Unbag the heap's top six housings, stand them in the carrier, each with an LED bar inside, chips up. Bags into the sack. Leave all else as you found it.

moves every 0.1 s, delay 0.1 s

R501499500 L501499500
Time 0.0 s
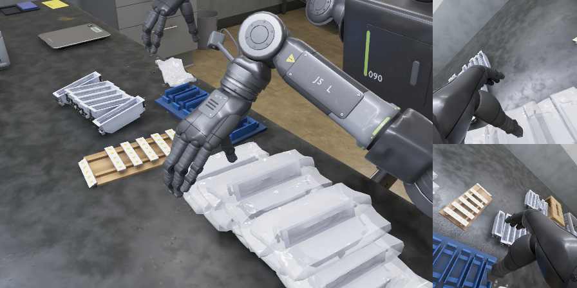C534 R475592484500600500418500443096t515488623i521606624m504606625r487607622l472604602e539540563 L493604379500600500582500557096t515512623i521394624m504394625r487393622l472396602e574582347

L501492500
L502481500
L502472500e497481502
R502498500 L502470500e499473501
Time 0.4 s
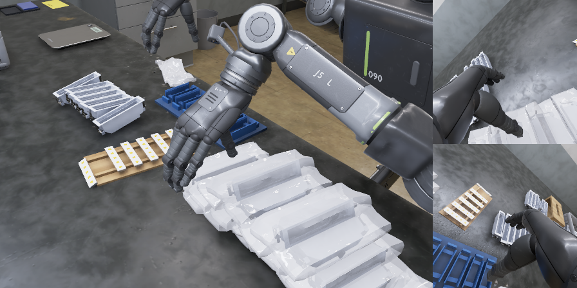C534 R475592485500600500418500443096t515488623i521606624m504606625r487607622l472604602e539540563 L494599379500600500582500557096t515512623i521394624m504394625r487393622l472396602e573578347

L501477500e501476500
L501487499
hold
R501499499
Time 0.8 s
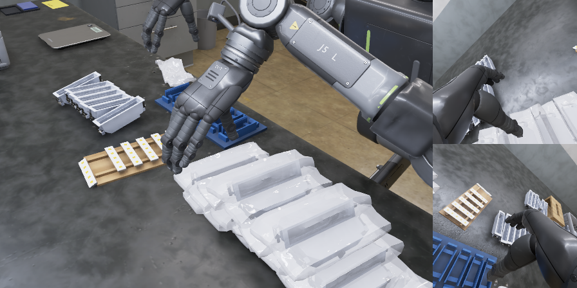C534 R475592485500600500418500443096t515488623i521606624m504606625r487607622l472604602e539540564 L494593379500600500582500557096t515512623i521394624m504394625r487393622l472396602e573572347

hold
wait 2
L502498500
L503497500
hold
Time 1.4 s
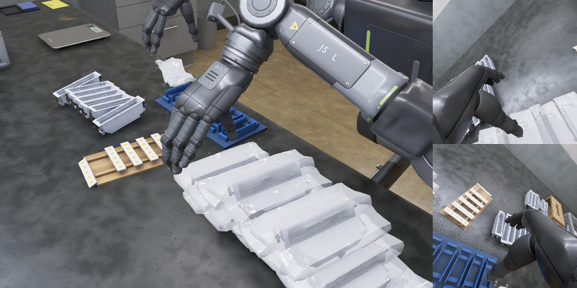C534 R475592484500600500418500443096t515488623i521606624m504606625r487607622l472604602e539540564 L494593379500600500582500557096t515512623i521394624m504394625r487393622l472396602e574572347

hold
hold
B500500498
B501503487
B503508470
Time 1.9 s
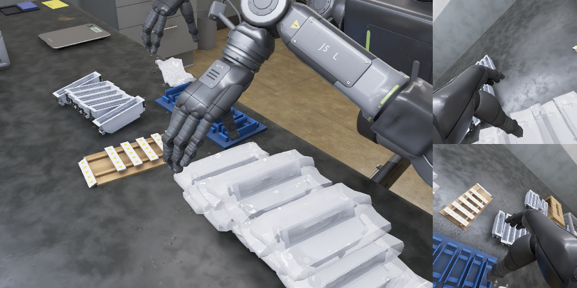C534 R475592485500600500417500444096t515488623i521606624m504606625r487607622l472604602e540540564 L494593379500600500583500556096t515512623i521394624m504394625r487393622l472396602e572572347

B505512455
B506513450
B505512455
B503508470
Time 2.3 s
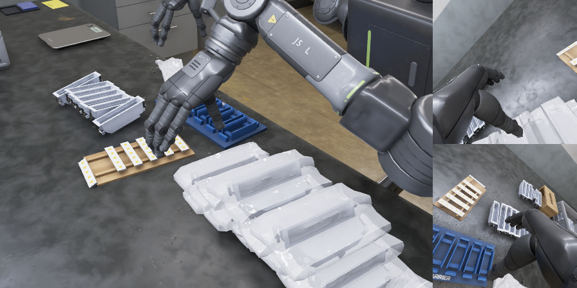C534 R480592497500600500411500455096t515488623i521606624m504606625r487607622l472604602e556540568 L485593390500600500589500545096t515512623i521394624m504394625r487393622l472396602e559572348

hold
hold
hold
hold
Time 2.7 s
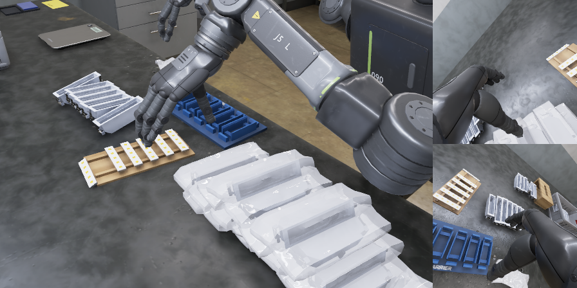C534 R482592501500600500409500458096t515488623i521606624m504606625r487607622l472604602e558540568 L483593394500600500591500542096t515512623i521394624m504394625r487393622l472396602e556572349

hold
hold
hold
hold
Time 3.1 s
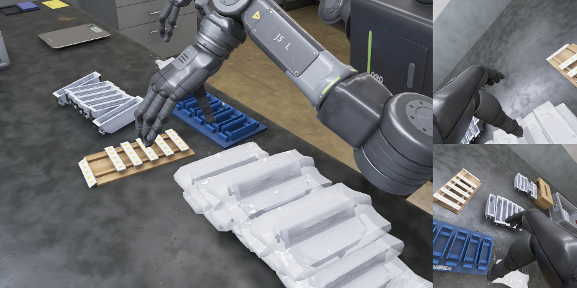C534 R482592501500600500409500458096t515488623i521606624m504606625r487607622l472604602e558540568 L483593394500600500591500542096t515512623i521394624m504394625r487393622l472396602e556572349

hold
R502498497498501500500
R503498494495502498500
R505498489491503496500
R507498485486505495500e500505502
R509496479481506493500e501505503
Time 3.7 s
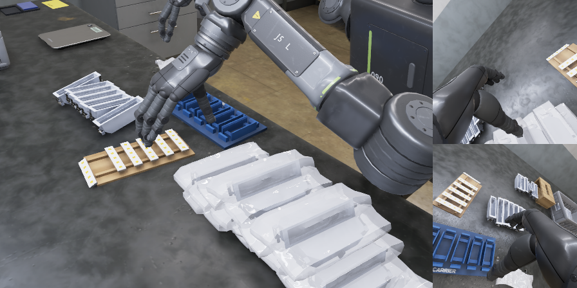C534 R483592498503600492408500460096t515488623i521606624m504606625r487607622l472604602e558541569 L483593394500600500591500542096t515512623i521394624m504394625r487393622l472396602e557572349

R510493475477508490500e501507504
R511489471473510488500e499511505
R511485469469512485500e499514505
R511479467465513482500e499515506
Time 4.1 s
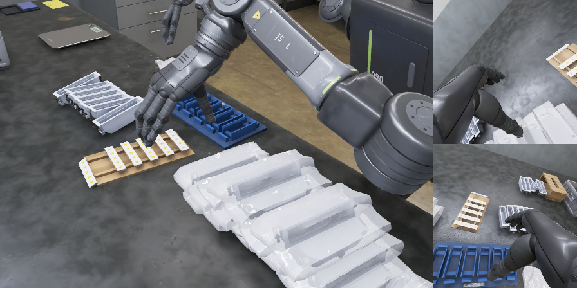C534 R486589487513591460404501471096t515488623i521606624m504606625r487607622l472604602e558544570 L483593394500600500591500542096t515512623i521394624m504394625r487393622l472396602e557572349

R510473467462515478500e498516505
R507467468459516475500e498517506
R504462471457517471500e497519506
R499458476455517468500e495520505
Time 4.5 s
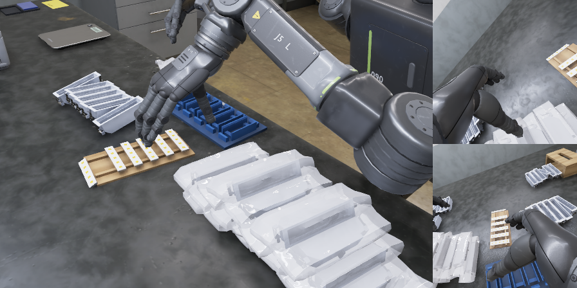C534 R490577473522553418403519486096t515488623i521606624m504606625r487607622l472604602e558551573 L483593394500600500591500542096t515512623i521394624m504394625r487393622l472396602e557572349

R494455483453517463500e494521505
R489456490452517460500
R483458497451516455500
R478465503450515451500
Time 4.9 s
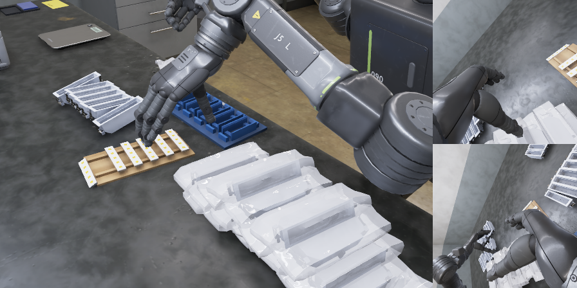C534 R486558466510485402419556483096t515488623i521606624m504606625r487607622l472604602e556558574 L483593394500600500591500542096t515512623i521394624m504394625r487393622l472396602e557572349

R472473509450514448500
R469484512451513446500
R468497514453512444500
R470510512454510441500
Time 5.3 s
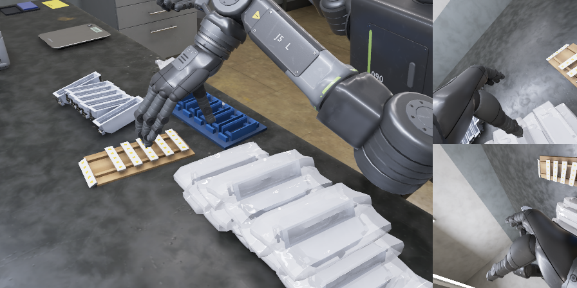C534 R473547472463435433461576448096t515488623i521606624m504606625r487607622l472604602e551566574 L483593394500600500591500542096t515512623i521394624m504394625r487393622l472396602e557572349

R473523509456509440500
R479535504459509439500
R486543500462510439500e483514495
R494546496465510440500e483513493
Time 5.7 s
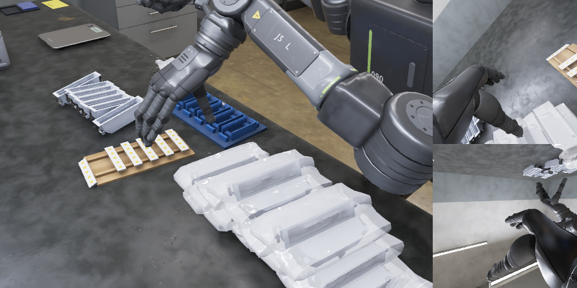C534 R460559477411461475504546412096t515488623i521606624m504606625r487607622l472604602e545571573 L483593394500600500591500542096t515512623i521394624m504394625r487393622l472396602e557572349

R501544494468511443500e483511493
R506539494472512446500
R511531494477513450500
R515522494482513454500
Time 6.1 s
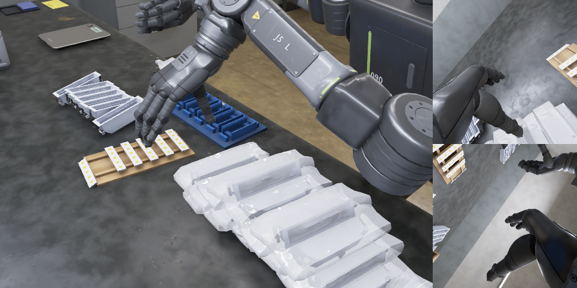C534 R460578476404527493507500400096t515488623i521606624m504606625r487607622l472604602e539575570 L483593394500600500591500542096t515512623i521394624m504394625r487393622l472396602e556572349

R520515494485512457500e482501490
R525510493488510459500e485497491 Le500499500
R530506493491509462500e486494491
R533503493494508464500e485495491
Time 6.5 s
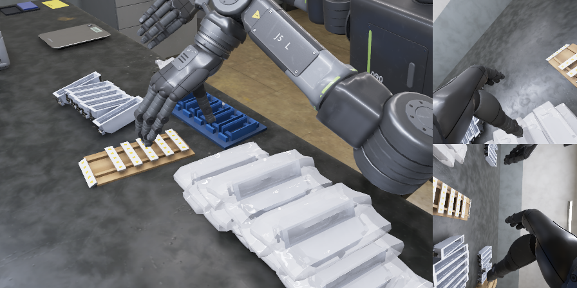C534 R468586473432573496486482403096t515488623i521606624m504606625r487607622l472604602e533574566 L483593394500600500591500542096t515512623i521394624m504394625r487393622l472396602e557572349

R535500494496506467500e486493491
R535498495499504471500e489493493
R534495497500504474500e490492494
R532494498501503477500e492493494
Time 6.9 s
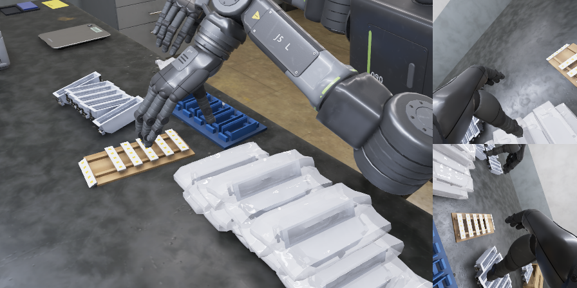C534 R483587471468595496471486405096t515488623i521606624m504606625r487607622l472604602e529572564 L483593394500600500591500542096t515512623i521394624m504394625r487393622l472396602e557571349

R528494499502502481500e492494495
R524493500502501484500e494495495
R521494500502501487500e495496496
R517495500502501491500e496497497
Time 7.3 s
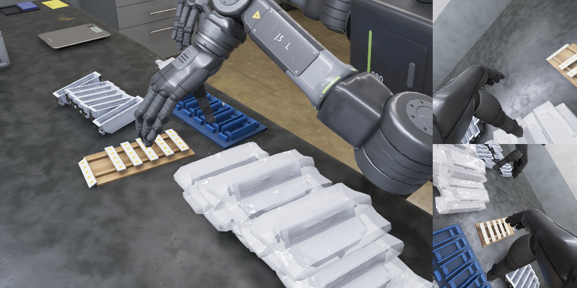C534 R494586471492600498466496406096t515488623i521606624m504606625r487607622l472604602e527570562 L483593394500600500591500542096t515512623i521394624m504394625r487393622l472396602e557571349

R512496501502501494500e497498498
Re498499499
R503498500
hold
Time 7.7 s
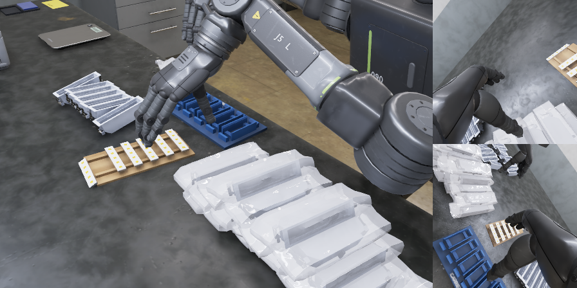C534 R498585472500600500465500406096t515488623i521606624m504606625r487607622l472604602e526569561 L483593394500600500591500542096t515512623i521394624m504394625r487393622l472396602e557572349

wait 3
R501498499
R502498499
hold
hold
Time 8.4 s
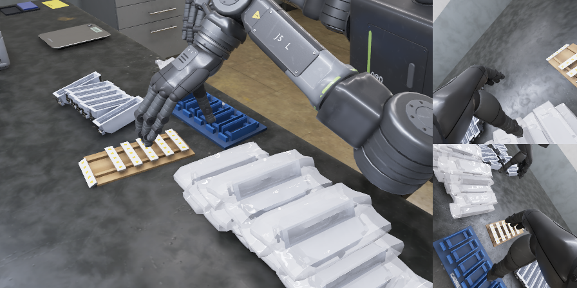C534 R498585471500600500465500406096t515488623i521606624m504606625r487607622l472604602e526569561 L483593394500600500591500542096t515512623i521394624m504394625r487393622l472396602e557571349

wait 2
Li501500500r500505501
Lm501500500r500528499l501515506
Li502500500m502500500r501560477l505546502
Lr502558452l507563477
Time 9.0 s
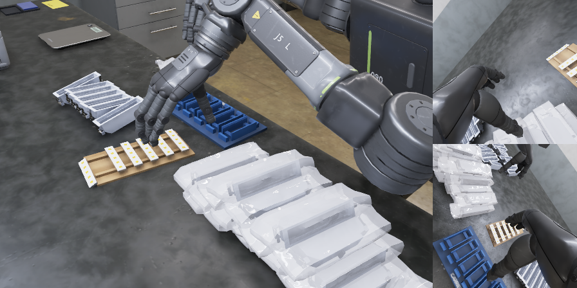C534 R498585471500600500465500406096t515488623i521606624m504606625r487607622l472604602e526569561 L483593394500600500591500542096t515512623i522394624m505394625r485427619l473416609e557571349

Lr505533448l506546454
Lr502507469l504518458
Ll500500480
Lr500500497l501500496
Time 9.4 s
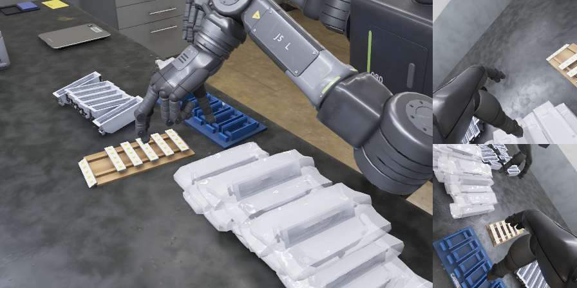C534 R498585471500600500465500406096t515488623i521606624m504606625r487607622l472604602e526569561 L483593394500600500591500542096t515512623i523394624m506394625r490460568l478462562e557571349

Ll501499497
Ri501500500r500495501 Ll501500498
Rm501500500r500472499l501485506
Ri502500500m502500500r501440477l505454502
Rr502442452l507437477
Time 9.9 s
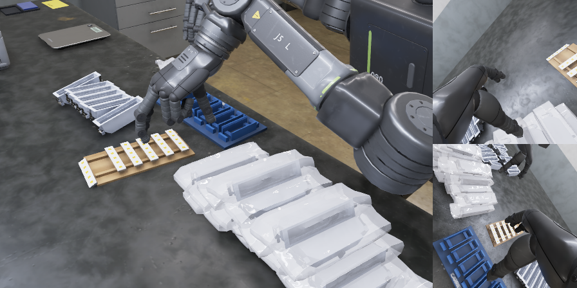C534 R498585471500600500465500406096t515488623i522605624m505606625r485573619l473584609e526569561 L483593394500600500591500542096t515512623i523394624m506394625r490460566l479461560e557571349

Rr505468448l506454454
Rr502493472l504483460
Rr500499493l501499481
Rr500500498l500501494
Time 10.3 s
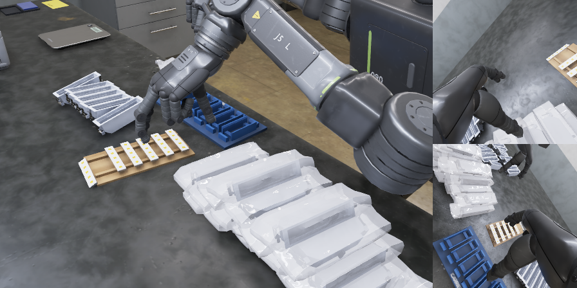C534 R498585471500600500465500406096t515488623i523606624m506606625r490540570l478539564e526569561 L483593394500600500591500542096t515512623i523394624m506394625r490460566l479461560e557571349

R503498496500497500500t500504501i501493501m500496500r500500496l500500496 L503498496502500497500t500496501i501507501m500504500
R508498487502491502500t500510501i501487501m500490500 L509496488506499490500t500490501i501513501m500510500
R512498477503484504500t500511501i500486501m500488500 L514494479510498481500t500489501i500514501m500512500e503492497
R516499469505478505500t500513500i500488500m500488500 L518494473513497476500t500487500i500512500m500512500e504480496
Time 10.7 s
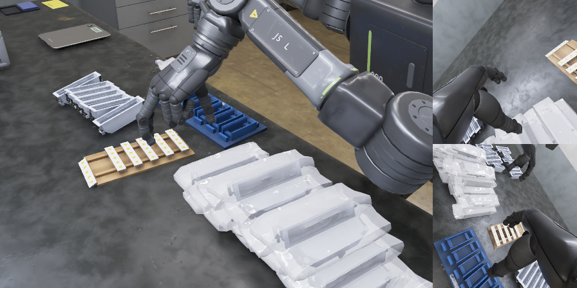C534 R500584467497600502475501403083t515497624i524593626m506597625r490540567l478539560e523568558 L486592390512599506589486543083t515503624i524407626m506403625r490460566l479461560e557571348

R518499466505475506500t500512500i500489500m500488500e474487471 L519495470514497473500t500488500i500511500m500512500e507472496
R520499465506474506500t500513500i500489500m500488500e473485467 L520498470515497471500t500488500i500511500m500512500e506472499
R520498465505474507500t500513500i500489500m500488500e474485464 L519504472515497471500t500487500i500511500m500512500e501479504
R520499465506474506500t500512500i500488500m501488500e474488460 L516515477514497473500t500490500i500505500m500510500e497490507
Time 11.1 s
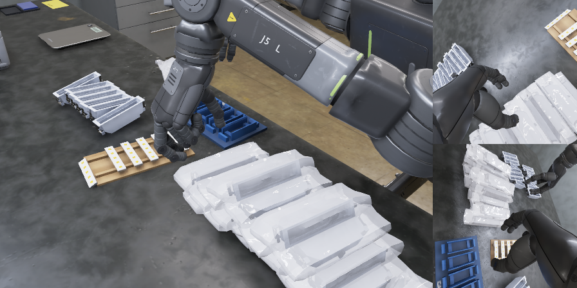C534 R506584454488599507508508401053t515512624i524579626m506582625r490540566l478539560e512562546 L494591380547585525575447540054t515488624i524421626m506418625r490460566l479461560e559561347

R518499466505475506500t500510500i500488500m501488500e477489460 L510524483512498478500t500497500i500504500m500505500e494499509
R516499470504478505500t500509500m500488500 L505528491509499485500t500498500m500503500e494506508
R513499477503483504500t500509500i500494500m500493500 L502524497505500492500t500498500i500503500l500500499
R509498488t500505500i500496500m500495500 L502514500502500496500t499500500i500501500
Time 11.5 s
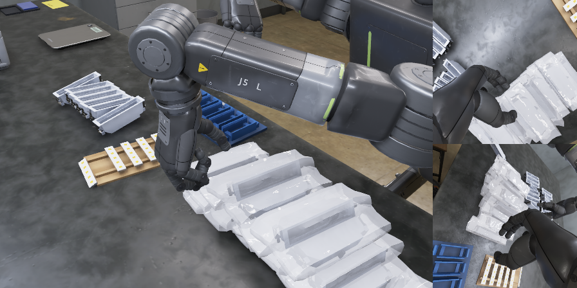C534 R511584443479597509536516408028t515524624i524567626m506568625r490540566l478539560e505558532 L497601375564568536559427533044t515483624i524425626m506424625r490460566l479461560e557562350

R504498496501496501500t500503500m500496500 Lt500499500
Ri500498500m500499500 Lt500499500i500499500
R501499500500500500500t500506499i499496499m500497499r500501498l501500499
Rt500501500i500500499m500499500r500500499l501500500
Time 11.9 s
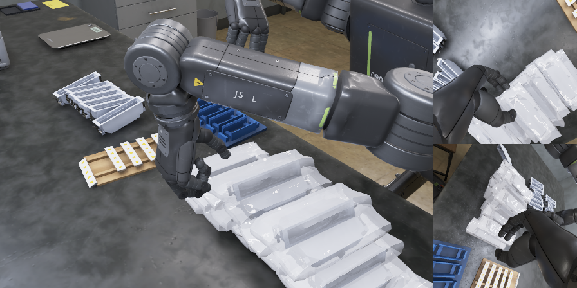C534 R512584442478597509539517410021t515528624i524563626m506565625r490540566l479539559e504558530 L497602376565567536558425533043t515482624i524425626m506424625r490460566l479461559e557563350

Rt500501500i500501500
Rr500500501
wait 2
L502508500
L502518500
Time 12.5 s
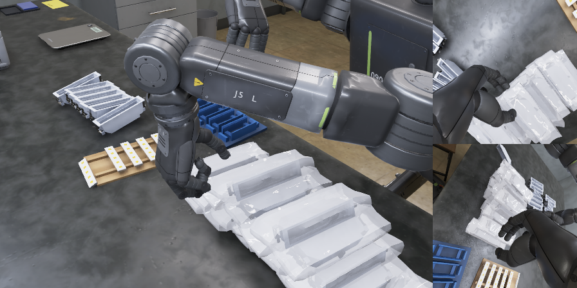C534 R512584442478597509539517409020t515529624i524564626m506564625r490540566l479539560e504558530 L497602376565567536558426533043t515482624i524425626m506424625r490460566l479461559e557563350

L503526500
L504526500500499501500
L508520502
L512513505
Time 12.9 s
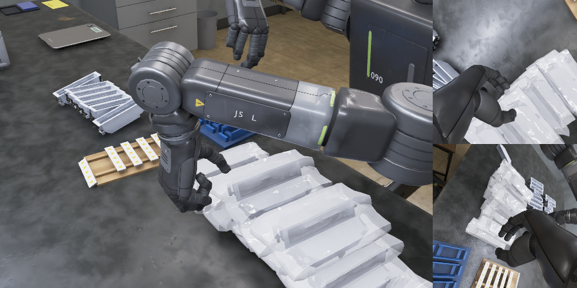C534 R512584442478597509539517409020t515529624i524564626m506564625r490540566l479539560e504558530 L498612376565567537558426533043t515482624i524425626m506424625r490460566l479461559e558569347

L514505507500500500500
L514501507
L509499505
L505499502
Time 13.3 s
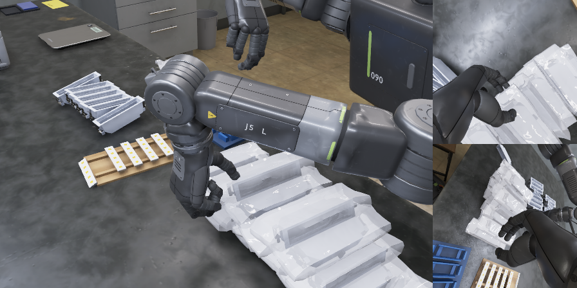C534 R512584442478597509539517409020t515529624i524564626m506564625r490540566l479539560e504558530 L503614378564567537558426533043t515482624i524425626m506424625r490460566l479461559e561570343

hold
hold
hold
R506500488 L500498500t500499500i500502500m501501500
R512502476500499501500 L500499499t500495500i500506500m501505500
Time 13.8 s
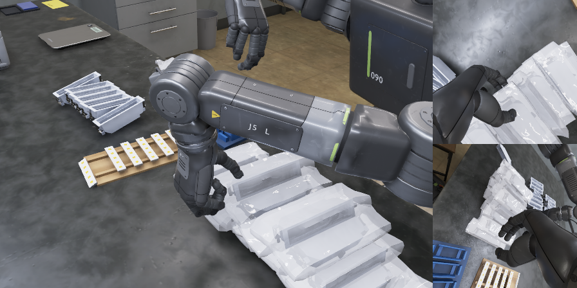C534 R512584441478597509539517409020t515529624i524564626m506564625r490540566l479539560e504558529 L503614379564567537558426533043t515482624i524425626m506424625r490460566l479461559e561571343

R518503463500498501500 L499499499m500505500e498496503
R521504457500498501500 L499499498t500495500i500506500m500505500
R522504454500498501500 Lt500496500i500506500m500505500
R522504454499498502500e494489453 L500499499t500496500i500506500m500505500
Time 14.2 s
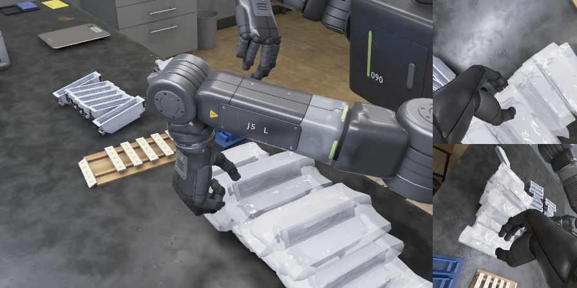C534 R518586427477597508541518410020t515529624i524564626m506564625r490540566l479539560e499554513 L502614378565567537558426533031t515477624i524432626m506430625r490460566l479461559e561569344

R522504454499497502500e497490451 L500499499t500496500i500506500m500505500
R522503455e500490452 L499499499t500495500i500506500m500505500
R523504454500498501500e502492451 L499499499t500495500i500506500m500505500
R522504455499498501500 L499499499t499494500i500507500m500505500
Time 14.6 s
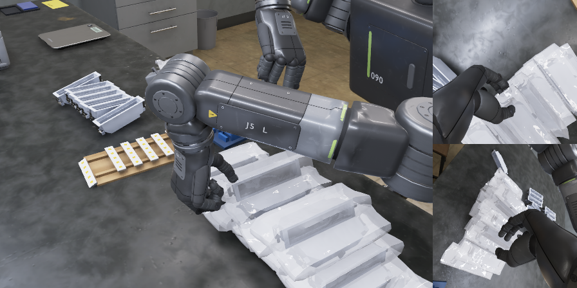C534 R526588409475596508543518412020t515529624i524564626m506564625r490540566l479539560e499550494 L502614378565567537558426533021t516474625i524439626m506436625r490460566l479461559e560569344

R519504460499498501500 L499499499t499493500i500507500m500505500
R516503468499498501500 L499500499t499493499i500508499m500505500
R510501481 Lt499491499i500508499m500505500
L500499499t499491499i500507499m500506500
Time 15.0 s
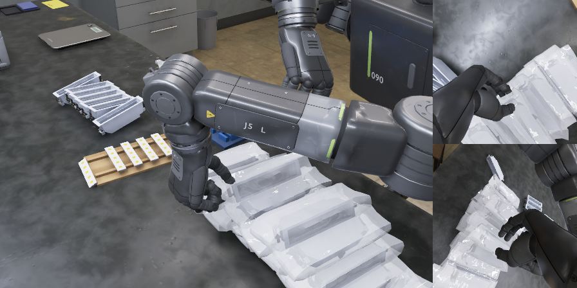C534 R532589395473596507545519413020t515529624i524564626m506564625r490540566l479539560e501549480 L501614377565567537558426533010t516470625i524447626m506443626r490460566l479461559e560569345

R501499500 L499499500t499497499i499505499m500506500
L499499500m500506499
L499499500m500507499
L499499499t500491498i499502499m499503498
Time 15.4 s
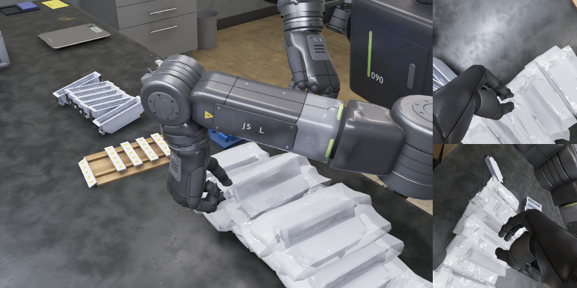C534 R533589394473596506545518413020t515529624i524564626m506564625r490540566l479539560e501549480 L500614377565567537558426533003t515468625i524453625m507449626r490460566l479461559e559569345

Lt500487497i499503499m499502498r500499498l500499499
Lt501487497i499503499m499502498r500500497l500500497
Lt501487497i499503499r500500497
L501497501t501487496i499505498m500503498r500500497l501500497
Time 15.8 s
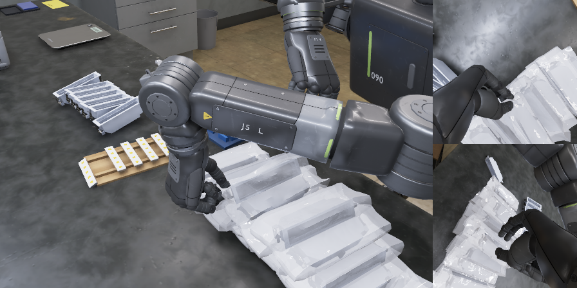C534 R533589394473596506545518413020t515529624i524564626m506564625r490540566l479539560e501549480 L500614377564567537558426533000t515464624i523453625m506451624r490460564l479461557e559569345

L499490500499500501500t501487496i498506498m500504498r500500497
L497482499499500502500t502486495i498507497m500505498r500500497l501499498
L495474498498500503500t502485495i497507497r500500497l500500498
L495469497498500504500t502483494i497507497m499506497l500500498
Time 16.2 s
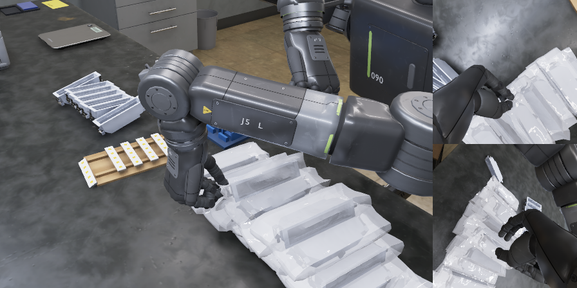C534 R533589394473596506545518413020t515529624i524564626m506564625r490540566l479539560e501549480 L499610376563568536559427534000t514463624i524454624m506451625r491460561l479460555e559566346

L496466498497500505500t502482494i497507497m499506497r500499498l500499498
L497465498497500505500t503481493i497508496m499507496r499499498
L497465499497500505500t503480492
L497466498497500505500t503479492i497509496m500508496r499499499l500499499
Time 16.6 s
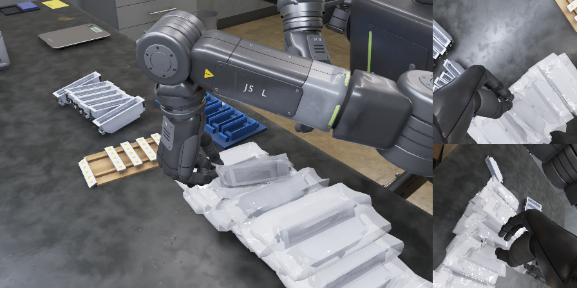C534 R533589394473596506545518413020t515529624i524564626m506564625r490540566l479539560e501549480 L497598375559573534564432536000t514463624i523454624m505451624r490459558l479459552e559560348

L498470499498500504500t503478492r500498499e502481506
L499475500498500503500t504477491i496510495m500509495
L500484501t503476490
L501493501t503475489i494510495m497510494
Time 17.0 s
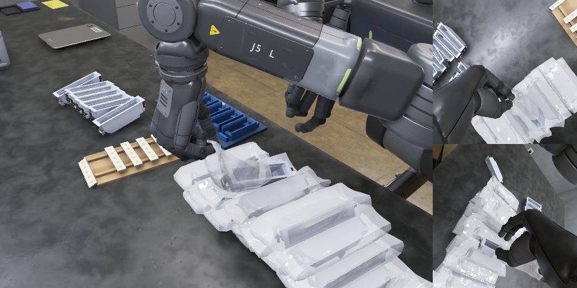C534 R533589394473596506545518413020t515529624i524564626m506564625r490540566l479539560e501549480 L495587374555577531567437539000t515462624i526454624m508451625r490458557l479459552e560553350

Lt503474489i494511495m497511494
L501499500t503473488i495512494
Lt505472487i498515493m498512493
Lt506471487r500500499
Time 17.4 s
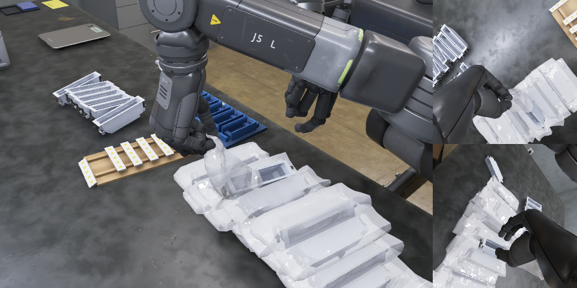C534 R533589394473596506545518413020t515529624i524564626m506564625r490540566l479539560e501549480 L495587374555577531567437539000t513462624i521452625m503451624r490457557l479459551e560553350

Li497515493
R500499502 L501499502500500501500m501512493r500499499
hold
hold
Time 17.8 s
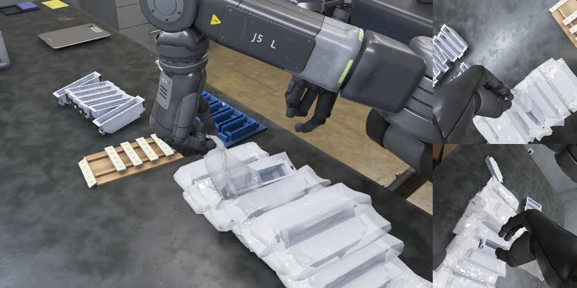C534 R533589394473596506545518413020t515529624i524564626m506564625r490540566l479539560e501549481 L495587374554578531568437538000t513461624i524453625m505451624r490457556l479459551e560553349

Li495513494
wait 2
R497507493504498502500
R491516486508497504500
R484529479513496507500
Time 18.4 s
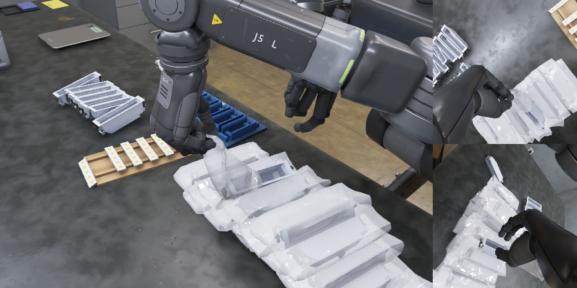C534 R532591393472596509546521414020t515529624i524564626m506564625r490540566l479539560e502550477 L496587375554578531568437539000t513461624i523453624m505451624r490457556l479459551e560553349

R480536479514495507500e510507464
R481535489510496506500e505510477
R484527501505498503500 L501499501
R491515506
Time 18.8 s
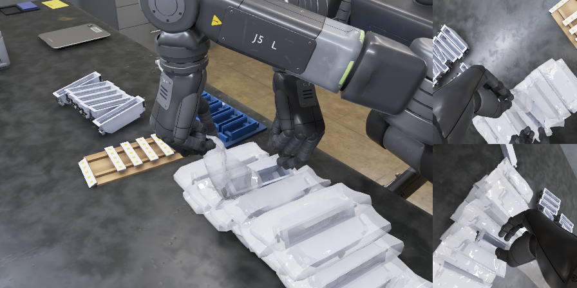C534 R524604387464591522548538421020t515529624i524564626m506564625r490540566l479539560e503553468 L496587374554578531568437538000t513461624i523453624m505451624r490457556l479459551e560554349

hold
hold
R501499501
hold
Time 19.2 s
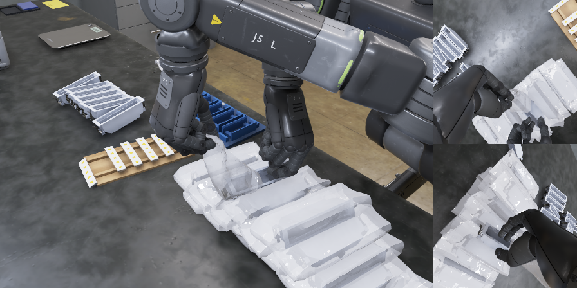C534 R522606388464590522548539421020t515529624i524564626m506564625r490540566l479539560e503554468 L495587375554578531568437538000t513461624i523453624m505451624r490457556l479459551e560554349

R499500501
R499501502
R498503503
R498504503
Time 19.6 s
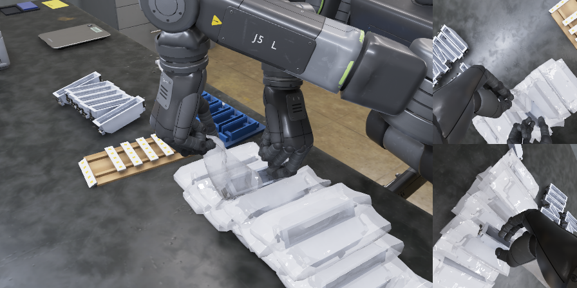C534 R522607388464590522548539421020t515529624i524564626m506564625r490540566l479539560e502555469 L495587374554578531568437538000t513461624i523453624m505451624r490457556l479459551e560554349

R497504503
R497503503
R498503503
R498503503
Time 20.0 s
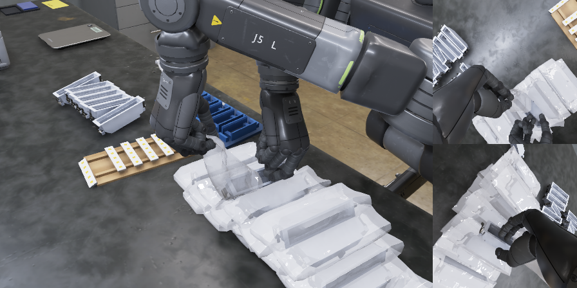C534 R521609389464590522548539421020t515529624i524564626m506564625r490540566l479539560e502556470 L495587374554578531568437538000t513461624i523453624m505451624r490457556l479459551e560554349

R498504503
R498504503
R498503503500500499500
hold
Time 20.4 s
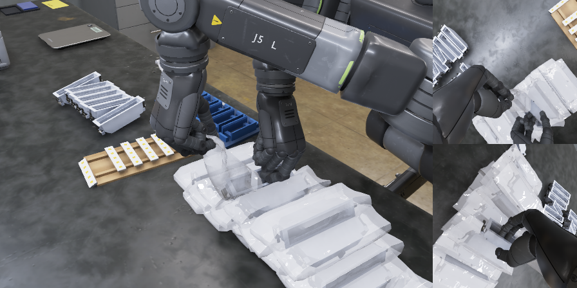C534 R520611390464590522548539421020t515529624i524564626m506564625r490540566l479539560e501557471 L495587374554578531568437538000t513461624i523453624m505451624r490457556l479459551e560554349

hold
R501499501
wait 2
Rt500504500i500496500m500496500
Rt500505500i500495500m500494500
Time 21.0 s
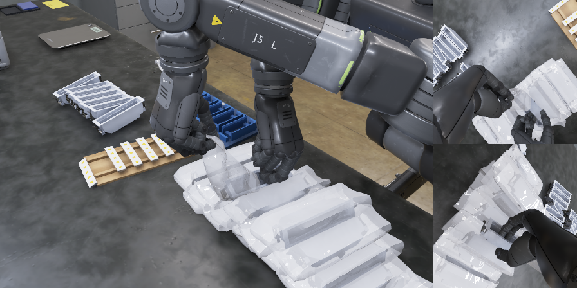C534 R519611390464591522548538421020t515529624i524564626m506564626r490540566l479539560e501557471 L495587374554578531568437538000t513461624i523453624m505451624r490457556l479459551e560554349

Rt500505500i500494500m500499500
Rt500504500i500494500
Rt500504500i500498500
Rt500504500
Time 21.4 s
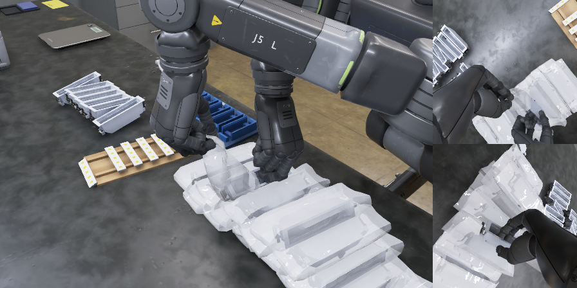C534 R519611390464591522549538421010t515535624i524559626m506562625r490540566l479539560e501557471 L495587374554578531568437538000t513461624i523453624m505451624r490457556l479459551e560554349

Rt500504500i500500499
Rt500504500
Rt500504500m500501500
Rt500502500i499498500m500499500
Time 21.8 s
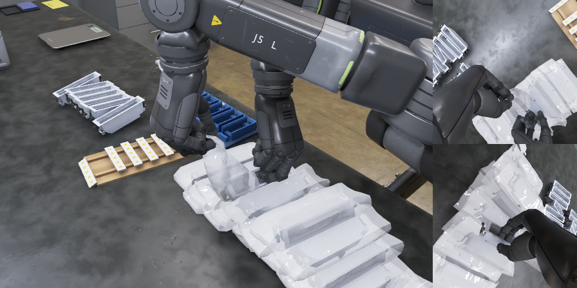C534 R519611390464591522548538421006t515540624i524560626m506562625r490540566l479539560e501557471 L495587374554578531568437538000t513461624i523453624m505451624r490457556l479459551e560554349

Rt500505498i499495499m500496499r500500499l500500499
Rt501512494i498491497m499493497r500500497l500500498
Rt502519491i498488496m499490496l501500497
Ri498490496r500500497
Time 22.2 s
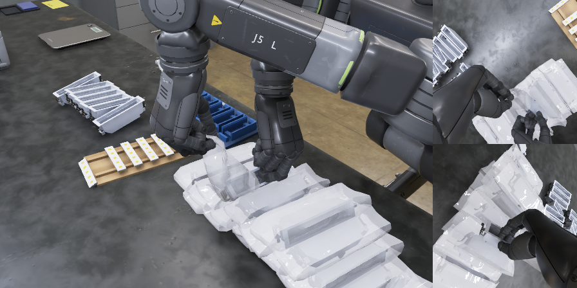C534 R519611390464591522548538421000t515544623i523557625m506559624r490540564l479539558e501557471 L495587374554578531568437538000t513461624i523453624m505451624r490457556l479459551e560554349

Rr500500497l501500497
Ri498490496m500492496
Rr500500497l500500498
Rr500500497l500500498
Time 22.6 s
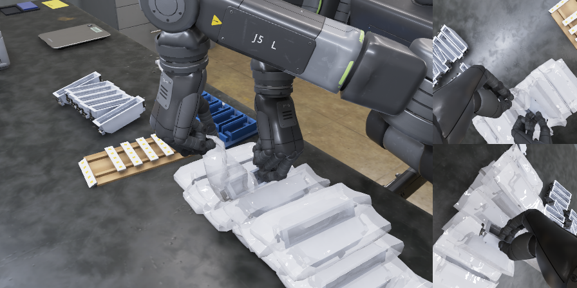C534 R519611390465591522549538421000t515544623i523556625m506558624r491540561l480539555e501557471 L495587374554578531568437538000t513461624i523453624m505451624r490457556l479459551e560554349

R502492503 L499490500497500504500
R504483506r499501497l500501498 L496478498494500509500
R503475515499500500500 L494465499491501516500
R499472526498500499500 L492458502490502522500
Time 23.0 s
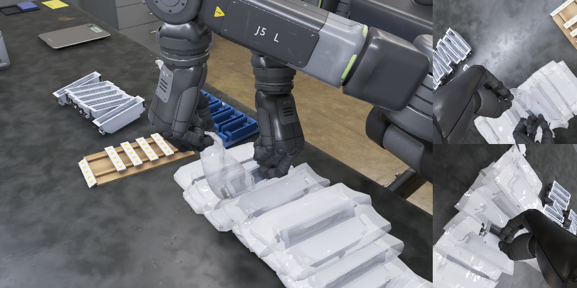C534 R520608391465591522549538421000t515544623i523556625m506559624r490540558l479540553e501555473 L494582373548583528572444541000t513461624i523453624m505451624r490457556l479459551e562550349

R490476540497499498500r500501499l500501499e491494543 L492458513492506524500
R480485552496499496500e488504561 L493465526496510524500
R475493562495499495500e490511571 L495477537500514521500
R474499566495499494500r500502499l500501499e494519579 L497487541503516518500
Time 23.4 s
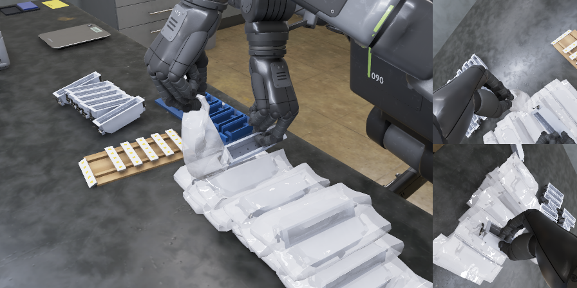C534 R516600407467593518551533420000t515544623i523556625m506559624r490541557l478541551e497555494 L490568379522596517589473537000t513462624i523454624m505452624r490457556l479459551e567544346

R477501567495499495500e502520578 L498494543506517514500
R478502567495499495500e509522577 L500498542507517512500
R479502568495499495500e517522576 L501499542508517511500e497510498
R479504567495499495500e523523570 L501501542507516510500
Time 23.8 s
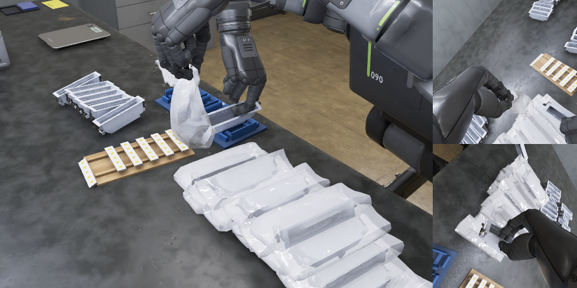C534 R507601432473596510554523419000t515544623i523556625m506559624r490543556l478542551e500564525 L488566395508598520598489515000t513462624i523454624m505452624r490457556l479459551e567548344

R479503567495499495500e530520567 L500499542507516510500
R479504568496499495500e534518561 L501501542507517510500
R479504567496499495500e537515554 L501501541508517510500
R479505567496499495500e539513548 L501501540508517510500
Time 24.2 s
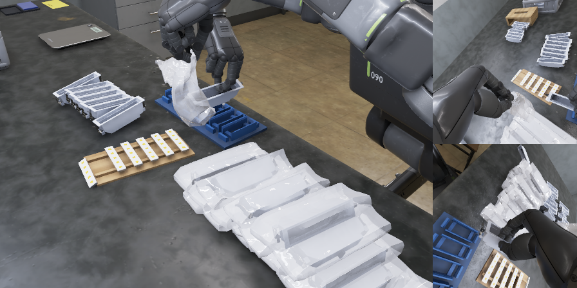C534 R499603458480598503556514418000t515544623i523556625m506559624r490543556l478542551e514571549 L488567412501596528600501492000t513462624i523454624m505452624r490457556l479459551e564552345

R479506566495499495500e539510541 L500499537507515510500
R480507566495499495500 L500500533506513509500
R481510564495499495500 L501500523504509506500
R482512560496499495500 L501500511502505503500
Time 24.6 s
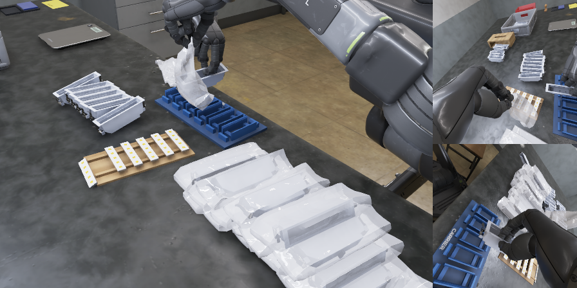C534 R491606484487599495558504418000t515544623i523556625m506559624r490543556l478542551e529574563 L488567427496593536595515474000t512462624i523455624m505452624r490457556l479459551e560557347

R485514548497499496500
R489515536498499497500
R494511521
R498505509
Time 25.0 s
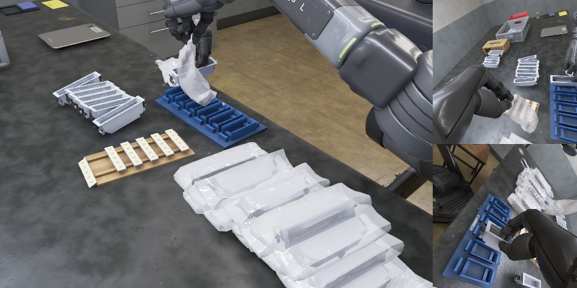C534 R486612501492599491559497419000t515544623i523556625m506559624r490543556l478542551e534575567 L488567428495593537594516471000t512462624i523455624m505452624r490457556l479459551e560558347

R500499502
hold
hold
hold
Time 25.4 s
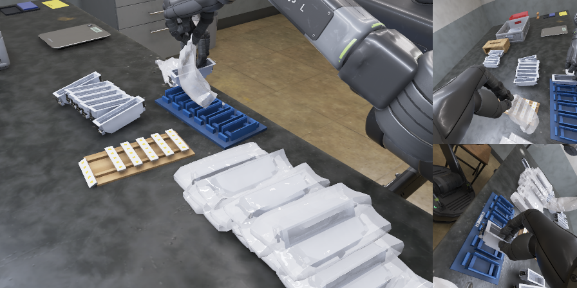C534 R485613503492599491559497419000t515544623i523556625m506559624r490543556l478542551e534575567 L488567428496593537594516471000t512462624i523455624m505452624r490457556l479459551e560558347

hold
R501498498 L502499499
R502498497
hold
hold
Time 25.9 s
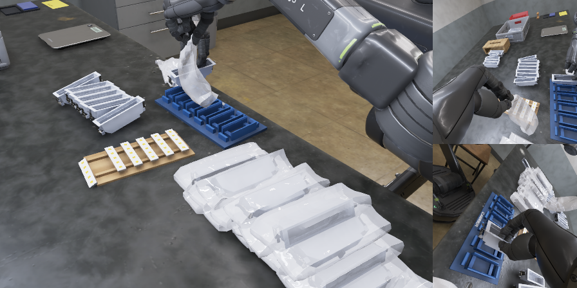C534 R486613502492599491559498419000t515544623i523556625m506559624r490543556l478542551e534575567 L488567428496593537595516472000t512462624i523455624m505452624r490457556l479459551e560558347

R501498500
hold
hold
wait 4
R501505499500501499500
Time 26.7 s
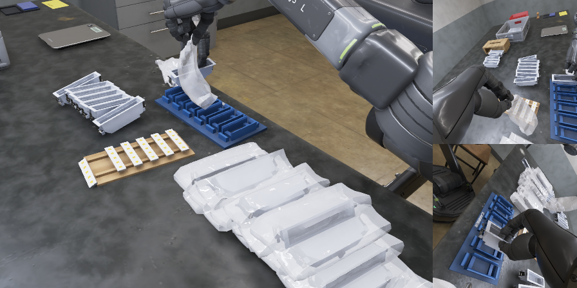C534 R486613502492599491559498419000t515544623i523556625m506559624r490543556l478542551e534575567 L488567428496593537595516472000t512462624i523455624m505452624r490457556l479459551e560558347

R500512499t503516493m499491496
R499516498499502498500 L501499499
R499515498499501498500
R500514499
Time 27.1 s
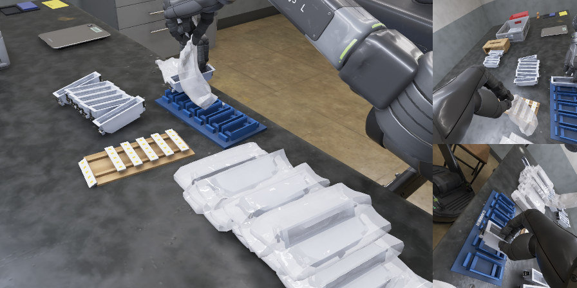C534 R485618502494599490557495418000t515544623i523556625m506558624r490543556l478542551e534576567 L488568428496593537595516472000t512462624i523455624m505452624r490457556l479459551e560558347

R501511499
R502509500
R502507500
R502505499500501500500
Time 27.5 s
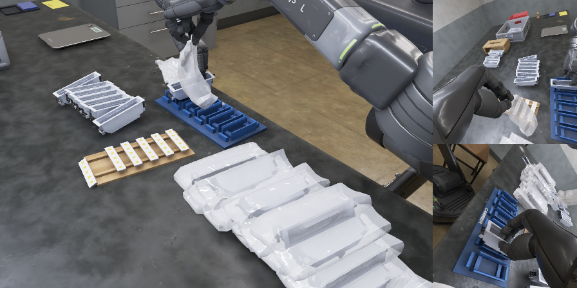C534 R485623502495599490557495418000t515544623i523556625m506558624r490543556l478542551e534576567 L488567428496593537595516472000t512462624i523455624m505452624r490457556l479459551e560558347

R501504499498501498500
R500505501494500495500
R497507504490500492500
R496508505489500491500
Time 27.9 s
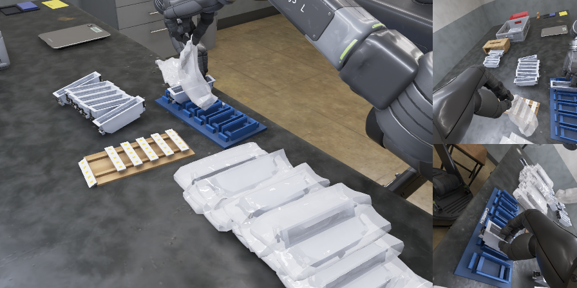C534 R485626502500599484556486418000t515544623i523556625m506558624r490543556l478542551e533577566 L488567428495593537595516472000t512462624i523455624m505452624r490457556l479459551e560558347

R496509505489500491500
R498505504493500494500
hold
R501499500
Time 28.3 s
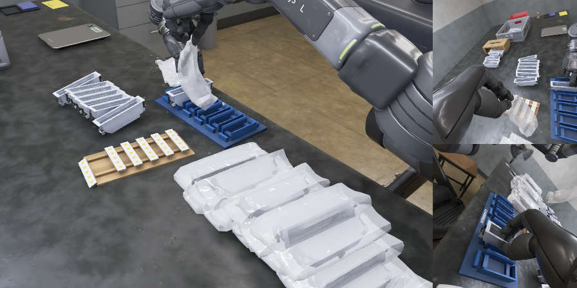C534 R484628503509596474554473420000t515544623i523556625m506558624r490543556l478542551e531578565 L487568428496593537595516472000t512462624i523455624m505452624r490457556l479459551e560558347

L502498499
hold
Rt501508497i499495498m500495498
Rt500499500i500499500m500499500
Ri500501500m500501500
Rt500499500i500502500m500502500
Rt500499500i500502500m500502500
R501499500t500498500i500503500m500503500
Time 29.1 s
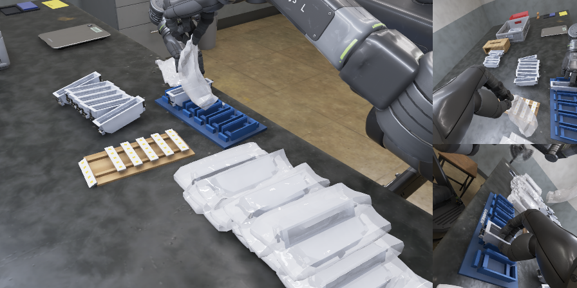C534 R484628503509596474554473420003t515542623i523558625m506561625r490543556l478542551e531578565 L488567428496593537595516472000t512462624i523455624m505452624r490457556l479459551e560558347

Rt500497500
Rt500495500i500501500m500501500r500498502l500499502
Rt500494501m500499500r500499504l500499503
hold
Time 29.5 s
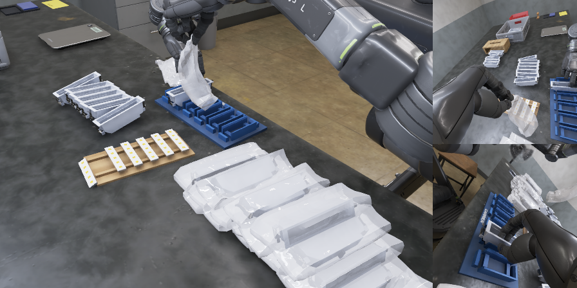C534 R484628503509596474554473420009t515537623i523560625m506562625r490542558l478541552e531578565 L488567428496593537595516472000t512462624i523455624m505452624r490457556l479459551e560558347

R500499500t500497501i500501500r500500504l501498503
R500499501t500498500r500500503l501498503
R499497502t500498500r500500503l501499503
R499494502
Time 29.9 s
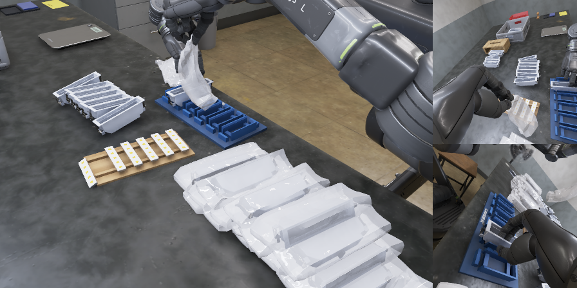C534 R483628504509596474554473420013t514534624i523561625m506562625r490542562l479539556e531578565 L488567428496593537595516472000t512462624i523455624m505452624r490457556l479459551e560558347

R499489501m500499500r500500502l500500502
R501483500
R501480500r500499501l500500502
R502479500r500499501
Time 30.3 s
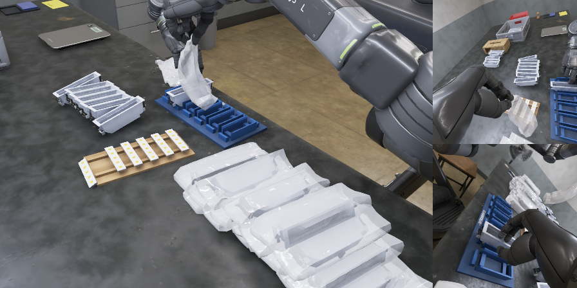C534 R483623504509596474554473420013t514533624i523561625m506561625r490542564l478539558e531578565 L488567428496593537595516472000t512462624i523455624m505452624r490457556l479459551e560558347

R501484500
R501490499r500499501
R501496499r500499501
Ri501500500
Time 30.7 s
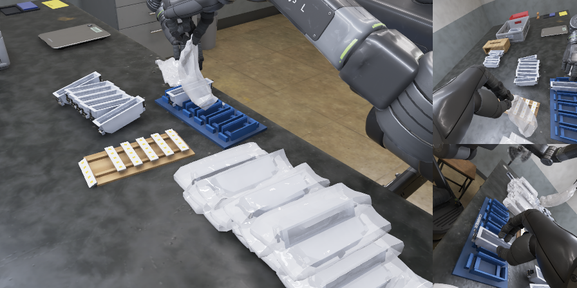C534 R483619504509596474554473420013t514533624i524561625m506561625r490540566l478539559e532577565 L488567428496593537595516472000t512462624i523455624m505452624r490457556l479459551e560558347

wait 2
R500486499499505497500t501495500i500505500m500505500
R498473497499512493500t501489500i500510500m500510500
R496457491498523487500t500484500i500515500m500515500
R497451484497531482500t500485500i500514500m500514500
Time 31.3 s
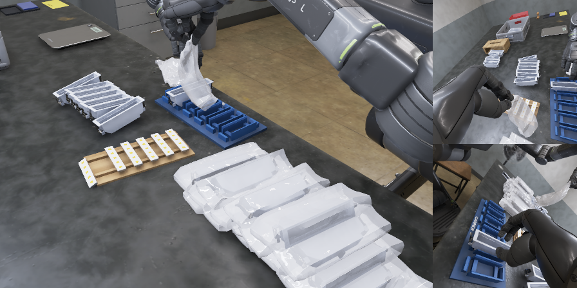C534 R482613504512595472545470416027t515526624i524568625m506568625r490540566l478539559e533577566 L488567428496593537595516472000t512462624i523455624m505452624r490457556l479459551e560558347

R499450475496538479500
R501457467496541478500
R503464462496542477500
R505469459496542477500m500501500
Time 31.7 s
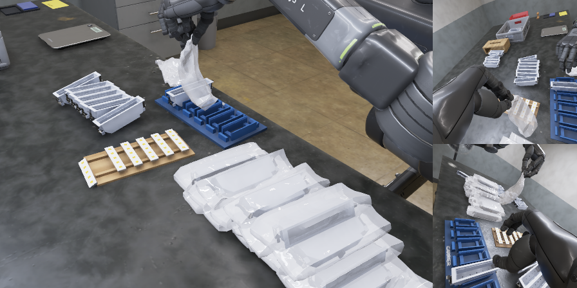C534 R481596493520589460490461409051t515514624i524580625m506580625r490540566l478539559e539575570 L488567428496593537594516471000t512462624i523455624m505452624r490457556l479459551e560558347

R505472460496540478500e516500509
R505475463496537480500e510501506
R505477466496533482500e503500502
R505478468496531483500e497499499
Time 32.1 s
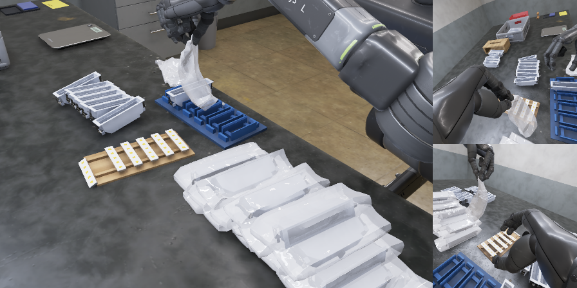C534 R483585478520581445437468430052t515513624i524580625m506580625r490540566l478539559e543575572 L488567428496593537595516472000t512462624i523455624m505452624r490457556l479459551e560558347

R506479469497530483500
R506481467497529484500
R506482463497529484500
R505484461497528485500
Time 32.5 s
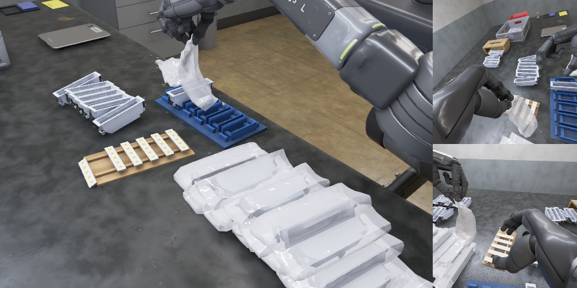C534 R484578466513575435410482461052t515513624i524580625m506581625r490540566l478539559e536574568 L488567428496593537595516472000t512462624i523455624m505452624r490457556l479459551e560558347

R505488455497525487500e453491467
R505493448498521489500e447488456
R505501445499514492500e450489453
R505508447499508496500e458493454
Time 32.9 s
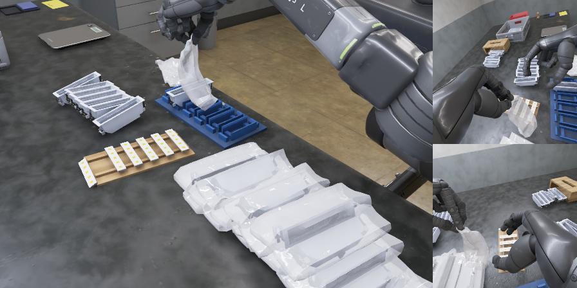C534 R485574448505571430400498491052t515513624i524580625m506581625r490540566l478539559e517570553 L488567428495593537595516472000t512462624i523455624m505452624r490457556l479459551e560558347

R504510455e469496460
R504510463
R503505477
R503502489
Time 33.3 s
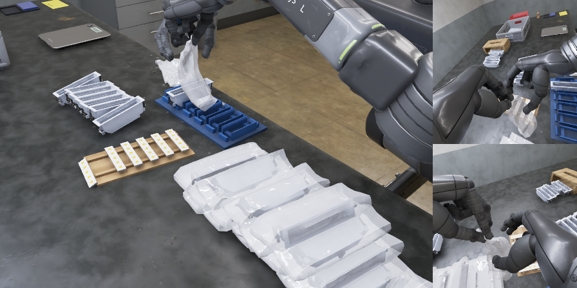C534 R486578431503571429400500495052t515513624i524580625m506581625r490540566l478539559e508569541 L488567428496593537595516472000t512462624i523455624m505452624r490457556l479459551e560558347

hold
hold
hold
R501499499t500502500i500498500m500499500
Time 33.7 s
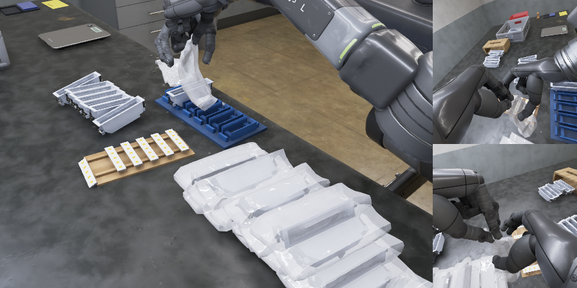C534 R486578430503571429400500495052t515513624i524580625m506581625r490540566l478539559e507569540 L488567428495593537594516471000t512462624i523455624m505452624r490457556l479459551e560558347

Rt500505500i500495500m500495500
hold
Rt500504500i500495500m500495500
Rt500503500i500495500m500495500
Rt500503500i500495500m500495500
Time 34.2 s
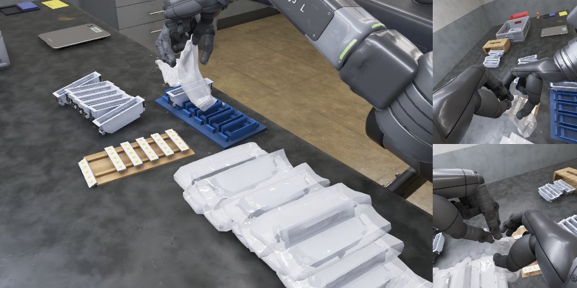C534 R486579430503571429400500495041t515518624i524574625m506575625r490540566l478539559e507569540 L488567428496593537595516472000t512462624i523455624m505452624r490457556l479459551e560558347

Rt500503500i500495500m500495500
Rt500503500i500495500m500495500
Rt500503500i500495500m500495500
Rt500503500i500495500m500495500
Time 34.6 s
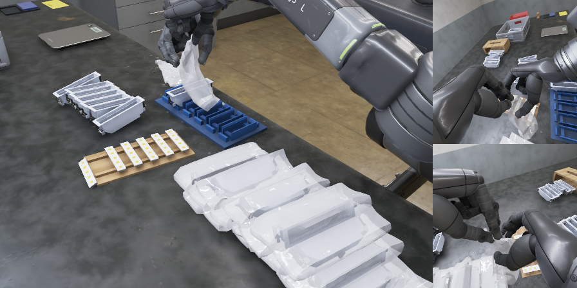C534 R486579430503571429400500495031t515522624i524567625m506568625r490540566l478539559e507569540 L488567428496593537595516472000t512462624i523455624m505452624r490457556l479459551e560558347

Rt500504500i500495500m500495500
Ri500495500m500495500
Rt500504500i500495500m500495500
Rt499504500i500495500m500495500
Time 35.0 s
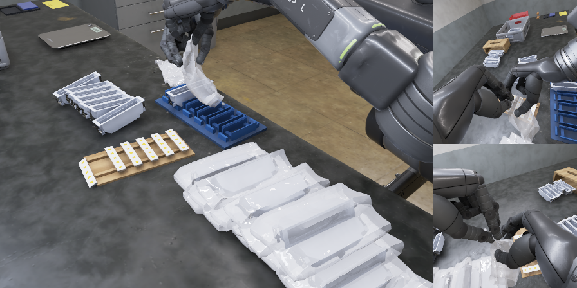C534 R486579430503571429400500495021t516526624i524561625m506562625r490540566l478539559e507569540 L488567428496593537595516472000t512462624i523455624m505452624r490457556l479459551e560558347

Rt499504500i500495500m500495500
Rt500504500i500495500m500495500
Rt500504500i500495500m500495500
Rt500504500i500494500m500495500
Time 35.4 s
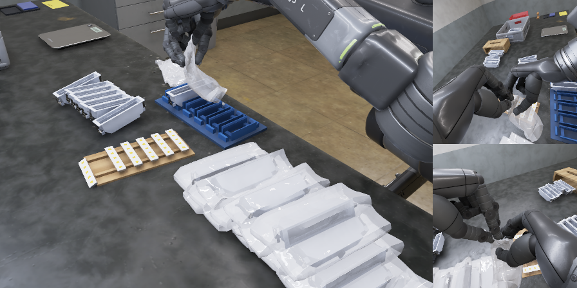C534 R486579430503571429400500495010t515530624i524555626m506556625r490540566l478539559e507569540 L488567428496593537595516472000t512462624i523455624m505452624r490457556l479459551e560558347

Rt500504500i500494500m500495500
Rt500505500i499494499m500495500
Rt500505500m500495499
Rt500505500m500496500
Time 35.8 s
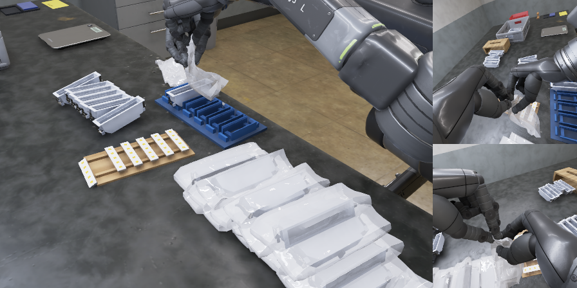C534 R486579430503571429400500495000t515535624i524549625m506550626r490540566l478539559e507569540 L488567428496593537595516472000t512462624i523455624m505452624r490457556l479459551e560558347

Rt500506500
Rt500506500
Rt500508499i500498499
Rt500510497i499495498m500495497
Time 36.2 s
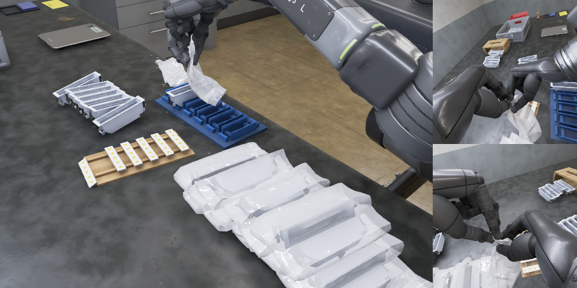C534 R486578430503571429400500495000t515537626i524549625m506549627r490540566l478539559e507569540 L488567428496593537595516472000t512462624i523455624m505452624r490457556l479459551e560558347

Rt501519493i497491497m499490495r500501498l500501498
Rt502526489i495487495m498487492r500500497l501500497
Rl501501497
Rt503527489r500500497l501501498
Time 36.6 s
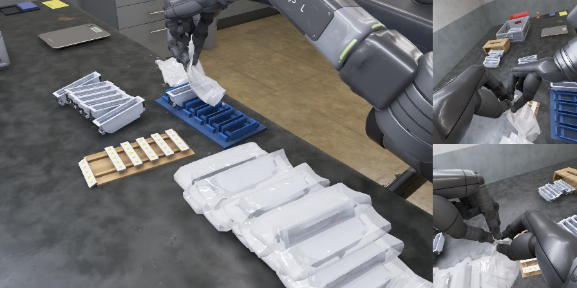C534 R486578430503571429400500495000t515537625i524548625m507548626r490540563l479539557e507569540 L488567428496593537595516472000t512462624i523455624m505452624r490457556l479459551e560558347

Rr500500497l500501498
Rl500500498
Rr500500497l500500498
Rl500501498
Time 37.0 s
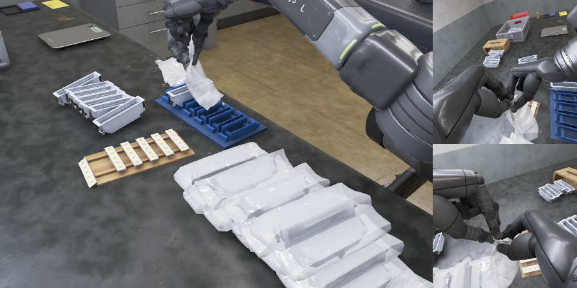C534 R486578430503571429400500495000t515538625i524548625m507548626r491540559l479541553e507569540 L488567428495593537595516472000t512462624i523455624m505452624r490457556l479459551e560558347

Rr500501497l500501498
Rl500501498
hold
Rr499501499 Lt506473488i497510495m500510494
Lt504488495i500498500m501498498r500501502l500500501
Rr499501499 Lt503509499i503482502m502482501r500501505l500501504
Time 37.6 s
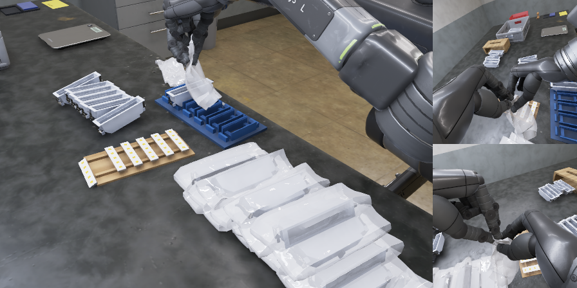C534 R486578430503571429400500495000t515538625i524548625m507548626r490541557l478542551e507569540 L488567428495593537595516472000t511462624i519454624m504451624r490457556l479459551e560558347

Rr500502499 Lt505519501i503474502m502479501r500502505l501502507
Lt503524501i502476500m501481501
Lt501514501i501485499m500487500r500500502l500501504
Lt500505500m500494500r500500502
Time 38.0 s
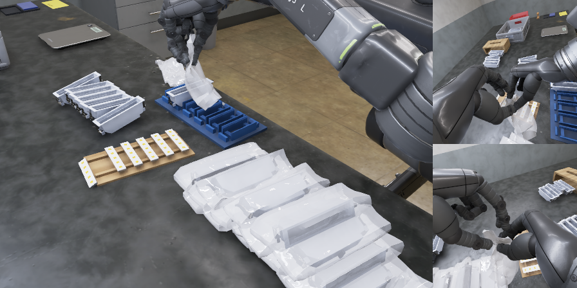C534 R486579430503571429400500495000t515538625i524548625m507548626r490543556l478542551e507569540 L488567428495593537594516471036t515480624i523429626m506429625r490459562l479461558e560558347

Li500495500
Lr500500502
R502499500500500500500 Lr500500502
hold
Li501497501r500501501
R500499503 L502496498r500501501
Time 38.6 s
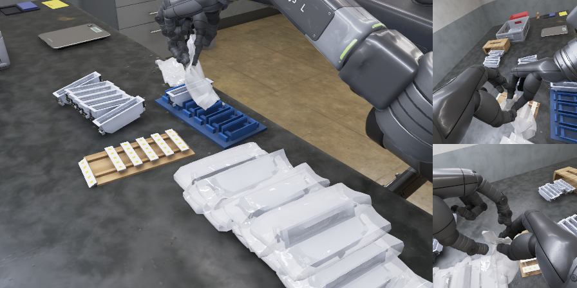C534 R486579430503570429400500495000t515538625i524548625m507548626r490543556l478542551e507569540 L488567428495593537594516471043t515482624i523425625m506425625r490459565l478461559e560558347

R497501514501501499500 L503486493
R492503530503502498500 L505481484500498497500
R487505548504503497500 L509487470498495491500i500501500
R484507560505504496500 L513501459497492486500i500502499
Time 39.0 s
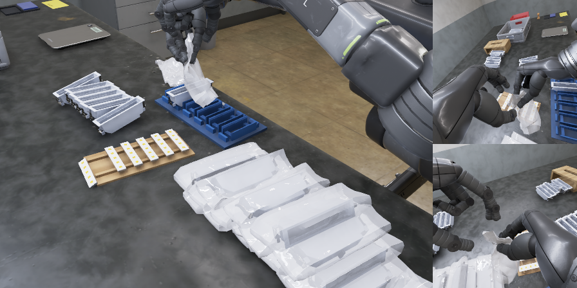C534 R484580437504572431400502497000t515538625i524548625m507548626r490543556l478542551e513571548 L488563424497593537595514473044t515482624i524423626m506425625r490460566l478461559e562555346

R482509568505504496500 L515514454496490483500
R481509572506504495500 L516522454496490482500e514499485
R480510574506504495500 L516526454496490481500
R480509573506504495500 L515525456496490482500
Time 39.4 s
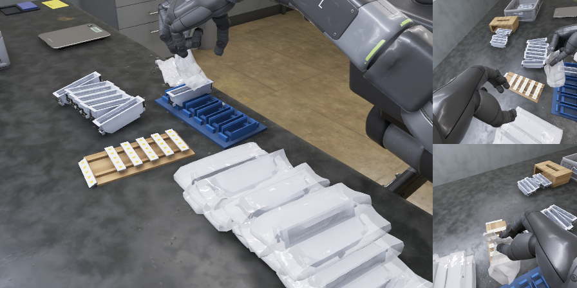C534 R477584464504576435400508503000t515538625i524548625m507548626r490543556l478542551e530574565 L494569407514593533599491485043t515482624i524425625m506425625r490460566l478461559e568555340

R480510574506504495500 L515526455495490482500
R481510574506505495500 L515526455495490482500
R483510574506505495500 L515526455495489482500
R486511575506505496500e528503513 L515527455496489481500
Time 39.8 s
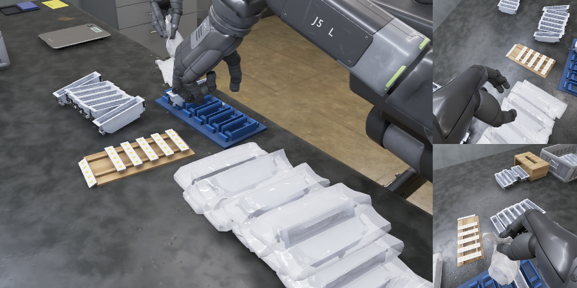C534 R469588493506580441401514509000t515538625i524548625m507548626r490543556l478542551e545574572 L500579389531590531594467500043t515482624i524425625m506425625r490460566l478461559e571558335

R491512576507504496500e526504510 L516527455496490481500
R495513575506504496500e523504508 L516527455496490482500
R500514575506505495500 L515526455495490482500
R505514574506505495500 L515527455495490482500e503505497
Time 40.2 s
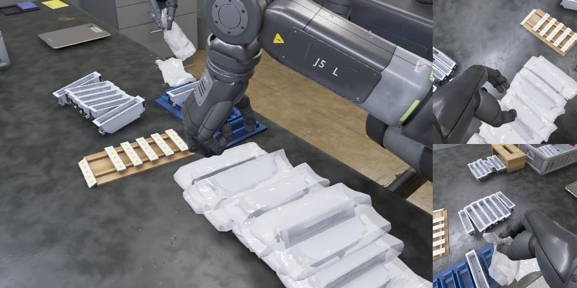C534 R466594522508584446403520516000t515538625i524548625m507548626r490543556l478542551e555575576 L506590372548582532582446515043t515482624i524425625m506425625r490460566l478461559e574561332

R510514574507505495500 L515527456496490482500e501505498
R515515574507504495500 L515525458496490483500
R520517573506504495500 L513522464496492486500
R523517572506504495500 L510515474497495490500e498501501
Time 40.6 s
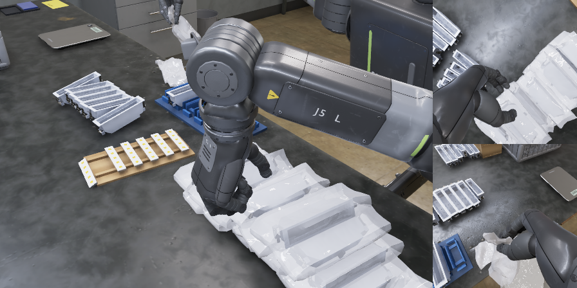C534 R470600551511587453406525524000t515538625i524549625m507548626r490543556l478542551e564575578 L512599356562570535565429529043t515482624i524425625m506425625r490460566l478461559e574563332

R528518571506505496500 L506508486498497495500e499498501
R532517569506504496500e523503502 L503501495499499498500
R535518568506504496500
R536518566505504495500
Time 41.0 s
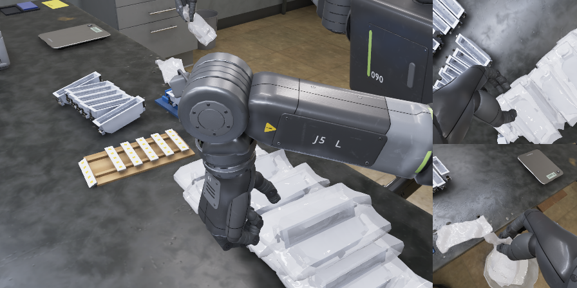C534 R481607579514590458409528531000t515538625i524549625m507548626r490543556l478542551e573576579 L514602351565567536558426533043t515482624i524425625m506425625r490460566l478461559e574563332

R535517565505504496500
R536517565506504496500
R535517562506504496500
R531515555505504496500
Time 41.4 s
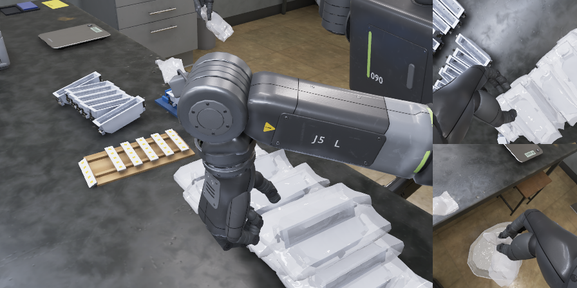C534 R494615604517591463413531537000t515538625i524549625m507548626r490543556l478542551e577575579 L514602351565567536558426533043t515482624i524425625m506425625r490460566l478461559e574563332

R525512544504503497500
R517507529503501498500
R509503514
R503500504
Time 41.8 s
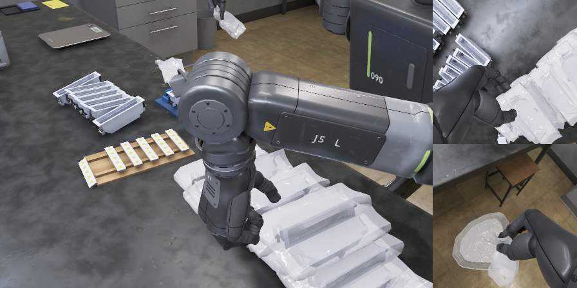C534 R503620620519592466415533541000t515538625i524549625m507548626r490543556l478542551e575575579 L514602351565567536558426533043t515482624i524425625m506425625r490460566l478461559e574563332

hold
hold
R502510499500501500500
R503524499501501499500
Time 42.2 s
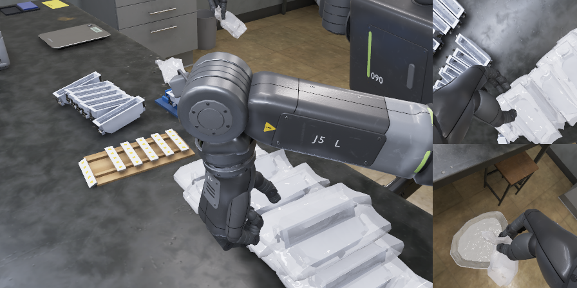C534 R504621620519592467415533541000t515538625i524549625m507548626r490543556l478542551e575576579 L514602351565567536558426533043t515482624i524425625m506425625r490460566l478461559e574563332

R505542499501501499500
R505553500501501499500
R506563500501501499500
R506566499502501499500e500527498
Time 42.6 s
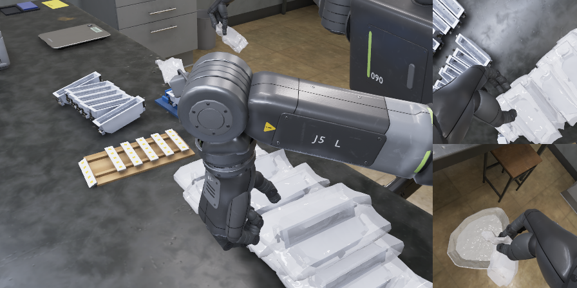C534 R505640620521592467416534543000t515538625i524549625m507548626r490543556l478542551e577581579 L514602351565567536558426533043t515482624i524425625m506425625r490460566l478461559e574563332

R506568499502501500500e497528498
R506568499502502500500e494528496 Le500497501
R507568499502502499500
R507568499502501499500
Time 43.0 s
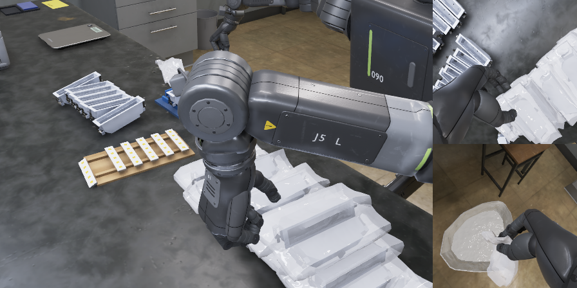C534 R507668620521593469418534545000t515538625i524549625m507548626r490543556l478542551e574592577 L514602351565567536558426533043t515482624i524425625m506425625r490460566l478461559e574562332

R506564500502501499500e483539488
R506561500503501499500e482546484
R505550500e481542482
R503538499e481532483
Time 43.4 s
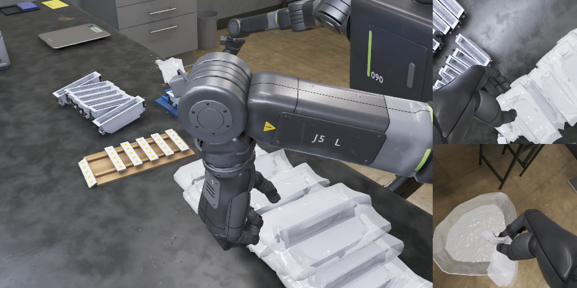C534 R510691620522593470419535547000t515538625i524549625m507548626r490543556l478542551e568608572 L514602351565567536558426533043t515482624i524425625m506425625r490460566l478461559e574562332

R501519499e487517490
R502507499
hold
R501498499
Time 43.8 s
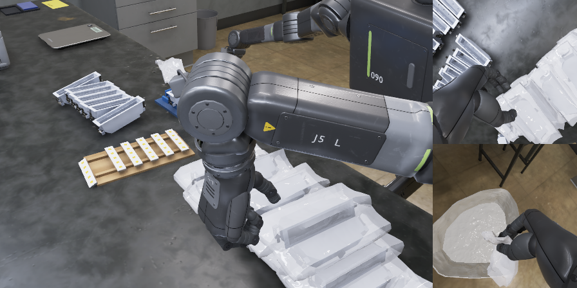C534 R510697620522593471419534547000t515538625i524549625m507548626r490543556l478542551e564612569 L514602351565567536558426533043t515482624i524425625m506425625r490460566l478461559e574562332

R500498499500501500500
hold
hold
hold
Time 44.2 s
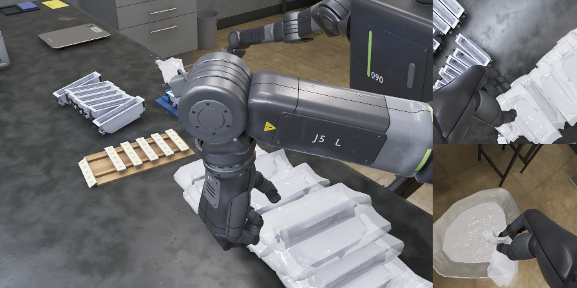C534 R510697620522593471419534548000t515538625i524549625m507548626r490543556l478542551e565612569 L514602351565567536558426533043t515482624i524425625m506425625r490460566l478461559e574562332

Rt502523490i497490495m498491494r500500501 L501509500
Rt501510495i499501499m499502497r500499502l500500502 L502518501
Rt500494499i501513501m500515501r500498505l501497505 L503526501
Rt499488500i499516500m501519501r500498508l500498505 L504525501
Rt499484501i499516500m500517501l500499503 L507520503
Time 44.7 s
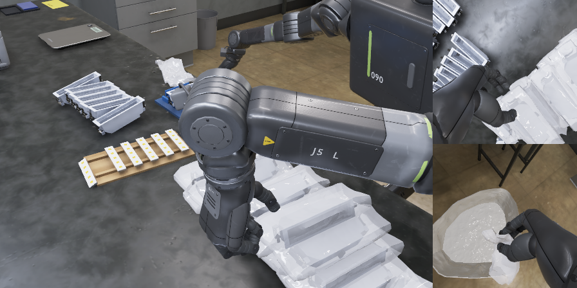C534 R510697620522593471419534548003t516538623i525556626m506556625r490541560l479540555e565612569 L514609351565567536558426532043t515482624i524425625m506425625r490460566l478461559e575567330

Rt500491500i499509499m500508499r500499505l500500502 L511513505
Rt500497500i500503500m500502499r500500502 L514505507
Rl500500502 L514501507
Rm500499500 L510499504
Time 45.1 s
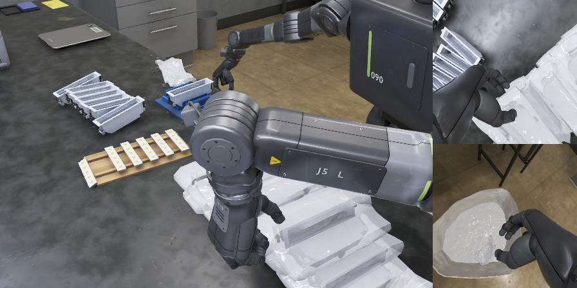C534 R510697620522593471419534548027t515526624i524568625m506568625r490540566l478539557e565612569 L518614353565567536558426533043t515482624i524425625m506425625r490460566l478461559e579569327

Rl500500502
Rl501500501
hold
hold
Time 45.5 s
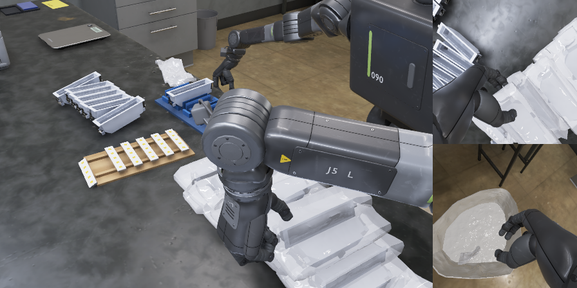C534 R510697620522593471419534548027t515526624i524567625m506567625r490541566l479539559e565612569 L520614354565567536558426533043t515482624i524425625m506425625r490460566l478461559e579569327

hold
hold
hold
hold
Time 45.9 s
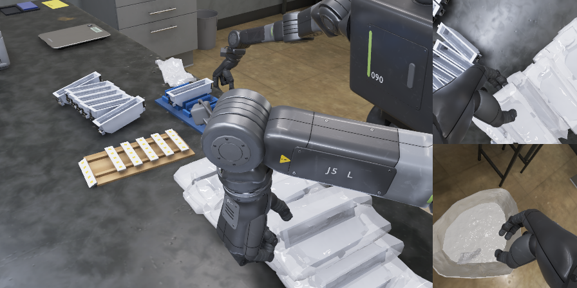C534 R510697620522593471419534548027t515526624i524567625m506567625r490541566l479539559e565612569 L520614354565567536558426533043t515482624i524425625m506425625r490460566l478461559e579569327

hold
hold
R500486499500498500500t500501500i500499500m500499500e508497502 L500499499t500499500
R499471498500497501500t500503500e517491507 L499499499t500495500i500504500m500504500
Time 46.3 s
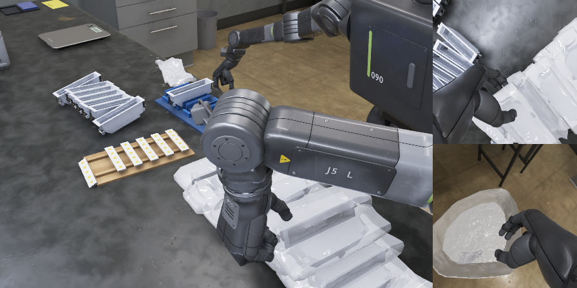C534 R510697620522593471419534547027t515526624i524567625m506567625r490541566l479539559e565612570 L520614354565567536558426533043t515482624i524425625m506425625r490460566l478461559e579569327

R498451498501495501500t501509498i499496499m500496499r500500499l500500499e525480512 L499498498
R498437498501493501500t500501500i500499500m500499500r500499500l500500501 Lt500495500m500504500
R496426497501491501500t500506498i499497499m500497499r500500499l500500499 L500499498t499496500i500504500m500504500
R495422496500491502500t499498501i500500501m500500501r500500501l500500501 L499500499500501500500t499496500m500504500
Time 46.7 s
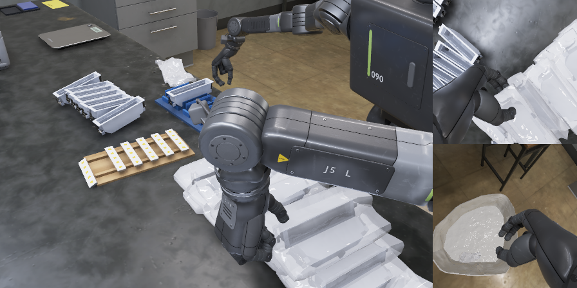C534 R509678620523594474415533542019t515531624i524565625m506565625r490540565l479539559e575602575 L519614354565567536558426533033t516477624i524429625m506429625r490460566l478461559e579569328

R493421492500490502500t500502500i500499500m500499500 L498500499t500496500i500504500m500504500
R492420488500489502500t501506498i500497499m500497499r500500498l500500498 L498499499t500495500i500504500m500504500
R489423481500487502500t500498500i501500500m500501500r499500500l500499500 L499499498t500495500m500504501
R486426475500485502500t500496501i500501501m500501501r500500501l500500501 L499499498t500495500i499504501m500504501
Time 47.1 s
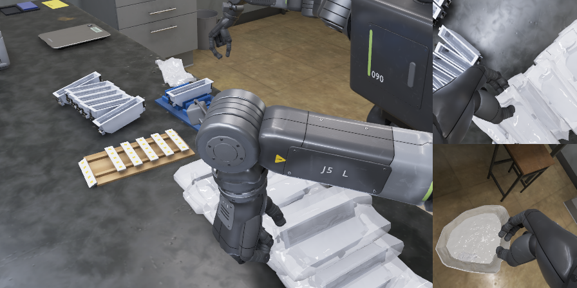C534 R506648617524595478409530530013t516535623i523562624m506562624r490540565l479539558e580591577 L518614353565567535559426532024t515473625i524433625m506434625r490460566l478461559e578569328

R481430466500483503500 Lt500495500i499504501m500505500
R478434458500481503500 L499499499t500494499i500505500m500506499
R475441450500480503500 L499499498t500494499i500507499m500506499
R473448445501479503500 L499499498t499499500i500507500m500505500
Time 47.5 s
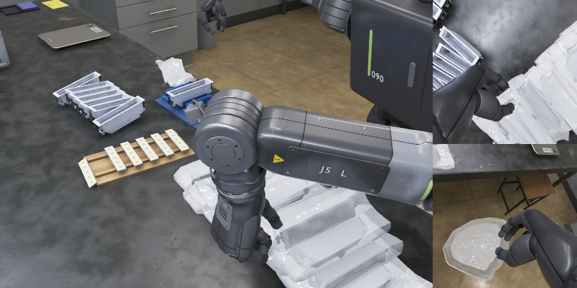C534 R498622604524596485404526509020t515529624i523564626m506564625r490540566l478539560e577584579 L517614353566567535559426532014t516468625i524438626m506441625r490460566l478461559e577568329

R471456440501478504500 L499500498t499500500m500505500
R470462435501477504500e472496498 L499500498i500506500m500505500
R470469432501477504500 L499499498i500507500m500505500
R470474430501477504500 Li500507499m500505500
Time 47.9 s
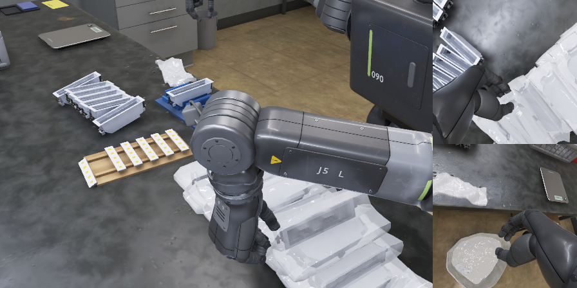C534 R486606581523597494404521481020t515529624i523564626m506564625r490540566l478539560e567582578 L517614353565567535559426532007t515468625i524446626m506447625r490460566l478461559e577569329

R473477429501478504500 L500498499i500507499m500505500
R478478426501477504500 Lt500493499i499503499m500502499
R485480425501477504500 Lt501482495i498507497m499506496r500500498l501500498
R490482423501477504500 L501498500t503472489i496511495m499511493r500500497
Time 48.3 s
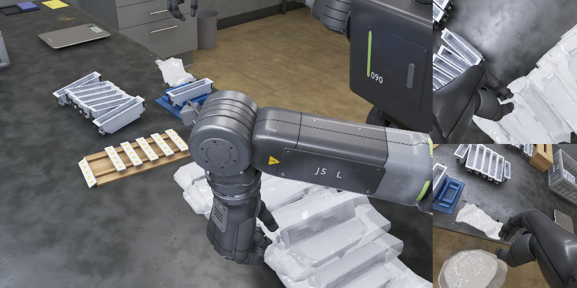C534 R476597554518598503413517453020t515529624i523564626m506564625r490540566l478539560e554578576 L516614352565567535559426532000t515466625i523453625m506451625r490460566l478461559e577569329

R497484422501478504500 L499491499500500501500t503470487i496512494m499512493l501500497
R503486422500479504500 L497482498499500503500r500500497
R510488422500479504500 L496473497498500504500r500500497l501500498e499484503
R517490422501479504500 L496469496498500504500m500509495l500500498
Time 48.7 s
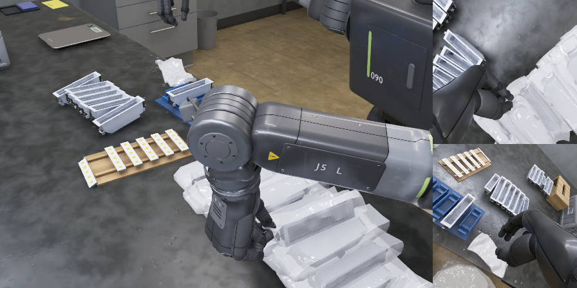C534 R474592524511599509430514430020t515529624i523564626m506564625r490540566l478539560e542575571 L515610352564568535560427533000t514464624i523454624m505455623r490460562l479461556e577566329

R524492424501480504500 L496466496498500504500i496512494r500500497l500500498
R529494425501482504500 L496466497498500505500m499510494l500500498
R533496428500483503500e471490481 L497466498497500505500r500499497l500499498
R537498429500483503500e470487479 L498467498497500505500l500499498
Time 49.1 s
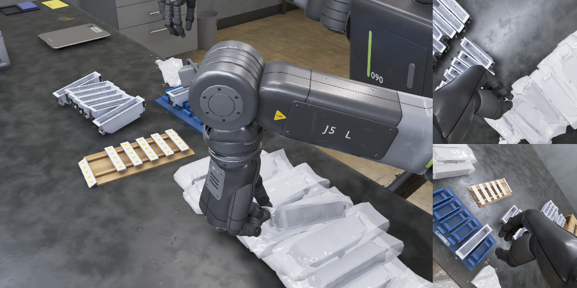C534 R482590495503599513450513415020t515529624i523564626m506564625r490540566l478539560e531572565 L513598351560573533564432535000t515463624i523453625m506455623r491460559l479461553e577559331

R539498430500484503500e467484473 L499469498497500505500
R541499430501484503500e464484466 L500475498498500504500r499499499l500499499e501486503
R540499429501484503500e461482458 L500484499e501488503
R540499430500484503500e461481450 Lr499499499l500499499
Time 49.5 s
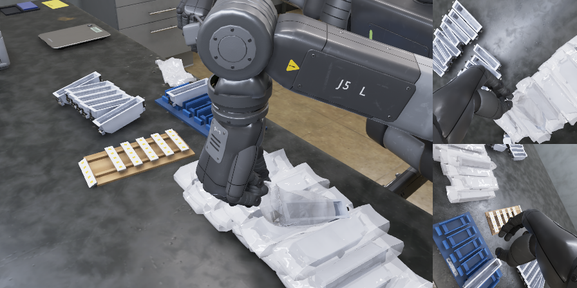C534 R496589468496599515469513406020t515529624i523564626m506564625r490540566l478539560e517565552 L512587350555578530568437537000t515463624i523453625m506455623r490459557l479459552e577554332

R541499430500484502500e462480443 L501498500r500499499l500499499
R541499432501484502500e465480436
R540498432500484503500e470481432 Lr500499499
R540499431500484503500e476481426
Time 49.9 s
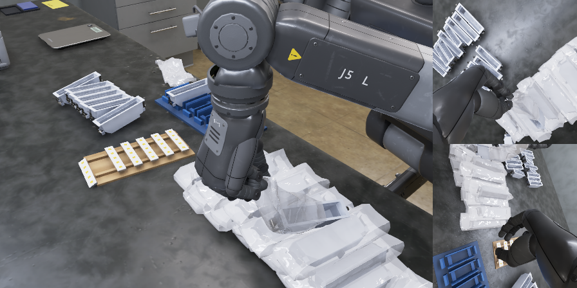C534 R510589441490598515489514402020t515529624i523564626m506564625r490540566l478539560e503557529 L512587350555578530568437537000t515463624i523453625m506455623r490458556l478458551e577553332

R540499431500484503500e483482423
R540499431501484503500e490484419
R540499431500484503500e498486420
R540499431500484503500
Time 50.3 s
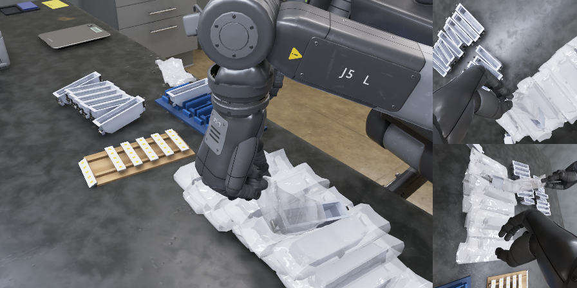C534 R525589414483598514510515402020t515529624i523564626m506564625r490540566l478539560e499550498 L512587350555578530568437537000t515463624i523453625m506455623r490457556l478458551e577553332

R540499431500484503500e513490422
R539499432500484503500e520491425
R537499435500484503500e525492432
R534499440500485502500e528496438
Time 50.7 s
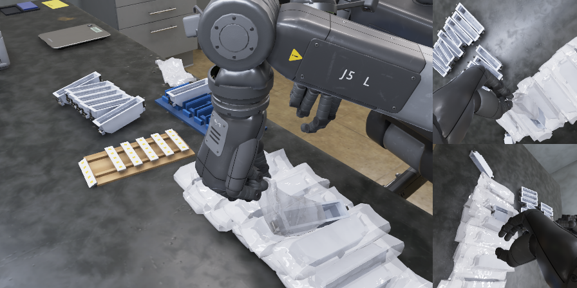C534 R540589387477597511530518406020t515529624i523564626m506564625r490540566l478539560e506546469 L512587349555578530568437537000t515463624i523453625m506455623r490457556l478458551e577553332

R527499452500488502500e528491454
R520498464499492502500e525487469
R510497481499496501500e515489486
hold
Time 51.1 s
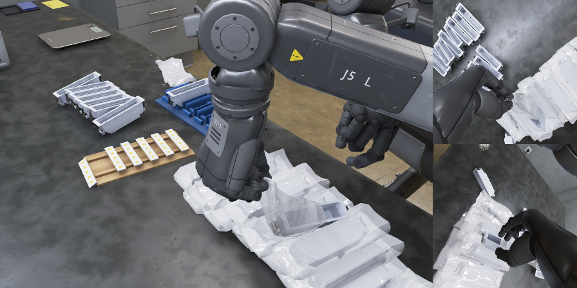C534 R550590369473596508543520412020t515529624i523564626m506564625r490540566l478539560e515542454 L512587349555578530568437537000t515463624i523453625m506455623r490457556l478458551e577553332

hold
R499499502499500500500
R500499501
hold
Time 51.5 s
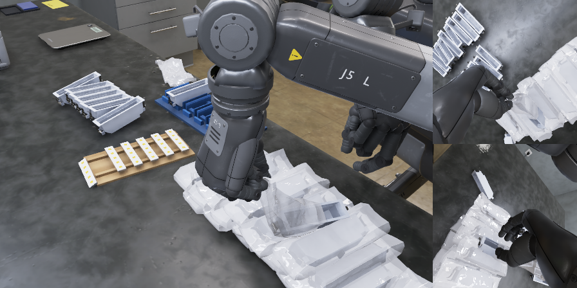C534 R550590369473596507544519412020t515529624i523564626m506564625r490540566l478539560e515542454 L512587350555577530568437537000t515463624i523453625m506455623r490457556l478458551e577553332

hold
R500499503 L500498502
hold
hold
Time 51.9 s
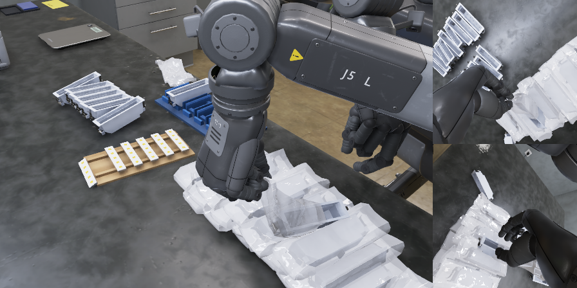C534 R550590369473596507544519412020t515529624i523564626m506564625r490540566l478539560e515542455 L512587350555578530568437537000t515463624i523453625m506455623r490457556l478458551e577553332

L501498502
hold
hold
R497507497501499502500 L501496501
R493516492501499505500 L501494502
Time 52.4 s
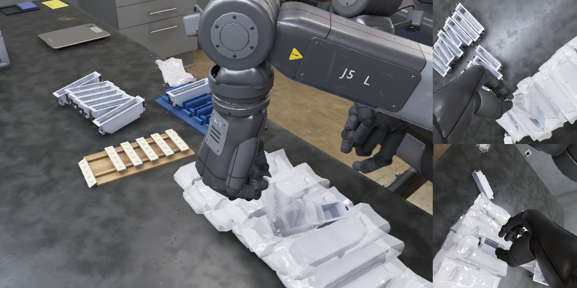C534 R550590369473596507544519412020t515529624i523564626m506564625r490540566l478539560e515542454 L512587350555578530568437537000t515463624i523453625m506455623r490457556l478458551e577553332

R489528488502499507500 L500492502
R487534489502499508500 L500491501e500494503
R486533495e500512492 L500491501e499491504
R487525502500499503500 L501492502e501491503
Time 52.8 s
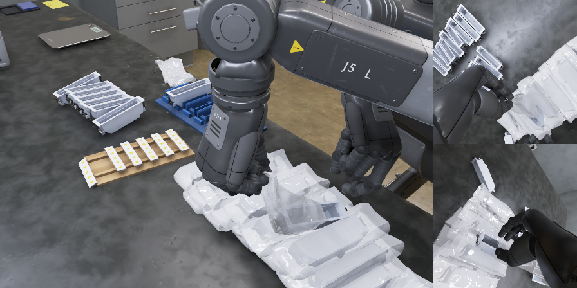C534 R545601364465593510543526413020t515529624i523564626m506564625r490540566l478539560e516547450 L512584350555578530568437537000t515463624i523453625m506455623r490457556l478458551e577551333

R492512505
L501497502
R501500501500500500500
hold
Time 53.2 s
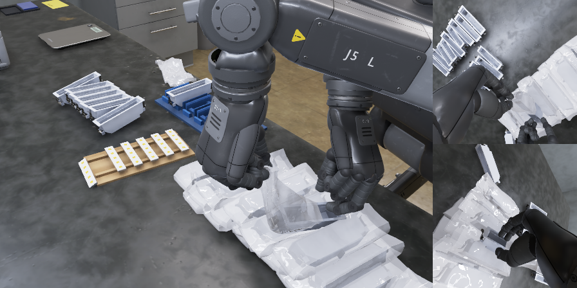C534 R542606365463593509543526414020t515529624i523564626m506564625r490540566l478539560e515548451 L512583350555578530568437537000t515463624i523453625m506455623r490457556l478458551e577549334

R501499501
hold
hold
R500498503 L500499502
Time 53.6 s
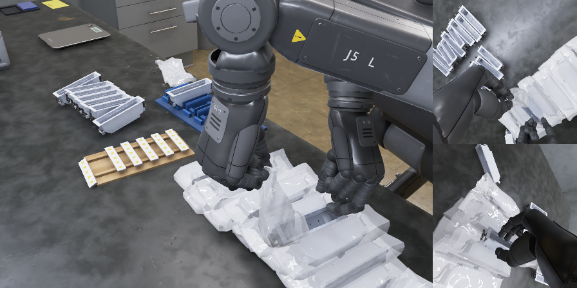C534 R542606365463592510543526414020t515529624i523564626m506564625r490540566l478539560e515548451 L512583350555578530568437537000t515463624i523453625m506455623r490457556l478458551e577549334

L500499502
hold
hold
hold
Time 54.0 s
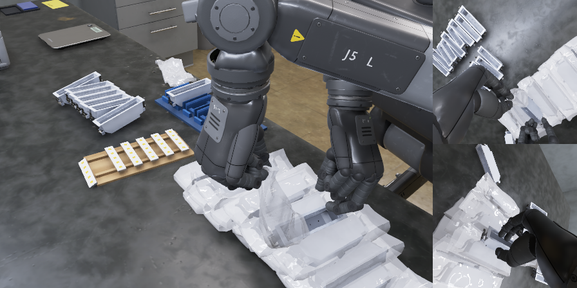C534 R542606365463592510543526414020t515529624i523564626m506564625r490540566l478539560e515548451 L512583350555578530568437537000t515463624i523453625m506455623r490457556l478458551e577549334

R494501496501497498500
R487502492503494496500
R488502493
hold
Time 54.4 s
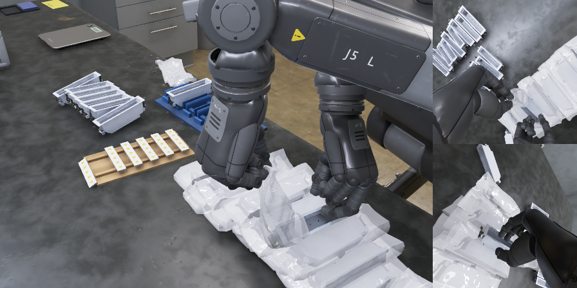C534 R538607363466594510548527417020t515529624i523564626m506564625r490540566l478539560e514552450 L512583350555578530568437537000t515463624i523453625m506455623r490457556l478458551e577549334

R500499500
hold
hold
hold
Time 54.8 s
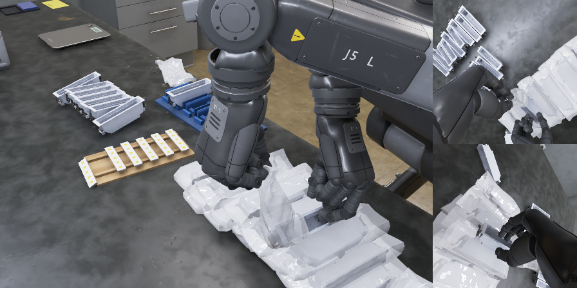C534 R538607363466593510549527417020t515529624i523564626m506564625r490540566l478539560e514552449 L512583350555578530568437537000t515463624i523453625m506455623r490457556l478458551e577549334

R500500502
R499501502
R498503503
R498503503
R498504503
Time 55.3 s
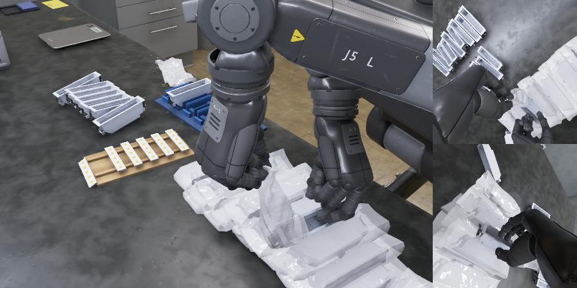C534 R538608363466593510549527417020t515529624i523564626m506564625r490540566l478539560e514553450 L512583350555578530568437537000t515463624i523453625m506455623r490457556l478458551e577549334

R498503503
R498504503
R498503503
R498504503
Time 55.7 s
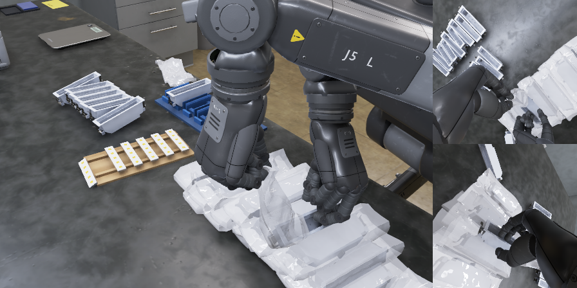C534 R537610364466593510549527417020t515529624i523564626m506564625r490540566l478539560e513554450 L512583350555578530568437537000t515463624i523453625m506455623r490457556l478458551e577549334

R498503503
R498503503e497507501
R499501502
hold
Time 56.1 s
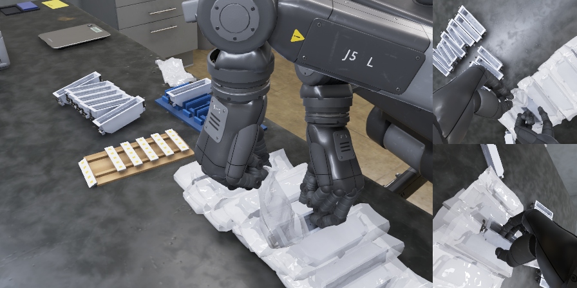C534 R536611364466593510549527417020t515529624i523564626m506564626r490540566l478539560e512555451 L512583350555578530568437537000t515463624i523453625m506455623r490457556l478458551e577549334

hold
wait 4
R501499500
hold
hold
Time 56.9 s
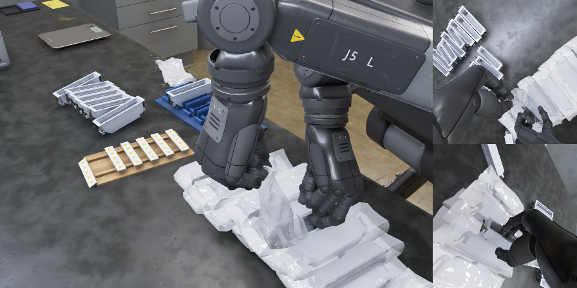C534 R536611364466593510549527417020t515529624i523564626m506564626r490540566l478539560e512555451 L512583350555578530568437537000t515463624i523453625m506455623r490457556l478458551e577549334

hold
R500499502t500503500i500496500m500497500
Rt500505500i500494500m500494500
Ri500494500
Rt500504500i500493499m500500499
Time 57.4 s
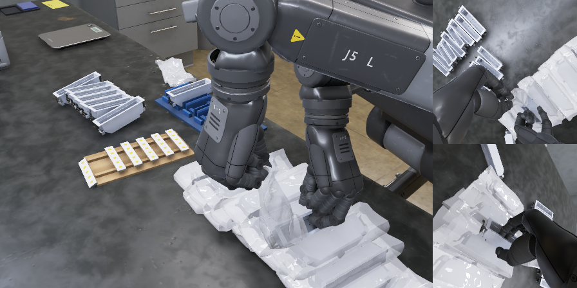C534 R536612364466593510549527417013t515533624i524560626m506561626r490540566l478539560e512555451 L512583350555578530568437537000t515463624i523453625m506455623r490457556l478458551e577549334

Rt500504500i500493499
Rt500504500i500499500
Rt500504500
Rt500504500m500501501
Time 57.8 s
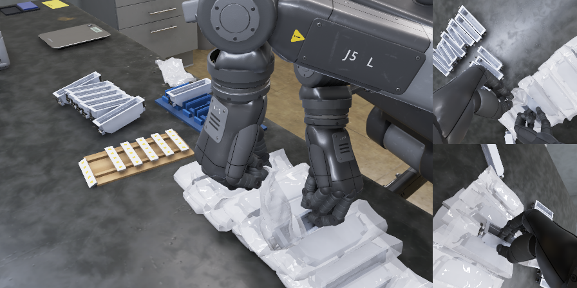C534 R536612364466593510549527417007t515537624i524556626m506561625r490540566l478539560e512555451 L512583350555578530568437537000t515463624i523453625m506455623r490457556l478458551e577549334

Rt500504500
Rt500504500m500501500
Rt500504498i499495498m500498499r500500499l501500499
Rt501511495i499491497m500494497r500500497l501500497
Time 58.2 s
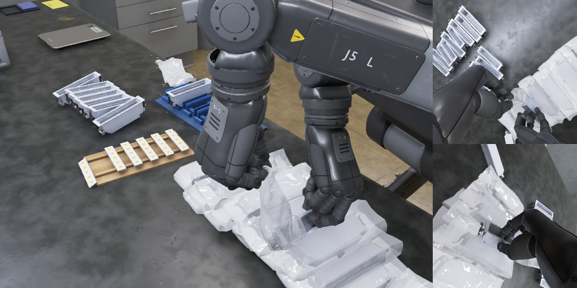C534 R536612364466593510549527417003t516542624i524557626m506562625r490540566l478539560e512555451 L512583350555578530568437537000t515463624i523453625m506455623r490457556l478458551e577549334

Rt502518491i498488495m499491496
Rt502519492m499492497r500500497l500500497
Ri497489496r500500497l500500497
hold
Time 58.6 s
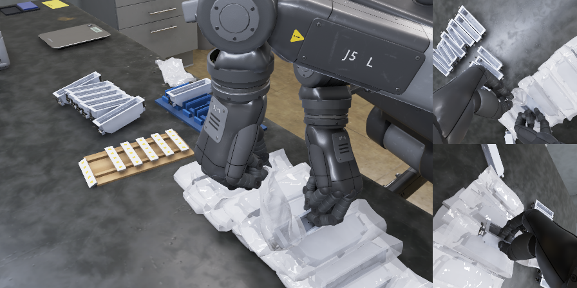C534 R536612364466593510549527417000t515544623i524555625m506559624r490540563l479539557e512555451 L512583350555578530568437537000t515463624i523453625m506455623r490457556l478458551e577549334

Rr500500497l501501498
Rt503517492i498488495r500500497l501501498
hold
Rr500501497l500500498
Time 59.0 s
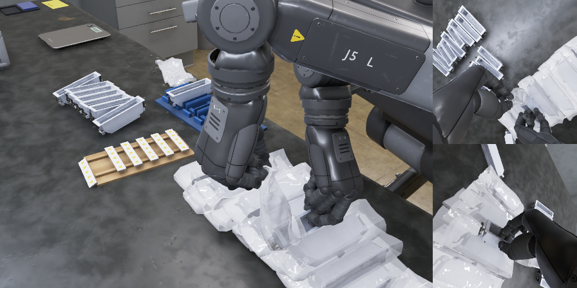C534 R536612364466593510549527417000t515544623i524555625m506559624r491540559l479540554e512555451 L512583350555578530568437537000t515463624i523453625m506455623r490457556l478458551e577549334

hold
R502493503 L499492501498500504500
R504483506r499501499l500501499 L496481499494500510500
R502475515499499500500 L493469501491501518500
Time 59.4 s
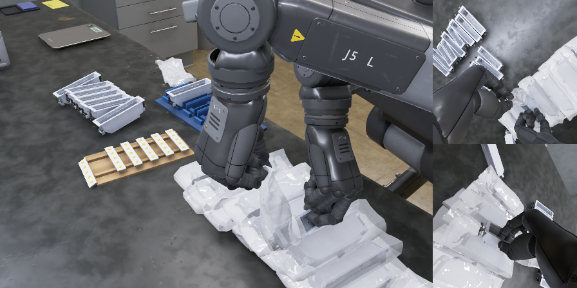C534 R536611364466593510549527417000t515544623i524555625m506559624r491541557l479540552e512554451 L511581350553579529570439538000t515463624i523453625m506455623r490457556l478458551e579548333

R496472528499499499500 L490462506489502524500
R485476542499499498500m500492496r500501499l500501499 L488464517491504525500
R475483554498499497500e473497555 L486472529494507522500e512490498
R468491562498499496500e472503567 L487483538499510517500e505495500
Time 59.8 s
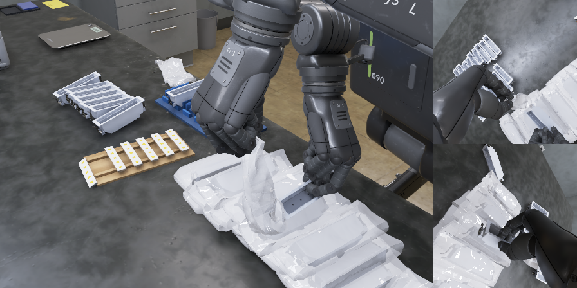C534 R533601376467594508550525417000t515544623i524554625m506559624r490542556l478542551e505551466 L506569352528594517585467541000t515463624i523453625m506455623r490457556l478458551e584543332

R465496568498499496500e474509574 L488491542502511513500e499499501
R466499570498499496500e480515577 L490496543504511510500e496504501
R469500570498499496500e487518578 L492499542504511508500e492506502
R470501569498499496500e495520578 L493498541505511507500e492506503
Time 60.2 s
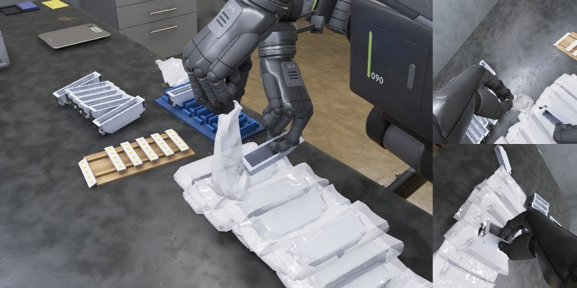C534 R521600401472596504552519417000t515544623i524554625m506559624r490542556l478542551e497556495 L501566368514598517595482527000t515463624i523453624m506455623r490457556l478458551e583543333

R470503570498499496500e502522578 L493500541505511507500e489505504
R469503571498499496500e510522577 L492499542505511507500m498510494e488504506
R470503571498499496500e517521574 L492500542505511507500e486505506
R470504571499499496500e523521570 L492500542505511507500e486506507
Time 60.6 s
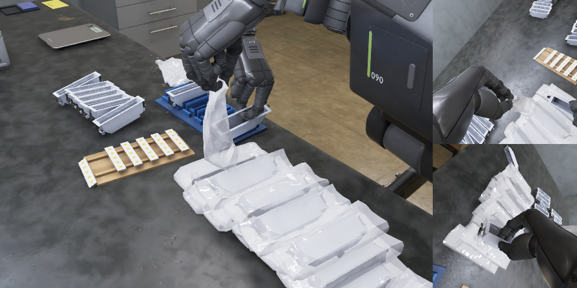C534 R509601427477597501554514417000t515544623i524554625m506559624r490542556l478542551e501564525 L498566384508597521599490512000t514463624i523453624m506455623r490457556l478458551e579544335

R471504570498499496500e528519563 L492500540505511507500e486505506
R471504570498499496500e533517559 L492500540505511507500
R470503570498499496500e534513550 L492500540505511507500
R470503570499499496500 L492500540505511507500
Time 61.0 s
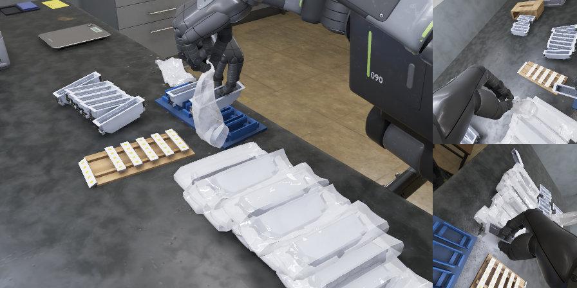C534 R498603454482598497556508417000t515544623i524554625m506559624r490542556l478542551e513570548 L494567400503596526600498497000t514463624i523454624m506455623r490457556l478458551e574546338

R470504570499499496500 L492500539505511508500
R470505570498499497500 L492500539505511508500
R470506570498498497500 L493500540505511507500
R471509568498498496500 L493499538505511506500
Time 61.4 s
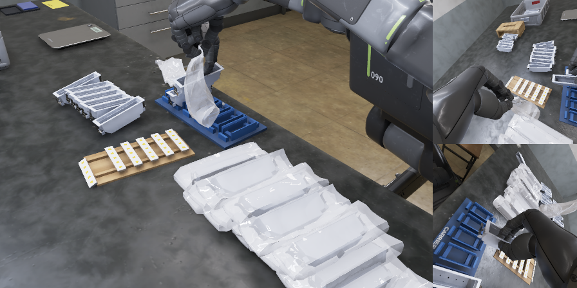C534 R487605481486599494557503418000t515544623i524554625m506559624r490542556l478542551e525574561 L490567416498595532598508482000t514463624i523454624m506455623r490457556l478458551e567549343

R472512566498499496500 L494499534505510506500e484507514
R476514557499499497500 L495500524503507505500
R481514545499499498500 L499500512502503503500
R488510528
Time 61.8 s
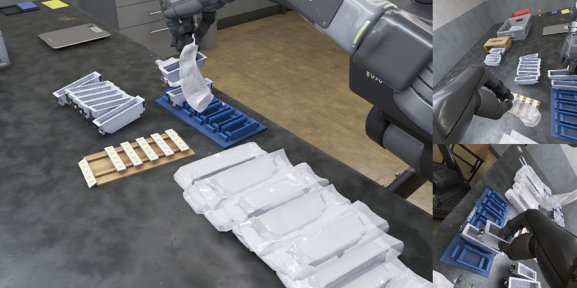C534 R477610505491599491559498419000t515543623i524554625m506559624r490542556l478542551e530576564 L488567428496593537595516472000t514463624i523454624m506454623r490457556l478458551e563551347

R495505513t504517493r500501500
hold
hold
L501499500
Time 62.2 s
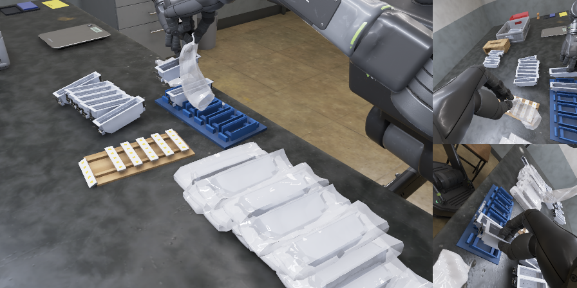C534 R475613510492599490559497419000t516543623i524554625m506558624r490543556l478542551e530576564 L488567428495593538595516472000t514463624i523454624m506454623r490457556l478458551e563551346

R501498500
hold
L502499498
R502498498 L502499497
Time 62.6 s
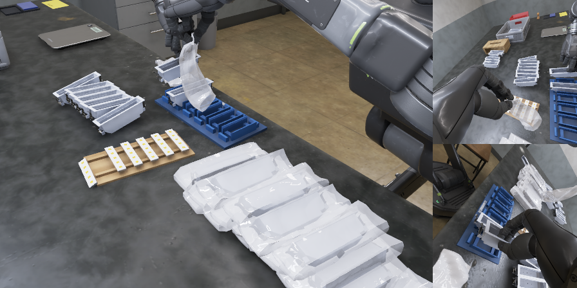C534 R475613510492599490559497419000t516543623i524554625m506558624r490543556l478542551e530576564 L487567429495593538595516472000t514463624i523454624m506454623r490457556l478458551e563551346

hold
hold
hold
hold
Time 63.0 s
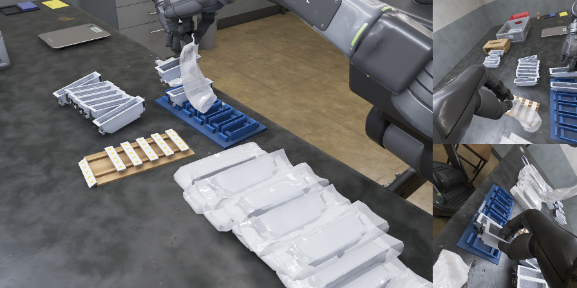C534 R475613510492599490559497419000t516543623i524554625m506558624r490543556l478542551e530576564 L488567428495593538595516472000t514463624i523454624m506454623r490457556l478458551e563552346

Rm499491495
R502500500500501500500
R504507501499504501500
R505514502498506502500
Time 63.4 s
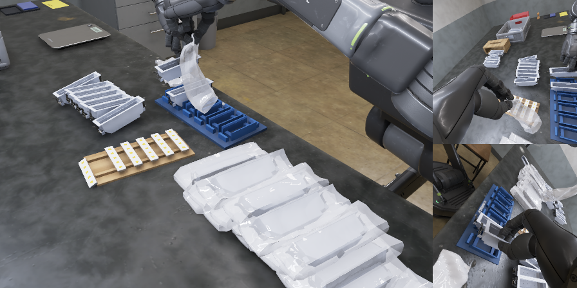C534 R475613510492599490558497419000t516543623i524554625m506558624r490543556l478542551e531576565 L488567428495593538595516472000t514463624i523454624m506454623r490457556l478458551e563552346

R506518503498507503500
R506516502498506503500
R504514501
R502510500
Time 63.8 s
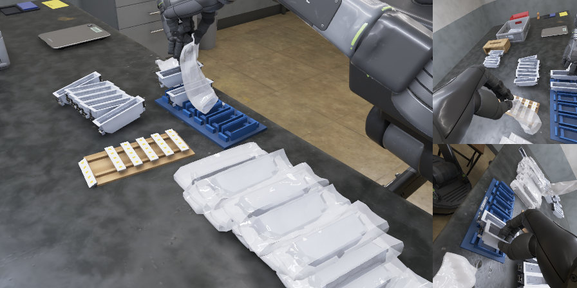C534 R477620511487599489551497414000t516543623i524554625m506558624r490543556l478542551e536576568 L488567428495593538595516472000t514463624i523454624m506454623r490457556l478458551e563552346

R501508499
R502506499
R502505499499501499500
R502504500497501497500
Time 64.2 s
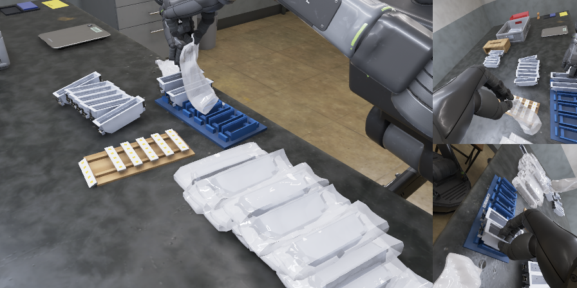C534 R477624511487599489551497414000t516543623i524554625m506558624r490543556l478542551e536576568 L487567428495593538595516472000t514463624i523454624m506454623r490457556l478458551e563552346

R499505502493500494500
R497507504490500492500
R496509505488500491500
R497508505490500492500
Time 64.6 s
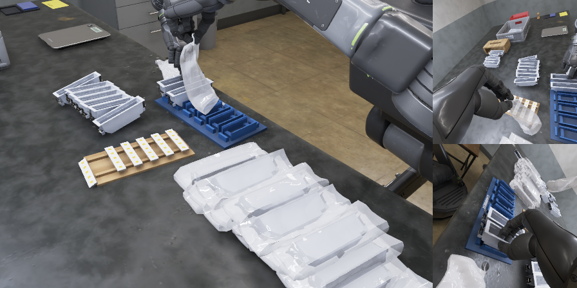C534 R476627511495598479550484415000t516543623i524554625m506558624r490543556l478542551e534577567 L488567428495593538595516472000t514463624i523454624m506454623r490457556l478458551e563552346

R499504503494500495500
hold
R501499500
hold
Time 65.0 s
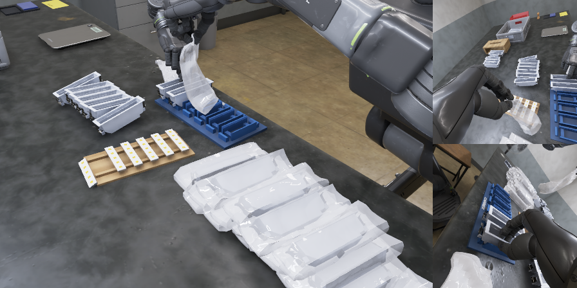C534 R476628512501596472549475416000t515543623i524554625m506558624r490543556l478542551e532578566 L488567428495593538595516472000t514463624i523454624m506454623r490457556l478458551e563552346

Rt503514494i497490496m500493496
Rt501506498i499496499m500497499
Rt500499500i500501500m500501500
R501499500500500500500
Rt500498500i500501500m500501500
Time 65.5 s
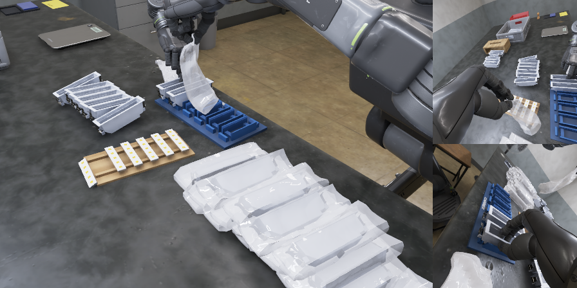C534 R476628512501596472549475416001t515542624i524556625m506560624r490543556l478542551e532578566 L488567428495593538595516472000t514463624i523454624m506454623r490457556l478458551e563552346

Rt500498500i500502500m500502500
Rt500496500i500503500m500503500
Rm500503499
hold
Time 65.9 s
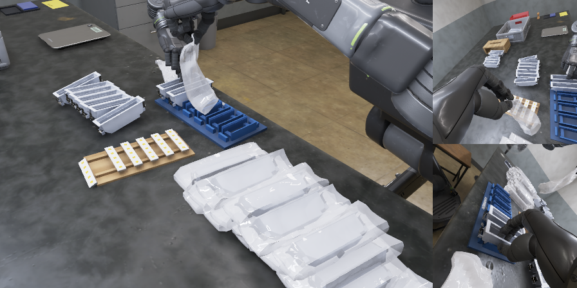C534 R476629512502596472549475416007t515538623i524559625m506562624r490543556l478542551e532578566 L488567428495593538595516472000t514463624i523454624m506454623r490457556l478458551e563552346

Rm500502500
hold
R500499500m499502501
R499499501
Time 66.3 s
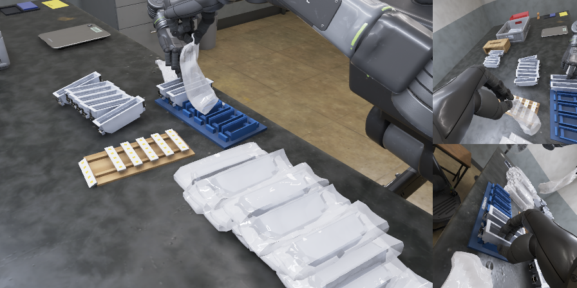C534 R476629512502596472549475416009t515538623i524559625m506564623r490543556l478542551e532578566 L488567428495593538595516472000t514463624i523454624m506454623r490457556l478458551e563552346

R499497502
R500493502m500499500
R500487501m501497500
R501481501i500500499
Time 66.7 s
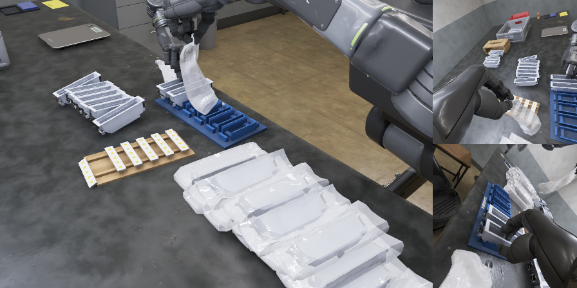C534 R475627513502596472549475416010t515538623i525560626m506564624r490543556l478542551e532578566 L488567428495593538595516472000t514463624i523454624m506454623r490457556l478458551e563552346

R501479500
R501480500t500497500m500498500r500498502l500499502
R501486499t500496501i500501501m500498501r500499504l500499503
Rt500496501i499501501m500499501r500497504l501498506
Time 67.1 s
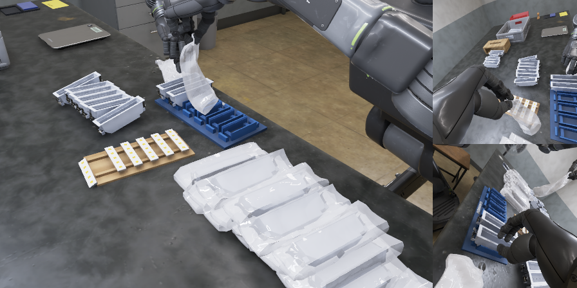C534 R475620513501596472549475416010t515535624i525560625m506561624r490542558l478541552e532577566 L488567428495593538595516472000t514463624i523454624m506454623r490457556l478458551e563552346

Rr500499506l500499504
Rt500498500
Rr500500504l500500502
R501494499500502499500t500496500i500504500m500504500
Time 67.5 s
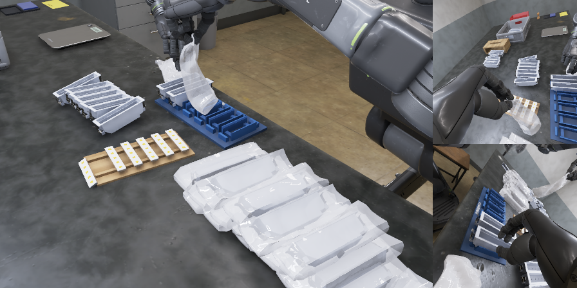C534 R475620513502596472549475416013t515533624i524561626m506561625r490540564l478540557e532577566 L488567428495593538595516472000t514463624i523454624m506454623r490457556l478458551e563552346

R499483499499507496500t500491500i500509500m500510500r500500502
R498468495498514491500t500486500i500514500m500515500l500500501
R498454487496524485500t500484500i500515500m500515500
R500449477495532481500m500510500
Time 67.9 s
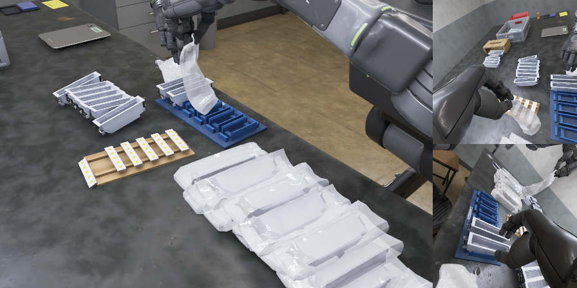C534 R474610511507595469531468410041t515519624i524575626m506575625r490540566l478540558e533577566 L488567428495593538595516472000t514463624i523454624m506454623r490457556l478458551e563552346

R503451466495538478500l501499501
R507459457495540476500
R510464451494541475500
R511469450493540476500
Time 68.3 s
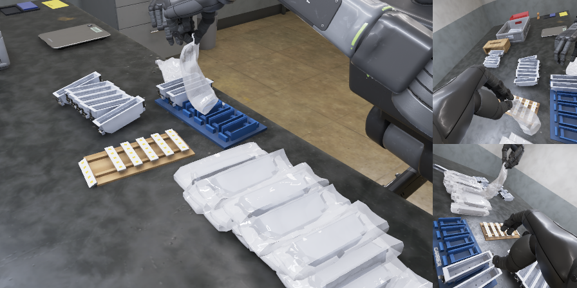C534 R476593496516589457472462412052t515513624i524580626m506580625r490540566l479539559e540575570 L488567428495593538595516472000t514463624i523454624m506454623r490457556l478458551e563552346

R511473454494537479500
R510476457495534481500
R510478460496531482500
R510478462495529483500
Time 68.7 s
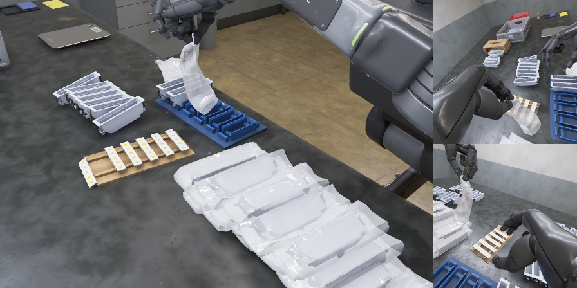C534 R479584478516581443427471438052t515513624i524580626m506580625r490540566l479539559e543574572 L488567428495593538595516472000t514463624i523454624m506454623r490457556l478458551e563552346

R509479464495528483500
R509480461496527484500
R510482457496527484500
R509485453496526485500e454497470
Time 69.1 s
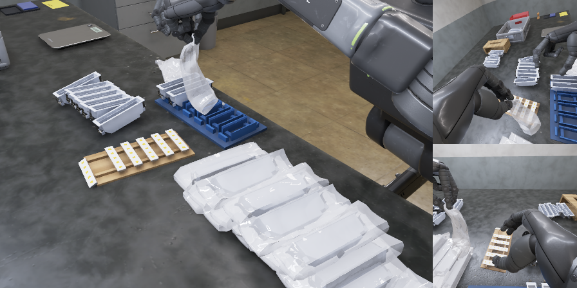C534 R482576463511575434406487469052t515513624i524580626m506580625r490540566l479539559e534574567 L488567428495593538595516472000t514463624i523454624m506454623r490457556l478458551e563552346

R508490448496523487500e450494463
R508496445497517491500
R507504445498511494500
R506509450
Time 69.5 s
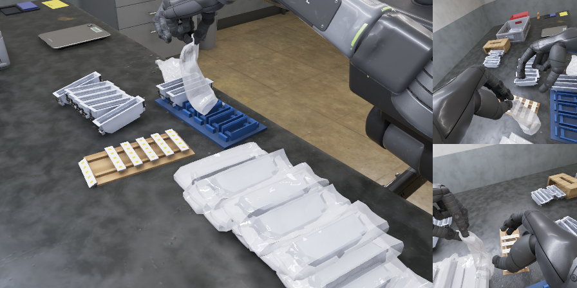C534 R484575443504571430400499493052t515513624i524580626m506580625r490540566l479539559e515572551 L488567428495593538595516472000t514463624i523454624m506454623r490457556l478458551e563552346

R504510458
R504508467
R503505480
hold
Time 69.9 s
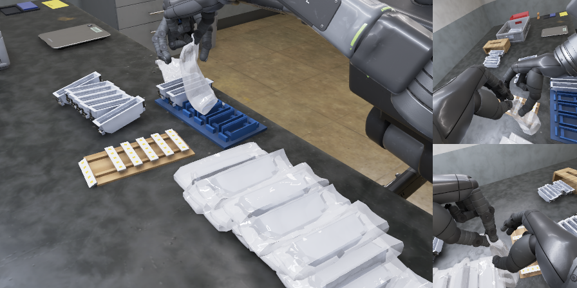C534 R485578429504571429400500495052t515513624i524580626m506580625r490540566l479539559e506572539 L488567428495593538595516472000t514463624i523454624m506454623r490457556l478458551e563552346

hold
hold
Rt500505500i500496500m500497500
Rt500507500i500495500m500495500
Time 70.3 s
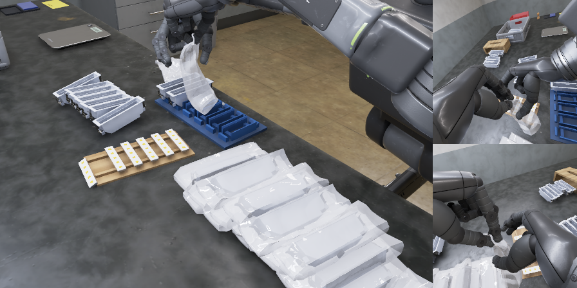C534 R485578429504570429400500495050t515514624i524579626m506580625r490540566l479539559e506573539 L488567428495593538595516472000t514463624i523454624m506454623r490457556l478458551e563552346

Ri500495500
Rt500505500i500494500m500495500
Rt500504500i500494500m500495500
Rt500504500i500494500m500495500
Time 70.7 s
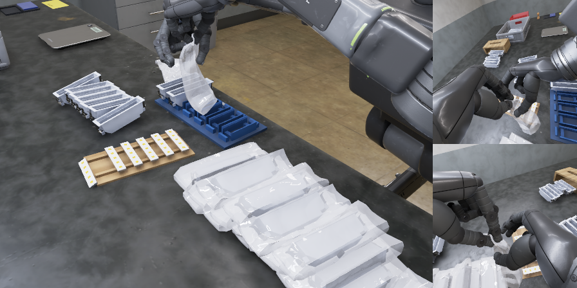C534 R485578429504570429400500495036t515521624i524571626m506573625r490540566l479539559e506573539 L488567428495593538595516472000t514463624i523454624m506454623r490457556l478458551e563552346

Rt500504500i500494500m500495500
Rt500504500i500494500m500495500
Rt500504500i500494500m500495500
Rt500504500i500494500m500495500
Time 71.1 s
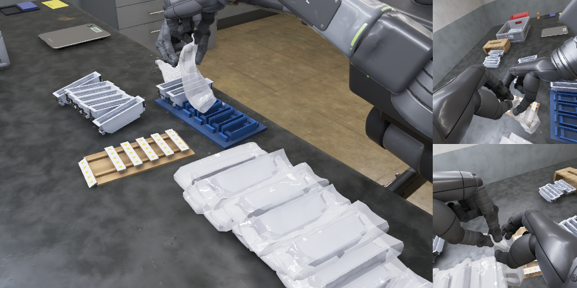C534 R485578429504570429400500495025t515526624i524564626m506567625r490540566l479539559e506573539 L488567428495593538595516472000t514463624i523454624m506454623r490457556l478458551e563552346

Rt500505500i500493500m500495500
Rt500505500i500493499m500495500
Rt500505500i500493499m500495500
Rt500505500i500494500m500495500
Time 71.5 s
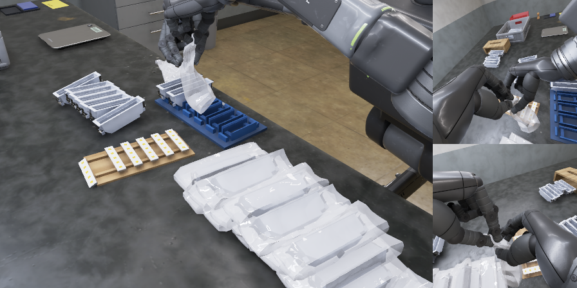C534 R485578429504570429400500495012t515531625i524556625m506560625r490540566l479539559e506573539 L488567428495593538595516472000t514463624i523454624m506454623r490457556l478458551e563552346

Rt500505500i500495500m500495500
Rt500505500i500495500m500495500
Rt500505500i500494499m500495500
Rt500506500m500495500
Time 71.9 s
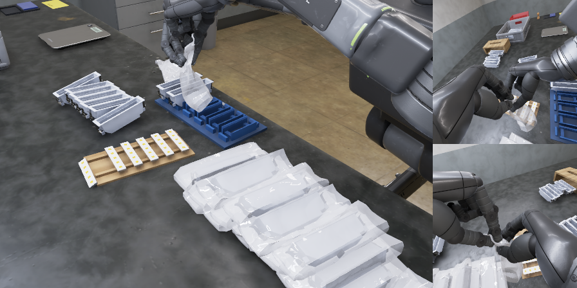C534 R485578429504570429400500495001t515536625i524550626m506554625r490540566l479539559e506573539 L488567428495593538595516472000t514463624i523454624m506454623r490457556l478458551e563552346

Rt500506500m500495500
Rt500508499m500495500
Rt500507499i499497499m500498499
Rt501515495i497493497m499494496r500500499l500500499
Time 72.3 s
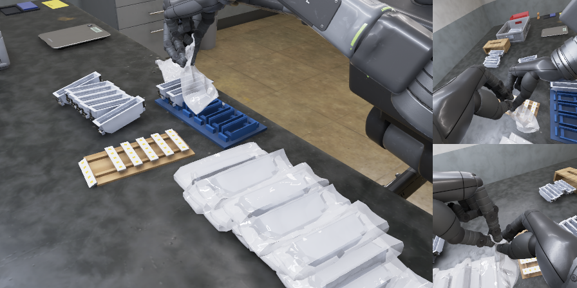C534 R485578429504570429400500495000t515538626i525549625m507552627r490540566l479539559e506573539 L488567428495593538595516472000t514463624i523454624m506454623r490457556l478458551e563552346

Rt502524491i496489496m499490494r500500497l500500497
Rt503528488i495487494m499487493
Rr500500497l501501497
Rr500500497l501501498
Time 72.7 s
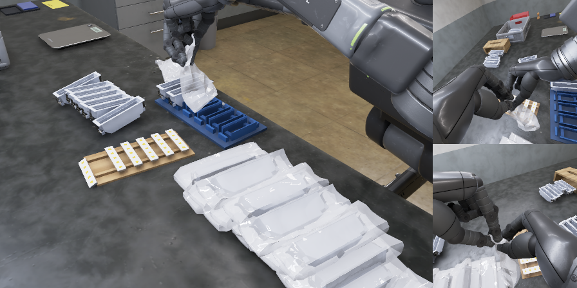C534 R485578429504570429400500495000t515539625i525550626m509551626r490540563l479539556e506573539 L488567428495593538595516472000t514463624i523454624m506454623r490457556l478458551e563552346

Rl501501498
Rr500500497l500500498
Rl500500498
Rr499500497l500500498
Rl500501498
Rr500501498
Rl500501499
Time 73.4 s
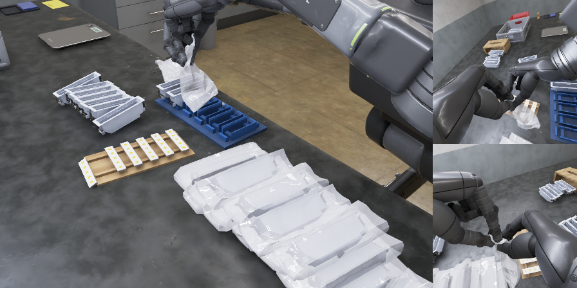C534 R485578429504570429400500495000t515539625i524550626m509551626r490541557l479541551e506573539 L488567428495593538595516472000t514463624i523454624m506454623r490457556l478458551e563552346

Rr500501499
Rr499501499
hold
Rr500502499
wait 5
Lt504476490i498508496m499506496r500500501l500500501
Lt502494497i501491502m500491501r500500503l501502503
Lt501513500i502476502m500479502r500502508l501503505
Lt500519501i500478501m500476502r500502506l501502507
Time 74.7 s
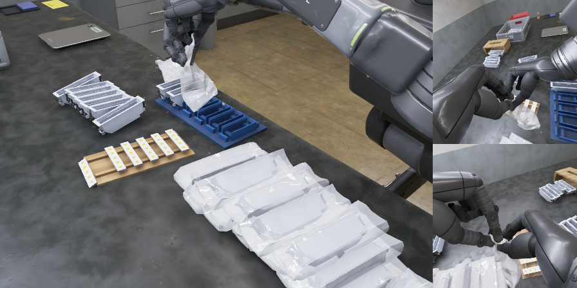C534 R485578429504570429400500495000t515539625i524550626m509551626r490543556l478541551e506573539 L488567428495593538595516472000t515461623i524449625m506449624r490458558l478459553e563552346

Lt500521502i499482500m500482501r500501503
R502499499 Lt500510500i499489499m500488500r500500502l500500503
Lt500503500m500494500r500500502l500500502
Li500497500m500497500r500500502
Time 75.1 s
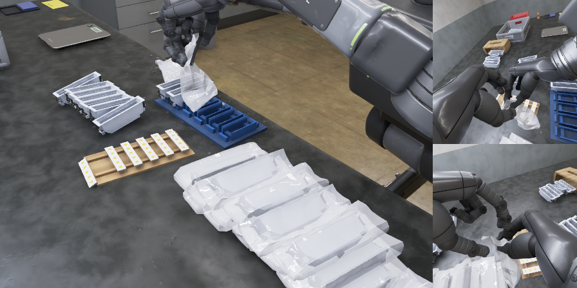C534 R485578429504570429400500495000t515539625i524550626m509551626r490543556l478541551e506573539 L488567428495593538595516472040t515481624i523426625m506426625r490459563l479461559e563552346

Lr500500502
hold
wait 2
R499500507501501500500 L502493497i501498500
R496502519502501499500 L503484492
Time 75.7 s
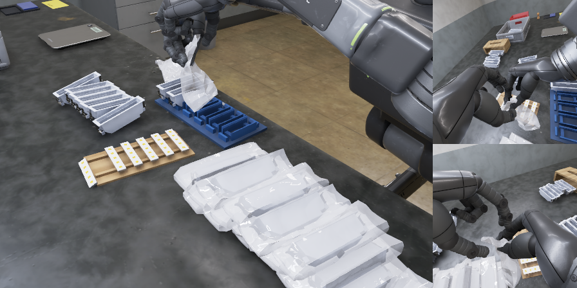C534 R485579430504571429400500495000t515539625i524550626m509551626r490543556l478541551e506573539 L488567428495593538595516472042t515482624i524425626m506424625r490459566l479461560e563551346

R491504537503502498500 L504486482499497494500i500499500
R487506553504503497500 L505500471497492485500
R483508565505504496500 L505519464495487478500i500501500
R482510571505504495500 L504531463494486476500i500501500
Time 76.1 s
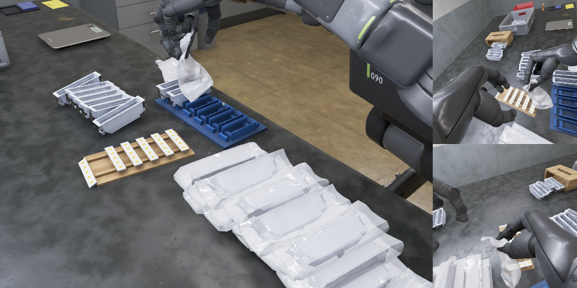C534 R480581448504574433400504499000t515539625i524550626m509551626r490543556l478541551e517574554 L489567418507594535598500480043t515482624i524424625m506424625r490459566l479461560e564549346

R481509573506505495500 L504537465494486477500e497502502
R481510574506505495500 L504539466495486477500e496505502
R481509574506505495500 L504540467495486476500e494504505
R481511575506504495500 L504541466495486476500
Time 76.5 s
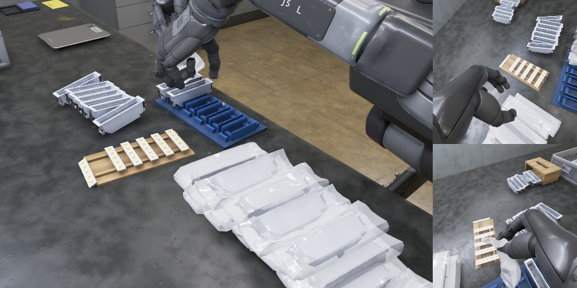C534 R473586477505578438401511506000t515539625i524550626m509551626r490543556l478541551e535574568 L491582405530590532595469500042t515482624i524425625m506424625r490459566l479461560e564551346

R482510575506504495500 L504540467494487476500
R485510575506504495500 L504540467494487477500
R489511576506505495500e528501512 L505540467494487477500
R493512576507505496500 L505540466495486477500
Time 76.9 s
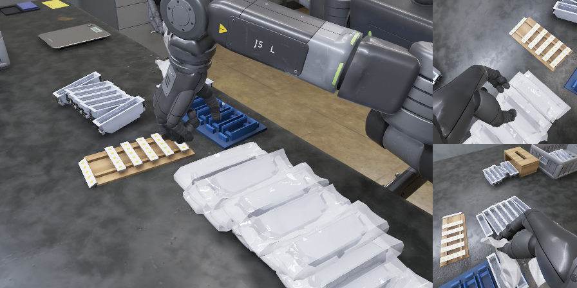C534 R466591507507582443402517512000t515539625i524550626m509551626r490543556l478541551e549573574 L493597392551579533579441519042t515482624i524425625m506424625r490459566l479461560e559556349

R498513576507505496500 L504536470495488479500
R503514575507505495500 L504530475496490483500
R508515576506505495500 L503519484497494489500
R513515575506504495500e522500505 L503508492
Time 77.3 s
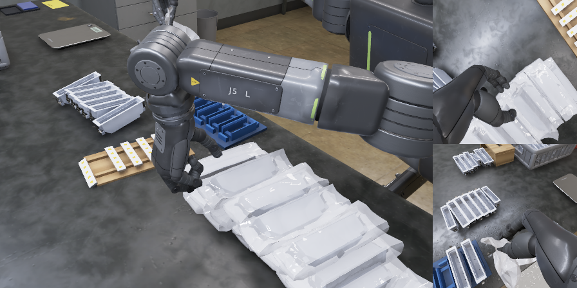C534 R467597536509586449405522520000t515540625i524550626m509551626r490543556l478541551e559573577 L494609383564567537559426533042t515482624i524425625m506424625r490459566l479461560e555562353

R517515574506504495500
R521516572506504495500
R526517571506505496500
R531518569506505496500
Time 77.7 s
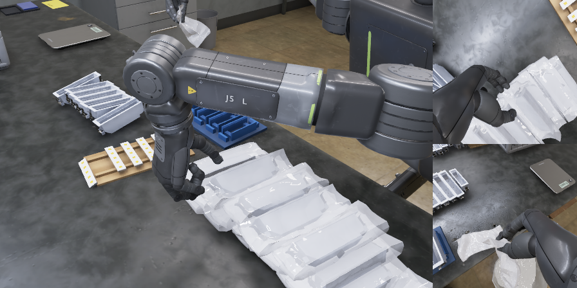C534 R474604565512589455407527527000t515540625i524550626m509551626r490543556l478541551e568573578 L495609382564567537558426533042t515482624i524425625m506424625r490459566l479461560e555563353

R534519567506504496500e522501502
R535522565506504495500e519503501
R535527563506504495500
R534533560505504496500
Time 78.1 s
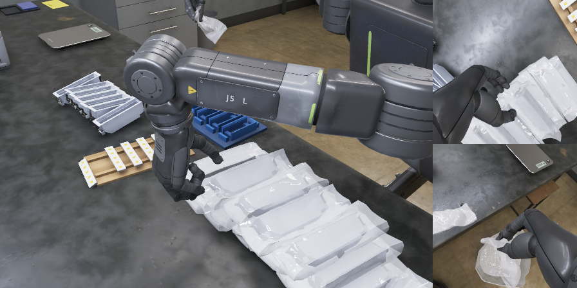C534 R488613590515591461411530534000t515540625i524550626m509551626r490543556l478541551e576573579 L495609382564567537558426533042t515482624i524425625m506424625r490459566l479461560e555562353

R534540557505504496500
R532547551505504496500
R529556544505503496500
R525563537505503497500
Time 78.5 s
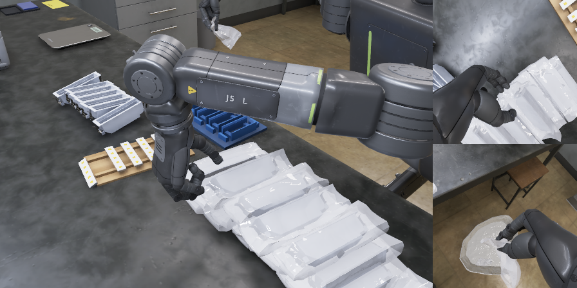C534 R500631611519592465414533540000t515540625i524550626m509551626r490543556l478541551e579576579 L495609382564567537558426533042t515482624i524425625m506424625r490459566l479461560e555563353

R520568527505503497500
R517571519504503498500
R513574510503502498500
R510575504503502499500
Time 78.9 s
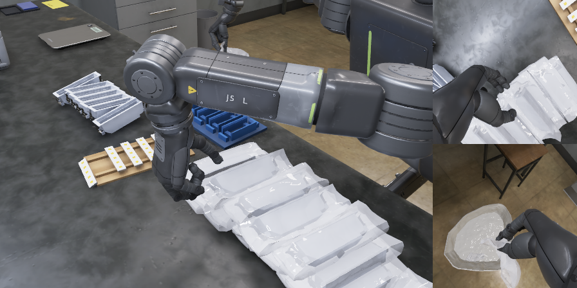C534 R507659620521592468417534544000t515540625i524550626m509551626r490543556l478541551e576585578 L495609382564567537559426533042t515482624i524425625m506424625r490459566l479461560e555563353

R507574501503501499500
R507571500503501499500
R506560500e482544486
R505546499502501499500e486544484
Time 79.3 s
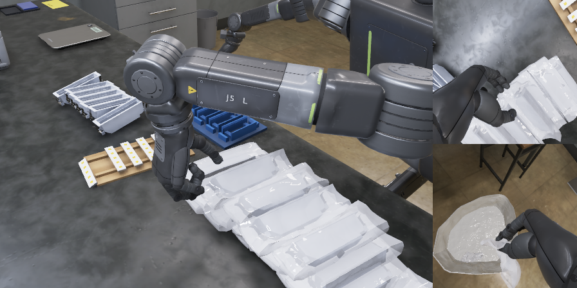C534 R509687620522593470418534546000t515540625i524550626m509551626r490543556l478541551e569600575 L494609382564567537559426533042t515482624i524425625m506424625r490459566l479461560e555563353

R503528498e491533486
R502512498
hold
hold
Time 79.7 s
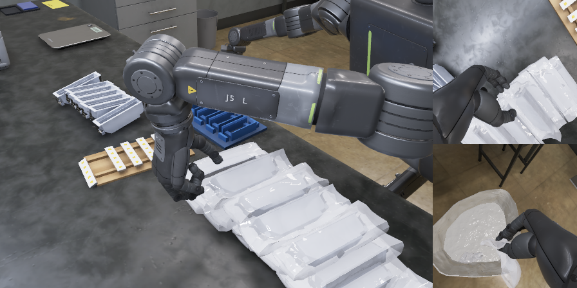C534 R510694620523593471419535547000t515540625i524550626m509551626r490543556l478541551e567608572 L495609382564567537558426533042t515482624i524425625m506424625r490459566l479461560e555563353

hold
hold
hold
R500498499
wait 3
Rt503526489m497489494 L500508500500499500500
Rt502516493i498494497m498496496r500499502l500499501 L499518500500498500500
R501498499t501498498i500508501m498507499r500498507l501498506 L498526499500497500500
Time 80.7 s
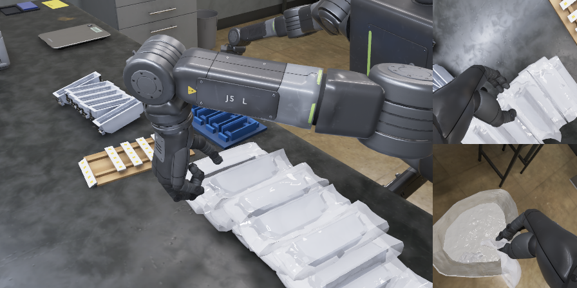C534 R510694620522593471419534547000t515540625i524550626m509551626r490543556l478541551e566608572 L494611382564567537558426533042t515482624i524425625m506424625r490459566l479461560e554564353

Rt500488499i501516500m499515500r500499506l500498505 L499525499500497500500e498510500
Rt500485500i500518501m499516501r500499504 L503520502
Ri499512500m499510501r500500502l500500502 L508513506500499500500
Rt500495500i499504499r500500502 L512506508
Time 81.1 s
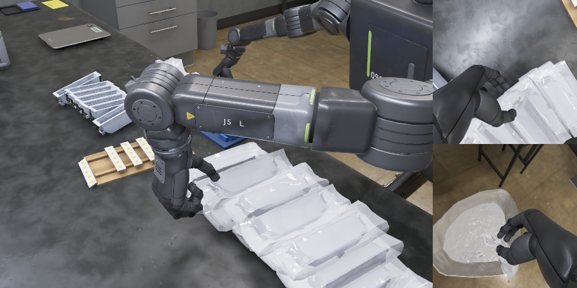C534 R510694620523593471419534547023t515529624i525566626m507566625r490541562l478539556e566608572 L494620383563567539557426535042t515482624i524425625m506424625r490459566l479461560e555568352

Ri499500499r500500502l501500502 L513502507
Rr500500502 L509499505
Rl500500502
Rr500499501 L502498500
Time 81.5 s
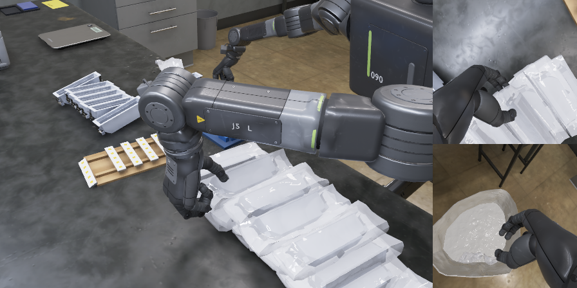C534 R510694620522593471419534547027t515526624i524568625m506568626r490541565l479539558e566608572 L498621385563567539557426536042t515482624i524425625m506424625r490459566l479461560e557568349

Rr500499501l500500501
hold
hold
hold
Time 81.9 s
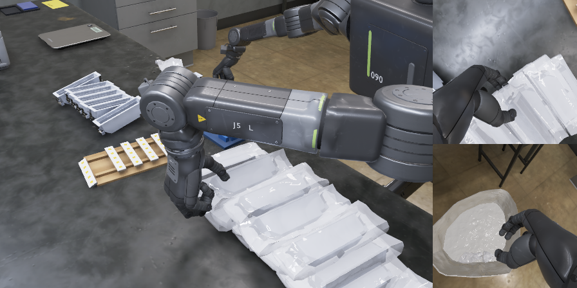C534 R510694620523593471419534547027t515526624i523568625m506568626r490540566l479539560e566608572 L498621385563567539557426535042t515482624i524425625m506424625r490459566l479461560e557568349

hold
hold
R500485498500499501500t500503500i500497500m500497500 L500499499t500495500i500505500m500505500
R499470498500497501500t500505499i500498500m500497499l500500499
R498449498499495502500t500501500m500498500l501500500 L500499499t500495500i500506500m500505500
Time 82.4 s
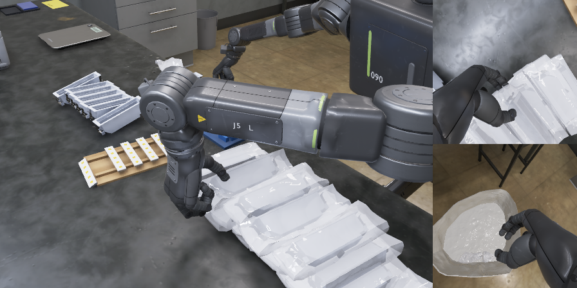C534 R509692620522593471418534546024t515527624i523566625m506566626r490540566l479539560e569605573 L498621385563567539557426535037t515479625i524427626m506427625r490459566l479461560e557568349

R497436497499493503500t500503499i500498499m500498499 L500499498t500496500i500506500m500505500
R497426497499491504500t501510498i499495499m500495498r500500498l500500498 L499499498t500496500i500506500m500505500
R496421495499490504500t500499500i500501500m500499500r499500500l499500500 L499499498t500495500i500506500m500505500
R493419492498489504500t500504500i500498500m500498500r500500499l500500499e512475505 L499499499t500495500i500506500m500505500e498500503
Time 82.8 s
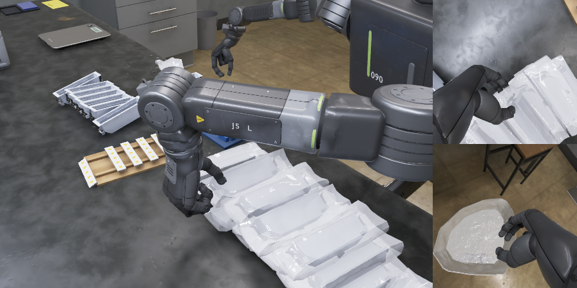C534 R508667619521594473413531538013t516534623i523563624m506562624r490540565l479539558e578592577 L497621385563567539557426535026t515475625i524435626m506433625r490459566l479461560e556568350

R491419487498488504500t499495502i501502501m500502502r500500501l500500501 L499499499t500495500i500506500m500505500e498498503
R488422480497486504500t500501500i500499500m500499500 L499499499t500494500i500506500m500505500
R485426472497484505500t500497501i500501501m500502501r500500501 L499499498t500494500i500506500m500505500
R480431462497482506500 L499499498t500493500i500507500m500505500
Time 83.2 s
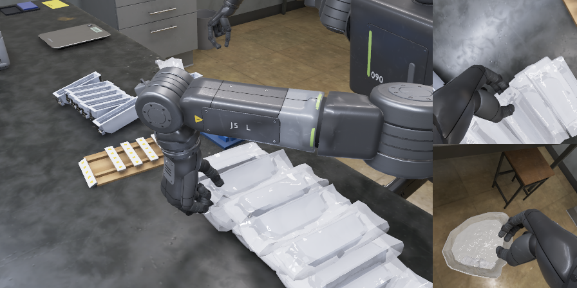C534 R504637614520594474406526522016t515532624i523563625m506563625r490540566l478539559e581584578 L496621385563567539557426535016t514471625i524441626m506439626r490459566l479461560e556567350

R477436455497481507500m500502500 L499500498t501492499i500507499m500506499
R474444447496479508500 L499500498t501491499i499508499m500506500
R472451442496478508500t500499500 L499499498i499508498m500505500
R470459437497477508500 L499499499t501497499m500505500
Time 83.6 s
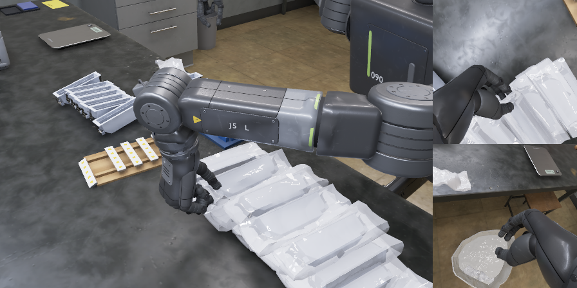C534 R494615596518596476402517497019t515530625i523564626m506565625r490540566l478539559e577580579 L496621384563567539557426535004t514466625i525447626m506446626r490459566l479461560e555568351

R469465433497477508500 L499499499m500505499
R469471430496477509500e470501498 L499499498m500505500
R471475428496477509500e469501497 Lt501490498i499503499m500502499
R475478427496477509500e470500496 Lt502479493i497507497m499505496r500500498l500500498
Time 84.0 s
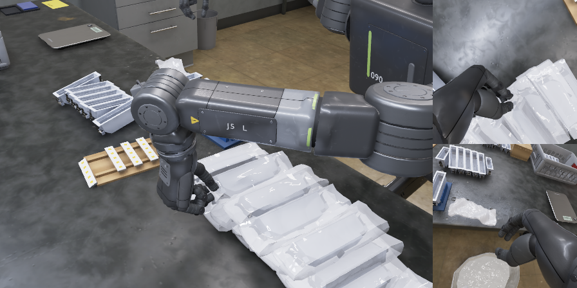C534 R482602571514596478406506466020t515529624i523564626m506565625r490540566l478539559e566580578 L495621383563567539557426535000t514466625i523454624m506452625r490459566l479461560e555568352

R480480425497476509500e472497495 Lt504469487i496512494m499509493r500500497l501500497
R486483423496475509500e473497494 Lt504469486i495514493m499510493
R492485421496474509500e473497493 L500497499i496515493r500500497l501499497
R499487420496474510500 L499490498500499501500r500500497
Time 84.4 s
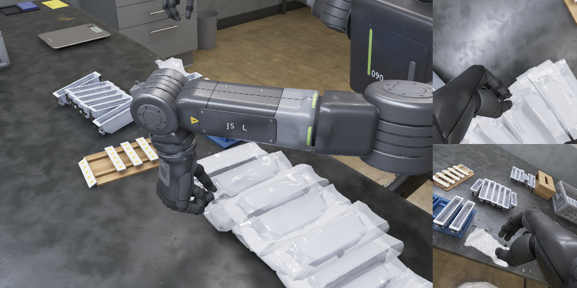C534 R474595542510597478422494438020t515529624i523564626m506565625r490540566l478539559e556579576 L495621383563567539557426535000t514462624i523451625m506452624r490460563l479461557e555568352

R505489420496475510500 L498481497499499502500l500500498
R512491421496475510500 L497473497498500503500r500500497l500500498
R518494422496475509500 L496468496497500504500i493513494l500500498
R524498423496476509500 L496467497497500504500r500499497l500499498
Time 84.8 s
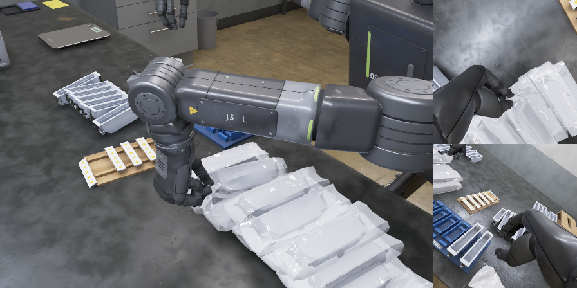C534 R475592512505597477448483416020t515529624i523564626m506565625r490540566l478539559e547577573 L493614382561569538558428537000t516462624i526453625m506453623r490460559l479460554e555563352

R529500424496476509500 L496465497497500505500l500499498
R534502426496477509500 L498466497497500505500i493512494
R536503428497477509500 L498466497497500505500r499499499l500499499e503480505
R537504429497477509500 L499469498498500504500l500499499e502481506
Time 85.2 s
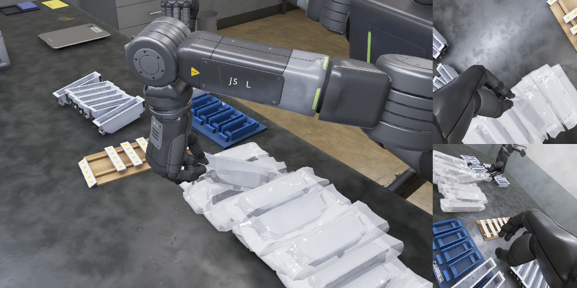C534 R485592483502596474480475405020t515529624i523564626m506565625r490540566l478539559e538575569 L491602381556575536563433540000t516462624i525453624m506453623r490459557l478459552e556556353

R537504429497477508500e463490478 L499474499498500503500i494513494r500499499
R537504429496478508500e459488469 L500485499499500502500m499509495r500499499
R537503428496478508500e456487462
R537504428496478509500e454488454
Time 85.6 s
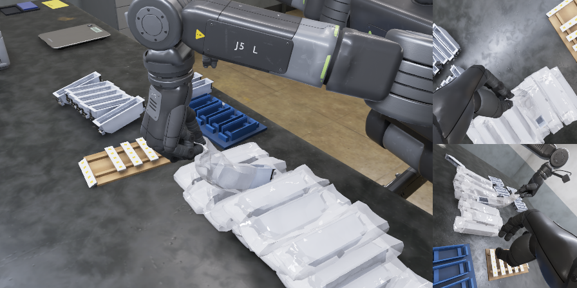C534 R499594455500596471512471405020t515529624i523564626m506565625r490540566l478539559e522571558 L490594381553578534566437542000t516462624i526454624m506453623r490458556l478458551e557552355

R537504428496477509500 Li493512494
R536503431497478508500
R533503436497480507500e462493438
R527502447497484506500e472494446
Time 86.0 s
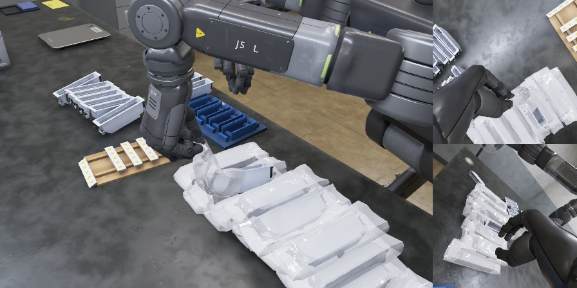C534 R512596428499595468543471414020t515529624i523564626m506565625r490540566l478539559e505567536 L490594381553577534565437541000t515462624i525453625m506453623r490457556l478458551e557552354

R520501461497488505500e482496459
R511499479498493503500
R505499492
hold
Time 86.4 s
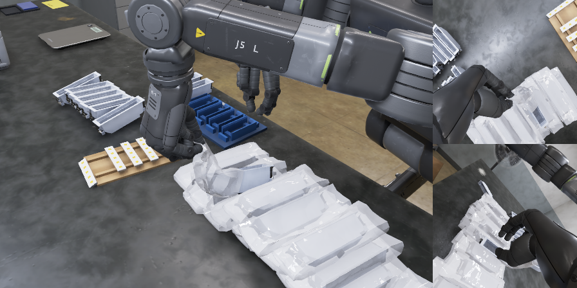C534 R519596415499594465556472422020t515529624i523564626m506565625r490540566l478539559e500565525 L490594381553577534566437541000t515462624i525453625m506453623r490457556l478458551e557552355

hold
hold
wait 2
R501500500
hold
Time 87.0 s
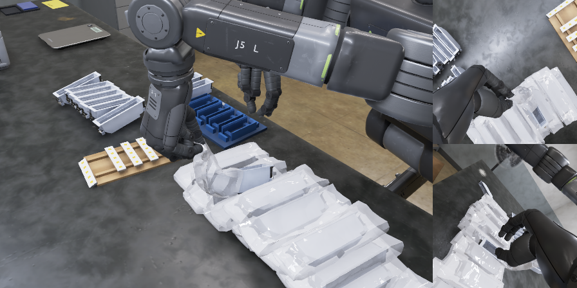C534 R519597415499594465556471422020t515529624i523564626m506565625r490540566l478539559e500566526 L490594381553577534565437541000t515462624i525453625m506453623r490457556l478458551e557552355

hold
hold
R501507489500503501500
R501517478501507502500
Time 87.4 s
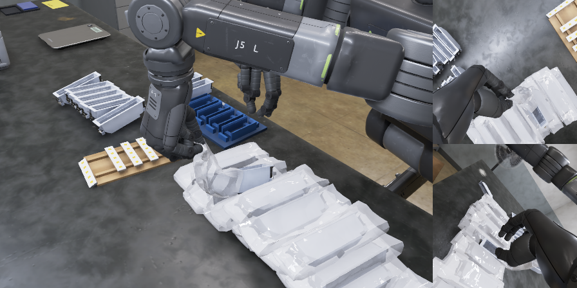C534 R518597415499594465556471422020t515529624i523564626m506565625r490540566l478539559e500566525 L490594381553577534565437541000t515462624i525453625m506453623r490457556l478458551e557552355

R500529464501510502500
R500535457501511502500
R501536461501509502500e492495460
R502530472e495498469
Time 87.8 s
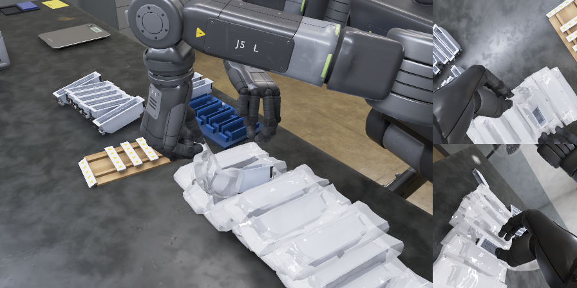C534 R518609401493594467547474415020t515529624i523564626m506565625r490540566l478539559e497564511 L490594381553577534565437541000t515462624i525453625m506453623r490457556l478458551e557552355

R502518486
L502498501
R501501500
hold
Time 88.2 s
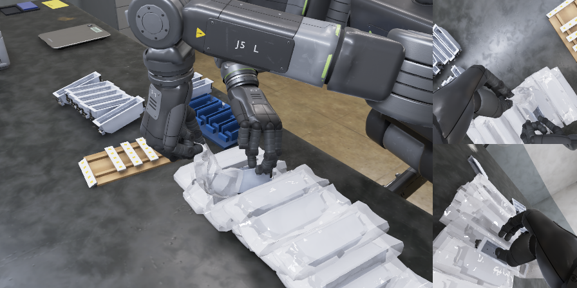C534 R518615396491594467545474414020t515529624i523564626m506565625r490540566l478539559e496564507 L491594381553577534566437541000t515462624i525453625m506453623r490457556l478458551e557552354

hold
R501500499
R501501498
R501503497
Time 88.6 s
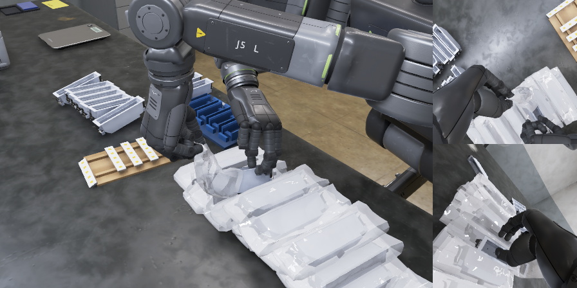C534 R518615396491594467545474414020t515529624i523564626m506565625r490540566l478539559e496564507 L490594381553577534565437541000t515462624i525453625m506453623r490457556l478458551e557552354

R500503497
R501504497
R501504497
R502504497500501499500
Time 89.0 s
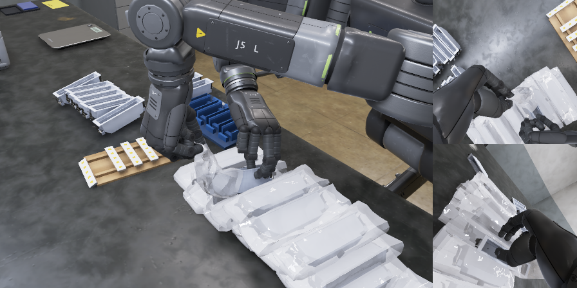C534 R518617395491594467545475414021t515529625i523564626m506565625r490540566l478539559e496565505 L490594381553577534565437541000t515462624i525453625m506453623r490457556l478458551e557552354

R501503497
R501503497
R501504497
R501503498
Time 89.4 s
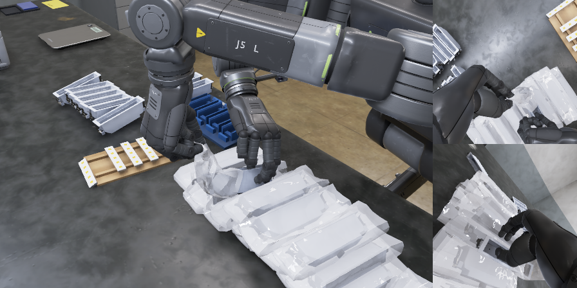C534 R518619393492594467544474414021t515529625i523564626m506565625r490540566l478539559e496566504 L490594381553577534565437541000t515462624i525453625m506453623r490457556l478458551e557552354

hold
Rt500501500
R501499500
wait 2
Rt500505500i500495500m500496500
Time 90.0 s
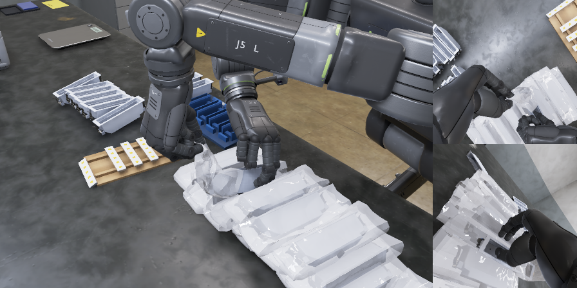C534 R517620393492594467544474414020t515529625i523564626m506565625r490540566l478539559e495566504 L490594381553577534565437541000t515462624i525453625m506453623r490457556l478458551e557552354

Rt500506500i500494500m500495500
Rt500500499i500493499m500495500
Ri500493499m500495500
Rt500498500i500494500m500495500
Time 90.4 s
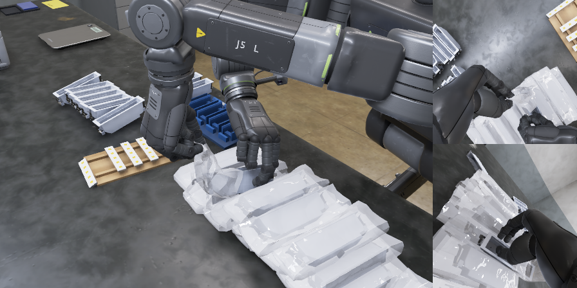C534 R517620393492594467544474414012t515531624i524556625m506559625r490540566l478539559e495566504 L490594381553577534565437541000t515462624i525453625m506453623r490457556l478458551e557552354

Rt500499500i500495500m500495500
Ri500496500m500495500
Rm500495500
Rt500506499i500498499m500499499
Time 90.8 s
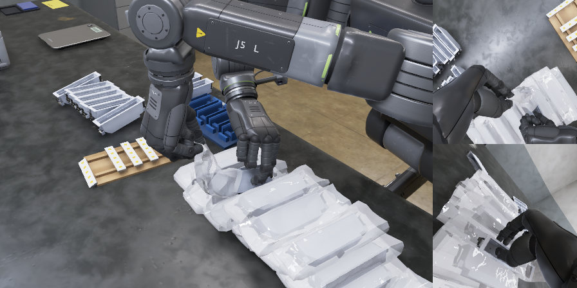C534 R517620393492594467544474414008t515529624i524551626m506552625r490540566l478539559e495566504 L490594381553577534565437541000t515462624i525453625m506453623r490457556l478458551e557552354

Rt501513497i499495498m500497498r500500498l501500498
Rt502520494i498492497m499495496r500500497
Rt502520493i497491496m499493496l501501497
Rt502519493i497489495m499492496r500500497
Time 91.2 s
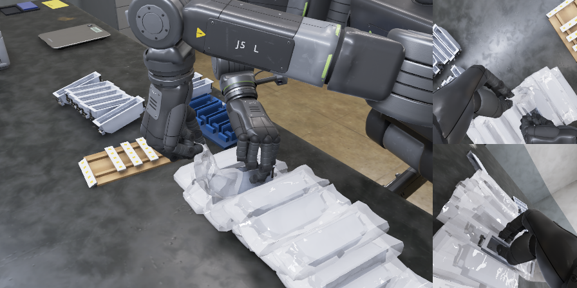C534 R517620393492594467544474414000t515536623i523550625m506550623r490540563l479539557e495566504 L490594381553577534565437541000t515462624i525453625m506453623r490457556l478458551e557552354

Ri497488495r500500497l501500498
Rr500500497l500500498
Rt502519493r500500497l500500498
Ri495491496l500500498
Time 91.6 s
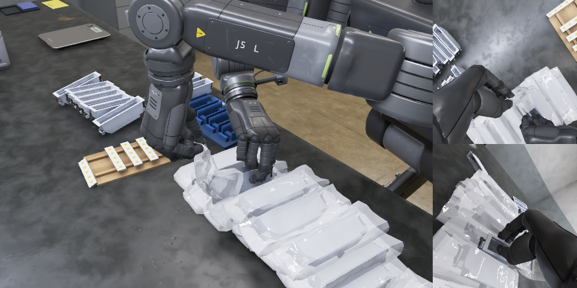C534 R517620393492594467544474414000t515536623i525547625m505550624r490540560l479540554e495566504 L490594381553577534565437541000t515462624i525453625m506453623r490457556l478458551e557552354

Rr500501497l500501498
hold
Ri496489495l500501498
R502496501 L500494499498500503500
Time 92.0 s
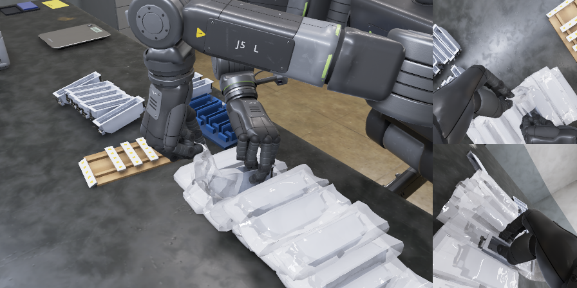C534 R517620393492594467544474414000t515536623i523549625m505550624r490541557l479541552e495566504 L490594381553577534565437541000t515462624i525453625m506453623r490457556l478458551e557552354

R504487504t503519493r499501499l500501499 L498482498495500508500
R505477509 L496468498491501514500
R504468516500499501500e504486516 L494457501489503521500
R500465526501498500500r500502499e505490528 L494455508490506525500
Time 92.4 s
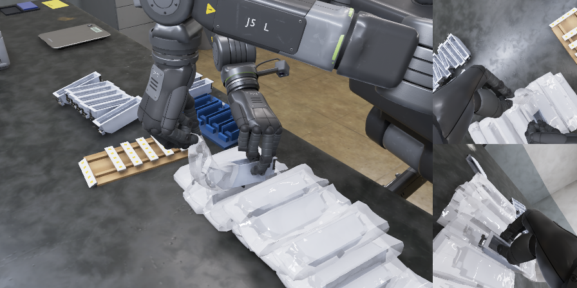C534 R519613396492594467544474414000t514536623i521549625m505549624r490542556l478542551e496563507 L488585380540588525575452546000t515462624i525453625m506453623r490457556l478458551e561545353

R491465539502497500500e508496538 L495459520494511526500
R485471551503496500500e511505550 L498468533499515523500
R482481559503495500500e514513554 L501478541504518519500
R483491564503494499500e519515557 L503487543506520516500
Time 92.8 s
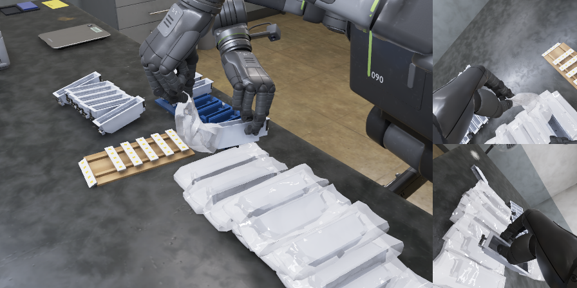C534 R514602414493595470548477415000t514536623i521549625m505549624r490543556l478542551e501563525 L486572390515597518593480532000t515462624i525453625m506453623r490457556l478458551e567539349

R484497567503494499500 L504491543508521514500
R485499567503494500500 L504492543508520513500
R487503568504494500500 L505495543508520512500
R486505567504494499500 L505495542508520512500
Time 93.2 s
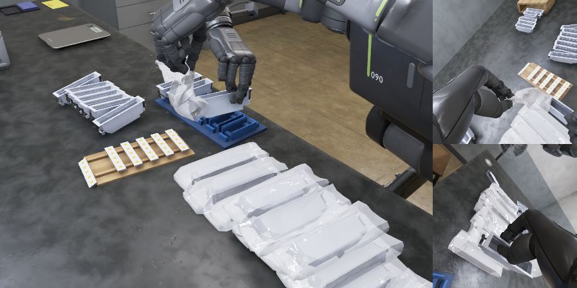C534 R508602440496596472554479419000t514536623i521549625m505549624r490543556l478542551e511570546 L486570407503597525600496504000t515462624i525453624m506452623r490457556l478458551e567543346

R485505567504495499500t502518493 L505494542508521512500e494514498
R486507567504495499500 L504494540508520512500e493514500
R486508567504495500500 L504495537507518511500e492513502
R487510566504494500500 L504497529506514508500
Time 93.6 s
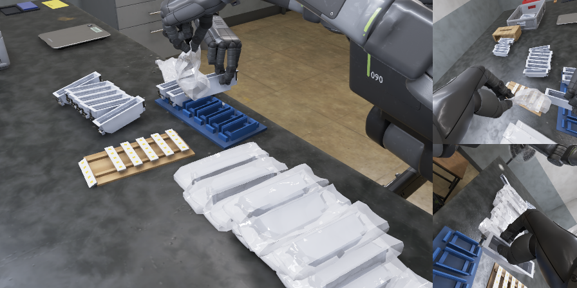C534 R503605466498597476559482422000t514536623i521549625m505549624r490543556l478542551e524574560 L487568423496594534597512478000t514462624i525454624m506452624r490457556l478458551e565548346

R487513562504495500500 L503497516504508505500
R489516554503495499500
R492517541503496499500
R495515528 L501499499
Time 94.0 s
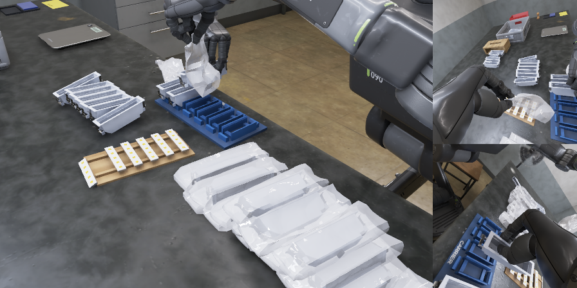C534 R499610487501598479564483425000t514536623i521549625m505549624r490543556l478542551e534575567 L488567428495593537594517472000t514462624i525454624m506452624r490457556l478458551e564550346

R498509513
hold
R501499500
hold
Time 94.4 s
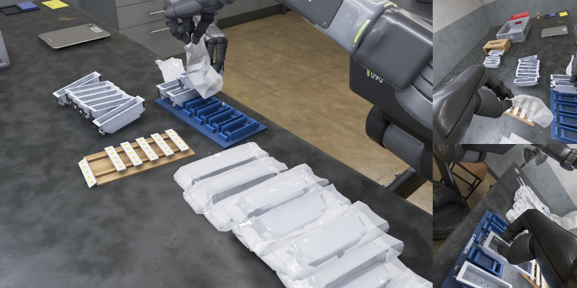C534 R498613491501598480564484425000t514536623i521549625m505549624r490543556l478542551e535575567 L488567428495593537595517472000t514462624i525454624m506452624r490457556l478458551e564550346

hold
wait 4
R501504499
R500510499t501518493i499488494
R500514499
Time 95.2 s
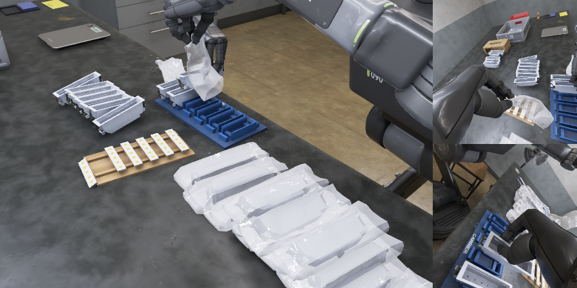C534 R498614491501598480564484425000t514536623i521549625m505549624r490543556l478542551e535576567 L488567428495593537595516472000t514462624i525454624m506452624r490457556l478458551e564550346

R499513499
R499513499i498490495
R499513499499500500500
R500512499
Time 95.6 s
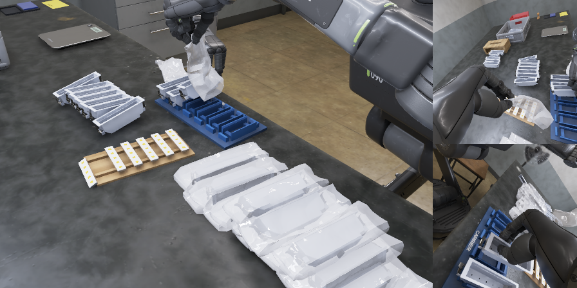C534 R497620490501598480565484425000t514536623i523548625m505550624r490543556l478542551e534576567 L488567428495593537595516472000t514462624i525454624m506452624r490457556l478458551e564550346

R501510499
R501508500
R501507500
R501505500501500501500
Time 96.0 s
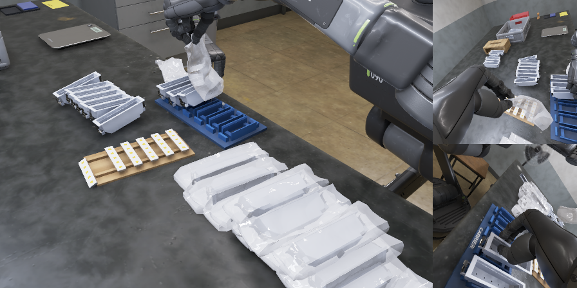C534 R497625490501598479564483425000t514536623i523548624m505550624r490543556l478542551e534577567 L488567428495593537595516472000t514462624i525454624m506452624r490457556l478458551e564550346

R501504500502500502500
R502504498506500505500
R504506497509501508500
R505509495512500511500
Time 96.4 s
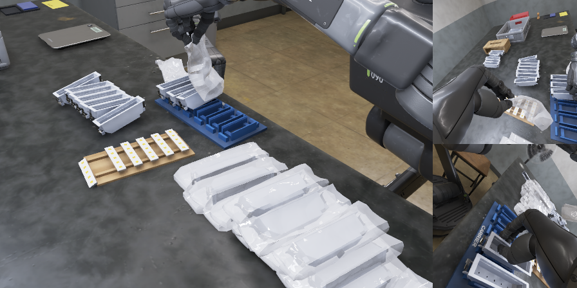C534 R497627490498599484565489425000t514537623i523549625m505550624r490543556l478542551e534577567 L488567428495593537595517472000t514462624i525454624m506452624r490457556l478458551e564550346

R505509495511500510500
R503505497507500507500
hold
hold
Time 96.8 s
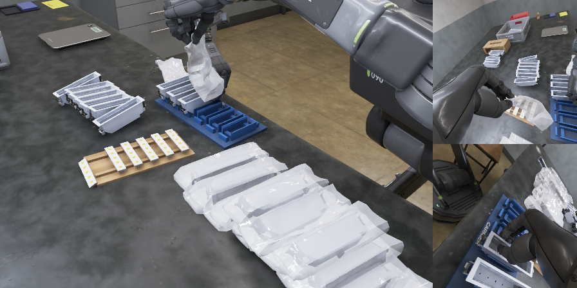C534 R498630489487599496565505424000t514537623i523549625m505550624r490543556l478542551e533577566 L488567428495593537595516472000t514462624i525454624m506452624r490457556l478458551e564550346

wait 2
R501499499t501509497i499494498m500496498
R501499499501500500500t499500500i500499500m500499500
Rt500499500i500501500m500501500
Rt500499500i500503500m500502500
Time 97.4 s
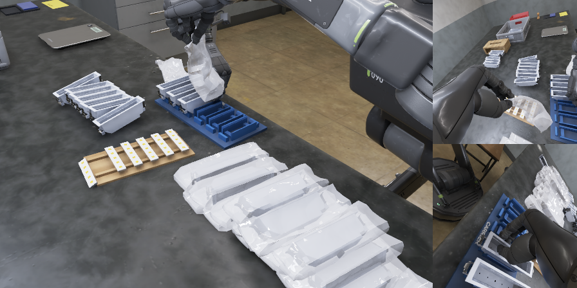C534 R498630489487599497565506424000t514535624i523550625m505550624r490543556l478542551e533577566 L488567428495593537595516472000t514462624i525454624m506452624r490457556l478458551e564550346

Rt500499500m500503500
Rt500498500i500503500m500503500
Rt500495500i500510501m500508501r500498504l501498502
Rt500494500i501513501r500499503l500499503
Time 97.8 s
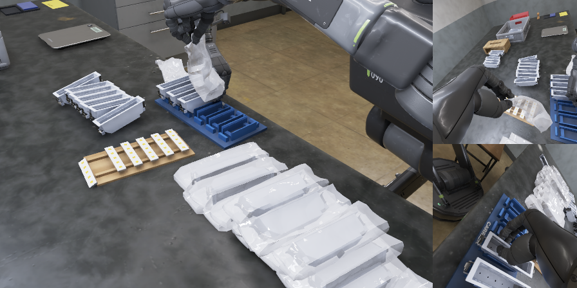C534 R498630489487599497565506424006t514533624i523554625m505555624r490543557l478541552e533577566 L488567428495593537595516472000t514462624i525454624m506452624r490457556l478458551e564550346

Rt500494501m501506501r500498507l501498506
R502499500t501495501i500503500r500500504
Rr500500504l500500503
R503499498m500501500r500500502l500500502
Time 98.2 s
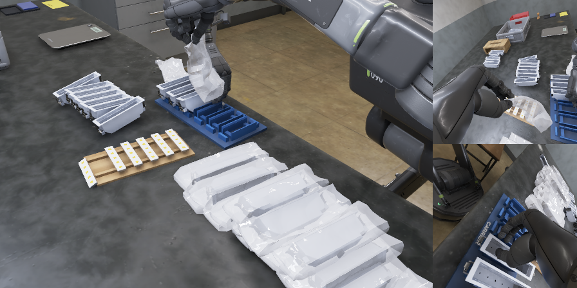C534 R498630489487599497565506424018t515528624i523560625m506561625r490541563l479540557e533577566 L488567428495593537595516472000t514462624i525454624m506452624r490457556l478458551e564550346

R503498498i501502501r500500502l500500502
R503495497i501503501
R503489498t500501500r500499501
R502483499t500502500r500499501
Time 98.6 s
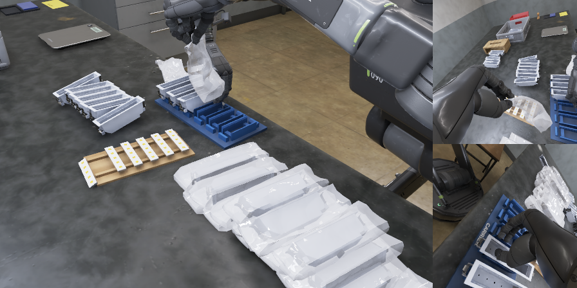C534 R499629488487599497565506424020t515527624i524562626m506561625r490541565l479539559e533576566 L488567428495593537595516472000t514462624i525454624m506452624r490457556l478458551e564550346

R501480500i500499500
R501480500t500502500
R501484499t500503500
Rt500503500
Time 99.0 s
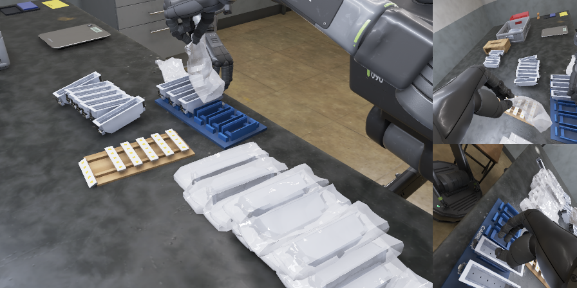C534 R499622488487599497565506424017t516530624i524562626m506561625r490540566l479540559e533576566 L488567428495593537595516472000t514462624i525454624m506452624r490457556l478458551e564550346

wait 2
R501499500
R501497500t499497500i500503500m500503500
R499487499499505497500t499492500i500509500m500509500
R497475497497513494500t499487500i500514500m500514500
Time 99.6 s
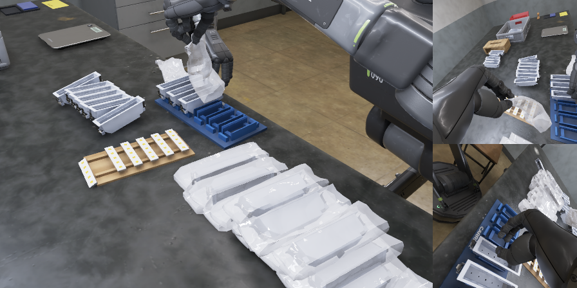C534 R499621488487599497565506424018t515530624i524563626m506563625r490540566l479540559e533576566 L488567428495593537595516472000t514462624i525454624m506452624r490457556l478458551e564550346

R495461494494523490500t500485500i500515500m500516500
R494453492493531486500
R493453488491536483500m500505500
R493458484490539481500i500502500
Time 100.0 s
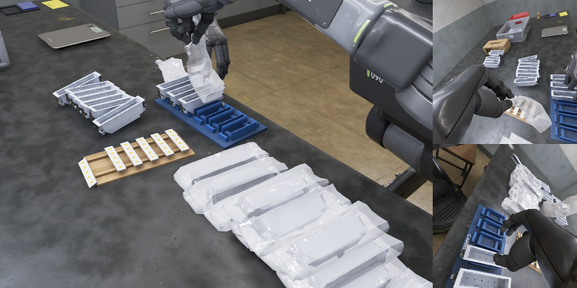C534 R497606486500600491537492408050t515515624i524579626m506580625r490540566l479540559e535575567 L488567428495593537595516472000t514462624i525454624m506452624r490457556l478458551e564550346

R494465481490540480500t500499500
R495469479490540480500
R496472479490540481500
R496473479490541481500
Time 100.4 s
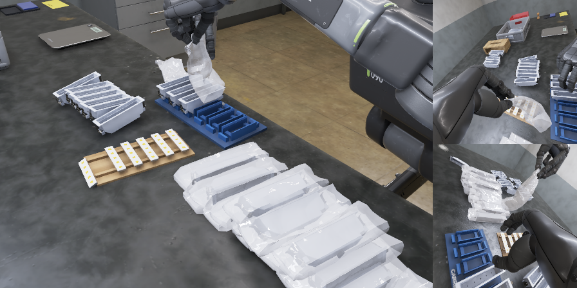C534 R494593478516595473481476405052t515514624i524580626m506580625r490540566l479540559e539574570 L488567428495593537595516472000t514462624i525454624m506452624r490457556l478458551e564550346

R497473480490540481500
R497473480490540480500
R498473479490539481500
R498474479491539481500
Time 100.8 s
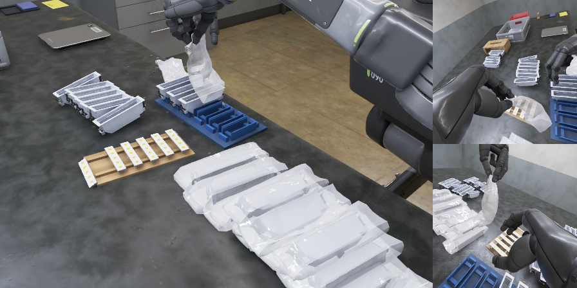C534 R493583470519585451430477432052t515513624i524580626m506580625r490540566l479540559e541574571 L488567428495593537595516472000t514462624i525454624m506452624r490457556l478458551e564550346

R499477476491537482500
R499479472491535483500
R500485463492531485500e460489473 Le499500500
R501492453494526488500e451485464
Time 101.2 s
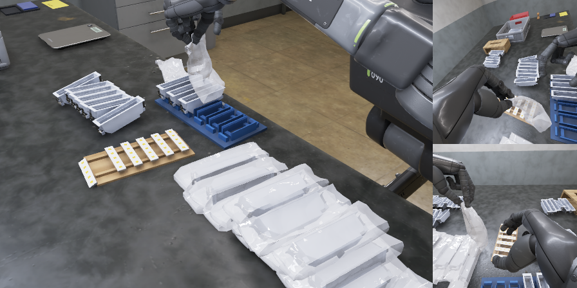C534 R491574459510575435404491474052t515513624i524580626m506580625r490540566l479540559e530572564 L488567428495593537595516472000t514462624i525454624m506452624r490457556l478458551e564550346

R503501449496517492500
R504508449498509496500
R504510455
R504510463
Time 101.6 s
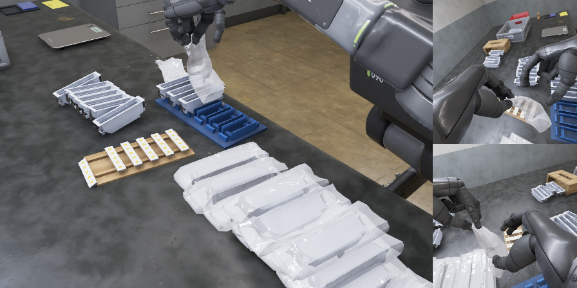C534 R491575440504571430400500495052t515513624i524580626m506580625r490540566l479540559e513568548 L488567428495593537595516472000t514462624i525454624m506452624r490457556l478458551e564550346

R503506475 L502498500
R503502488
hold
R502499500
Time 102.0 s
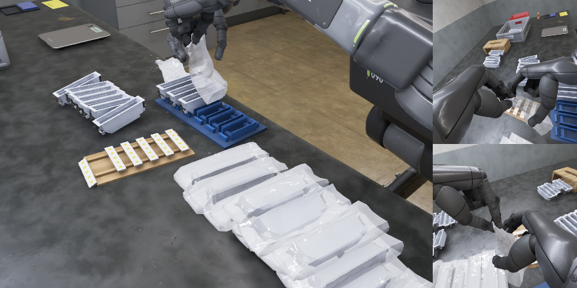C534 R492577432503571430400500495052t515513624i524580626m506580625r490540566l479540559e509567542 L488567428495593537595516472000t514462624i525454624m506452624r490457556l478458551e564550346

hold
hold
Rt500504500i500496500m500496500
Rt500505500i500495500m500495500
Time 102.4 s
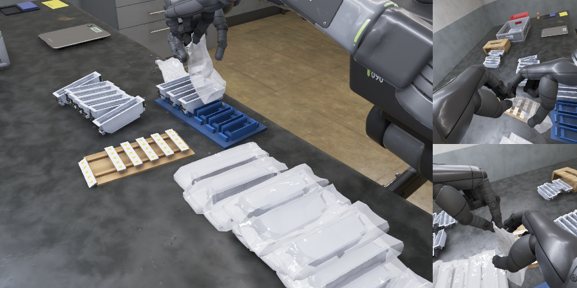C534 R492578432503571430400500495052t515514624i524580626m506580625r490540566l479540559e509567542 L488567428495593537595516472000t514462624i525454624m506452624r490457556l478458551e564550346

Rt500505500i500495500m500495500
Rt500505500i500494500m500495500
Rt500504500i500494500m500495500
Rt500504500i500494500m500495500
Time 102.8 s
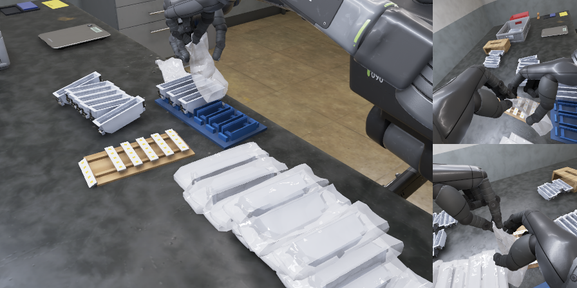C534 R492578432503571430400500495039t515520625i524573626m506573625r490540566l479540559e509567542 L488567428495593537595516472000t514462624i525454624m506452624r490457556l478458551e564550346

Rt500504500i500494500m500495500
Rt500504500i500494500m500495500
Rt500505500i500494500m500495500
Rt500505500i500493500m500495500
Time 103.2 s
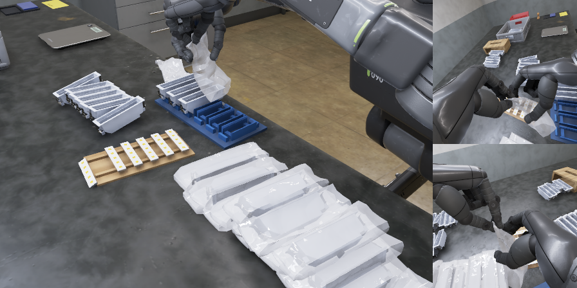C534 R492578432503571430400500495027t515524625i524566626m506567625r490540566l479540559e509567542 L488567428495593537595516472000t514462624i525454624m506452624r490457556l478458551e564550346

Rt500505500i500493500m500495500
Rt500505500i500493500m500495500
Rt500505500i500493500m500495500
Rt500505500i500493500m500495500
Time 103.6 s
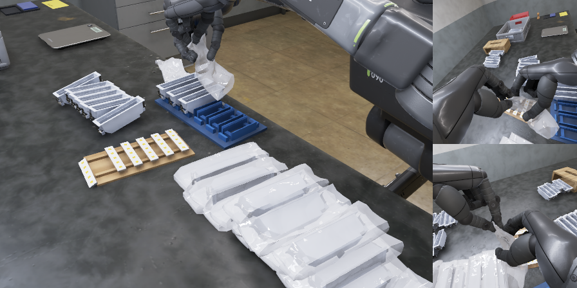C534 R492578432503571430400500495014t515530625i524558626m506561625r490540566l479540559e509567542 L488567428495593537595516472000t514462624i525454624m506452624r490457556l478458551e564550346

Rt500505500i499492499m500495500
Rt500506500i499492498m500495500
Rt500506500m500495500
Rt500506500m500495500
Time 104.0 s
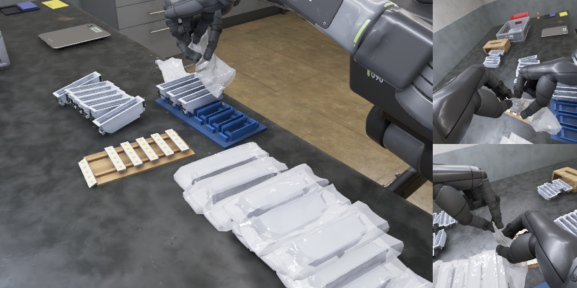C534 R492577432503571430400500495002t515536625i524550626m506555626r490540566l479540559e509567542 L488567428495593537595516472000t514462624i525454624m506452624r490457556l478458551e564550346

Rt500507499m500494500
Rt499508499m500494499
Rt500507498i499498499m500498498
Rt501516495i497493498m499494496r500500499l500500499
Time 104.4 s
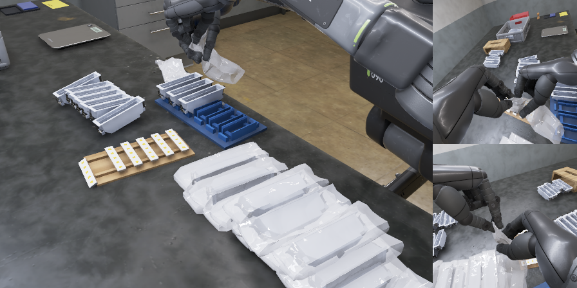C534 R492577432503571430400500495000t515537626i525551626m506551627r490540566l479540559e509567542 L488567428495593537595516472000t514462624i525454624m506452624r490457556l478458551e564550346

Rt502524491i496488496m499489494r500500497l500500497
Rt502527488i496486494m499487493l501500497
Ri496486494r500500497
Rt502529488m497487493r500500497l501501498
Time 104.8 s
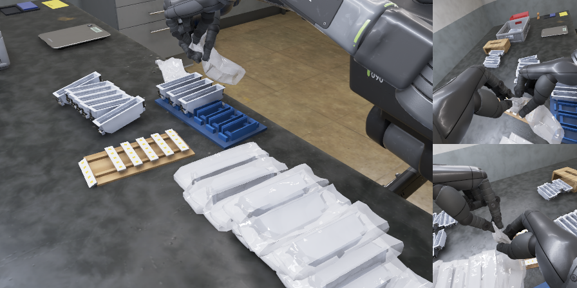C534 R492577432503571430400500495000t516538626i526549625m509551626r490540563l479540557e509567542 L488567428495593537595516472000t514462624i525454624m506452624r490457556l478458551e564550346

Rl500500498
Rr500500497l500500498
Rl500500498
Rr500501497l500501498
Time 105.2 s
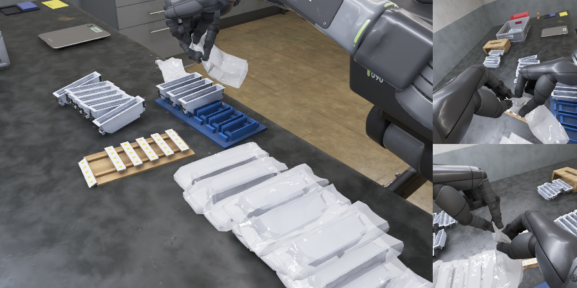C534 R492577432503571430400500495000t516539625i526550626m505550626r490540560l479540554e509567542 L488567428495593537595516472000t514462624i525454624m506452624r490457556l478458551e564550346

Rl500501498
Rl500501498
Rr499501499
Rl500501499
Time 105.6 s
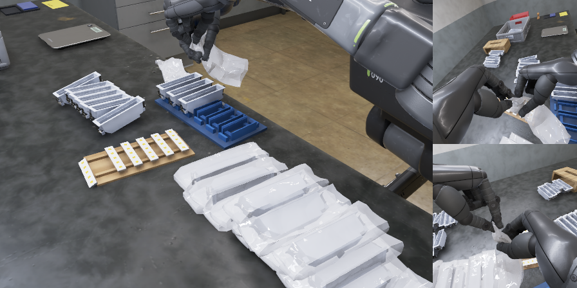C534 R492577432503571430400500495000t516540625i526550626m505550626r490541557l478541552e509567542 L488567428495593537595516472000t514462624i525454624m506452624r490457556l478458551e564550346

Rr500501499 Lt503479491i497506497m499504497r500500501l500501501
Rr500501499 Lt502499498i500491501m500488501r500503503l501502503
Lt501517500i500477502m500479501r500502506l501502507
Ri494486494 Lt501522500i501472501m500481501r500501508l500501504
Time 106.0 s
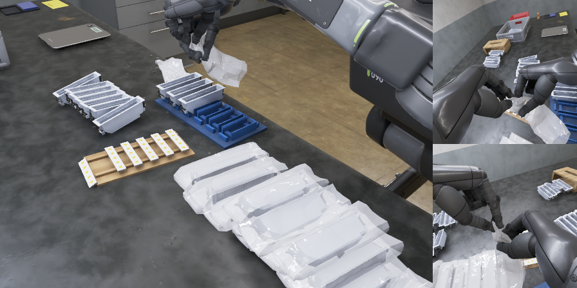C534 R492577432503571430400500495000t516540625i526551626m505550626r490542556l478542551e509567542 L488567428495593537595516472000t515461623i525449625m506446624r490459558l478460553e564550346

Rr500501500 Li499480500m500483501
Lt500508500r500500504l500500502
hold
hold
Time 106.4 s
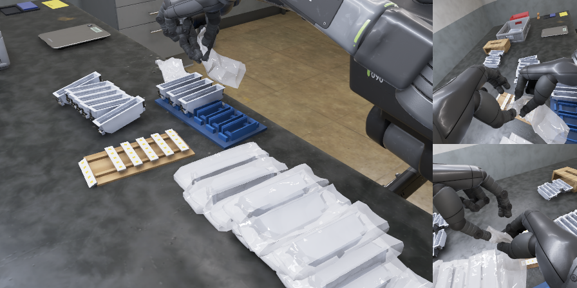C534 R492578432503571430400500495000t515540625i525550626m505550626r490543556l478542551e509567542 L488567428495593537595517472042t515482624i524425625m506425625r490460565l478460557e564550346

Ll501500501
hold
Ll500500501
R501499500
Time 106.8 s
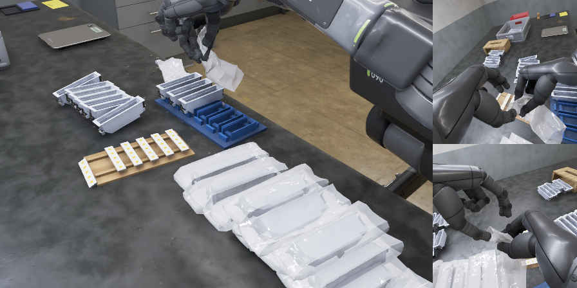C534 R492578432503571430400500495000t515540625i525550626m505550626r490543556l478542551e509567542 L488567428495593537595517472042t515482624i524425625m506425625r490460566l479461559e564550346

R498500509500501499500 L502491496
R493502521501502498500 L503482490500500499500
R487505539503503498500 L505486478499496493500
R483507554504503497500 L508500466497492486500
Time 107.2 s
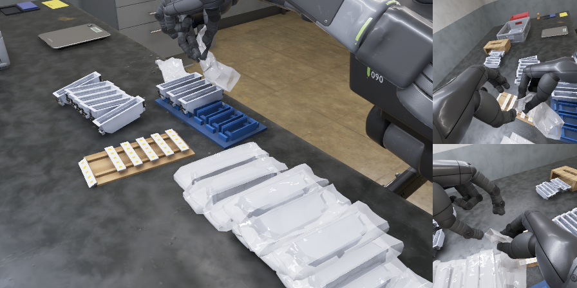C534 R490578437503571430400501497000t515540625i525550626m505550626r490543556l478542551e513569549 L488563426496593537595516472042t515482624i524425625m506424625r490460566l478461559e565549346

R479509565505504496500 L510517459496489481500
R477510569506504495500 L510527459495488480500
R476510571506504495500 L509532460495488479500e505501494
R475511573506504495500 L509534461495488479500
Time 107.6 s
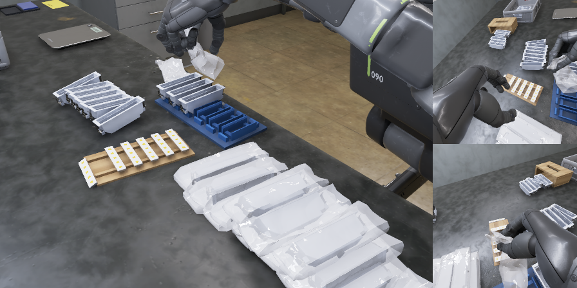C534 R482583462504576435400507502000t515540625i525550626m505550626r490543556l478542551e531573565 L492571411513593533599491486042t515482624i524425625m506424625r490460566l478461559e568549342

R476511572506504495500 L509534462495488480500
R477510572506505495500 L509534462495488480500
R479510573506505496500 L509535461495488479500
R481511573506505496500e524504511 L509535461496488479500
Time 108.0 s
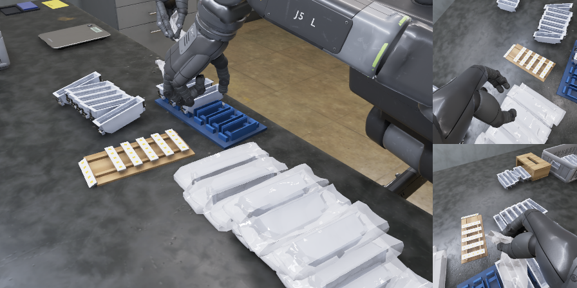C534 R472587491506580440401514509000t515540625i525550626m505550626r490543556l478542551e546574573 L495584396533589531593464503042t515482624i524425625m506424625r490460566l478461559e568552341

R485512575507504495500 L509535461495488479500
R490513574506504495500 L510535462495489480500
R495515575507505495500 L510535462495489480500
R500515575506505495500 L510534462496489480500e491511505
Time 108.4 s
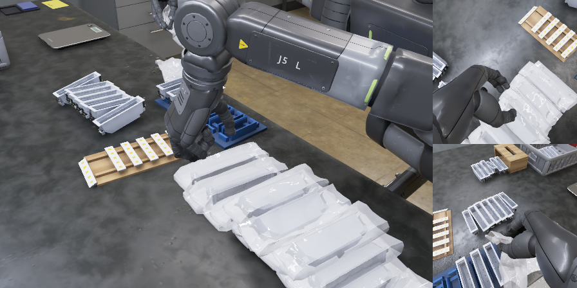C534 R467593520508584446403519515000t516540625i525550626m505550625r490543556l478542551e555576576 L499598381552579533578440520042t515482624i524425625m506424625r490460566l478461559e566557341

R506515575507505495500 L509530466496490482500
R511516575506505495500e522504505 L507525473496492486500
R517517573506505496500e520505504 L505515484497495492500
R522517573506504496500 L503506492
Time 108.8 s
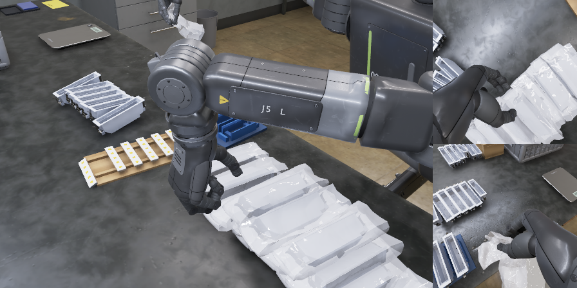C534 R469599549511587452406524523000t516541625i525551626m505550625r490543556l478542551e563577578 L502608369564568537560427532042t515482624i524425625m506424625r490460566l478461559e564560342

R527518571506504496500
R530517569506504496500 L501498499500500500500
R534520567506504495500
R535523564506504495500e520502501
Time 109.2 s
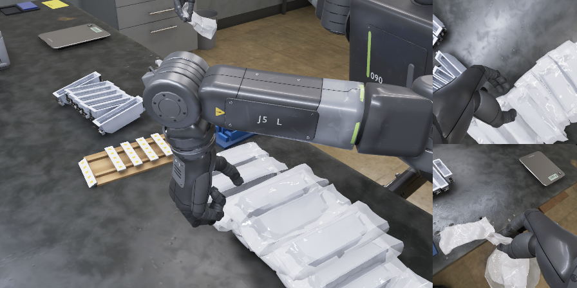C534 R480607577513590457409528530000t516541625i525551626m505550625r490543556l478542551e572577579 L502609368564567537558426533042t515482624i524425625m506424625r490460566l478461559e563561342

R535528562506504495500e518505500
R534534559505504496500
R532542555505504496500
R530549549505504496500
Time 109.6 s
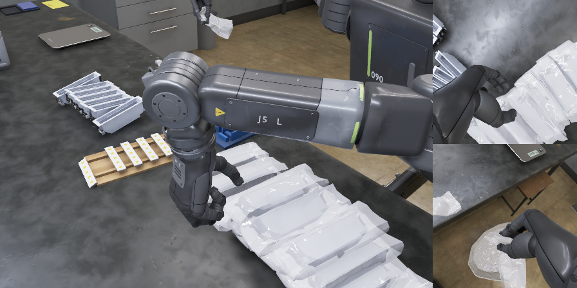C534 R493619601517591462412531537000t516541625i525551626m505550625r490543556l478542551e578579579 L502609368565567537558426533042t515482624i524425625m506424625r490460566l478461559e563561343

R527558542505503497500
R524563534505503497500
R520569525504503497500
R516572517504503498500
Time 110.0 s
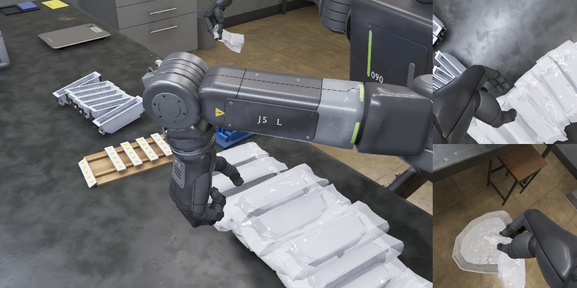C534 R503643616520592467416533542000t516541625i525551626m505550625r490543556l478542551e578584578 L502609368565567537558426533042t515482624i524425625m506424625r490460566l478461559e563561343

R512574509503502499500e491531495 Le499500501
R509575503503502499500
R507574500503501499500
R506569499503501499500
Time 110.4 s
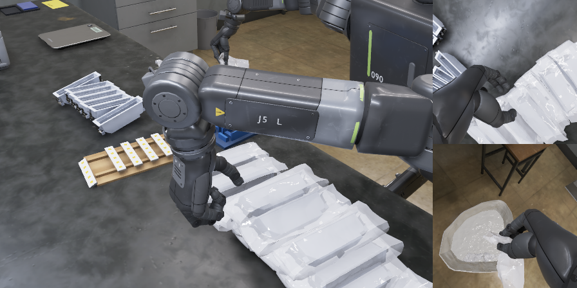C534 R508672620521593469418534545000t516541625i525551626m505550625r490543556l478542551e573597576 L502609368565567537558426533042t515482624i524425625m506424625r490460566l478461559e563561343

R505557500502501499500e480538484
R504542500502501499500e482536484
R503524499
R502510498
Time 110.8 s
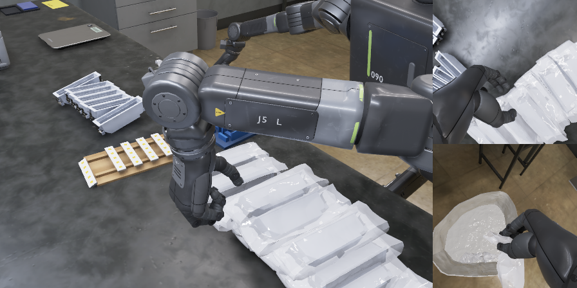C534 R509693620522593470419534547000t516541625i525551626m505550625r490543556l478542551e566610571 L502609368565567537558426533042t515482624i524425625m506424625r490460566l478461559e563561343

hold
hold
hold
R494493499t502524490i496487495m500490495 L503508501
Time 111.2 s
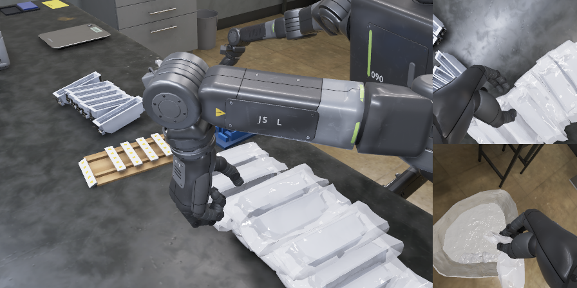C534 R509694620522593471419534547000t516541625i525551626m505550625r490543556l478542551e566610571 L502609368565567537558426533042t515482624i524425625m506424625r490460566l478461559e563561343

R487488497t501512494i498497498m501499497r500498502l500499501e492502498 L505517503
R481485496t500495498i499509500m501512499r500499504l501498505e489503497 L506525504
R481485496t499486499i499517500m501517500r500498506e488503497 L507526505
R482485497t500483500i499517499m500517501e487499498 L510521506
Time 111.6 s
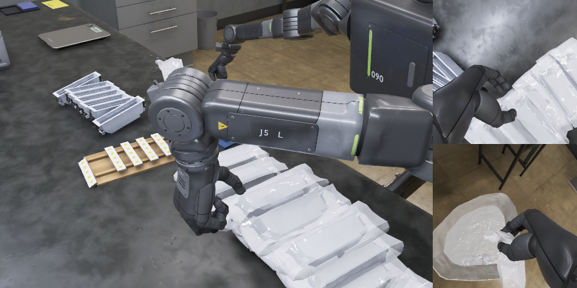C534 R503691619522593471419534547007t515537623i525558625m506560624r490541560l479540555e563610570 L504618370565567537558426533042t515482624i524425625m506424625r490460566l478461559e564565340

R483485497t500489501i499510500m500509501r500500502l500500502 L513513507
R490489498m500502500r500500502l500500502 L515505508
Rr500500502 L515502507
Rr500500502l500500502 L510499505
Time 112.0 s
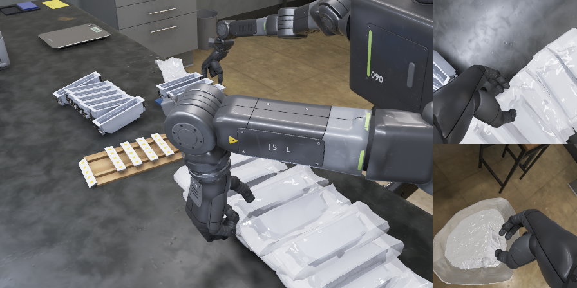C534 R499687619522593471419534547027t515526624i524568625m506568625r490541564l478540557e560609570 L509621373565567537558426533042t515482624i524425625m506424625r490460566l478461559e567566337

R501498499r500500502
hold
Rr500499501
Rl501499501
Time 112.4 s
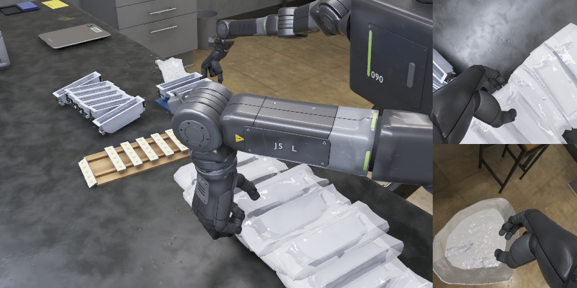C534 R499687618522593471419534547027t515526624i524568625m506568625r490541565l478540559e560609570 L510621373565567537558426533042t515482624i524425625m506424625r490460566l478461559e568566336

hold
hold
hold
hold
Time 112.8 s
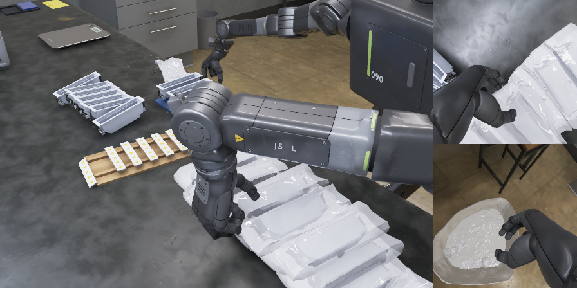C534 R499687618522593471419534547027t515526624i524568625m506568625r490540566l479539560e560609570 L510621373565567537558426533042t515482624i524425625m506424625r490460566l478461559e568566336

hold
hold
R502486499500498501500i500499500 L500499499t500496500i500505500m500505500
R503471499500497502500t500506499i500496499m500498499l500500499
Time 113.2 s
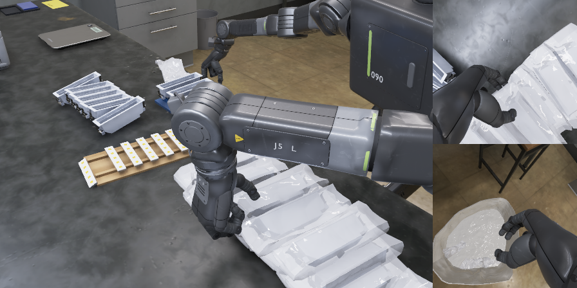C534 R499686618522593471418534547027t515526624i524568625m506568625r490540566l479539560e561609570 L510621373565567537558426533041t516481624i524426625m506425625r490460566l478461559e568566337

R505452499499494502500t500502500i500498500m500498500l500500501 L500498499t499496500i500505500m500505500
R507439498499493503500t500504500i500498500l500501500 L500498498t499497500i500505500m500505500
R507427497498491503500t500510497i499495499m500495499r500501498l500501498 L499499498t500497500i500505500m500505500
R507423496498490504500t499500500i500499500m500500501r500500501l500500499 L499499498t500497500i500506500m500505500
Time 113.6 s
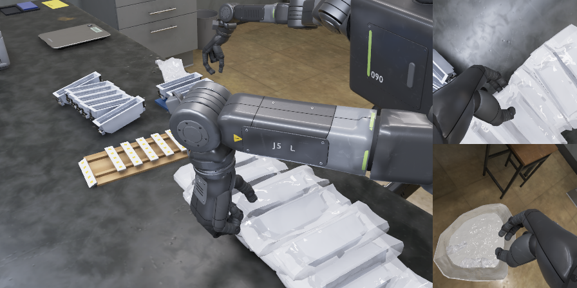C534 R501664618521594472413531539018t516532624i523564625m506565625r490540565l479540559e572600575 L509621373565567537558426533029t515477624i524433626m506432625r490460566l478461559e567566337

R504421491498488504500t500505499i500497499m500497499r500500499 L499499499t500496500i500506500m500505500
R500422484498486505500t500495502i501502501m500501501r500500501l500500501 L499499499t500496500i500506500m500505500
R495425474498483506500l500500501 L499499499t500496500i500506500m500505500
R490430466497482506500e497489502 L499499498t500496500i500506500m500505500
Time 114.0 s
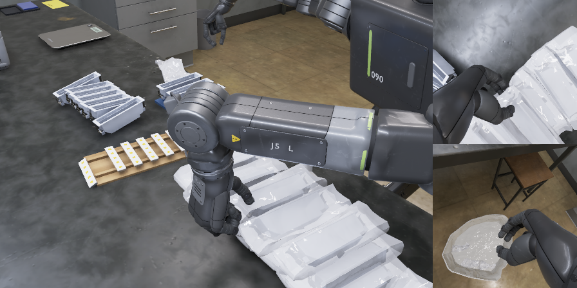C534 R500635613519595475406525522018t515531624i524564625m506564625r490540566l479539559e577592577 L509621373565567537558426533019t515473624i524440626m506439625r490460566l478461559e567566337

R485437456497480507500 L499499498t500495500i500506500m500505500
R479442448497479507500 L499500498t500495500i500506500m500505500
R476451442497478508500 L499500498t500494500i499507499m500505500
R473458438496477508500 L499499498t500493500i499507499m500505500
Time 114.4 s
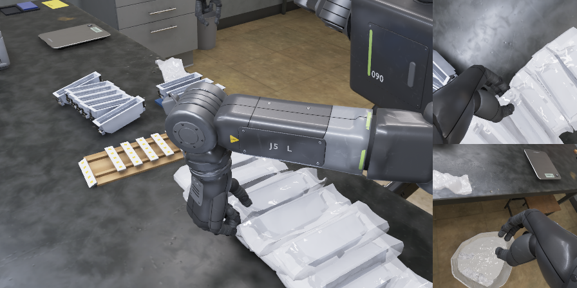C534 R493613595517596477401516496019t515530625i524564626m506564625r490540566l478539559e574589578 L508621372565567537558426533010t515470625i524446626m506445626r490460566l478461559e567566338

R472466435496477508500 L499499499t500493500i499507499m500505500
R470471432496477508500e474497497 L499499499t500498500m500505500
R472475431497478508500e474496497 L499499499t501499499m500506500
R474478429497478509500e474495496 L499499498t501490497i499503499m500503498
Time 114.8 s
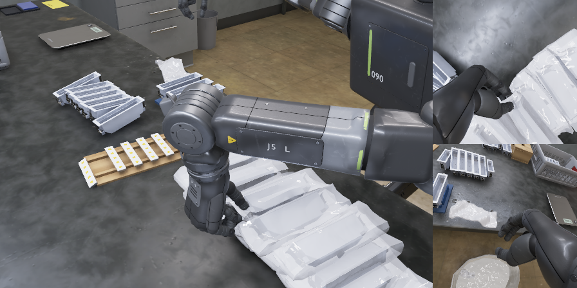C534 R481602570513597478406505466019t515530625i524564626m506564625r490540566l478539559e564587577 L507621372565567537558426533001t514467625i524452625m506451626r490460566l478461559e566566338

R480480426497477509500e476493496 Lt502479493i498507497m499506495r500500498l501500498
R485481425496477509500e478491496 Lt503470488i496512495m499509493r500500497
R492484424496477509500e479492495 Lt504470487i496513494m499511493l501500497
R498487423496477509500 L501498500r500500497
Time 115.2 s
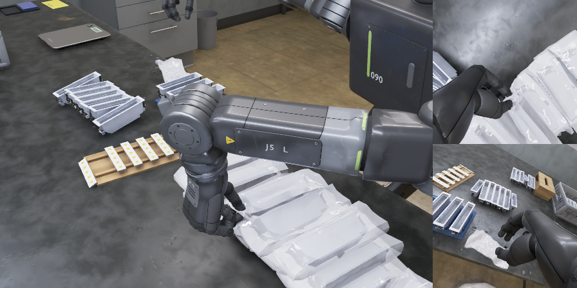C534 R474595541509597478421494439019t515530625i524564626m506564625r490540566l478539559e555584576 L507621371565567537558426533000t514462624i522451625m505452624r490460564l479460557e566566338

R505488422496477509500 L499491498499500501500i497514493r500500497l501500498
R511491422497477509500 L498482497499500502500i500516493r500500497l500500498
R518494424497478509500 L496473496498500504500r500500497l500500498
R524496425497478509500 L495468497498500504500i495514494l500500498e501482504
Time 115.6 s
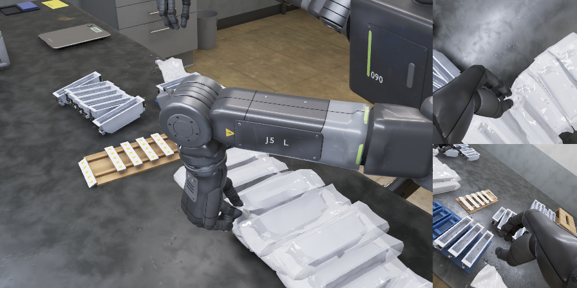C534 R476592511505597477445484418019t515530625i524564626m506564625r490540566l478539559e549580574 L505616371563569536560428534000t517461624i525451625m506452624r490460560l479460554e566564339

R530498427496479508500 L496466497498500504500t502472487i494515493m499511494r500499497l500499498e502481504
R534500428496479508500 L497466498498500504500l500499498e502481504
R537502429497480507500 L497466497497500505500i493513494l500499498
R539503430497481507500 L497466497497500505500r500499499
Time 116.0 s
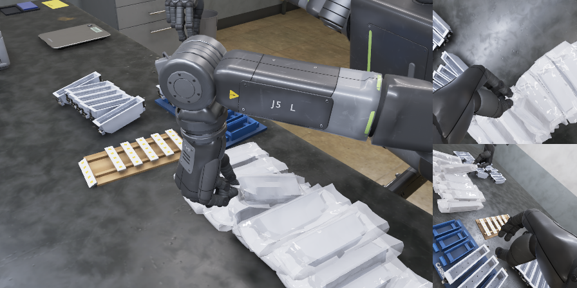C534 R488592484502597475471476407019t515530625i524564626m506564625r490540566l478539559e542577571 L503604370559574534564432537000t516461624i524450626m505453624r490459557l478459552e567556340

R540503431497481507500 L498469498497500505500i495516493l500499499
R540503431497481507500e466480479 L500475499498500504500r499499499
R540503431497481508500e461476472 L501484499r499499499
R540503430497480508500e458472465 L501492499e500495502
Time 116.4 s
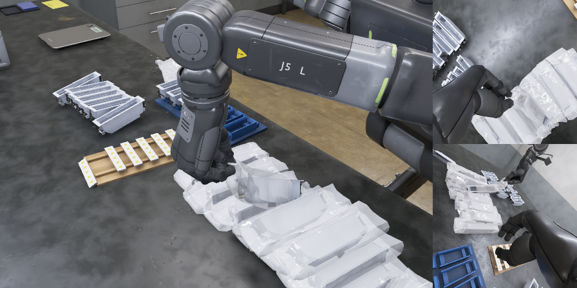C534 R502593457499596473498473404019t515530625i524564626m506564625r490540566l478539559e529569563 L502594369555578531567437539000t518461624i525451625m505454623r490458556l478458551e568551341

R539503431497480507500e456472456 Li494515493r500499499e500500501
R538503431497481507500e455472447
R539502431496481507500e457475439
R540502431496481508500e460477431 Li496516493
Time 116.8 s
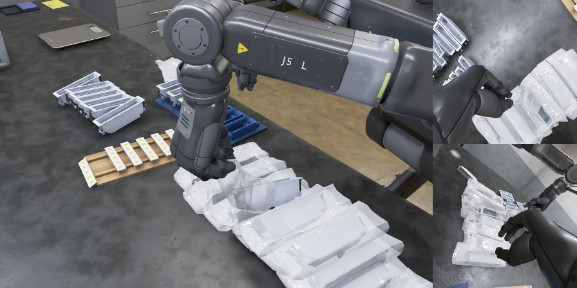C534 R516595431498595470526471408019t515530625i524564626m506564625r490540566l478539559e512558544 L502594369555578531567437538000t517461624i522450625m505455623r490457556l478458551e568551341

R538502433496482507500e466481428
R534502438497483507500e473485429
R528502450497486506500e483490440
R521500463498490504500e489493454
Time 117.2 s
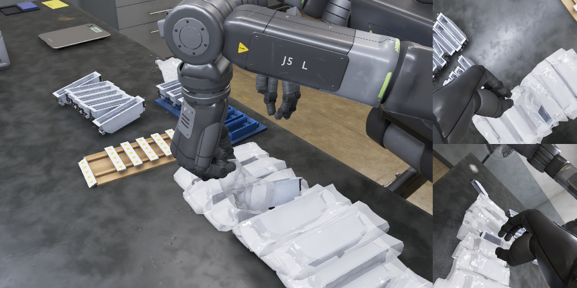C534 R529597407497594467549472417019t515530625i524564626m506564625r490540566l478539559e501552518 L502594369555578531567437538000t517461624i523451625m505455623r490457556l478458551e568551341

R512499479498495502500
hold
hold
hold
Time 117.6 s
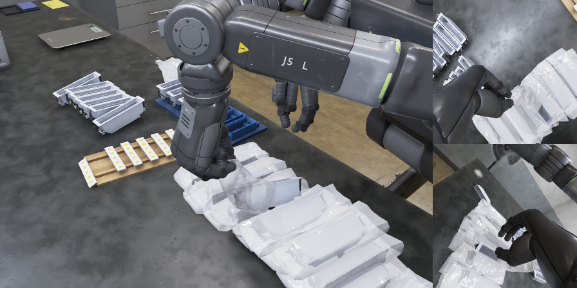C534 R532597402497594465553472420019t515530625i524564626m506564625r490540566l478539559e500551511 L502594369555578531567437538000t517461624i523451625m505455623r490457556l478458551e568551341

hold
hold
R497508493499500500500
R493517485498500499500
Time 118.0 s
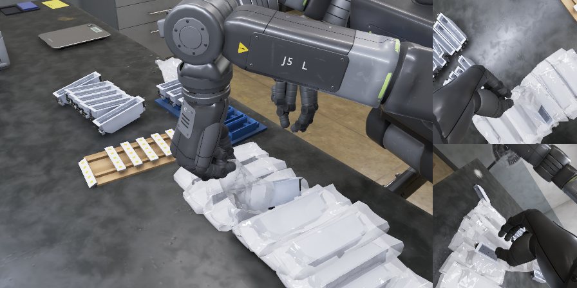C534 R532597401497593465553471420019t515530625i524564626m506564625r490540566l478539559e500551511 L502594369555578531567437538000t517461624i523451625m505455623r490457556l478458551e568551341

R490530475497501498500
R490536470497501498500
R495535472e494517470
R500527478
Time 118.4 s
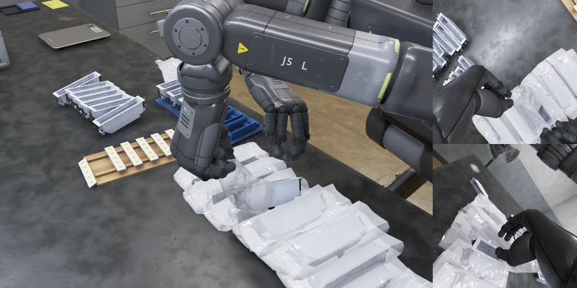C534 R528610391500592462551467421019t515530625i524564626m506564625r490540566l478539559e496560501 L502594369555577531567437538000t517461624i523451625m505455623r490457556l478458551e568551341

R502515488
hold
hold
hold
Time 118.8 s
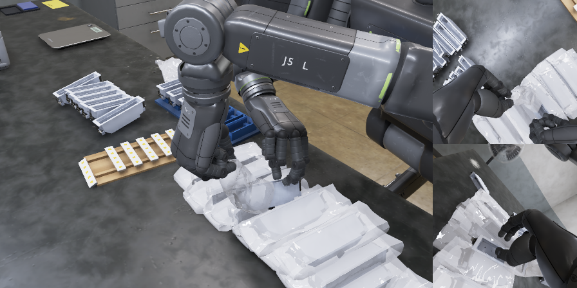C534 R528614387499592462551467421019t515530625i524564626m506564625r490540566l478539559e496560497 L502594369555578531567437538000t517461624i523451625m505455623r490457556l478458551e568551341

hold
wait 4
R501501499
R502503498
R502505498
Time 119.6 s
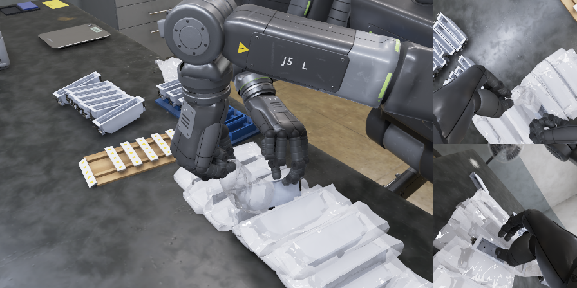C534 R528615387499592461551467421019t515530625i524564626m506564625r490540566l478539559e496561497 L502594369555578531567437538000t517461624i523451625m505455623r490457556l478458551e568551341

R502504498
R502504498500500501500
R502504497
R502504497
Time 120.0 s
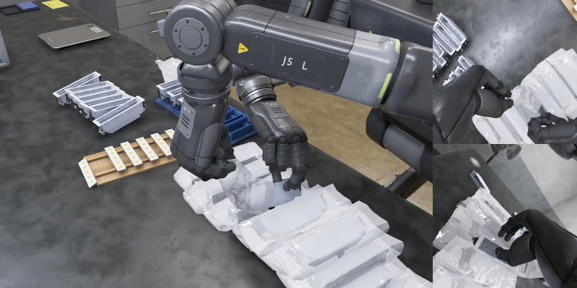C534 R529617386499592462552468421020t515530625i524564626m506564625r490540566l478539559e496561495 L502594369555578531567437538000t517461624i523451625m505455623r490457556l478458551e568551341

R502503497
R502503497
R502502498
hold
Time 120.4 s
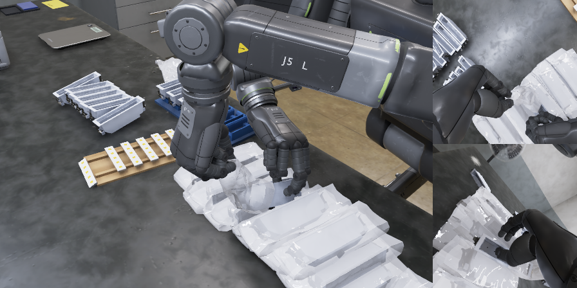C534 R529618385499592462552468421020t515529625i524564626m506564625r490540566l478539559e496561494 L502594369555578531567437538000t517461624i523451625m505455623r490457556l478458551e568551341

hold
hold
Rt500506500i500494500m500495500
hold
Rt500501500i500494500m500495500
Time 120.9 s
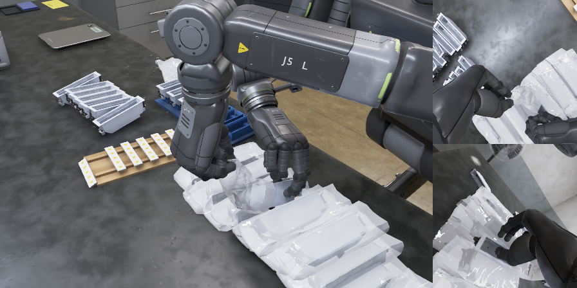C534 R529618385499592461552468421013t515533625i524560626m506561626r490540566l478539559e496561494 L502594369555578531567437538000t517461624i523451625m505455623r490457556l478458551e568551341

Ri500494500m500495500
Ri500494500m500495500
Ri499493500m500494500
Rm500494500
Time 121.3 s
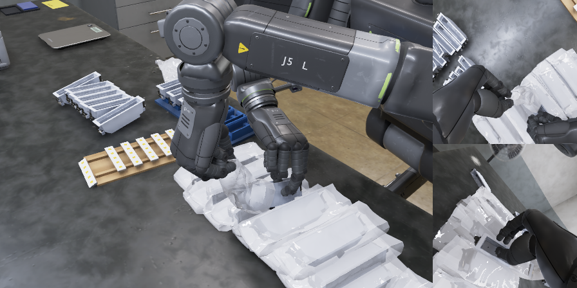C534 R529618385499592461552468421008t515531625i524553626m506555626r490540566l478539559e496561494 L502594369555578532567437538000t517461624i523451625m505455623r490457556l478458551e568551341

Rt500506499i499498499m500499499
Rt501513496i499496497m500498497r500500498l501500498
Rt502520493i498493496m499495496r500500497
Rt502521492i498491496m499493496l501500497
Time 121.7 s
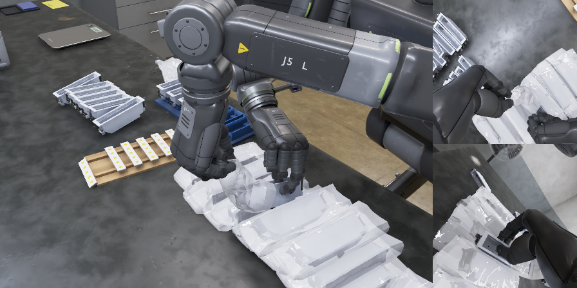C534 R529619384499592462552468421000t515537623i523550625m506551623r490540564l479539558e496561494 L502594369555578532567437538000t517461624i523451625m505455623r490457556l478458551e568551341

Rt502518493r500500497
Rt502518493i497489495m500493496r500500497l500500498
Rm500492496r500500497l500500498
Ri497489495r500500497l500500498
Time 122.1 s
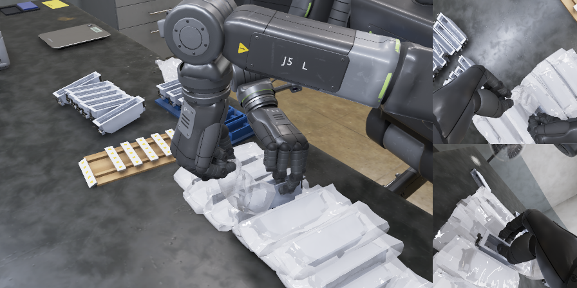C534 R529619384499592462552468421000t515537623i523550625m506551623r490540561l479539555e496561494 L502594369555578532567437538000t517461624i523451625m505455623r490457556l478458551e568551341

Rt502519493l500501498
R501498501r500501497l500501498 L501497501499500501500
R503490504 L498487499496500506500
R504481507l500501498 L496475498493500512500
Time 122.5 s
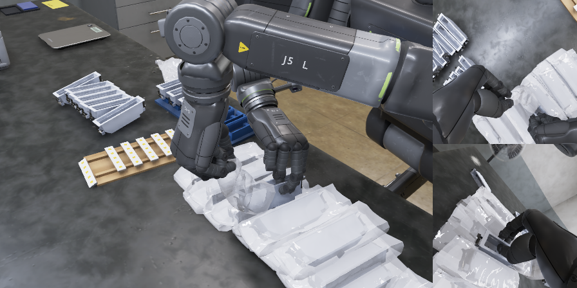C534 R529618385499592462552468421000t515537623i524550625m506551624r491541558l479540553e496561494 L502593368553579530569439539000t517461624i523451625m505455623r490457556l478458551e569550341

R504471514501500501500r499501499 L493462499491500518500
R500467523e503489524 L492457504490502522500
R492466536502498501500e502498541 L490458515492506523500
R483470548503497500500r500501499l500501499e503509552 L491465526495509522500
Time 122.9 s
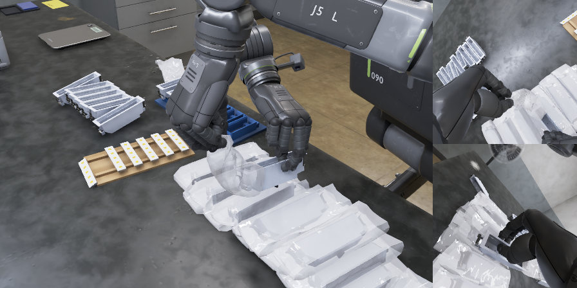C534 R529606393498593463552469420000t515537624i524550625m506551624r490542557l478541551e497556503 L498578369530593519583464543000t517461624i523451625m505455623r490457556l478458551e575542339

R479480558504497500500e506516559 L491476535500512518500
R478488563504497500500e511517561 L492483539503514515500
R480496565505496500500e515518560 L494490541505515512500
R481499566505496501500e520518558 L495493541506515511500
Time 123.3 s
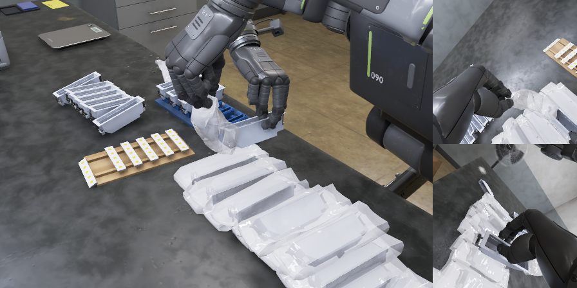C534 R521601416499594467555473421000t515537624i524550625m506551624r490542556l478542551e501562526 L494571383513598517595483526000t517461624i523451625m505455623r490457556l478458551e576541340

R482503566505496501500e524516554 L496495541506515510500
R483504566504496501500e528515551 L496494541506515509500
R483505566504497500500e531513547 L497495541506515509500
R483506566505497500500e533511544 L496496540507514509500
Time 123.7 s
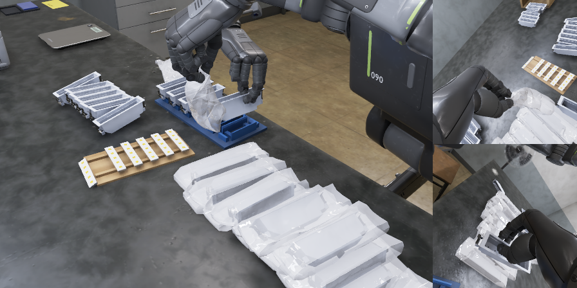C534 R514603442499596472559478423000t515537624i524550625m506551624r490542556l478542551e512568547 L492570400505597523600493506000t517461624i523451625m505455623r490457556l478458551e573543341

R482508565505497500500 L496496540507514510500
R483509564505496501500 L496496539507515509500t502471487
R484512562505496501500 L496495539506515509500
R485514557504497501500 L496496539506515509500e485510510
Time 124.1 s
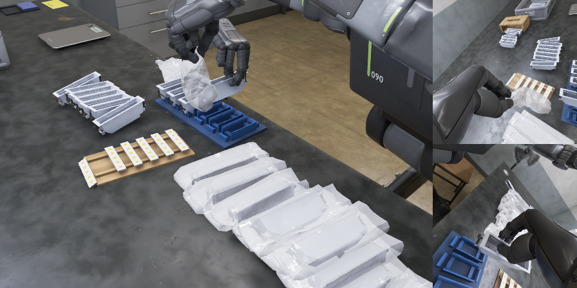C534 R507606466500597477563482424000t515537624i524550625m506551624r490542556l478542551e525573561 L489568416499595531599505486000t517461624i524451625m505455623r490457556l478458551e568547343

R488517545504498500500 L496496536506513509500e489508508
R492516532503498500500t503518493m499491495r500501500 L497496530505511507500
R496510516 L499496518503507505500
R499504506 L500498507502503502500
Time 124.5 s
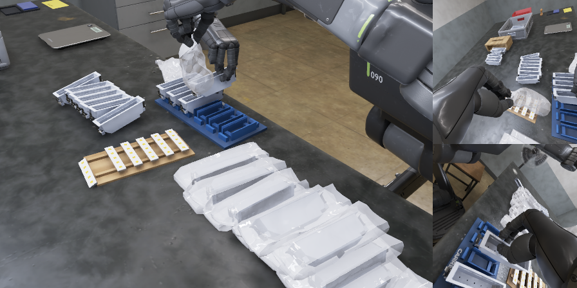C534 R504612480500598480565484425000t515537624i524550625m506550624r490543556l478542551e532575566 L488567428495593537595516472000t517461624i524450625m505455623r490457556l478458551e564549346

L501499500
hold
hold
hold
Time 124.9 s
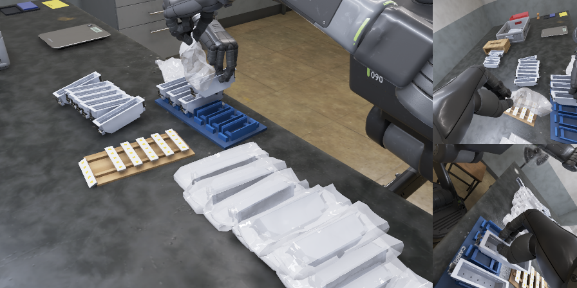C534 R504613481500598480565485425000t515537624i524550625m506550624r490543556l478542551e532575566 L487567428495593538595516472000t517461624i524450625m505455623r490457556l478458551e564550346

hold
hold
hold
hold
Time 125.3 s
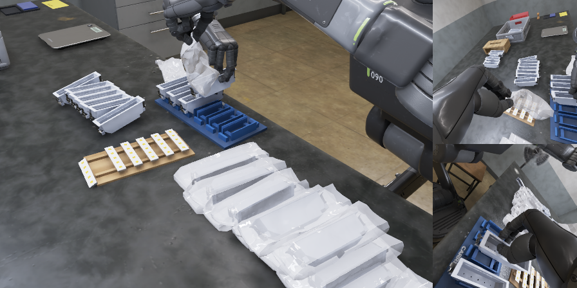C534 R504613481500598480565485425000t515537624i524550625m506550624r490543556l478542551e532575566 L487567428495593538595516472000t517461624i524450625m505455623r490457556l478458551e564550346

hold
R501506499499501500500
R500515499498503500500
R499520499498503499500
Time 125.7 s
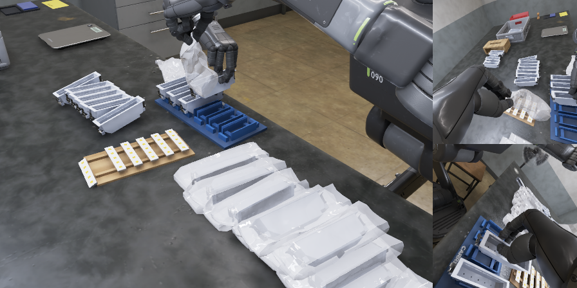C534 R503615480500598479564484424000t515537624i524550625m506550624r490543556l478542551e533575566 L487567428495593538595516472000t517461624i524450625m505455623r490457556l478458551e564550346

R499520499498503499500
R500516499
R501512500
R501508500
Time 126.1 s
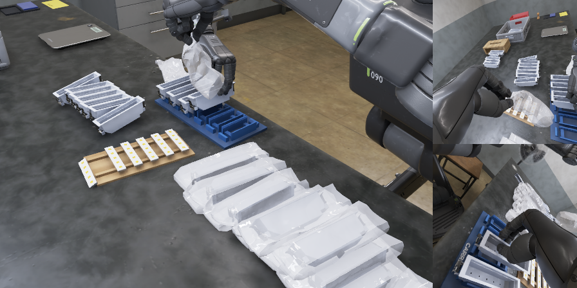C534 R503622480501597477561482423000t515537624i524550625m506550624r490543556l478542551e533576566 L487567428495593538595516472000t517461625i524450625m505455623r490457556l478458551e564550346

R501507500
R501506500501500501500
R501504500502500502500
R502504498505500505500
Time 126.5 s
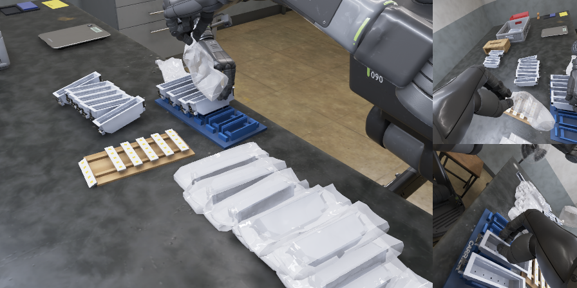C534 R503625480500598478561483423000t515537624i524550625m506550624r490543556l478542551e533576566 L487567428495593538595516472000t517461625i524451625m505455623r490457556l478458551e564550346

R504506496509500509500
R506508494512500511500
R505508494511500510500
R503505496507500507500
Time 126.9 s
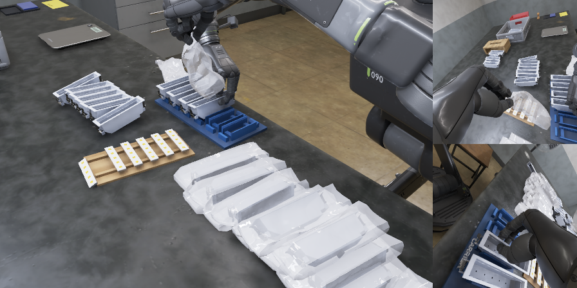C534 R504629479489599492562501422000t516537624i524550625m506550624r490543556l478542551e531576565 L488567428495593538595516472000t517461625i524450625m505455623r490457556l478458551e564550346

hold
hold
hold
hold
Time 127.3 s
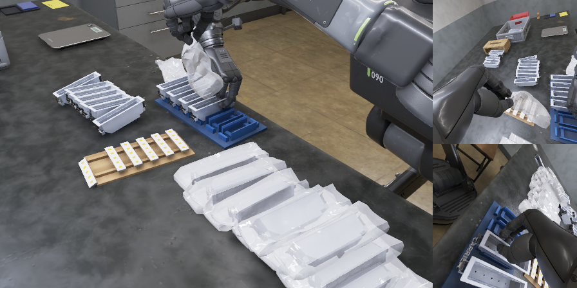C534 R504629479486599494562504422000t516537624i524550625m506551624r490543556l478542551e530576565 L487567428495593538595516472000t517461625i524450625m505455623r490457556l478458551e564550346

R501500500t501511496i498493497m500494496
Rt500502500i500499500m500499500
R502500500501500500500t500499500i500501500m500501500
Rt500499500i500502500m500502500
Rt500498500i500502500m500502500
Rt500498500i500502500m500503500
Rt500495500i500508500m500507501r500498502l500498502
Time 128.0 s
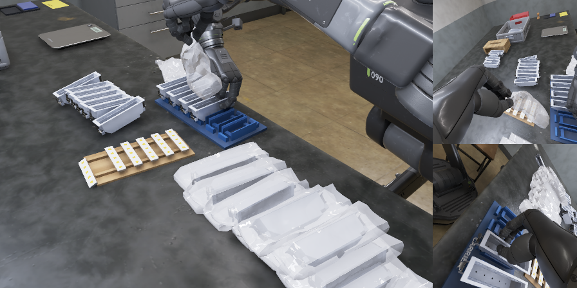C534 R504630479486599495562505422003t515535624i524553625m506553624r490543556l478542551e530576565 L487567428495593538595516472000t517461625i524450625m505455623r490457556l478458551e564550346

Rt500494500m500507501r500499504l500499503
Rt500493500i500506500r500497504l501498506
Rt500494501r500499506l500500504
Ri500501500m500501500r500500504l500500502
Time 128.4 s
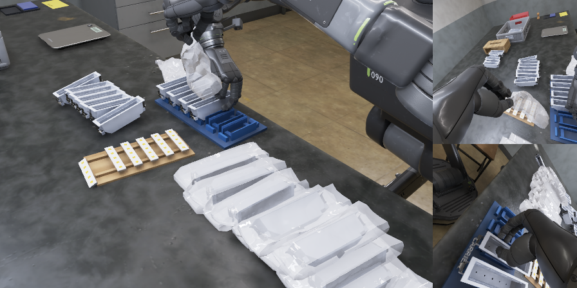C534 R504630479486599495562505422015t515530624i524560625m506560625r490541560l478540555e530576565 L487567428495593538595516472000t517461625i524450625m505455623r490457556l478458551e564550346

R502499498r500500504l500500502
R503497498
R503495498t500500501r500500502
R502490498t500504500l500500501
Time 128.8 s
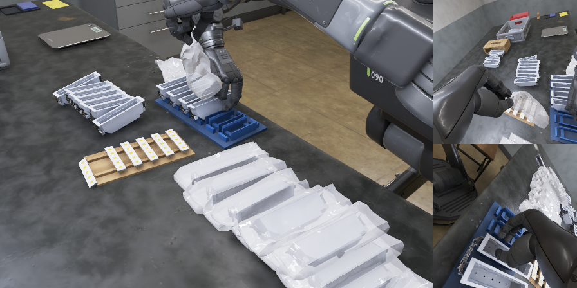C534 R504629478486599495562505422019t515527625i524561625m506561625r490540565l478540558e530576564 L487567428495593538595516472000t517461625i524450625m505455623r490457556l478458551e564550346

R502485498t500505499r500500501
R501481499t500505499
R501479500
R501482500t500501500l501499501
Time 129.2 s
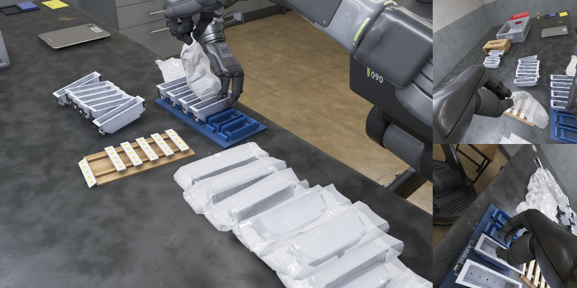C534 R505624478486599495562505422014t515532624i524561625m506561625r490540566l478540558e530575564 L487567428495593538595516472000t517461625i524450625m505455623r490457556l478458551e564550346

R501489499
hold
hold
R501499500
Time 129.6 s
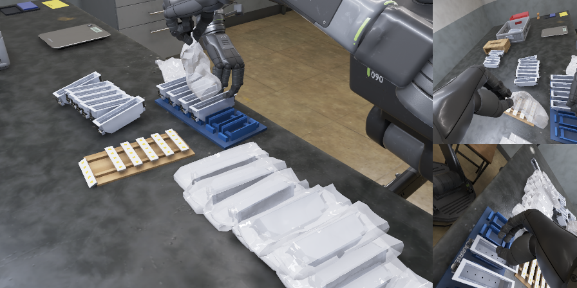C534 R505621478486599495562505422013t515533624i524561625m506561625r490540566l479539559e530575564 L487567428495593538595516472000t517461625i524450625m505455623r490457556l478458551e564550346

hold
hold
R500487499498506497500t500496500i500504500m500504500
R497475498497513493500t500491500i500510500m500510500
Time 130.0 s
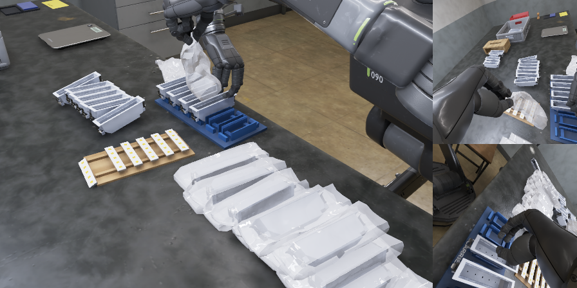C534 R505620478487599495561504421015t515532624i524561625m506562625r490540566l479539559e530575564 L487567428495593538595516472000t517461625i524450625m505455623r490457556l478458551e564550346

R494460495494522489500t500486500i500514500m500514500
R492454493493529485500t500484500i500515500m500515500
R489453491491535483500
R488459489491538481500t500494500
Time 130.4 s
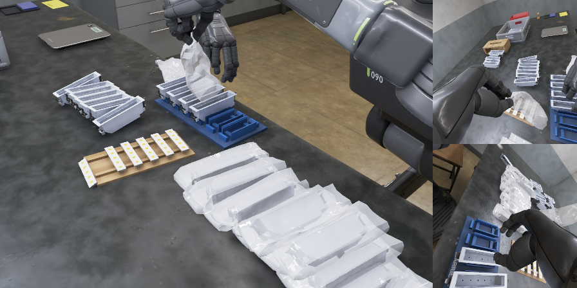C534 R502604475502599487528487405048t515515624i524578625m506579625r490540566l479539559e533574566 L487567428495593538595516472000t517461625i524450625m505455623r490457556l478458551e564550346

R488466488490539481500
R488470486490540480500
R488473487490540480500
R489474486490540480500
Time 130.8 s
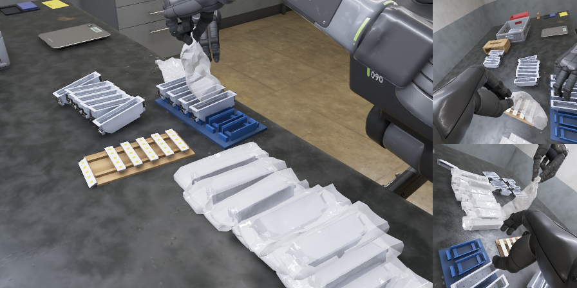C534 R497592470516594470472475407052t515513624i524580625m506580625r490540566l479539559e536574568 L487567428495593538595516472000t517461625i524450625m505455623r490457556l478458551e564550346

R489474487490539481500
R490474486490539481500
R490474486490540480500
R490474485490540480500
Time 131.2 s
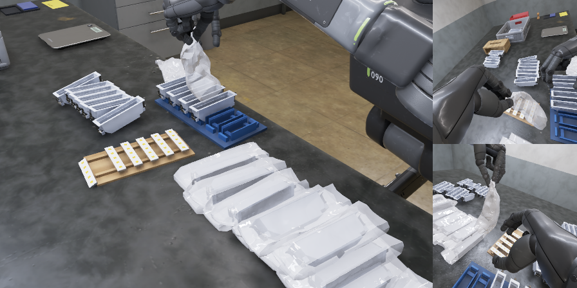C534 R492582464518584449425478438052t515513624i524580625m506580625r490540566l479539559e538574569 L487567428495593538595516472000t517461625i524450625m505455623r490457556l478458551e564550346

R491476481490539480500e482491490
R492479474491537482500
R495487463492531485500
R497496453494524489500
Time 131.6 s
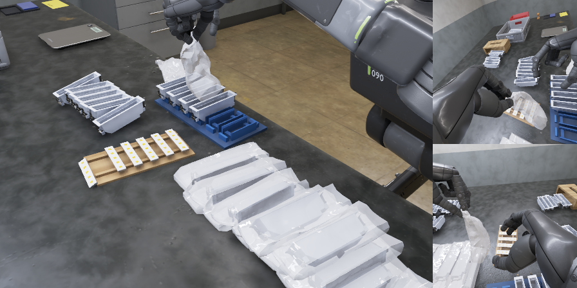C534 R488574455508573433402494483052t515513624i524580625m506580625r490540566l479539559e528570562 L488567428495593538595516472000t517461625i524450625m505455623r490457556l478458551e564549346

R500505449496514493500e462474462 Le499500500
R503510452
R504509461
R504508468
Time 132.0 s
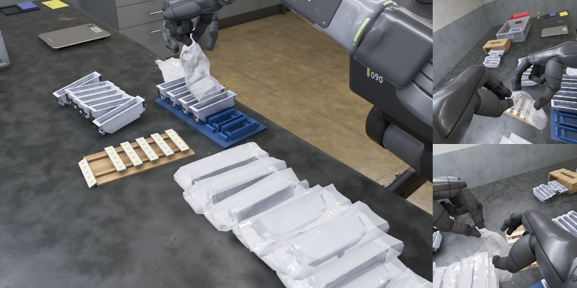C534 R488577436504571429400500495052t515513624i524580625m506580625r490540566l479539559e514562548 L487567428495593538595516472000t517461625i524450625m505455623r490457556l478458551e564549346

R503504481500501500500
hold
R501499499
hold
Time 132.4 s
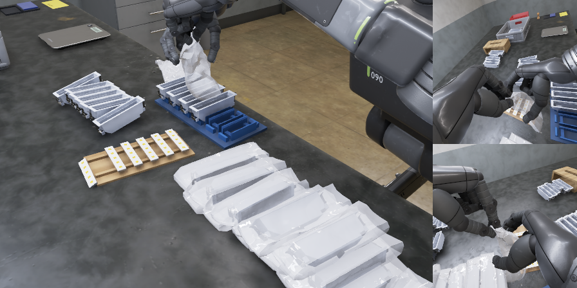C534 R488578431503571429400500496052t515513624i524580625m506580625r490540566l479539559e511561544 L487567428495593538595516472000t517461625i524450625m505455623r490457556l478458551e564549346

hold
Rt500501500
Rt500506500i500495500m500495500
hold
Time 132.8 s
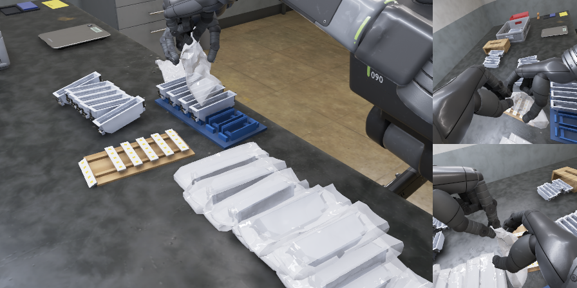C534 R488578432503571429400500496049t515515624i524579625m506579625r490540566l479539559e511561544 L487567428495593538595516472000t517461625i524450625m505455623r490457556l478458551e564549346

Rt500505500i500495500
Rt500504500i500496500m500496500
Rt500504500i500496500m500496500
Ri500496500m500496500
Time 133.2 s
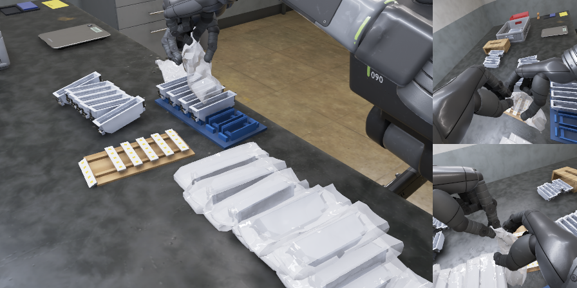C534 R488578432503571429400500496037t515521624i524572625m506573625r490540566l479539559e511561544 L487567428495593538595516472000t517461625i524450625m505455623r490457556l478458551e564549346

Rt500504500i500496500m500496500
Rt500504500i500496500m500496500
Rt500504500i500496500m500496500
Rt500504500i500496500m500496500
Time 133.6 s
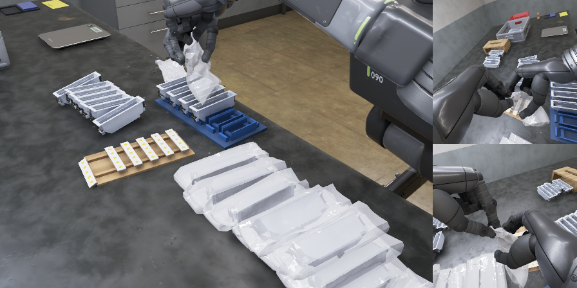C534 R488578432503571429400500496028t515525624i524567625m506568625r490540566l479539559e511561544 L487567428495593538595516472000t517461625i524450625m505455623r490457556l478458551e564549346

Rt500504500i500496500m500496500
Rt500504500i500496500m500496500
Rt500504500i500496500m500496500
Rt500504500i500496500m500496500
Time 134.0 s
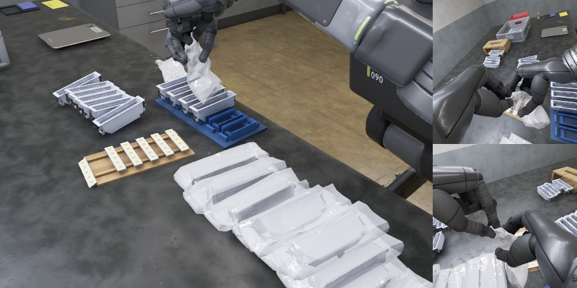C534 R488578432503571429400500496018t515530624i524563625m506563625r490540566l479539559e511561544 L487567428495593538595516472000t517461625i524450625m505455623r490457556l478458551e564549346

Rt500504500i500496500m500496500
Rt500504500i500496500m500495500
Rt500505500i500496500m500495500
Rt500505500i500496500m500495500
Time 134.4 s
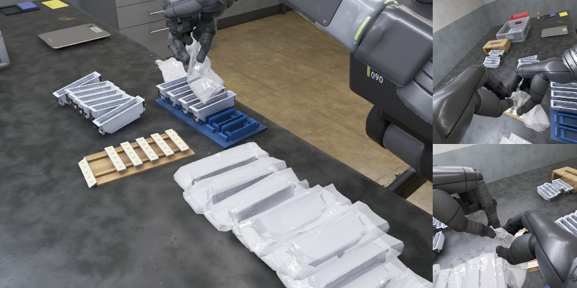C534 R488578432503571429400500496008t515535624i524558625m506557625r490540566l479539559e511561544 L487567428495593538595516472000t517461625i524450625m505455623r490457556l478458551e564549346

Rt500505500i500495500m500495500
Rt499505500i500495500m500495500
Rt499505500i500495500m500495500
Rt500506500i499494500m500495500
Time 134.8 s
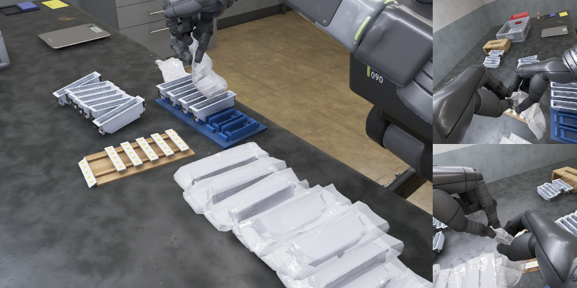C534 R488578432503571429400500496000t515539625i525553626m506552626r490540566l479539559e511561544 L487567428495593538595516472000t517461625i524450625m505455623r490457556l478458551e564549346

Rt500507500i499494499m500494500
Rt500506499i499496499m500498499
Rt501515495i498492497m499492496r500500499l500500499
Rt502526491i496487495m498487493r500500497l500500497
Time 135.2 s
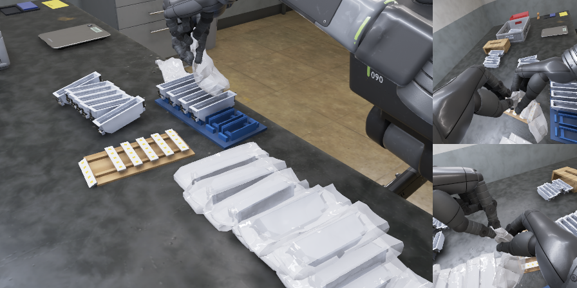C534 R488578432503571429400500496000t515539626i525551626m507551627r490540566l479539559e511561544 L487567428495593538595516472000t517461625i524451625m505455623r490457556l478458551e564549346

Rt503531488i495484494m498484492l501500497
Rr500500497
Rr500500497l501501498
Rt502529488i492487494l500500498
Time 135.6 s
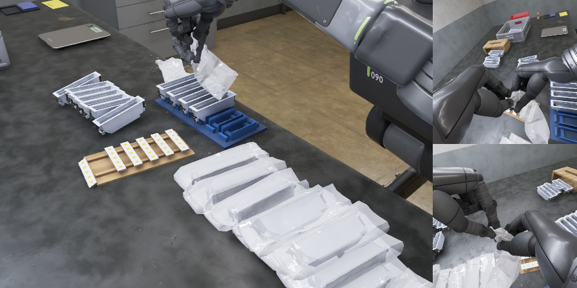C534 R488578432503571429400500496000t516541626i528550626m505550627r490540562l479539556e511561544 L488567428495593538595516472000t517461625i524451625m505455623r490457556l478458551e564549346

Rr500500497l500500498
Ri493486494r500500497l500500498
Rl500501498
Rr500501498l500501498
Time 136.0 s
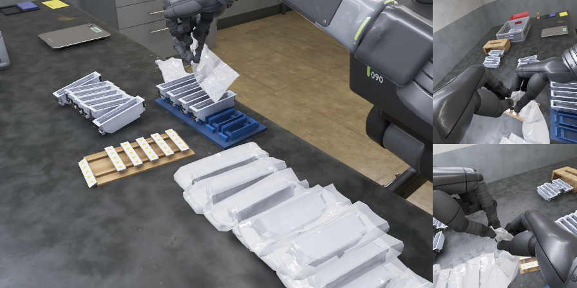C534 R488578432503571429400500496000t516541626i528550626m505549627r491540559l479540553e511561544 L487567428495593538595516472000t517461625i524451625m505455623r490457556l478458551e564549346

hold
R502499499r499501498l500501499
Rl500501499
Rr499501499
Rr500502499
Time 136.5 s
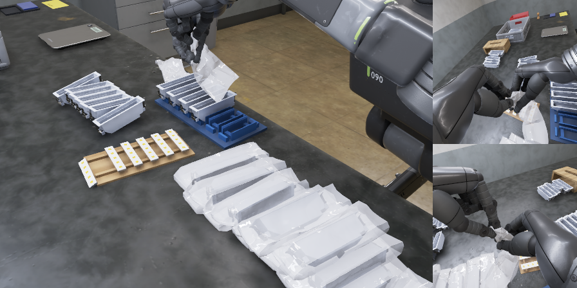C534 R488578431503571429400500496000t516541626i528550626m505549627r490541557l478541551e511561544 L487567428495593538595516472000t517461625i524451625m505455623r490457556l478458551e564549346

hold
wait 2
Lt501473488i496514494m500507495
Lt500488494i499501498m501495499r500501503l501501502
Lt498510500i501485501m502482502r500501504l501502505
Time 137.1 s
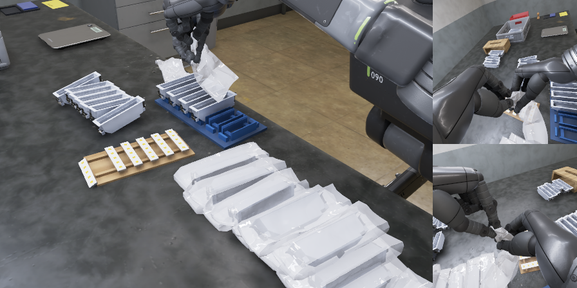C534 R488578431503571429400500496000t516541626i528550626m505549627r490543556l478542551e511561544 L487567428495593538595516472000t517461624i523450625m504455623r490457556l478458551e564549346

Lt498521501i501475501m502472503r500502508
Lt498525501i500479500m501475502r500501504l500501504
R501499499 Lt499514500i500489499m500486500
Li500495499m500496500r500500502l500500502
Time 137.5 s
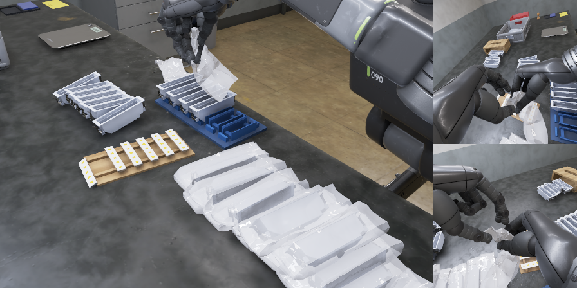C534 R488578431503571429400500496000t516541626i528550626m505549627r490543556l478542551e511561544 L487567428495593538595516472039t515481625i524427626m506426625r490459563l479461556e564549346

Li500498500
Lr500500502l500500502
Lr500500502
hold
Ll501500501
R500499504 L502496497
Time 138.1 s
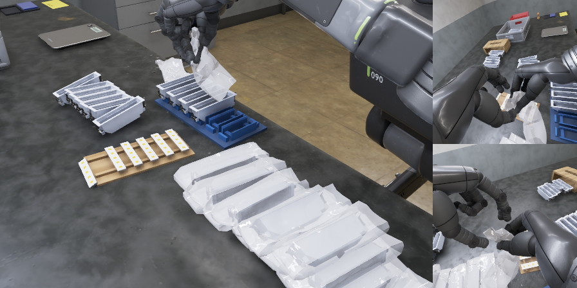C534 R488578431503571429400500496000t516541626i528550626m505549627r490543556l478542551e511561544 L487567428495593538595516472043t515482624i524425626m506425625r490459566l478461559e564549346

R497501516501501499500 L503486493
R492504531502502498500 L505482484499498497500
R486506549504503497500 L509490472498495491500
R482508562505503496500 L512505461497492486500
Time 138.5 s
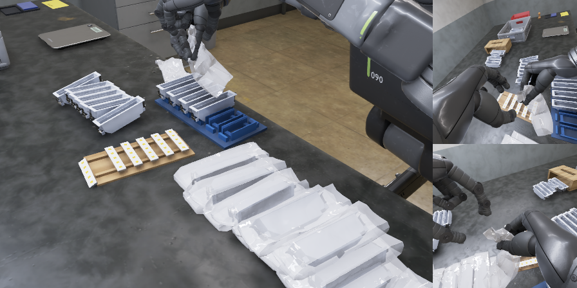C534 R485580442503572431400502498000t516541626i528550626m505549627r490543556l478542551e517565552 L489563422499593536596512474043t515482624i524425626m506425625r490459566l479461560e566547345

R479509570506504495500 L514518457496490483500
R478510573506504495500 L514525457496489482500
R477510575506505495500 L514529458496489481500
R478510575506505495500 L514530459496489481500e507504491
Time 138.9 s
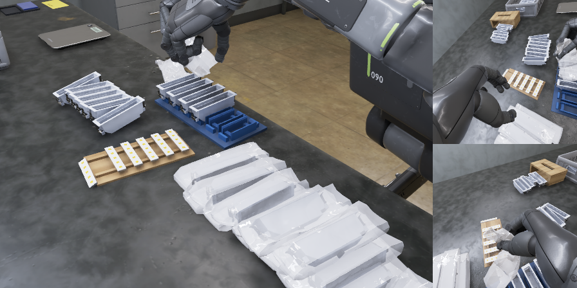C534 R477584470504577436400509504000t516541626i528550626m505549627r490543556l478542551e534572567 L494572406515593533599488488043t515482624i524425626m506425625r490459566l479461560e570549340

R479510574507505495500 L513530459496490482500e508504491
R480511576507504495500 L514531458496490482500
R482511576506504495500e525511512 L514531458496490482500
R486512576506505495500e522511510 L514531459495489482500
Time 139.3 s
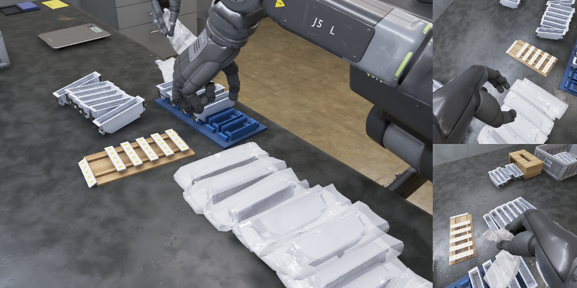C534 R469589500507581442402516511000t516542626i528550626m505549627r490543556l478542551e546576573 L500584390533589532593464503043t515482624i524425626m506425625r490459566l479461560e573552336

R491513577507505495500e521511509 L513531459495489482500
R496513577507505495500e521509507 L514530459496490482500
R502514577507505496500e521509506 L514531459496490481500
R506515578506505495500e521509506 L514532458496489481500
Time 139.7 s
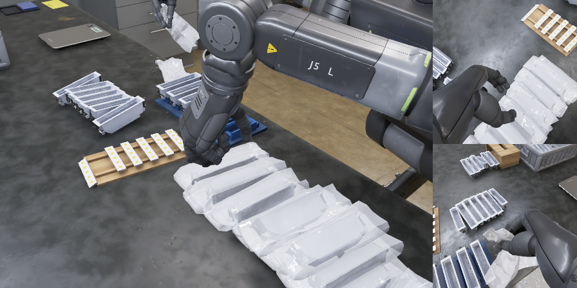C534 R467595530509585448404521519000t516542626i528550626m505549627r490543556l478542551e554581576 L505596374550580533580443518043t515482624i524425626m506425625r490459566l479461560e574555334

R511516576506504495500 L513531459496489482500
R517517576506504495500 L513529461496490483500
R523518573507504496500 L512525467496492486500
R527517572507505496500 L509517477497495490500
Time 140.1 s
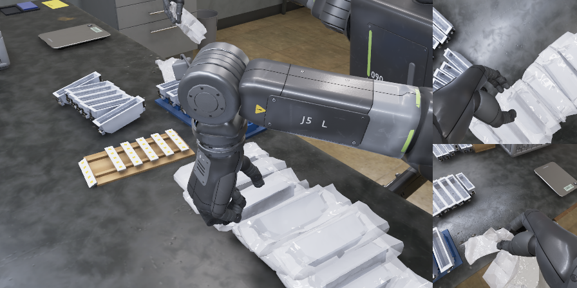C534 R473602560511588454407526526000t516542626i528550626m505549626r490543556l478542551e563583577 L510607360562569537562428531043t515482624i524425626m506425625r490459566l479461560e573560333

R531518570506505495500e522508502 L505508487
R534520568506504495500 L503502496499499498500e497499502
R535524566505504495500 Le498496502
R535529565506504496500 L501498500
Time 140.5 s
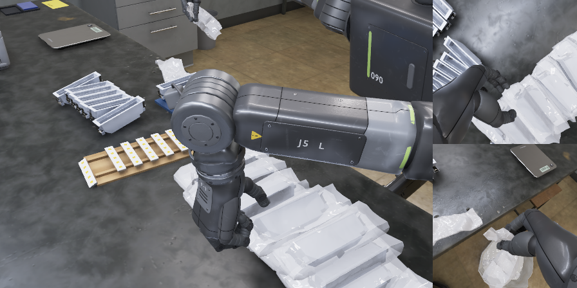C534 R485611587515590460410529533000t516542626i528550626m505549626r490543556l478542551e571585578 L511609357564567537558426534043t515482624i524425626m506425625r490459566l479461560e572560334

R533536561506504496500
R530544557506504496500e508508500
R525552550505504496500
R520562542505504496500
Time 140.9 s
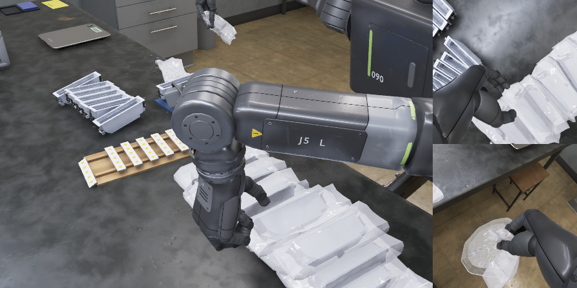C534 R497628609518592465414532540000t516542626i528550626m505549626r490543556l478542551e575587578 L511609357564567537558426534043t515482624i524425626m506425625r490459566l479461560e572561334

R514568531505503497500
R508574520505503497500
R502577510504502498500
R497577503503502499500
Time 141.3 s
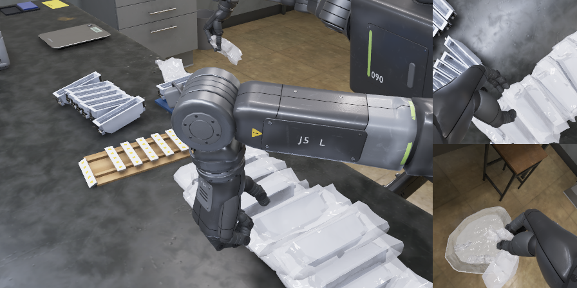C534 R501656619521592468417534544000t516542626i528550626m505549626r490543556l478542551e572593577 L511609357564567537558426534043t515482624i524425626m506425625r490459566l479461560e572560334

R495574499503502499500e477531489
R494566497
R494551497502501500500
R496535498
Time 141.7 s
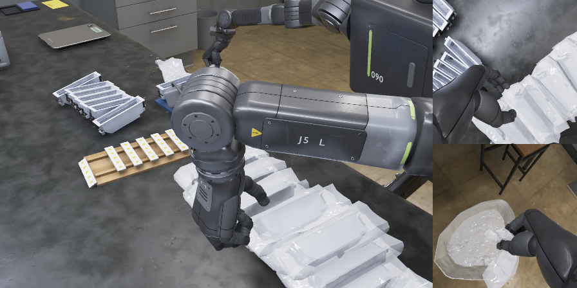C534 R499682618522593470419535546000t516542626i528550626m505549626r490543556l478542551e563605572 L511609357564567537558426534043t515482624i524425626m506425625r490459566l479461560e572560334

R498516499
R500504499501500500500
hold
hold
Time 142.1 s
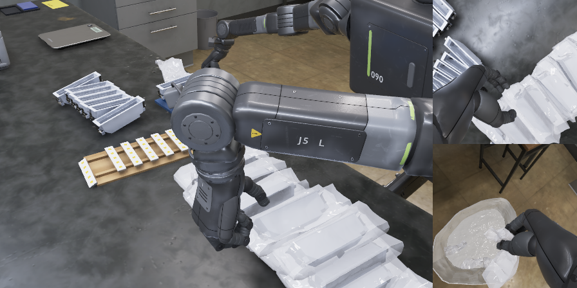C534 R499687618523593471419534547000t516542626i528550626m505549626r490543556l478542551e560607571 L511609357564567537558426534043t515482624i524425626m506425625r490459566l479461560e572560334

hold
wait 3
Rt501527489i493488495m499489493 L501508500
Rt500513494i495497498m500498496r500498502l501499502 L501518500500499500500
Rt499494498i497510500m500512498r500498506l501498505 L501526500
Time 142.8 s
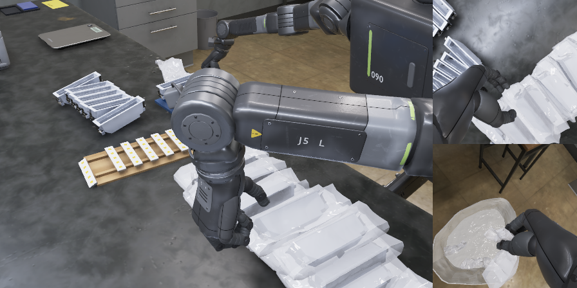C534 R499687618522593471419534547000t518542626i528550626m508549626r490543556l478541551e560607571 L511611357564567537558426534043t515482624i524425626m506425625r490459566l479461560e572562333

Rt498487499i497514500m499517500l501498507 L502526500500498500500
Rt497481499i497514499m499518500r500499504l500499506 L506520503
Rt498487500m499510500r500500502 L510512506
Rt499495500i499504500m499502500r500500502l500500502 L513505508
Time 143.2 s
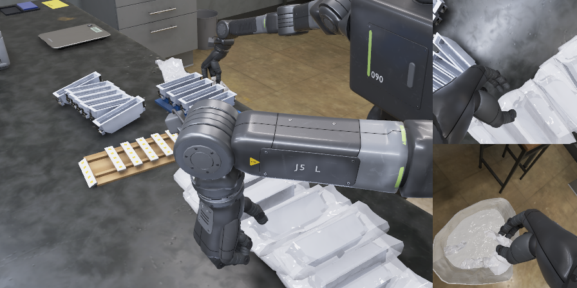C534 R498687618522593471419534547023t515529624i524566625m506567625r490540562l479539558e560607571 L512620358564567538557426535043t515482624i524425626m506425625r490459566l479461560e573566332

Rr500500502 L513501507
Rr500500502 L509499505
Ri500499500r500500502
L502499500
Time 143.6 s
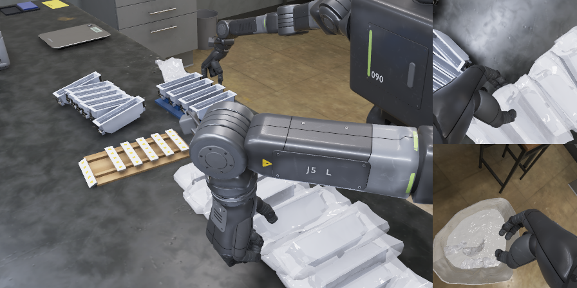C534 R499687618522593471419534547026t515526624i523568626m506567625r490540565l479539560e560607571 L516621360564567538557426535043t515482624i524425626m506425625r490459566l479461560e576566330

hold
hold
hold
hold
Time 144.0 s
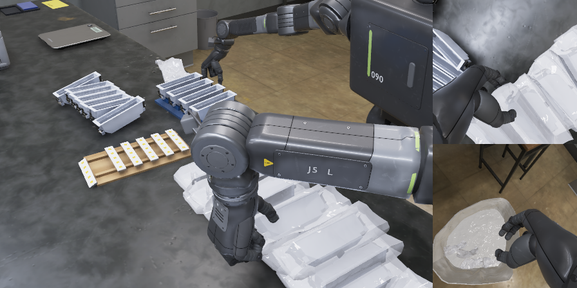C534 R499687618522593471419534547026t515526624i523567626m506567625r490541566l479539560e560607571 L516621360564567538557426535043t515482624i524425626m506425625r490459566l479461560e576566330

hold
hold
hold
R502486499500499501500i500499500 L500499499t500496500i500506500m500505500
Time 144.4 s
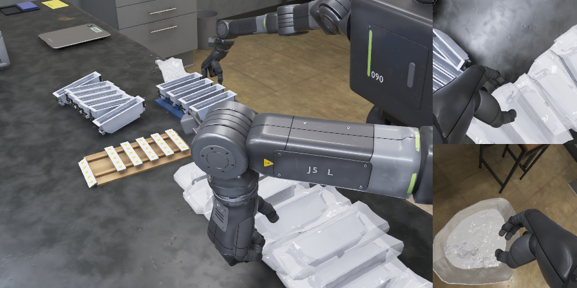C534 R499687618522593471419534547026t515526624i523567626m506567625r490541566l479539560e560607571 L516621360564567538557426535043t515482624i524425626m506425625r490459566l479461560e576566330

R503471499500497501500t501505499i500497499m500497499 Lt500495500
R505451499499494502500t500502500i500497500m500498500 L499499499i500506500m500505500
R506438498499492503500t500504499i500498499m500498499e525478512 L500499498t500496500i500507500m500505500
R507427498499491504500t501508498i500496499m500496499r500500498l500500498 L499499498t500496500i500506500m500505500
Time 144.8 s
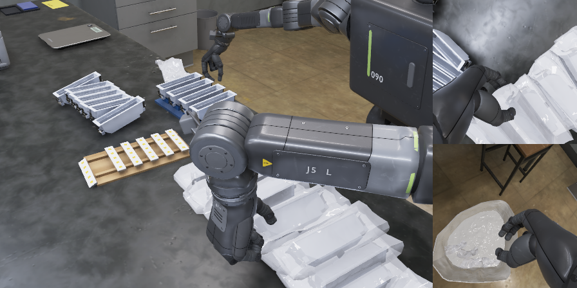C534 R499675618522593472416533543021t515529624i523564625m506565625r490541566l479539560e568600575 L515621360564567538557426535033t515478624i524431626m506430625r490459566l479461560e576566330

R507424496499490504500t500501500i500499500m500499500r500499500l501500500 L499499498t500496500i500507500m500505500
R505422491498488504500t500503500i500498500m500498500r500500499l500500499 Lt500496500i500507500m500505500
R501422485497486504500t499496502i500502501m500501501r500500501l500500501 L499499499t500496500i500507500m500505500
R496424475497484505500 L499499498t500496500i500507499m500505500
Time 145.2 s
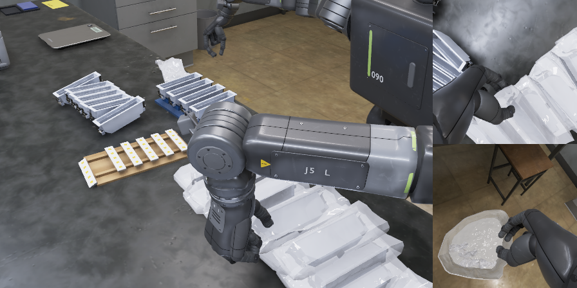C534 R501646616520594474409528530015t515533623i523562625m506563625r490540565l479539559e576591577 L515621360564567538557426535021t515474624i524440626m506436625r490459566l479461560e575566330

R490430466497482506500r500500501 L499500498t500495500i500507499m500505500
R485437457497480507500e494493501 L499500498t501494500i500507500m500506500
R480443449496478508500e488497500 L499500499t501494500i499506500m500506500
R476451443496477508500e483499499 L499499499t501493500i499507499m500506500
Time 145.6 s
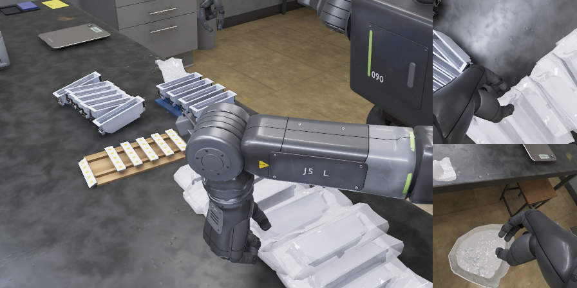C534 R496620603518595476402521507019t515530625i523564625m506564625r490540566l479539560e576588578 L514621359564567538557426535010t514470625i525447626m506443626r490459566l479461560e574566331

R474458438496477508500 L499499498t500495499m500506499
R472465435497478508500 L499500498t500499499m500506499
R470470432497478508500 L499499498m500505500
R471475430497478508500 L499499499t501492498i499502499m500501499
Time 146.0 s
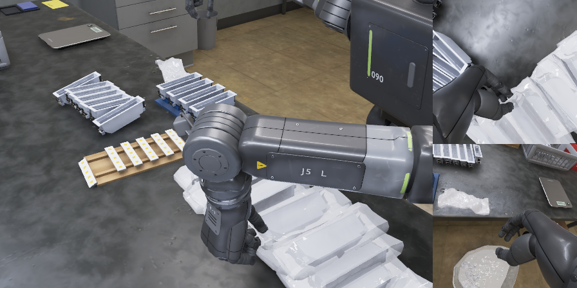C534 R486605580515596478403510477019t515530625i523564625m506564625r490540566l479539560e568586578 L513621359564567538557426535001t514467625i524452625m506451625r490459566l479461560e574567331

R474478429496477508500 L499499499t502481494i498506497m499505496r500500498l500500498
R480480428496477509500 L500499499t503472489i496511495m499509493r500500497
R484482426496477509500e475494494 Lt503472488i496513494m499510494l501500497
R491484425497478509500e478496495 Lr500500497e501498500
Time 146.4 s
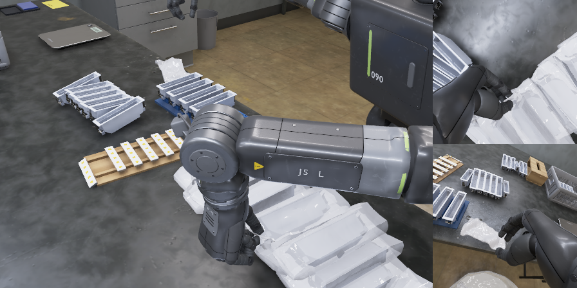C534 R475597553512597478415498448019t515530625i523564625m506564625r490540566l479539560e558583576 L513621358564567538557426535000t515463624i522451625m507452623r490459564l479461558e574567331

R497486424497478509500e479495494 L501497499i498515493r500500497l501500498
R504488423496478509500 L499490498500500501500t505473488r500500497l500500498
R510491422496478508500 L497482498500500502500r500500497l500500498
R517493423497479508500 L496474497499500504500i494514494l500500498
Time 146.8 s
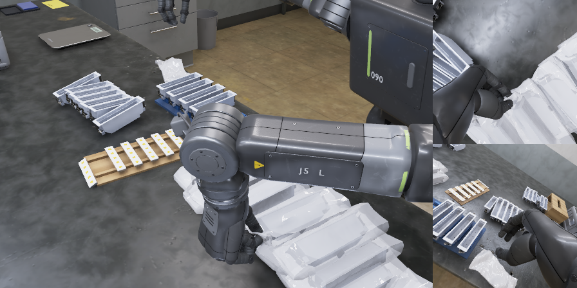C534 R474592523507597477434487426019t515530625i523564625m506564625r490540566l479539560e550580574 L512619358563567538557426535000t518462624i526451625m504455622r490460561l479460555e574565332

R522495425497480508500 L496469496498500504500t501473488m501507496r500499497l500499498
R528498427497480508500 L496466496497500504500l500499498e501481504
R533500429497481507500 L496465497497500505500r500499498l500499498
R536502430497482507500 L497466498497500505500t501472488m498509495
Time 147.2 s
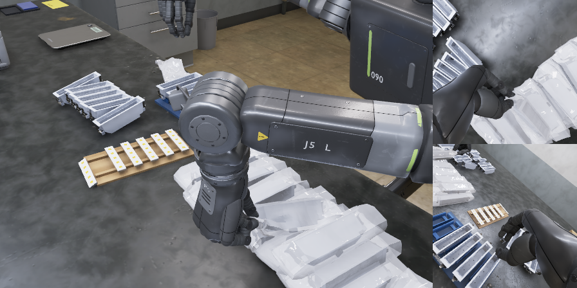C534 R482591494504597476459480411019t515530625i523564625m506564625r490540566l479539560e544577572 L510608357560572536561430537000t518462624i527452625m507454623r490459558l479460552e574558333

R538502431497482507500 L498467498497500505500i492514494r499499499l500499499
R539503430497482507500 L499469498497500504500
R539502431497482506500 L499475498498500504500t501472487m498510494
R539503431497482506500e462481473 L500484499r500499499e500495501
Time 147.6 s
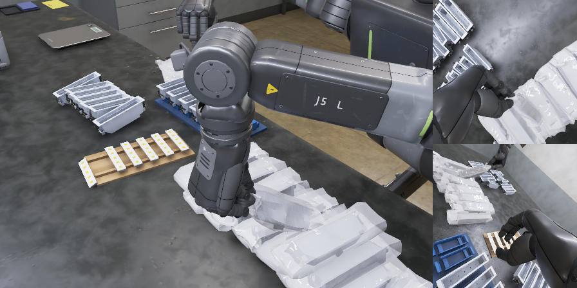C534 R495593468501597474483475405019t515530625i523564625m506564625r490540566l479539560e533572566 L509596356555577533566436540000t517461624i526451625m506454623r490458557l478458551e576553333

R538502431497482506500e459477466 Le501495501
R538502431497483507500e456474458
R538503431497483507500e455476449
R539503431496482507500e456476441
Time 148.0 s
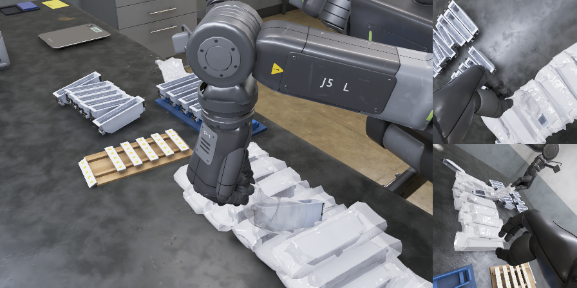C534 R509594441500596472508472404019t515530625i523564625m506564625r490540566l479539560e516563551 L508594356554578533566437540000t517461624i526451625m506454623r490457556l478458551e576552334

R539503430496482507500
R538502431497482507500
R538502431497483507500e471483421
R536502433497483506500e478488421
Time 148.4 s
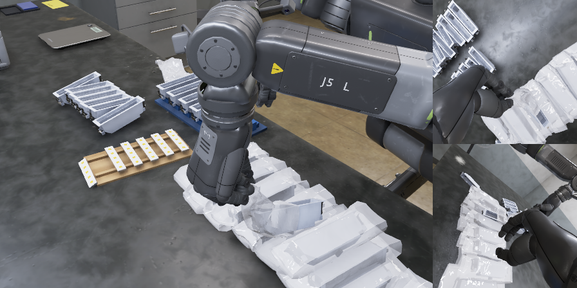C534 R524595415499595469534471410019t515530625i523564625m506564625r490540566l479539560e502555524 L508594356554578533566437540000t517461624i526451625m506454623r490457556l478458551e576552334

R534502438497485506500e486492426
R527501450497487505500e492498440
R520500464497491504500
R510499480498495502500
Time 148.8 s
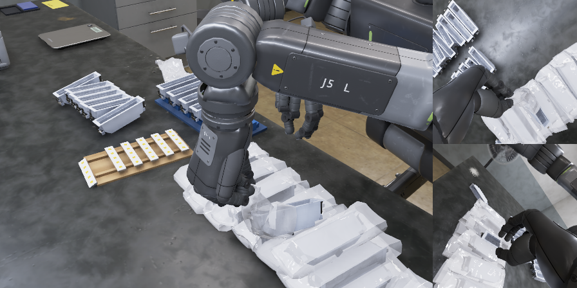C534 R535597392498594466553472420019t515530625i523564625m506564625r490540566l479539560e498552499 L509594355554578533566437540000t517461624i526451625m506454623r490457556l478458551e576552334

hold
R500499500
hold
hold
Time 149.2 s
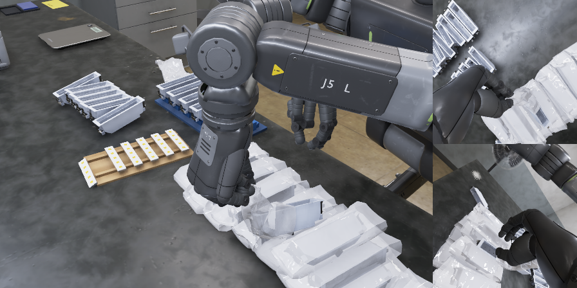C534 R537597389498594465555472421019t515530625i523564625m506564625r490540566l479539560e498553497 L509594355554578533566437540000t517461624i526451625m506454623r490457556l478458551e576552334

L501499500
hold
hold
R501499502
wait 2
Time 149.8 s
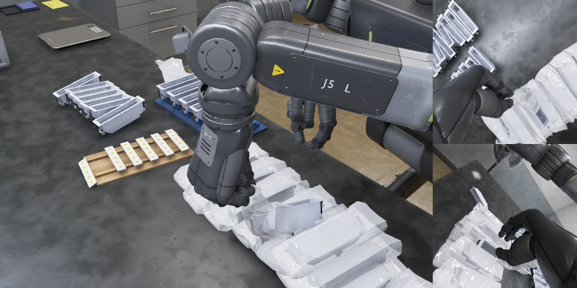C534 R537597389498594465555472421019t515530625i523564625m506564625r490540566l479539560e498553497 L509594355554578533566437540000t517461624i526451625m506454623r490457556l478458551e576552334

hold
R499507492500502499500
R497516482500504498500
R496528470500505497500
R497534464500506496500e501511463
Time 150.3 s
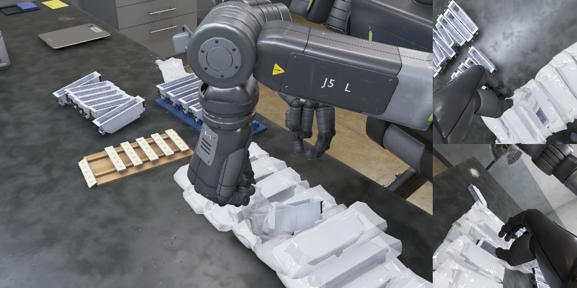C534 R536602383499594465551471419019t515530625i523564625m506564625r490540566l479539560e498555491 L509594355554578533566437540000t517461624i526451625m506454623r490457556l478458551e576552334

R500535469e502511466
R502528478
R503517489
hold
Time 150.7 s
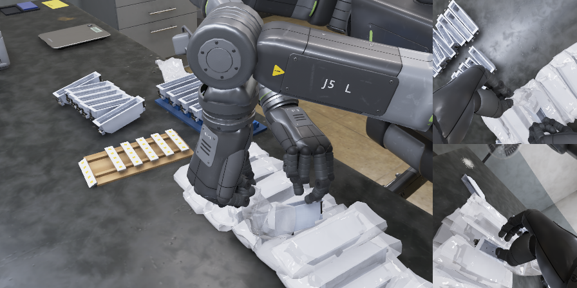C534 R536614373500594466548470417019t515530625i523564625m506564625r490540566l479539560e498558481 L509594355554578533566437540000t517461624i526451625m506454623r490457556l478458551e576551334

hold
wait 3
L500499502
hold
hold
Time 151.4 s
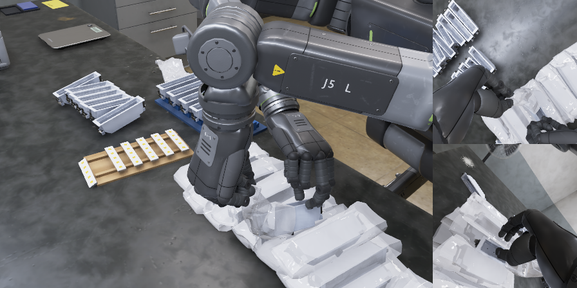C534 R536614373500594465548469418019t515530625i523564625m506564625r490540566l479539560e498558481 L509594355554578533566437540000t517461624i526451625m506454623r490457556l478458551e576551334

L501498502
hold
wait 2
R501501500
R501503499
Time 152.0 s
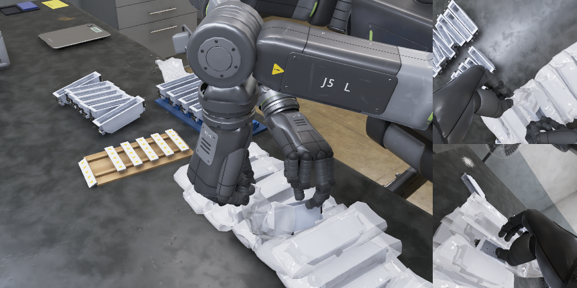C534 R536614373500594465548469418019t515530625i523564625m506564625r490540566l479539560e498558481 L509594356554578533566437540000t517461624i526451625m506454623r490457556l478458551e576551334

R501504498
R502504498
R502504498
R502504498
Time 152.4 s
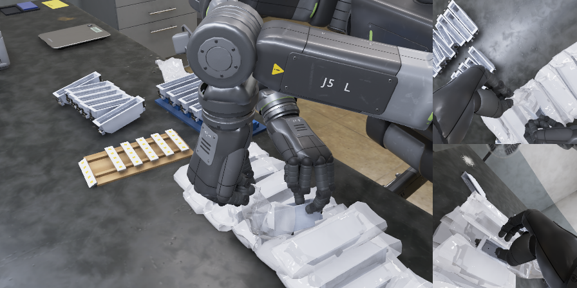C534 R536616372500594465548470417019t515530625i523564625m506564625r490540566l479539560e498559479 L509594356554578533566437540000t517461624i526451625m506454623r490457556l478458551e576551334

R501503498500500501500
R502503498
R502503498
R502504498
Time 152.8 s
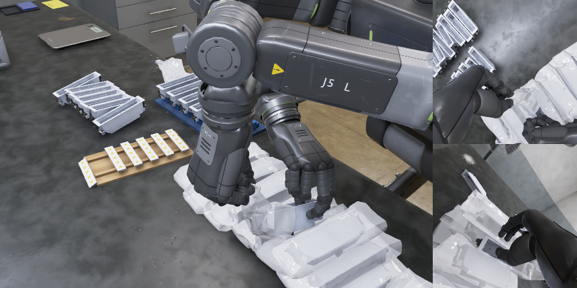C534 R536618371499594466548470417020t515529625i523564625m506564625r490540566l479539560e499560477 L509594356554578533566437540000t517461624i526451625m506454623r490457556l478458551e576551334

hold
Rt501500499
hold
hold
hold
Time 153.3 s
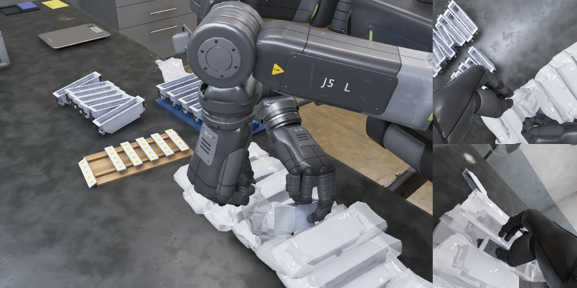C534 R537619370499594466548470417020t515529624i523564625m506564625r490540566l479539560e499560477 L509594356554578533566437540000t517461624i526451625m506454623r490457556l478458551e576551334

hold
hold
R501499502
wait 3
Rt500504501i500495500m500495500
hold
Rt500504500i500494500m500495500
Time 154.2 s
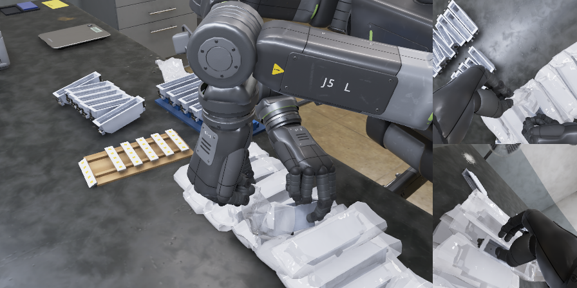C534 R537619370499594466548470417014t515531625i523560626m506560625r490540566l479539560e499560477 L509594356554578533566437540000t517461624i526451625m506454623r490457556l478458551e576551334

Rt500499500i500494500m500495500
Ri500494500m500495500
Ri500494500m500495500
Ri500495500m500495500
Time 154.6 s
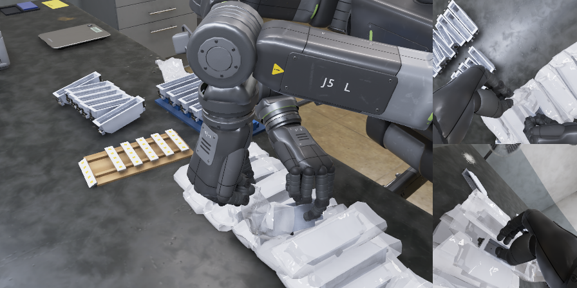C534 R537619370499594466548470417009t515530625i524554626m506554626r490540566l479539560e499560477 L509594356554578533566437540000t517461624i526451625m506454623r490457556l478458551e576551334

Rt500507499i500498499m500498499
Rt501515496i499495497m500496497r500500498l500500498
Rt502522493i498491496m500493496r500500497l501500497
Rt502523491i497489494m500491495
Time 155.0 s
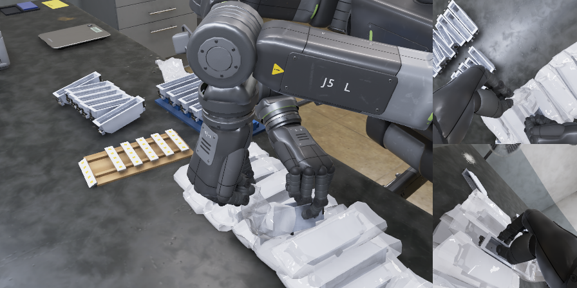C534 R537619370499594466548470417000t515537624i524551625m506551624r490540564l479539558e499560477 L509594356554578533566437540000t517461624i526451625m506454623r490457556l478458551e576551334

Rt502520493r500500497l501501497
Ri496488495r500500497
Rl500500498
Rm497491496r500500497l500500498
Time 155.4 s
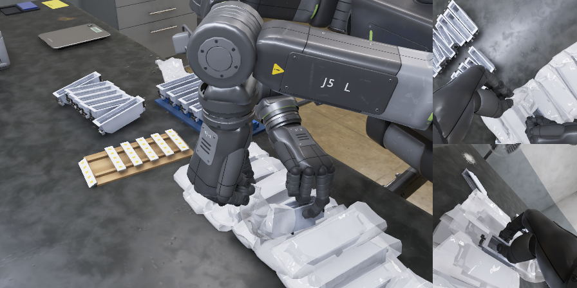C534 R537619370499594466548470417000t516538624i522550625m508550624r490540561l479540555e499560477 L509594356554578533566437540000t517461624i526451625m506454623r490457556l478458551e576551334

hold
Rm498491495r500501497l500501498
R501498502
R503492504 L498490500497500504500
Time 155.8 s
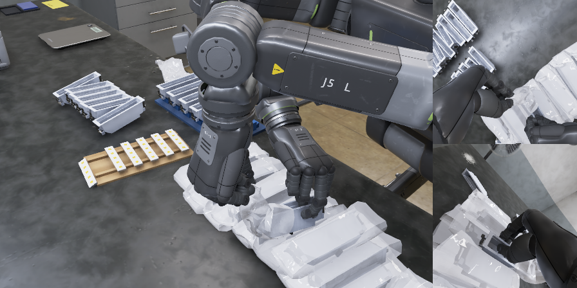C534 R537619370499594466548470417000t515537624i521550625m506550624r490541558l479541553e499560477 L509594356554578533566437540000t517461624i526451625m506454623r490457556l478458551e576551334

R505482507t502520492r499501499l500501499 L495477499493500510500
R504472514501500500500e501483512 L493462500490501517500
R501466523 L491454503488502522500
R493465536502498501500i499489495r500501499l500500499 L489456514490505523500
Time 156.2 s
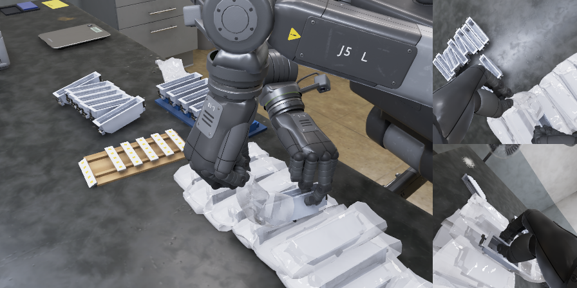C534 R537610375499594466548471417000t515537624i521550625m506550624r490542557l478542552e499554482 L505583355538589523577455545000t517461624i526451625m506454623r490457556l478458551e580546333

R486469549502497501500 L488463527494508522500
R481478560503496501500e494510561 L488475538499511518500
R479487566503496501500e498514567 L489483542502512515500e500496502
R481494569503496501500e503518568 L491490544504513511500e494498504
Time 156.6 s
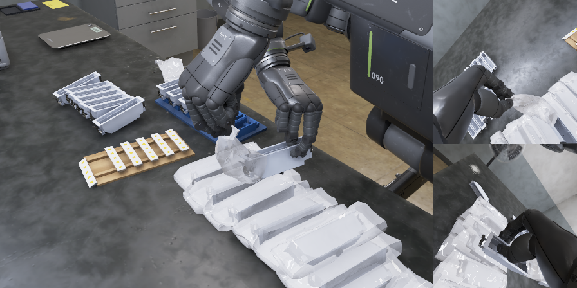C534 R531601396499595469552474418000t515537624i523550625m506550624r490542556l478541551e497556504 L500572366517597516591479536000t517461624i526451625m506454623r490457556l478458551e583542333

R482499570503496500500e509521569 L492493545505513509500e493500505
R483502571504495500500e515520568 L493496545505514508500
R483504571504495501500 L493496544505514508500
R484505570504496501500 L493496544505513508500
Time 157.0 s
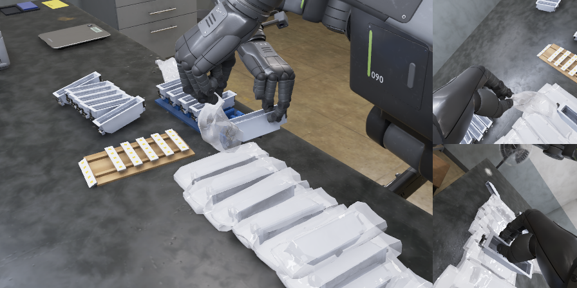C534 R525602422500596472556477421000t515537624i523550625m506550624r490542556l478541551e503564530 L496570384509598520598488518000t517461624i526451625m506454623r490457556l478458551e580542335

R484507570504496501500 L493496543506513508500
R484507569504496501500 L493496543506513508500
R484508569504495501500 L493496543506514509500
R485511568504496501500 L493496543506514509500
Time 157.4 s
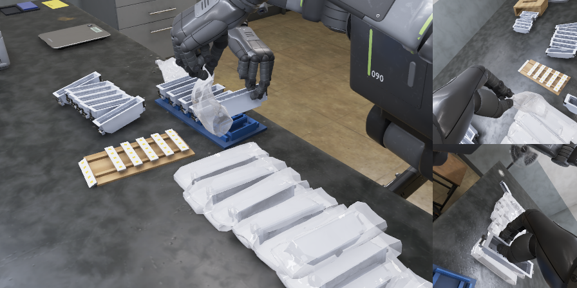C534 R519605449500597476560481423000t515537624i523550625m506550624r490542556l478541551e516571552 L493569401503597526600497499000t517461624i525451625m506454623r490457556l478458551e574545338

R485514564504496500500 L492496543505513509500e484507511
R488517552503497500500 L492496542505513508500e484505512
R491518538503497500500 L493496542505513508500
R495513522 L494495539506513508500
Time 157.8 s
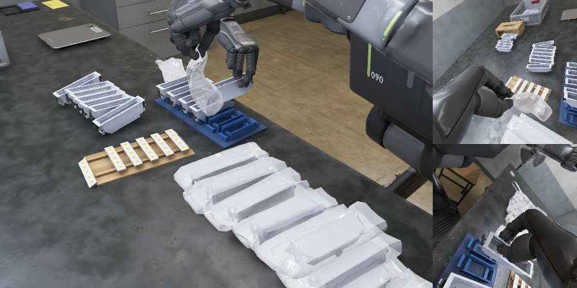C534 R514611470501598479564484425000t515537624i523550625m506550624r490542556l478541551e530575564 L489568418498595532598509482000t517461624i525451625m507454623r490457556l478458551e568547343

L495497534505511507500
Ri498490496m499490494r500501500 L496498523504508505500
L499498511
hold
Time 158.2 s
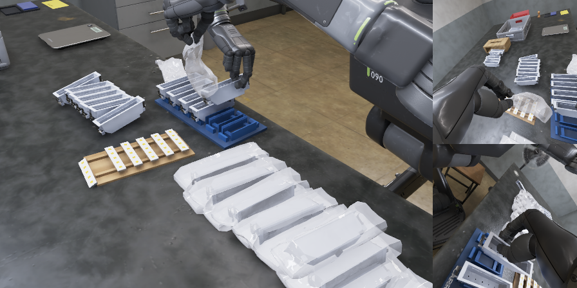C534 R513613473501598481564484425000t516537624i524550625m508549624r490543556l478541551e531575565 L487567428496593537595516471000t517461624i525452625m507454623r490457556l478458551e564550346

hold
hold
hold
hold
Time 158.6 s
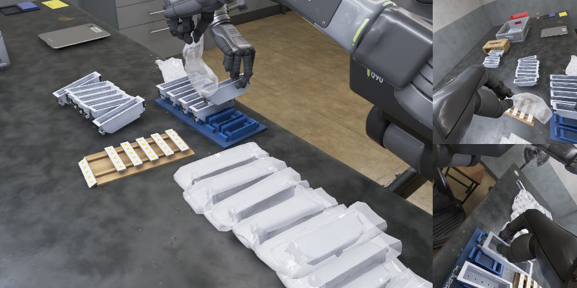C534 R513613473501598481564485425000t516537624i524550625m508549624r490543556l478541551e531575565 L488567428495593538594516472000t517461624i525452625m507454623r490457556l478458551e564550346

R501499499 L502499498
hold
Rt502520492i497491496m497489493
R501498499
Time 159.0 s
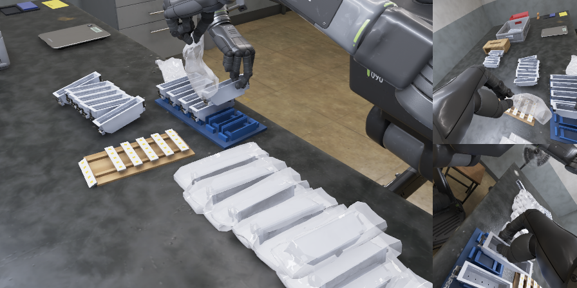C534 R513613473501598481564485425000t516537624i524550625m507550624r490543556l478541551e531575565 L488567428495593538595516472000t517461624i525452625m507454623r490457556l478458551e564550346

hold
Rm500492495
hold
hold
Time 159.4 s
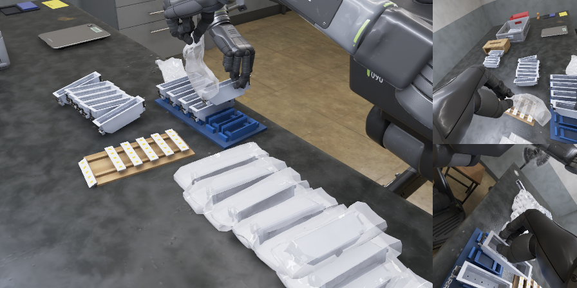C534 R513613472501598481564485425000t516537624i524550625m503549623r490543556l478541551e530575565 L488567428495593538595516472000t517461624i525452625m507454623r490457556l478458551e564550346

hold
hold
R501506499499499501500
R501514499497498502500
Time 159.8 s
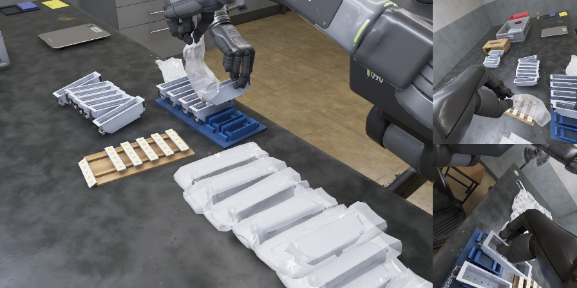C534 R513613472501598480565485425000t516537624i524550625m503549623r490543556l478541551e530575565 L488567428495593538595516472000t517461624i525452625m507454623r490457556l478458551e564550346

R500520499497497502500
R500519499497497501500t500520492i497490495m502493496
R500516499
R501512499
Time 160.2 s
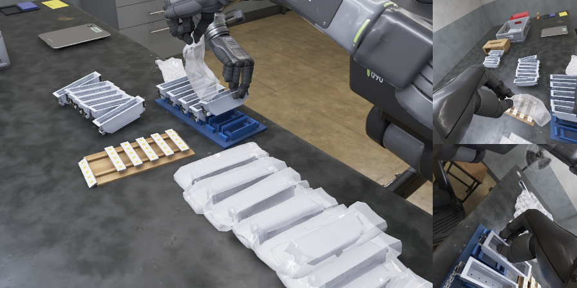C534 R512621472500597477567483428000t516537624i524550625m506549624r490543556l478541551e531576565 L488567428495593538595516472000t517461624i525452625m507454623r490457556l478458551e564550346

R501509500i497490496m499491495
R501507500500500501500
R501505500
R501504500502500502500
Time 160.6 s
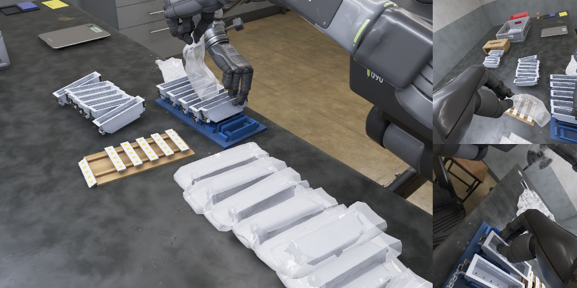C534 R512625472500597477568483428000t516537624i523550625m503549623r490543556l478541551e531577565 L488567428495593538595516472000t517461624i525452625m507454623r490457556l478458551e564550346

R502505498506500505500
R504506496509500508500
R506507494511500510500e489495492
R506507494511500510500
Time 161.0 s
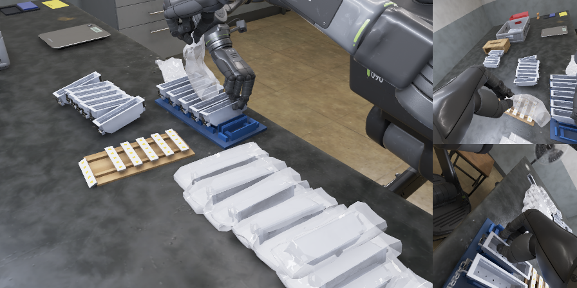C534 R513628471492599487568496427000t515537624i523550625m503549623r490543556l478541551e528576563 L488567428495593538595516472000t517461624i525452625m507454623r490457556l478458551e564550346

R504504496508500507500
hold
R501499500
hold
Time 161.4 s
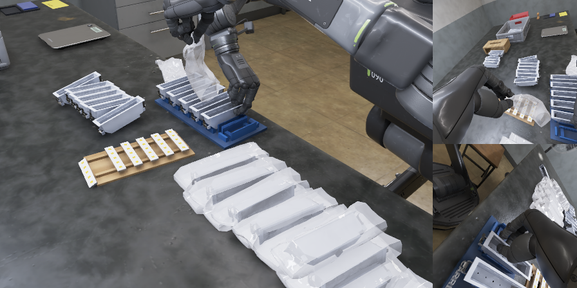C534 R513629471486599494569505427000t515537624i523550625m503549623r490543556l478541551e526575561 L488567428495593538595516472000t517461624i525452625m507454623r490457556l478458551e564550346

Rt499520492i497489495m502492495
Rt499510497i499494498m502495498
R502499499t501500500i501500500m499500500
Rt500499500i500501500m499501500
Rt500499500i500502500m499502500
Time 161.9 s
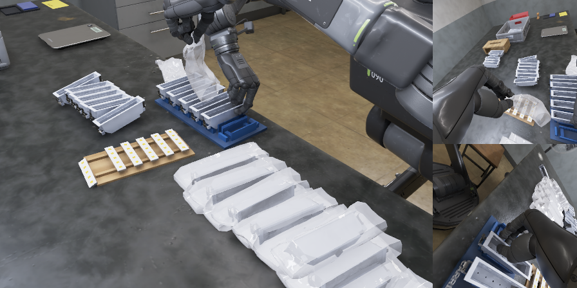C534 R514629471486599494568505427000t516535625i524551626m504549624r490543556l478541551e526575561 L488567428495593538595516472000t517461624i525452625m507454623r490457556l478458551e564550346

Rt500499500i500503500m499502500
Rt500498499i500504500m499504500
Rt500495499i500510500m500507500r500500503l500499501
Rt500496500i500508500m501508501r500500504l501498505
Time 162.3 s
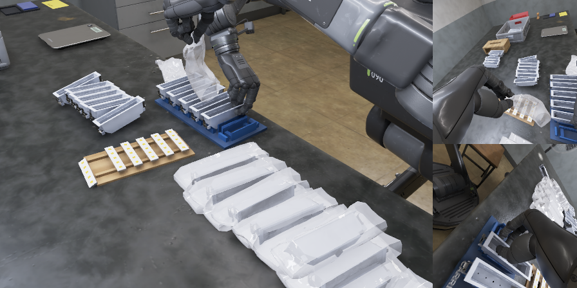C534 R514629471486599494568505427005t516533624i524554625m503553624r490543556l478541551e526576561 L488567428495593538595516472000t517461624i525452625m507454623r490457556l478458551e564550346

Rt499497500m502506501r500496505l500499504
Rt499497501m502504501r500498505l500499503
Rm502502501r500500503l500500502
R502499499r500501503
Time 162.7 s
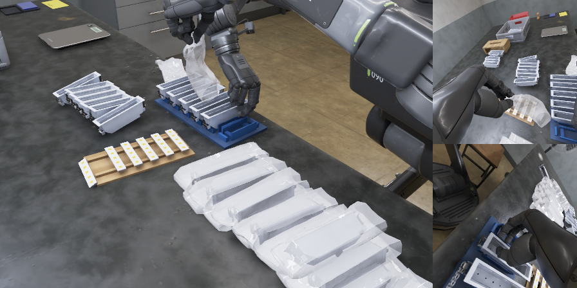C534 R514629470486599494568505427016t515530624i524561625m505560625r490540562l478540555e526575561 L488567428495593538595516472000t517461624i525452625m507454623r490457556l478458551e564550346

R502498498r500500502l501500502
R502495497m501500500
R502490498r500499501l500500502
R502484499r500499501l500500502
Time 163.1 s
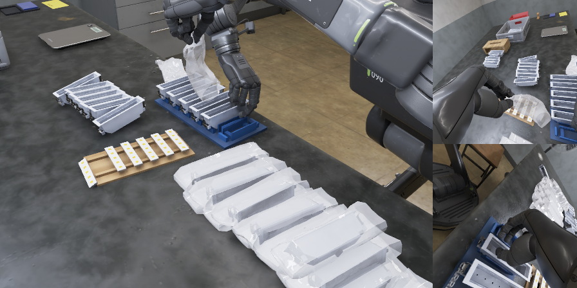C534 R514628470486599494568505427017t515529625i524562625m506561625r490541565l479539557e525575561 L488567428495593538595516472000t517461624i525452625m507454623r490457556l478458551e564550346

R502480500t500502500
R502479500t500503500r500500501
R501484499
R501491499
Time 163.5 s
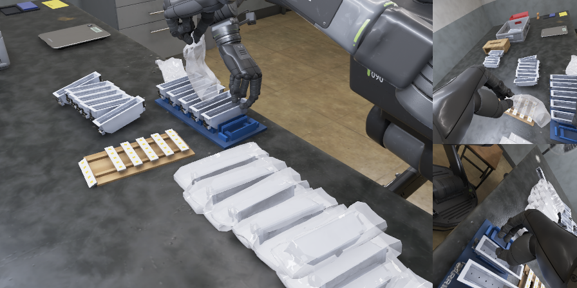C534 R514622470486599494568505427015t515531625i524562625m507561625r490540566l478539559e526574561 L488567428495593538595516472000t517461624i525452625m507454623r490457556l478458551e564550346

Rt500501500 L501499499
hold
hold
R500488499499506497500t500498500i500502500m500503500
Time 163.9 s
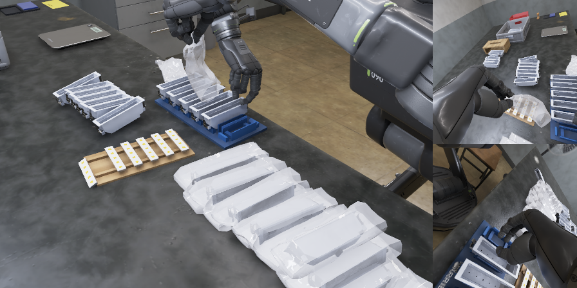C534 R514620470486599494568505427014t515532625i524562625m507561625r490540566l478539559e525574561 L488567428495593538595516472000t517461624i525452625m507454623r490457556l478458551e564550346

R497475498497513494500t500492500i500508500m500508500
R493460496495523489500t500487500i500513500m500513500
R489453495493531485500t500484500i500516500m500516500
R486454494492536482500
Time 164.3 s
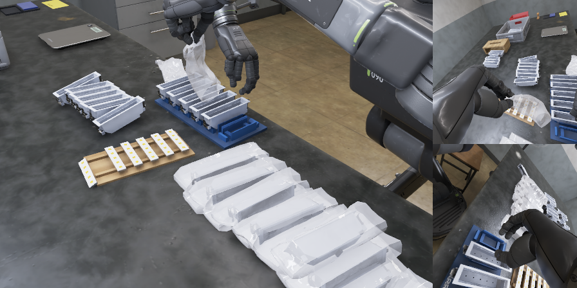C534 R512608469497599490546493412039t515520625i524574626m507574625r490540566l478539559e528573563 L488567428495593538595516472000t517461624i525452625m507454623r490457556l478458551e564550346

R483460494491539480500
R482467493491540480500
R480471493490540480500
R481473493490541480500
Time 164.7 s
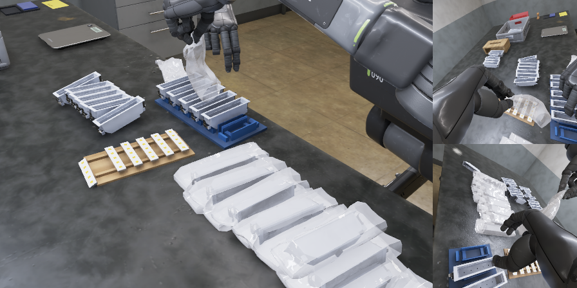C534 R505594466514596475492476403051t515514625i524580625m507580625r490540566l478539559e534573567 L488567428495593538595516472000t517461624i525452625m507454623r490457556l478458551e564550346

R482474493491540480500
R482475493491540480500
R482474493491541480500
R483475493491541480500
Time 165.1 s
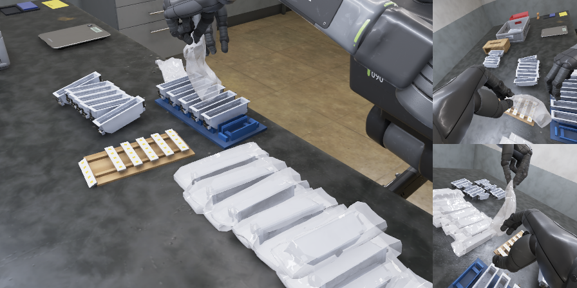C534 R498585463519587454438475426051t515514625i524580625m507580625r490540566l478539559e537574569 L488567428495593538595516472000t517461624i525452625m507454623r490457556l478458551e564550346

R483474492491541480500
R484476488490540480500
R485479482491538481500e477487484 Le499500500
R489487469492532484500e465482474
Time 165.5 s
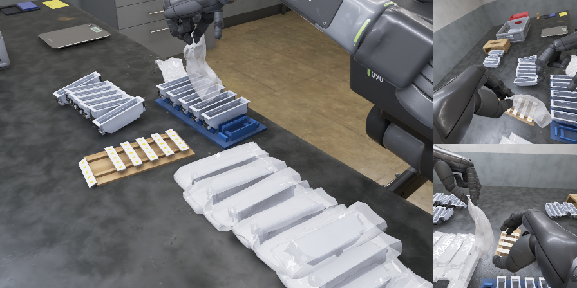C534 R491575458511576436405489470051t515514625i524580625m507580625r490540566l478539559e532571566 L488567428495593538595516472000t517461624i525452625m507454623r490457556l478458551e564550346

R493495457494526488500e457477464
R498505450497516492500e457479460
R501509451e463483460
R503510458499503499500
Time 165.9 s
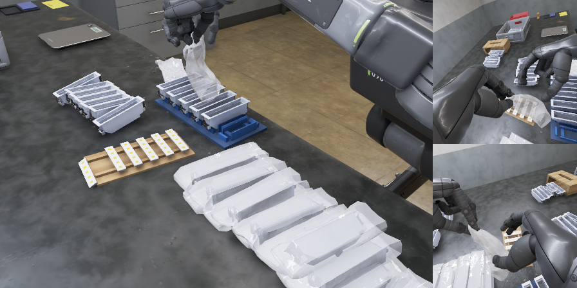C534 R488576440504571430400500494051t515514625i524580625m507580625r490540566l478539559e517563552 L487567428495593538595516472000t517461624i525452625m507454623r490457556l478458551e564550346

R504508467
R504504481
R503501492
hold
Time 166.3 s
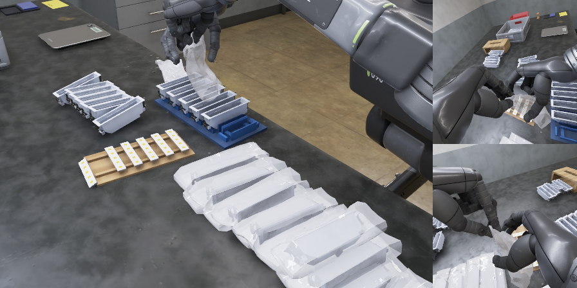C534 R489578432503571429400500496051t515514625i524580625m507580625r490540566l478539559e511562544 L488567428495593538595516472000t517461624i525452625m507454623r490457556l478458551e564550346

hold
hold
R501499499t500507500i500495500m500495500
hold
Rt500506500i500495500m500495500
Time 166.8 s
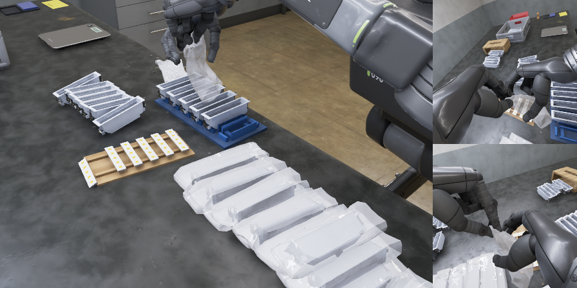C534 R489578432503571429400500496043t515519625i524576625m507577625r490540566l478539559e511562544 L488567428495593538595516472000t517461624i525452625m507454623r490457556l478458551e564550346

Rt500505500i500495500m500495500
Rt500504500i500495500m500495500
Rt500504500i500495500m500495500
Rt500505500i500495500m500495500
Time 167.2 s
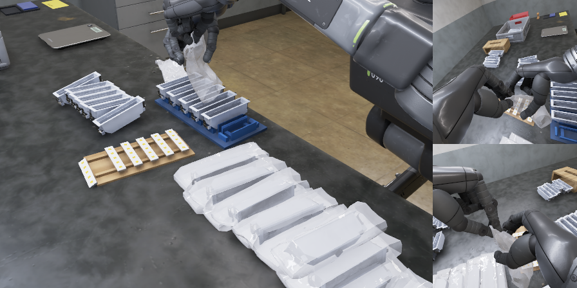C534 R489578432503571429400500496032t515524625i524571625m507571625r490540566l478539559e511562544 L488567428495593538595516472000t517461624i525452625m507454623r490457556l478458551e564550346

Rt500505500i500495500m500495500
Rt500505500i500495500m500495500
Rt500505500i500495500m500495500
Rt500505500i500495500m500495500
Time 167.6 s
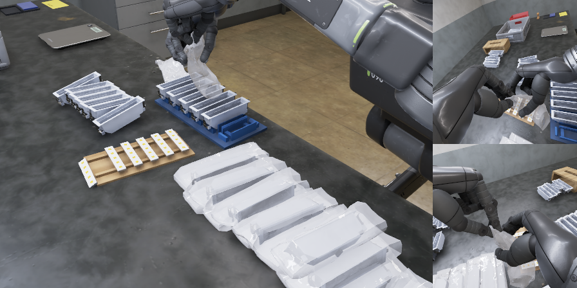C534 R489578432503571429400500496020t515530625i524564626m507564625r490540566l478539559e511562544 L488567428495593538595516472000t517461624i525452625m507454623r490457556l478458551e564550346

Rt500505500i500494500m500495500
Rt500505500i500494500m500495500
Rt500505500i500494500m500495500
Rt500506500i500494500m500494500
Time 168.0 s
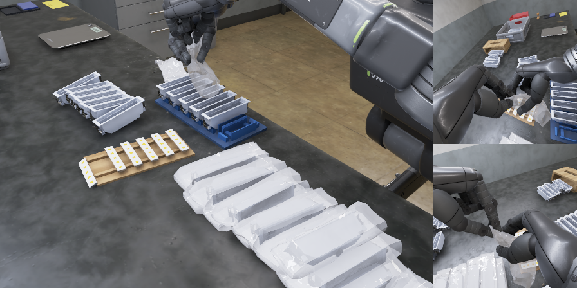C534 R489578432503571429400500496007t515536625i524557626m507558626r490540566l478539559e511562544 L488567428495593538595516472000t517461624i525452625m507454623r490457556l478458551e564550346

Rt500506500i500494500m500494500
Rt500506500i499494500m500494500
Rt500507500i499493499m500494500
Rt500508499i499493498m500493499
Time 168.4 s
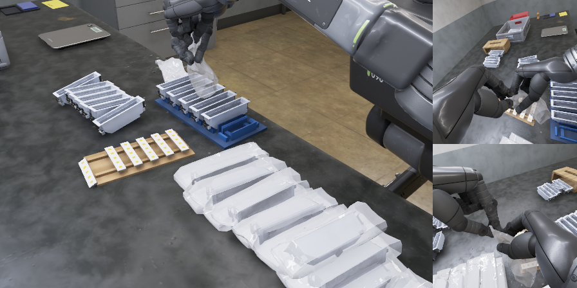C534 R489578432503571429400500496000t515539626i524553626m507553627r490540566l478539559e511562544 L488567428495593538595516472000t517461624i525452625m507454623r490457556l478458551e564550346

Rt500509497i499494498m499495498
Rt501521493i497490496m498489494r500500498l501500498
Rt502530489i495487495m498485492r500500497
Rt503533487i495486494m498484491r500500497l501500497
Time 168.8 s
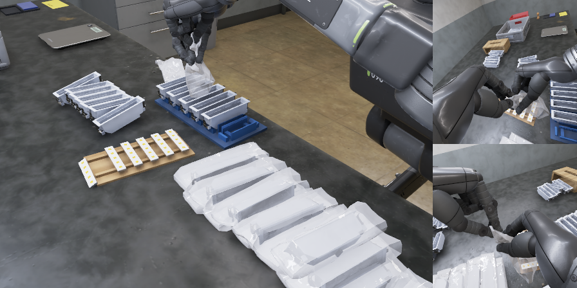C534 R489578432503571429400500496000t514538626i524549625m505552627r490540564l479539558e511562544 L488567428495593538595516472000t517461624i525452625m507454623r490457556l478458551e564550346

Rr500500497
Rr500500497l500500498
Rr500500497l500500498
Rm497485492r500500497l500500498
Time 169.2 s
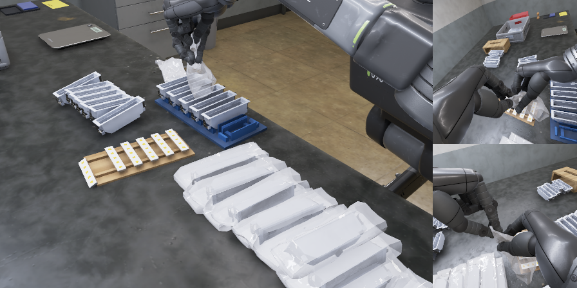C534 R489578432503571429400500496000t514539626i521551626m508551627r490540561l479540555e511562544 L488568428495593538595516472000t517461624i525452625m507454623r490457556l478458551e564550346

Rr500500497l500501498
Rl500501498
Rr500501498l500501498
Rl500501498
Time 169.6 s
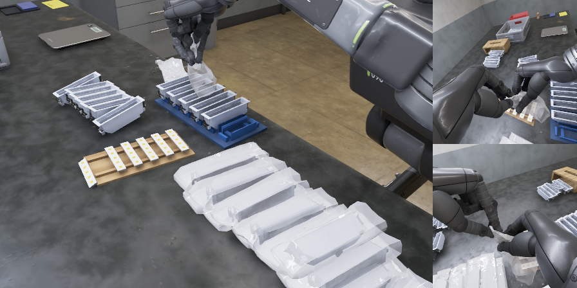C534 R489578432503571429400500496000t513539626i521551626m505551627r490540558l479541552e511562544 L488568428495593538595516472000t517461624i525452625m507454623r490457556l478458551e564550346

Lt501480491i496508496m499504497r500500501l500500501
Rr499501499l500501499 Lt499500498i499493500m500487501r500501504l500500503
Lt498518501i499477501m500479502r500502508l500501505
Rr499501499 Lt498522501i499478501m500474502r500501505l501502507
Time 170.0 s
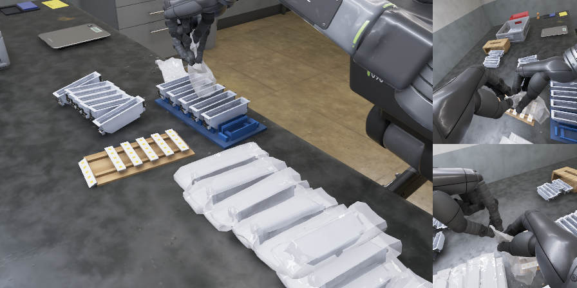C534 R489578432503571429400500496000t513539626i521550626m505551627r490541557l478542551e511562544 L488567428495593538594516472005t516464623i525444625m507443624r490459560l478459554e564550346

Rr500502499 Li499486499m500481501
Lt500508500i499491499m500490500r500500502l501501503
Li499495499m500497500
Li500496500r500500502
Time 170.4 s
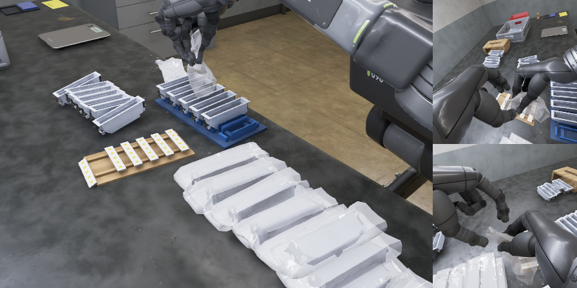C534 R489578432503571429400500496000t513539626i521550626m505551627r490543556l478542551e511562544 L488567428495593538595516472042t515482625i524426625m507424625r490459564l479461559e564550346

Lr500500502
hold
Lr500501501
R501499500
R498500510501500499500 L502491495
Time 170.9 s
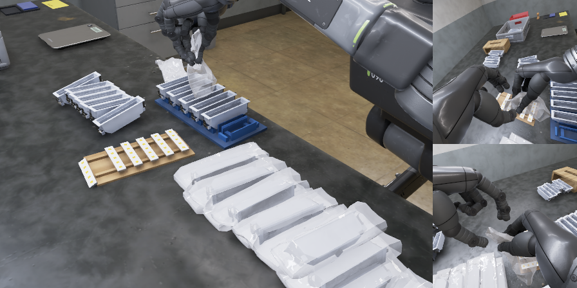C534 R489578432503571429400500496000t513539626i521550626m505551627r490543556l478542551e511562544 L488567428495593538595516472043t515482625i524425625m507424625r490460566l479461559e564550346

R494502523502501498500 L504481489500499499500
R488505541503502497500 L508482476499497495500e510489494
R484507556504503497500 L513494464497494490500
R480509567505504496500 L516510456496492486500
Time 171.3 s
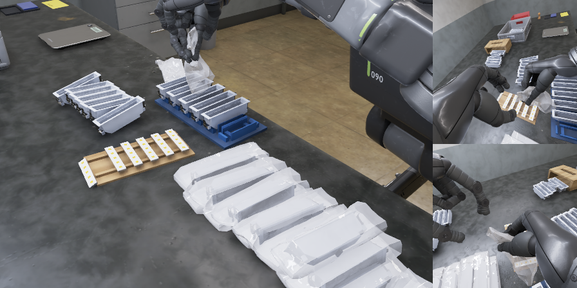C534 R485580443504572431400503497000t513539626i521550626m505551627r490543556l478542551e519566555 L489563422498593537596512474043t515482625i524425625m507424625r490460566l479461559e567547344

R478510571506505495500 L517520454496491484500
R477511574507505495500 L516525454497490483500
R478510574507505495500 L516527455497490483500e514505485
R478509575506504495500 L517527456496491484500e513503487
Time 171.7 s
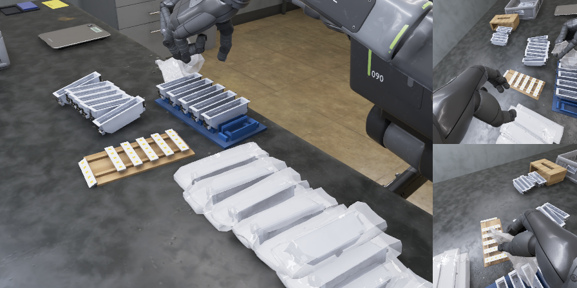C534 R477585470504577437400509504000t513539626i521550626m505550627r490543556l478542551e536573568 L495570405513593533599491486043t515482625i524425625m507425625r490460566l479461559e573549337

R478510576506504495500 L518527456496491484500
R480510577506505495500 L517527456496491484500
R484511576507505495500e524509511 L516527456496490483500
R489512577507505495500e522509510 L517527455496490483500
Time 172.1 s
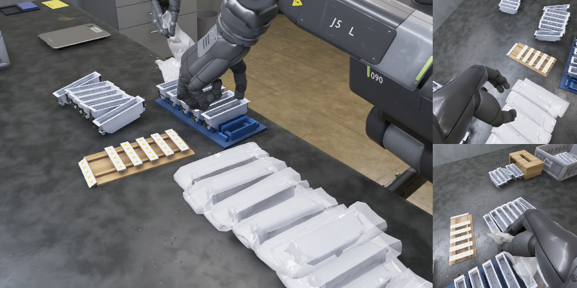C534 R469589500506581442402516511000t513539626i521550626m505550627r490543556l478542551e547577573 L502581388529590531595470499043t515482625i524425625m507425625r490460566l479461559e577552332

R494513576506504495500e521510508 L517527456496491484500
R499514577506505495500e521508507 L517527455496491484500
R504516577507505495500e519507505 L517528456496491484500
R509516576507505495500e521507505 L517528456496490483500
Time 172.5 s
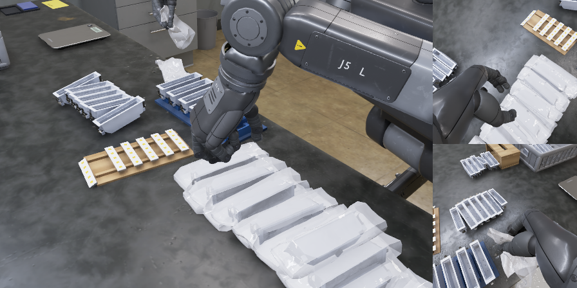C534 R467595530509585448404521518000t513539626i521550626m505550627r490543556l478542551e555580576 L509592371544584532586450513043t515482625i524425625m507425625r490460566l479461559e581555329

R514516576507505495500e522507505 L517529455496490483500
R520517574506504496500 L516528456496491484500
R525517573506504496500 L517527456496491485500
R530519571506504495500 L515525462497492486500
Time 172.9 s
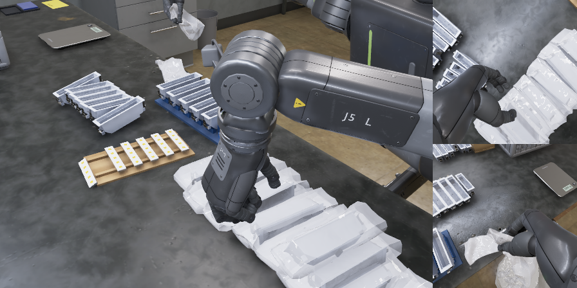C534 R472602560511588454407525526000t513539626i521550626m505550627r490543556l478542551e564583578 L515603354557574534570434526043t515482625i524425625m507425625r490460566l479461559e582559327

R533519569506505495500e522506502 L512519468497493489500
R535522568506505495500 L508512480498496493500
R535526566506504496500
R533531562506504496500
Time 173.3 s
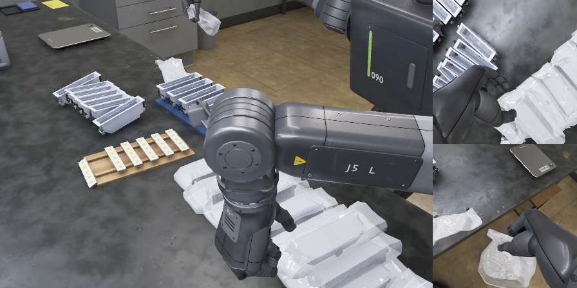C534 R485611587515590460411530533000t513539626i521550626m505550627r490543556l478542551e572584578 L519610343564567537558426534043t515482625i524425625m507425625r490460566l479461559e581562327

R532539560506504496500
R528549554506504495500e507508499
R523557547505504496500e500513499
R516565536505503497500
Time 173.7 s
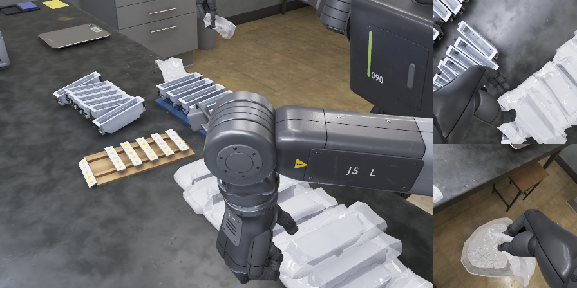C534 R497627609518592465414532540000t513539626i521550626m505550627r490543556l478542551e575587578 L519609343564567537558426534043t515482625i524425625m507425625r490460566l479461559e581561327

R511572526505503497500
R504575514504502498500
R499578506503502498500
R495576501503502499500
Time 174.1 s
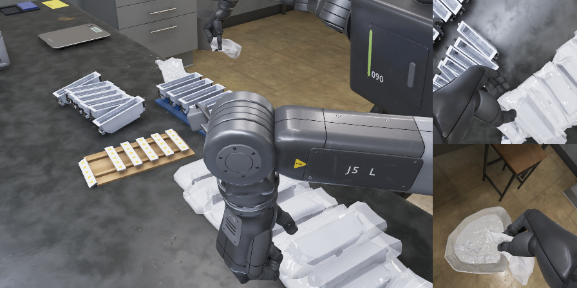C534 R501655619521592468417534544000t513539626i521550626m505550627r490543556l478542551e571594577 L519609343564567537558426534043t515482625i524425625m507425625r490460566l479461559e581562327

R494572498503502499500
R494559497
R495544497502501500500e478531485
R497525498
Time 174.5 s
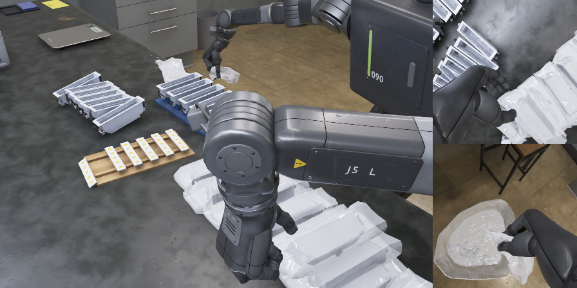C534 R499682619523593470418535546000t513539626i521550626m505550627r490543556l478542551e561605572 L519609343564567537558426534043t515482625i524425625m507425625r490460566l479461559e581562327

hold
hold
R501498500
hold
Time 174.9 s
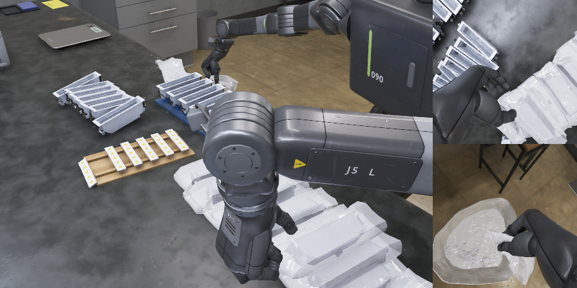C534 R499687619522593471419534547000t513539626i521550626m505550627r490543556l478542551e560608571 L519609343564567537558426534043t515482625i524425625m507425625r490460566l479461559e581562327

hold
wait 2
Rt504527490i499487495m500489493r500500501l500500501 L504508501
Rt503512496i502501500m501500497r500499502 L507518502500499500500
Rt502493498i502512500m502514500r500499505l501499504 L510525503e507507494
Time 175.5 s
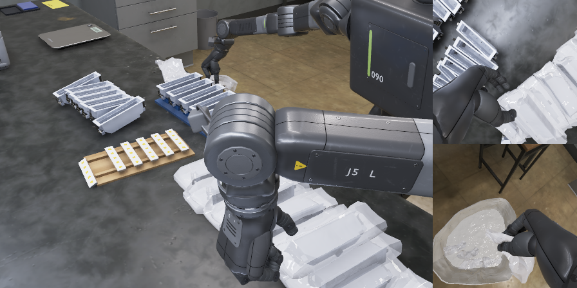C534 R499687619522593471419534547000t513540626i524549625m505551626r490543557l478542552e560608571 L520612344564567537558426534043t515482625i524425625m507425625r490460566l479461559e582563326

Rt502488499i500513500m501517500r500498505l501498505 L510525504500498500500
Rt501483498i500517498m500515499 L512520506
Rt500490500i500510500m500506499r500500502 L514513507
Ri500505500r500500502l500500502 L516506507
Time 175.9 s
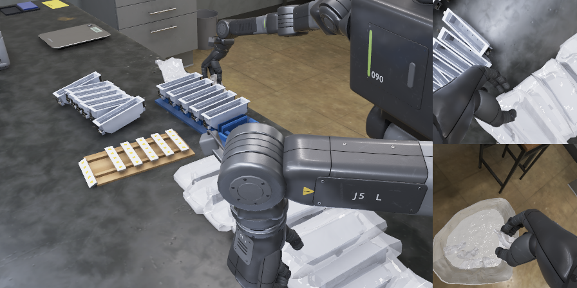C534 R499687619522593471419534547026t515527624i524567625m506568625r490541562l479540556e560608571 L524621346564567538557426535043t515482625i524425625m507425625r490460566l479461559e586566324

Rr500500502 L515501507
Rr500500502l500500502 L510499505
Rr500500502
hold
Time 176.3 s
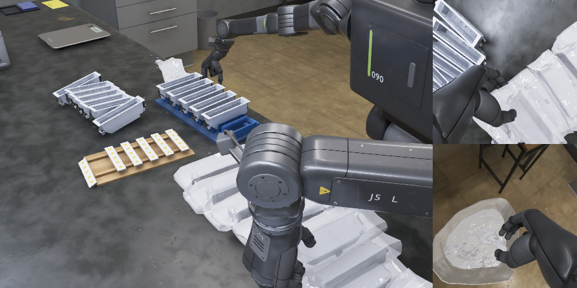C534 R499686619522593471419534547027t515526625i524567625m506568625r490541565l478540559e560608571 L528621348563567538557426535043t515482625i524425625m507425625r490460566l479461559e589566322

Rr500499501l500499501
Rr500499501
hold
Rl501500500
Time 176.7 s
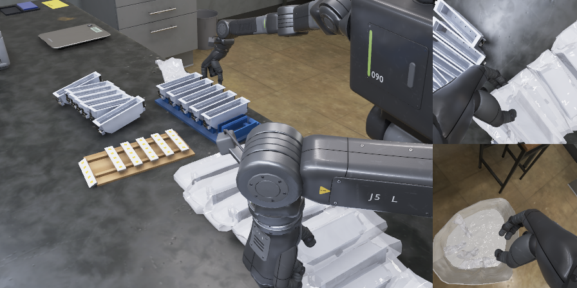C534 R499687619522593471419534547027t515526625i524567625m506568625r490540566l478539560e560608571 L528621348563567538557426535043t515482625i524425625m507425625r490460566l479461559e589566322

hold
hold
hold
R502486499500499501500t500503500i500498500m500497500 Lt500497500i500502500m500503500
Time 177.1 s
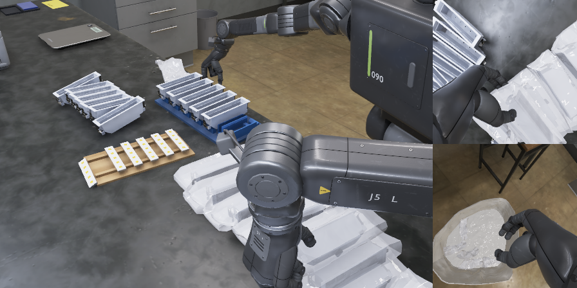C534 R499687619522593471419534547027t515526625i524567625m506568625r490540566l479539559e560608571 L528621348564567538557426535043t515482625i524425625m507425625r490460566l479461559e589566322

R503471499500497501500t500504499i500499500m500499500 L500499499t500494500i500504500m500505500
R505452499499494502500t500510498i499496499m500496499r500500498l500500499 L499499498
R506439498499492503500t500501500i499500500m500499500r499500500l500500501 Lt500495500i500504500m500505500
R507428497499490504500t500504499i500498500m500497499r500500499l500500499 L499500498t500495500i500504500m500505500
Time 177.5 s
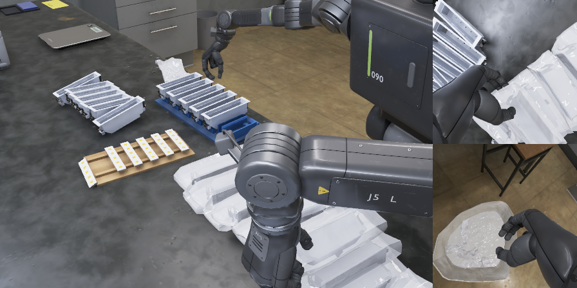C534 R500671619522594472415532542017t515533623i523564625m506564625r490540565l479539559e568600575 L527621348564567538557426535032t515476625i524429625m507430625r490460566l479461559e589566322

R506423496499490504500t500496501i501500501m500500501r500500501l500500501 Lt500495500i500504500m500505500
R503420491498488504500t500501500i501500500m500499500l501500500 L499499498t500495500i500504500m500505500
R500421484497486505500t500497501m500501501l500500501e509484504 Lt500495500i500504500m500505500
R495425474497483505500 L498499498t500495500i500504500m500505500
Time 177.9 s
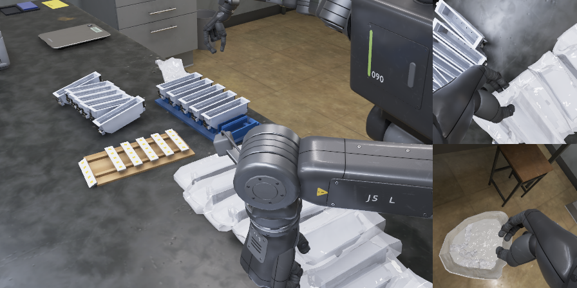C534 R501642616520594474408527528018t515531624i524565625m506564625r490540566l479539560e576592577 L527621347564567538557426535022t515471625i524434625m507436625r490460566l479461559e588566323

R490430466497482506500 Lt500494499i500504500m500505500
R484437456497480507500i500499500 L498500499t500494499i500504500m500505500
R480443448497478508500 L498500499t500494500i500504501m500505500
R476452442497477508500 Li500504500m500506500
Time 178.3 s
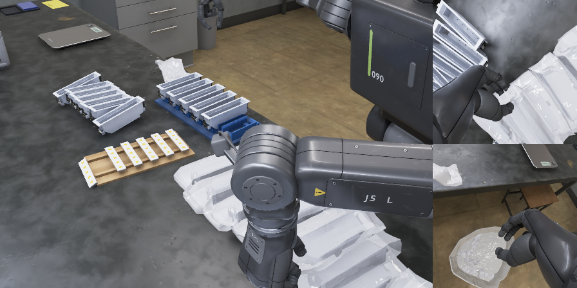C534 R495617600518596476402519502020t515530624i524564625m506564626r490540566l478539560e576588578 L526621347564567538557426535012t515467625i524439625m507442626r490460566l479461559e587566323

R473459438496478508500 L499499498t500494500i500505500m500506500
R471466435496478508500e476497499 L499499498t501492499i500506499m500506499
R470471432496478508500e473499496 L499499498t501497499i500505500m500506499
R471475430497477508500 L499500498i500505500m500506500
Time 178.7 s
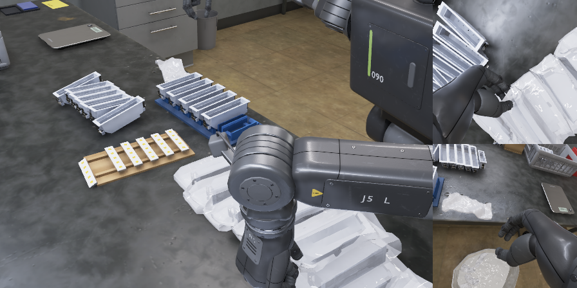C534 R484604576514596478404508472020t515530624i524564625m506564626r490540566l478539560e567587578 L525621346564567538557426535001t515463625i524445625m507448625r490460566l479461559e587566323

R475478429497478508500 L499499498i500505500
R480480427497477508500 L500499499501500500500i500506499
R485482426496478509500 Li500506499
R492484425496478509500 Lt500491498i499503499m499505498
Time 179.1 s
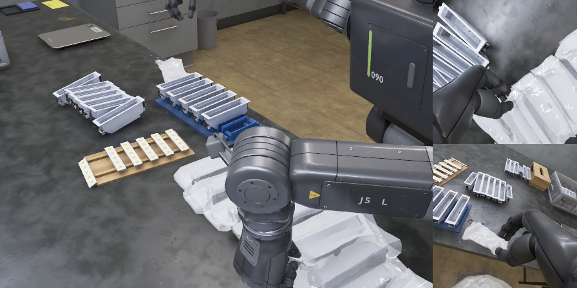C534 R474596548511597478417497445020t515530624i524564625m506564626r490540566l478539560e558583576 L525621346564567539557426534000t515465625i525450625m507452626r490460566l479461559e586566323

R498486424497478508500 L501498499t502480494i497507497m498509495r500500498l500500498
R506488423497479508500 L499491498499500501500t503471487i495511494m498514491r500500497
R512491422497479508500 L497482497498500502500t503469486i495514494m498515491r500500497l501500497
R520493424496480508500e486496495 L496473497498500503500r500500497
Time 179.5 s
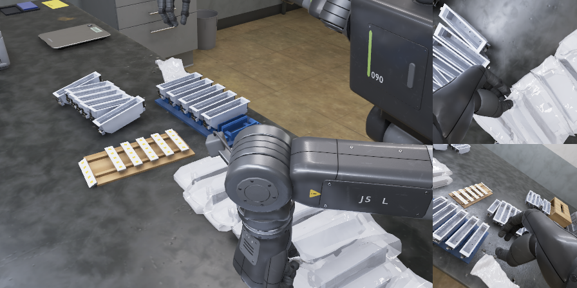C534 R475592519507597478437487424020t515530624i524564625m506564626r490540566l478539560e551580575 L524618345563568538558427535000t516462624i520449626m505453626r490460563l479461557e586565324

R525495426497481507500e484496494 L496469497498500504500i499515493r500500497l501499498e500484503
R531498427497482507500 L496467496498500505500i502515493r500500497l500500498
R535499429497483507500 L496465496497500505500r500500497l500500498
R539502431497483506500 L498467497497500504500m498514491r500500497l500500498
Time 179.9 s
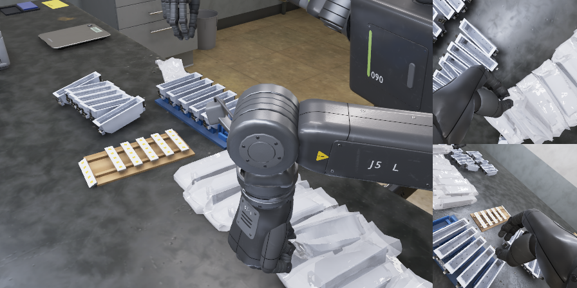C534 R485591491504597476459480411020t515530624i524564625m506564626r490540566l478539560e545578572 L522607344559573536562431537000t517461624i520449626m506453626r490460560l479460554e587559324

R540502431497483506500 L498466498497500504500l500499498
R540502432497484506500 L498470498497500504500t501472487r500499498l500499498
R541502432497484506500 L499475499498500504500
R541502432497484506500e461481474 L500485499l500499499
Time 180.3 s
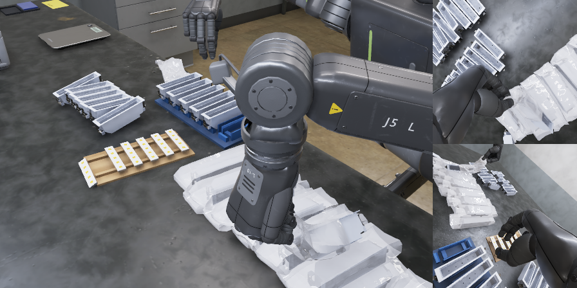C534 R500593464502597474481475405020t515530624i524564625m506565626r490540566l478539560e534572567 L521595343555577533566436540000t518461624i520448626m506454625r490460558l479459552e588555325

R541502431497484506500e457475466 L501493500r499499499l500499499e500497500
R540502432497484506500e455473458 L501498499500500500500e500497501
R540503431497484506500e454471449 Lr500499499
R541502431497484506500 L501498500r500498499
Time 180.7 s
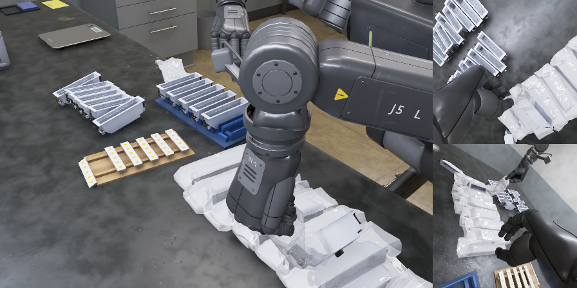C534 R514594438500596472504472404020t515530624i524564625m506565626r490540566l478539560e517562552 L520594343554577533566437540000t518461624i520448626m506455625r490459557l478458551e588553326

R541502432497484506500
R541502432497484507500e464476424
R540502431497484507500e471477419
R540502432497484506500e480479417
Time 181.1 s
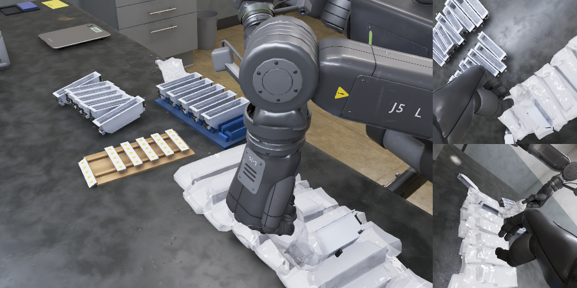C534 R529595412498595470527471408020t515530624i524564625m506565626r490540566l478539560e503552524 L520594343554577533566437540000t518461624i520448626m506455625r490457556l478458551e588553326

R540502432496484506500e487486415
R538502434496484506500e494495418
R535501439497486505500e500499425
R528500450497488504500
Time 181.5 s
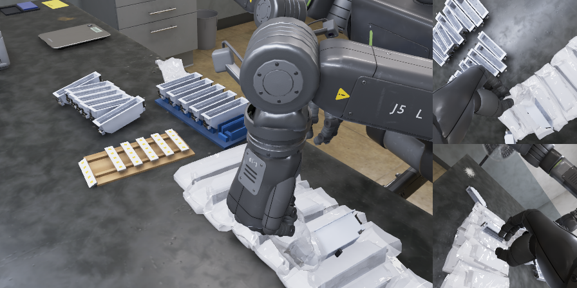C534 R544597386498594467548472417020t515530624i524564625m506565626r490540566l478539560e500548492 L521594343554577533566437540000t518461624i520448626m506455625r490457556l478458551e588553326

R520500464498492503500
R510499481498496502500
hold
R501498500
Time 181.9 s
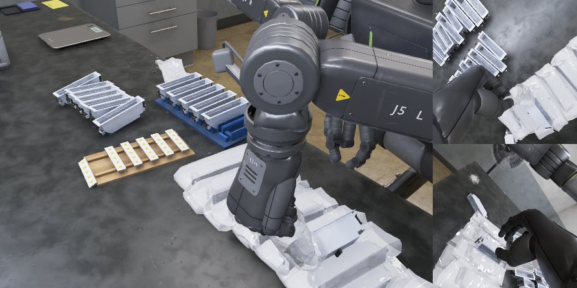C534 R549597377498594466555472421020t515530624i524564625m506564626r490540566l478539560e501549481 L521594343554577533566437540000t518461624i520448626m506455625r490457556l478458551e588553326

R500498501499500500500
hold
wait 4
R500499503 L500498503
hold
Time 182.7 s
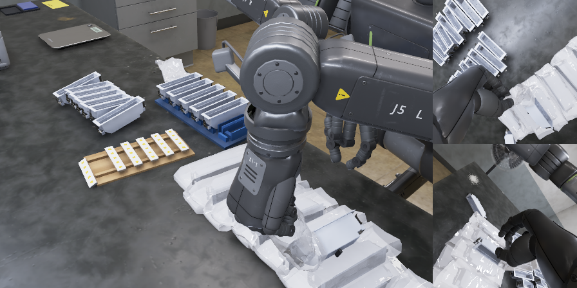C534 R549597376498594465555472421020t515530624i524564625m506564626r490540566l478539560e501550481 L521594343554577533566437540000t518461624i520448626m506455625r490457556l478458551e588553326

hold
hold
hold
Re503491500
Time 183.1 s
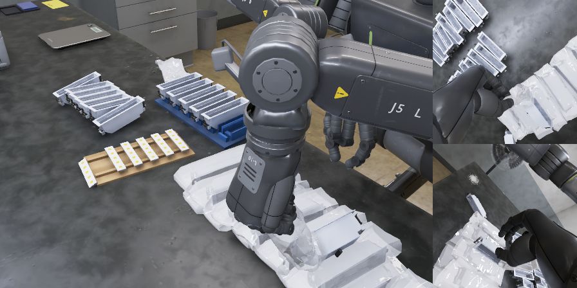C534 R549597377498594465555472421020t515530624i524564625m506564626r490540566l478539560e501550481 L520594343554577533566437540000t518461624i520448626m506455625r490457556l478458551e588553326

R501499502e509478500
R501499502e514467500
Re517465499
Re517469498
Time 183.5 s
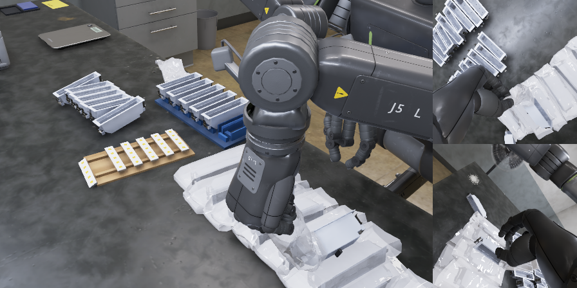C534 R549597377498594465555472421020t515530624i524564625m506564626r490540566l478539560e505538481 L520594343554577533566437540000t518461624i520448626m506455625r490457556l478458551e588553326

Re515475498
Re514479497
Re512483497
Re509488497
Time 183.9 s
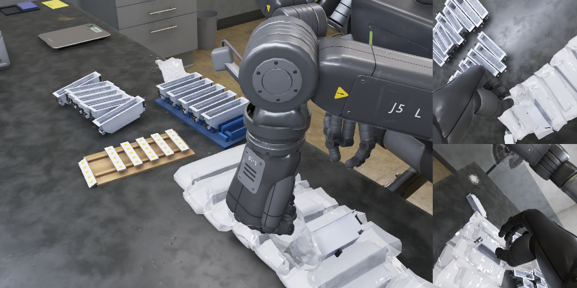C534 R549597377498594465555471421020t515530624i524564625m506565626r490540566l478539560e511529480 L520594343554577533566437540000t518461624i520448626m506455625r490457556l478458551e588553326

hold
hold
hold
hold
R495504499497499496500
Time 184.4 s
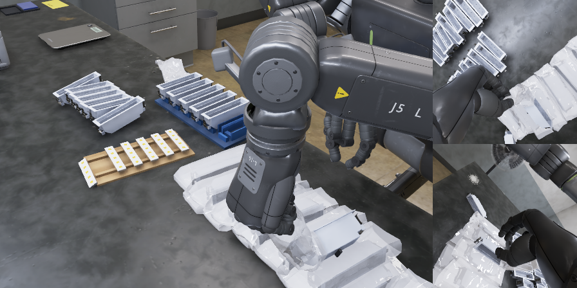C534 R549597377498594465555472421020t515530624i524564625m506564626r490540566l478539560e512528480 L520594343554577533566437540000t518461624i520448626m506455625r490457556l478458551e588553326

R490511497494499491500
R483519495491498485500e460574510
R480522493490498482500e460595514
R479526489489498481500e469612512
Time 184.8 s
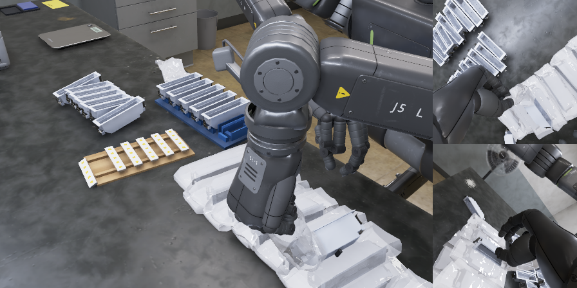C534 R545602375511590458552458425020t515530624i524564625m506565626r490540566l478539560e500551483 L520594343554577533566437540000t518461624i520448626m506455625r490457556l478458551e588553326

R482530484488498481500e485620506
R488532481489498484500e500606497
R499526481493499490500
R506516484
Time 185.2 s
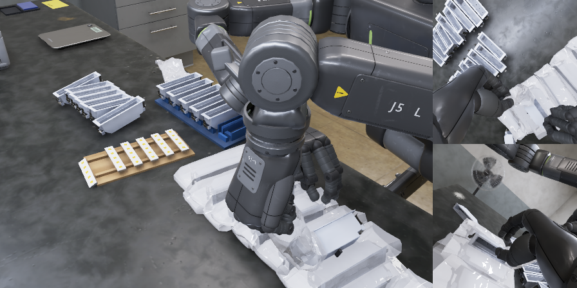C534 R539613368532578446542438434020t515530624i524564625m506564626r490540566l478539560e497589484 L520594343554577533566437540000t518461624i520448626m506455625r490457556l478458551e588553326

R507506491499500499500
hold
hold
hold
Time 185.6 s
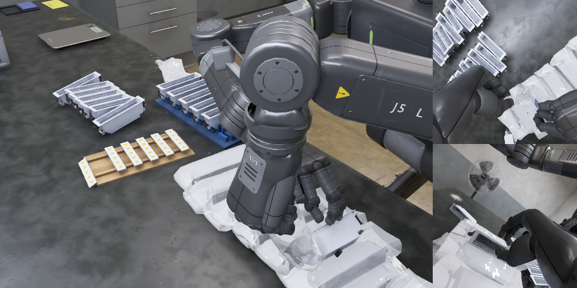C534 R541616364533577445541436435020t515530624i524564625m506564626r490540566l478539560e498591481 L521594343554577533566437540000t518461624i520448626m506455625r490457556l478458551e588553326

R500499501501500499500
R500500501
hold
R501499501500500499500
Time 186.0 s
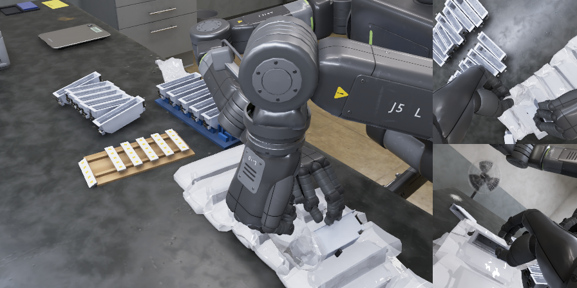C534 R541616364534577446540436434020t515530624i524564625m506565626r490540566l478539560e498592481 L520594343554577533566437540000t518461624i520448626m506455625r490457556l478458551e588553326

hold
hold
hold
R501500501
R502501499
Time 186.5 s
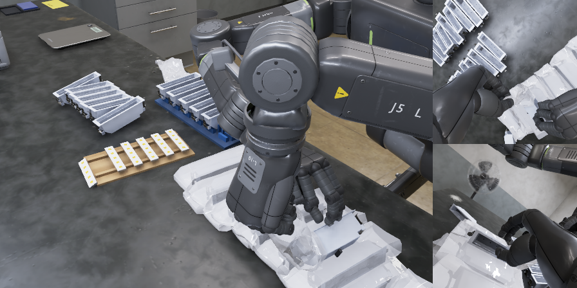C534 R541616364535577446539436434020t515530624i524564625m506565626r490540566l478539560e498592481 L520594343554577533566437540000t518461624i520448626m506455625r490457556l478458551e588553326

R503502497
R504501496
R504502496
R503502497
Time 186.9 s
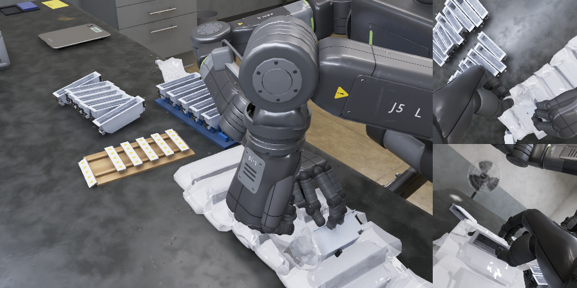C534 R542617363535577446539436434020t515530624i524564625m506564626r490540566l478539560e498593479 L520594343554577533566437540000t518461624i520448626m506455625r490457556l478458551e588553326

R503502497
R503501497
R504501497
R504502497
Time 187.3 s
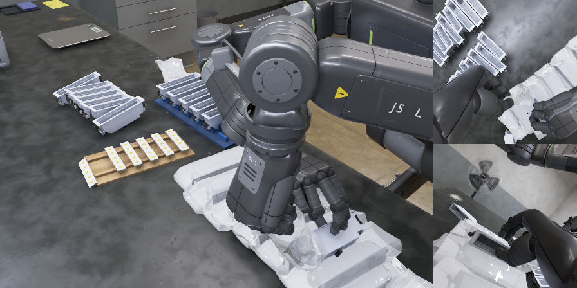C534 R543618361535577446539436434020t515530624i524564625m506564626r490540566l478539560e499594477 L520594343554577533566437540000t518461624i520448626m506455625r490457556l478458551e588553326

R503501497
hold
hold
hold
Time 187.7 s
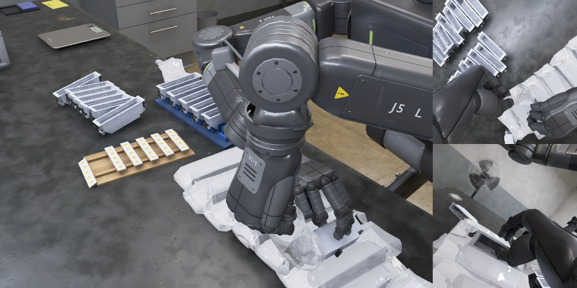C534 R544619360535577446539436434020t515530624i524564625m506564626r490540566l478539560e499594476 L520594343554577533566437540000t518461624i520448626m506455625r490457556l478458551e588553326

Rt500503500i500498501m500496500
Rt500505500i500496501m500494500
Rt500505500i500495500m500494500
Rt500505500i500493500m500494500
Rt500505500i500493500m500494500
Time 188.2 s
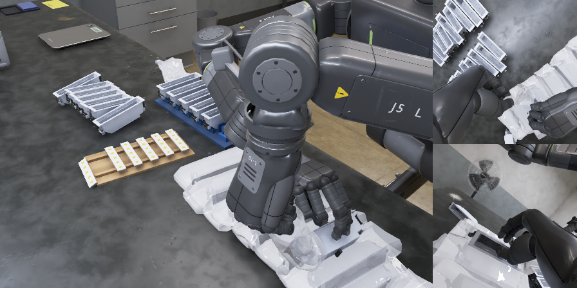C534 R544619360535577446539436434010t515534625i524560626m506559626r490540566l478539560e499594476 L520594343554577533566437540000t518461624i520448626m506455625r490457556l478458551e588553326

Rt500499500i500494500m500494500
Rt500504499i499497499m500497499
Rt501514495i498495497m499495496r500500498l500500498
Rt502523491i498492496m499492494r500500497l501500497
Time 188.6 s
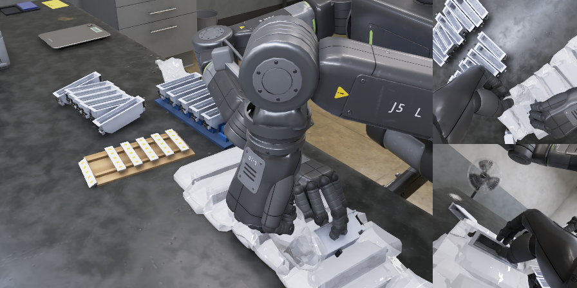C534 R544619360535577446539436434005t515535625i524554626m507555626r490540566l478539560e499594476 L520594343554577533566437540000t518461624i520448626m506455625r490457556l478458551e588553326

Rt502523491i498490496m499490494
Rt502519492r500500497l501501497
Rt502518493r500500497
Ri498490496l500500498
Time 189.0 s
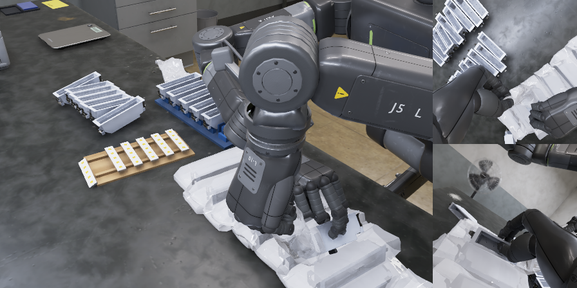C534 R544619360535577446539436434000t516540623i524553625m506554624r490540562l479540556e499594476 L520594343554577533566437540000t518461624i520448626m506455625r490457556l478458551e588553326

Rr500500497l500500498
hold
Rr500501497l500501498
hold
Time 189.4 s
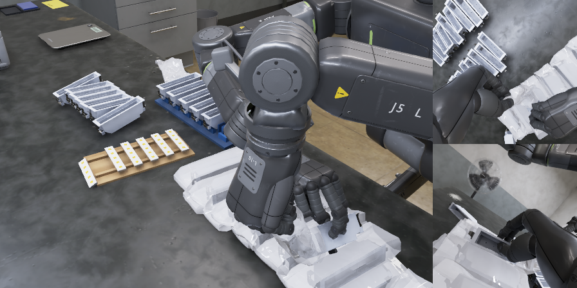C534 R544619360535577446539436434000t516540623i524553625m506554624r490540559l479540553e499594476 L520594343554577533566437540000t518461624i520448626m506455625r490457556l478458551e588553326

Rr500501498l500501498
R501498502 L500497501499500501500
R503491504 L498487500496500506500
R504481508r499501499l500501499 L495475499493500512500
R503470516501500502500 L492462501490501518500
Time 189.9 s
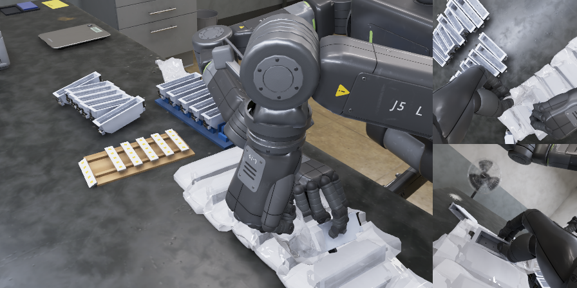C534 R544617360535577446539436434000t516540623i524553625m506553624r490541557l478541552e499591477 L520592343551581531569441542000t518461624i520448626m506455625r490457556l478458551e590551325

R499465525502500503500e490460519 L490455504489502521500
R490466538504498504500t501517493r500502499e490458531 L487458515491504522500
R482470550506497506500 L485466526494507520500
R478478560507497507500 L485477536498509516500
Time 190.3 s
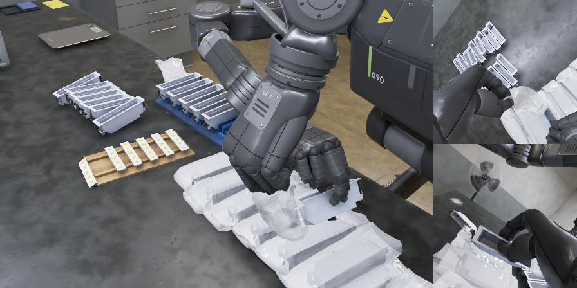C534 R543605371532580449543440432000t516540623i524553625m506553624r490543556l478542551e495576488 L514577345527594519583467545000t518461624i520449625m506455625r490457556l478458551e594546325

R478487565508497508500e499477557 L486484541501510512500
R479495567509496508500e503485558 L487491542503510509500e492497505
R480499568509496508500e507490558 L488495542504511508500
R481501569509496508500e512492559 L488496542504511507500
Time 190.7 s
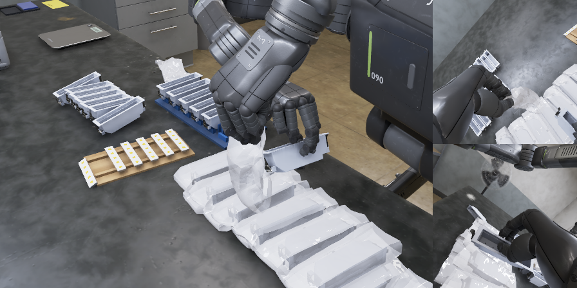C534 R534601396525588459551452428000t516540623i524553625m506553624r490543555l478542551e496569511 L508572360514597517592481533000t518461624i520449625m506455625r490457556l478458551e592544327

R482504569508496508500e515497558 L488496543504511507500
R481504569508496508500e519498555 L488495543505511507500
R482507569509496508500e522501553 L488498542505511507500
R482506568509496508500e526500551 L488496541505511507500
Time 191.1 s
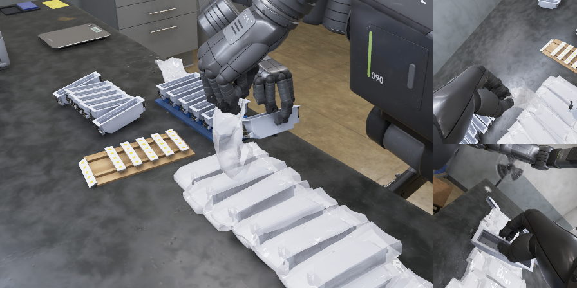C534 R527603423517594469558465427000t516540623i524553625m506553624r490543555l478542551e503568533 L503571377509597521598488518000t518461624i520449625m506455625r490457556l478458551e586545330

R482509568509496508500e528503548 L489497542504511507500
R483514565509496507500e528507543 L489497541504511507500
R484518560508496507500e528508538 L488496541504511507500
R487520547507497506500 L488496541505511507500
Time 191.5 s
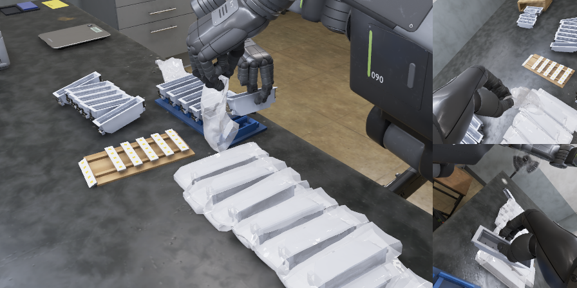C534 R520608448509598480564479426000t516540623i524553625m506553624r490543555l478542551e515570550 L498570393503597525600496503000t518461624i520449625m506455625r490457556l478458551e579545334

R491519534505498504500 L488496541505511507500
R496513518 L489497540505511507500
R499505507502499501500 L489497540505511507500
L489496540505511507500
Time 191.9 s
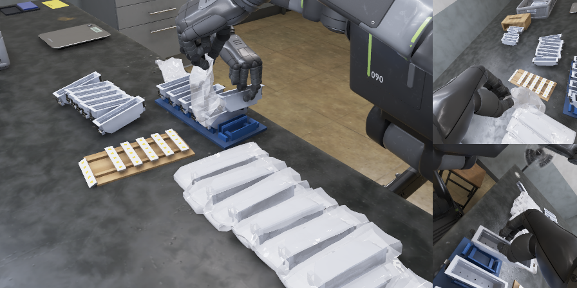C534 R516614460505599485566485427000t516540623i524553625m506554624r490543555l478542551e519572556 L493569409499595531599505488000t518461624i520449625m506455625r490457556l478458551e572548339

L489496540504511507500e481503517
L489496537504510506500
R501499500 L491497532503508505500
L495498520503505504500
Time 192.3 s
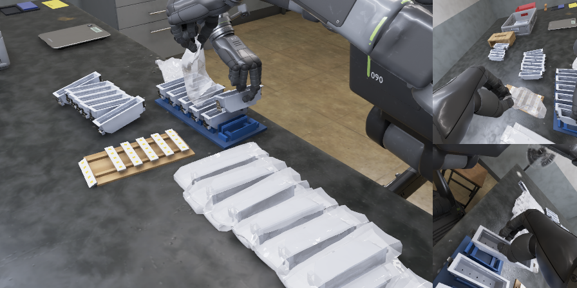C534 R516615461505599486567486427000t516540623i524553625m506554624r490543555l478542551e519572555 L488567425496593536596513474000t518461624i520449625m506455625r490457556l478458551e565549346

hold
hold
L502498499
hold
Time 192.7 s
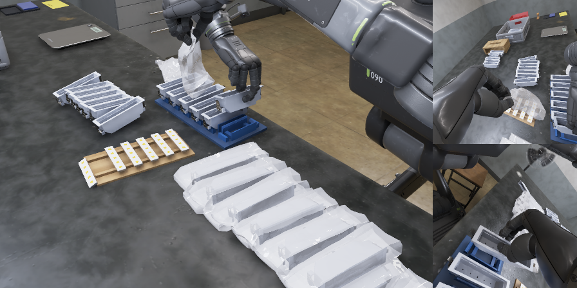C534 R516615460505599486567486427000t516540623i524553625m506554624r490543555l478542551e519572555 L487567428495593538594517472000t518461624i520449625m506455625r490457556l478458551e564550346

hold
hold
R501498498 L502499498
R502498498
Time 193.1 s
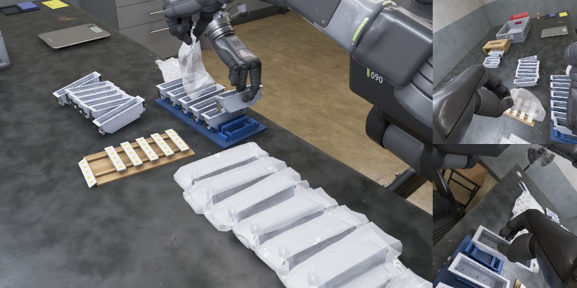C534 R516615460505599486567486427000t516540623i524553625m506554624r490543555l478542551e519572555 L487567428495593538595517472000t518461624i520449625m506455625r490457556l478458551e564550346

L502499498
hold
hold
R500506500501501498500i497490495m499492496
R499513499503503495500
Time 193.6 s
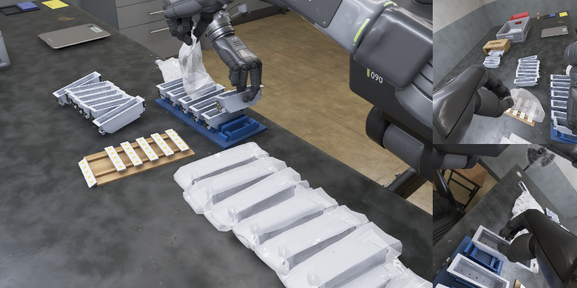C534 R516615460505599486567486427000t516540623i524553625m506554624r490543555l478542551e519572555 L487567428495593538595516472000t518461624i520449625m506455625r490457556l478458551e564550346

R498518499504504494500
R498518500504503494500
R499515500503502496500
R501512500
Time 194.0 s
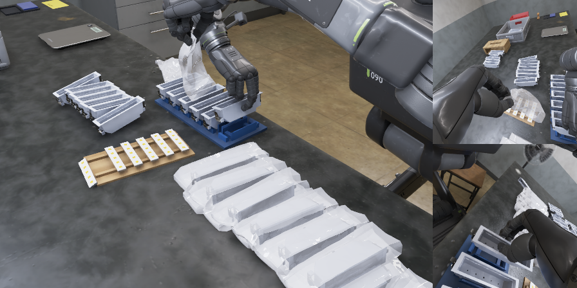C534 R515622460513599490563484424000t515540623i523553625m506554625r490543555l478542551e517574553 L487567428495593538595516472000t518461624i520449625m506455625r490457556l478458551e564550346

R501509499
R501507500
R501505500500500501500
R501504500502500502500
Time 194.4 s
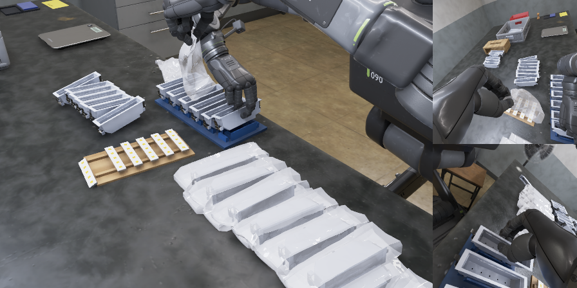C534 R516626460513599491562485423000t515540623i523553625m506554625r490543555l478542551e517575553 L487567428495593538595516472000t518461624i520449625m506455625r490457556l478458551e564550346

R502504498506500505500
R503506496509500508500e491491489
R505507495511500510500t500517493i498490496
R505507495511500510500
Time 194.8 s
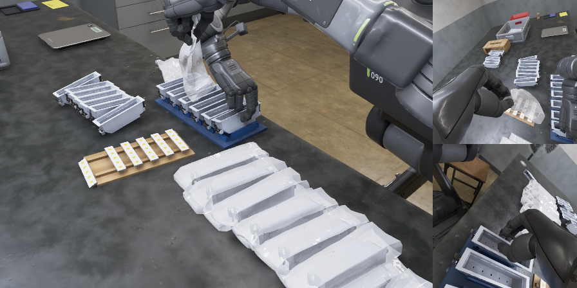C534 R516628460507600499563495422000t515541623i523553625m506554625r490543555l478542551e514572550 L488567428495593538595516472000t518461624i520449625m506455625r490457556l478458551e564550346

R504505497508500507500
R502501499
hold
hold
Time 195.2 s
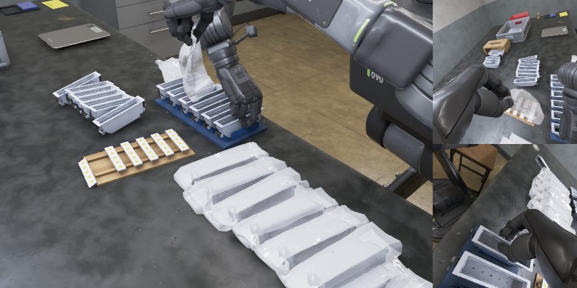C534 R516630459499600508563507422000t515541623i524553625m506554625r490543555l478542551e512571547 L487567428495593538595516472000t518461624i520449625m506455625r490457556l478458551e564550346

R501499500
Rt500509497i499494498m500495498
Rt500501500i500499500m500499500
R502500500t500499500i500501500m500501500
Rt500499500i500502500m500502500
Rt500498500i500503500m500502500
Rt500498500i500504500m500503500
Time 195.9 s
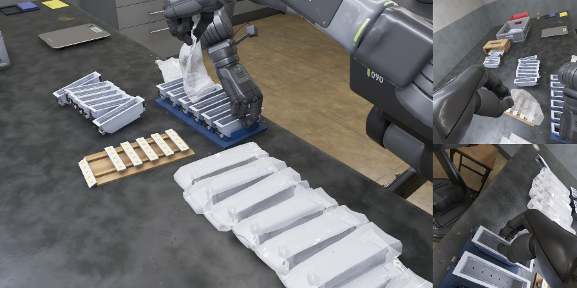C534 R517630459499600508563507422001t515539624i524554625m506555625r490543555l478542551e512571547 L487567428495593538595516472000t518461624i520449625m506455625r490457556l478458551e564550346

Rt500496500i500505500m500505500
Rt500495500m500505500
Rm500505500
R501499499t500496500m500504501
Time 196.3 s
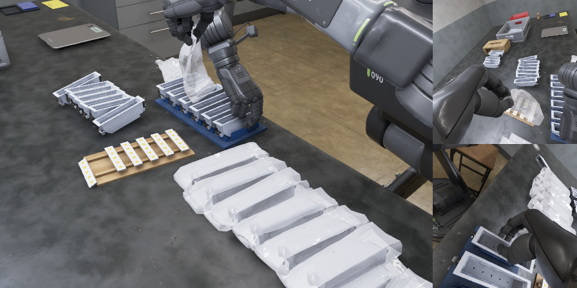C534 R517630459499600508563507422009t515535623i524559625m506559624r490543555l478542551e512571547 L487567428495593538595516472000t518461624i520449625m506455625r490457556l478458551e564550346

hold
R502499498m500500501
R503498498m500498500
R503495498t501500500
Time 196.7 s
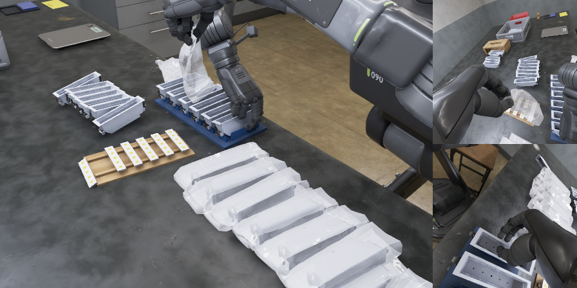C534 R517630459499600508563507422013t515533623i524560625m506562625r490543555l478542551e512571547 L487567428495593538595516472000t518461624i520449625m506455625r490457556l478458551e564550346

R502490498
R501484499t500501500
R501480499t500501500
R501480500r500499501l500499501
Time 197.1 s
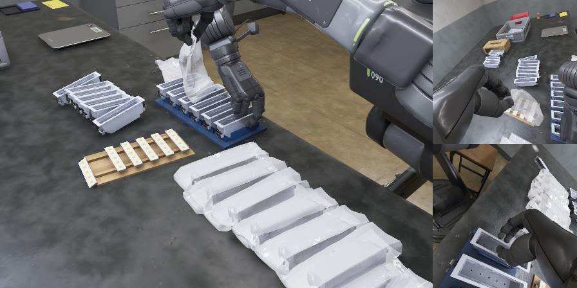C534 R517626458499600508563507423011t515533623i524560625m506560625r490543555l478542551e512570547 L487567428495593538595516472000t518461624i520449625m506455625r490457556l478458551e564550346

R502483499t500500501i500501500m500501500r500499502l500500503
R501490500t500499501r500498506l500499504
Rr500499504l501498506
Rr500499506
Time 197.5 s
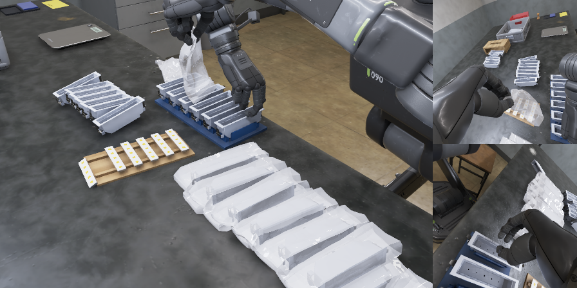C534 R517621458499600508563507422012t515533624i524560625m506561625r490541560l478541554e512569547 L487567428495593538595517472000t518461624i520449625m506455625r490457556l478458551e564550346

Rt500499500r500499505l500499502
R501498499500501500500t500497500i500503500m500503500l500500502
R500488499499506498500t500491500i500509500m500509500r500500502
R497474498497513495500t500486500i500514500m500514500r500500501
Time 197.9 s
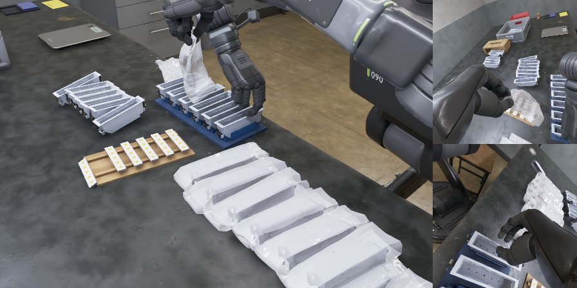C534 R517621458499600508562507422016t515531624i524562625m506563625r490540565l478540558e512569547 L487567428495593538595516472000t518461624i520449625m506455625r490457556l478458551e564550346

R492459498495525491500t500484500i500516500m500516500
R487450498493534487500l501499501e519494521
R482451499492541484500e523497525
R478457501491543483500e525502525
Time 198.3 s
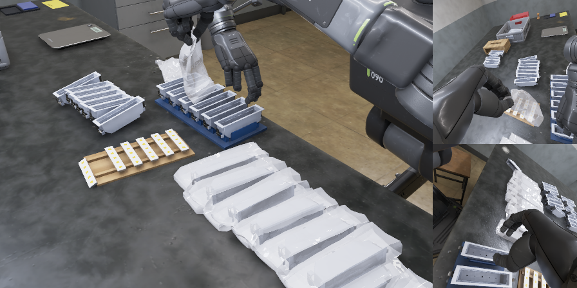C534 R514606457513599498532494405049t515515624i524579625m506579625r490540566l478539559e519567555 L487567428495593538595516472000t518461624i520449625m506455625r490457556l478458551e564550346

R475464502490545483500e525507524
R475468503490545483500
R475470503491545483500
R476471503491545483500
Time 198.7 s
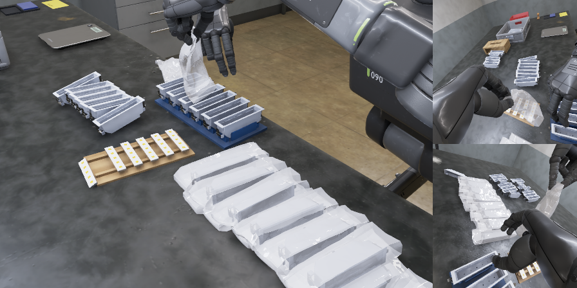C534 R504592458527592473471481406051t515514624i524580625m506580625r490540566l479539560e529570563 L487567428495593538595516472000t518461624i520449625m506455625r490457556l478458551e564550346

R476471503491545483500
R477471502490545483500
R478472500490545483500
R479474496491544483500
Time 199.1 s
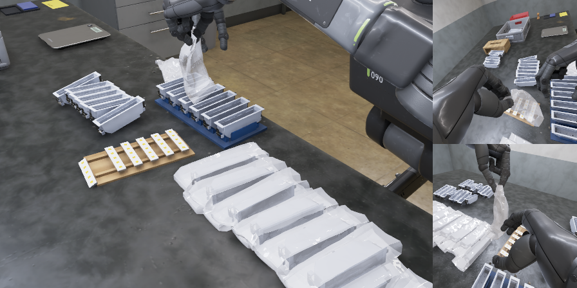C534 R495581458523581446420484442052t515514624i524580625m506580625r490540566l479539560e533571566 L487567428495593538595516472000t518461624i520449625m506455625r490457556l478458551e564550346

R483480482492540485500e482481485
R486488466493535487500
R493499454495523492500
R499508450498512495500
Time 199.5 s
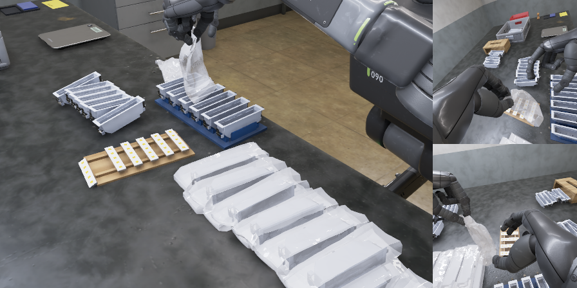C534 R487574449506572431401498489052t515514624i524580625m506580625r490540566l479539560e523562558 L487567428495593538595516472000t518461624i520449625m506455625r490457556l478458551e564550346

R503511454499504498500
R503509462
R503506477
R503502490e495494490
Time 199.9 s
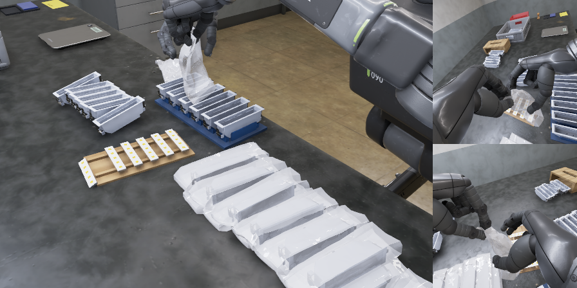C534 R487578433504571429400500495052t515514624i524580625m506580625r490540566l479539560e513557546 L487567428495593538595516472000t518461624i520449625m506455625r490457556l478458551e564550346

hold
hold
hold
R501499499
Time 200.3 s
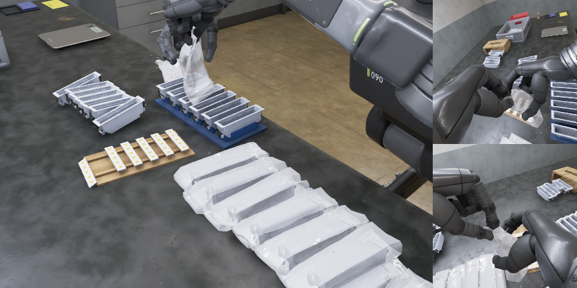C534 R487578432503571429400500495052t515514624i524580625m506580625r490540566l479539560e513556545 L488567428495593538594516472000t518461624i520449625m506455625r490457556l478458551e564550346

hold
R501499499 L501499498
hold
hold
hold
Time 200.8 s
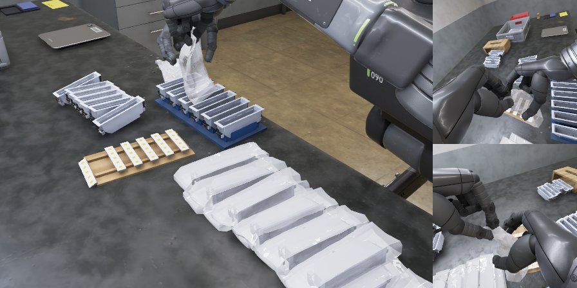C534 R487578432503571429400500495052t515514624i524580625m506580625r490540566l479539560e513556545 L487567428495593538595516472000t518461624i520449625m506455625r490457556l478458551e564550346

Rt500501500
Rt500506500i500495500m500496500
L502499500
Rm500496500
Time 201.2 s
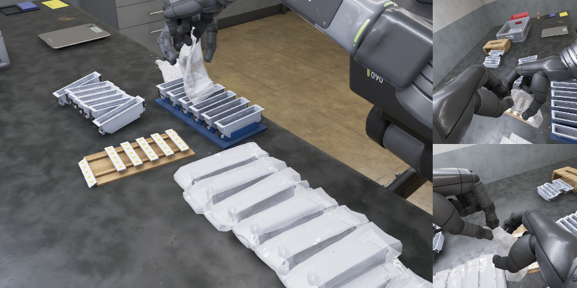C534 R487578432503571429400500495046t515517624i524577625m506578625r490540566l479539560e513556545 L487567428495593538595516472000t518461624i520449625m506455625r490457556l478458551e564550346

Rt500504500i500496500m500496500
Ri500496500m500496500
Rt500503500m500496500
Rt500503500i500496500m500496500
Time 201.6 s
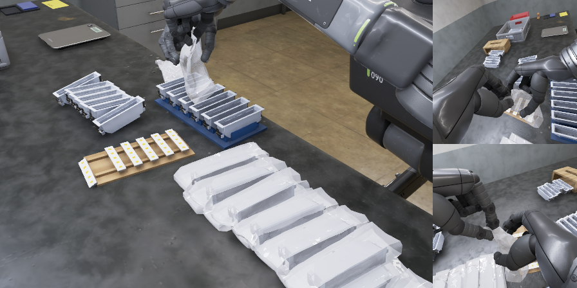C534 R487578432503571429400500495037t515521624i524572625m506573625r490540566l479539560e513556545 L487567428495593538595516472000t518461624i520449625m506455625r490457556l478458551e564550346

Rt500503500m500496500
Rt500503500i500496500m500496500
Rt500504500i500497500m500496500
Ri500497500m500496500
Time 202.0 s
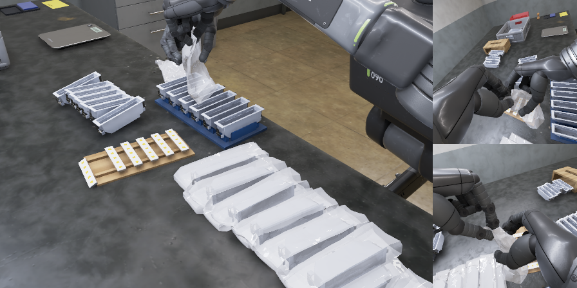C534 R487578432503571429400500495029t515524624i524568625m506568625r490540566l479539560e513556545 L487567428495593538595516472000t518461624i520449625m506455625r490457556l478458551e564550346

Rt500504500i500497500m500496500
Rt500504500i500497500m500496500
Rt500504500i500497500m500496500
Rt500504500i500497500m500496500
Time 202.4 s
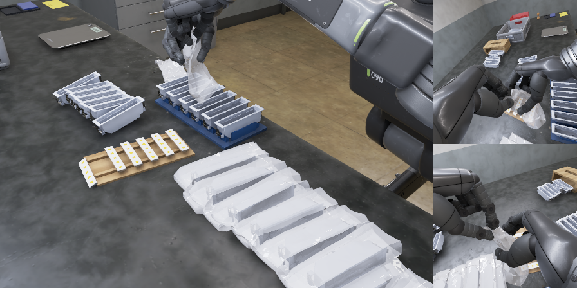C534 R487578432503571429400500495020t515529624i524564625m506563625r490540566l479539560e513556545 L487567428495593538595516472000t518461624i520449625m506455625r490457556l478458551e564550346

Rt500504500i500497500m500496500
Rt500504500i500496500m500496500
Rt499504500m500496500
Rt499504500i500496500m500496500
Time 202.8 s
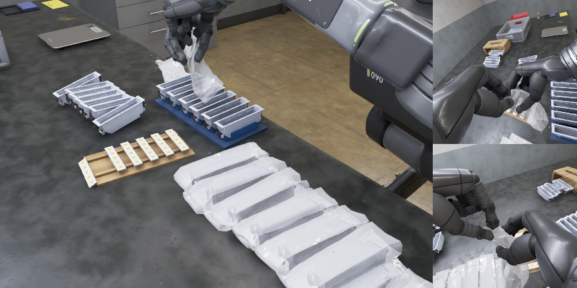C534 R487578432503571429400500495011t516534624i524560625m506558625r490540566l479539560e513556545 L487567428495593538595516472000t518461624i520449625m506455625r490457556l478458551e564550346

Rt500504500i500496500m500496500
Rt500504500i500496500m500496500
Rt500504500i500496500m500495500
Rt500505500i500496500m500495500
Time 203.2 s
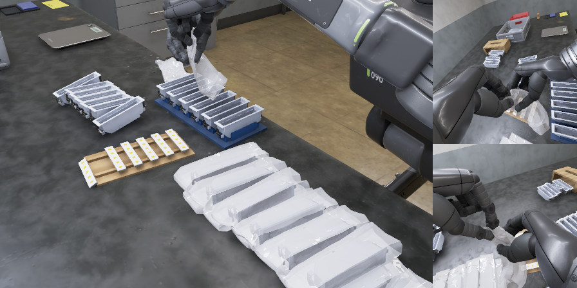C534 R487578432503571429400500495002t515538625i524556625m506554625r490540566l479539560e513556545 L487567428495593538595516472000t518461624i520449625m506455625r490457556l478458551e564550346

Rt500505500i500495500m500495500
Rt500507500i500495500m500494500
Rt500508499i499494499m500495499
Rt500505498i499497499m500497498
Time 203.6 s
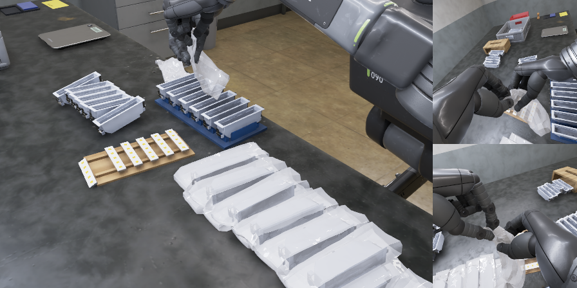C534 R487578432503570429400500495000t515539626i525552626m506551627r490540566l479539560e513556545 L487567428495593538595516472000t518461624i520449625m506455625r490457556l478458551e564550346

Rt501516495i498492497m499491495r500500499l500500499
Rt502526491i496488495m498487493r500500497l501500497
Rt502531488i495485494m498485492
Rr500500497l501501497
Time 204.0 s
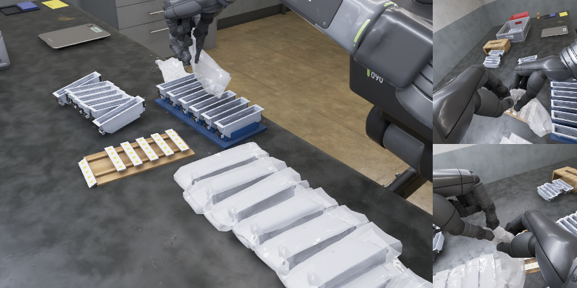C534 R487578432503570429400500495000t515540626i524552626m507551627r490540564l479539558e513556545 L487567428495593538595516472000t518461624i520449625m506455625r490457556l478458551e564550346

R501499499r500500497l501500497
hold
Rt503530488r500500497l500500498
Rl500500498
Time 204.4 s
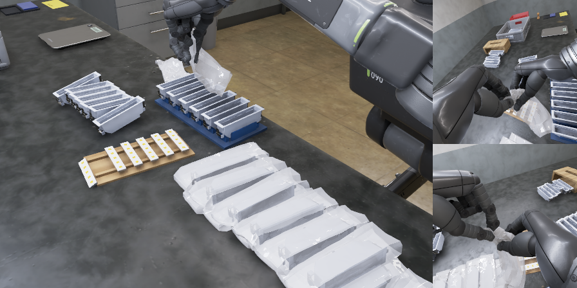C534 R487578432503570429400500495000t515540626i522552626m507551627r490540560l479539554e513556545 L487568428495593538595516472000t518461624i520449625m506455625r490457556l478458551e564550346

Rr500501497
Rl500501498
hold
Rr499501498
Rl500501499 Lt500477490i500512495m499507494r500500501l500500501
Rr500501499 Lt499495496i502498499m501491499r500500503l500500503
Rr500502499l500501499 Lt497515500i503482500m501474502r500502508l501502506
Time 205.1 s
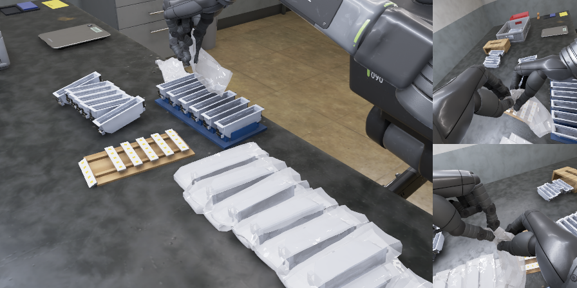C534 R487578432503570429400500495000t515540626i522552626m507551627r490541556l478541551e513556545 L487568428495593538595516472000t519461624i522448626m507453624r490457557l478458552e564550346

Lt496521500i502478500m500474501r500502505l501502506
Lt498522501i501481500m499480500r500501503
Lt499511500i500490500m499491499r500500502l500501503
Lt500503500
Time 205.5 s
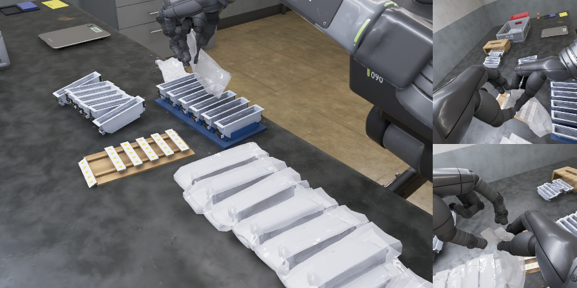C534 R487579432503571429400500495000t515540626i522552626m507551627r490543556l478541551e513556545 L487567428495592538594517472041t515482624i524426625m506426625r490459563l479461558e564550346

Li500499500r500500502
Lr500500502
hold
Lr500501501
hold
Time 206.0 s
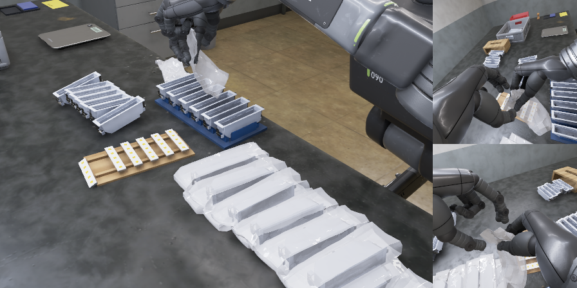C534 R487578432503571429400500495000t515540626i522552626m507551627r490543556l478541551e513556545 L487567428495593538595517472042t515482624i524425625m506424625r490460566l478461560e564550346

R499500507501501500500 L502492496
R496501519502501499500 L504481490
R491504538503502498500 L512475478
R486506554504503497500 L523479465
R482509565505504496500 L532490456e532504467
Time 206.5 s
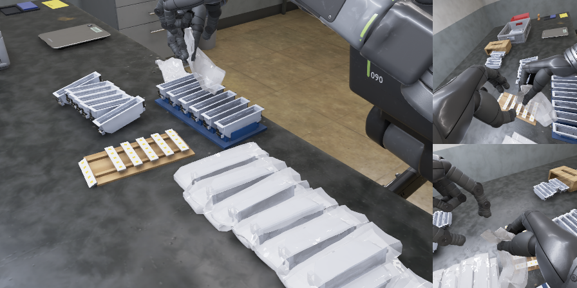C534 R484580441503572431400502497000t515540626i522552626m507551627r490543556l478541551e520561554 L490561423495593538595517472042t515482624i524425625m506424625r490460566l479461560e568549342

R479510571506505495500 L537498453e538507464
R478510574506505495500 L538503453
R478510576506505495500 L537505453
R479510576506504495500 L534505458
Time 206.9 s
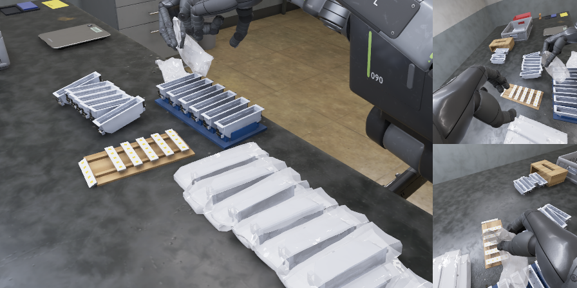C534 R476584469504577436400508504000t515540626i522552626m507551627r490543556l478541551e535572567 L503561405494592538595517472042t515482624i524425625m506424625r490460566l479461560e583553328

R480510575506504495500 L528504465
R481511576507504495500 L520502476
R484512576507505495500 L510501488
R488513576507505495500e520515508 Le502501500
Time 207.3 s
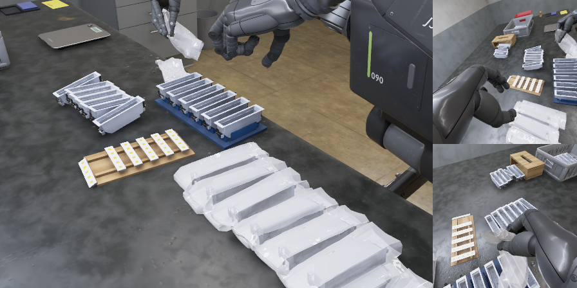C534 R469589499506581442402515510000t515540626i522552626m507551627r490543556l478541551e546579573 L512562393495592538595517472042t515482624i524425625m506424625r490460566l479461560e593557322

R493514578507505495500e519515506
R499514577506505495500e518514505
R504514577506505495500e519511505
R510515576507505495500e520510505
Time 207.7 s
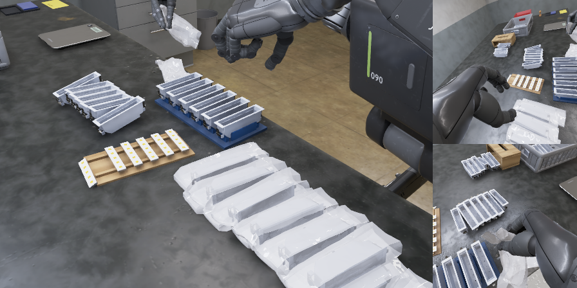C534 R466595529508585448404521518000t515541626i522552626m507551627r490543556l478541551e554584575 L512562393495592538595517472042t515482624i524425625m506424625r490460566l479461560e593557322

R514516576507505495500e519510504
R519517573506504495500e518511503
R523517572506504495500
R529518571506504496500
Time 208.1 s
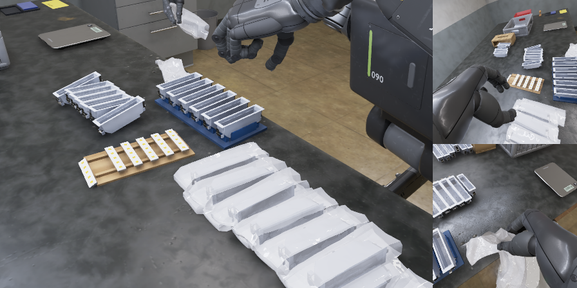C534 R472602558512588454407526525000t515541626i522552626m507551627r490543556l478541551e561588576 L512562392495592538595516472042t515482624i524425625m506424625r490460566l479461560e593557322

R533519570506505496500
R535521568506504496500
R535524565506504495500e517506501
R534531563506504495500e515507500
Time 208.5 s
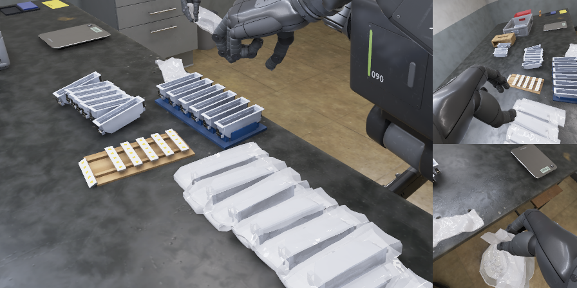C534 R485610586514590459410529533000t515541626i522552626m506551627r490543556l478541551e570590577 L513562392495592538595517472042t515482624i524425625m506424625r490460566l479461560e593557322

R531538560506504495500
R528547554506504496500
R524556548506504496500
R518564538505504496500
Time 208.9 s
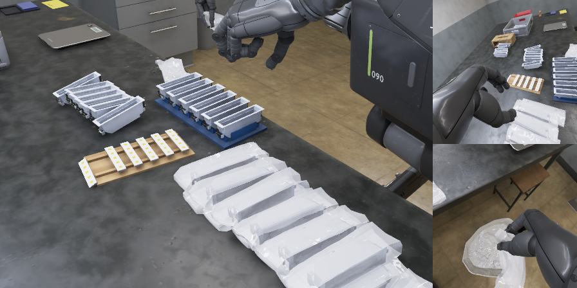C534 R497626608518592464414532539000t515541626i522552626m506551627r490543556l478541551e574593577 L513562393495593538595517472042t515482624i524425625m506424625r490460566l479461560e593557322

R511571528505503497500e496517496
R505575517504503498500e492523494
R499578508504502498500
R496577501503502499500
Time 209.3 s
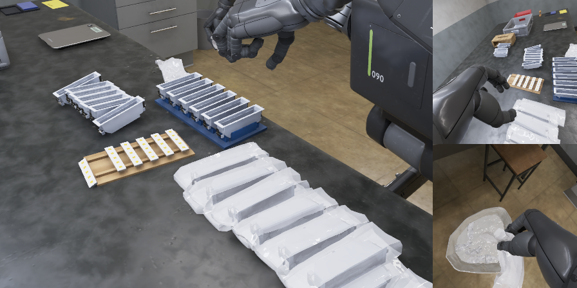C534 R501654619521592468417534544000t515541626i522552626m506551627r490543556l478541551e571600575 L513562393495593538595517472042t515482624i524425625m506424625r490460566l479461560e593557322

R494574497503501499500
R494563497
R494548497502501500500
R496528498
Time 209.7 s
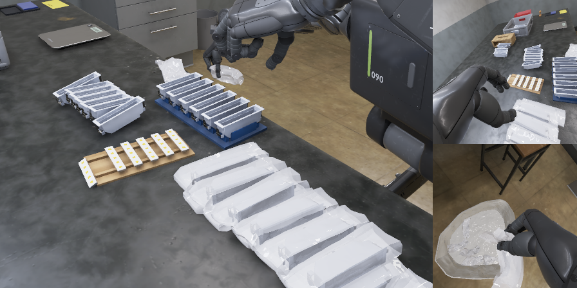C534 R500681619523593470418535546000t515541626i522552626m506551627r490543556l478541551e562609571 L513562393495593538595517472042t515482624i524425625m506424625r490460566l479461560e593557322

R499512499502501500500
hold
R500498499
hold
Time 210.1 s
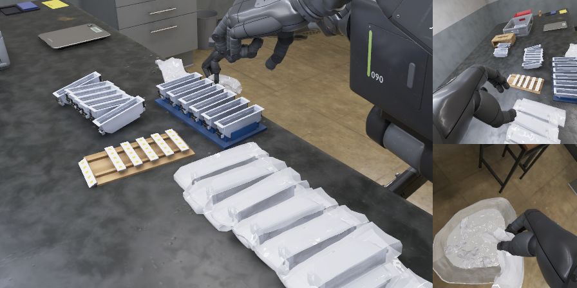C534 R499687618522593471419534547000t515541626i522552626m506551627r490543556l478541551e561610570 L513562392495593538595517472042t515482624i524425625m506424625r490460566l479461560e593557322

Rt502528489i498485494
Rt501517494i500494498m499494495r500499502l500499501
Rt500497498i500508500m500510499r500499504l501498505
Rt500486498i498518500m500518498r500498508l501497506
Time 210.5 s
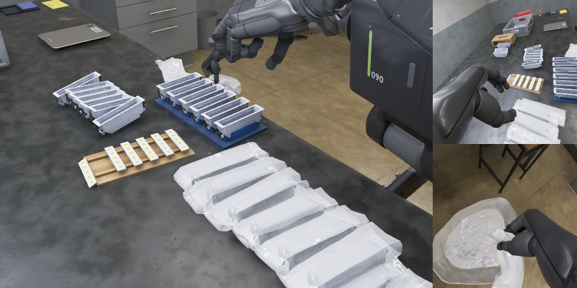C534 R499687618522593471419534547000t515541626i526551626m506552627r490542557l478541551e561610570 L512562392495593538595516472042t515482624i524425625m506424625r490460566l479461560e593557322

Rt500483499i499516499m500518499r500499505l501499507
Rt500485500i500513499m500511500
Ri500505500r500500502
Rt500498500l500500501
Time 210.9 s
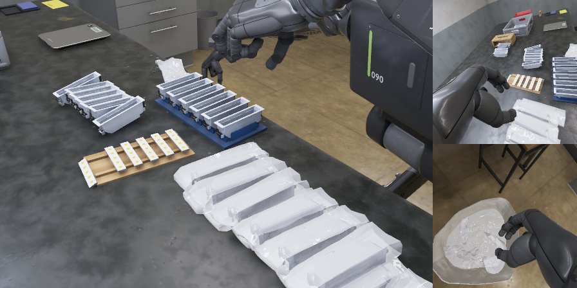C534 R499687618522593471419534547029t515525624i524569625m506570625r490541563l479539559e561610570 L512562392495593538595517472042t515482624i524425625m506424625r490460566l479461560e593557322

Rm500499500r500500502
hold
Rr500499501
Rr500499501
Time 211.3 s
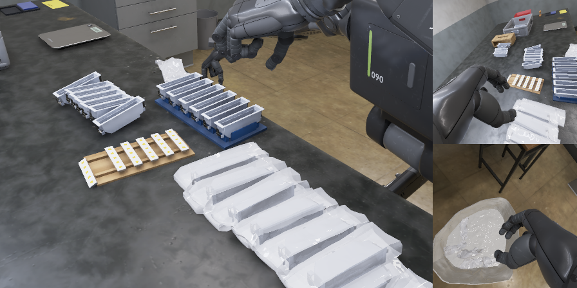C534 R499687618522593471419534547030t515524624i524569626m506569625r490541565l479539559e561610570 L512562392495593538595517472042t515482624i524425625m506424625r490460566l479461560e593557322

hold
hold
hold
hold
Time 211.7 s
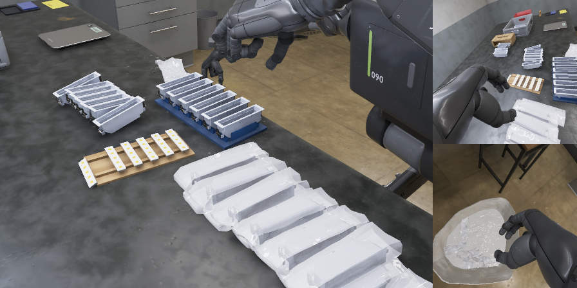C534 R499687618522593471419534547030t515524624i524569626m506569625r490540566l479539559e561610570 L512562392495593538595517472042t515482624i524425625m506424625r490460566l479461560e593557322

hold
hold
R501496500t500501500i500499500m500499500
R502485500500499501500t500502500
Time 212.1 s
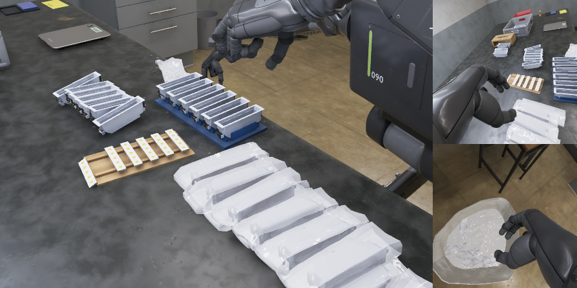C534 R499687618522593471419534547030t515524624i524569626m506569625r490540566l479539559e561610570 L512562392495593538595517472042t515482624i524425625m506424625r490460566l479461560e593557322

R503471499t500509498i499495499m500496499r500500499l500500499
R505452498500498501500t500501500i500499500m500499500r500501500l501500500
R506436498500497501500t500507499i499496499m500496499r500500499l500500499
R506424498500496502500t500498501i500499500m500500501r500500501l500500501
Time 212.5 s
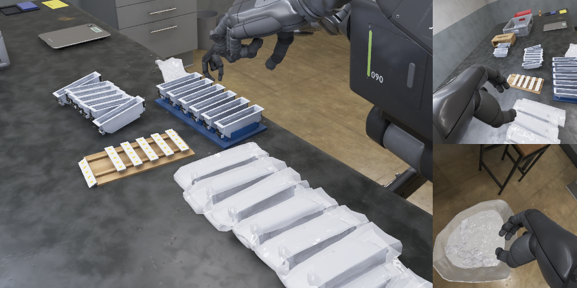C534 R500674618522593472418533546023t515529624i524566625m506566625r490540565l479539559e570604574 L512562393495593538595516472042t515482624i524425625m506424625r490460566l479461560e593557322

R506420495500495502500t500502500i500498500m500498500r499500500l500501500e521476509
R503419489500494502500t500497501i501501501m500501501r500500501l500500501e515479507
R499421482501494502500e510483505
R493424472501493502500i500501500m500501500
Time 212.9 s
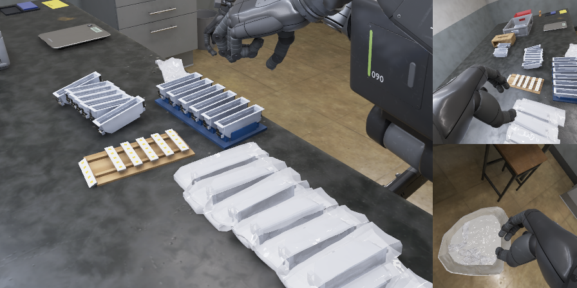C534 R501645616521594474414530541021t515529624i524565625m506565625r490540566l478539560e577595577 L513562392495593538595517472042t515482624i524425625m506424625r490460566l479461560e593557322

R488429463501492502500
R482436452500491503500
R478443445500491503500
R474452439500491503500e483492501
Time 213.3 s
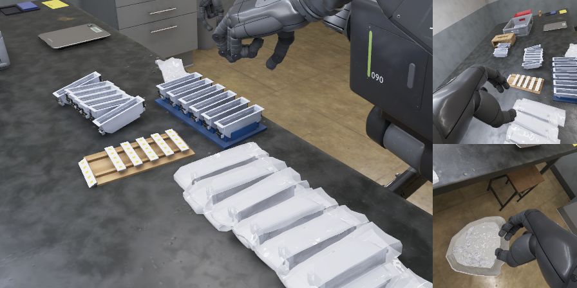C534 R496619602519596478409526532023t515528625i524566625m506566625r490540566l478539560e577590578 L513562392495593538595517472042t515482624i524425625m506424625r490460566l479461560e593557322

R471459434501490503500e476493499
R469467432501490504500e473493499
R468472430501490504500e470491498
R468477428500491504500
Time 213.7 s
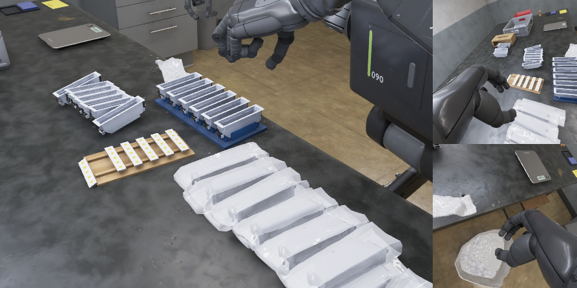C534 R484604577517597482404521521023t515528625i524566625m506566625r490540566l478539560e567587578 L512562392495593538595516472042t515482624i524425625m506424625r490460566l479461560e593557322

R469480427500491504500
R471484426501490504500
R473486425501490504500
R475489423501490504500
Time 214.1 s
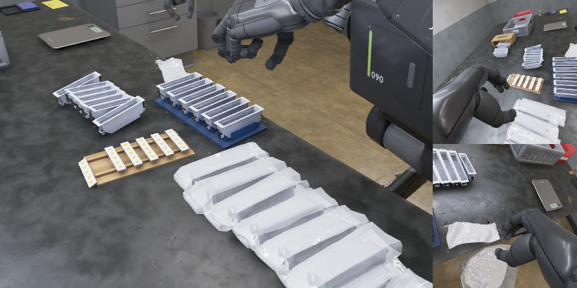C534 R472597549515598486402516509023t515528625i524566625m506566625r490540566l478539560e553580575 L512562392495593538595516472042t515482624i524425625m506424625r490460566l479461560e593557322

R476491423501490504500
R479495423501489505500
R480498422501489505500
R482501422501489505500
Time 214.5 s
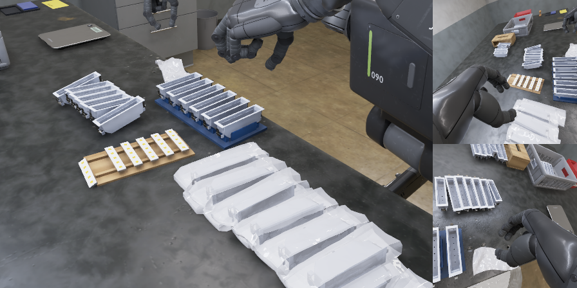C534 R462595520511599490401511495023t515528625i524566625m506566625r490540566l478539560e537574569 L512562392495593538595516472042t515482624i524425625m506424625r490460566l479461560e593557322

R484504420501489505500e457483472
R486506421501489505500e459483468
R488508421501489505500
R489511422501489505500
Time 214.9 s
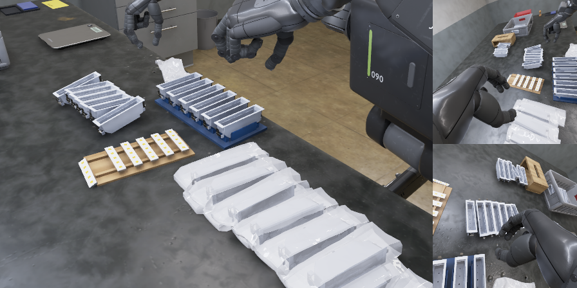C534 R455597490507600493402505480023t515528625i524566625m506566625r490540566l478539560e521567556 L512562392495593538595516472042t515482624i524425625m506424625r490460566l479461560e593557322

R489513421501489505500
R489514422501489505500e464494451
R490516421501489505500e466494445
R490519423501489506500e470497443
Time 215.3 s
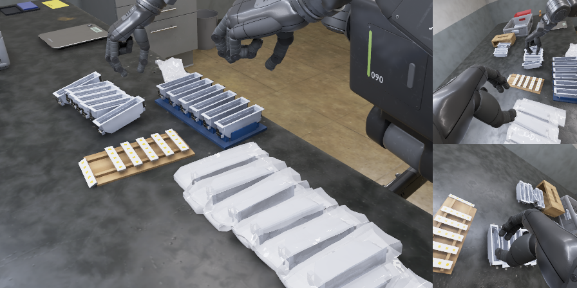C534 R450603460502600496406501466023t515528625i524566625m506566625r490540566l478539560e506565538 L512562392495593538595516472042t515482624i524425625m506424625r490460566l479461560e593557322

R490522425501489506500
R491531434501491505500
R492538446500493504500
R495540468500496502500
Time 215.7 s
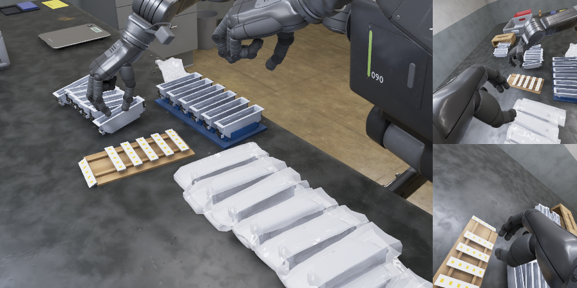C534 R446613432497600498411496454023t515528625i524566625m506566625r490540566l478539560e498568517 L512562392495593538595516472042t515482624i524425625m506424625r490460566l479461560e593556322

R498535489
R500522501
R500509503499500501500e500502501
hold
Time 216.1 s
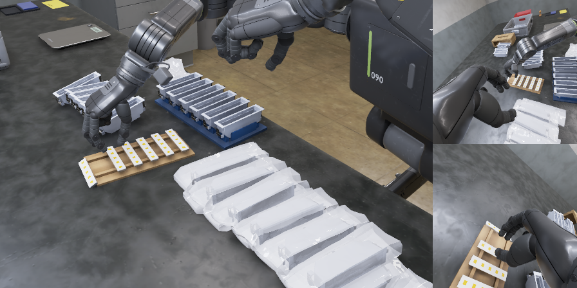C534 R445625426496600498413495451023t515528625i524566625m506566625r490540566l478539560e497572514 L512562392495592538595517472042t515482624i524425625m506424625r490460566l479461560e593556322

R500498501
hold
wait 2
R501499502 L501499502
hold
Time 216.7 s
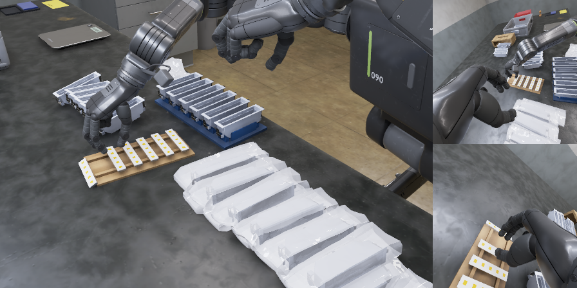C534 R444625427495600497413495451023t515528625i524566625m506566625r490540566l478539560e497572514 L512562392495592538595517472042t515482624i524425625m506424625r490460566l479461560e593557322

hold
hold
R501511501
R502522502
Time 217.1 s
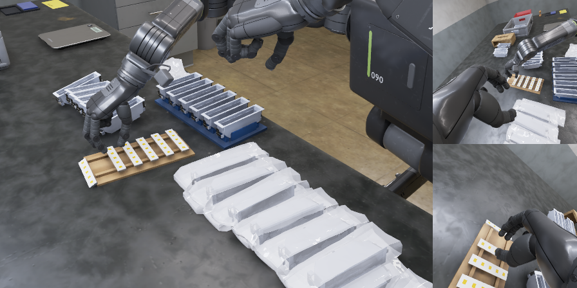C534 R444626427495600497413494451023t515528625i524566625m506566625r490540566l478539560e497572515 L512562393495592538595517472042t515482624i524425625m506424625r490460566l479461560e593556322

R502528502
R502522501
R501513500
hold
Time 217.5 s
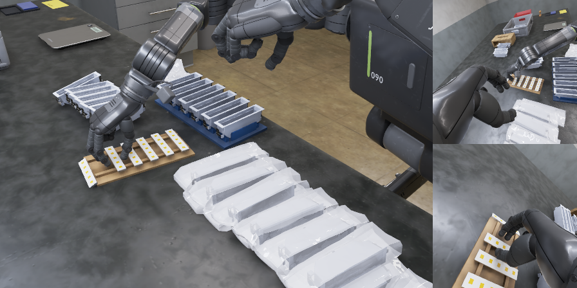C534 R445635427495600497413495451023t515528625i524566625m506566625r490540566l478539560e497577515 L512562393495592538595516472042t515482624i524425625m506424625r490460566l479461560e593556322

R501499500
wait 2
Rt500506500i500495500m500495500
hold
Rt500506500i500495500m500495500
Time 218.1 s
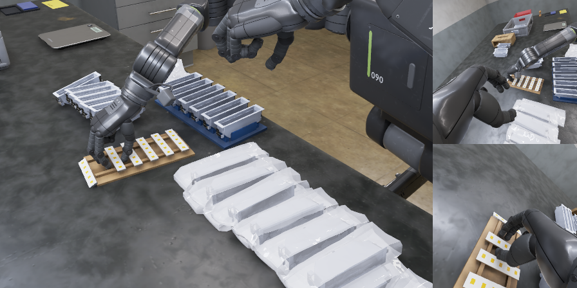C534 R445636427495600497413495451018t515530625i524564625m506564625r490540566l478539560e497577515 L512562393495592538595517472042t515482624i524425625m506424625r490460566l479461560e593556322

Rt500502500i500499500m500499500
Rt500507498i499497499m500497499r500500499l501500499
Rt501513496i499495498m500495497r500500497l501500497
Rt501516495i499493498m500493497
Ri499493498r500500497l501500497
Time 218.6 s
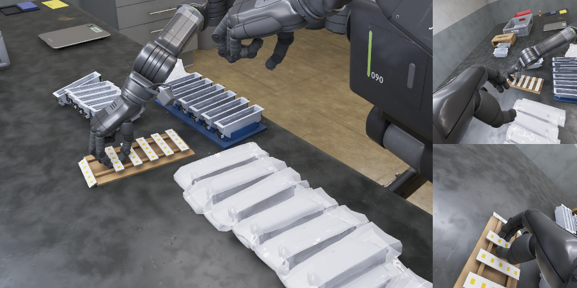C534 R445636427495600497413495451014t515533625i524562625m507562625r490540564l479539557e497577515 L512562393495592538595517472042t515482624i524425625m506424625r490460566l479461560e593556322

Rt501515495i499492498m499492497r500500497l501500497
Rr500500497
Rr500500497l500500498
Rr500500497l500500498
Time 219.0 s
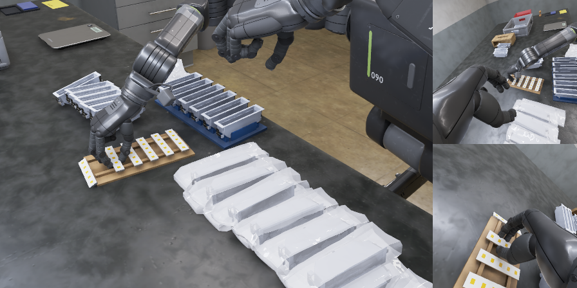C534 R445636427495600497413495451014t515533625i524562626m506562625r491540560l479539554e497577515 L512562393495592538595517472042t515482624i524425625m506424625r490460566l479461560e593556322

hold
R501497500r500501498l500501498
R501487500500498500500
R501475500500496499500
R502463501500493497500r499501499l500501499e501483503
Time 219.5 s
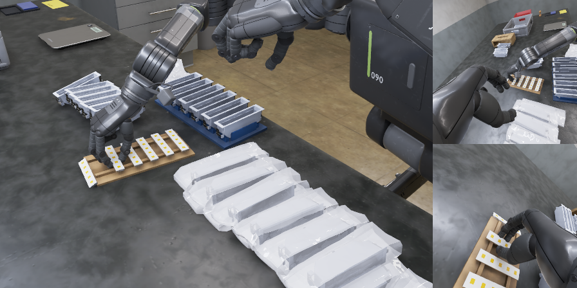C534 R445633427496600497414495450014t515533625i524562626m506562625r491540558l479540552e497575515 L512562393495592538595516472042t515482624i524425625m506424625r490460566l479461560e593556322

R506457504500490495500e502481506
R520459511499481491500e505485517
R535468518498472487500r500501499l500501499e508494527
R548479525497464484500e510503532
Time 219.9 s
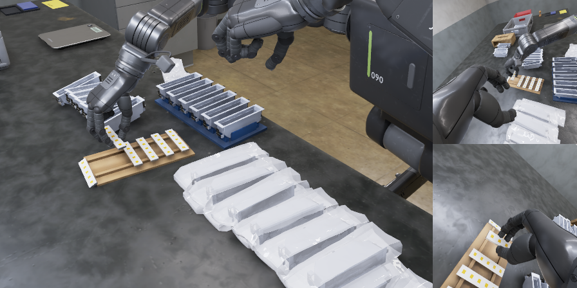C534 R450619430505600497424501435014t515533625i524562626m506562625r490541557l478541551e499570521 L512562392495592538595517472042t515482624i524425625m506424625r490460566l479461560e593556322

R555486527496460482500
R558491528496459481500
R560492528497458481500
R561493528497458481500
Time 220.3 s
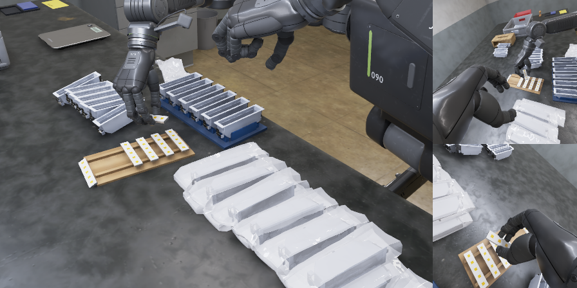C534 R471613440528596500467510406014t515533625i524562626m506562625r490542556l478542551e502574531 L512562393495592538595517472042t515482624i524425625m506424625r490460566l479461560e593556322

R560493527497458481500e500509501
R561493527497458480500e498508496 L501499500
R560493526498459480500e497509493
R558496525498461481500e497512492
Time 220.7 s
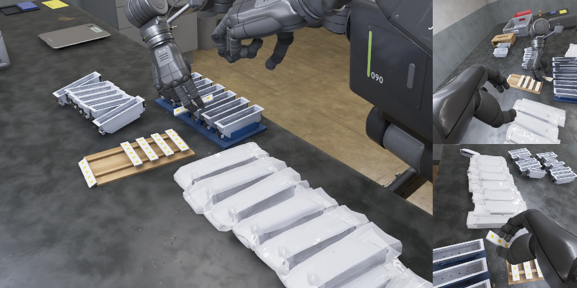C534 R494610450545588517523507403014t515533625i524562626m506562625r490542556l478542551e502577531 L512562393495592538595516472042t515482624i524425625m506424625r490460566l479461560e593556322

R552501523498465484500e497513492
R537511516499475489500e498513493
R520518508500487494500e499512496
R508515503501495497500
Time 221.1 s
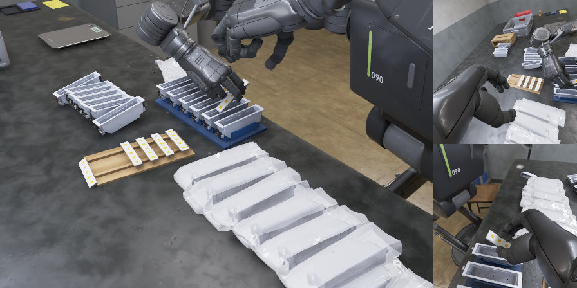C534 R511612458550580534559497420014t515533625i524562626m506562625r490542556l478542551e502582530 L512562393495592538595517472042t515482624i524425625m506424625r490460566l479461560e593556322

R503507501
hold
hold
hold
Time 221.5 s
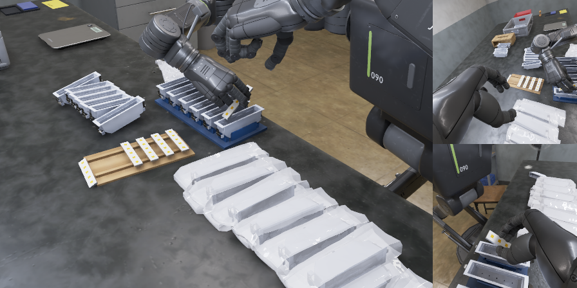C534 R512615459551579535561496421014t515533625i524562626m506562625r490542556l478542551e502582529 L512562393495592538595517472042t515482624i524425625m506424625r490460566l479461560e593557322

hold
hold
R501500500
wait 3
R501499500499499499500
R500501500499498499500
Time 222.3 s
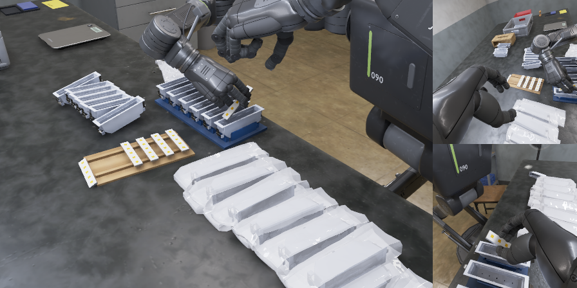C534 R512615459551579535561496421014t515533625i524562626m506562625r490542556l478542551e502583529 L512562393495592538595517472042t515482624i524425625m506424625r490460566l479461560e593557322

R500504500
R501507501
R501510501
R501512501
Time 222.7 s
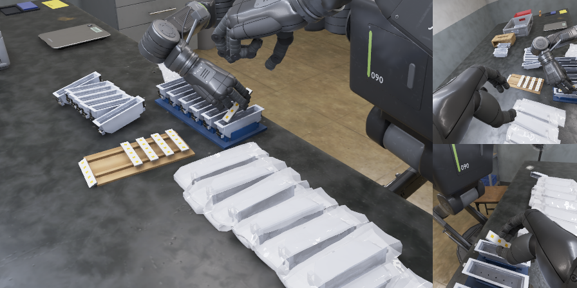C534 R512618459551578536563495422014t515533625i524562626m506562625r490542556l478542551e501584529 L512562393495592538595517472042t515482624i524425625m506424625r490460566l479461560e593557322

R501514500
R501513500
R501508500
hold
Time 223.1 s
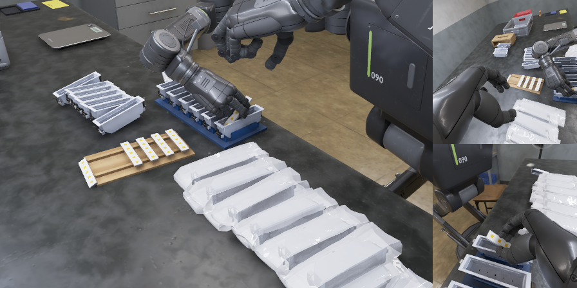C534 R512623459551578536563495422014t515533625i524562626m506562625r490542556l478542551e502586529 L512562393495592538595516472042t515482624i524425625m506424625r490460566l479461560e593557322

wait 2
Rt501507498i499496499m500496499
Rt500501500i500499500m500499500
Rt500499500i500501500m500501500
Rt500499500i500502500m500502500
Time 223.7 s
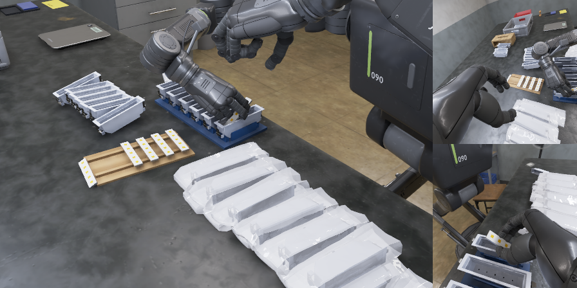C534 R512623459551578536563495422016t515532625i524562626m506562626r490542556l478542551e502586529 L512562393495592538595517472042t515482624i524425625m506424625r490460566l479461560e593557322

Rt500499500i500503500m500503500
Rt500498500i500503500m500503500
Rt500497500m500503500
Rm500501500r500499502l500499502
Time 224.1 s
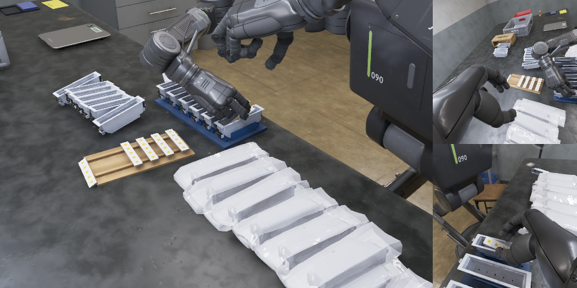C534 R512623459551578536563495422021t515530625i524566626m506565626r490542556l478542551e502586529 L512562393495592538595517472042t515482624i524425625m506424625r490460566l479461560e593557322

Rr500499504l500499503
Rl501498506
Rr500499506l500499504
Rl500500502
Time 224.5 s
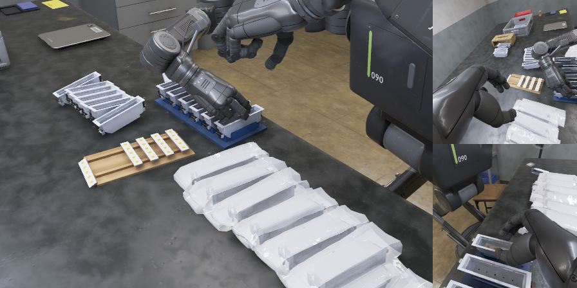C534 R512623459551578536562495422023t515528625i524566626m506566625r490541560l479540555e502586529 L512562393495592538595517472042t515482624i524425625m506424625r490460566l479461560e593557322

Rr500500504l500500502
Rr500500502
R501493500500502501500r500500502
R501483500500506503500l500500502
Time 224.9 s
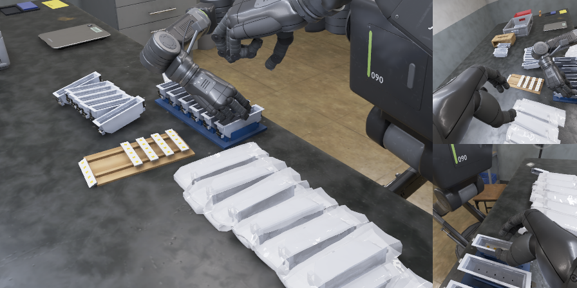C534 R512623459551578536562495422023t515528625i524566626m506566625r490540565l478540558e502586529 L512562393495592538595517472042t515482624i524425625m506424625r490460566l479461560e593557322

R495473498501514507500
R485468494502524511500e507478519
R472473489502532514500l501499501e508478519
R460483483502537516500e507482515
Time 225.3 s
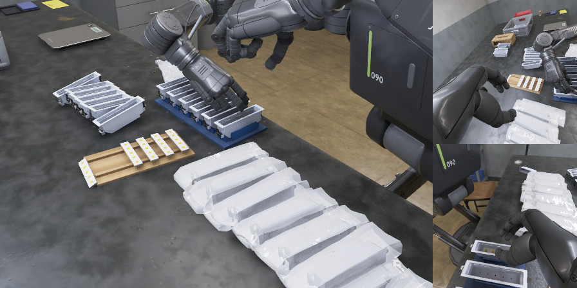C534 R508614457549583526544502410023t515528625i524566626m506566625r490540566l478540559e504579535 L512562393495592538595517472042t515482624i524425625m506424625r490460566l479461560e593556322

R453494479503539517500e505487510
R449499477503540518500
R449501477503540518500
R450501476503540518500
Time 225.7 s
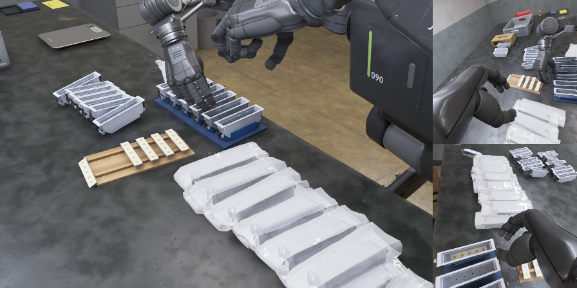C534 R490612449538592507492511401023t515528625i524566626m506566625r490540566l479539560e506575538 L512562393495592538595516472042t515482624i524425625m506424625r490460566l479461560e593557322

R450504476503540518500
R450508475503540519500e492488483
R453516476503539518500
R457524477503537518500
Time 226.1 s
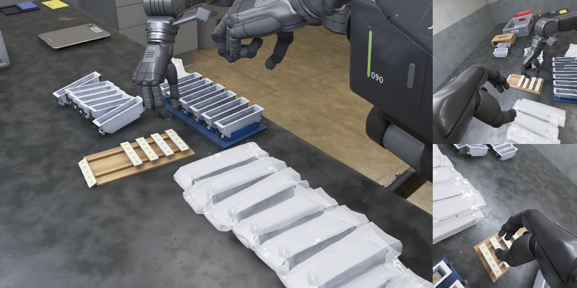C534 R469614439517599497441507419023t515528625i524566626m506566625r490540566l479539560e503571533 L512562393495593538595516472042t515482624i524425625m506424625r490460566l479461560e593556322

R465527481502531515500
R474525485502524512500
R484517491501516508500
R493510496501508505500
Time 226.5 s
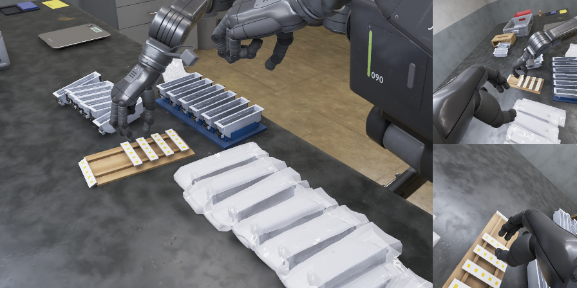C534 R455623433498600497415497447023t515528625i524566626m506566625r490540566l479539560e499573523 L512562392495592538595516472042t515482624i524425625m506424625r490460566l479461560e593556322

hold
hold
hold
hold
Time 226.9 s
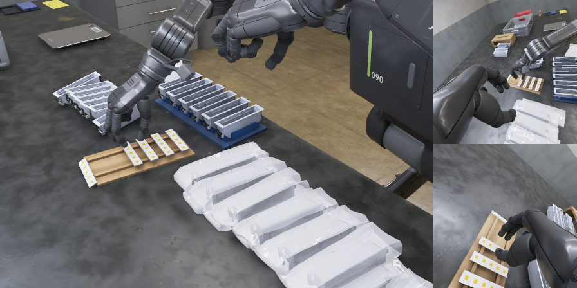C534 R454625432495600497413494451023t515528625i524566626m506566625r490540566l479539560e499573523 L512562393495592538595517472042t515482624i524425625m506424625r490460566l479461560e593556322

hold
R500512499
R498523498
R498529499e498511494
R499523500
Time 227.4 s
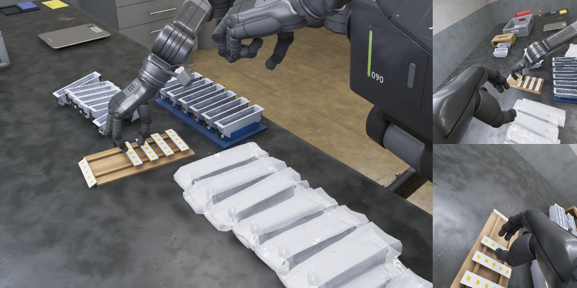C534 R453631432495600497413494451023t515528625i524566626m506566625r490540566l479539560e498576521 L512562393495592538595517472042t515482624i524425625m506424625r490460566l479461560e593557322

R500513501
hold
hold
R501499500
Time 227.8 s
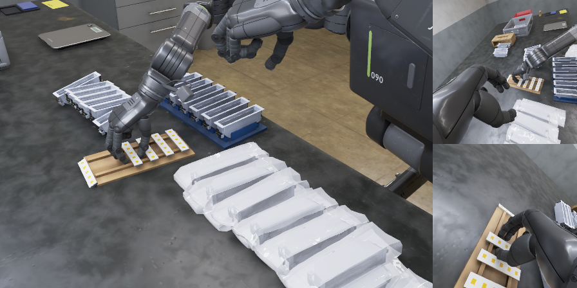C534 R453636432495600497413494451023t515528625i524566626m506566625r490540566l479539560e498577521 L512562393495592538595517472042t515482624i524425625m506424625r490460566l479461560e593556322

hold
Rt500507500i500494500m500495500
hold
Rt500507500i500493500m500494500
Rt500503499i500497499m500499499
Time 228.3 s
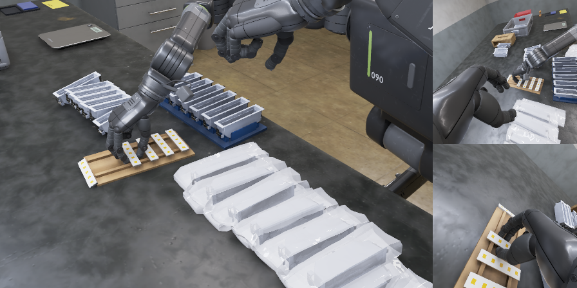C534 R453636432495600497413494451016t515531625i524563626m506562626r490540566l479539560e498577521 L512562393495592538595517472042t515482624i524425625m506424625r490460566l479461560e593556322

Rt501509497i499495498m500497498r500500499l500500499
Rt501514495i499493497m500495497r500500497l500500497
Rt502517494i499492497m500493497l501500497
Rr500500497
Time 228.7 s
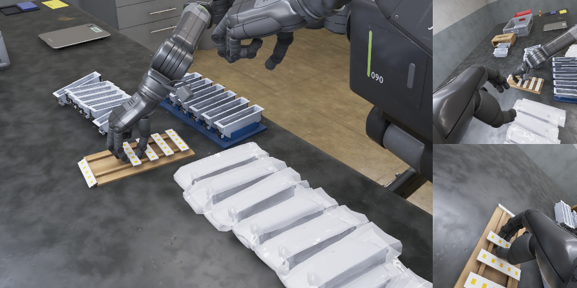C534 R453636432495600497413494451014t515533625i524561626m506562625r490540564l479539558e498578521 L512562393495592538595516472042t515482624i524425625m506424625r490460566l479461560e593556322

Rt502513496i499493498m499494498r500500497l501501497
Rt501511497i499494498m499495498
Rr500500497l500500498
Rr500500497l500500498
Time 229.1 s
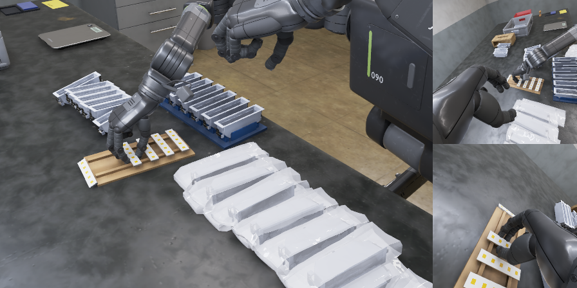C534 R453636432495600497413494451014t515533624i524561625m506562625r491540561l479540555e498578521 L512562393495592538595517472042t515482624i524425625m506424625r490460566l479461560e593556322

Rl500500498
R501497500
R501488500500499499500r499501498l500501498
R501476500500497498500
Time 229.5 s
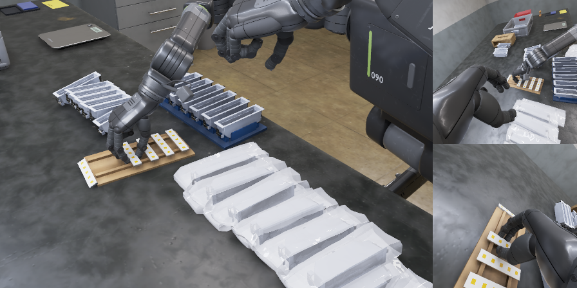C534 R453636432495600497413495451014t515533625i524561625m506562625r491540558l479540553e498577521 L512562393495592538595517472042t515482624i524425625m506424625r490460566l479461560e593556322

R501463501500494497500
R504456504499489496500t502512497r500502499l500501499
R515459512499480492500
R527467521498471489500
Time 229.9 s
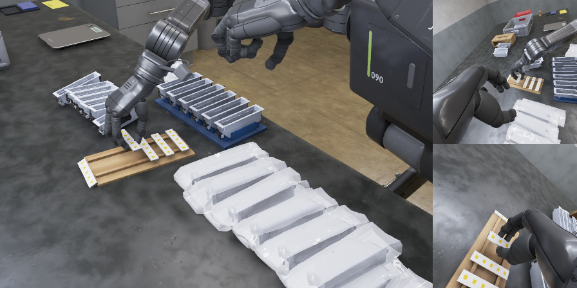C534 R454622432500600497419498442014t515533625i524561625m506562625r490541556l478541551e500572525 L512562392495592538595517472042t515482624i524425625m506424625r490460566l479461560e593556322

R537478529497464486500t502513496m500494498r500501500
R542486532497460484500t502515495i499493498e512504527
R545491533497458483500t502516495i498492498m500493497e510507521
R546491533497458483500e506508512
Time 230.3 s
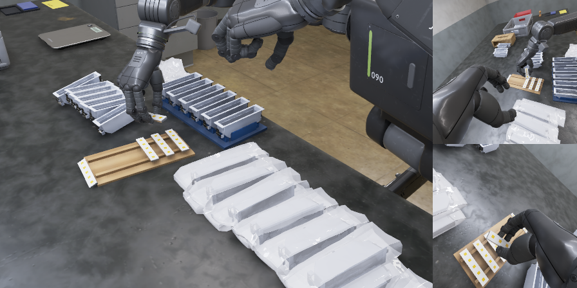C534 R469615443520598498455508411014t515533625i524562625m506562625r490543556l478541551e505572536 L512562393495592538595517472042t515482624i524425625m506424625r490460566l479461560e593557322

R546492533497458483500e503509506
R547492532497458482500e500508500
R547492532497458482500
R547493532497458483500
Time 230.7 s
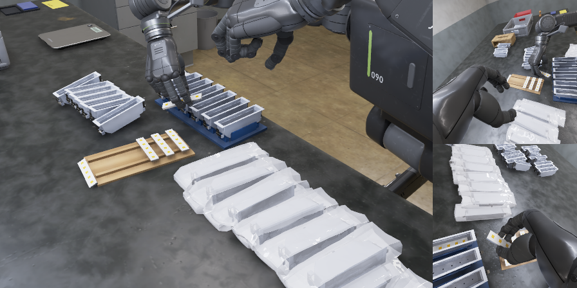C534 R487611456538592510509507401014t515533625i523562626m506562625r490543556l478541551e506576538 L512562393495592538595517472042t515482624i524425625m506424625r490460566l479461560e593556322

R544496530498460484500
R540500527498464485500
R528510518499475489500
R516517510500487494500e498507496
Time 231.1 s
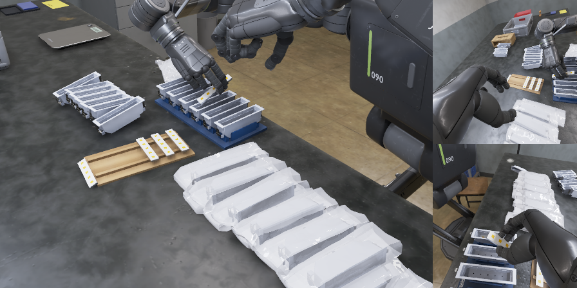C534 R503610467546584528556497417014t515533625i523562626m506562625r490543556l478541551e505580537 L512562393495592538595516472042t515482624i524425625m506424625r490460566l479461560e593556322

R507515504501495498500
R503507501t501511497i500494498m500495498
hold
hold
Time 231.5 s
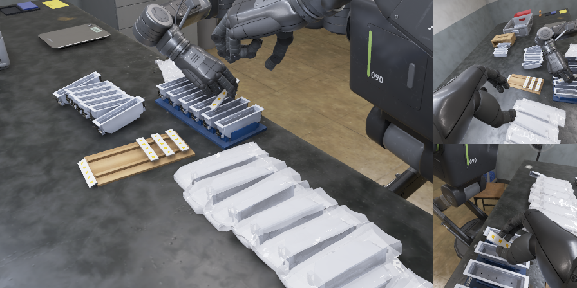C534 R506615469546583531562495422014t515533625i524562626m507562625r490543556l478541551e505580536 L512562393495592538595516472042t515482624i524425625m506424625r490460566l479461560e593556322

R501499500m499495498
hold
R500500501500499500500
R500503501
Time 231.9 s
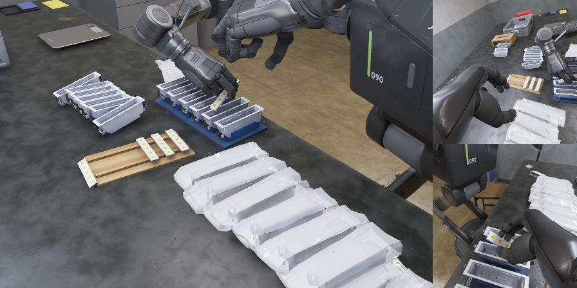C534 R506615469546583531562495422014t515533625i524561625m506562625r490543556l478541551e505580536 L512562393495592538595517472042t515482624i524425625m506424625r490460566l479461560e593556322

R500506501
R501509500
R501511500
R501513500
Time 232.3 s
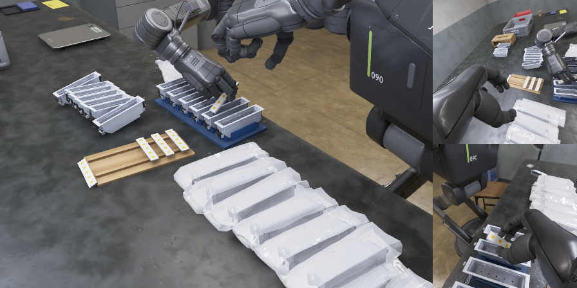C534 R505618469546583532563495422014t515533625i524561625m506562625r490543556l478541551e505582536 L512562393495592538595516472042t515482624i524425625m506424625r490460566l479461560e593557322

R501513500
R501510500
R501505500
hold
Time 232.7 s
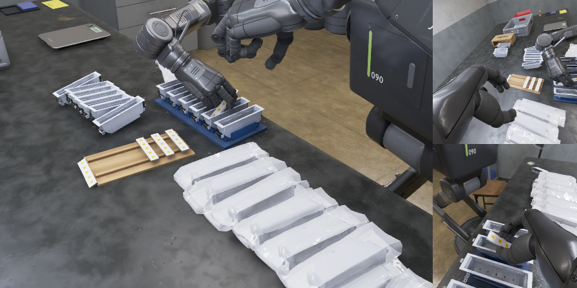C534 R505623469546583532563495422014t515533625i524561625m506562625r490543556l478541551e505584536 L512562393495592538595516472042t515482624i524425625m506424625r490460566l479461560e593557322

hold
hold
Rt501506498i499497499m500498499
Rt501500500i500499500m500499500
Rt500499500i500501500m500501500
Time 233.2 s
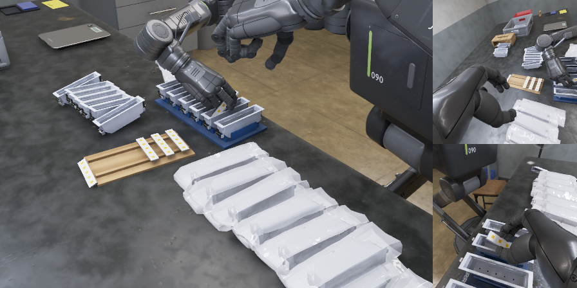C534 R505623469546583532563495422015t515532625i524562626m506562625r490543556l478541551e505584536 L512562393495592538595517472042t515482624i524425625m506424625r490460566l479461560e593557322

Rt500499500i500502500m500502500
Rt500498500i500503500m500503500
Rt500498500i500503500m500503500
Rt500496500r500499501l500499501
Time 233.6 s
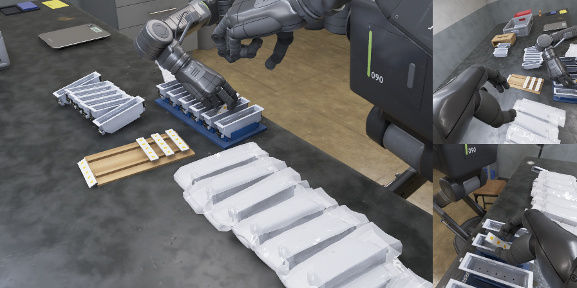C534 R505623469546583532563495422021t515529625i524565626m506565625r490543556l478541551e505584536 L512562393495592538595517472042t515482624i524425625m506424625r490460566l479461560e593557322

Rt500498500r500499504l501497503
Rl500498505
Rr500499507
Rl500500502
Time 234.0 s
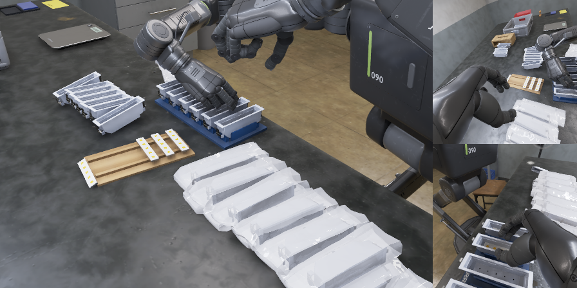C534 R505623469546583532563495422024t515527625i524566626m506566625r490541561l478539555e505584536 L512562393495592538595516472042t515482624i524425625m506424625r490460566l479461560e593557322

Rr500499505l500501503
hold
Rl500500503
R501492500500503501500
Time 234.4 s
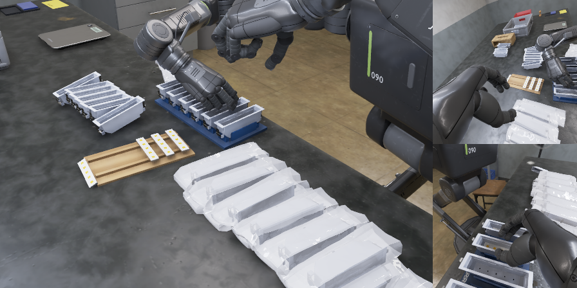C534 R505623469546583532563495422024t515527625i524566626m506566625r490540566l478540558e505584536 L512562393495592538595516472042t515482624i524425625m506424625r490460566l479461560e593557322

R501479500501508503500l501500501
R494470497501518507500l501500501
R483468490502529512500e511481520
R471476483503538515500e511482518
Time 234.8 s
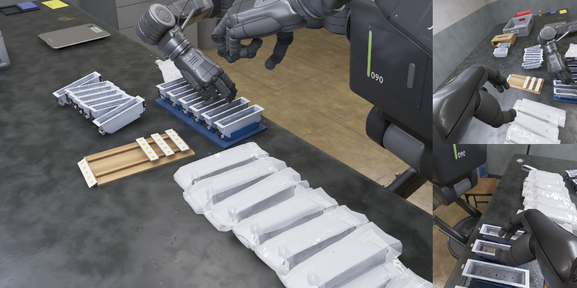C534 R503614467545586524545501411024t515527625i524566626m506566625r490540566l479539560e508579541 L512562393495592538595517472042t515482624i524425625m506424625r490460566l479461560e593557322

R461487477503544517500e509486514
R456496474503546518500e507491510
R454501473503546518500e504492506
R455502472503546518500
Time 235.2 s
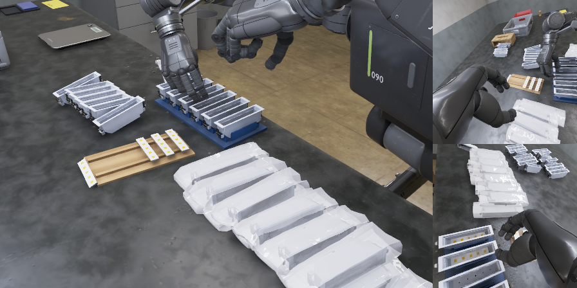C534 R486612458533594505487510401024t515527625i524566626m506566625r490540566l479539560e510574545 L512562393495592538595516472042t515482624i524425625m506424625r490460566l479461560e593556322

R455506471503546519500
R457512471503545519500
R459522472503544519500
R466527475503539517500
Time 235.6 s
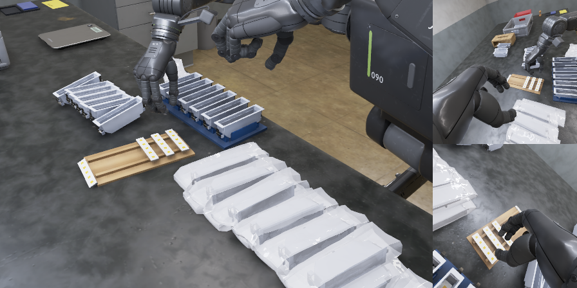C534 R468617447510599496432504427024t515527625i524566626m506566625r490540566l479539560e507572540 L512562393495593538595517472042t515482624i524425625m506424625r490460566l479461560e593557322

R474528480502531514500
R484521488501520509500
R493512494500510505500e494502488
hold
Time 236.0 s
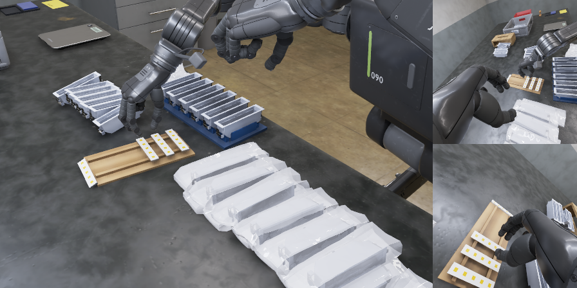C534 R459625442496600497413495451024t515527625i524566626m506566625r490540566l479539560e503575532 L512562393495592538595516472042t515482624i524425625m506424625r490460566l479461560e593557322

hold
hold
hold
hold
R499511500
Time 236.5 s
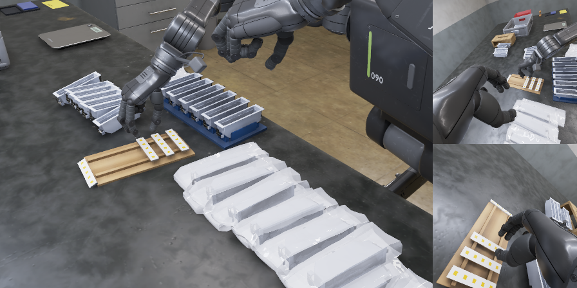C534 R459625441495600497413495451024t515527625i524566626m506566625r490540566l479539560e503574532 L512562393495592538595517472042t515482624i524425625m506424625r490460566l479461560e593557322

R498523499501499500500
R499529499
R500523499
R500513500
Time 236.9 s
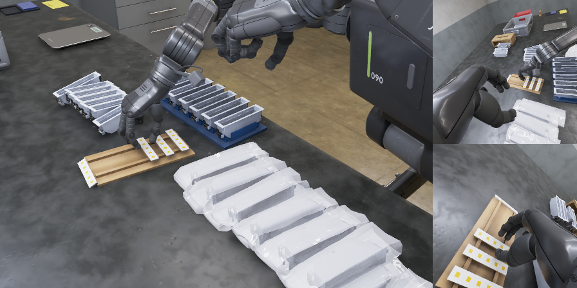C534 R459635441496600498413495450024t515527625i524566626m506566625r490540566l479539560e502578531 L512562393495592538595516472042t515482624i524425625m506424625r490460566l479461560e592557322

hold
hold
Rt500501499
hold
Rt500506500i499494500m500495500
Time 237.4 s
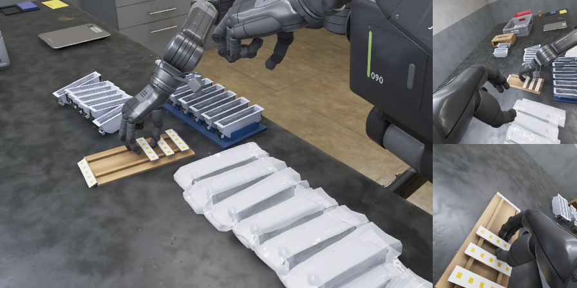C534 R458636441496600498413495450023t515528624i524566626m506566625r490540566l479539560e502579531 L512562393495592538595517472042t515482624i524425625m506424625r490460566l479461560e592557322

Rt500505500
Ri500494500m500495500
Rt500502499i500498499m500499499
Rt501507498i499496499m500497499r500500499l500500499
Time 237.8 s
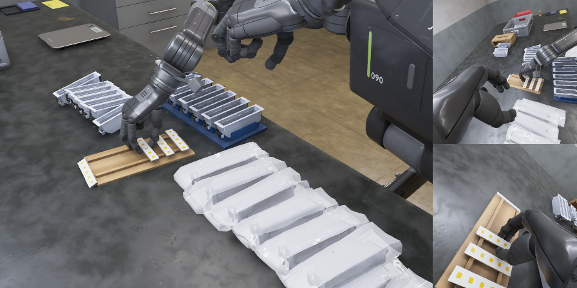C534 R458636441496600498413495450016t515530625i524561626m506562626r490540566l479539560e502579531 L512562393495592538595517472042t515482624i524425625m506424625r490460566l479461560e592557322

Rt501513496i499494498m500495498r500500497l500500497
Rt502516495i499493497m500494497
Rr500500497l501500497
Ri499492498m499494498r500500497l501501498
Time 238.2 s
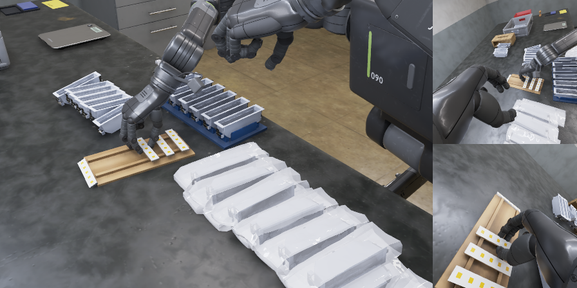C534 R458636441496600498413495450014t515532624i524561625m507562625r490540563l479539557e502579531 L512562393495592538595517472042t515482624i524425625m506424625r490460566l479461560e592557322

Rt501514496m499494498r500500497l501501498
Rr500500497l500500498
hold
Rm500493497r500501497l500500498
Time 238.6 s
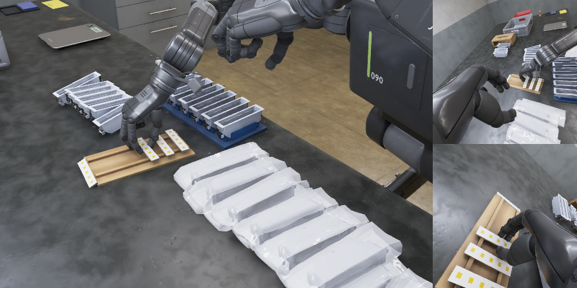C534 R458636441496600498413495450014t515532624i524560626m506562625r491540560l479540554e502579531 L512562393495592538595517472042t515482624i524425625m506424625r490460566l479461560e592557322

R501497500
R501488500500498501500
R502476500500496502500t502514496r499501498l500501498
R503462501500494503500
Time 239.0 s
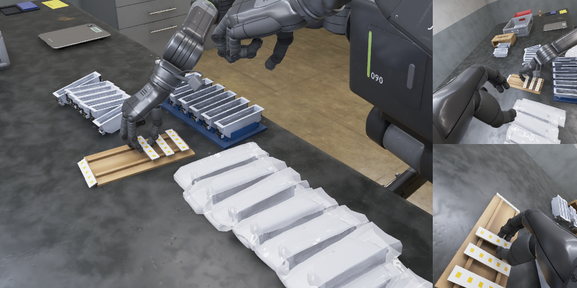C534 R458632441495600498415494448014t515532624i524560626m506561625r490541557l479540552e502578532 L512562393495592538595516472042t515482624i524425625m506424625r490460566l479461560e592557322

R506455504501490504500e506481512
R514459512501480509500m500494498r500502499l500501499e513485523
R524467521502470513500e523490539
R533480529503464516500
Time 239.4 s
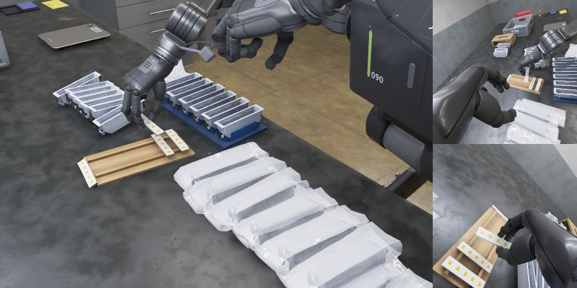C534 R463618445485599497430487429014t515532624i524560626m507562625r490543556l478542551e507572541 L512562392495592538595517472042t515482624i524425625m506424625r490460566l479461560e593557322

R536486533503461517500
R537492534502461516500
R535492533502462516500
R533493531502463516500
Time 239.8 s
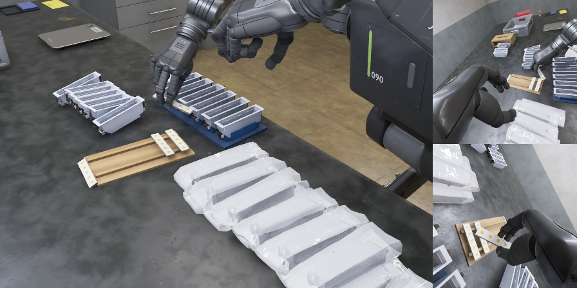C534 R476613457466593488477480405014t515532624i524560626m507562625r490543556l478542551e523574559 L512562393495592538595517472042t515482624i524425625m506424625r490460566l479461560e593557322

R532493530503464515500
R531493530503465515500
R532493531503464515500
R533494531502463515500
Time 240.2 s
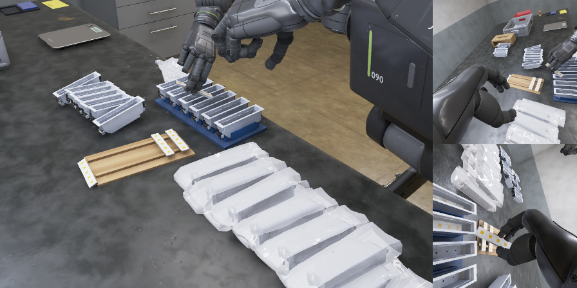C534 R487610468456586474527485405014t515532624i524560626m507562625r490543556l478542551e539576570 L512562393495592538595517472042t515482624i524425625m506424625r490460566l479461560e592557322

R533496531502463515500
R529501528502467513500
R519511519502477509500e514506507
R510517509501488504500
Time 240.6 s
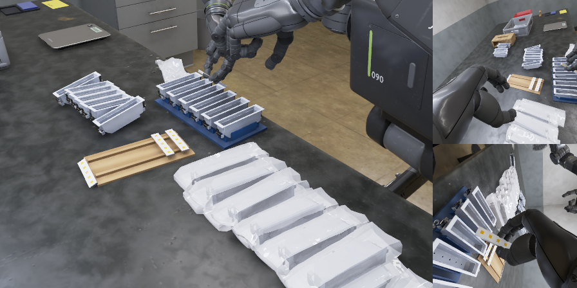C534 R498611478456579457565495424014t515532624i524560626m507562625r490543556l478542551e549577574 L512562393495592538595517472042t515482624i524425625m506424625r490460566l479461560e592557322

R504514503
R502505501501499500500
hold
hold
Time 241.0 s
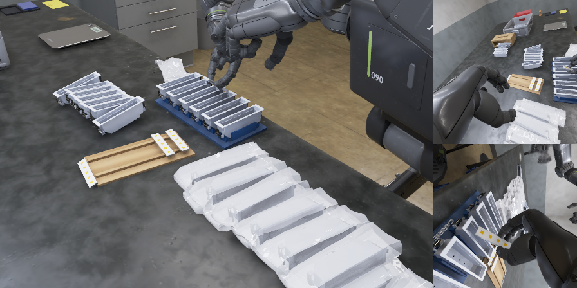C534 R499614479456578456568496427014t515532624i524560626m507562625r490543556l478542550e550578574 L512562393495592538595516472042t515482624i524425625m506424625r490460566l479461560e592557322

hold
Rt503514496i498492497
L502499499
hold
hold
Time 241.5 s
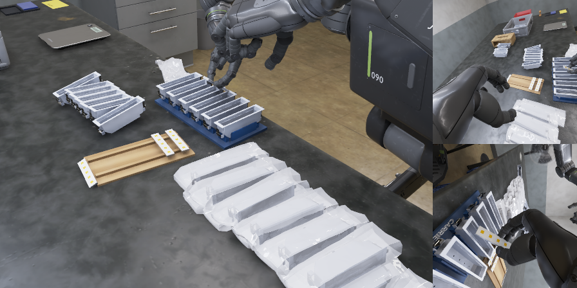C534 R499614479457579456568496427014t516532624i524560626m507561625r490543556l478542551e550578574 L512562393495593538595516472042t515482624i524425625m506424625r490460566l479461560e592557322

L502499499
hold
hold
R500500500499501499500
R500502500499502498500
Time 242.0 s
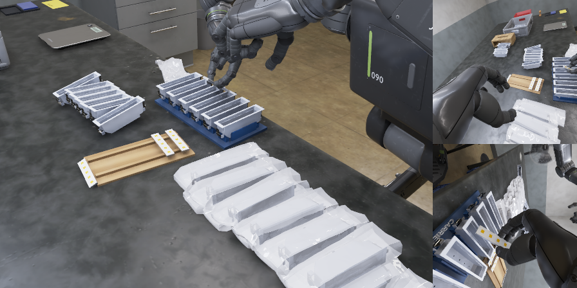C534 R499615479457579456568496427014t516532624i524560626m507561625r490543556l478542551e550578574 L512562392495592538595516472042t515482624i524425625m506424625r490460566l479461560e593557322

R500504500
R501506500
R501509500
R501512500
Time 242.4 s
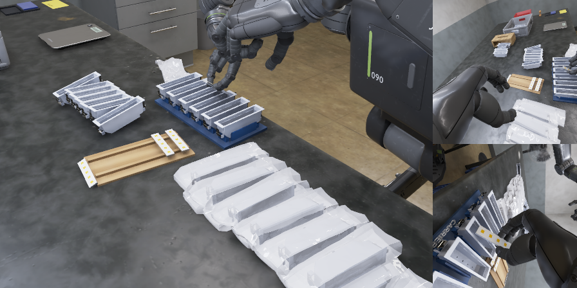C534 R498617479457579456567494426014t516532624i524560626m507561625r490543556l478542551e550578574 L512562392495593538595516472042t515482624i524425625m506424625r490460566l479461560e593557322

R501514500
R502513500
R502508500
hold
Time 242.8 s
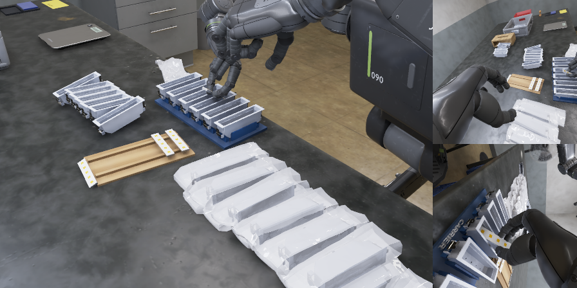C534 R498623479457579456567494426014t516532624i524560626m507561625r490543556l478542551e550578574 L512562392495593538595516472042t515482624i524425625m506424625r490460566l479461560e593557322

R501499499
hold
hold
hold
Rt501514496
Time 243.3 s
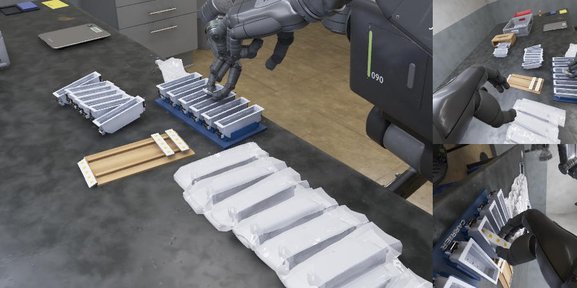C534 R498623479457579456567494426014t516532624i524560626m507561625r490543556l478542551e550578574 L512562392495593538595516472042t515482624i524425625m506424625r490460566l479461560e593557322

hold
R501498499
hold
hold
hold
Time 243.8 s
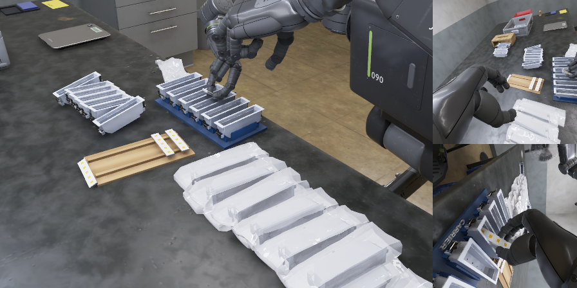C534 R498623479457579456567494426014t515532624i524560626m507561625r490543556l478542551e550578574 L512562392495593538595516472042t515482624i524425625m506424625r490460566l479461560e593557322

Rt501507498i499496499m500497499
Rt501500500i500499500m500499500
Rt500499500i500501500m500501500
Rt500499500i500502500m500502500
Rt500499500i500502500m500503500
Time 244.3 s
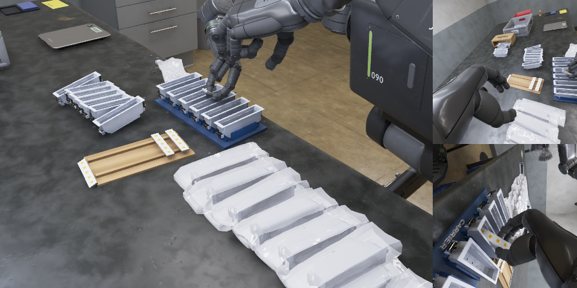C534 R498623479457579456567494426017t516530625i524562626m507562625r490543556l478542551e550578574 L512562392495593538595516472042t515482624i524425625m506424625r490460566l479461560e593557322

Rt500498500i500503500m500503500
Rt500497500i500503500
Rt500498500r500499502l500499501
Rr500498506l501498505
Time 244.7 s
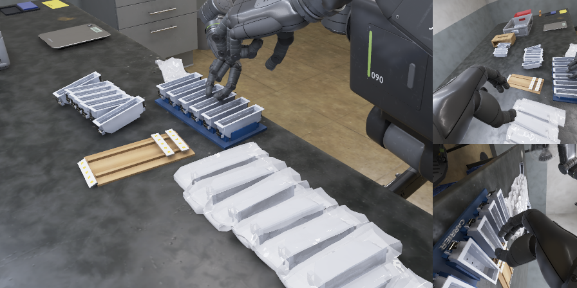C534 R498622479457579456567494426023t515527625i524565626m507565625r490543556l478542551e550578574 L512562392495593538595516472042t515482624i524425625m506424625r490460566l479461560e593557322

Rr500498505l501497505
Rr500499507l501499506
Rr500499505
Rl500500503
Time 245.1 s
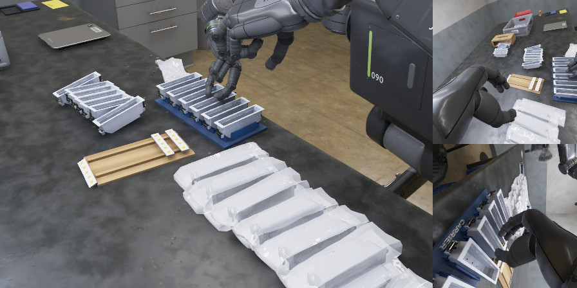C534 R498623479457579456567494426023t515527625i524565626m507565625r490541564l479539558e550578574 L512562392495593538595516472042t515482624i524425625m506424625r490460566l479461560e593557322

Rr500500502
R502491500500503499500l500500501
R502479499499508497500
R497470494499517493500
R490470486498527489500
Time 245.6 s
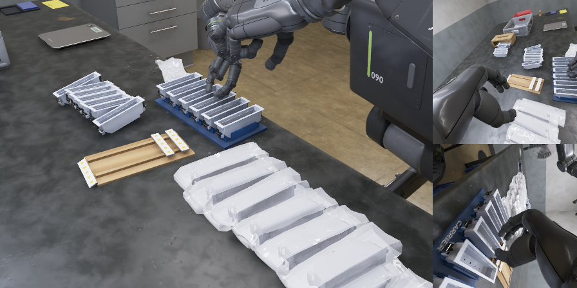C534 R498618479457580458561492421023t515527625i524565626m507565625r490541566l479539559e551577575 L512562393495593538595516472042t515482624i524425625m506424625r490460566l479461560e593557322

R484476479498533485500
R480486474498535484500
R478494472498534485500
R477499472497534486500
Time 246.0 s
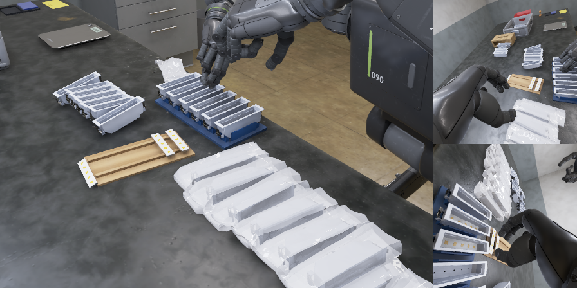C534 R492611471458587475521483404023t515527625i524565626m507565625r490541566l479539559e542576571 L512562392495593538595516472042t515482624i524425625m506424625r490460566l479461560e593557322

R477499472497534486500
R476500472497534486500
R474502470497536485500e455493467
R471505469498539484500
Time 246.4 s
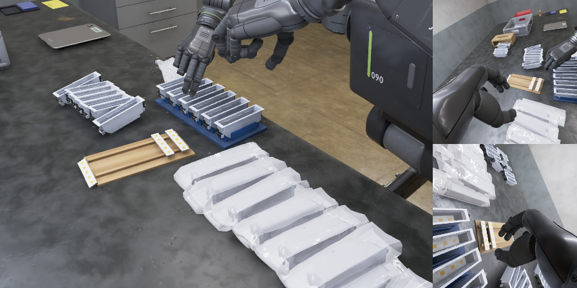C534 R482612461468594488474479406023t515527625i524565626m507565625r490541566l479539559e526575562 L512562393495593538595516472042t515482624i524425625m506424625r490460566l479461560e593557322

R470513468498541483500
R470523469498542483500
R475529474498537485500
R481529480499529488500
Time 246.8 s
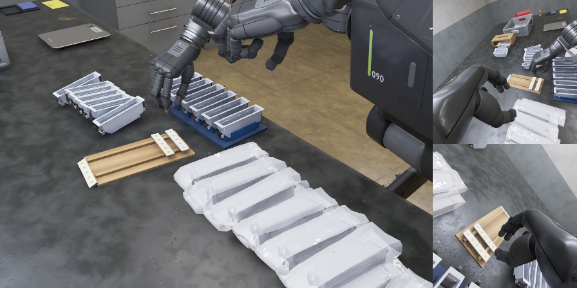C534 R471618450487599497426488433023t515527625i524565626m507565625r490541566l479539559e509575544 L512562392495593538595516472042t515482624i524425625m506424625r490460566l479461560e593556322

R489521489499518493500e485504476
hold
R500501500500503500500
hold
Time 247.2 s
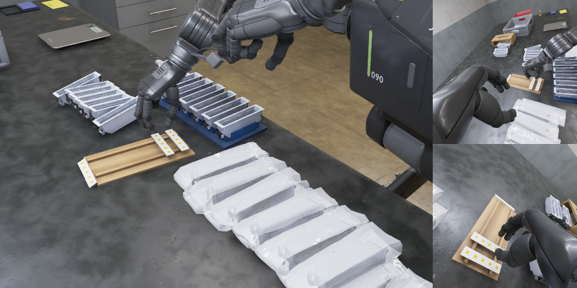C534 R468625446496600497413495451023t515527625i524565626m507565625r490541566l479539559e506576538 L512562392495592538595516472042t515482624i524425625m506424625r490460566l479461560e593556322

hold
R499512499
R497523499
R498528499
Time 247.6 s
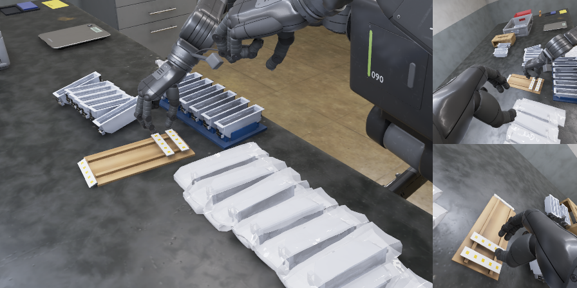C534 R467628446495600497413495451023t515527625i524565626m507565625r490541566l479539559e505578537 L513562392495592538595517472042t515482624i524425625m506424625r490460566l479461560e593557322

R499523500
R501514500
hold
hold
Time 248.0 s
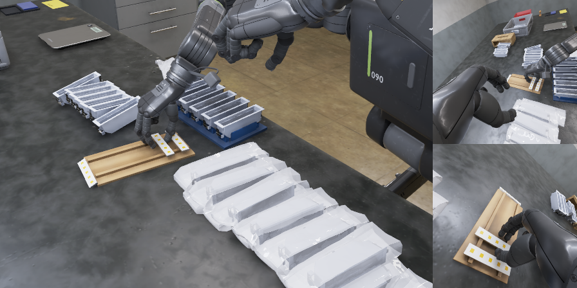C534 R467636446496600497413495451023t515527625i524565626m507565625r490541566l479539559e505580537 L512562392495592538595516472042t515482624i524425625m506424625r490460566l479461560e593557322

hold
Rt500506500i500493500m500495500
hold
Ri500493499m500494500
Rt500502499i500497499m499499499
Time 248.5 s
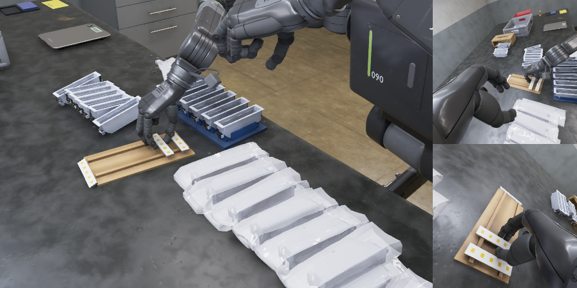C534 R467636445495600497413495451016t515530625i524561626m507562626r490541566l479539559e505580537 L512562392495592538595517472042t515482624i524425625m506424625r490460566l479461560e593557322

Rt500508497i499495498m499497498r500500499
Rt501514496i499494498m499495498r500500497l500500497
Rt502517495i498492497m500494497l501500497
Rr500500497
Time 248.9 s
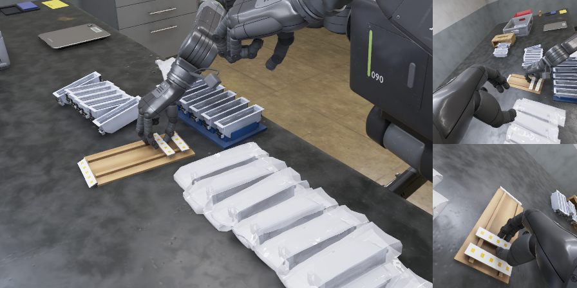C534 R467636445495600497413495451014t515531624i524560626m506561625r490541564l478539558e505580537 L512562392495592538595516472042t515482624i524425625m506424625r490460566l479461560e593557322

Rt502515495m500494497r500500497l501501498
Rl500500498
Rt502515496r500500497l500500498
Rr500500497l500500498
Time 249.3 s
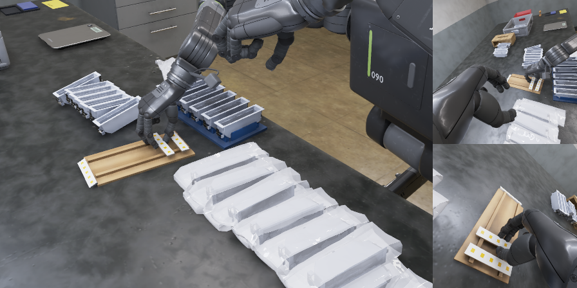C534 R467636445495600497413495451014t515532624i523560626m506561625r490540561l479540555e505580537 L512562392495592538595517472042t515482624i524425625m506424625r490460566l479461560e593557322

hold
R501497500r500501497l500501498
R501488500500499501500
R501476500501496502500
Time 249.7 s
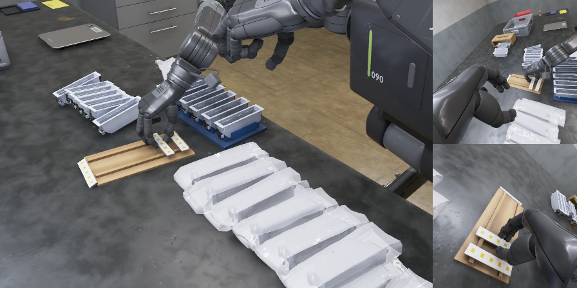C534 R467635445496600497413495451014t515532624i523560626m506561625r490541557l479540552e505580537 L512562392495592538595516472042t515482624i524425625m506424625r490460566l479461560e593557322

R502462501501493503500r499501499l500501499
R505456504501489505500e506482511
R510459514501480509500e516484525
R516468524502470513500
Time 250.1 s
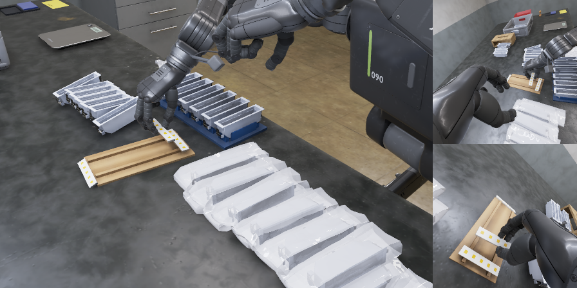C534 R467622446490600498419491442014t515532624i523560626m506561625r490542556l478542551e508574542 L512562392495592538595517472042t515482624i524425625m506424625r490460566l479461560e593557322

R522480533503463516500
R524487537503461517500
R523492536502462516500
R520494533502466514500
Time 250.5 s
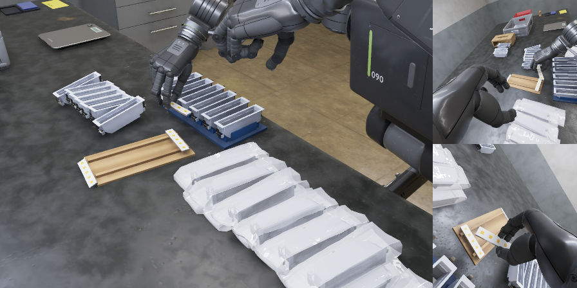C534 R474614459472596493458481411014t515532624i523560626m506561625r490542556l478542551e524574560 L513562393495592538594517472042t515482624i524425625m506424625r490460566l479461560e593557322

R519495531502467513500
R518495530503468513500
R518494530502468513500
R519494532502467514500
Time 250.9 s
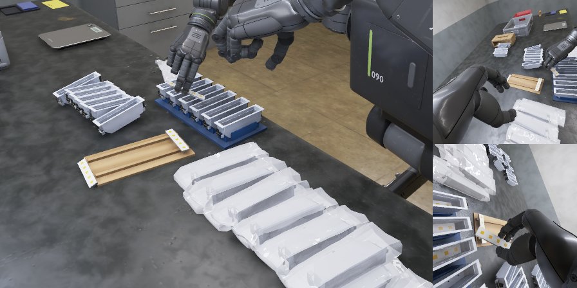C534 R481612470460590481503481402014t515532624i523560626m506561625r490542556l478542551e539575570 L512562392495592538595517472042t515482624i524425625m506424625r490460566l479461560e593557322

R520494533502466514500
R520495534503465515500e523505511
R519497534503464515500e518506507
R516504528502469512500
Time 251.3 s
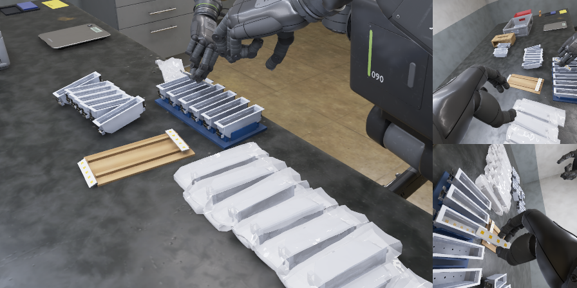C534 R488610482455582465548489413014t515532624i523560626m506561625r490542556l478542551e549577574 L512562393495592538595516472042t515482624i524425625m506424625r490460566l479461560e593557322

R511514518502480507500
R506518508501491503500
R503511502501497501500
hold
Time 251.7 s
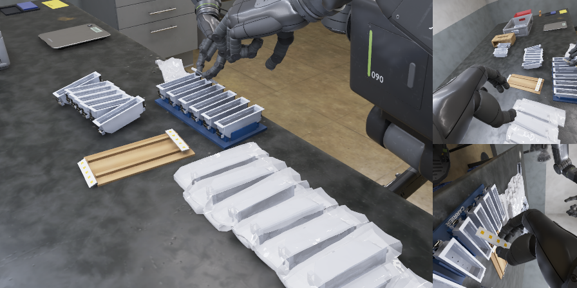C534 R492615488457578455568496427014t515532624i523560626m506561625r490542556l478542551e552577575 L512562393495593538595516472042t515482624i524425625m506424625r490460566l479461560e593557322

hold
R501499499
hold
R500500500499502498500
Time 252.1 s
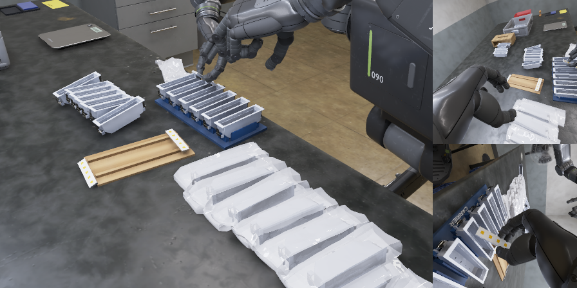C534 R492615488457579456568496427014t515532624i523560626m506561625r490542556l478542551e551577575 L512562393495593538595516472042t515482624i524425625m506424625r490460566l479461560e593557322

R500501501499504497500
R500504501499504498500
R501507501
R502510500
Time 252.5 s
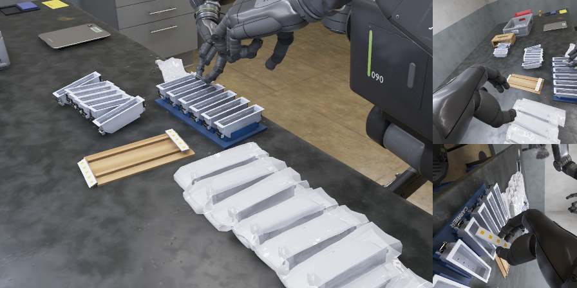C534 R491617488457579456565494424014t515532624i523560626m506561625r490542556l478542551e552577575 L512562393495593538595516472042t515482624i524425625m506424625r490460566l479461560e593557322

R502512500
R502513500
R501512500
R501508499
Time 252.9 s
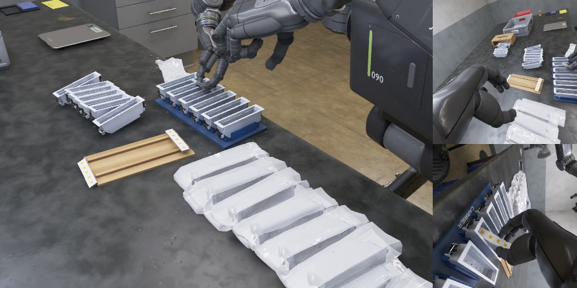C534 R491622489457579456565494424014t515532624i523560626m506561625r490542556l478542551e552577575 L512562393495593538595516472042t515482624i524425625m506424625r490460566l479461560e593557322

hold
hold
R501499500t501512496i499494498m500496499r500501500
R501498500t500504499i500498500m500499500
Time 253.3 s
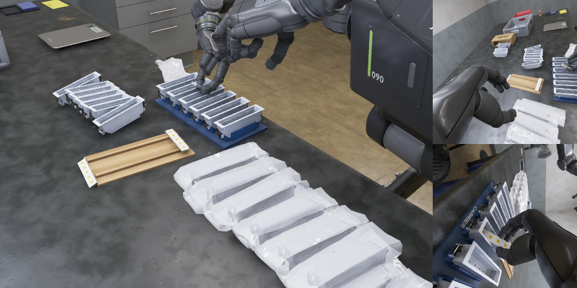C534 R492623488457579456565494424014t515531625i523559625m507561625r490542556l478542551e552577575 L512562393495593538595516472042t515482624i524425625m506424625r490460566l479461560e593557322

Rt500499500i500501500m500501500r500499500
Rt500499500i500501500r500499500
Rt500498500i500502500m500502500
R501496499500501500500t500498500i500502500m500503500
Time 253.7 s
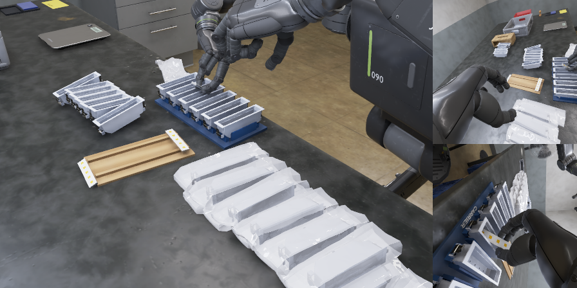C534 R491623489457579456565494424018t515529625i523561626m507562625r490542556l478542551e552577575 L512562393495593538595516472042t515482624i524425625m506424625r490460566l479461560e593557322

R501486499499505498500t500497500i500503500m500503500
R500475497499511495500t500498500i500504500r500499502l500499502
R497470488499523490500t500499500r500499506l501497503
R493471478498533486500t500501500l501498505
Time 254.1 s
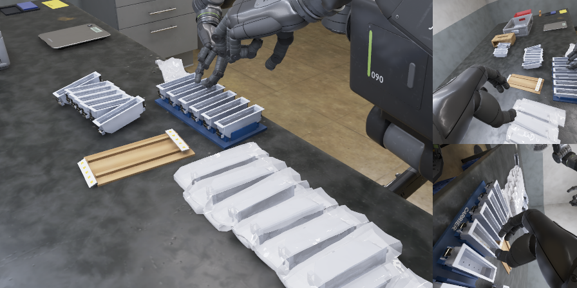C534 R491616487456582462552489416024t515527625i523565626m507565625r490541559l478540553e553577575 L512562393495593538595516472042t515482624i524425625m506424625r490460566l479461560e593557322

R491481471498535485500l500499503
R490491470498533485500r500500502l500500502
R490498470498531486500r500500502l500500502
R490500470497531487500r500500502l501499502
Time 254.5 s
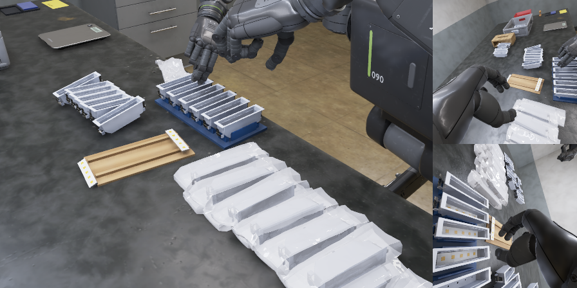C534 R486612477461590479508481402023t515528625i523566626m507565625r490540563l478539557e546575573 L512562392495593538595516472042t515482624i524425625m506424625r490460566l479461560e593557322

R490500470497530488500r500500502l501500502
R489501471498530488500r500500502
R488502470498532486500l500500501
R486504468498535485500l500500501
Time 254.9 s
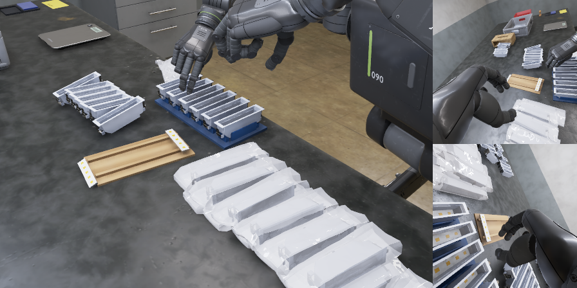C534 R482613466471595490466480408023t515528625i523566626m507565625r490540566l479539559e532576566 L512562393495593538595516472042t515482624i524425625m506424625r490460566l479461560e593557322

R485511466498538485500
R484520465498540484500
R486527469498537485500e456507452
R489528476499530488500
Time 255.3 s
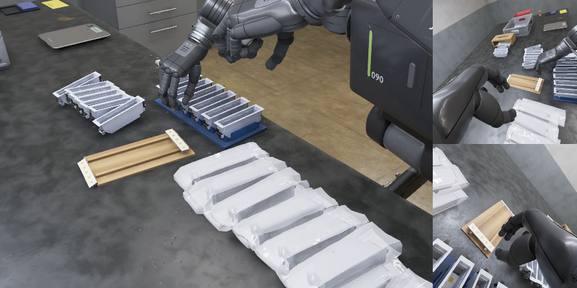C534 R477620454489599497423490437023t515528625i523566626m507565625r490540566l479539559e514578549 L512562392495593538595516472042t515482624i524425625m506424625r490460566l479461560e593557322

R494520486500519493500
R498510494500509497500
hold
hold
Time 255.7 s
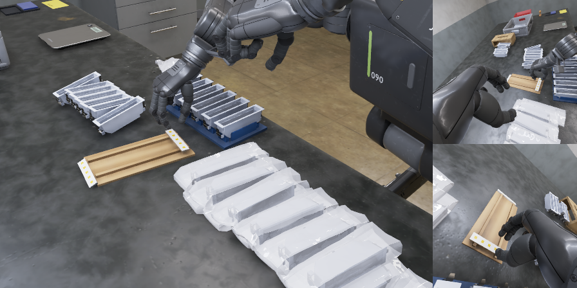C534 R475625450495600497413495451023t515528625i523566626m507565625r490540566l479539559e509580543 L513562392495592538595517472042t515482624i524425625m506424625r490460566l479461560e593557322

hold
hold
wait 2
R501500501
hold
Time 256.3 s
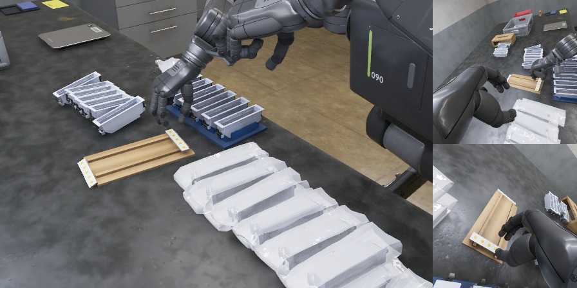C534 R475625450495600498413495451023t515528625i523566626m507565625r490540566l479539559e509580543 L512562392495592538595517472042t515482624i524425625m506424625r490460566l479461560e593557322

hold
hold
R501511499
R501522499
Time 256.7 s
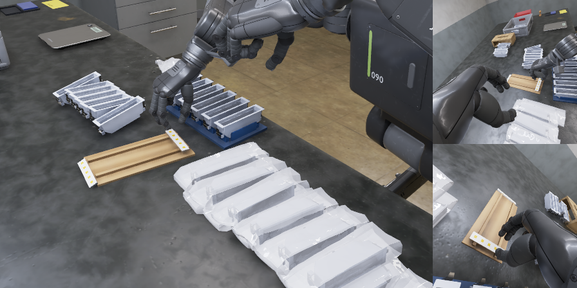C534 R475626450495600498413495451023t515528625i523566626m507565625r490540566l479539559e509580543 L512562392495592538595517472042t515482624i524425625m506424625r490460566l479461560e593557322

R502527500
R501522501
R501513500
R501504500500501500500
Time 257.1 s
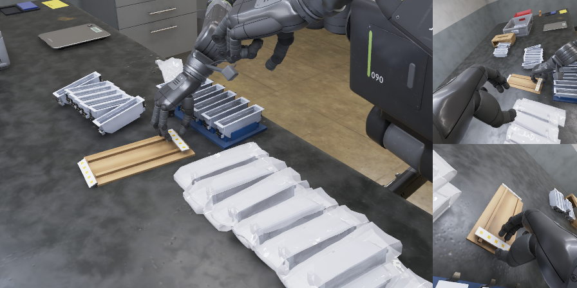C534 R475635450495600498413495451023t515528625i523566626m507565625r490540566l479539559e509584543 L512562392495592538595516472042t515482624i524425625m506424625r490460566l479461560e593557322

hold
hold
R501499500
Rt500506500i500494500m500496501
hold
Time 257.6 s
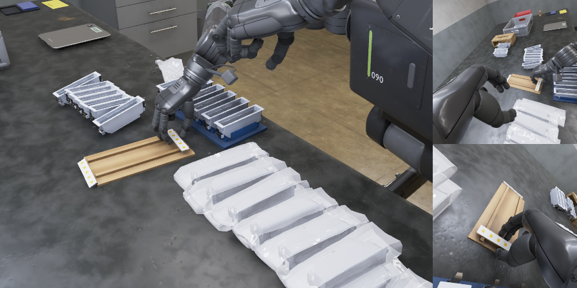C534 R475636450495600498413495452023t515528625i523566626m507565625r490540566l479539559e509584542 L512562392495592538595517472042t515482624i524425625m506424625r490460566l479461560e593557322

Rt500506500i500493500m500495500
Rt500501499i500498499m500496499
Rt501507498i500496498
Rt502513496i499494498m499495498r500500497l500501498
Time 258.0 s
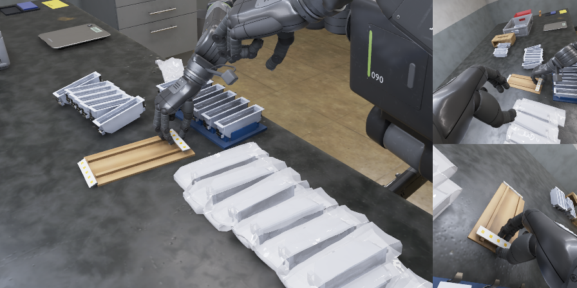C534 R475636450495600498413495452016t515530625i524561626m507561626r490540566l479539559e509584542 L512562392495592538595517472042t515482624i524425625m506424625r490460566l479461560e593557322

Rt502518495i499493498m499494497l501500497
Rm499493497r500500497l501501497
Rt502516495i498492497r500500497l501501497
Rr500500497
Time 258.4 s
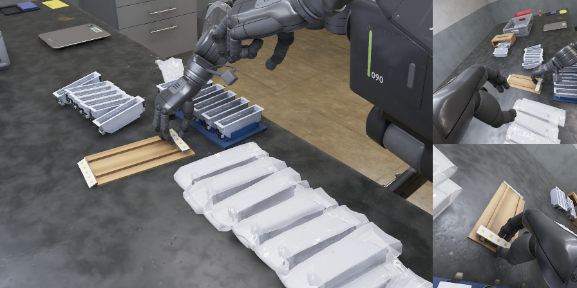C534 R475636450495600498413495452014t515533625i524561626m506561626r490540563l479539556e509584542 L512562392495592538595516472042t515482624i524425625m506424625r490460566l479461560e593557322

Rr500500497l500500498
Rt501515495r500500497l500500498
hold
R501497500r500501497l500501498
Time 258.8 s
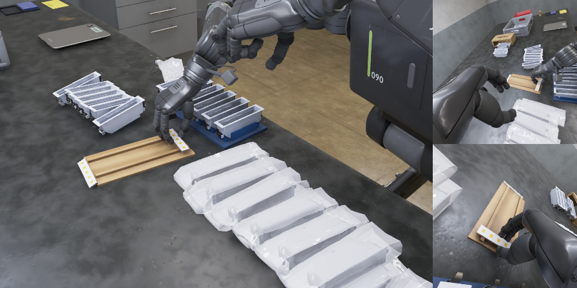C534 R475636450495600498413495452014t515533624i523561625m506561626r490540559l479540553e509584542 L512562392495592538595517472042t515482624i524425625m506424625r490460566l479461560e593557322

R501488500500498501500
R501476500500496502500
R501463501500493503500
R502456504501490504500r499501499l500501499
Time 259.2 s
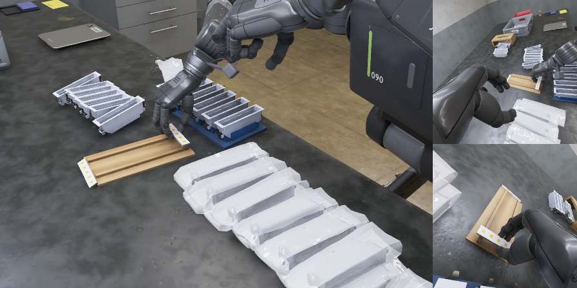C534 R475629451493600498415493448014t514533624i523561625m506561626r490541557l478541552e510582544 L512562392495592538595516472042t515482624i524425625m506424625r490460566l479461560e593557322

R504459514502481508500e516483523
R507468526502471512500e531486538
R509479536502465515500e544491547
R510487539502462517500
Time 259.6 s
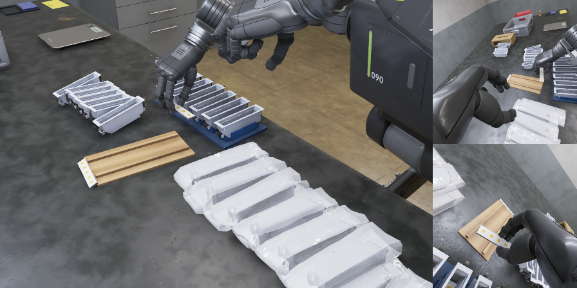C534 R477616459480598496439485422014t514533624i523561625m506561626r490542556l478542551e520577556 L512562392495592538595516472042t515482624i524425625m506424625r490460566l479461560e593557322

R509492538502464516500
R507494535502467515500
R506494533502470513500
R506495531502471513500
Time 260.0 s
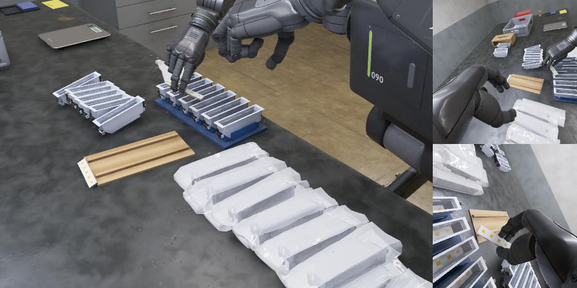C534 R479613472465593487482480404014t514533624i523561625m506561626r490542556l478542551e538576569 L512562393495592538595517472042t515482624i524425625m506424625r490460566l479461560e593557322

R506494531502471513500
R506494532503470513500
R506494535503467514500
R507494537503465515500
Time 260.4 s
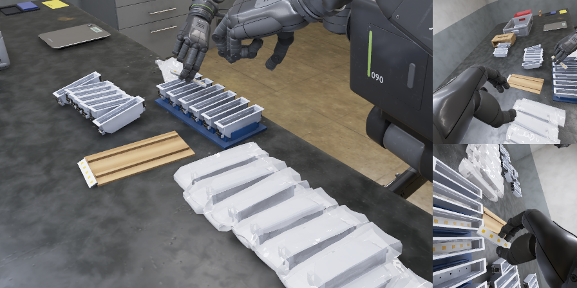C534 R481611484456586474524484404014t514533624i523561625m506561626r490542556l478542551e548575574 L512562393495592538595517472042t515482624i524425625m506424625r490460566l479461560e593557322

R507496537502464515500
R506501535503467514500
R504511524502477510500
R503518512502487505500
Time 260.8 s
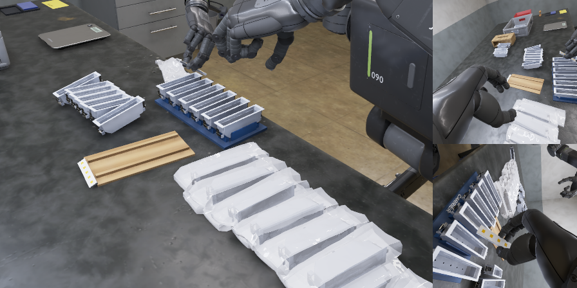C534 R483611496455578458562494422014t514533624i523561625m506561626r490542556l478542551e551575575 L512562393495592538595516472042t515482624i524425625m506424625r490460566l479461560e593557322

R503515504
hold
R501500500
hold
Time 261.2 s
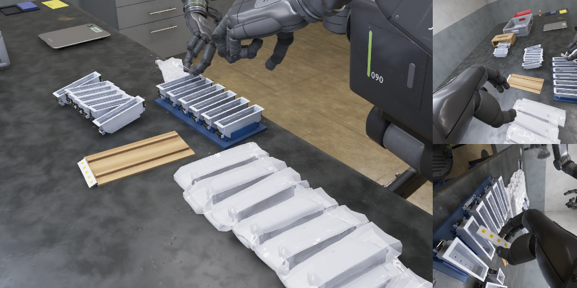C534 R483615497456579456566495425014t514533624i523561625m506561626r490542556l478542551e551575575 L512562393495592538595516472042t515482624i524425625m506424625r490460566l479461560e593557322

hold
R501499500
R501500501
R501503501
R501505501
R501509500
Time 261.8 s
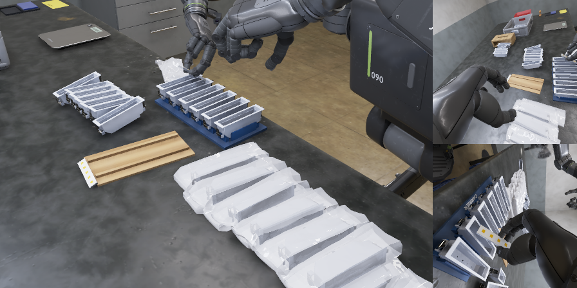C534 R483617498456579457566495425014t514533624i523561625m506561626r490542556l478542551e551575575 L512562393495593538595516472042t515482624i524425625m506424625r490460566l479461560e593557322

R501511499
R502513499
R502513500
R502509500
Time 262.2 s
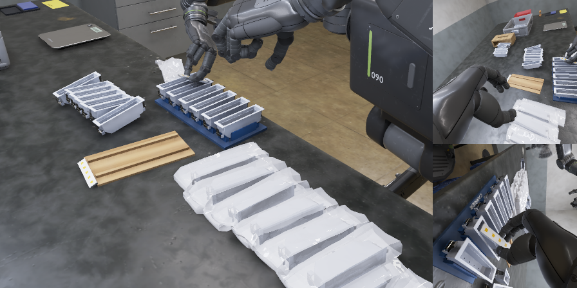C534 R483622498456579457566495425014t514533624i523561625m506561626r490542556l478542551e550575575 L512562392495593538595516472042t515482624i524425625m506424625r490460566l479461560e593557322

R501503500
hold
hold
hold
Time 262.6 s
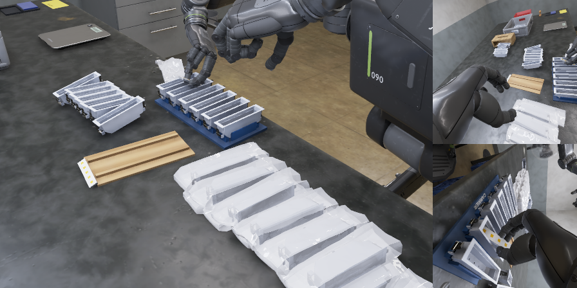C534 R483623498456579457566495425014t514533624i523561625m506561626r490542556l478542551e550575575 L512562393495593538595516472042t515482624i524425625m506424625r490460566l479461560e593557322

hold
hold
R502498499
hold
hold
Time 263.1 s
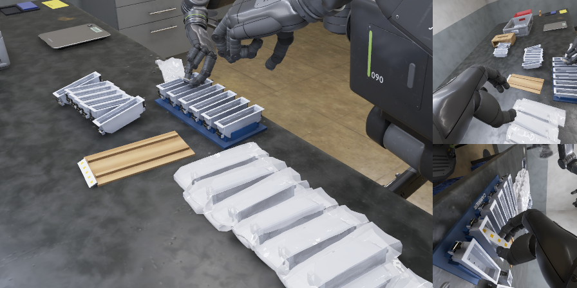C534 R483623498456579457566495425014t514533624i523561625m506561626r490542556l478542551e550575575 L512562393495593538595516472042t515482624i524425625m506424625r490460566l479461560e593557322

Rt501514495i500493498r500501500
Rt500507498i500496499m500496498
Rt500500501i499500500m500501500r500499500
Rt500499500i499501500r500499500
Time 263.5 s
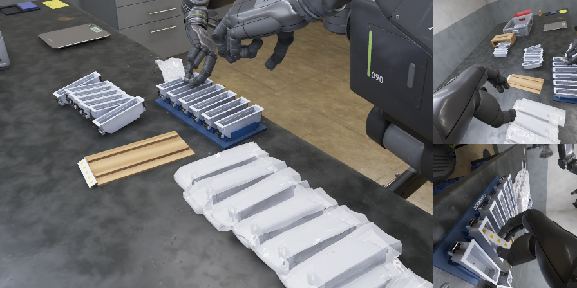C534 R483623498456579457566495425015t514531625i524561625m506562626r490542556l478542551e551575575 L512562393495593538595516472042t515482624i524425625m506424625r490460566l479461560e593557322

Rt500499500i500502500m500502500
Rt500499499i500503500m500502500
Rt500497500i500503500m500503500
Rm500503500r500500501l500500501
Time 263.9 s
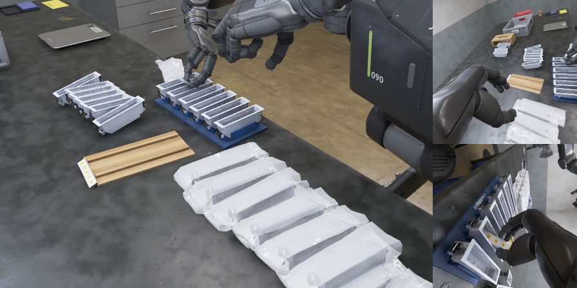C534 R483623498456579457566495425020t514529624i523564626m506564626r490542556l478542551e551575575 L512562393495593538595516472042t515482624i524425625m506424625r490460566l479461560e593557322

Rt501498500r500500503l500498504
Rr500499503l500499503
Rr500499506l501498505
Ri501500500r500499505l500500503
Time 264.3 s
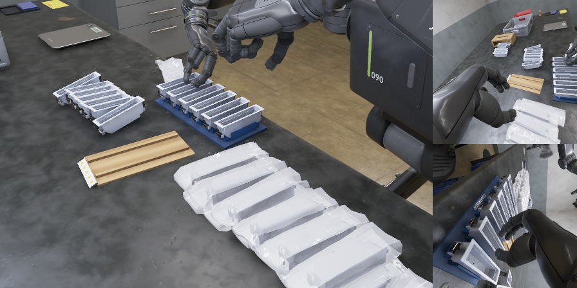C534 R483623498456579457566495425023t515528625i523565626m506566626r490541560l478540555e551575575 L512562393495593538595516472042t515482624i524425625m506424625r490460566l479461560e593557322

Rr500500504l500500503
Rm500499500r500500502l500500502
Rr500500502
R501491499500503499500r500500502l501500501
R501480499500507497500l501500501e505503502
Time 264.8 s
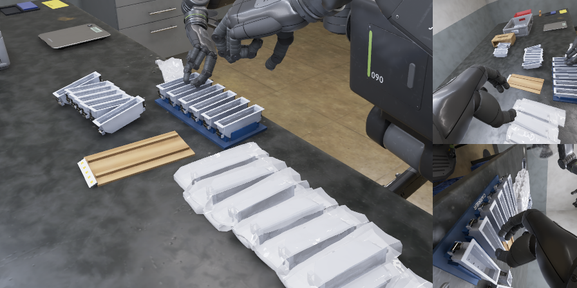C534 R483623498456579457566495425023t515528624i524565626m506566626r490540565l478540558e551575575 L512562393495593538595516472042t515482624i524425625m506424625r490460566l479461560e593557322

R495470489499516493500
R485467474499526489500l500499501
R474474457499532486500l500499501
R467486446498534485500
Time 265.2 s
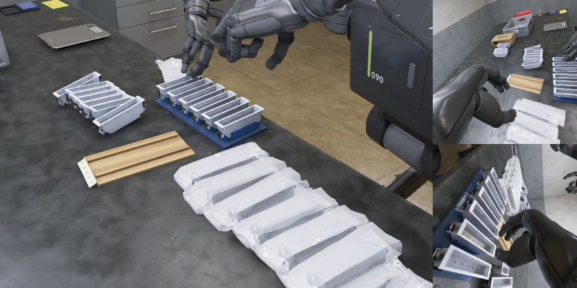C534 R479613492455583467544489411023t515528624i524565626m506565626r490540566l478539559e547575573 L513562393495593538594517472042t515482624i524425625m506424625r490460566l479461560e593557322

R463495441498534486500
R462499438498534486500
R461499438498533486500e441498457
R461500439498533487500
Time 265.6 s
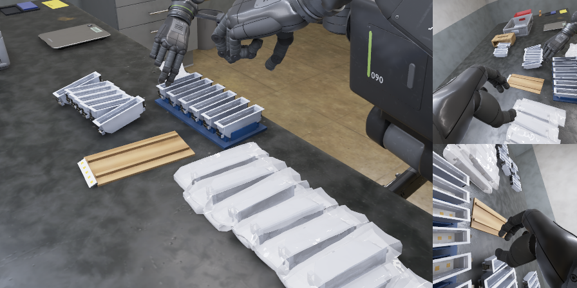C534 R465611471462591484499483402023t515528624i524565626m506565626r490540566l478539560e525576561 L512562392495593538595516472042t515482624i524425625m506424625r490460566l479461560e593557322

R461500440498533487500
R461501440499534487500
R460504440499534487500
R460508441499534487500e461494425
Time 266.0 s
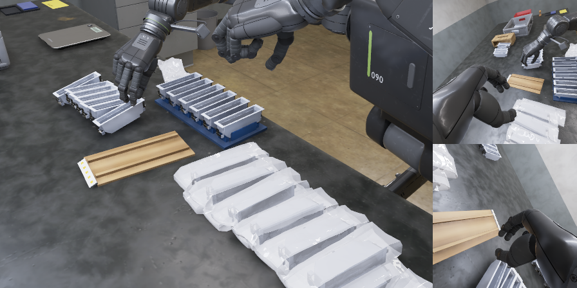C534 R450612449476597496455485412023t515528624i524565626m506565626r490540566l478539560e506574538 L512562392495593538595516472042t515482624i524425625m506424625r490460566l479461560e593557322

R462514444499533487500e468496422
R465519448499532487500e477500422
R472522457499527489500e485505431
R478520467499522492500
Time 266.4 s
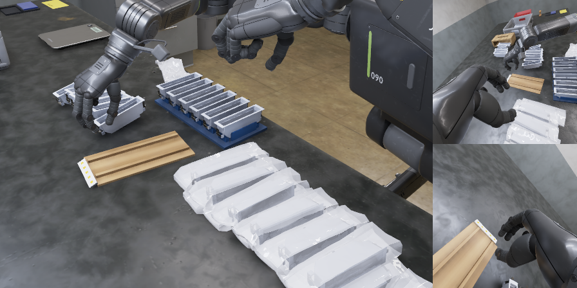C534 R436618428494600500421495439023t515528624i524565626m506565626r490540566l478539560e496573509 L512562392495593538595516472042t515482624i524425625m506424625r490460566l479461560e593556322

R486514481500514496500
hold
hold
R501500502500500500500
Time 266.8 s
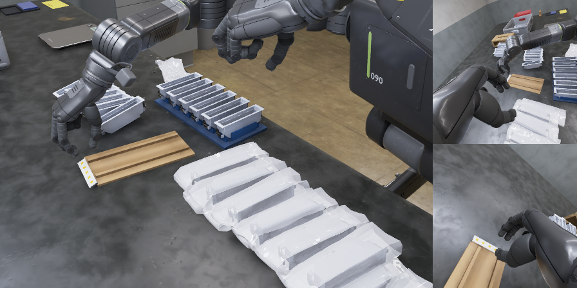C534 R431623421500600500412500453023t515528624i524565626m506565626r490540566l478539560e495574500 L513562392495592538595517472042t515482624i524425625m506424625r490460566l479461560e593557322

R501500501
hold
hold
hold
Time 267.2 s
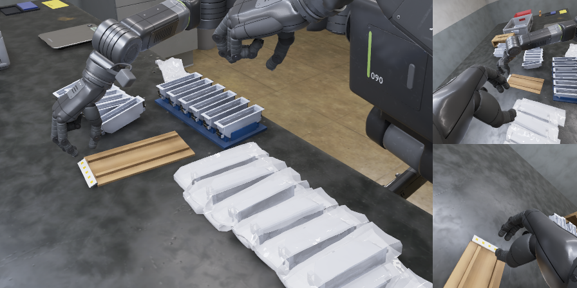C534 R431623421500600500412500453023t515528624i524565626m506565626r490540566l478539560e495575500 L512562392495592538595517472042t515482624i524425625m506424625r490460566l479461560e593557322

R501499501
L501499502
hold
R501499501
hold
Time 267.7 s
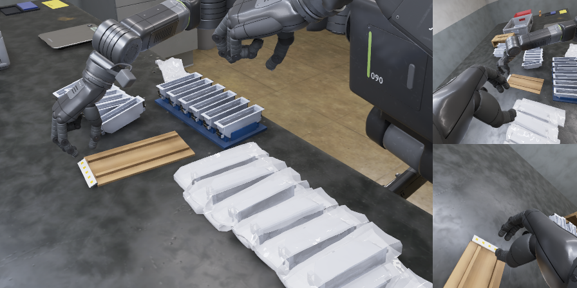C534 R431623421500600500412500453023t515528624i524565626m506565626r490540566l478539560e495575500 L512562393495592538595517472042t515482624i524425625m506424625r490460566l479461560e593557322

hold
R501501501497500506500
R502504501493500513500
R504509502489499520500
R505511501487498524500
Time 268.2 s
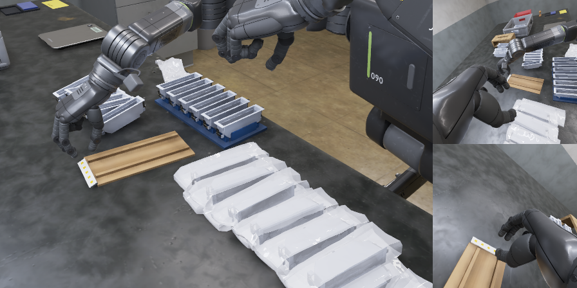C534 R431625421486599493413484454023t515528624i524565626m506565626r490540566l478539560e495577507 L513562393495592538594517472042t515482624i524425625m506424625r490460566l479461560e593557322

R505514500488498522500
R504516499490498517500
R502517500494499509500
R501516500
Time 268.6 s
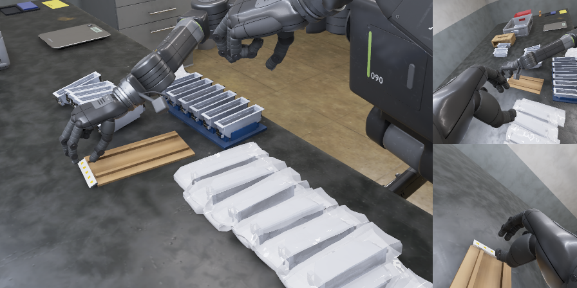C534 R431631421464591480421458455023t515528624i524565626m506565626r490540566l478539560e497587515 L512562393495592538595517472042t515482624i524425625m506424625r490460566l479461560e593557322

R501509500
hold
hold
R501499501
R501501501e500498498
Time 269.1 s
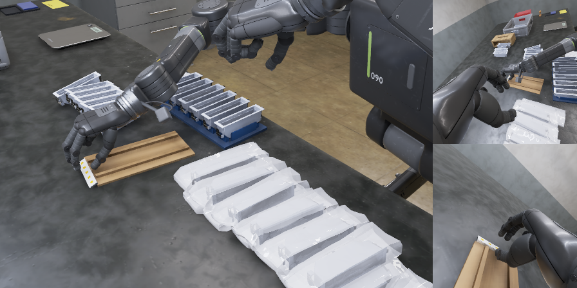C534 R431633421463591479421458455023t515528624i524565626m506565626r490540566l478539560e498589515 L513562393495592538595517472042t515482624i524425625m506424625r490460566l479461560e593557322

R501502501
R500502500
R501503500 L501499500
R501499500 L501499500
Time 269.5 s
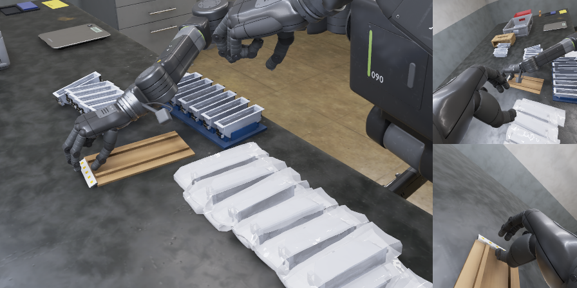C534 R431634421463591479421458455022t515528624i524565626m506565626r490540566l478539560e498589515 L513562393495592538595517472042t515482624i524425625m506424625r490460566l479461560e593556322

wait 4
Rt501499500
hold
R499499500
R496499498
R494499497
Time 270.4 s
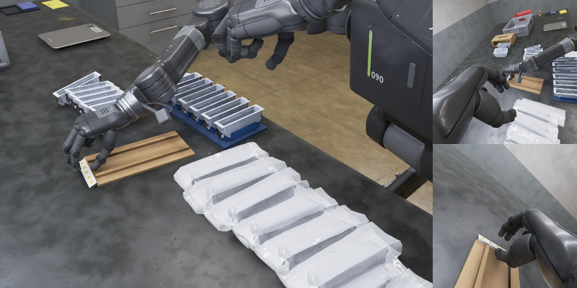C534 R430634421463591480421458455023t516528624i524565626m506565626r490540566l478539560e498589514 L513562393495592538595517472042t515482624i524425625m506424625r490460566l479461560e593556322

R494500496
R494501496
R494504495
R494503496
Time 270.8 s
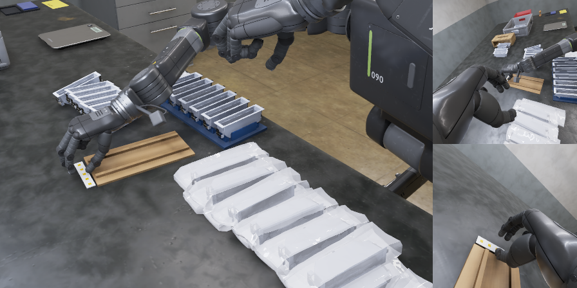C534 R428635419463591480421458455022t516528624i524565626m506565626r490540566l478539560e497589511 L512562393495592538595517472042t515482624i524425625m506424625r490460566l479461560e593556322

R494502497
R494500497t499499501
R494499496
R493499496
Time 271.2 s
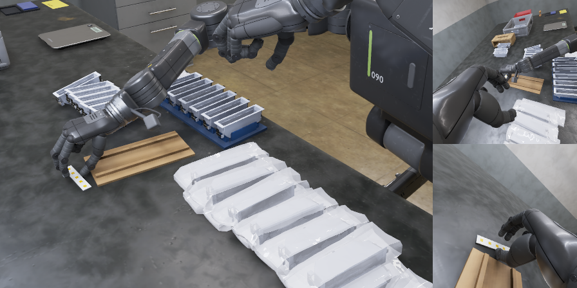C534 R425636417463591479421458455023t515528625i524565626m506565626r490540566l478539560e497589509 L513562393495592538595517472042t515482624i524425625m506424625r490460566l479461560e593556322

R493500496
R493500496
R494500496t500499500
R494500497
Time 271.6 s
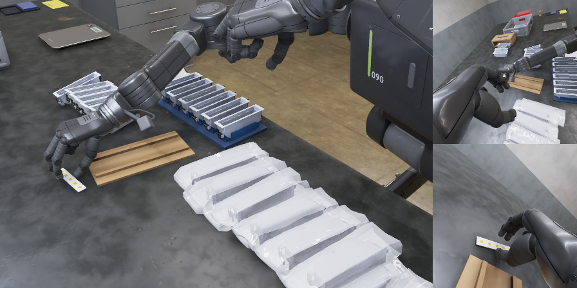C534 R422636416464591480421458455022t515528625i524565626m506565626r490540566l478539560e496589506 L513562393495592538595517472042t515482624i524425625m506424625r490460566l479461560e593556322

R494500497
R493499496t500499500
R493499496
R493499496
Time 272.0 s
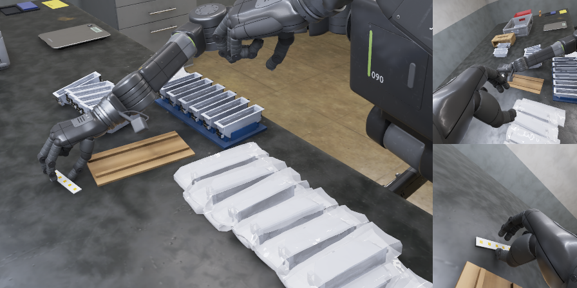C534 R420636414464591480421458455022t515528625i524565626m506565626r490540566l478539560e496589503 L513562393495592538595517472042t515482624i524425625m506424625r490460566l479461560e593556322

R494499497
R496494498t500499500
R499485500e498489498
R500481500503500495500
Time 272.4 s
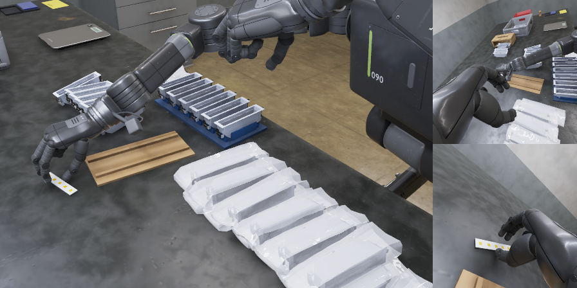C534 R418634413464591480421458455023t515527625i524565626m506565626r490540566l478539560e496588501 L512562392495592538595516472042t515482624i524425625m506424625r490460566l479461560e593556322

R500483501508501487500
R499489499511501480500
R499492498513500478500t500501500
R500494498511499480500
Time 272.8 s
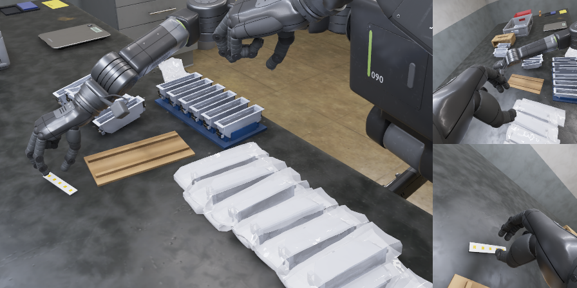C534 R417630414484598492414482453023t515527625i524565626m506565626r490540566l478539560e495579492 L513562393495592538595517472042t515482624i524425625m506424625r490460566l479461560e593556322

R501496498509499484500
R501497500505500490500
R502498500503500495500
hold
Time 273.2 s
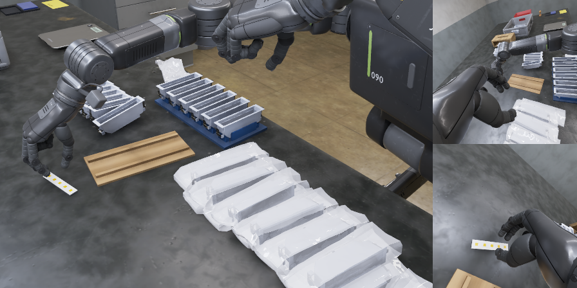C534 R418629413500600500413500451022t515528624i524565626m506565626r490540566l478539560e496577480 L513562392495592538595517472042t515482624i524425625m506424625r490460566l479461560e593556322

hold
R501499501
R501498501 L500500501
R501497501e498501501 L500504501e488519500
Re495504505 L500510500e478538500
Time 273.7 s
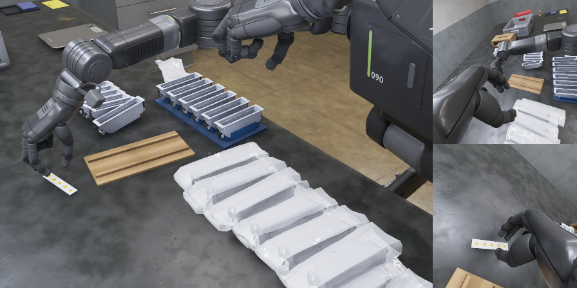C534 R418629413500600500413500451022t515528624i524565626m506565626r490540566l478539560e496577480 L512563393495592538594517472042t515482624i524425625m506424625r490460566l479461560e592558322

Re492508508 L499516500500500499500e472550501
Re491509509 L499517500e472549503
Re491510508 L501515501e474544504
R502498501e493509506 L503512502e477538504
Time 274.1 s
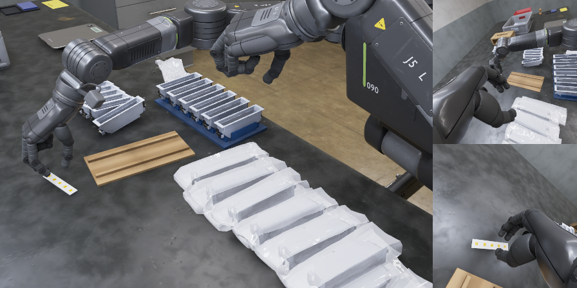C534 R418629414500600500413500451022t515528624i524565626m506565626r490540566l478539560e493580484 L512570392496592538595516472042t515482624i524425625m506424625r490460566l479461560e582577323

R502499501e495508502 L503506502e480529505
L503501502e485519506
Le492509504
hold
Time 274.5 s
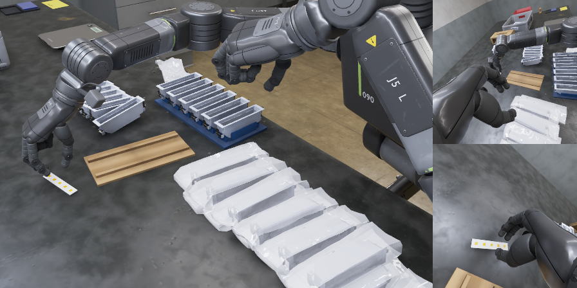C534 R418629414500600500413500451022t515528624i524565626m506565626r490540566l478539560e491582486 L513571393495592538595516472042t515482624i524425625m506424625r490460566l479461560e576585325

L501499500
hold
hold
Rt500498500i499503500m500499499
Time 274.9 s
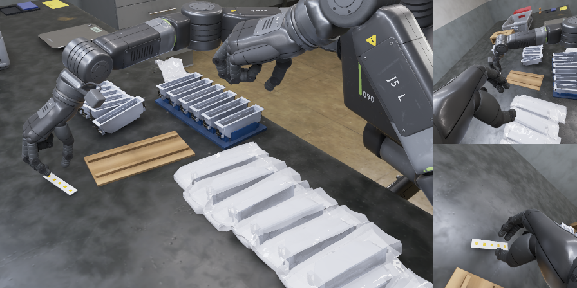C534 R418629414500600500413500451022t515528624i524565626m506565626r490540566l478539560e491582485 L513571392496592538595516472042t515482624i524425625m506424625r490460566l479461560e576584325

Rt500489502i498514503m499490492 L501499501500500501500
Rt500475502i498525502m499479474
Rt500466499i495530499m500480458
Rt501471497i495526496m501490462
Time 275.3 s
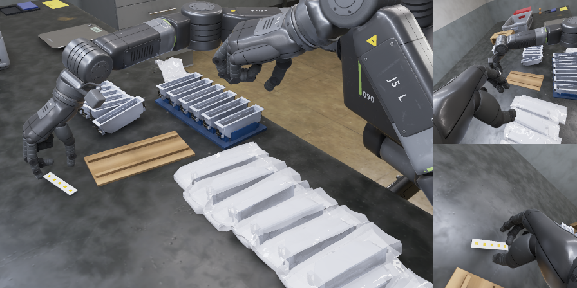C534 R418629414500600500413500451048t515505627i521590628m505544598r490540566l478539560e491582485 L513571393495592538594517472042t515482624i524425625m506424625r490460566l479461560e576585325

Ri494515496m501499480
Rt500493498m501499493
Rm500500496
hold
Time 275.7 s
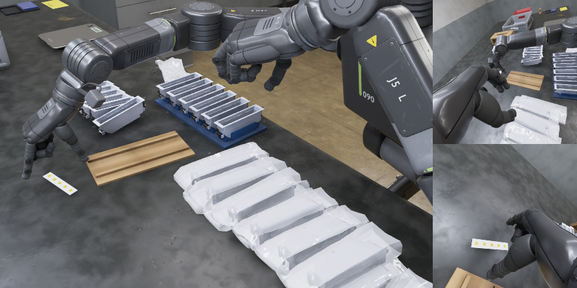C534 R418629414500600500413500451070t515488623i515603625m506542577r490540566l478539560e491582485 L513571393495592538594517472042t515482624i524425625m506424625r490460566l479461560e576585325

hold
R501500500500498500500t500505501i500495501
R501501500500495500500t500510502i500489501
R501502500500494500500t500513501i500489500
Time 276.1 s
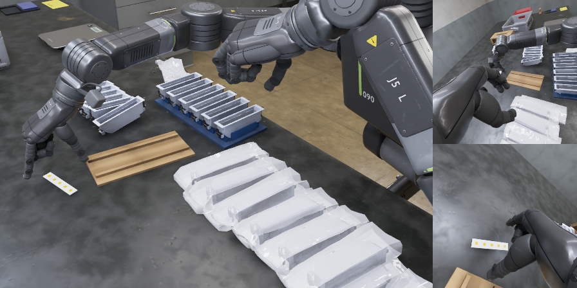C534 R418630413500600500414500449062t515493624i515597626m506543575r490540566l478539560e491582485 L513571393495592538594517472042t515482624i524425625m506424625r490460566l479461560e576585325

R501502500499494500500t500512499
R501502500499494500500t500510493i500492490
R502501501500494500500t500510487i500488483
R502501501500494501500t501511484i501489484
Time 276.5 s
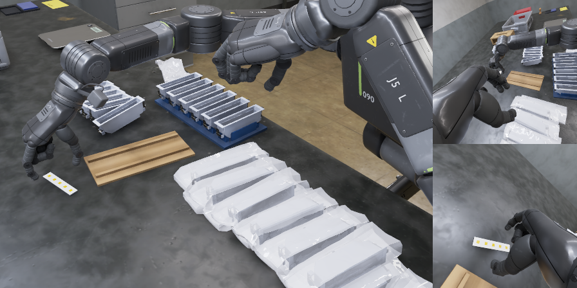C534 R418631413500600500419500442039t516509618i515582617m506543575r490540566l478539560e491584485 L513571393495592538595517472042t515482624i524425625m506424625r490460566l479461560e576585325

R502501500500494500500t501510488i501491491
R501502500500494500500t501512494i501492498
R501502500500495500500t499503498i500499499m500500499l501500499
R501503500500495500500t500501500i500498500l501500500
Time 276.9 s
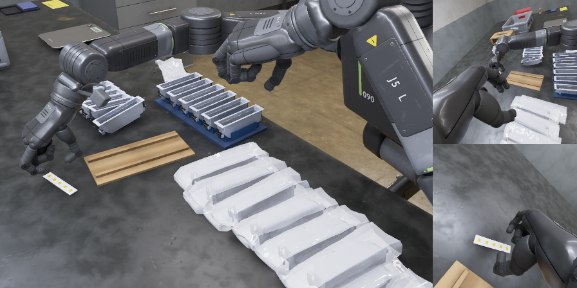C534 R418632413500600500423500436022t517521607i517572608m506543574r490540566l479539560e491585485 L513571393495592538594517472042t515482624i524425625m506424625r490460566l479461560e576585325

R501502500500494500500t500502500i500498500
R501502500500494500500
R502501500500494500500i500498500
R502502500500494500500t500502499i500498499
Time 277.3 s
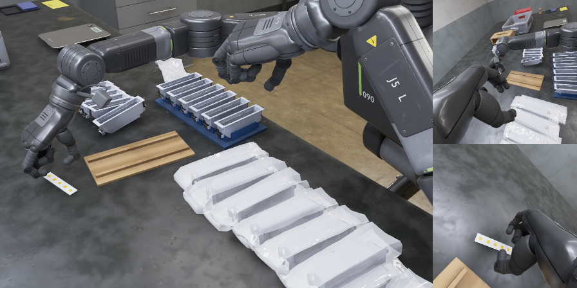C534 R418633413500600500428500430019t516523607i517570608m506543574r490540566l479539560e491587484 L513571393495592538595517472042t515482624i524425625m506424625r490460566l479461560e576585325

R502502500499494500500t501504498i501495498m500500498r500500498l500500498
R501502500499494500500t500499500i500499500m500500501r500499500l500501500
R501502500500494500500t500500501i500501501m500500501r500500501
R502501500500494500500t500499501r500500501l500500501
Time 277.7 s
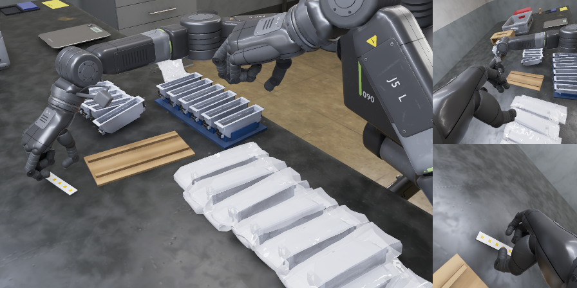C534 R418634413500600500434500425017t517524606i517568607m506543574r490540566l479539559e492588483 L512571393495592538594517472042t515482624i524425625m506424625r490460566l479461560e576585325

R502501500500495501500
hold
R501500501500499500500
hold
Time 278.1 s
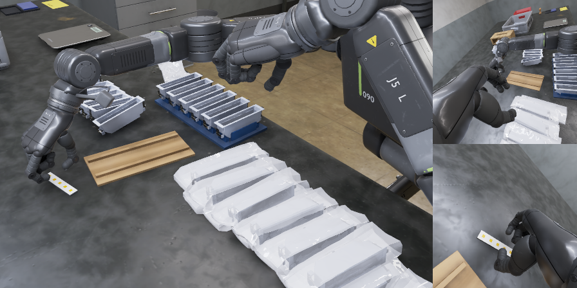C534 R418635412500600500438500422017t517524607i517569608m506543574r490540566l479539560e492589482 L513571393495592538594517472042t515482624i524425625m506424625r490460566l479461560e576585325

hold
hold
R502506500
R502514500
R502518500
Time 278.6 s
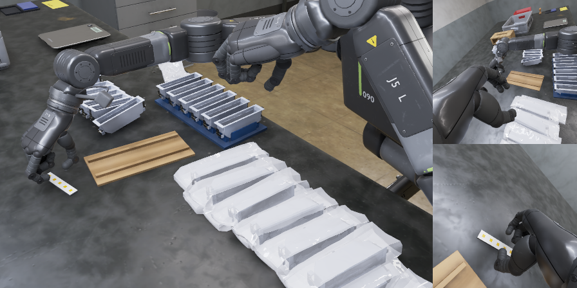C534 R418637412500600500438500422017t517524607i517569608m506543574r490540566l479539560e492590482 L513571393495592538594517472042t515482624i524425625m506424625r490460566l479461560e576585325

R502514501
R502507501
hold
hold
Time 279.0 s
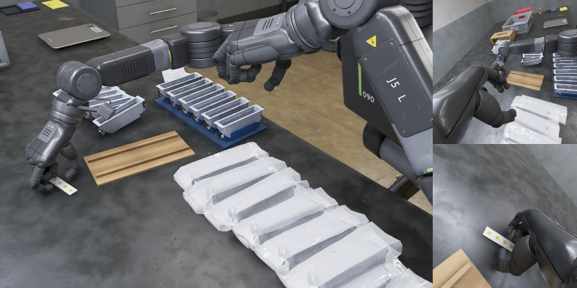C534 R418642412500600500438500422017t517524607i517569608m506543574r490540566l479539560e492592482 L512571393495592538595517472042t515482624i524425625m506424625r490460566l479461560e576585325

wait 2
R501499501
R501500501
hold
R502500501
hold
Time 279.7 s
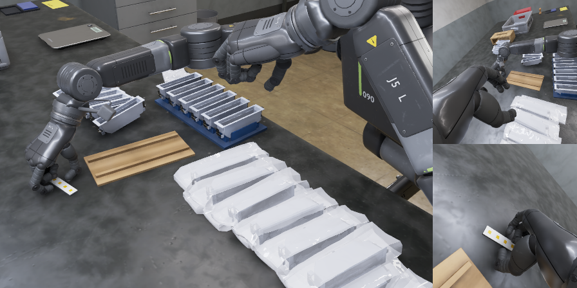C534 R418642412500600500438500422017t517524607i517569608m506543574r490540566l479539560e492593482 L513571393495592538594517472042t515482624i524425625m506424625r490460566l479461560e576585325

hold
Rt500503500i500497500
Rt500505500i500495500
hold
Rt501503500i501495500
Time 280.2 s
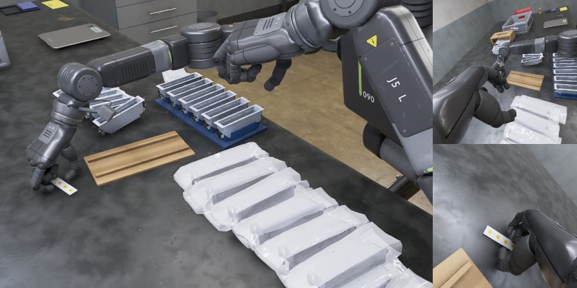C534 R418642412500600500438500422012t517527607i517566608m506543574r490540566l479539560e492593482 L513571393495592538594517472042t515482624i524425625m506424625r490460566l479461560e576585325

Ri501495500
Rt500502500i500495500
Rt500503500i500495500
Rt500501500i500499500
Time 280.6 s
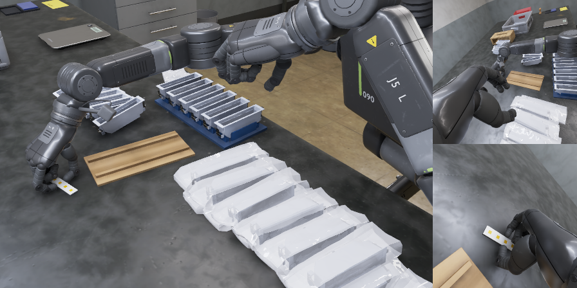C534 R418642412500600500438500422007t517530607i518561608m506543574r490540566l479539560e492593482 L513571393495592538594517472042t515482624i524425625m506424625r490460566l479461560e576585325

Rt500501499i500498499m500500499r500500499l500500499
R501500500t500502498i501497498m500500497r500500497l501500497
hold
Rt500504498i501495498m500500497r500500497l501500497
R502500501m500500497r500500497l500500498
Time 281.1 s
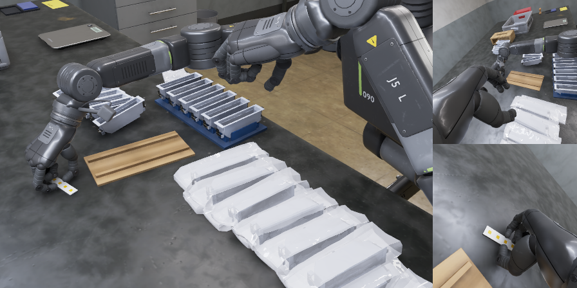C534 R418643412500600500438500422006t518531606i518560608m506543571r490540563l479539557e492593482 L513571393495592538594517472042t515482624i524425625m506424625r490460566l479461560e576585325

Rt500503499m500500497l500500498
Rm500500497r500500497l500501498
hold
Rm500500497r500501498l500501498
hold
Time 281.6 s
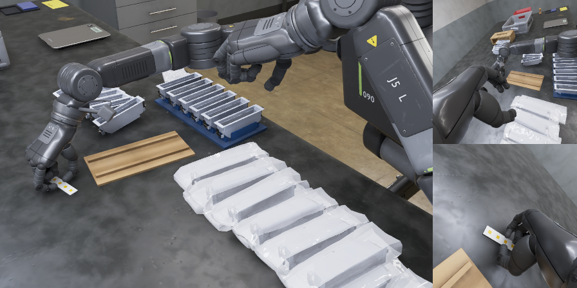C534 R418643412500600500438500422005t518532607i518560608m506543567r490540560l479540554e492593482 L513571393495592538594517472042t515482624i524425625m506424625r490460566l479461560e576585325

hold
Rm500501499r500501499l500501499
R502499501
hold
Rr499501499
R501500501
hold
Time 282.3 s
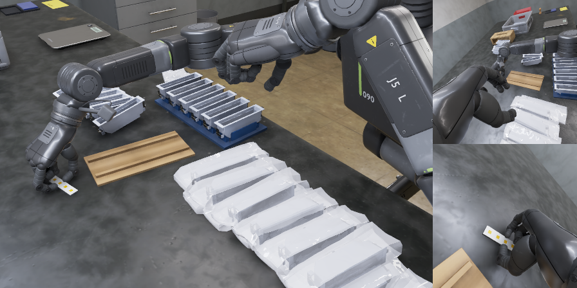C534 R418642412500600500438500422006t518532607i518561608m506544565r490542557l478541552e492593482 L513571393495592538595517472042t515482624i524425625m506424625r490460566l479461560e576585325

hold
R501492501500499501500
R502485501500498501500
R501478501
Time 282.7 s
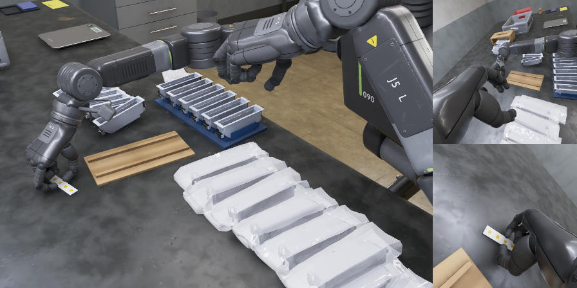C534 R418641412500600500439500421006t518532607i518560608m506544565r489542557l478541552e492592482 L512571392495592538595517472042t515482624i524425625m506424625r490460566l479461560e576585325

R502477500500498501500
R502477500500498501500
R502477500500498501500
R502478501500498501500
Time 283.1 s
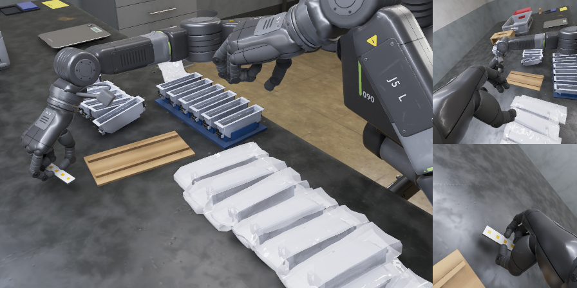C534 R418632412498600500441499419006t518532607i518560608m506544565r489542557l478541552e492588483 L513571393495592538594517472042t515482624i524425625m506424625r490460566l479461560e576585325

R502477501500498501500
R502476502500498502500
R504475504500497502500
R510473515500493504500
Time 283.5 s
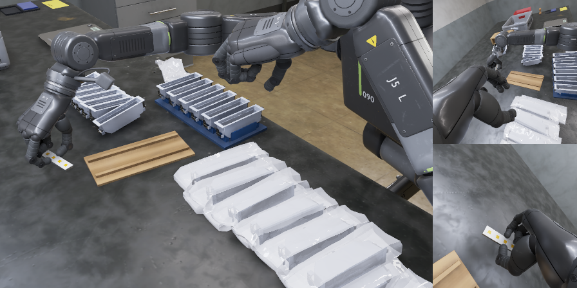C534 R419624413496600500443498418006t518532607i518560608m506544565r489542557l478541552e492584484 L513571393495592538594517472042t515482624i524425625m506424625r490460566l479461560e576585325

R518473528500488506500e497493548
R527481544500483509500e500499570
R534490554500480511500e507506580
R539495562500478512500e515511584
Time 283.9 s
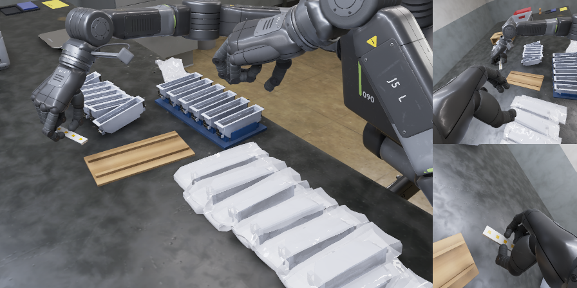C534 R427616427485599499461493408006t518532607i518560608m506544565r489542557l478541552e492583508 L513571393495592538594517472042t515482624i524425625m506424625r490460566l479461560e576584325

R540497565500476512500e522512579
R541497566501475512500e529511574
R541496566501475512500e536509570
R542497567501475512500e541506565
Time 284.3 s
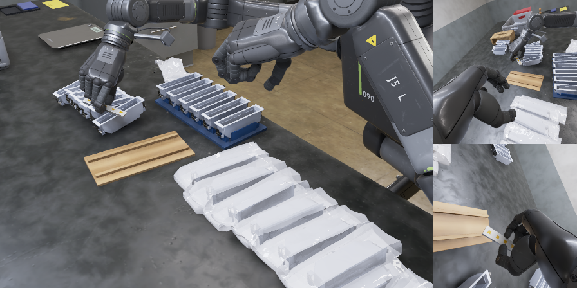C534 R441615451469595492493489401006t518532607i518560608m506544565r489542557l478541552e503587538 L512571393495592538594517472042t515482624i524425625m506424625r490460566l479461560e576585325

R542497567501475512500
R541496566500476512500
R541497566500476513500
R541497567501475513500
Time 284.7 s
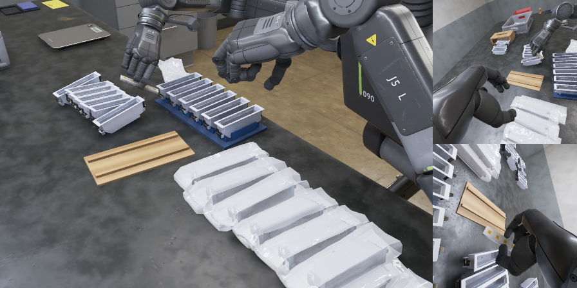C534 R457614476457588481526492404006t518532607i518560608m506544565r489542557l478541552e522587560 L512571393495592538594517472042t515482624i524425625m506424625r490460566l479461560e576585325

R540497567501475513500
R539498565501476512500
R536501560500477511500
R527509544500483508500e536495514
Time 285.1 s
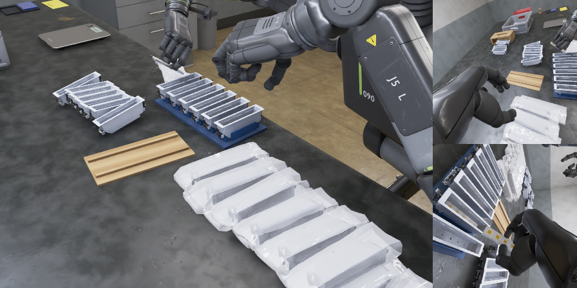C534 R471613500451581468555500417006t518532607i518560608m506544565r489542557l478541552e544582572 L513571393495592538594517472042t515482624i524425625m506424625r490460566l479461560e576585325

R516518527500490505500
R507517511
R503510504501498500500
hold
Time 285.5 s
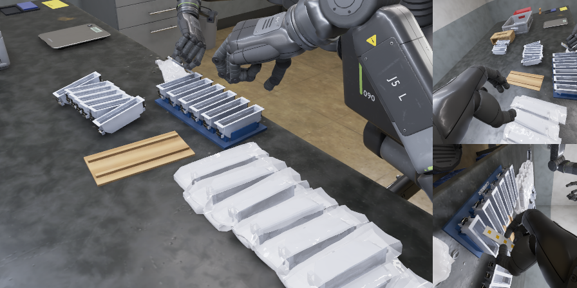C534 R475619507450578463562503422006t518532607i518560608m506544565r489542557l478541552e550582574 L512571393495592538595517472042t515482624i524425625m506424625r490460566l479461560e576585325

hold
hold
R501498499
hold
hold
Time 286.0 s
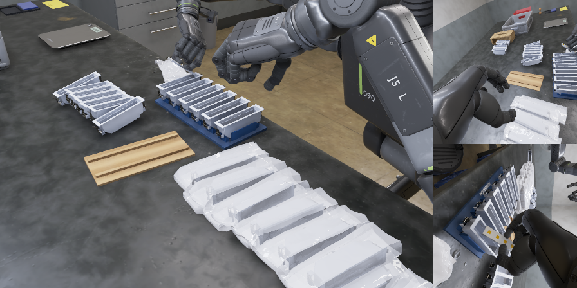C534 R475619507451579463563503422006t518532607i518560608m506544565r489542557l478541552e550582574 L512571393495592538595517472042t515482624i524425625m506424625r490460566l479461560e576585325

L502499499
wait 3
R502499501501501499500
R502500501502502498500
R502503501
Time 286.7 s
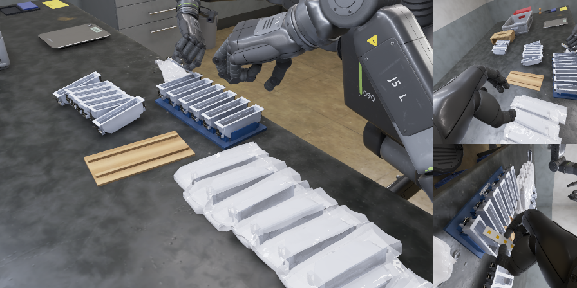C534 R475619507451580465562503421006t518532607i518560608m506544565r489542557l478541552e550582574 L513571393495592538595517472042t515482624i524425625m506424625r490460566l479461560e576585325

R501506500
R501510500
R501512500
R502513500
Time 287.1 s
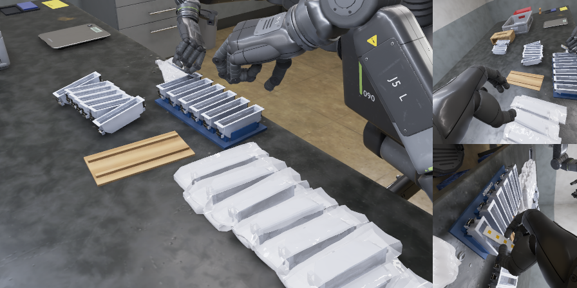C534 R475623507452580465561503421006t518532607i518560608m506544565r489542557l478541552e550582574 L513571393495592538595517472042t515482624i524425625m506424625r490460566l479461560e576585325

R501512500
R501508500
hold
hold
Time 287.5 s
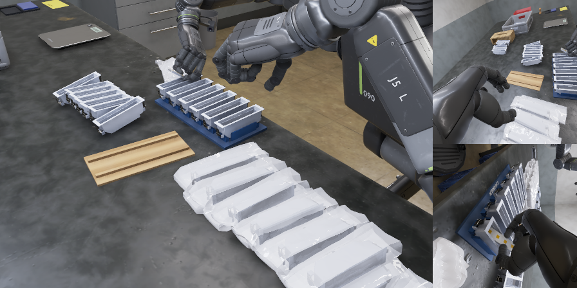C534 R475627507452580465561503421006t518532607i518560608m506544565r489542557l478541552e550582574 L513571393495592538595517472042t515482624i524425625m506424625r490460566l479461560e576585325

hold
hold
hold
R501498499
hold
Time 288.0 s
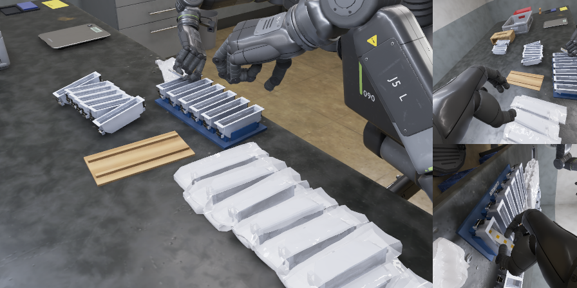C534 R475627507452580465561503421006t518532607i518560608m506544565r489542557l478541552e550582574 L513571393495592538595517472042t515482624i524425625m506424625r490460566l479461560e576585325

hold
Rt500501499i501497499
Rt500500499i500499500
Rt500499500i500501500
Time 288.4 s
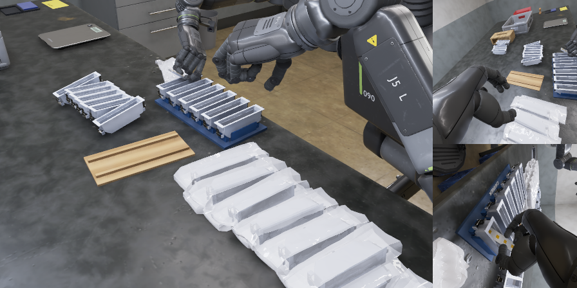C534 R475627507452580465561503421006t518531607i518561608m506544565r489542557l478541552e550582574 L513571393495592538594517472042t515482624i524425625m506424625r490460566l479461560e576585325

Rt500498500i500502499
Rt500497501i500503500
Rt499496500i499505500m500500502r500500502l500500502
Rt499498500m500499506l500499504
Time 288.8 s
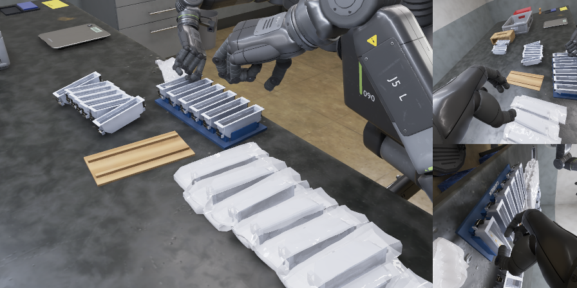C534 R475627507451580465561503421011t518528607i518564608m506544565r490542558l478541552e550582574 L513571393495592538595517472042t515482624i524425625m506424625r490460566l479461560e576585325

Rm500499507r500498506
Rm500500506r500499505l501498503
Rm500500504r500501503l501499503
Rr500500502l501499503
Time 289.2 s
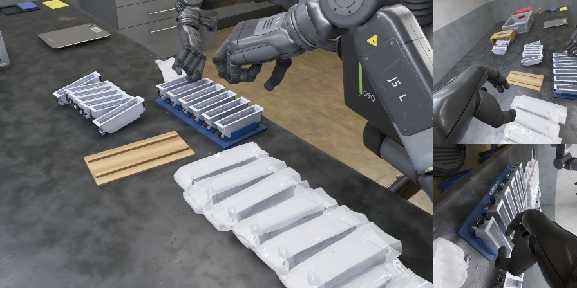C534 R475627507452580465561503421013t517527607i517566608m506543573r490541563l478539557e550582574 L513571393495592538595517472042t515482624i524425625m506424625r490460566l479461560e576585325

Rr500500502
R501493499
R501483499r500499501
R503469496501500500500
R505457492502501499500
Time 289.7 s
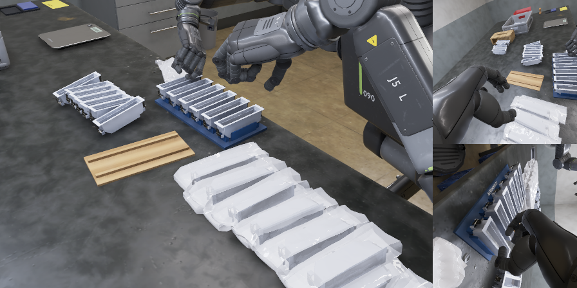C534 R475623507452580465561503421012t517527607i517566608m506543574r490540566l479539559e550582574 L513571393495592538595517472042t515482624i524425625m506424625r490460566l479461560e576585325

R510450482505503498500
R516448470509505497500
R521450461512506496500
R523453456513507496500
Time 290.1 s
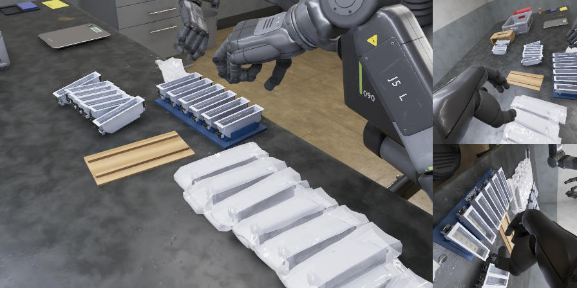C534 R479605499453584474558508419013t517527607i517566608m506543574r490540566l479539559e542583571 L513571393495592538595517472042t515482624i524425625m506424625r490460566l479461560e576585325

R524457455513508495500
R523460457512508495500
R520465464510507496500
R516472472508505497500e460488465
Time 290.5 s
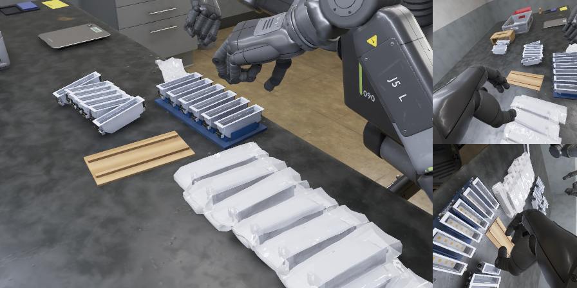C534 R488589483457590493551519416012t517527607i517566608m506543574r490540566l479539559e520583558 L512571393495592538595517472042t515482624i524425625m506424625r490460566l479461560e576585325

R511482482506503498500
R506491491
hold
hold
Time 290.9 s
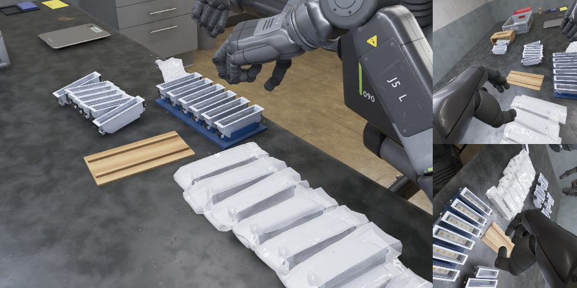C534 R491583477459591501548523416012t517527607i517566608m506543574r490540566l479539559e514580552 L513571393495592538595517472042t515482624i524425625m506424625r490460566l479461560e576585325

hold
L501499499
R502499499
hold
L501499499
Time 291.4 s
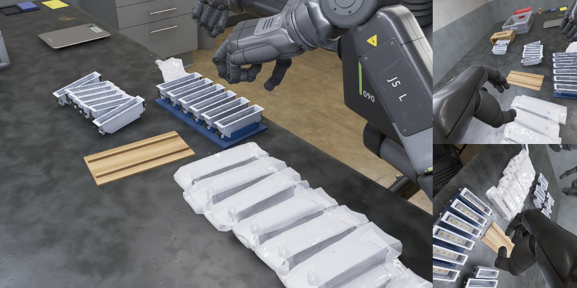C534 R491583477459591501548523416012t517527607i517566608m506543574r490540566l479539559e514580552 L513571393495592538594517472042t515482624i524425625m506424625r490460566l479461560e576585325

R501499499
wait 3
Rt500498504i500504506m500500505
Rt501488513i498515514m499505522
Rt500474517i501530516m499527543
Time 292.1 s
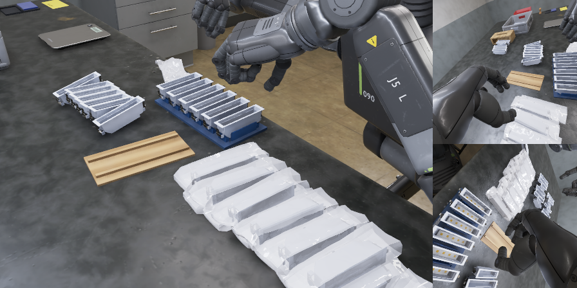C534 R491583477459591501548523416015t517526609i517569612m506543577r490540566l479539559e514580552 L512571392495592538595517472042t515482624i524425625m506424625r490460566l479461560e576585325

Rt499467512i503532509m500552544
Rt499474504i504520502m501552527
Rt498487499i506508499m501535508
Rt498494498i502502499m501518500
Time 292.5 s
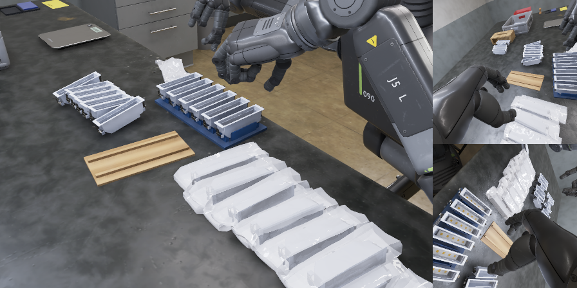C534 R491583477459591501548523416093t517491624i520604625m506595626r490540566l479539559e514580552 L512571392495592538595517472042t515482624i524425625m506424625r490460566l479461560e576585325

Ri503501499
hold
hold
hold
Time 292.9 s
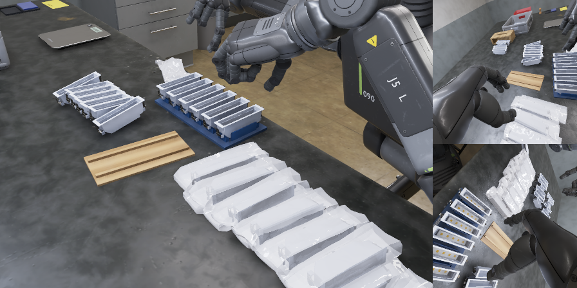C534 R491583477459591501548523416096t515488623i523601626m506606625r490540566l479539559e514580552 L512571392495592538595517472042t515482624i524425625m506424625r490460566l479461560e576585325

hold
hold
hold
hold
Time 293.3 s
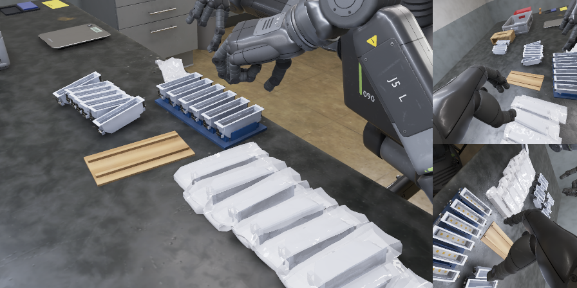C534 R491583477459591501548523416096t515487623i523601626m506607625r490540566l479539559e514580552 L512571392495592538595517472042t515482624i524425625m506424625r490460566l479461560e576585325

hold
hold
hold
hold
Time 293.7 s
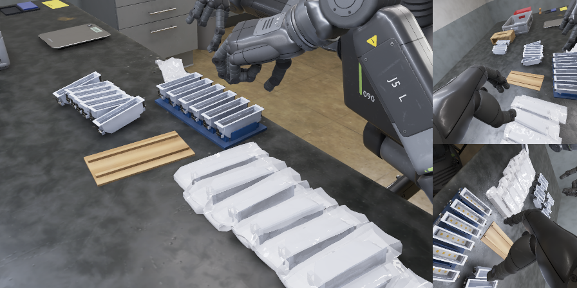C534 R491583477459591501548523416096t515487623i523601626m506607625r490540566l479539559e514580552 L512571392495592538595517472042t515482624i524425625m506424625r490460566l479461560e576585325

done
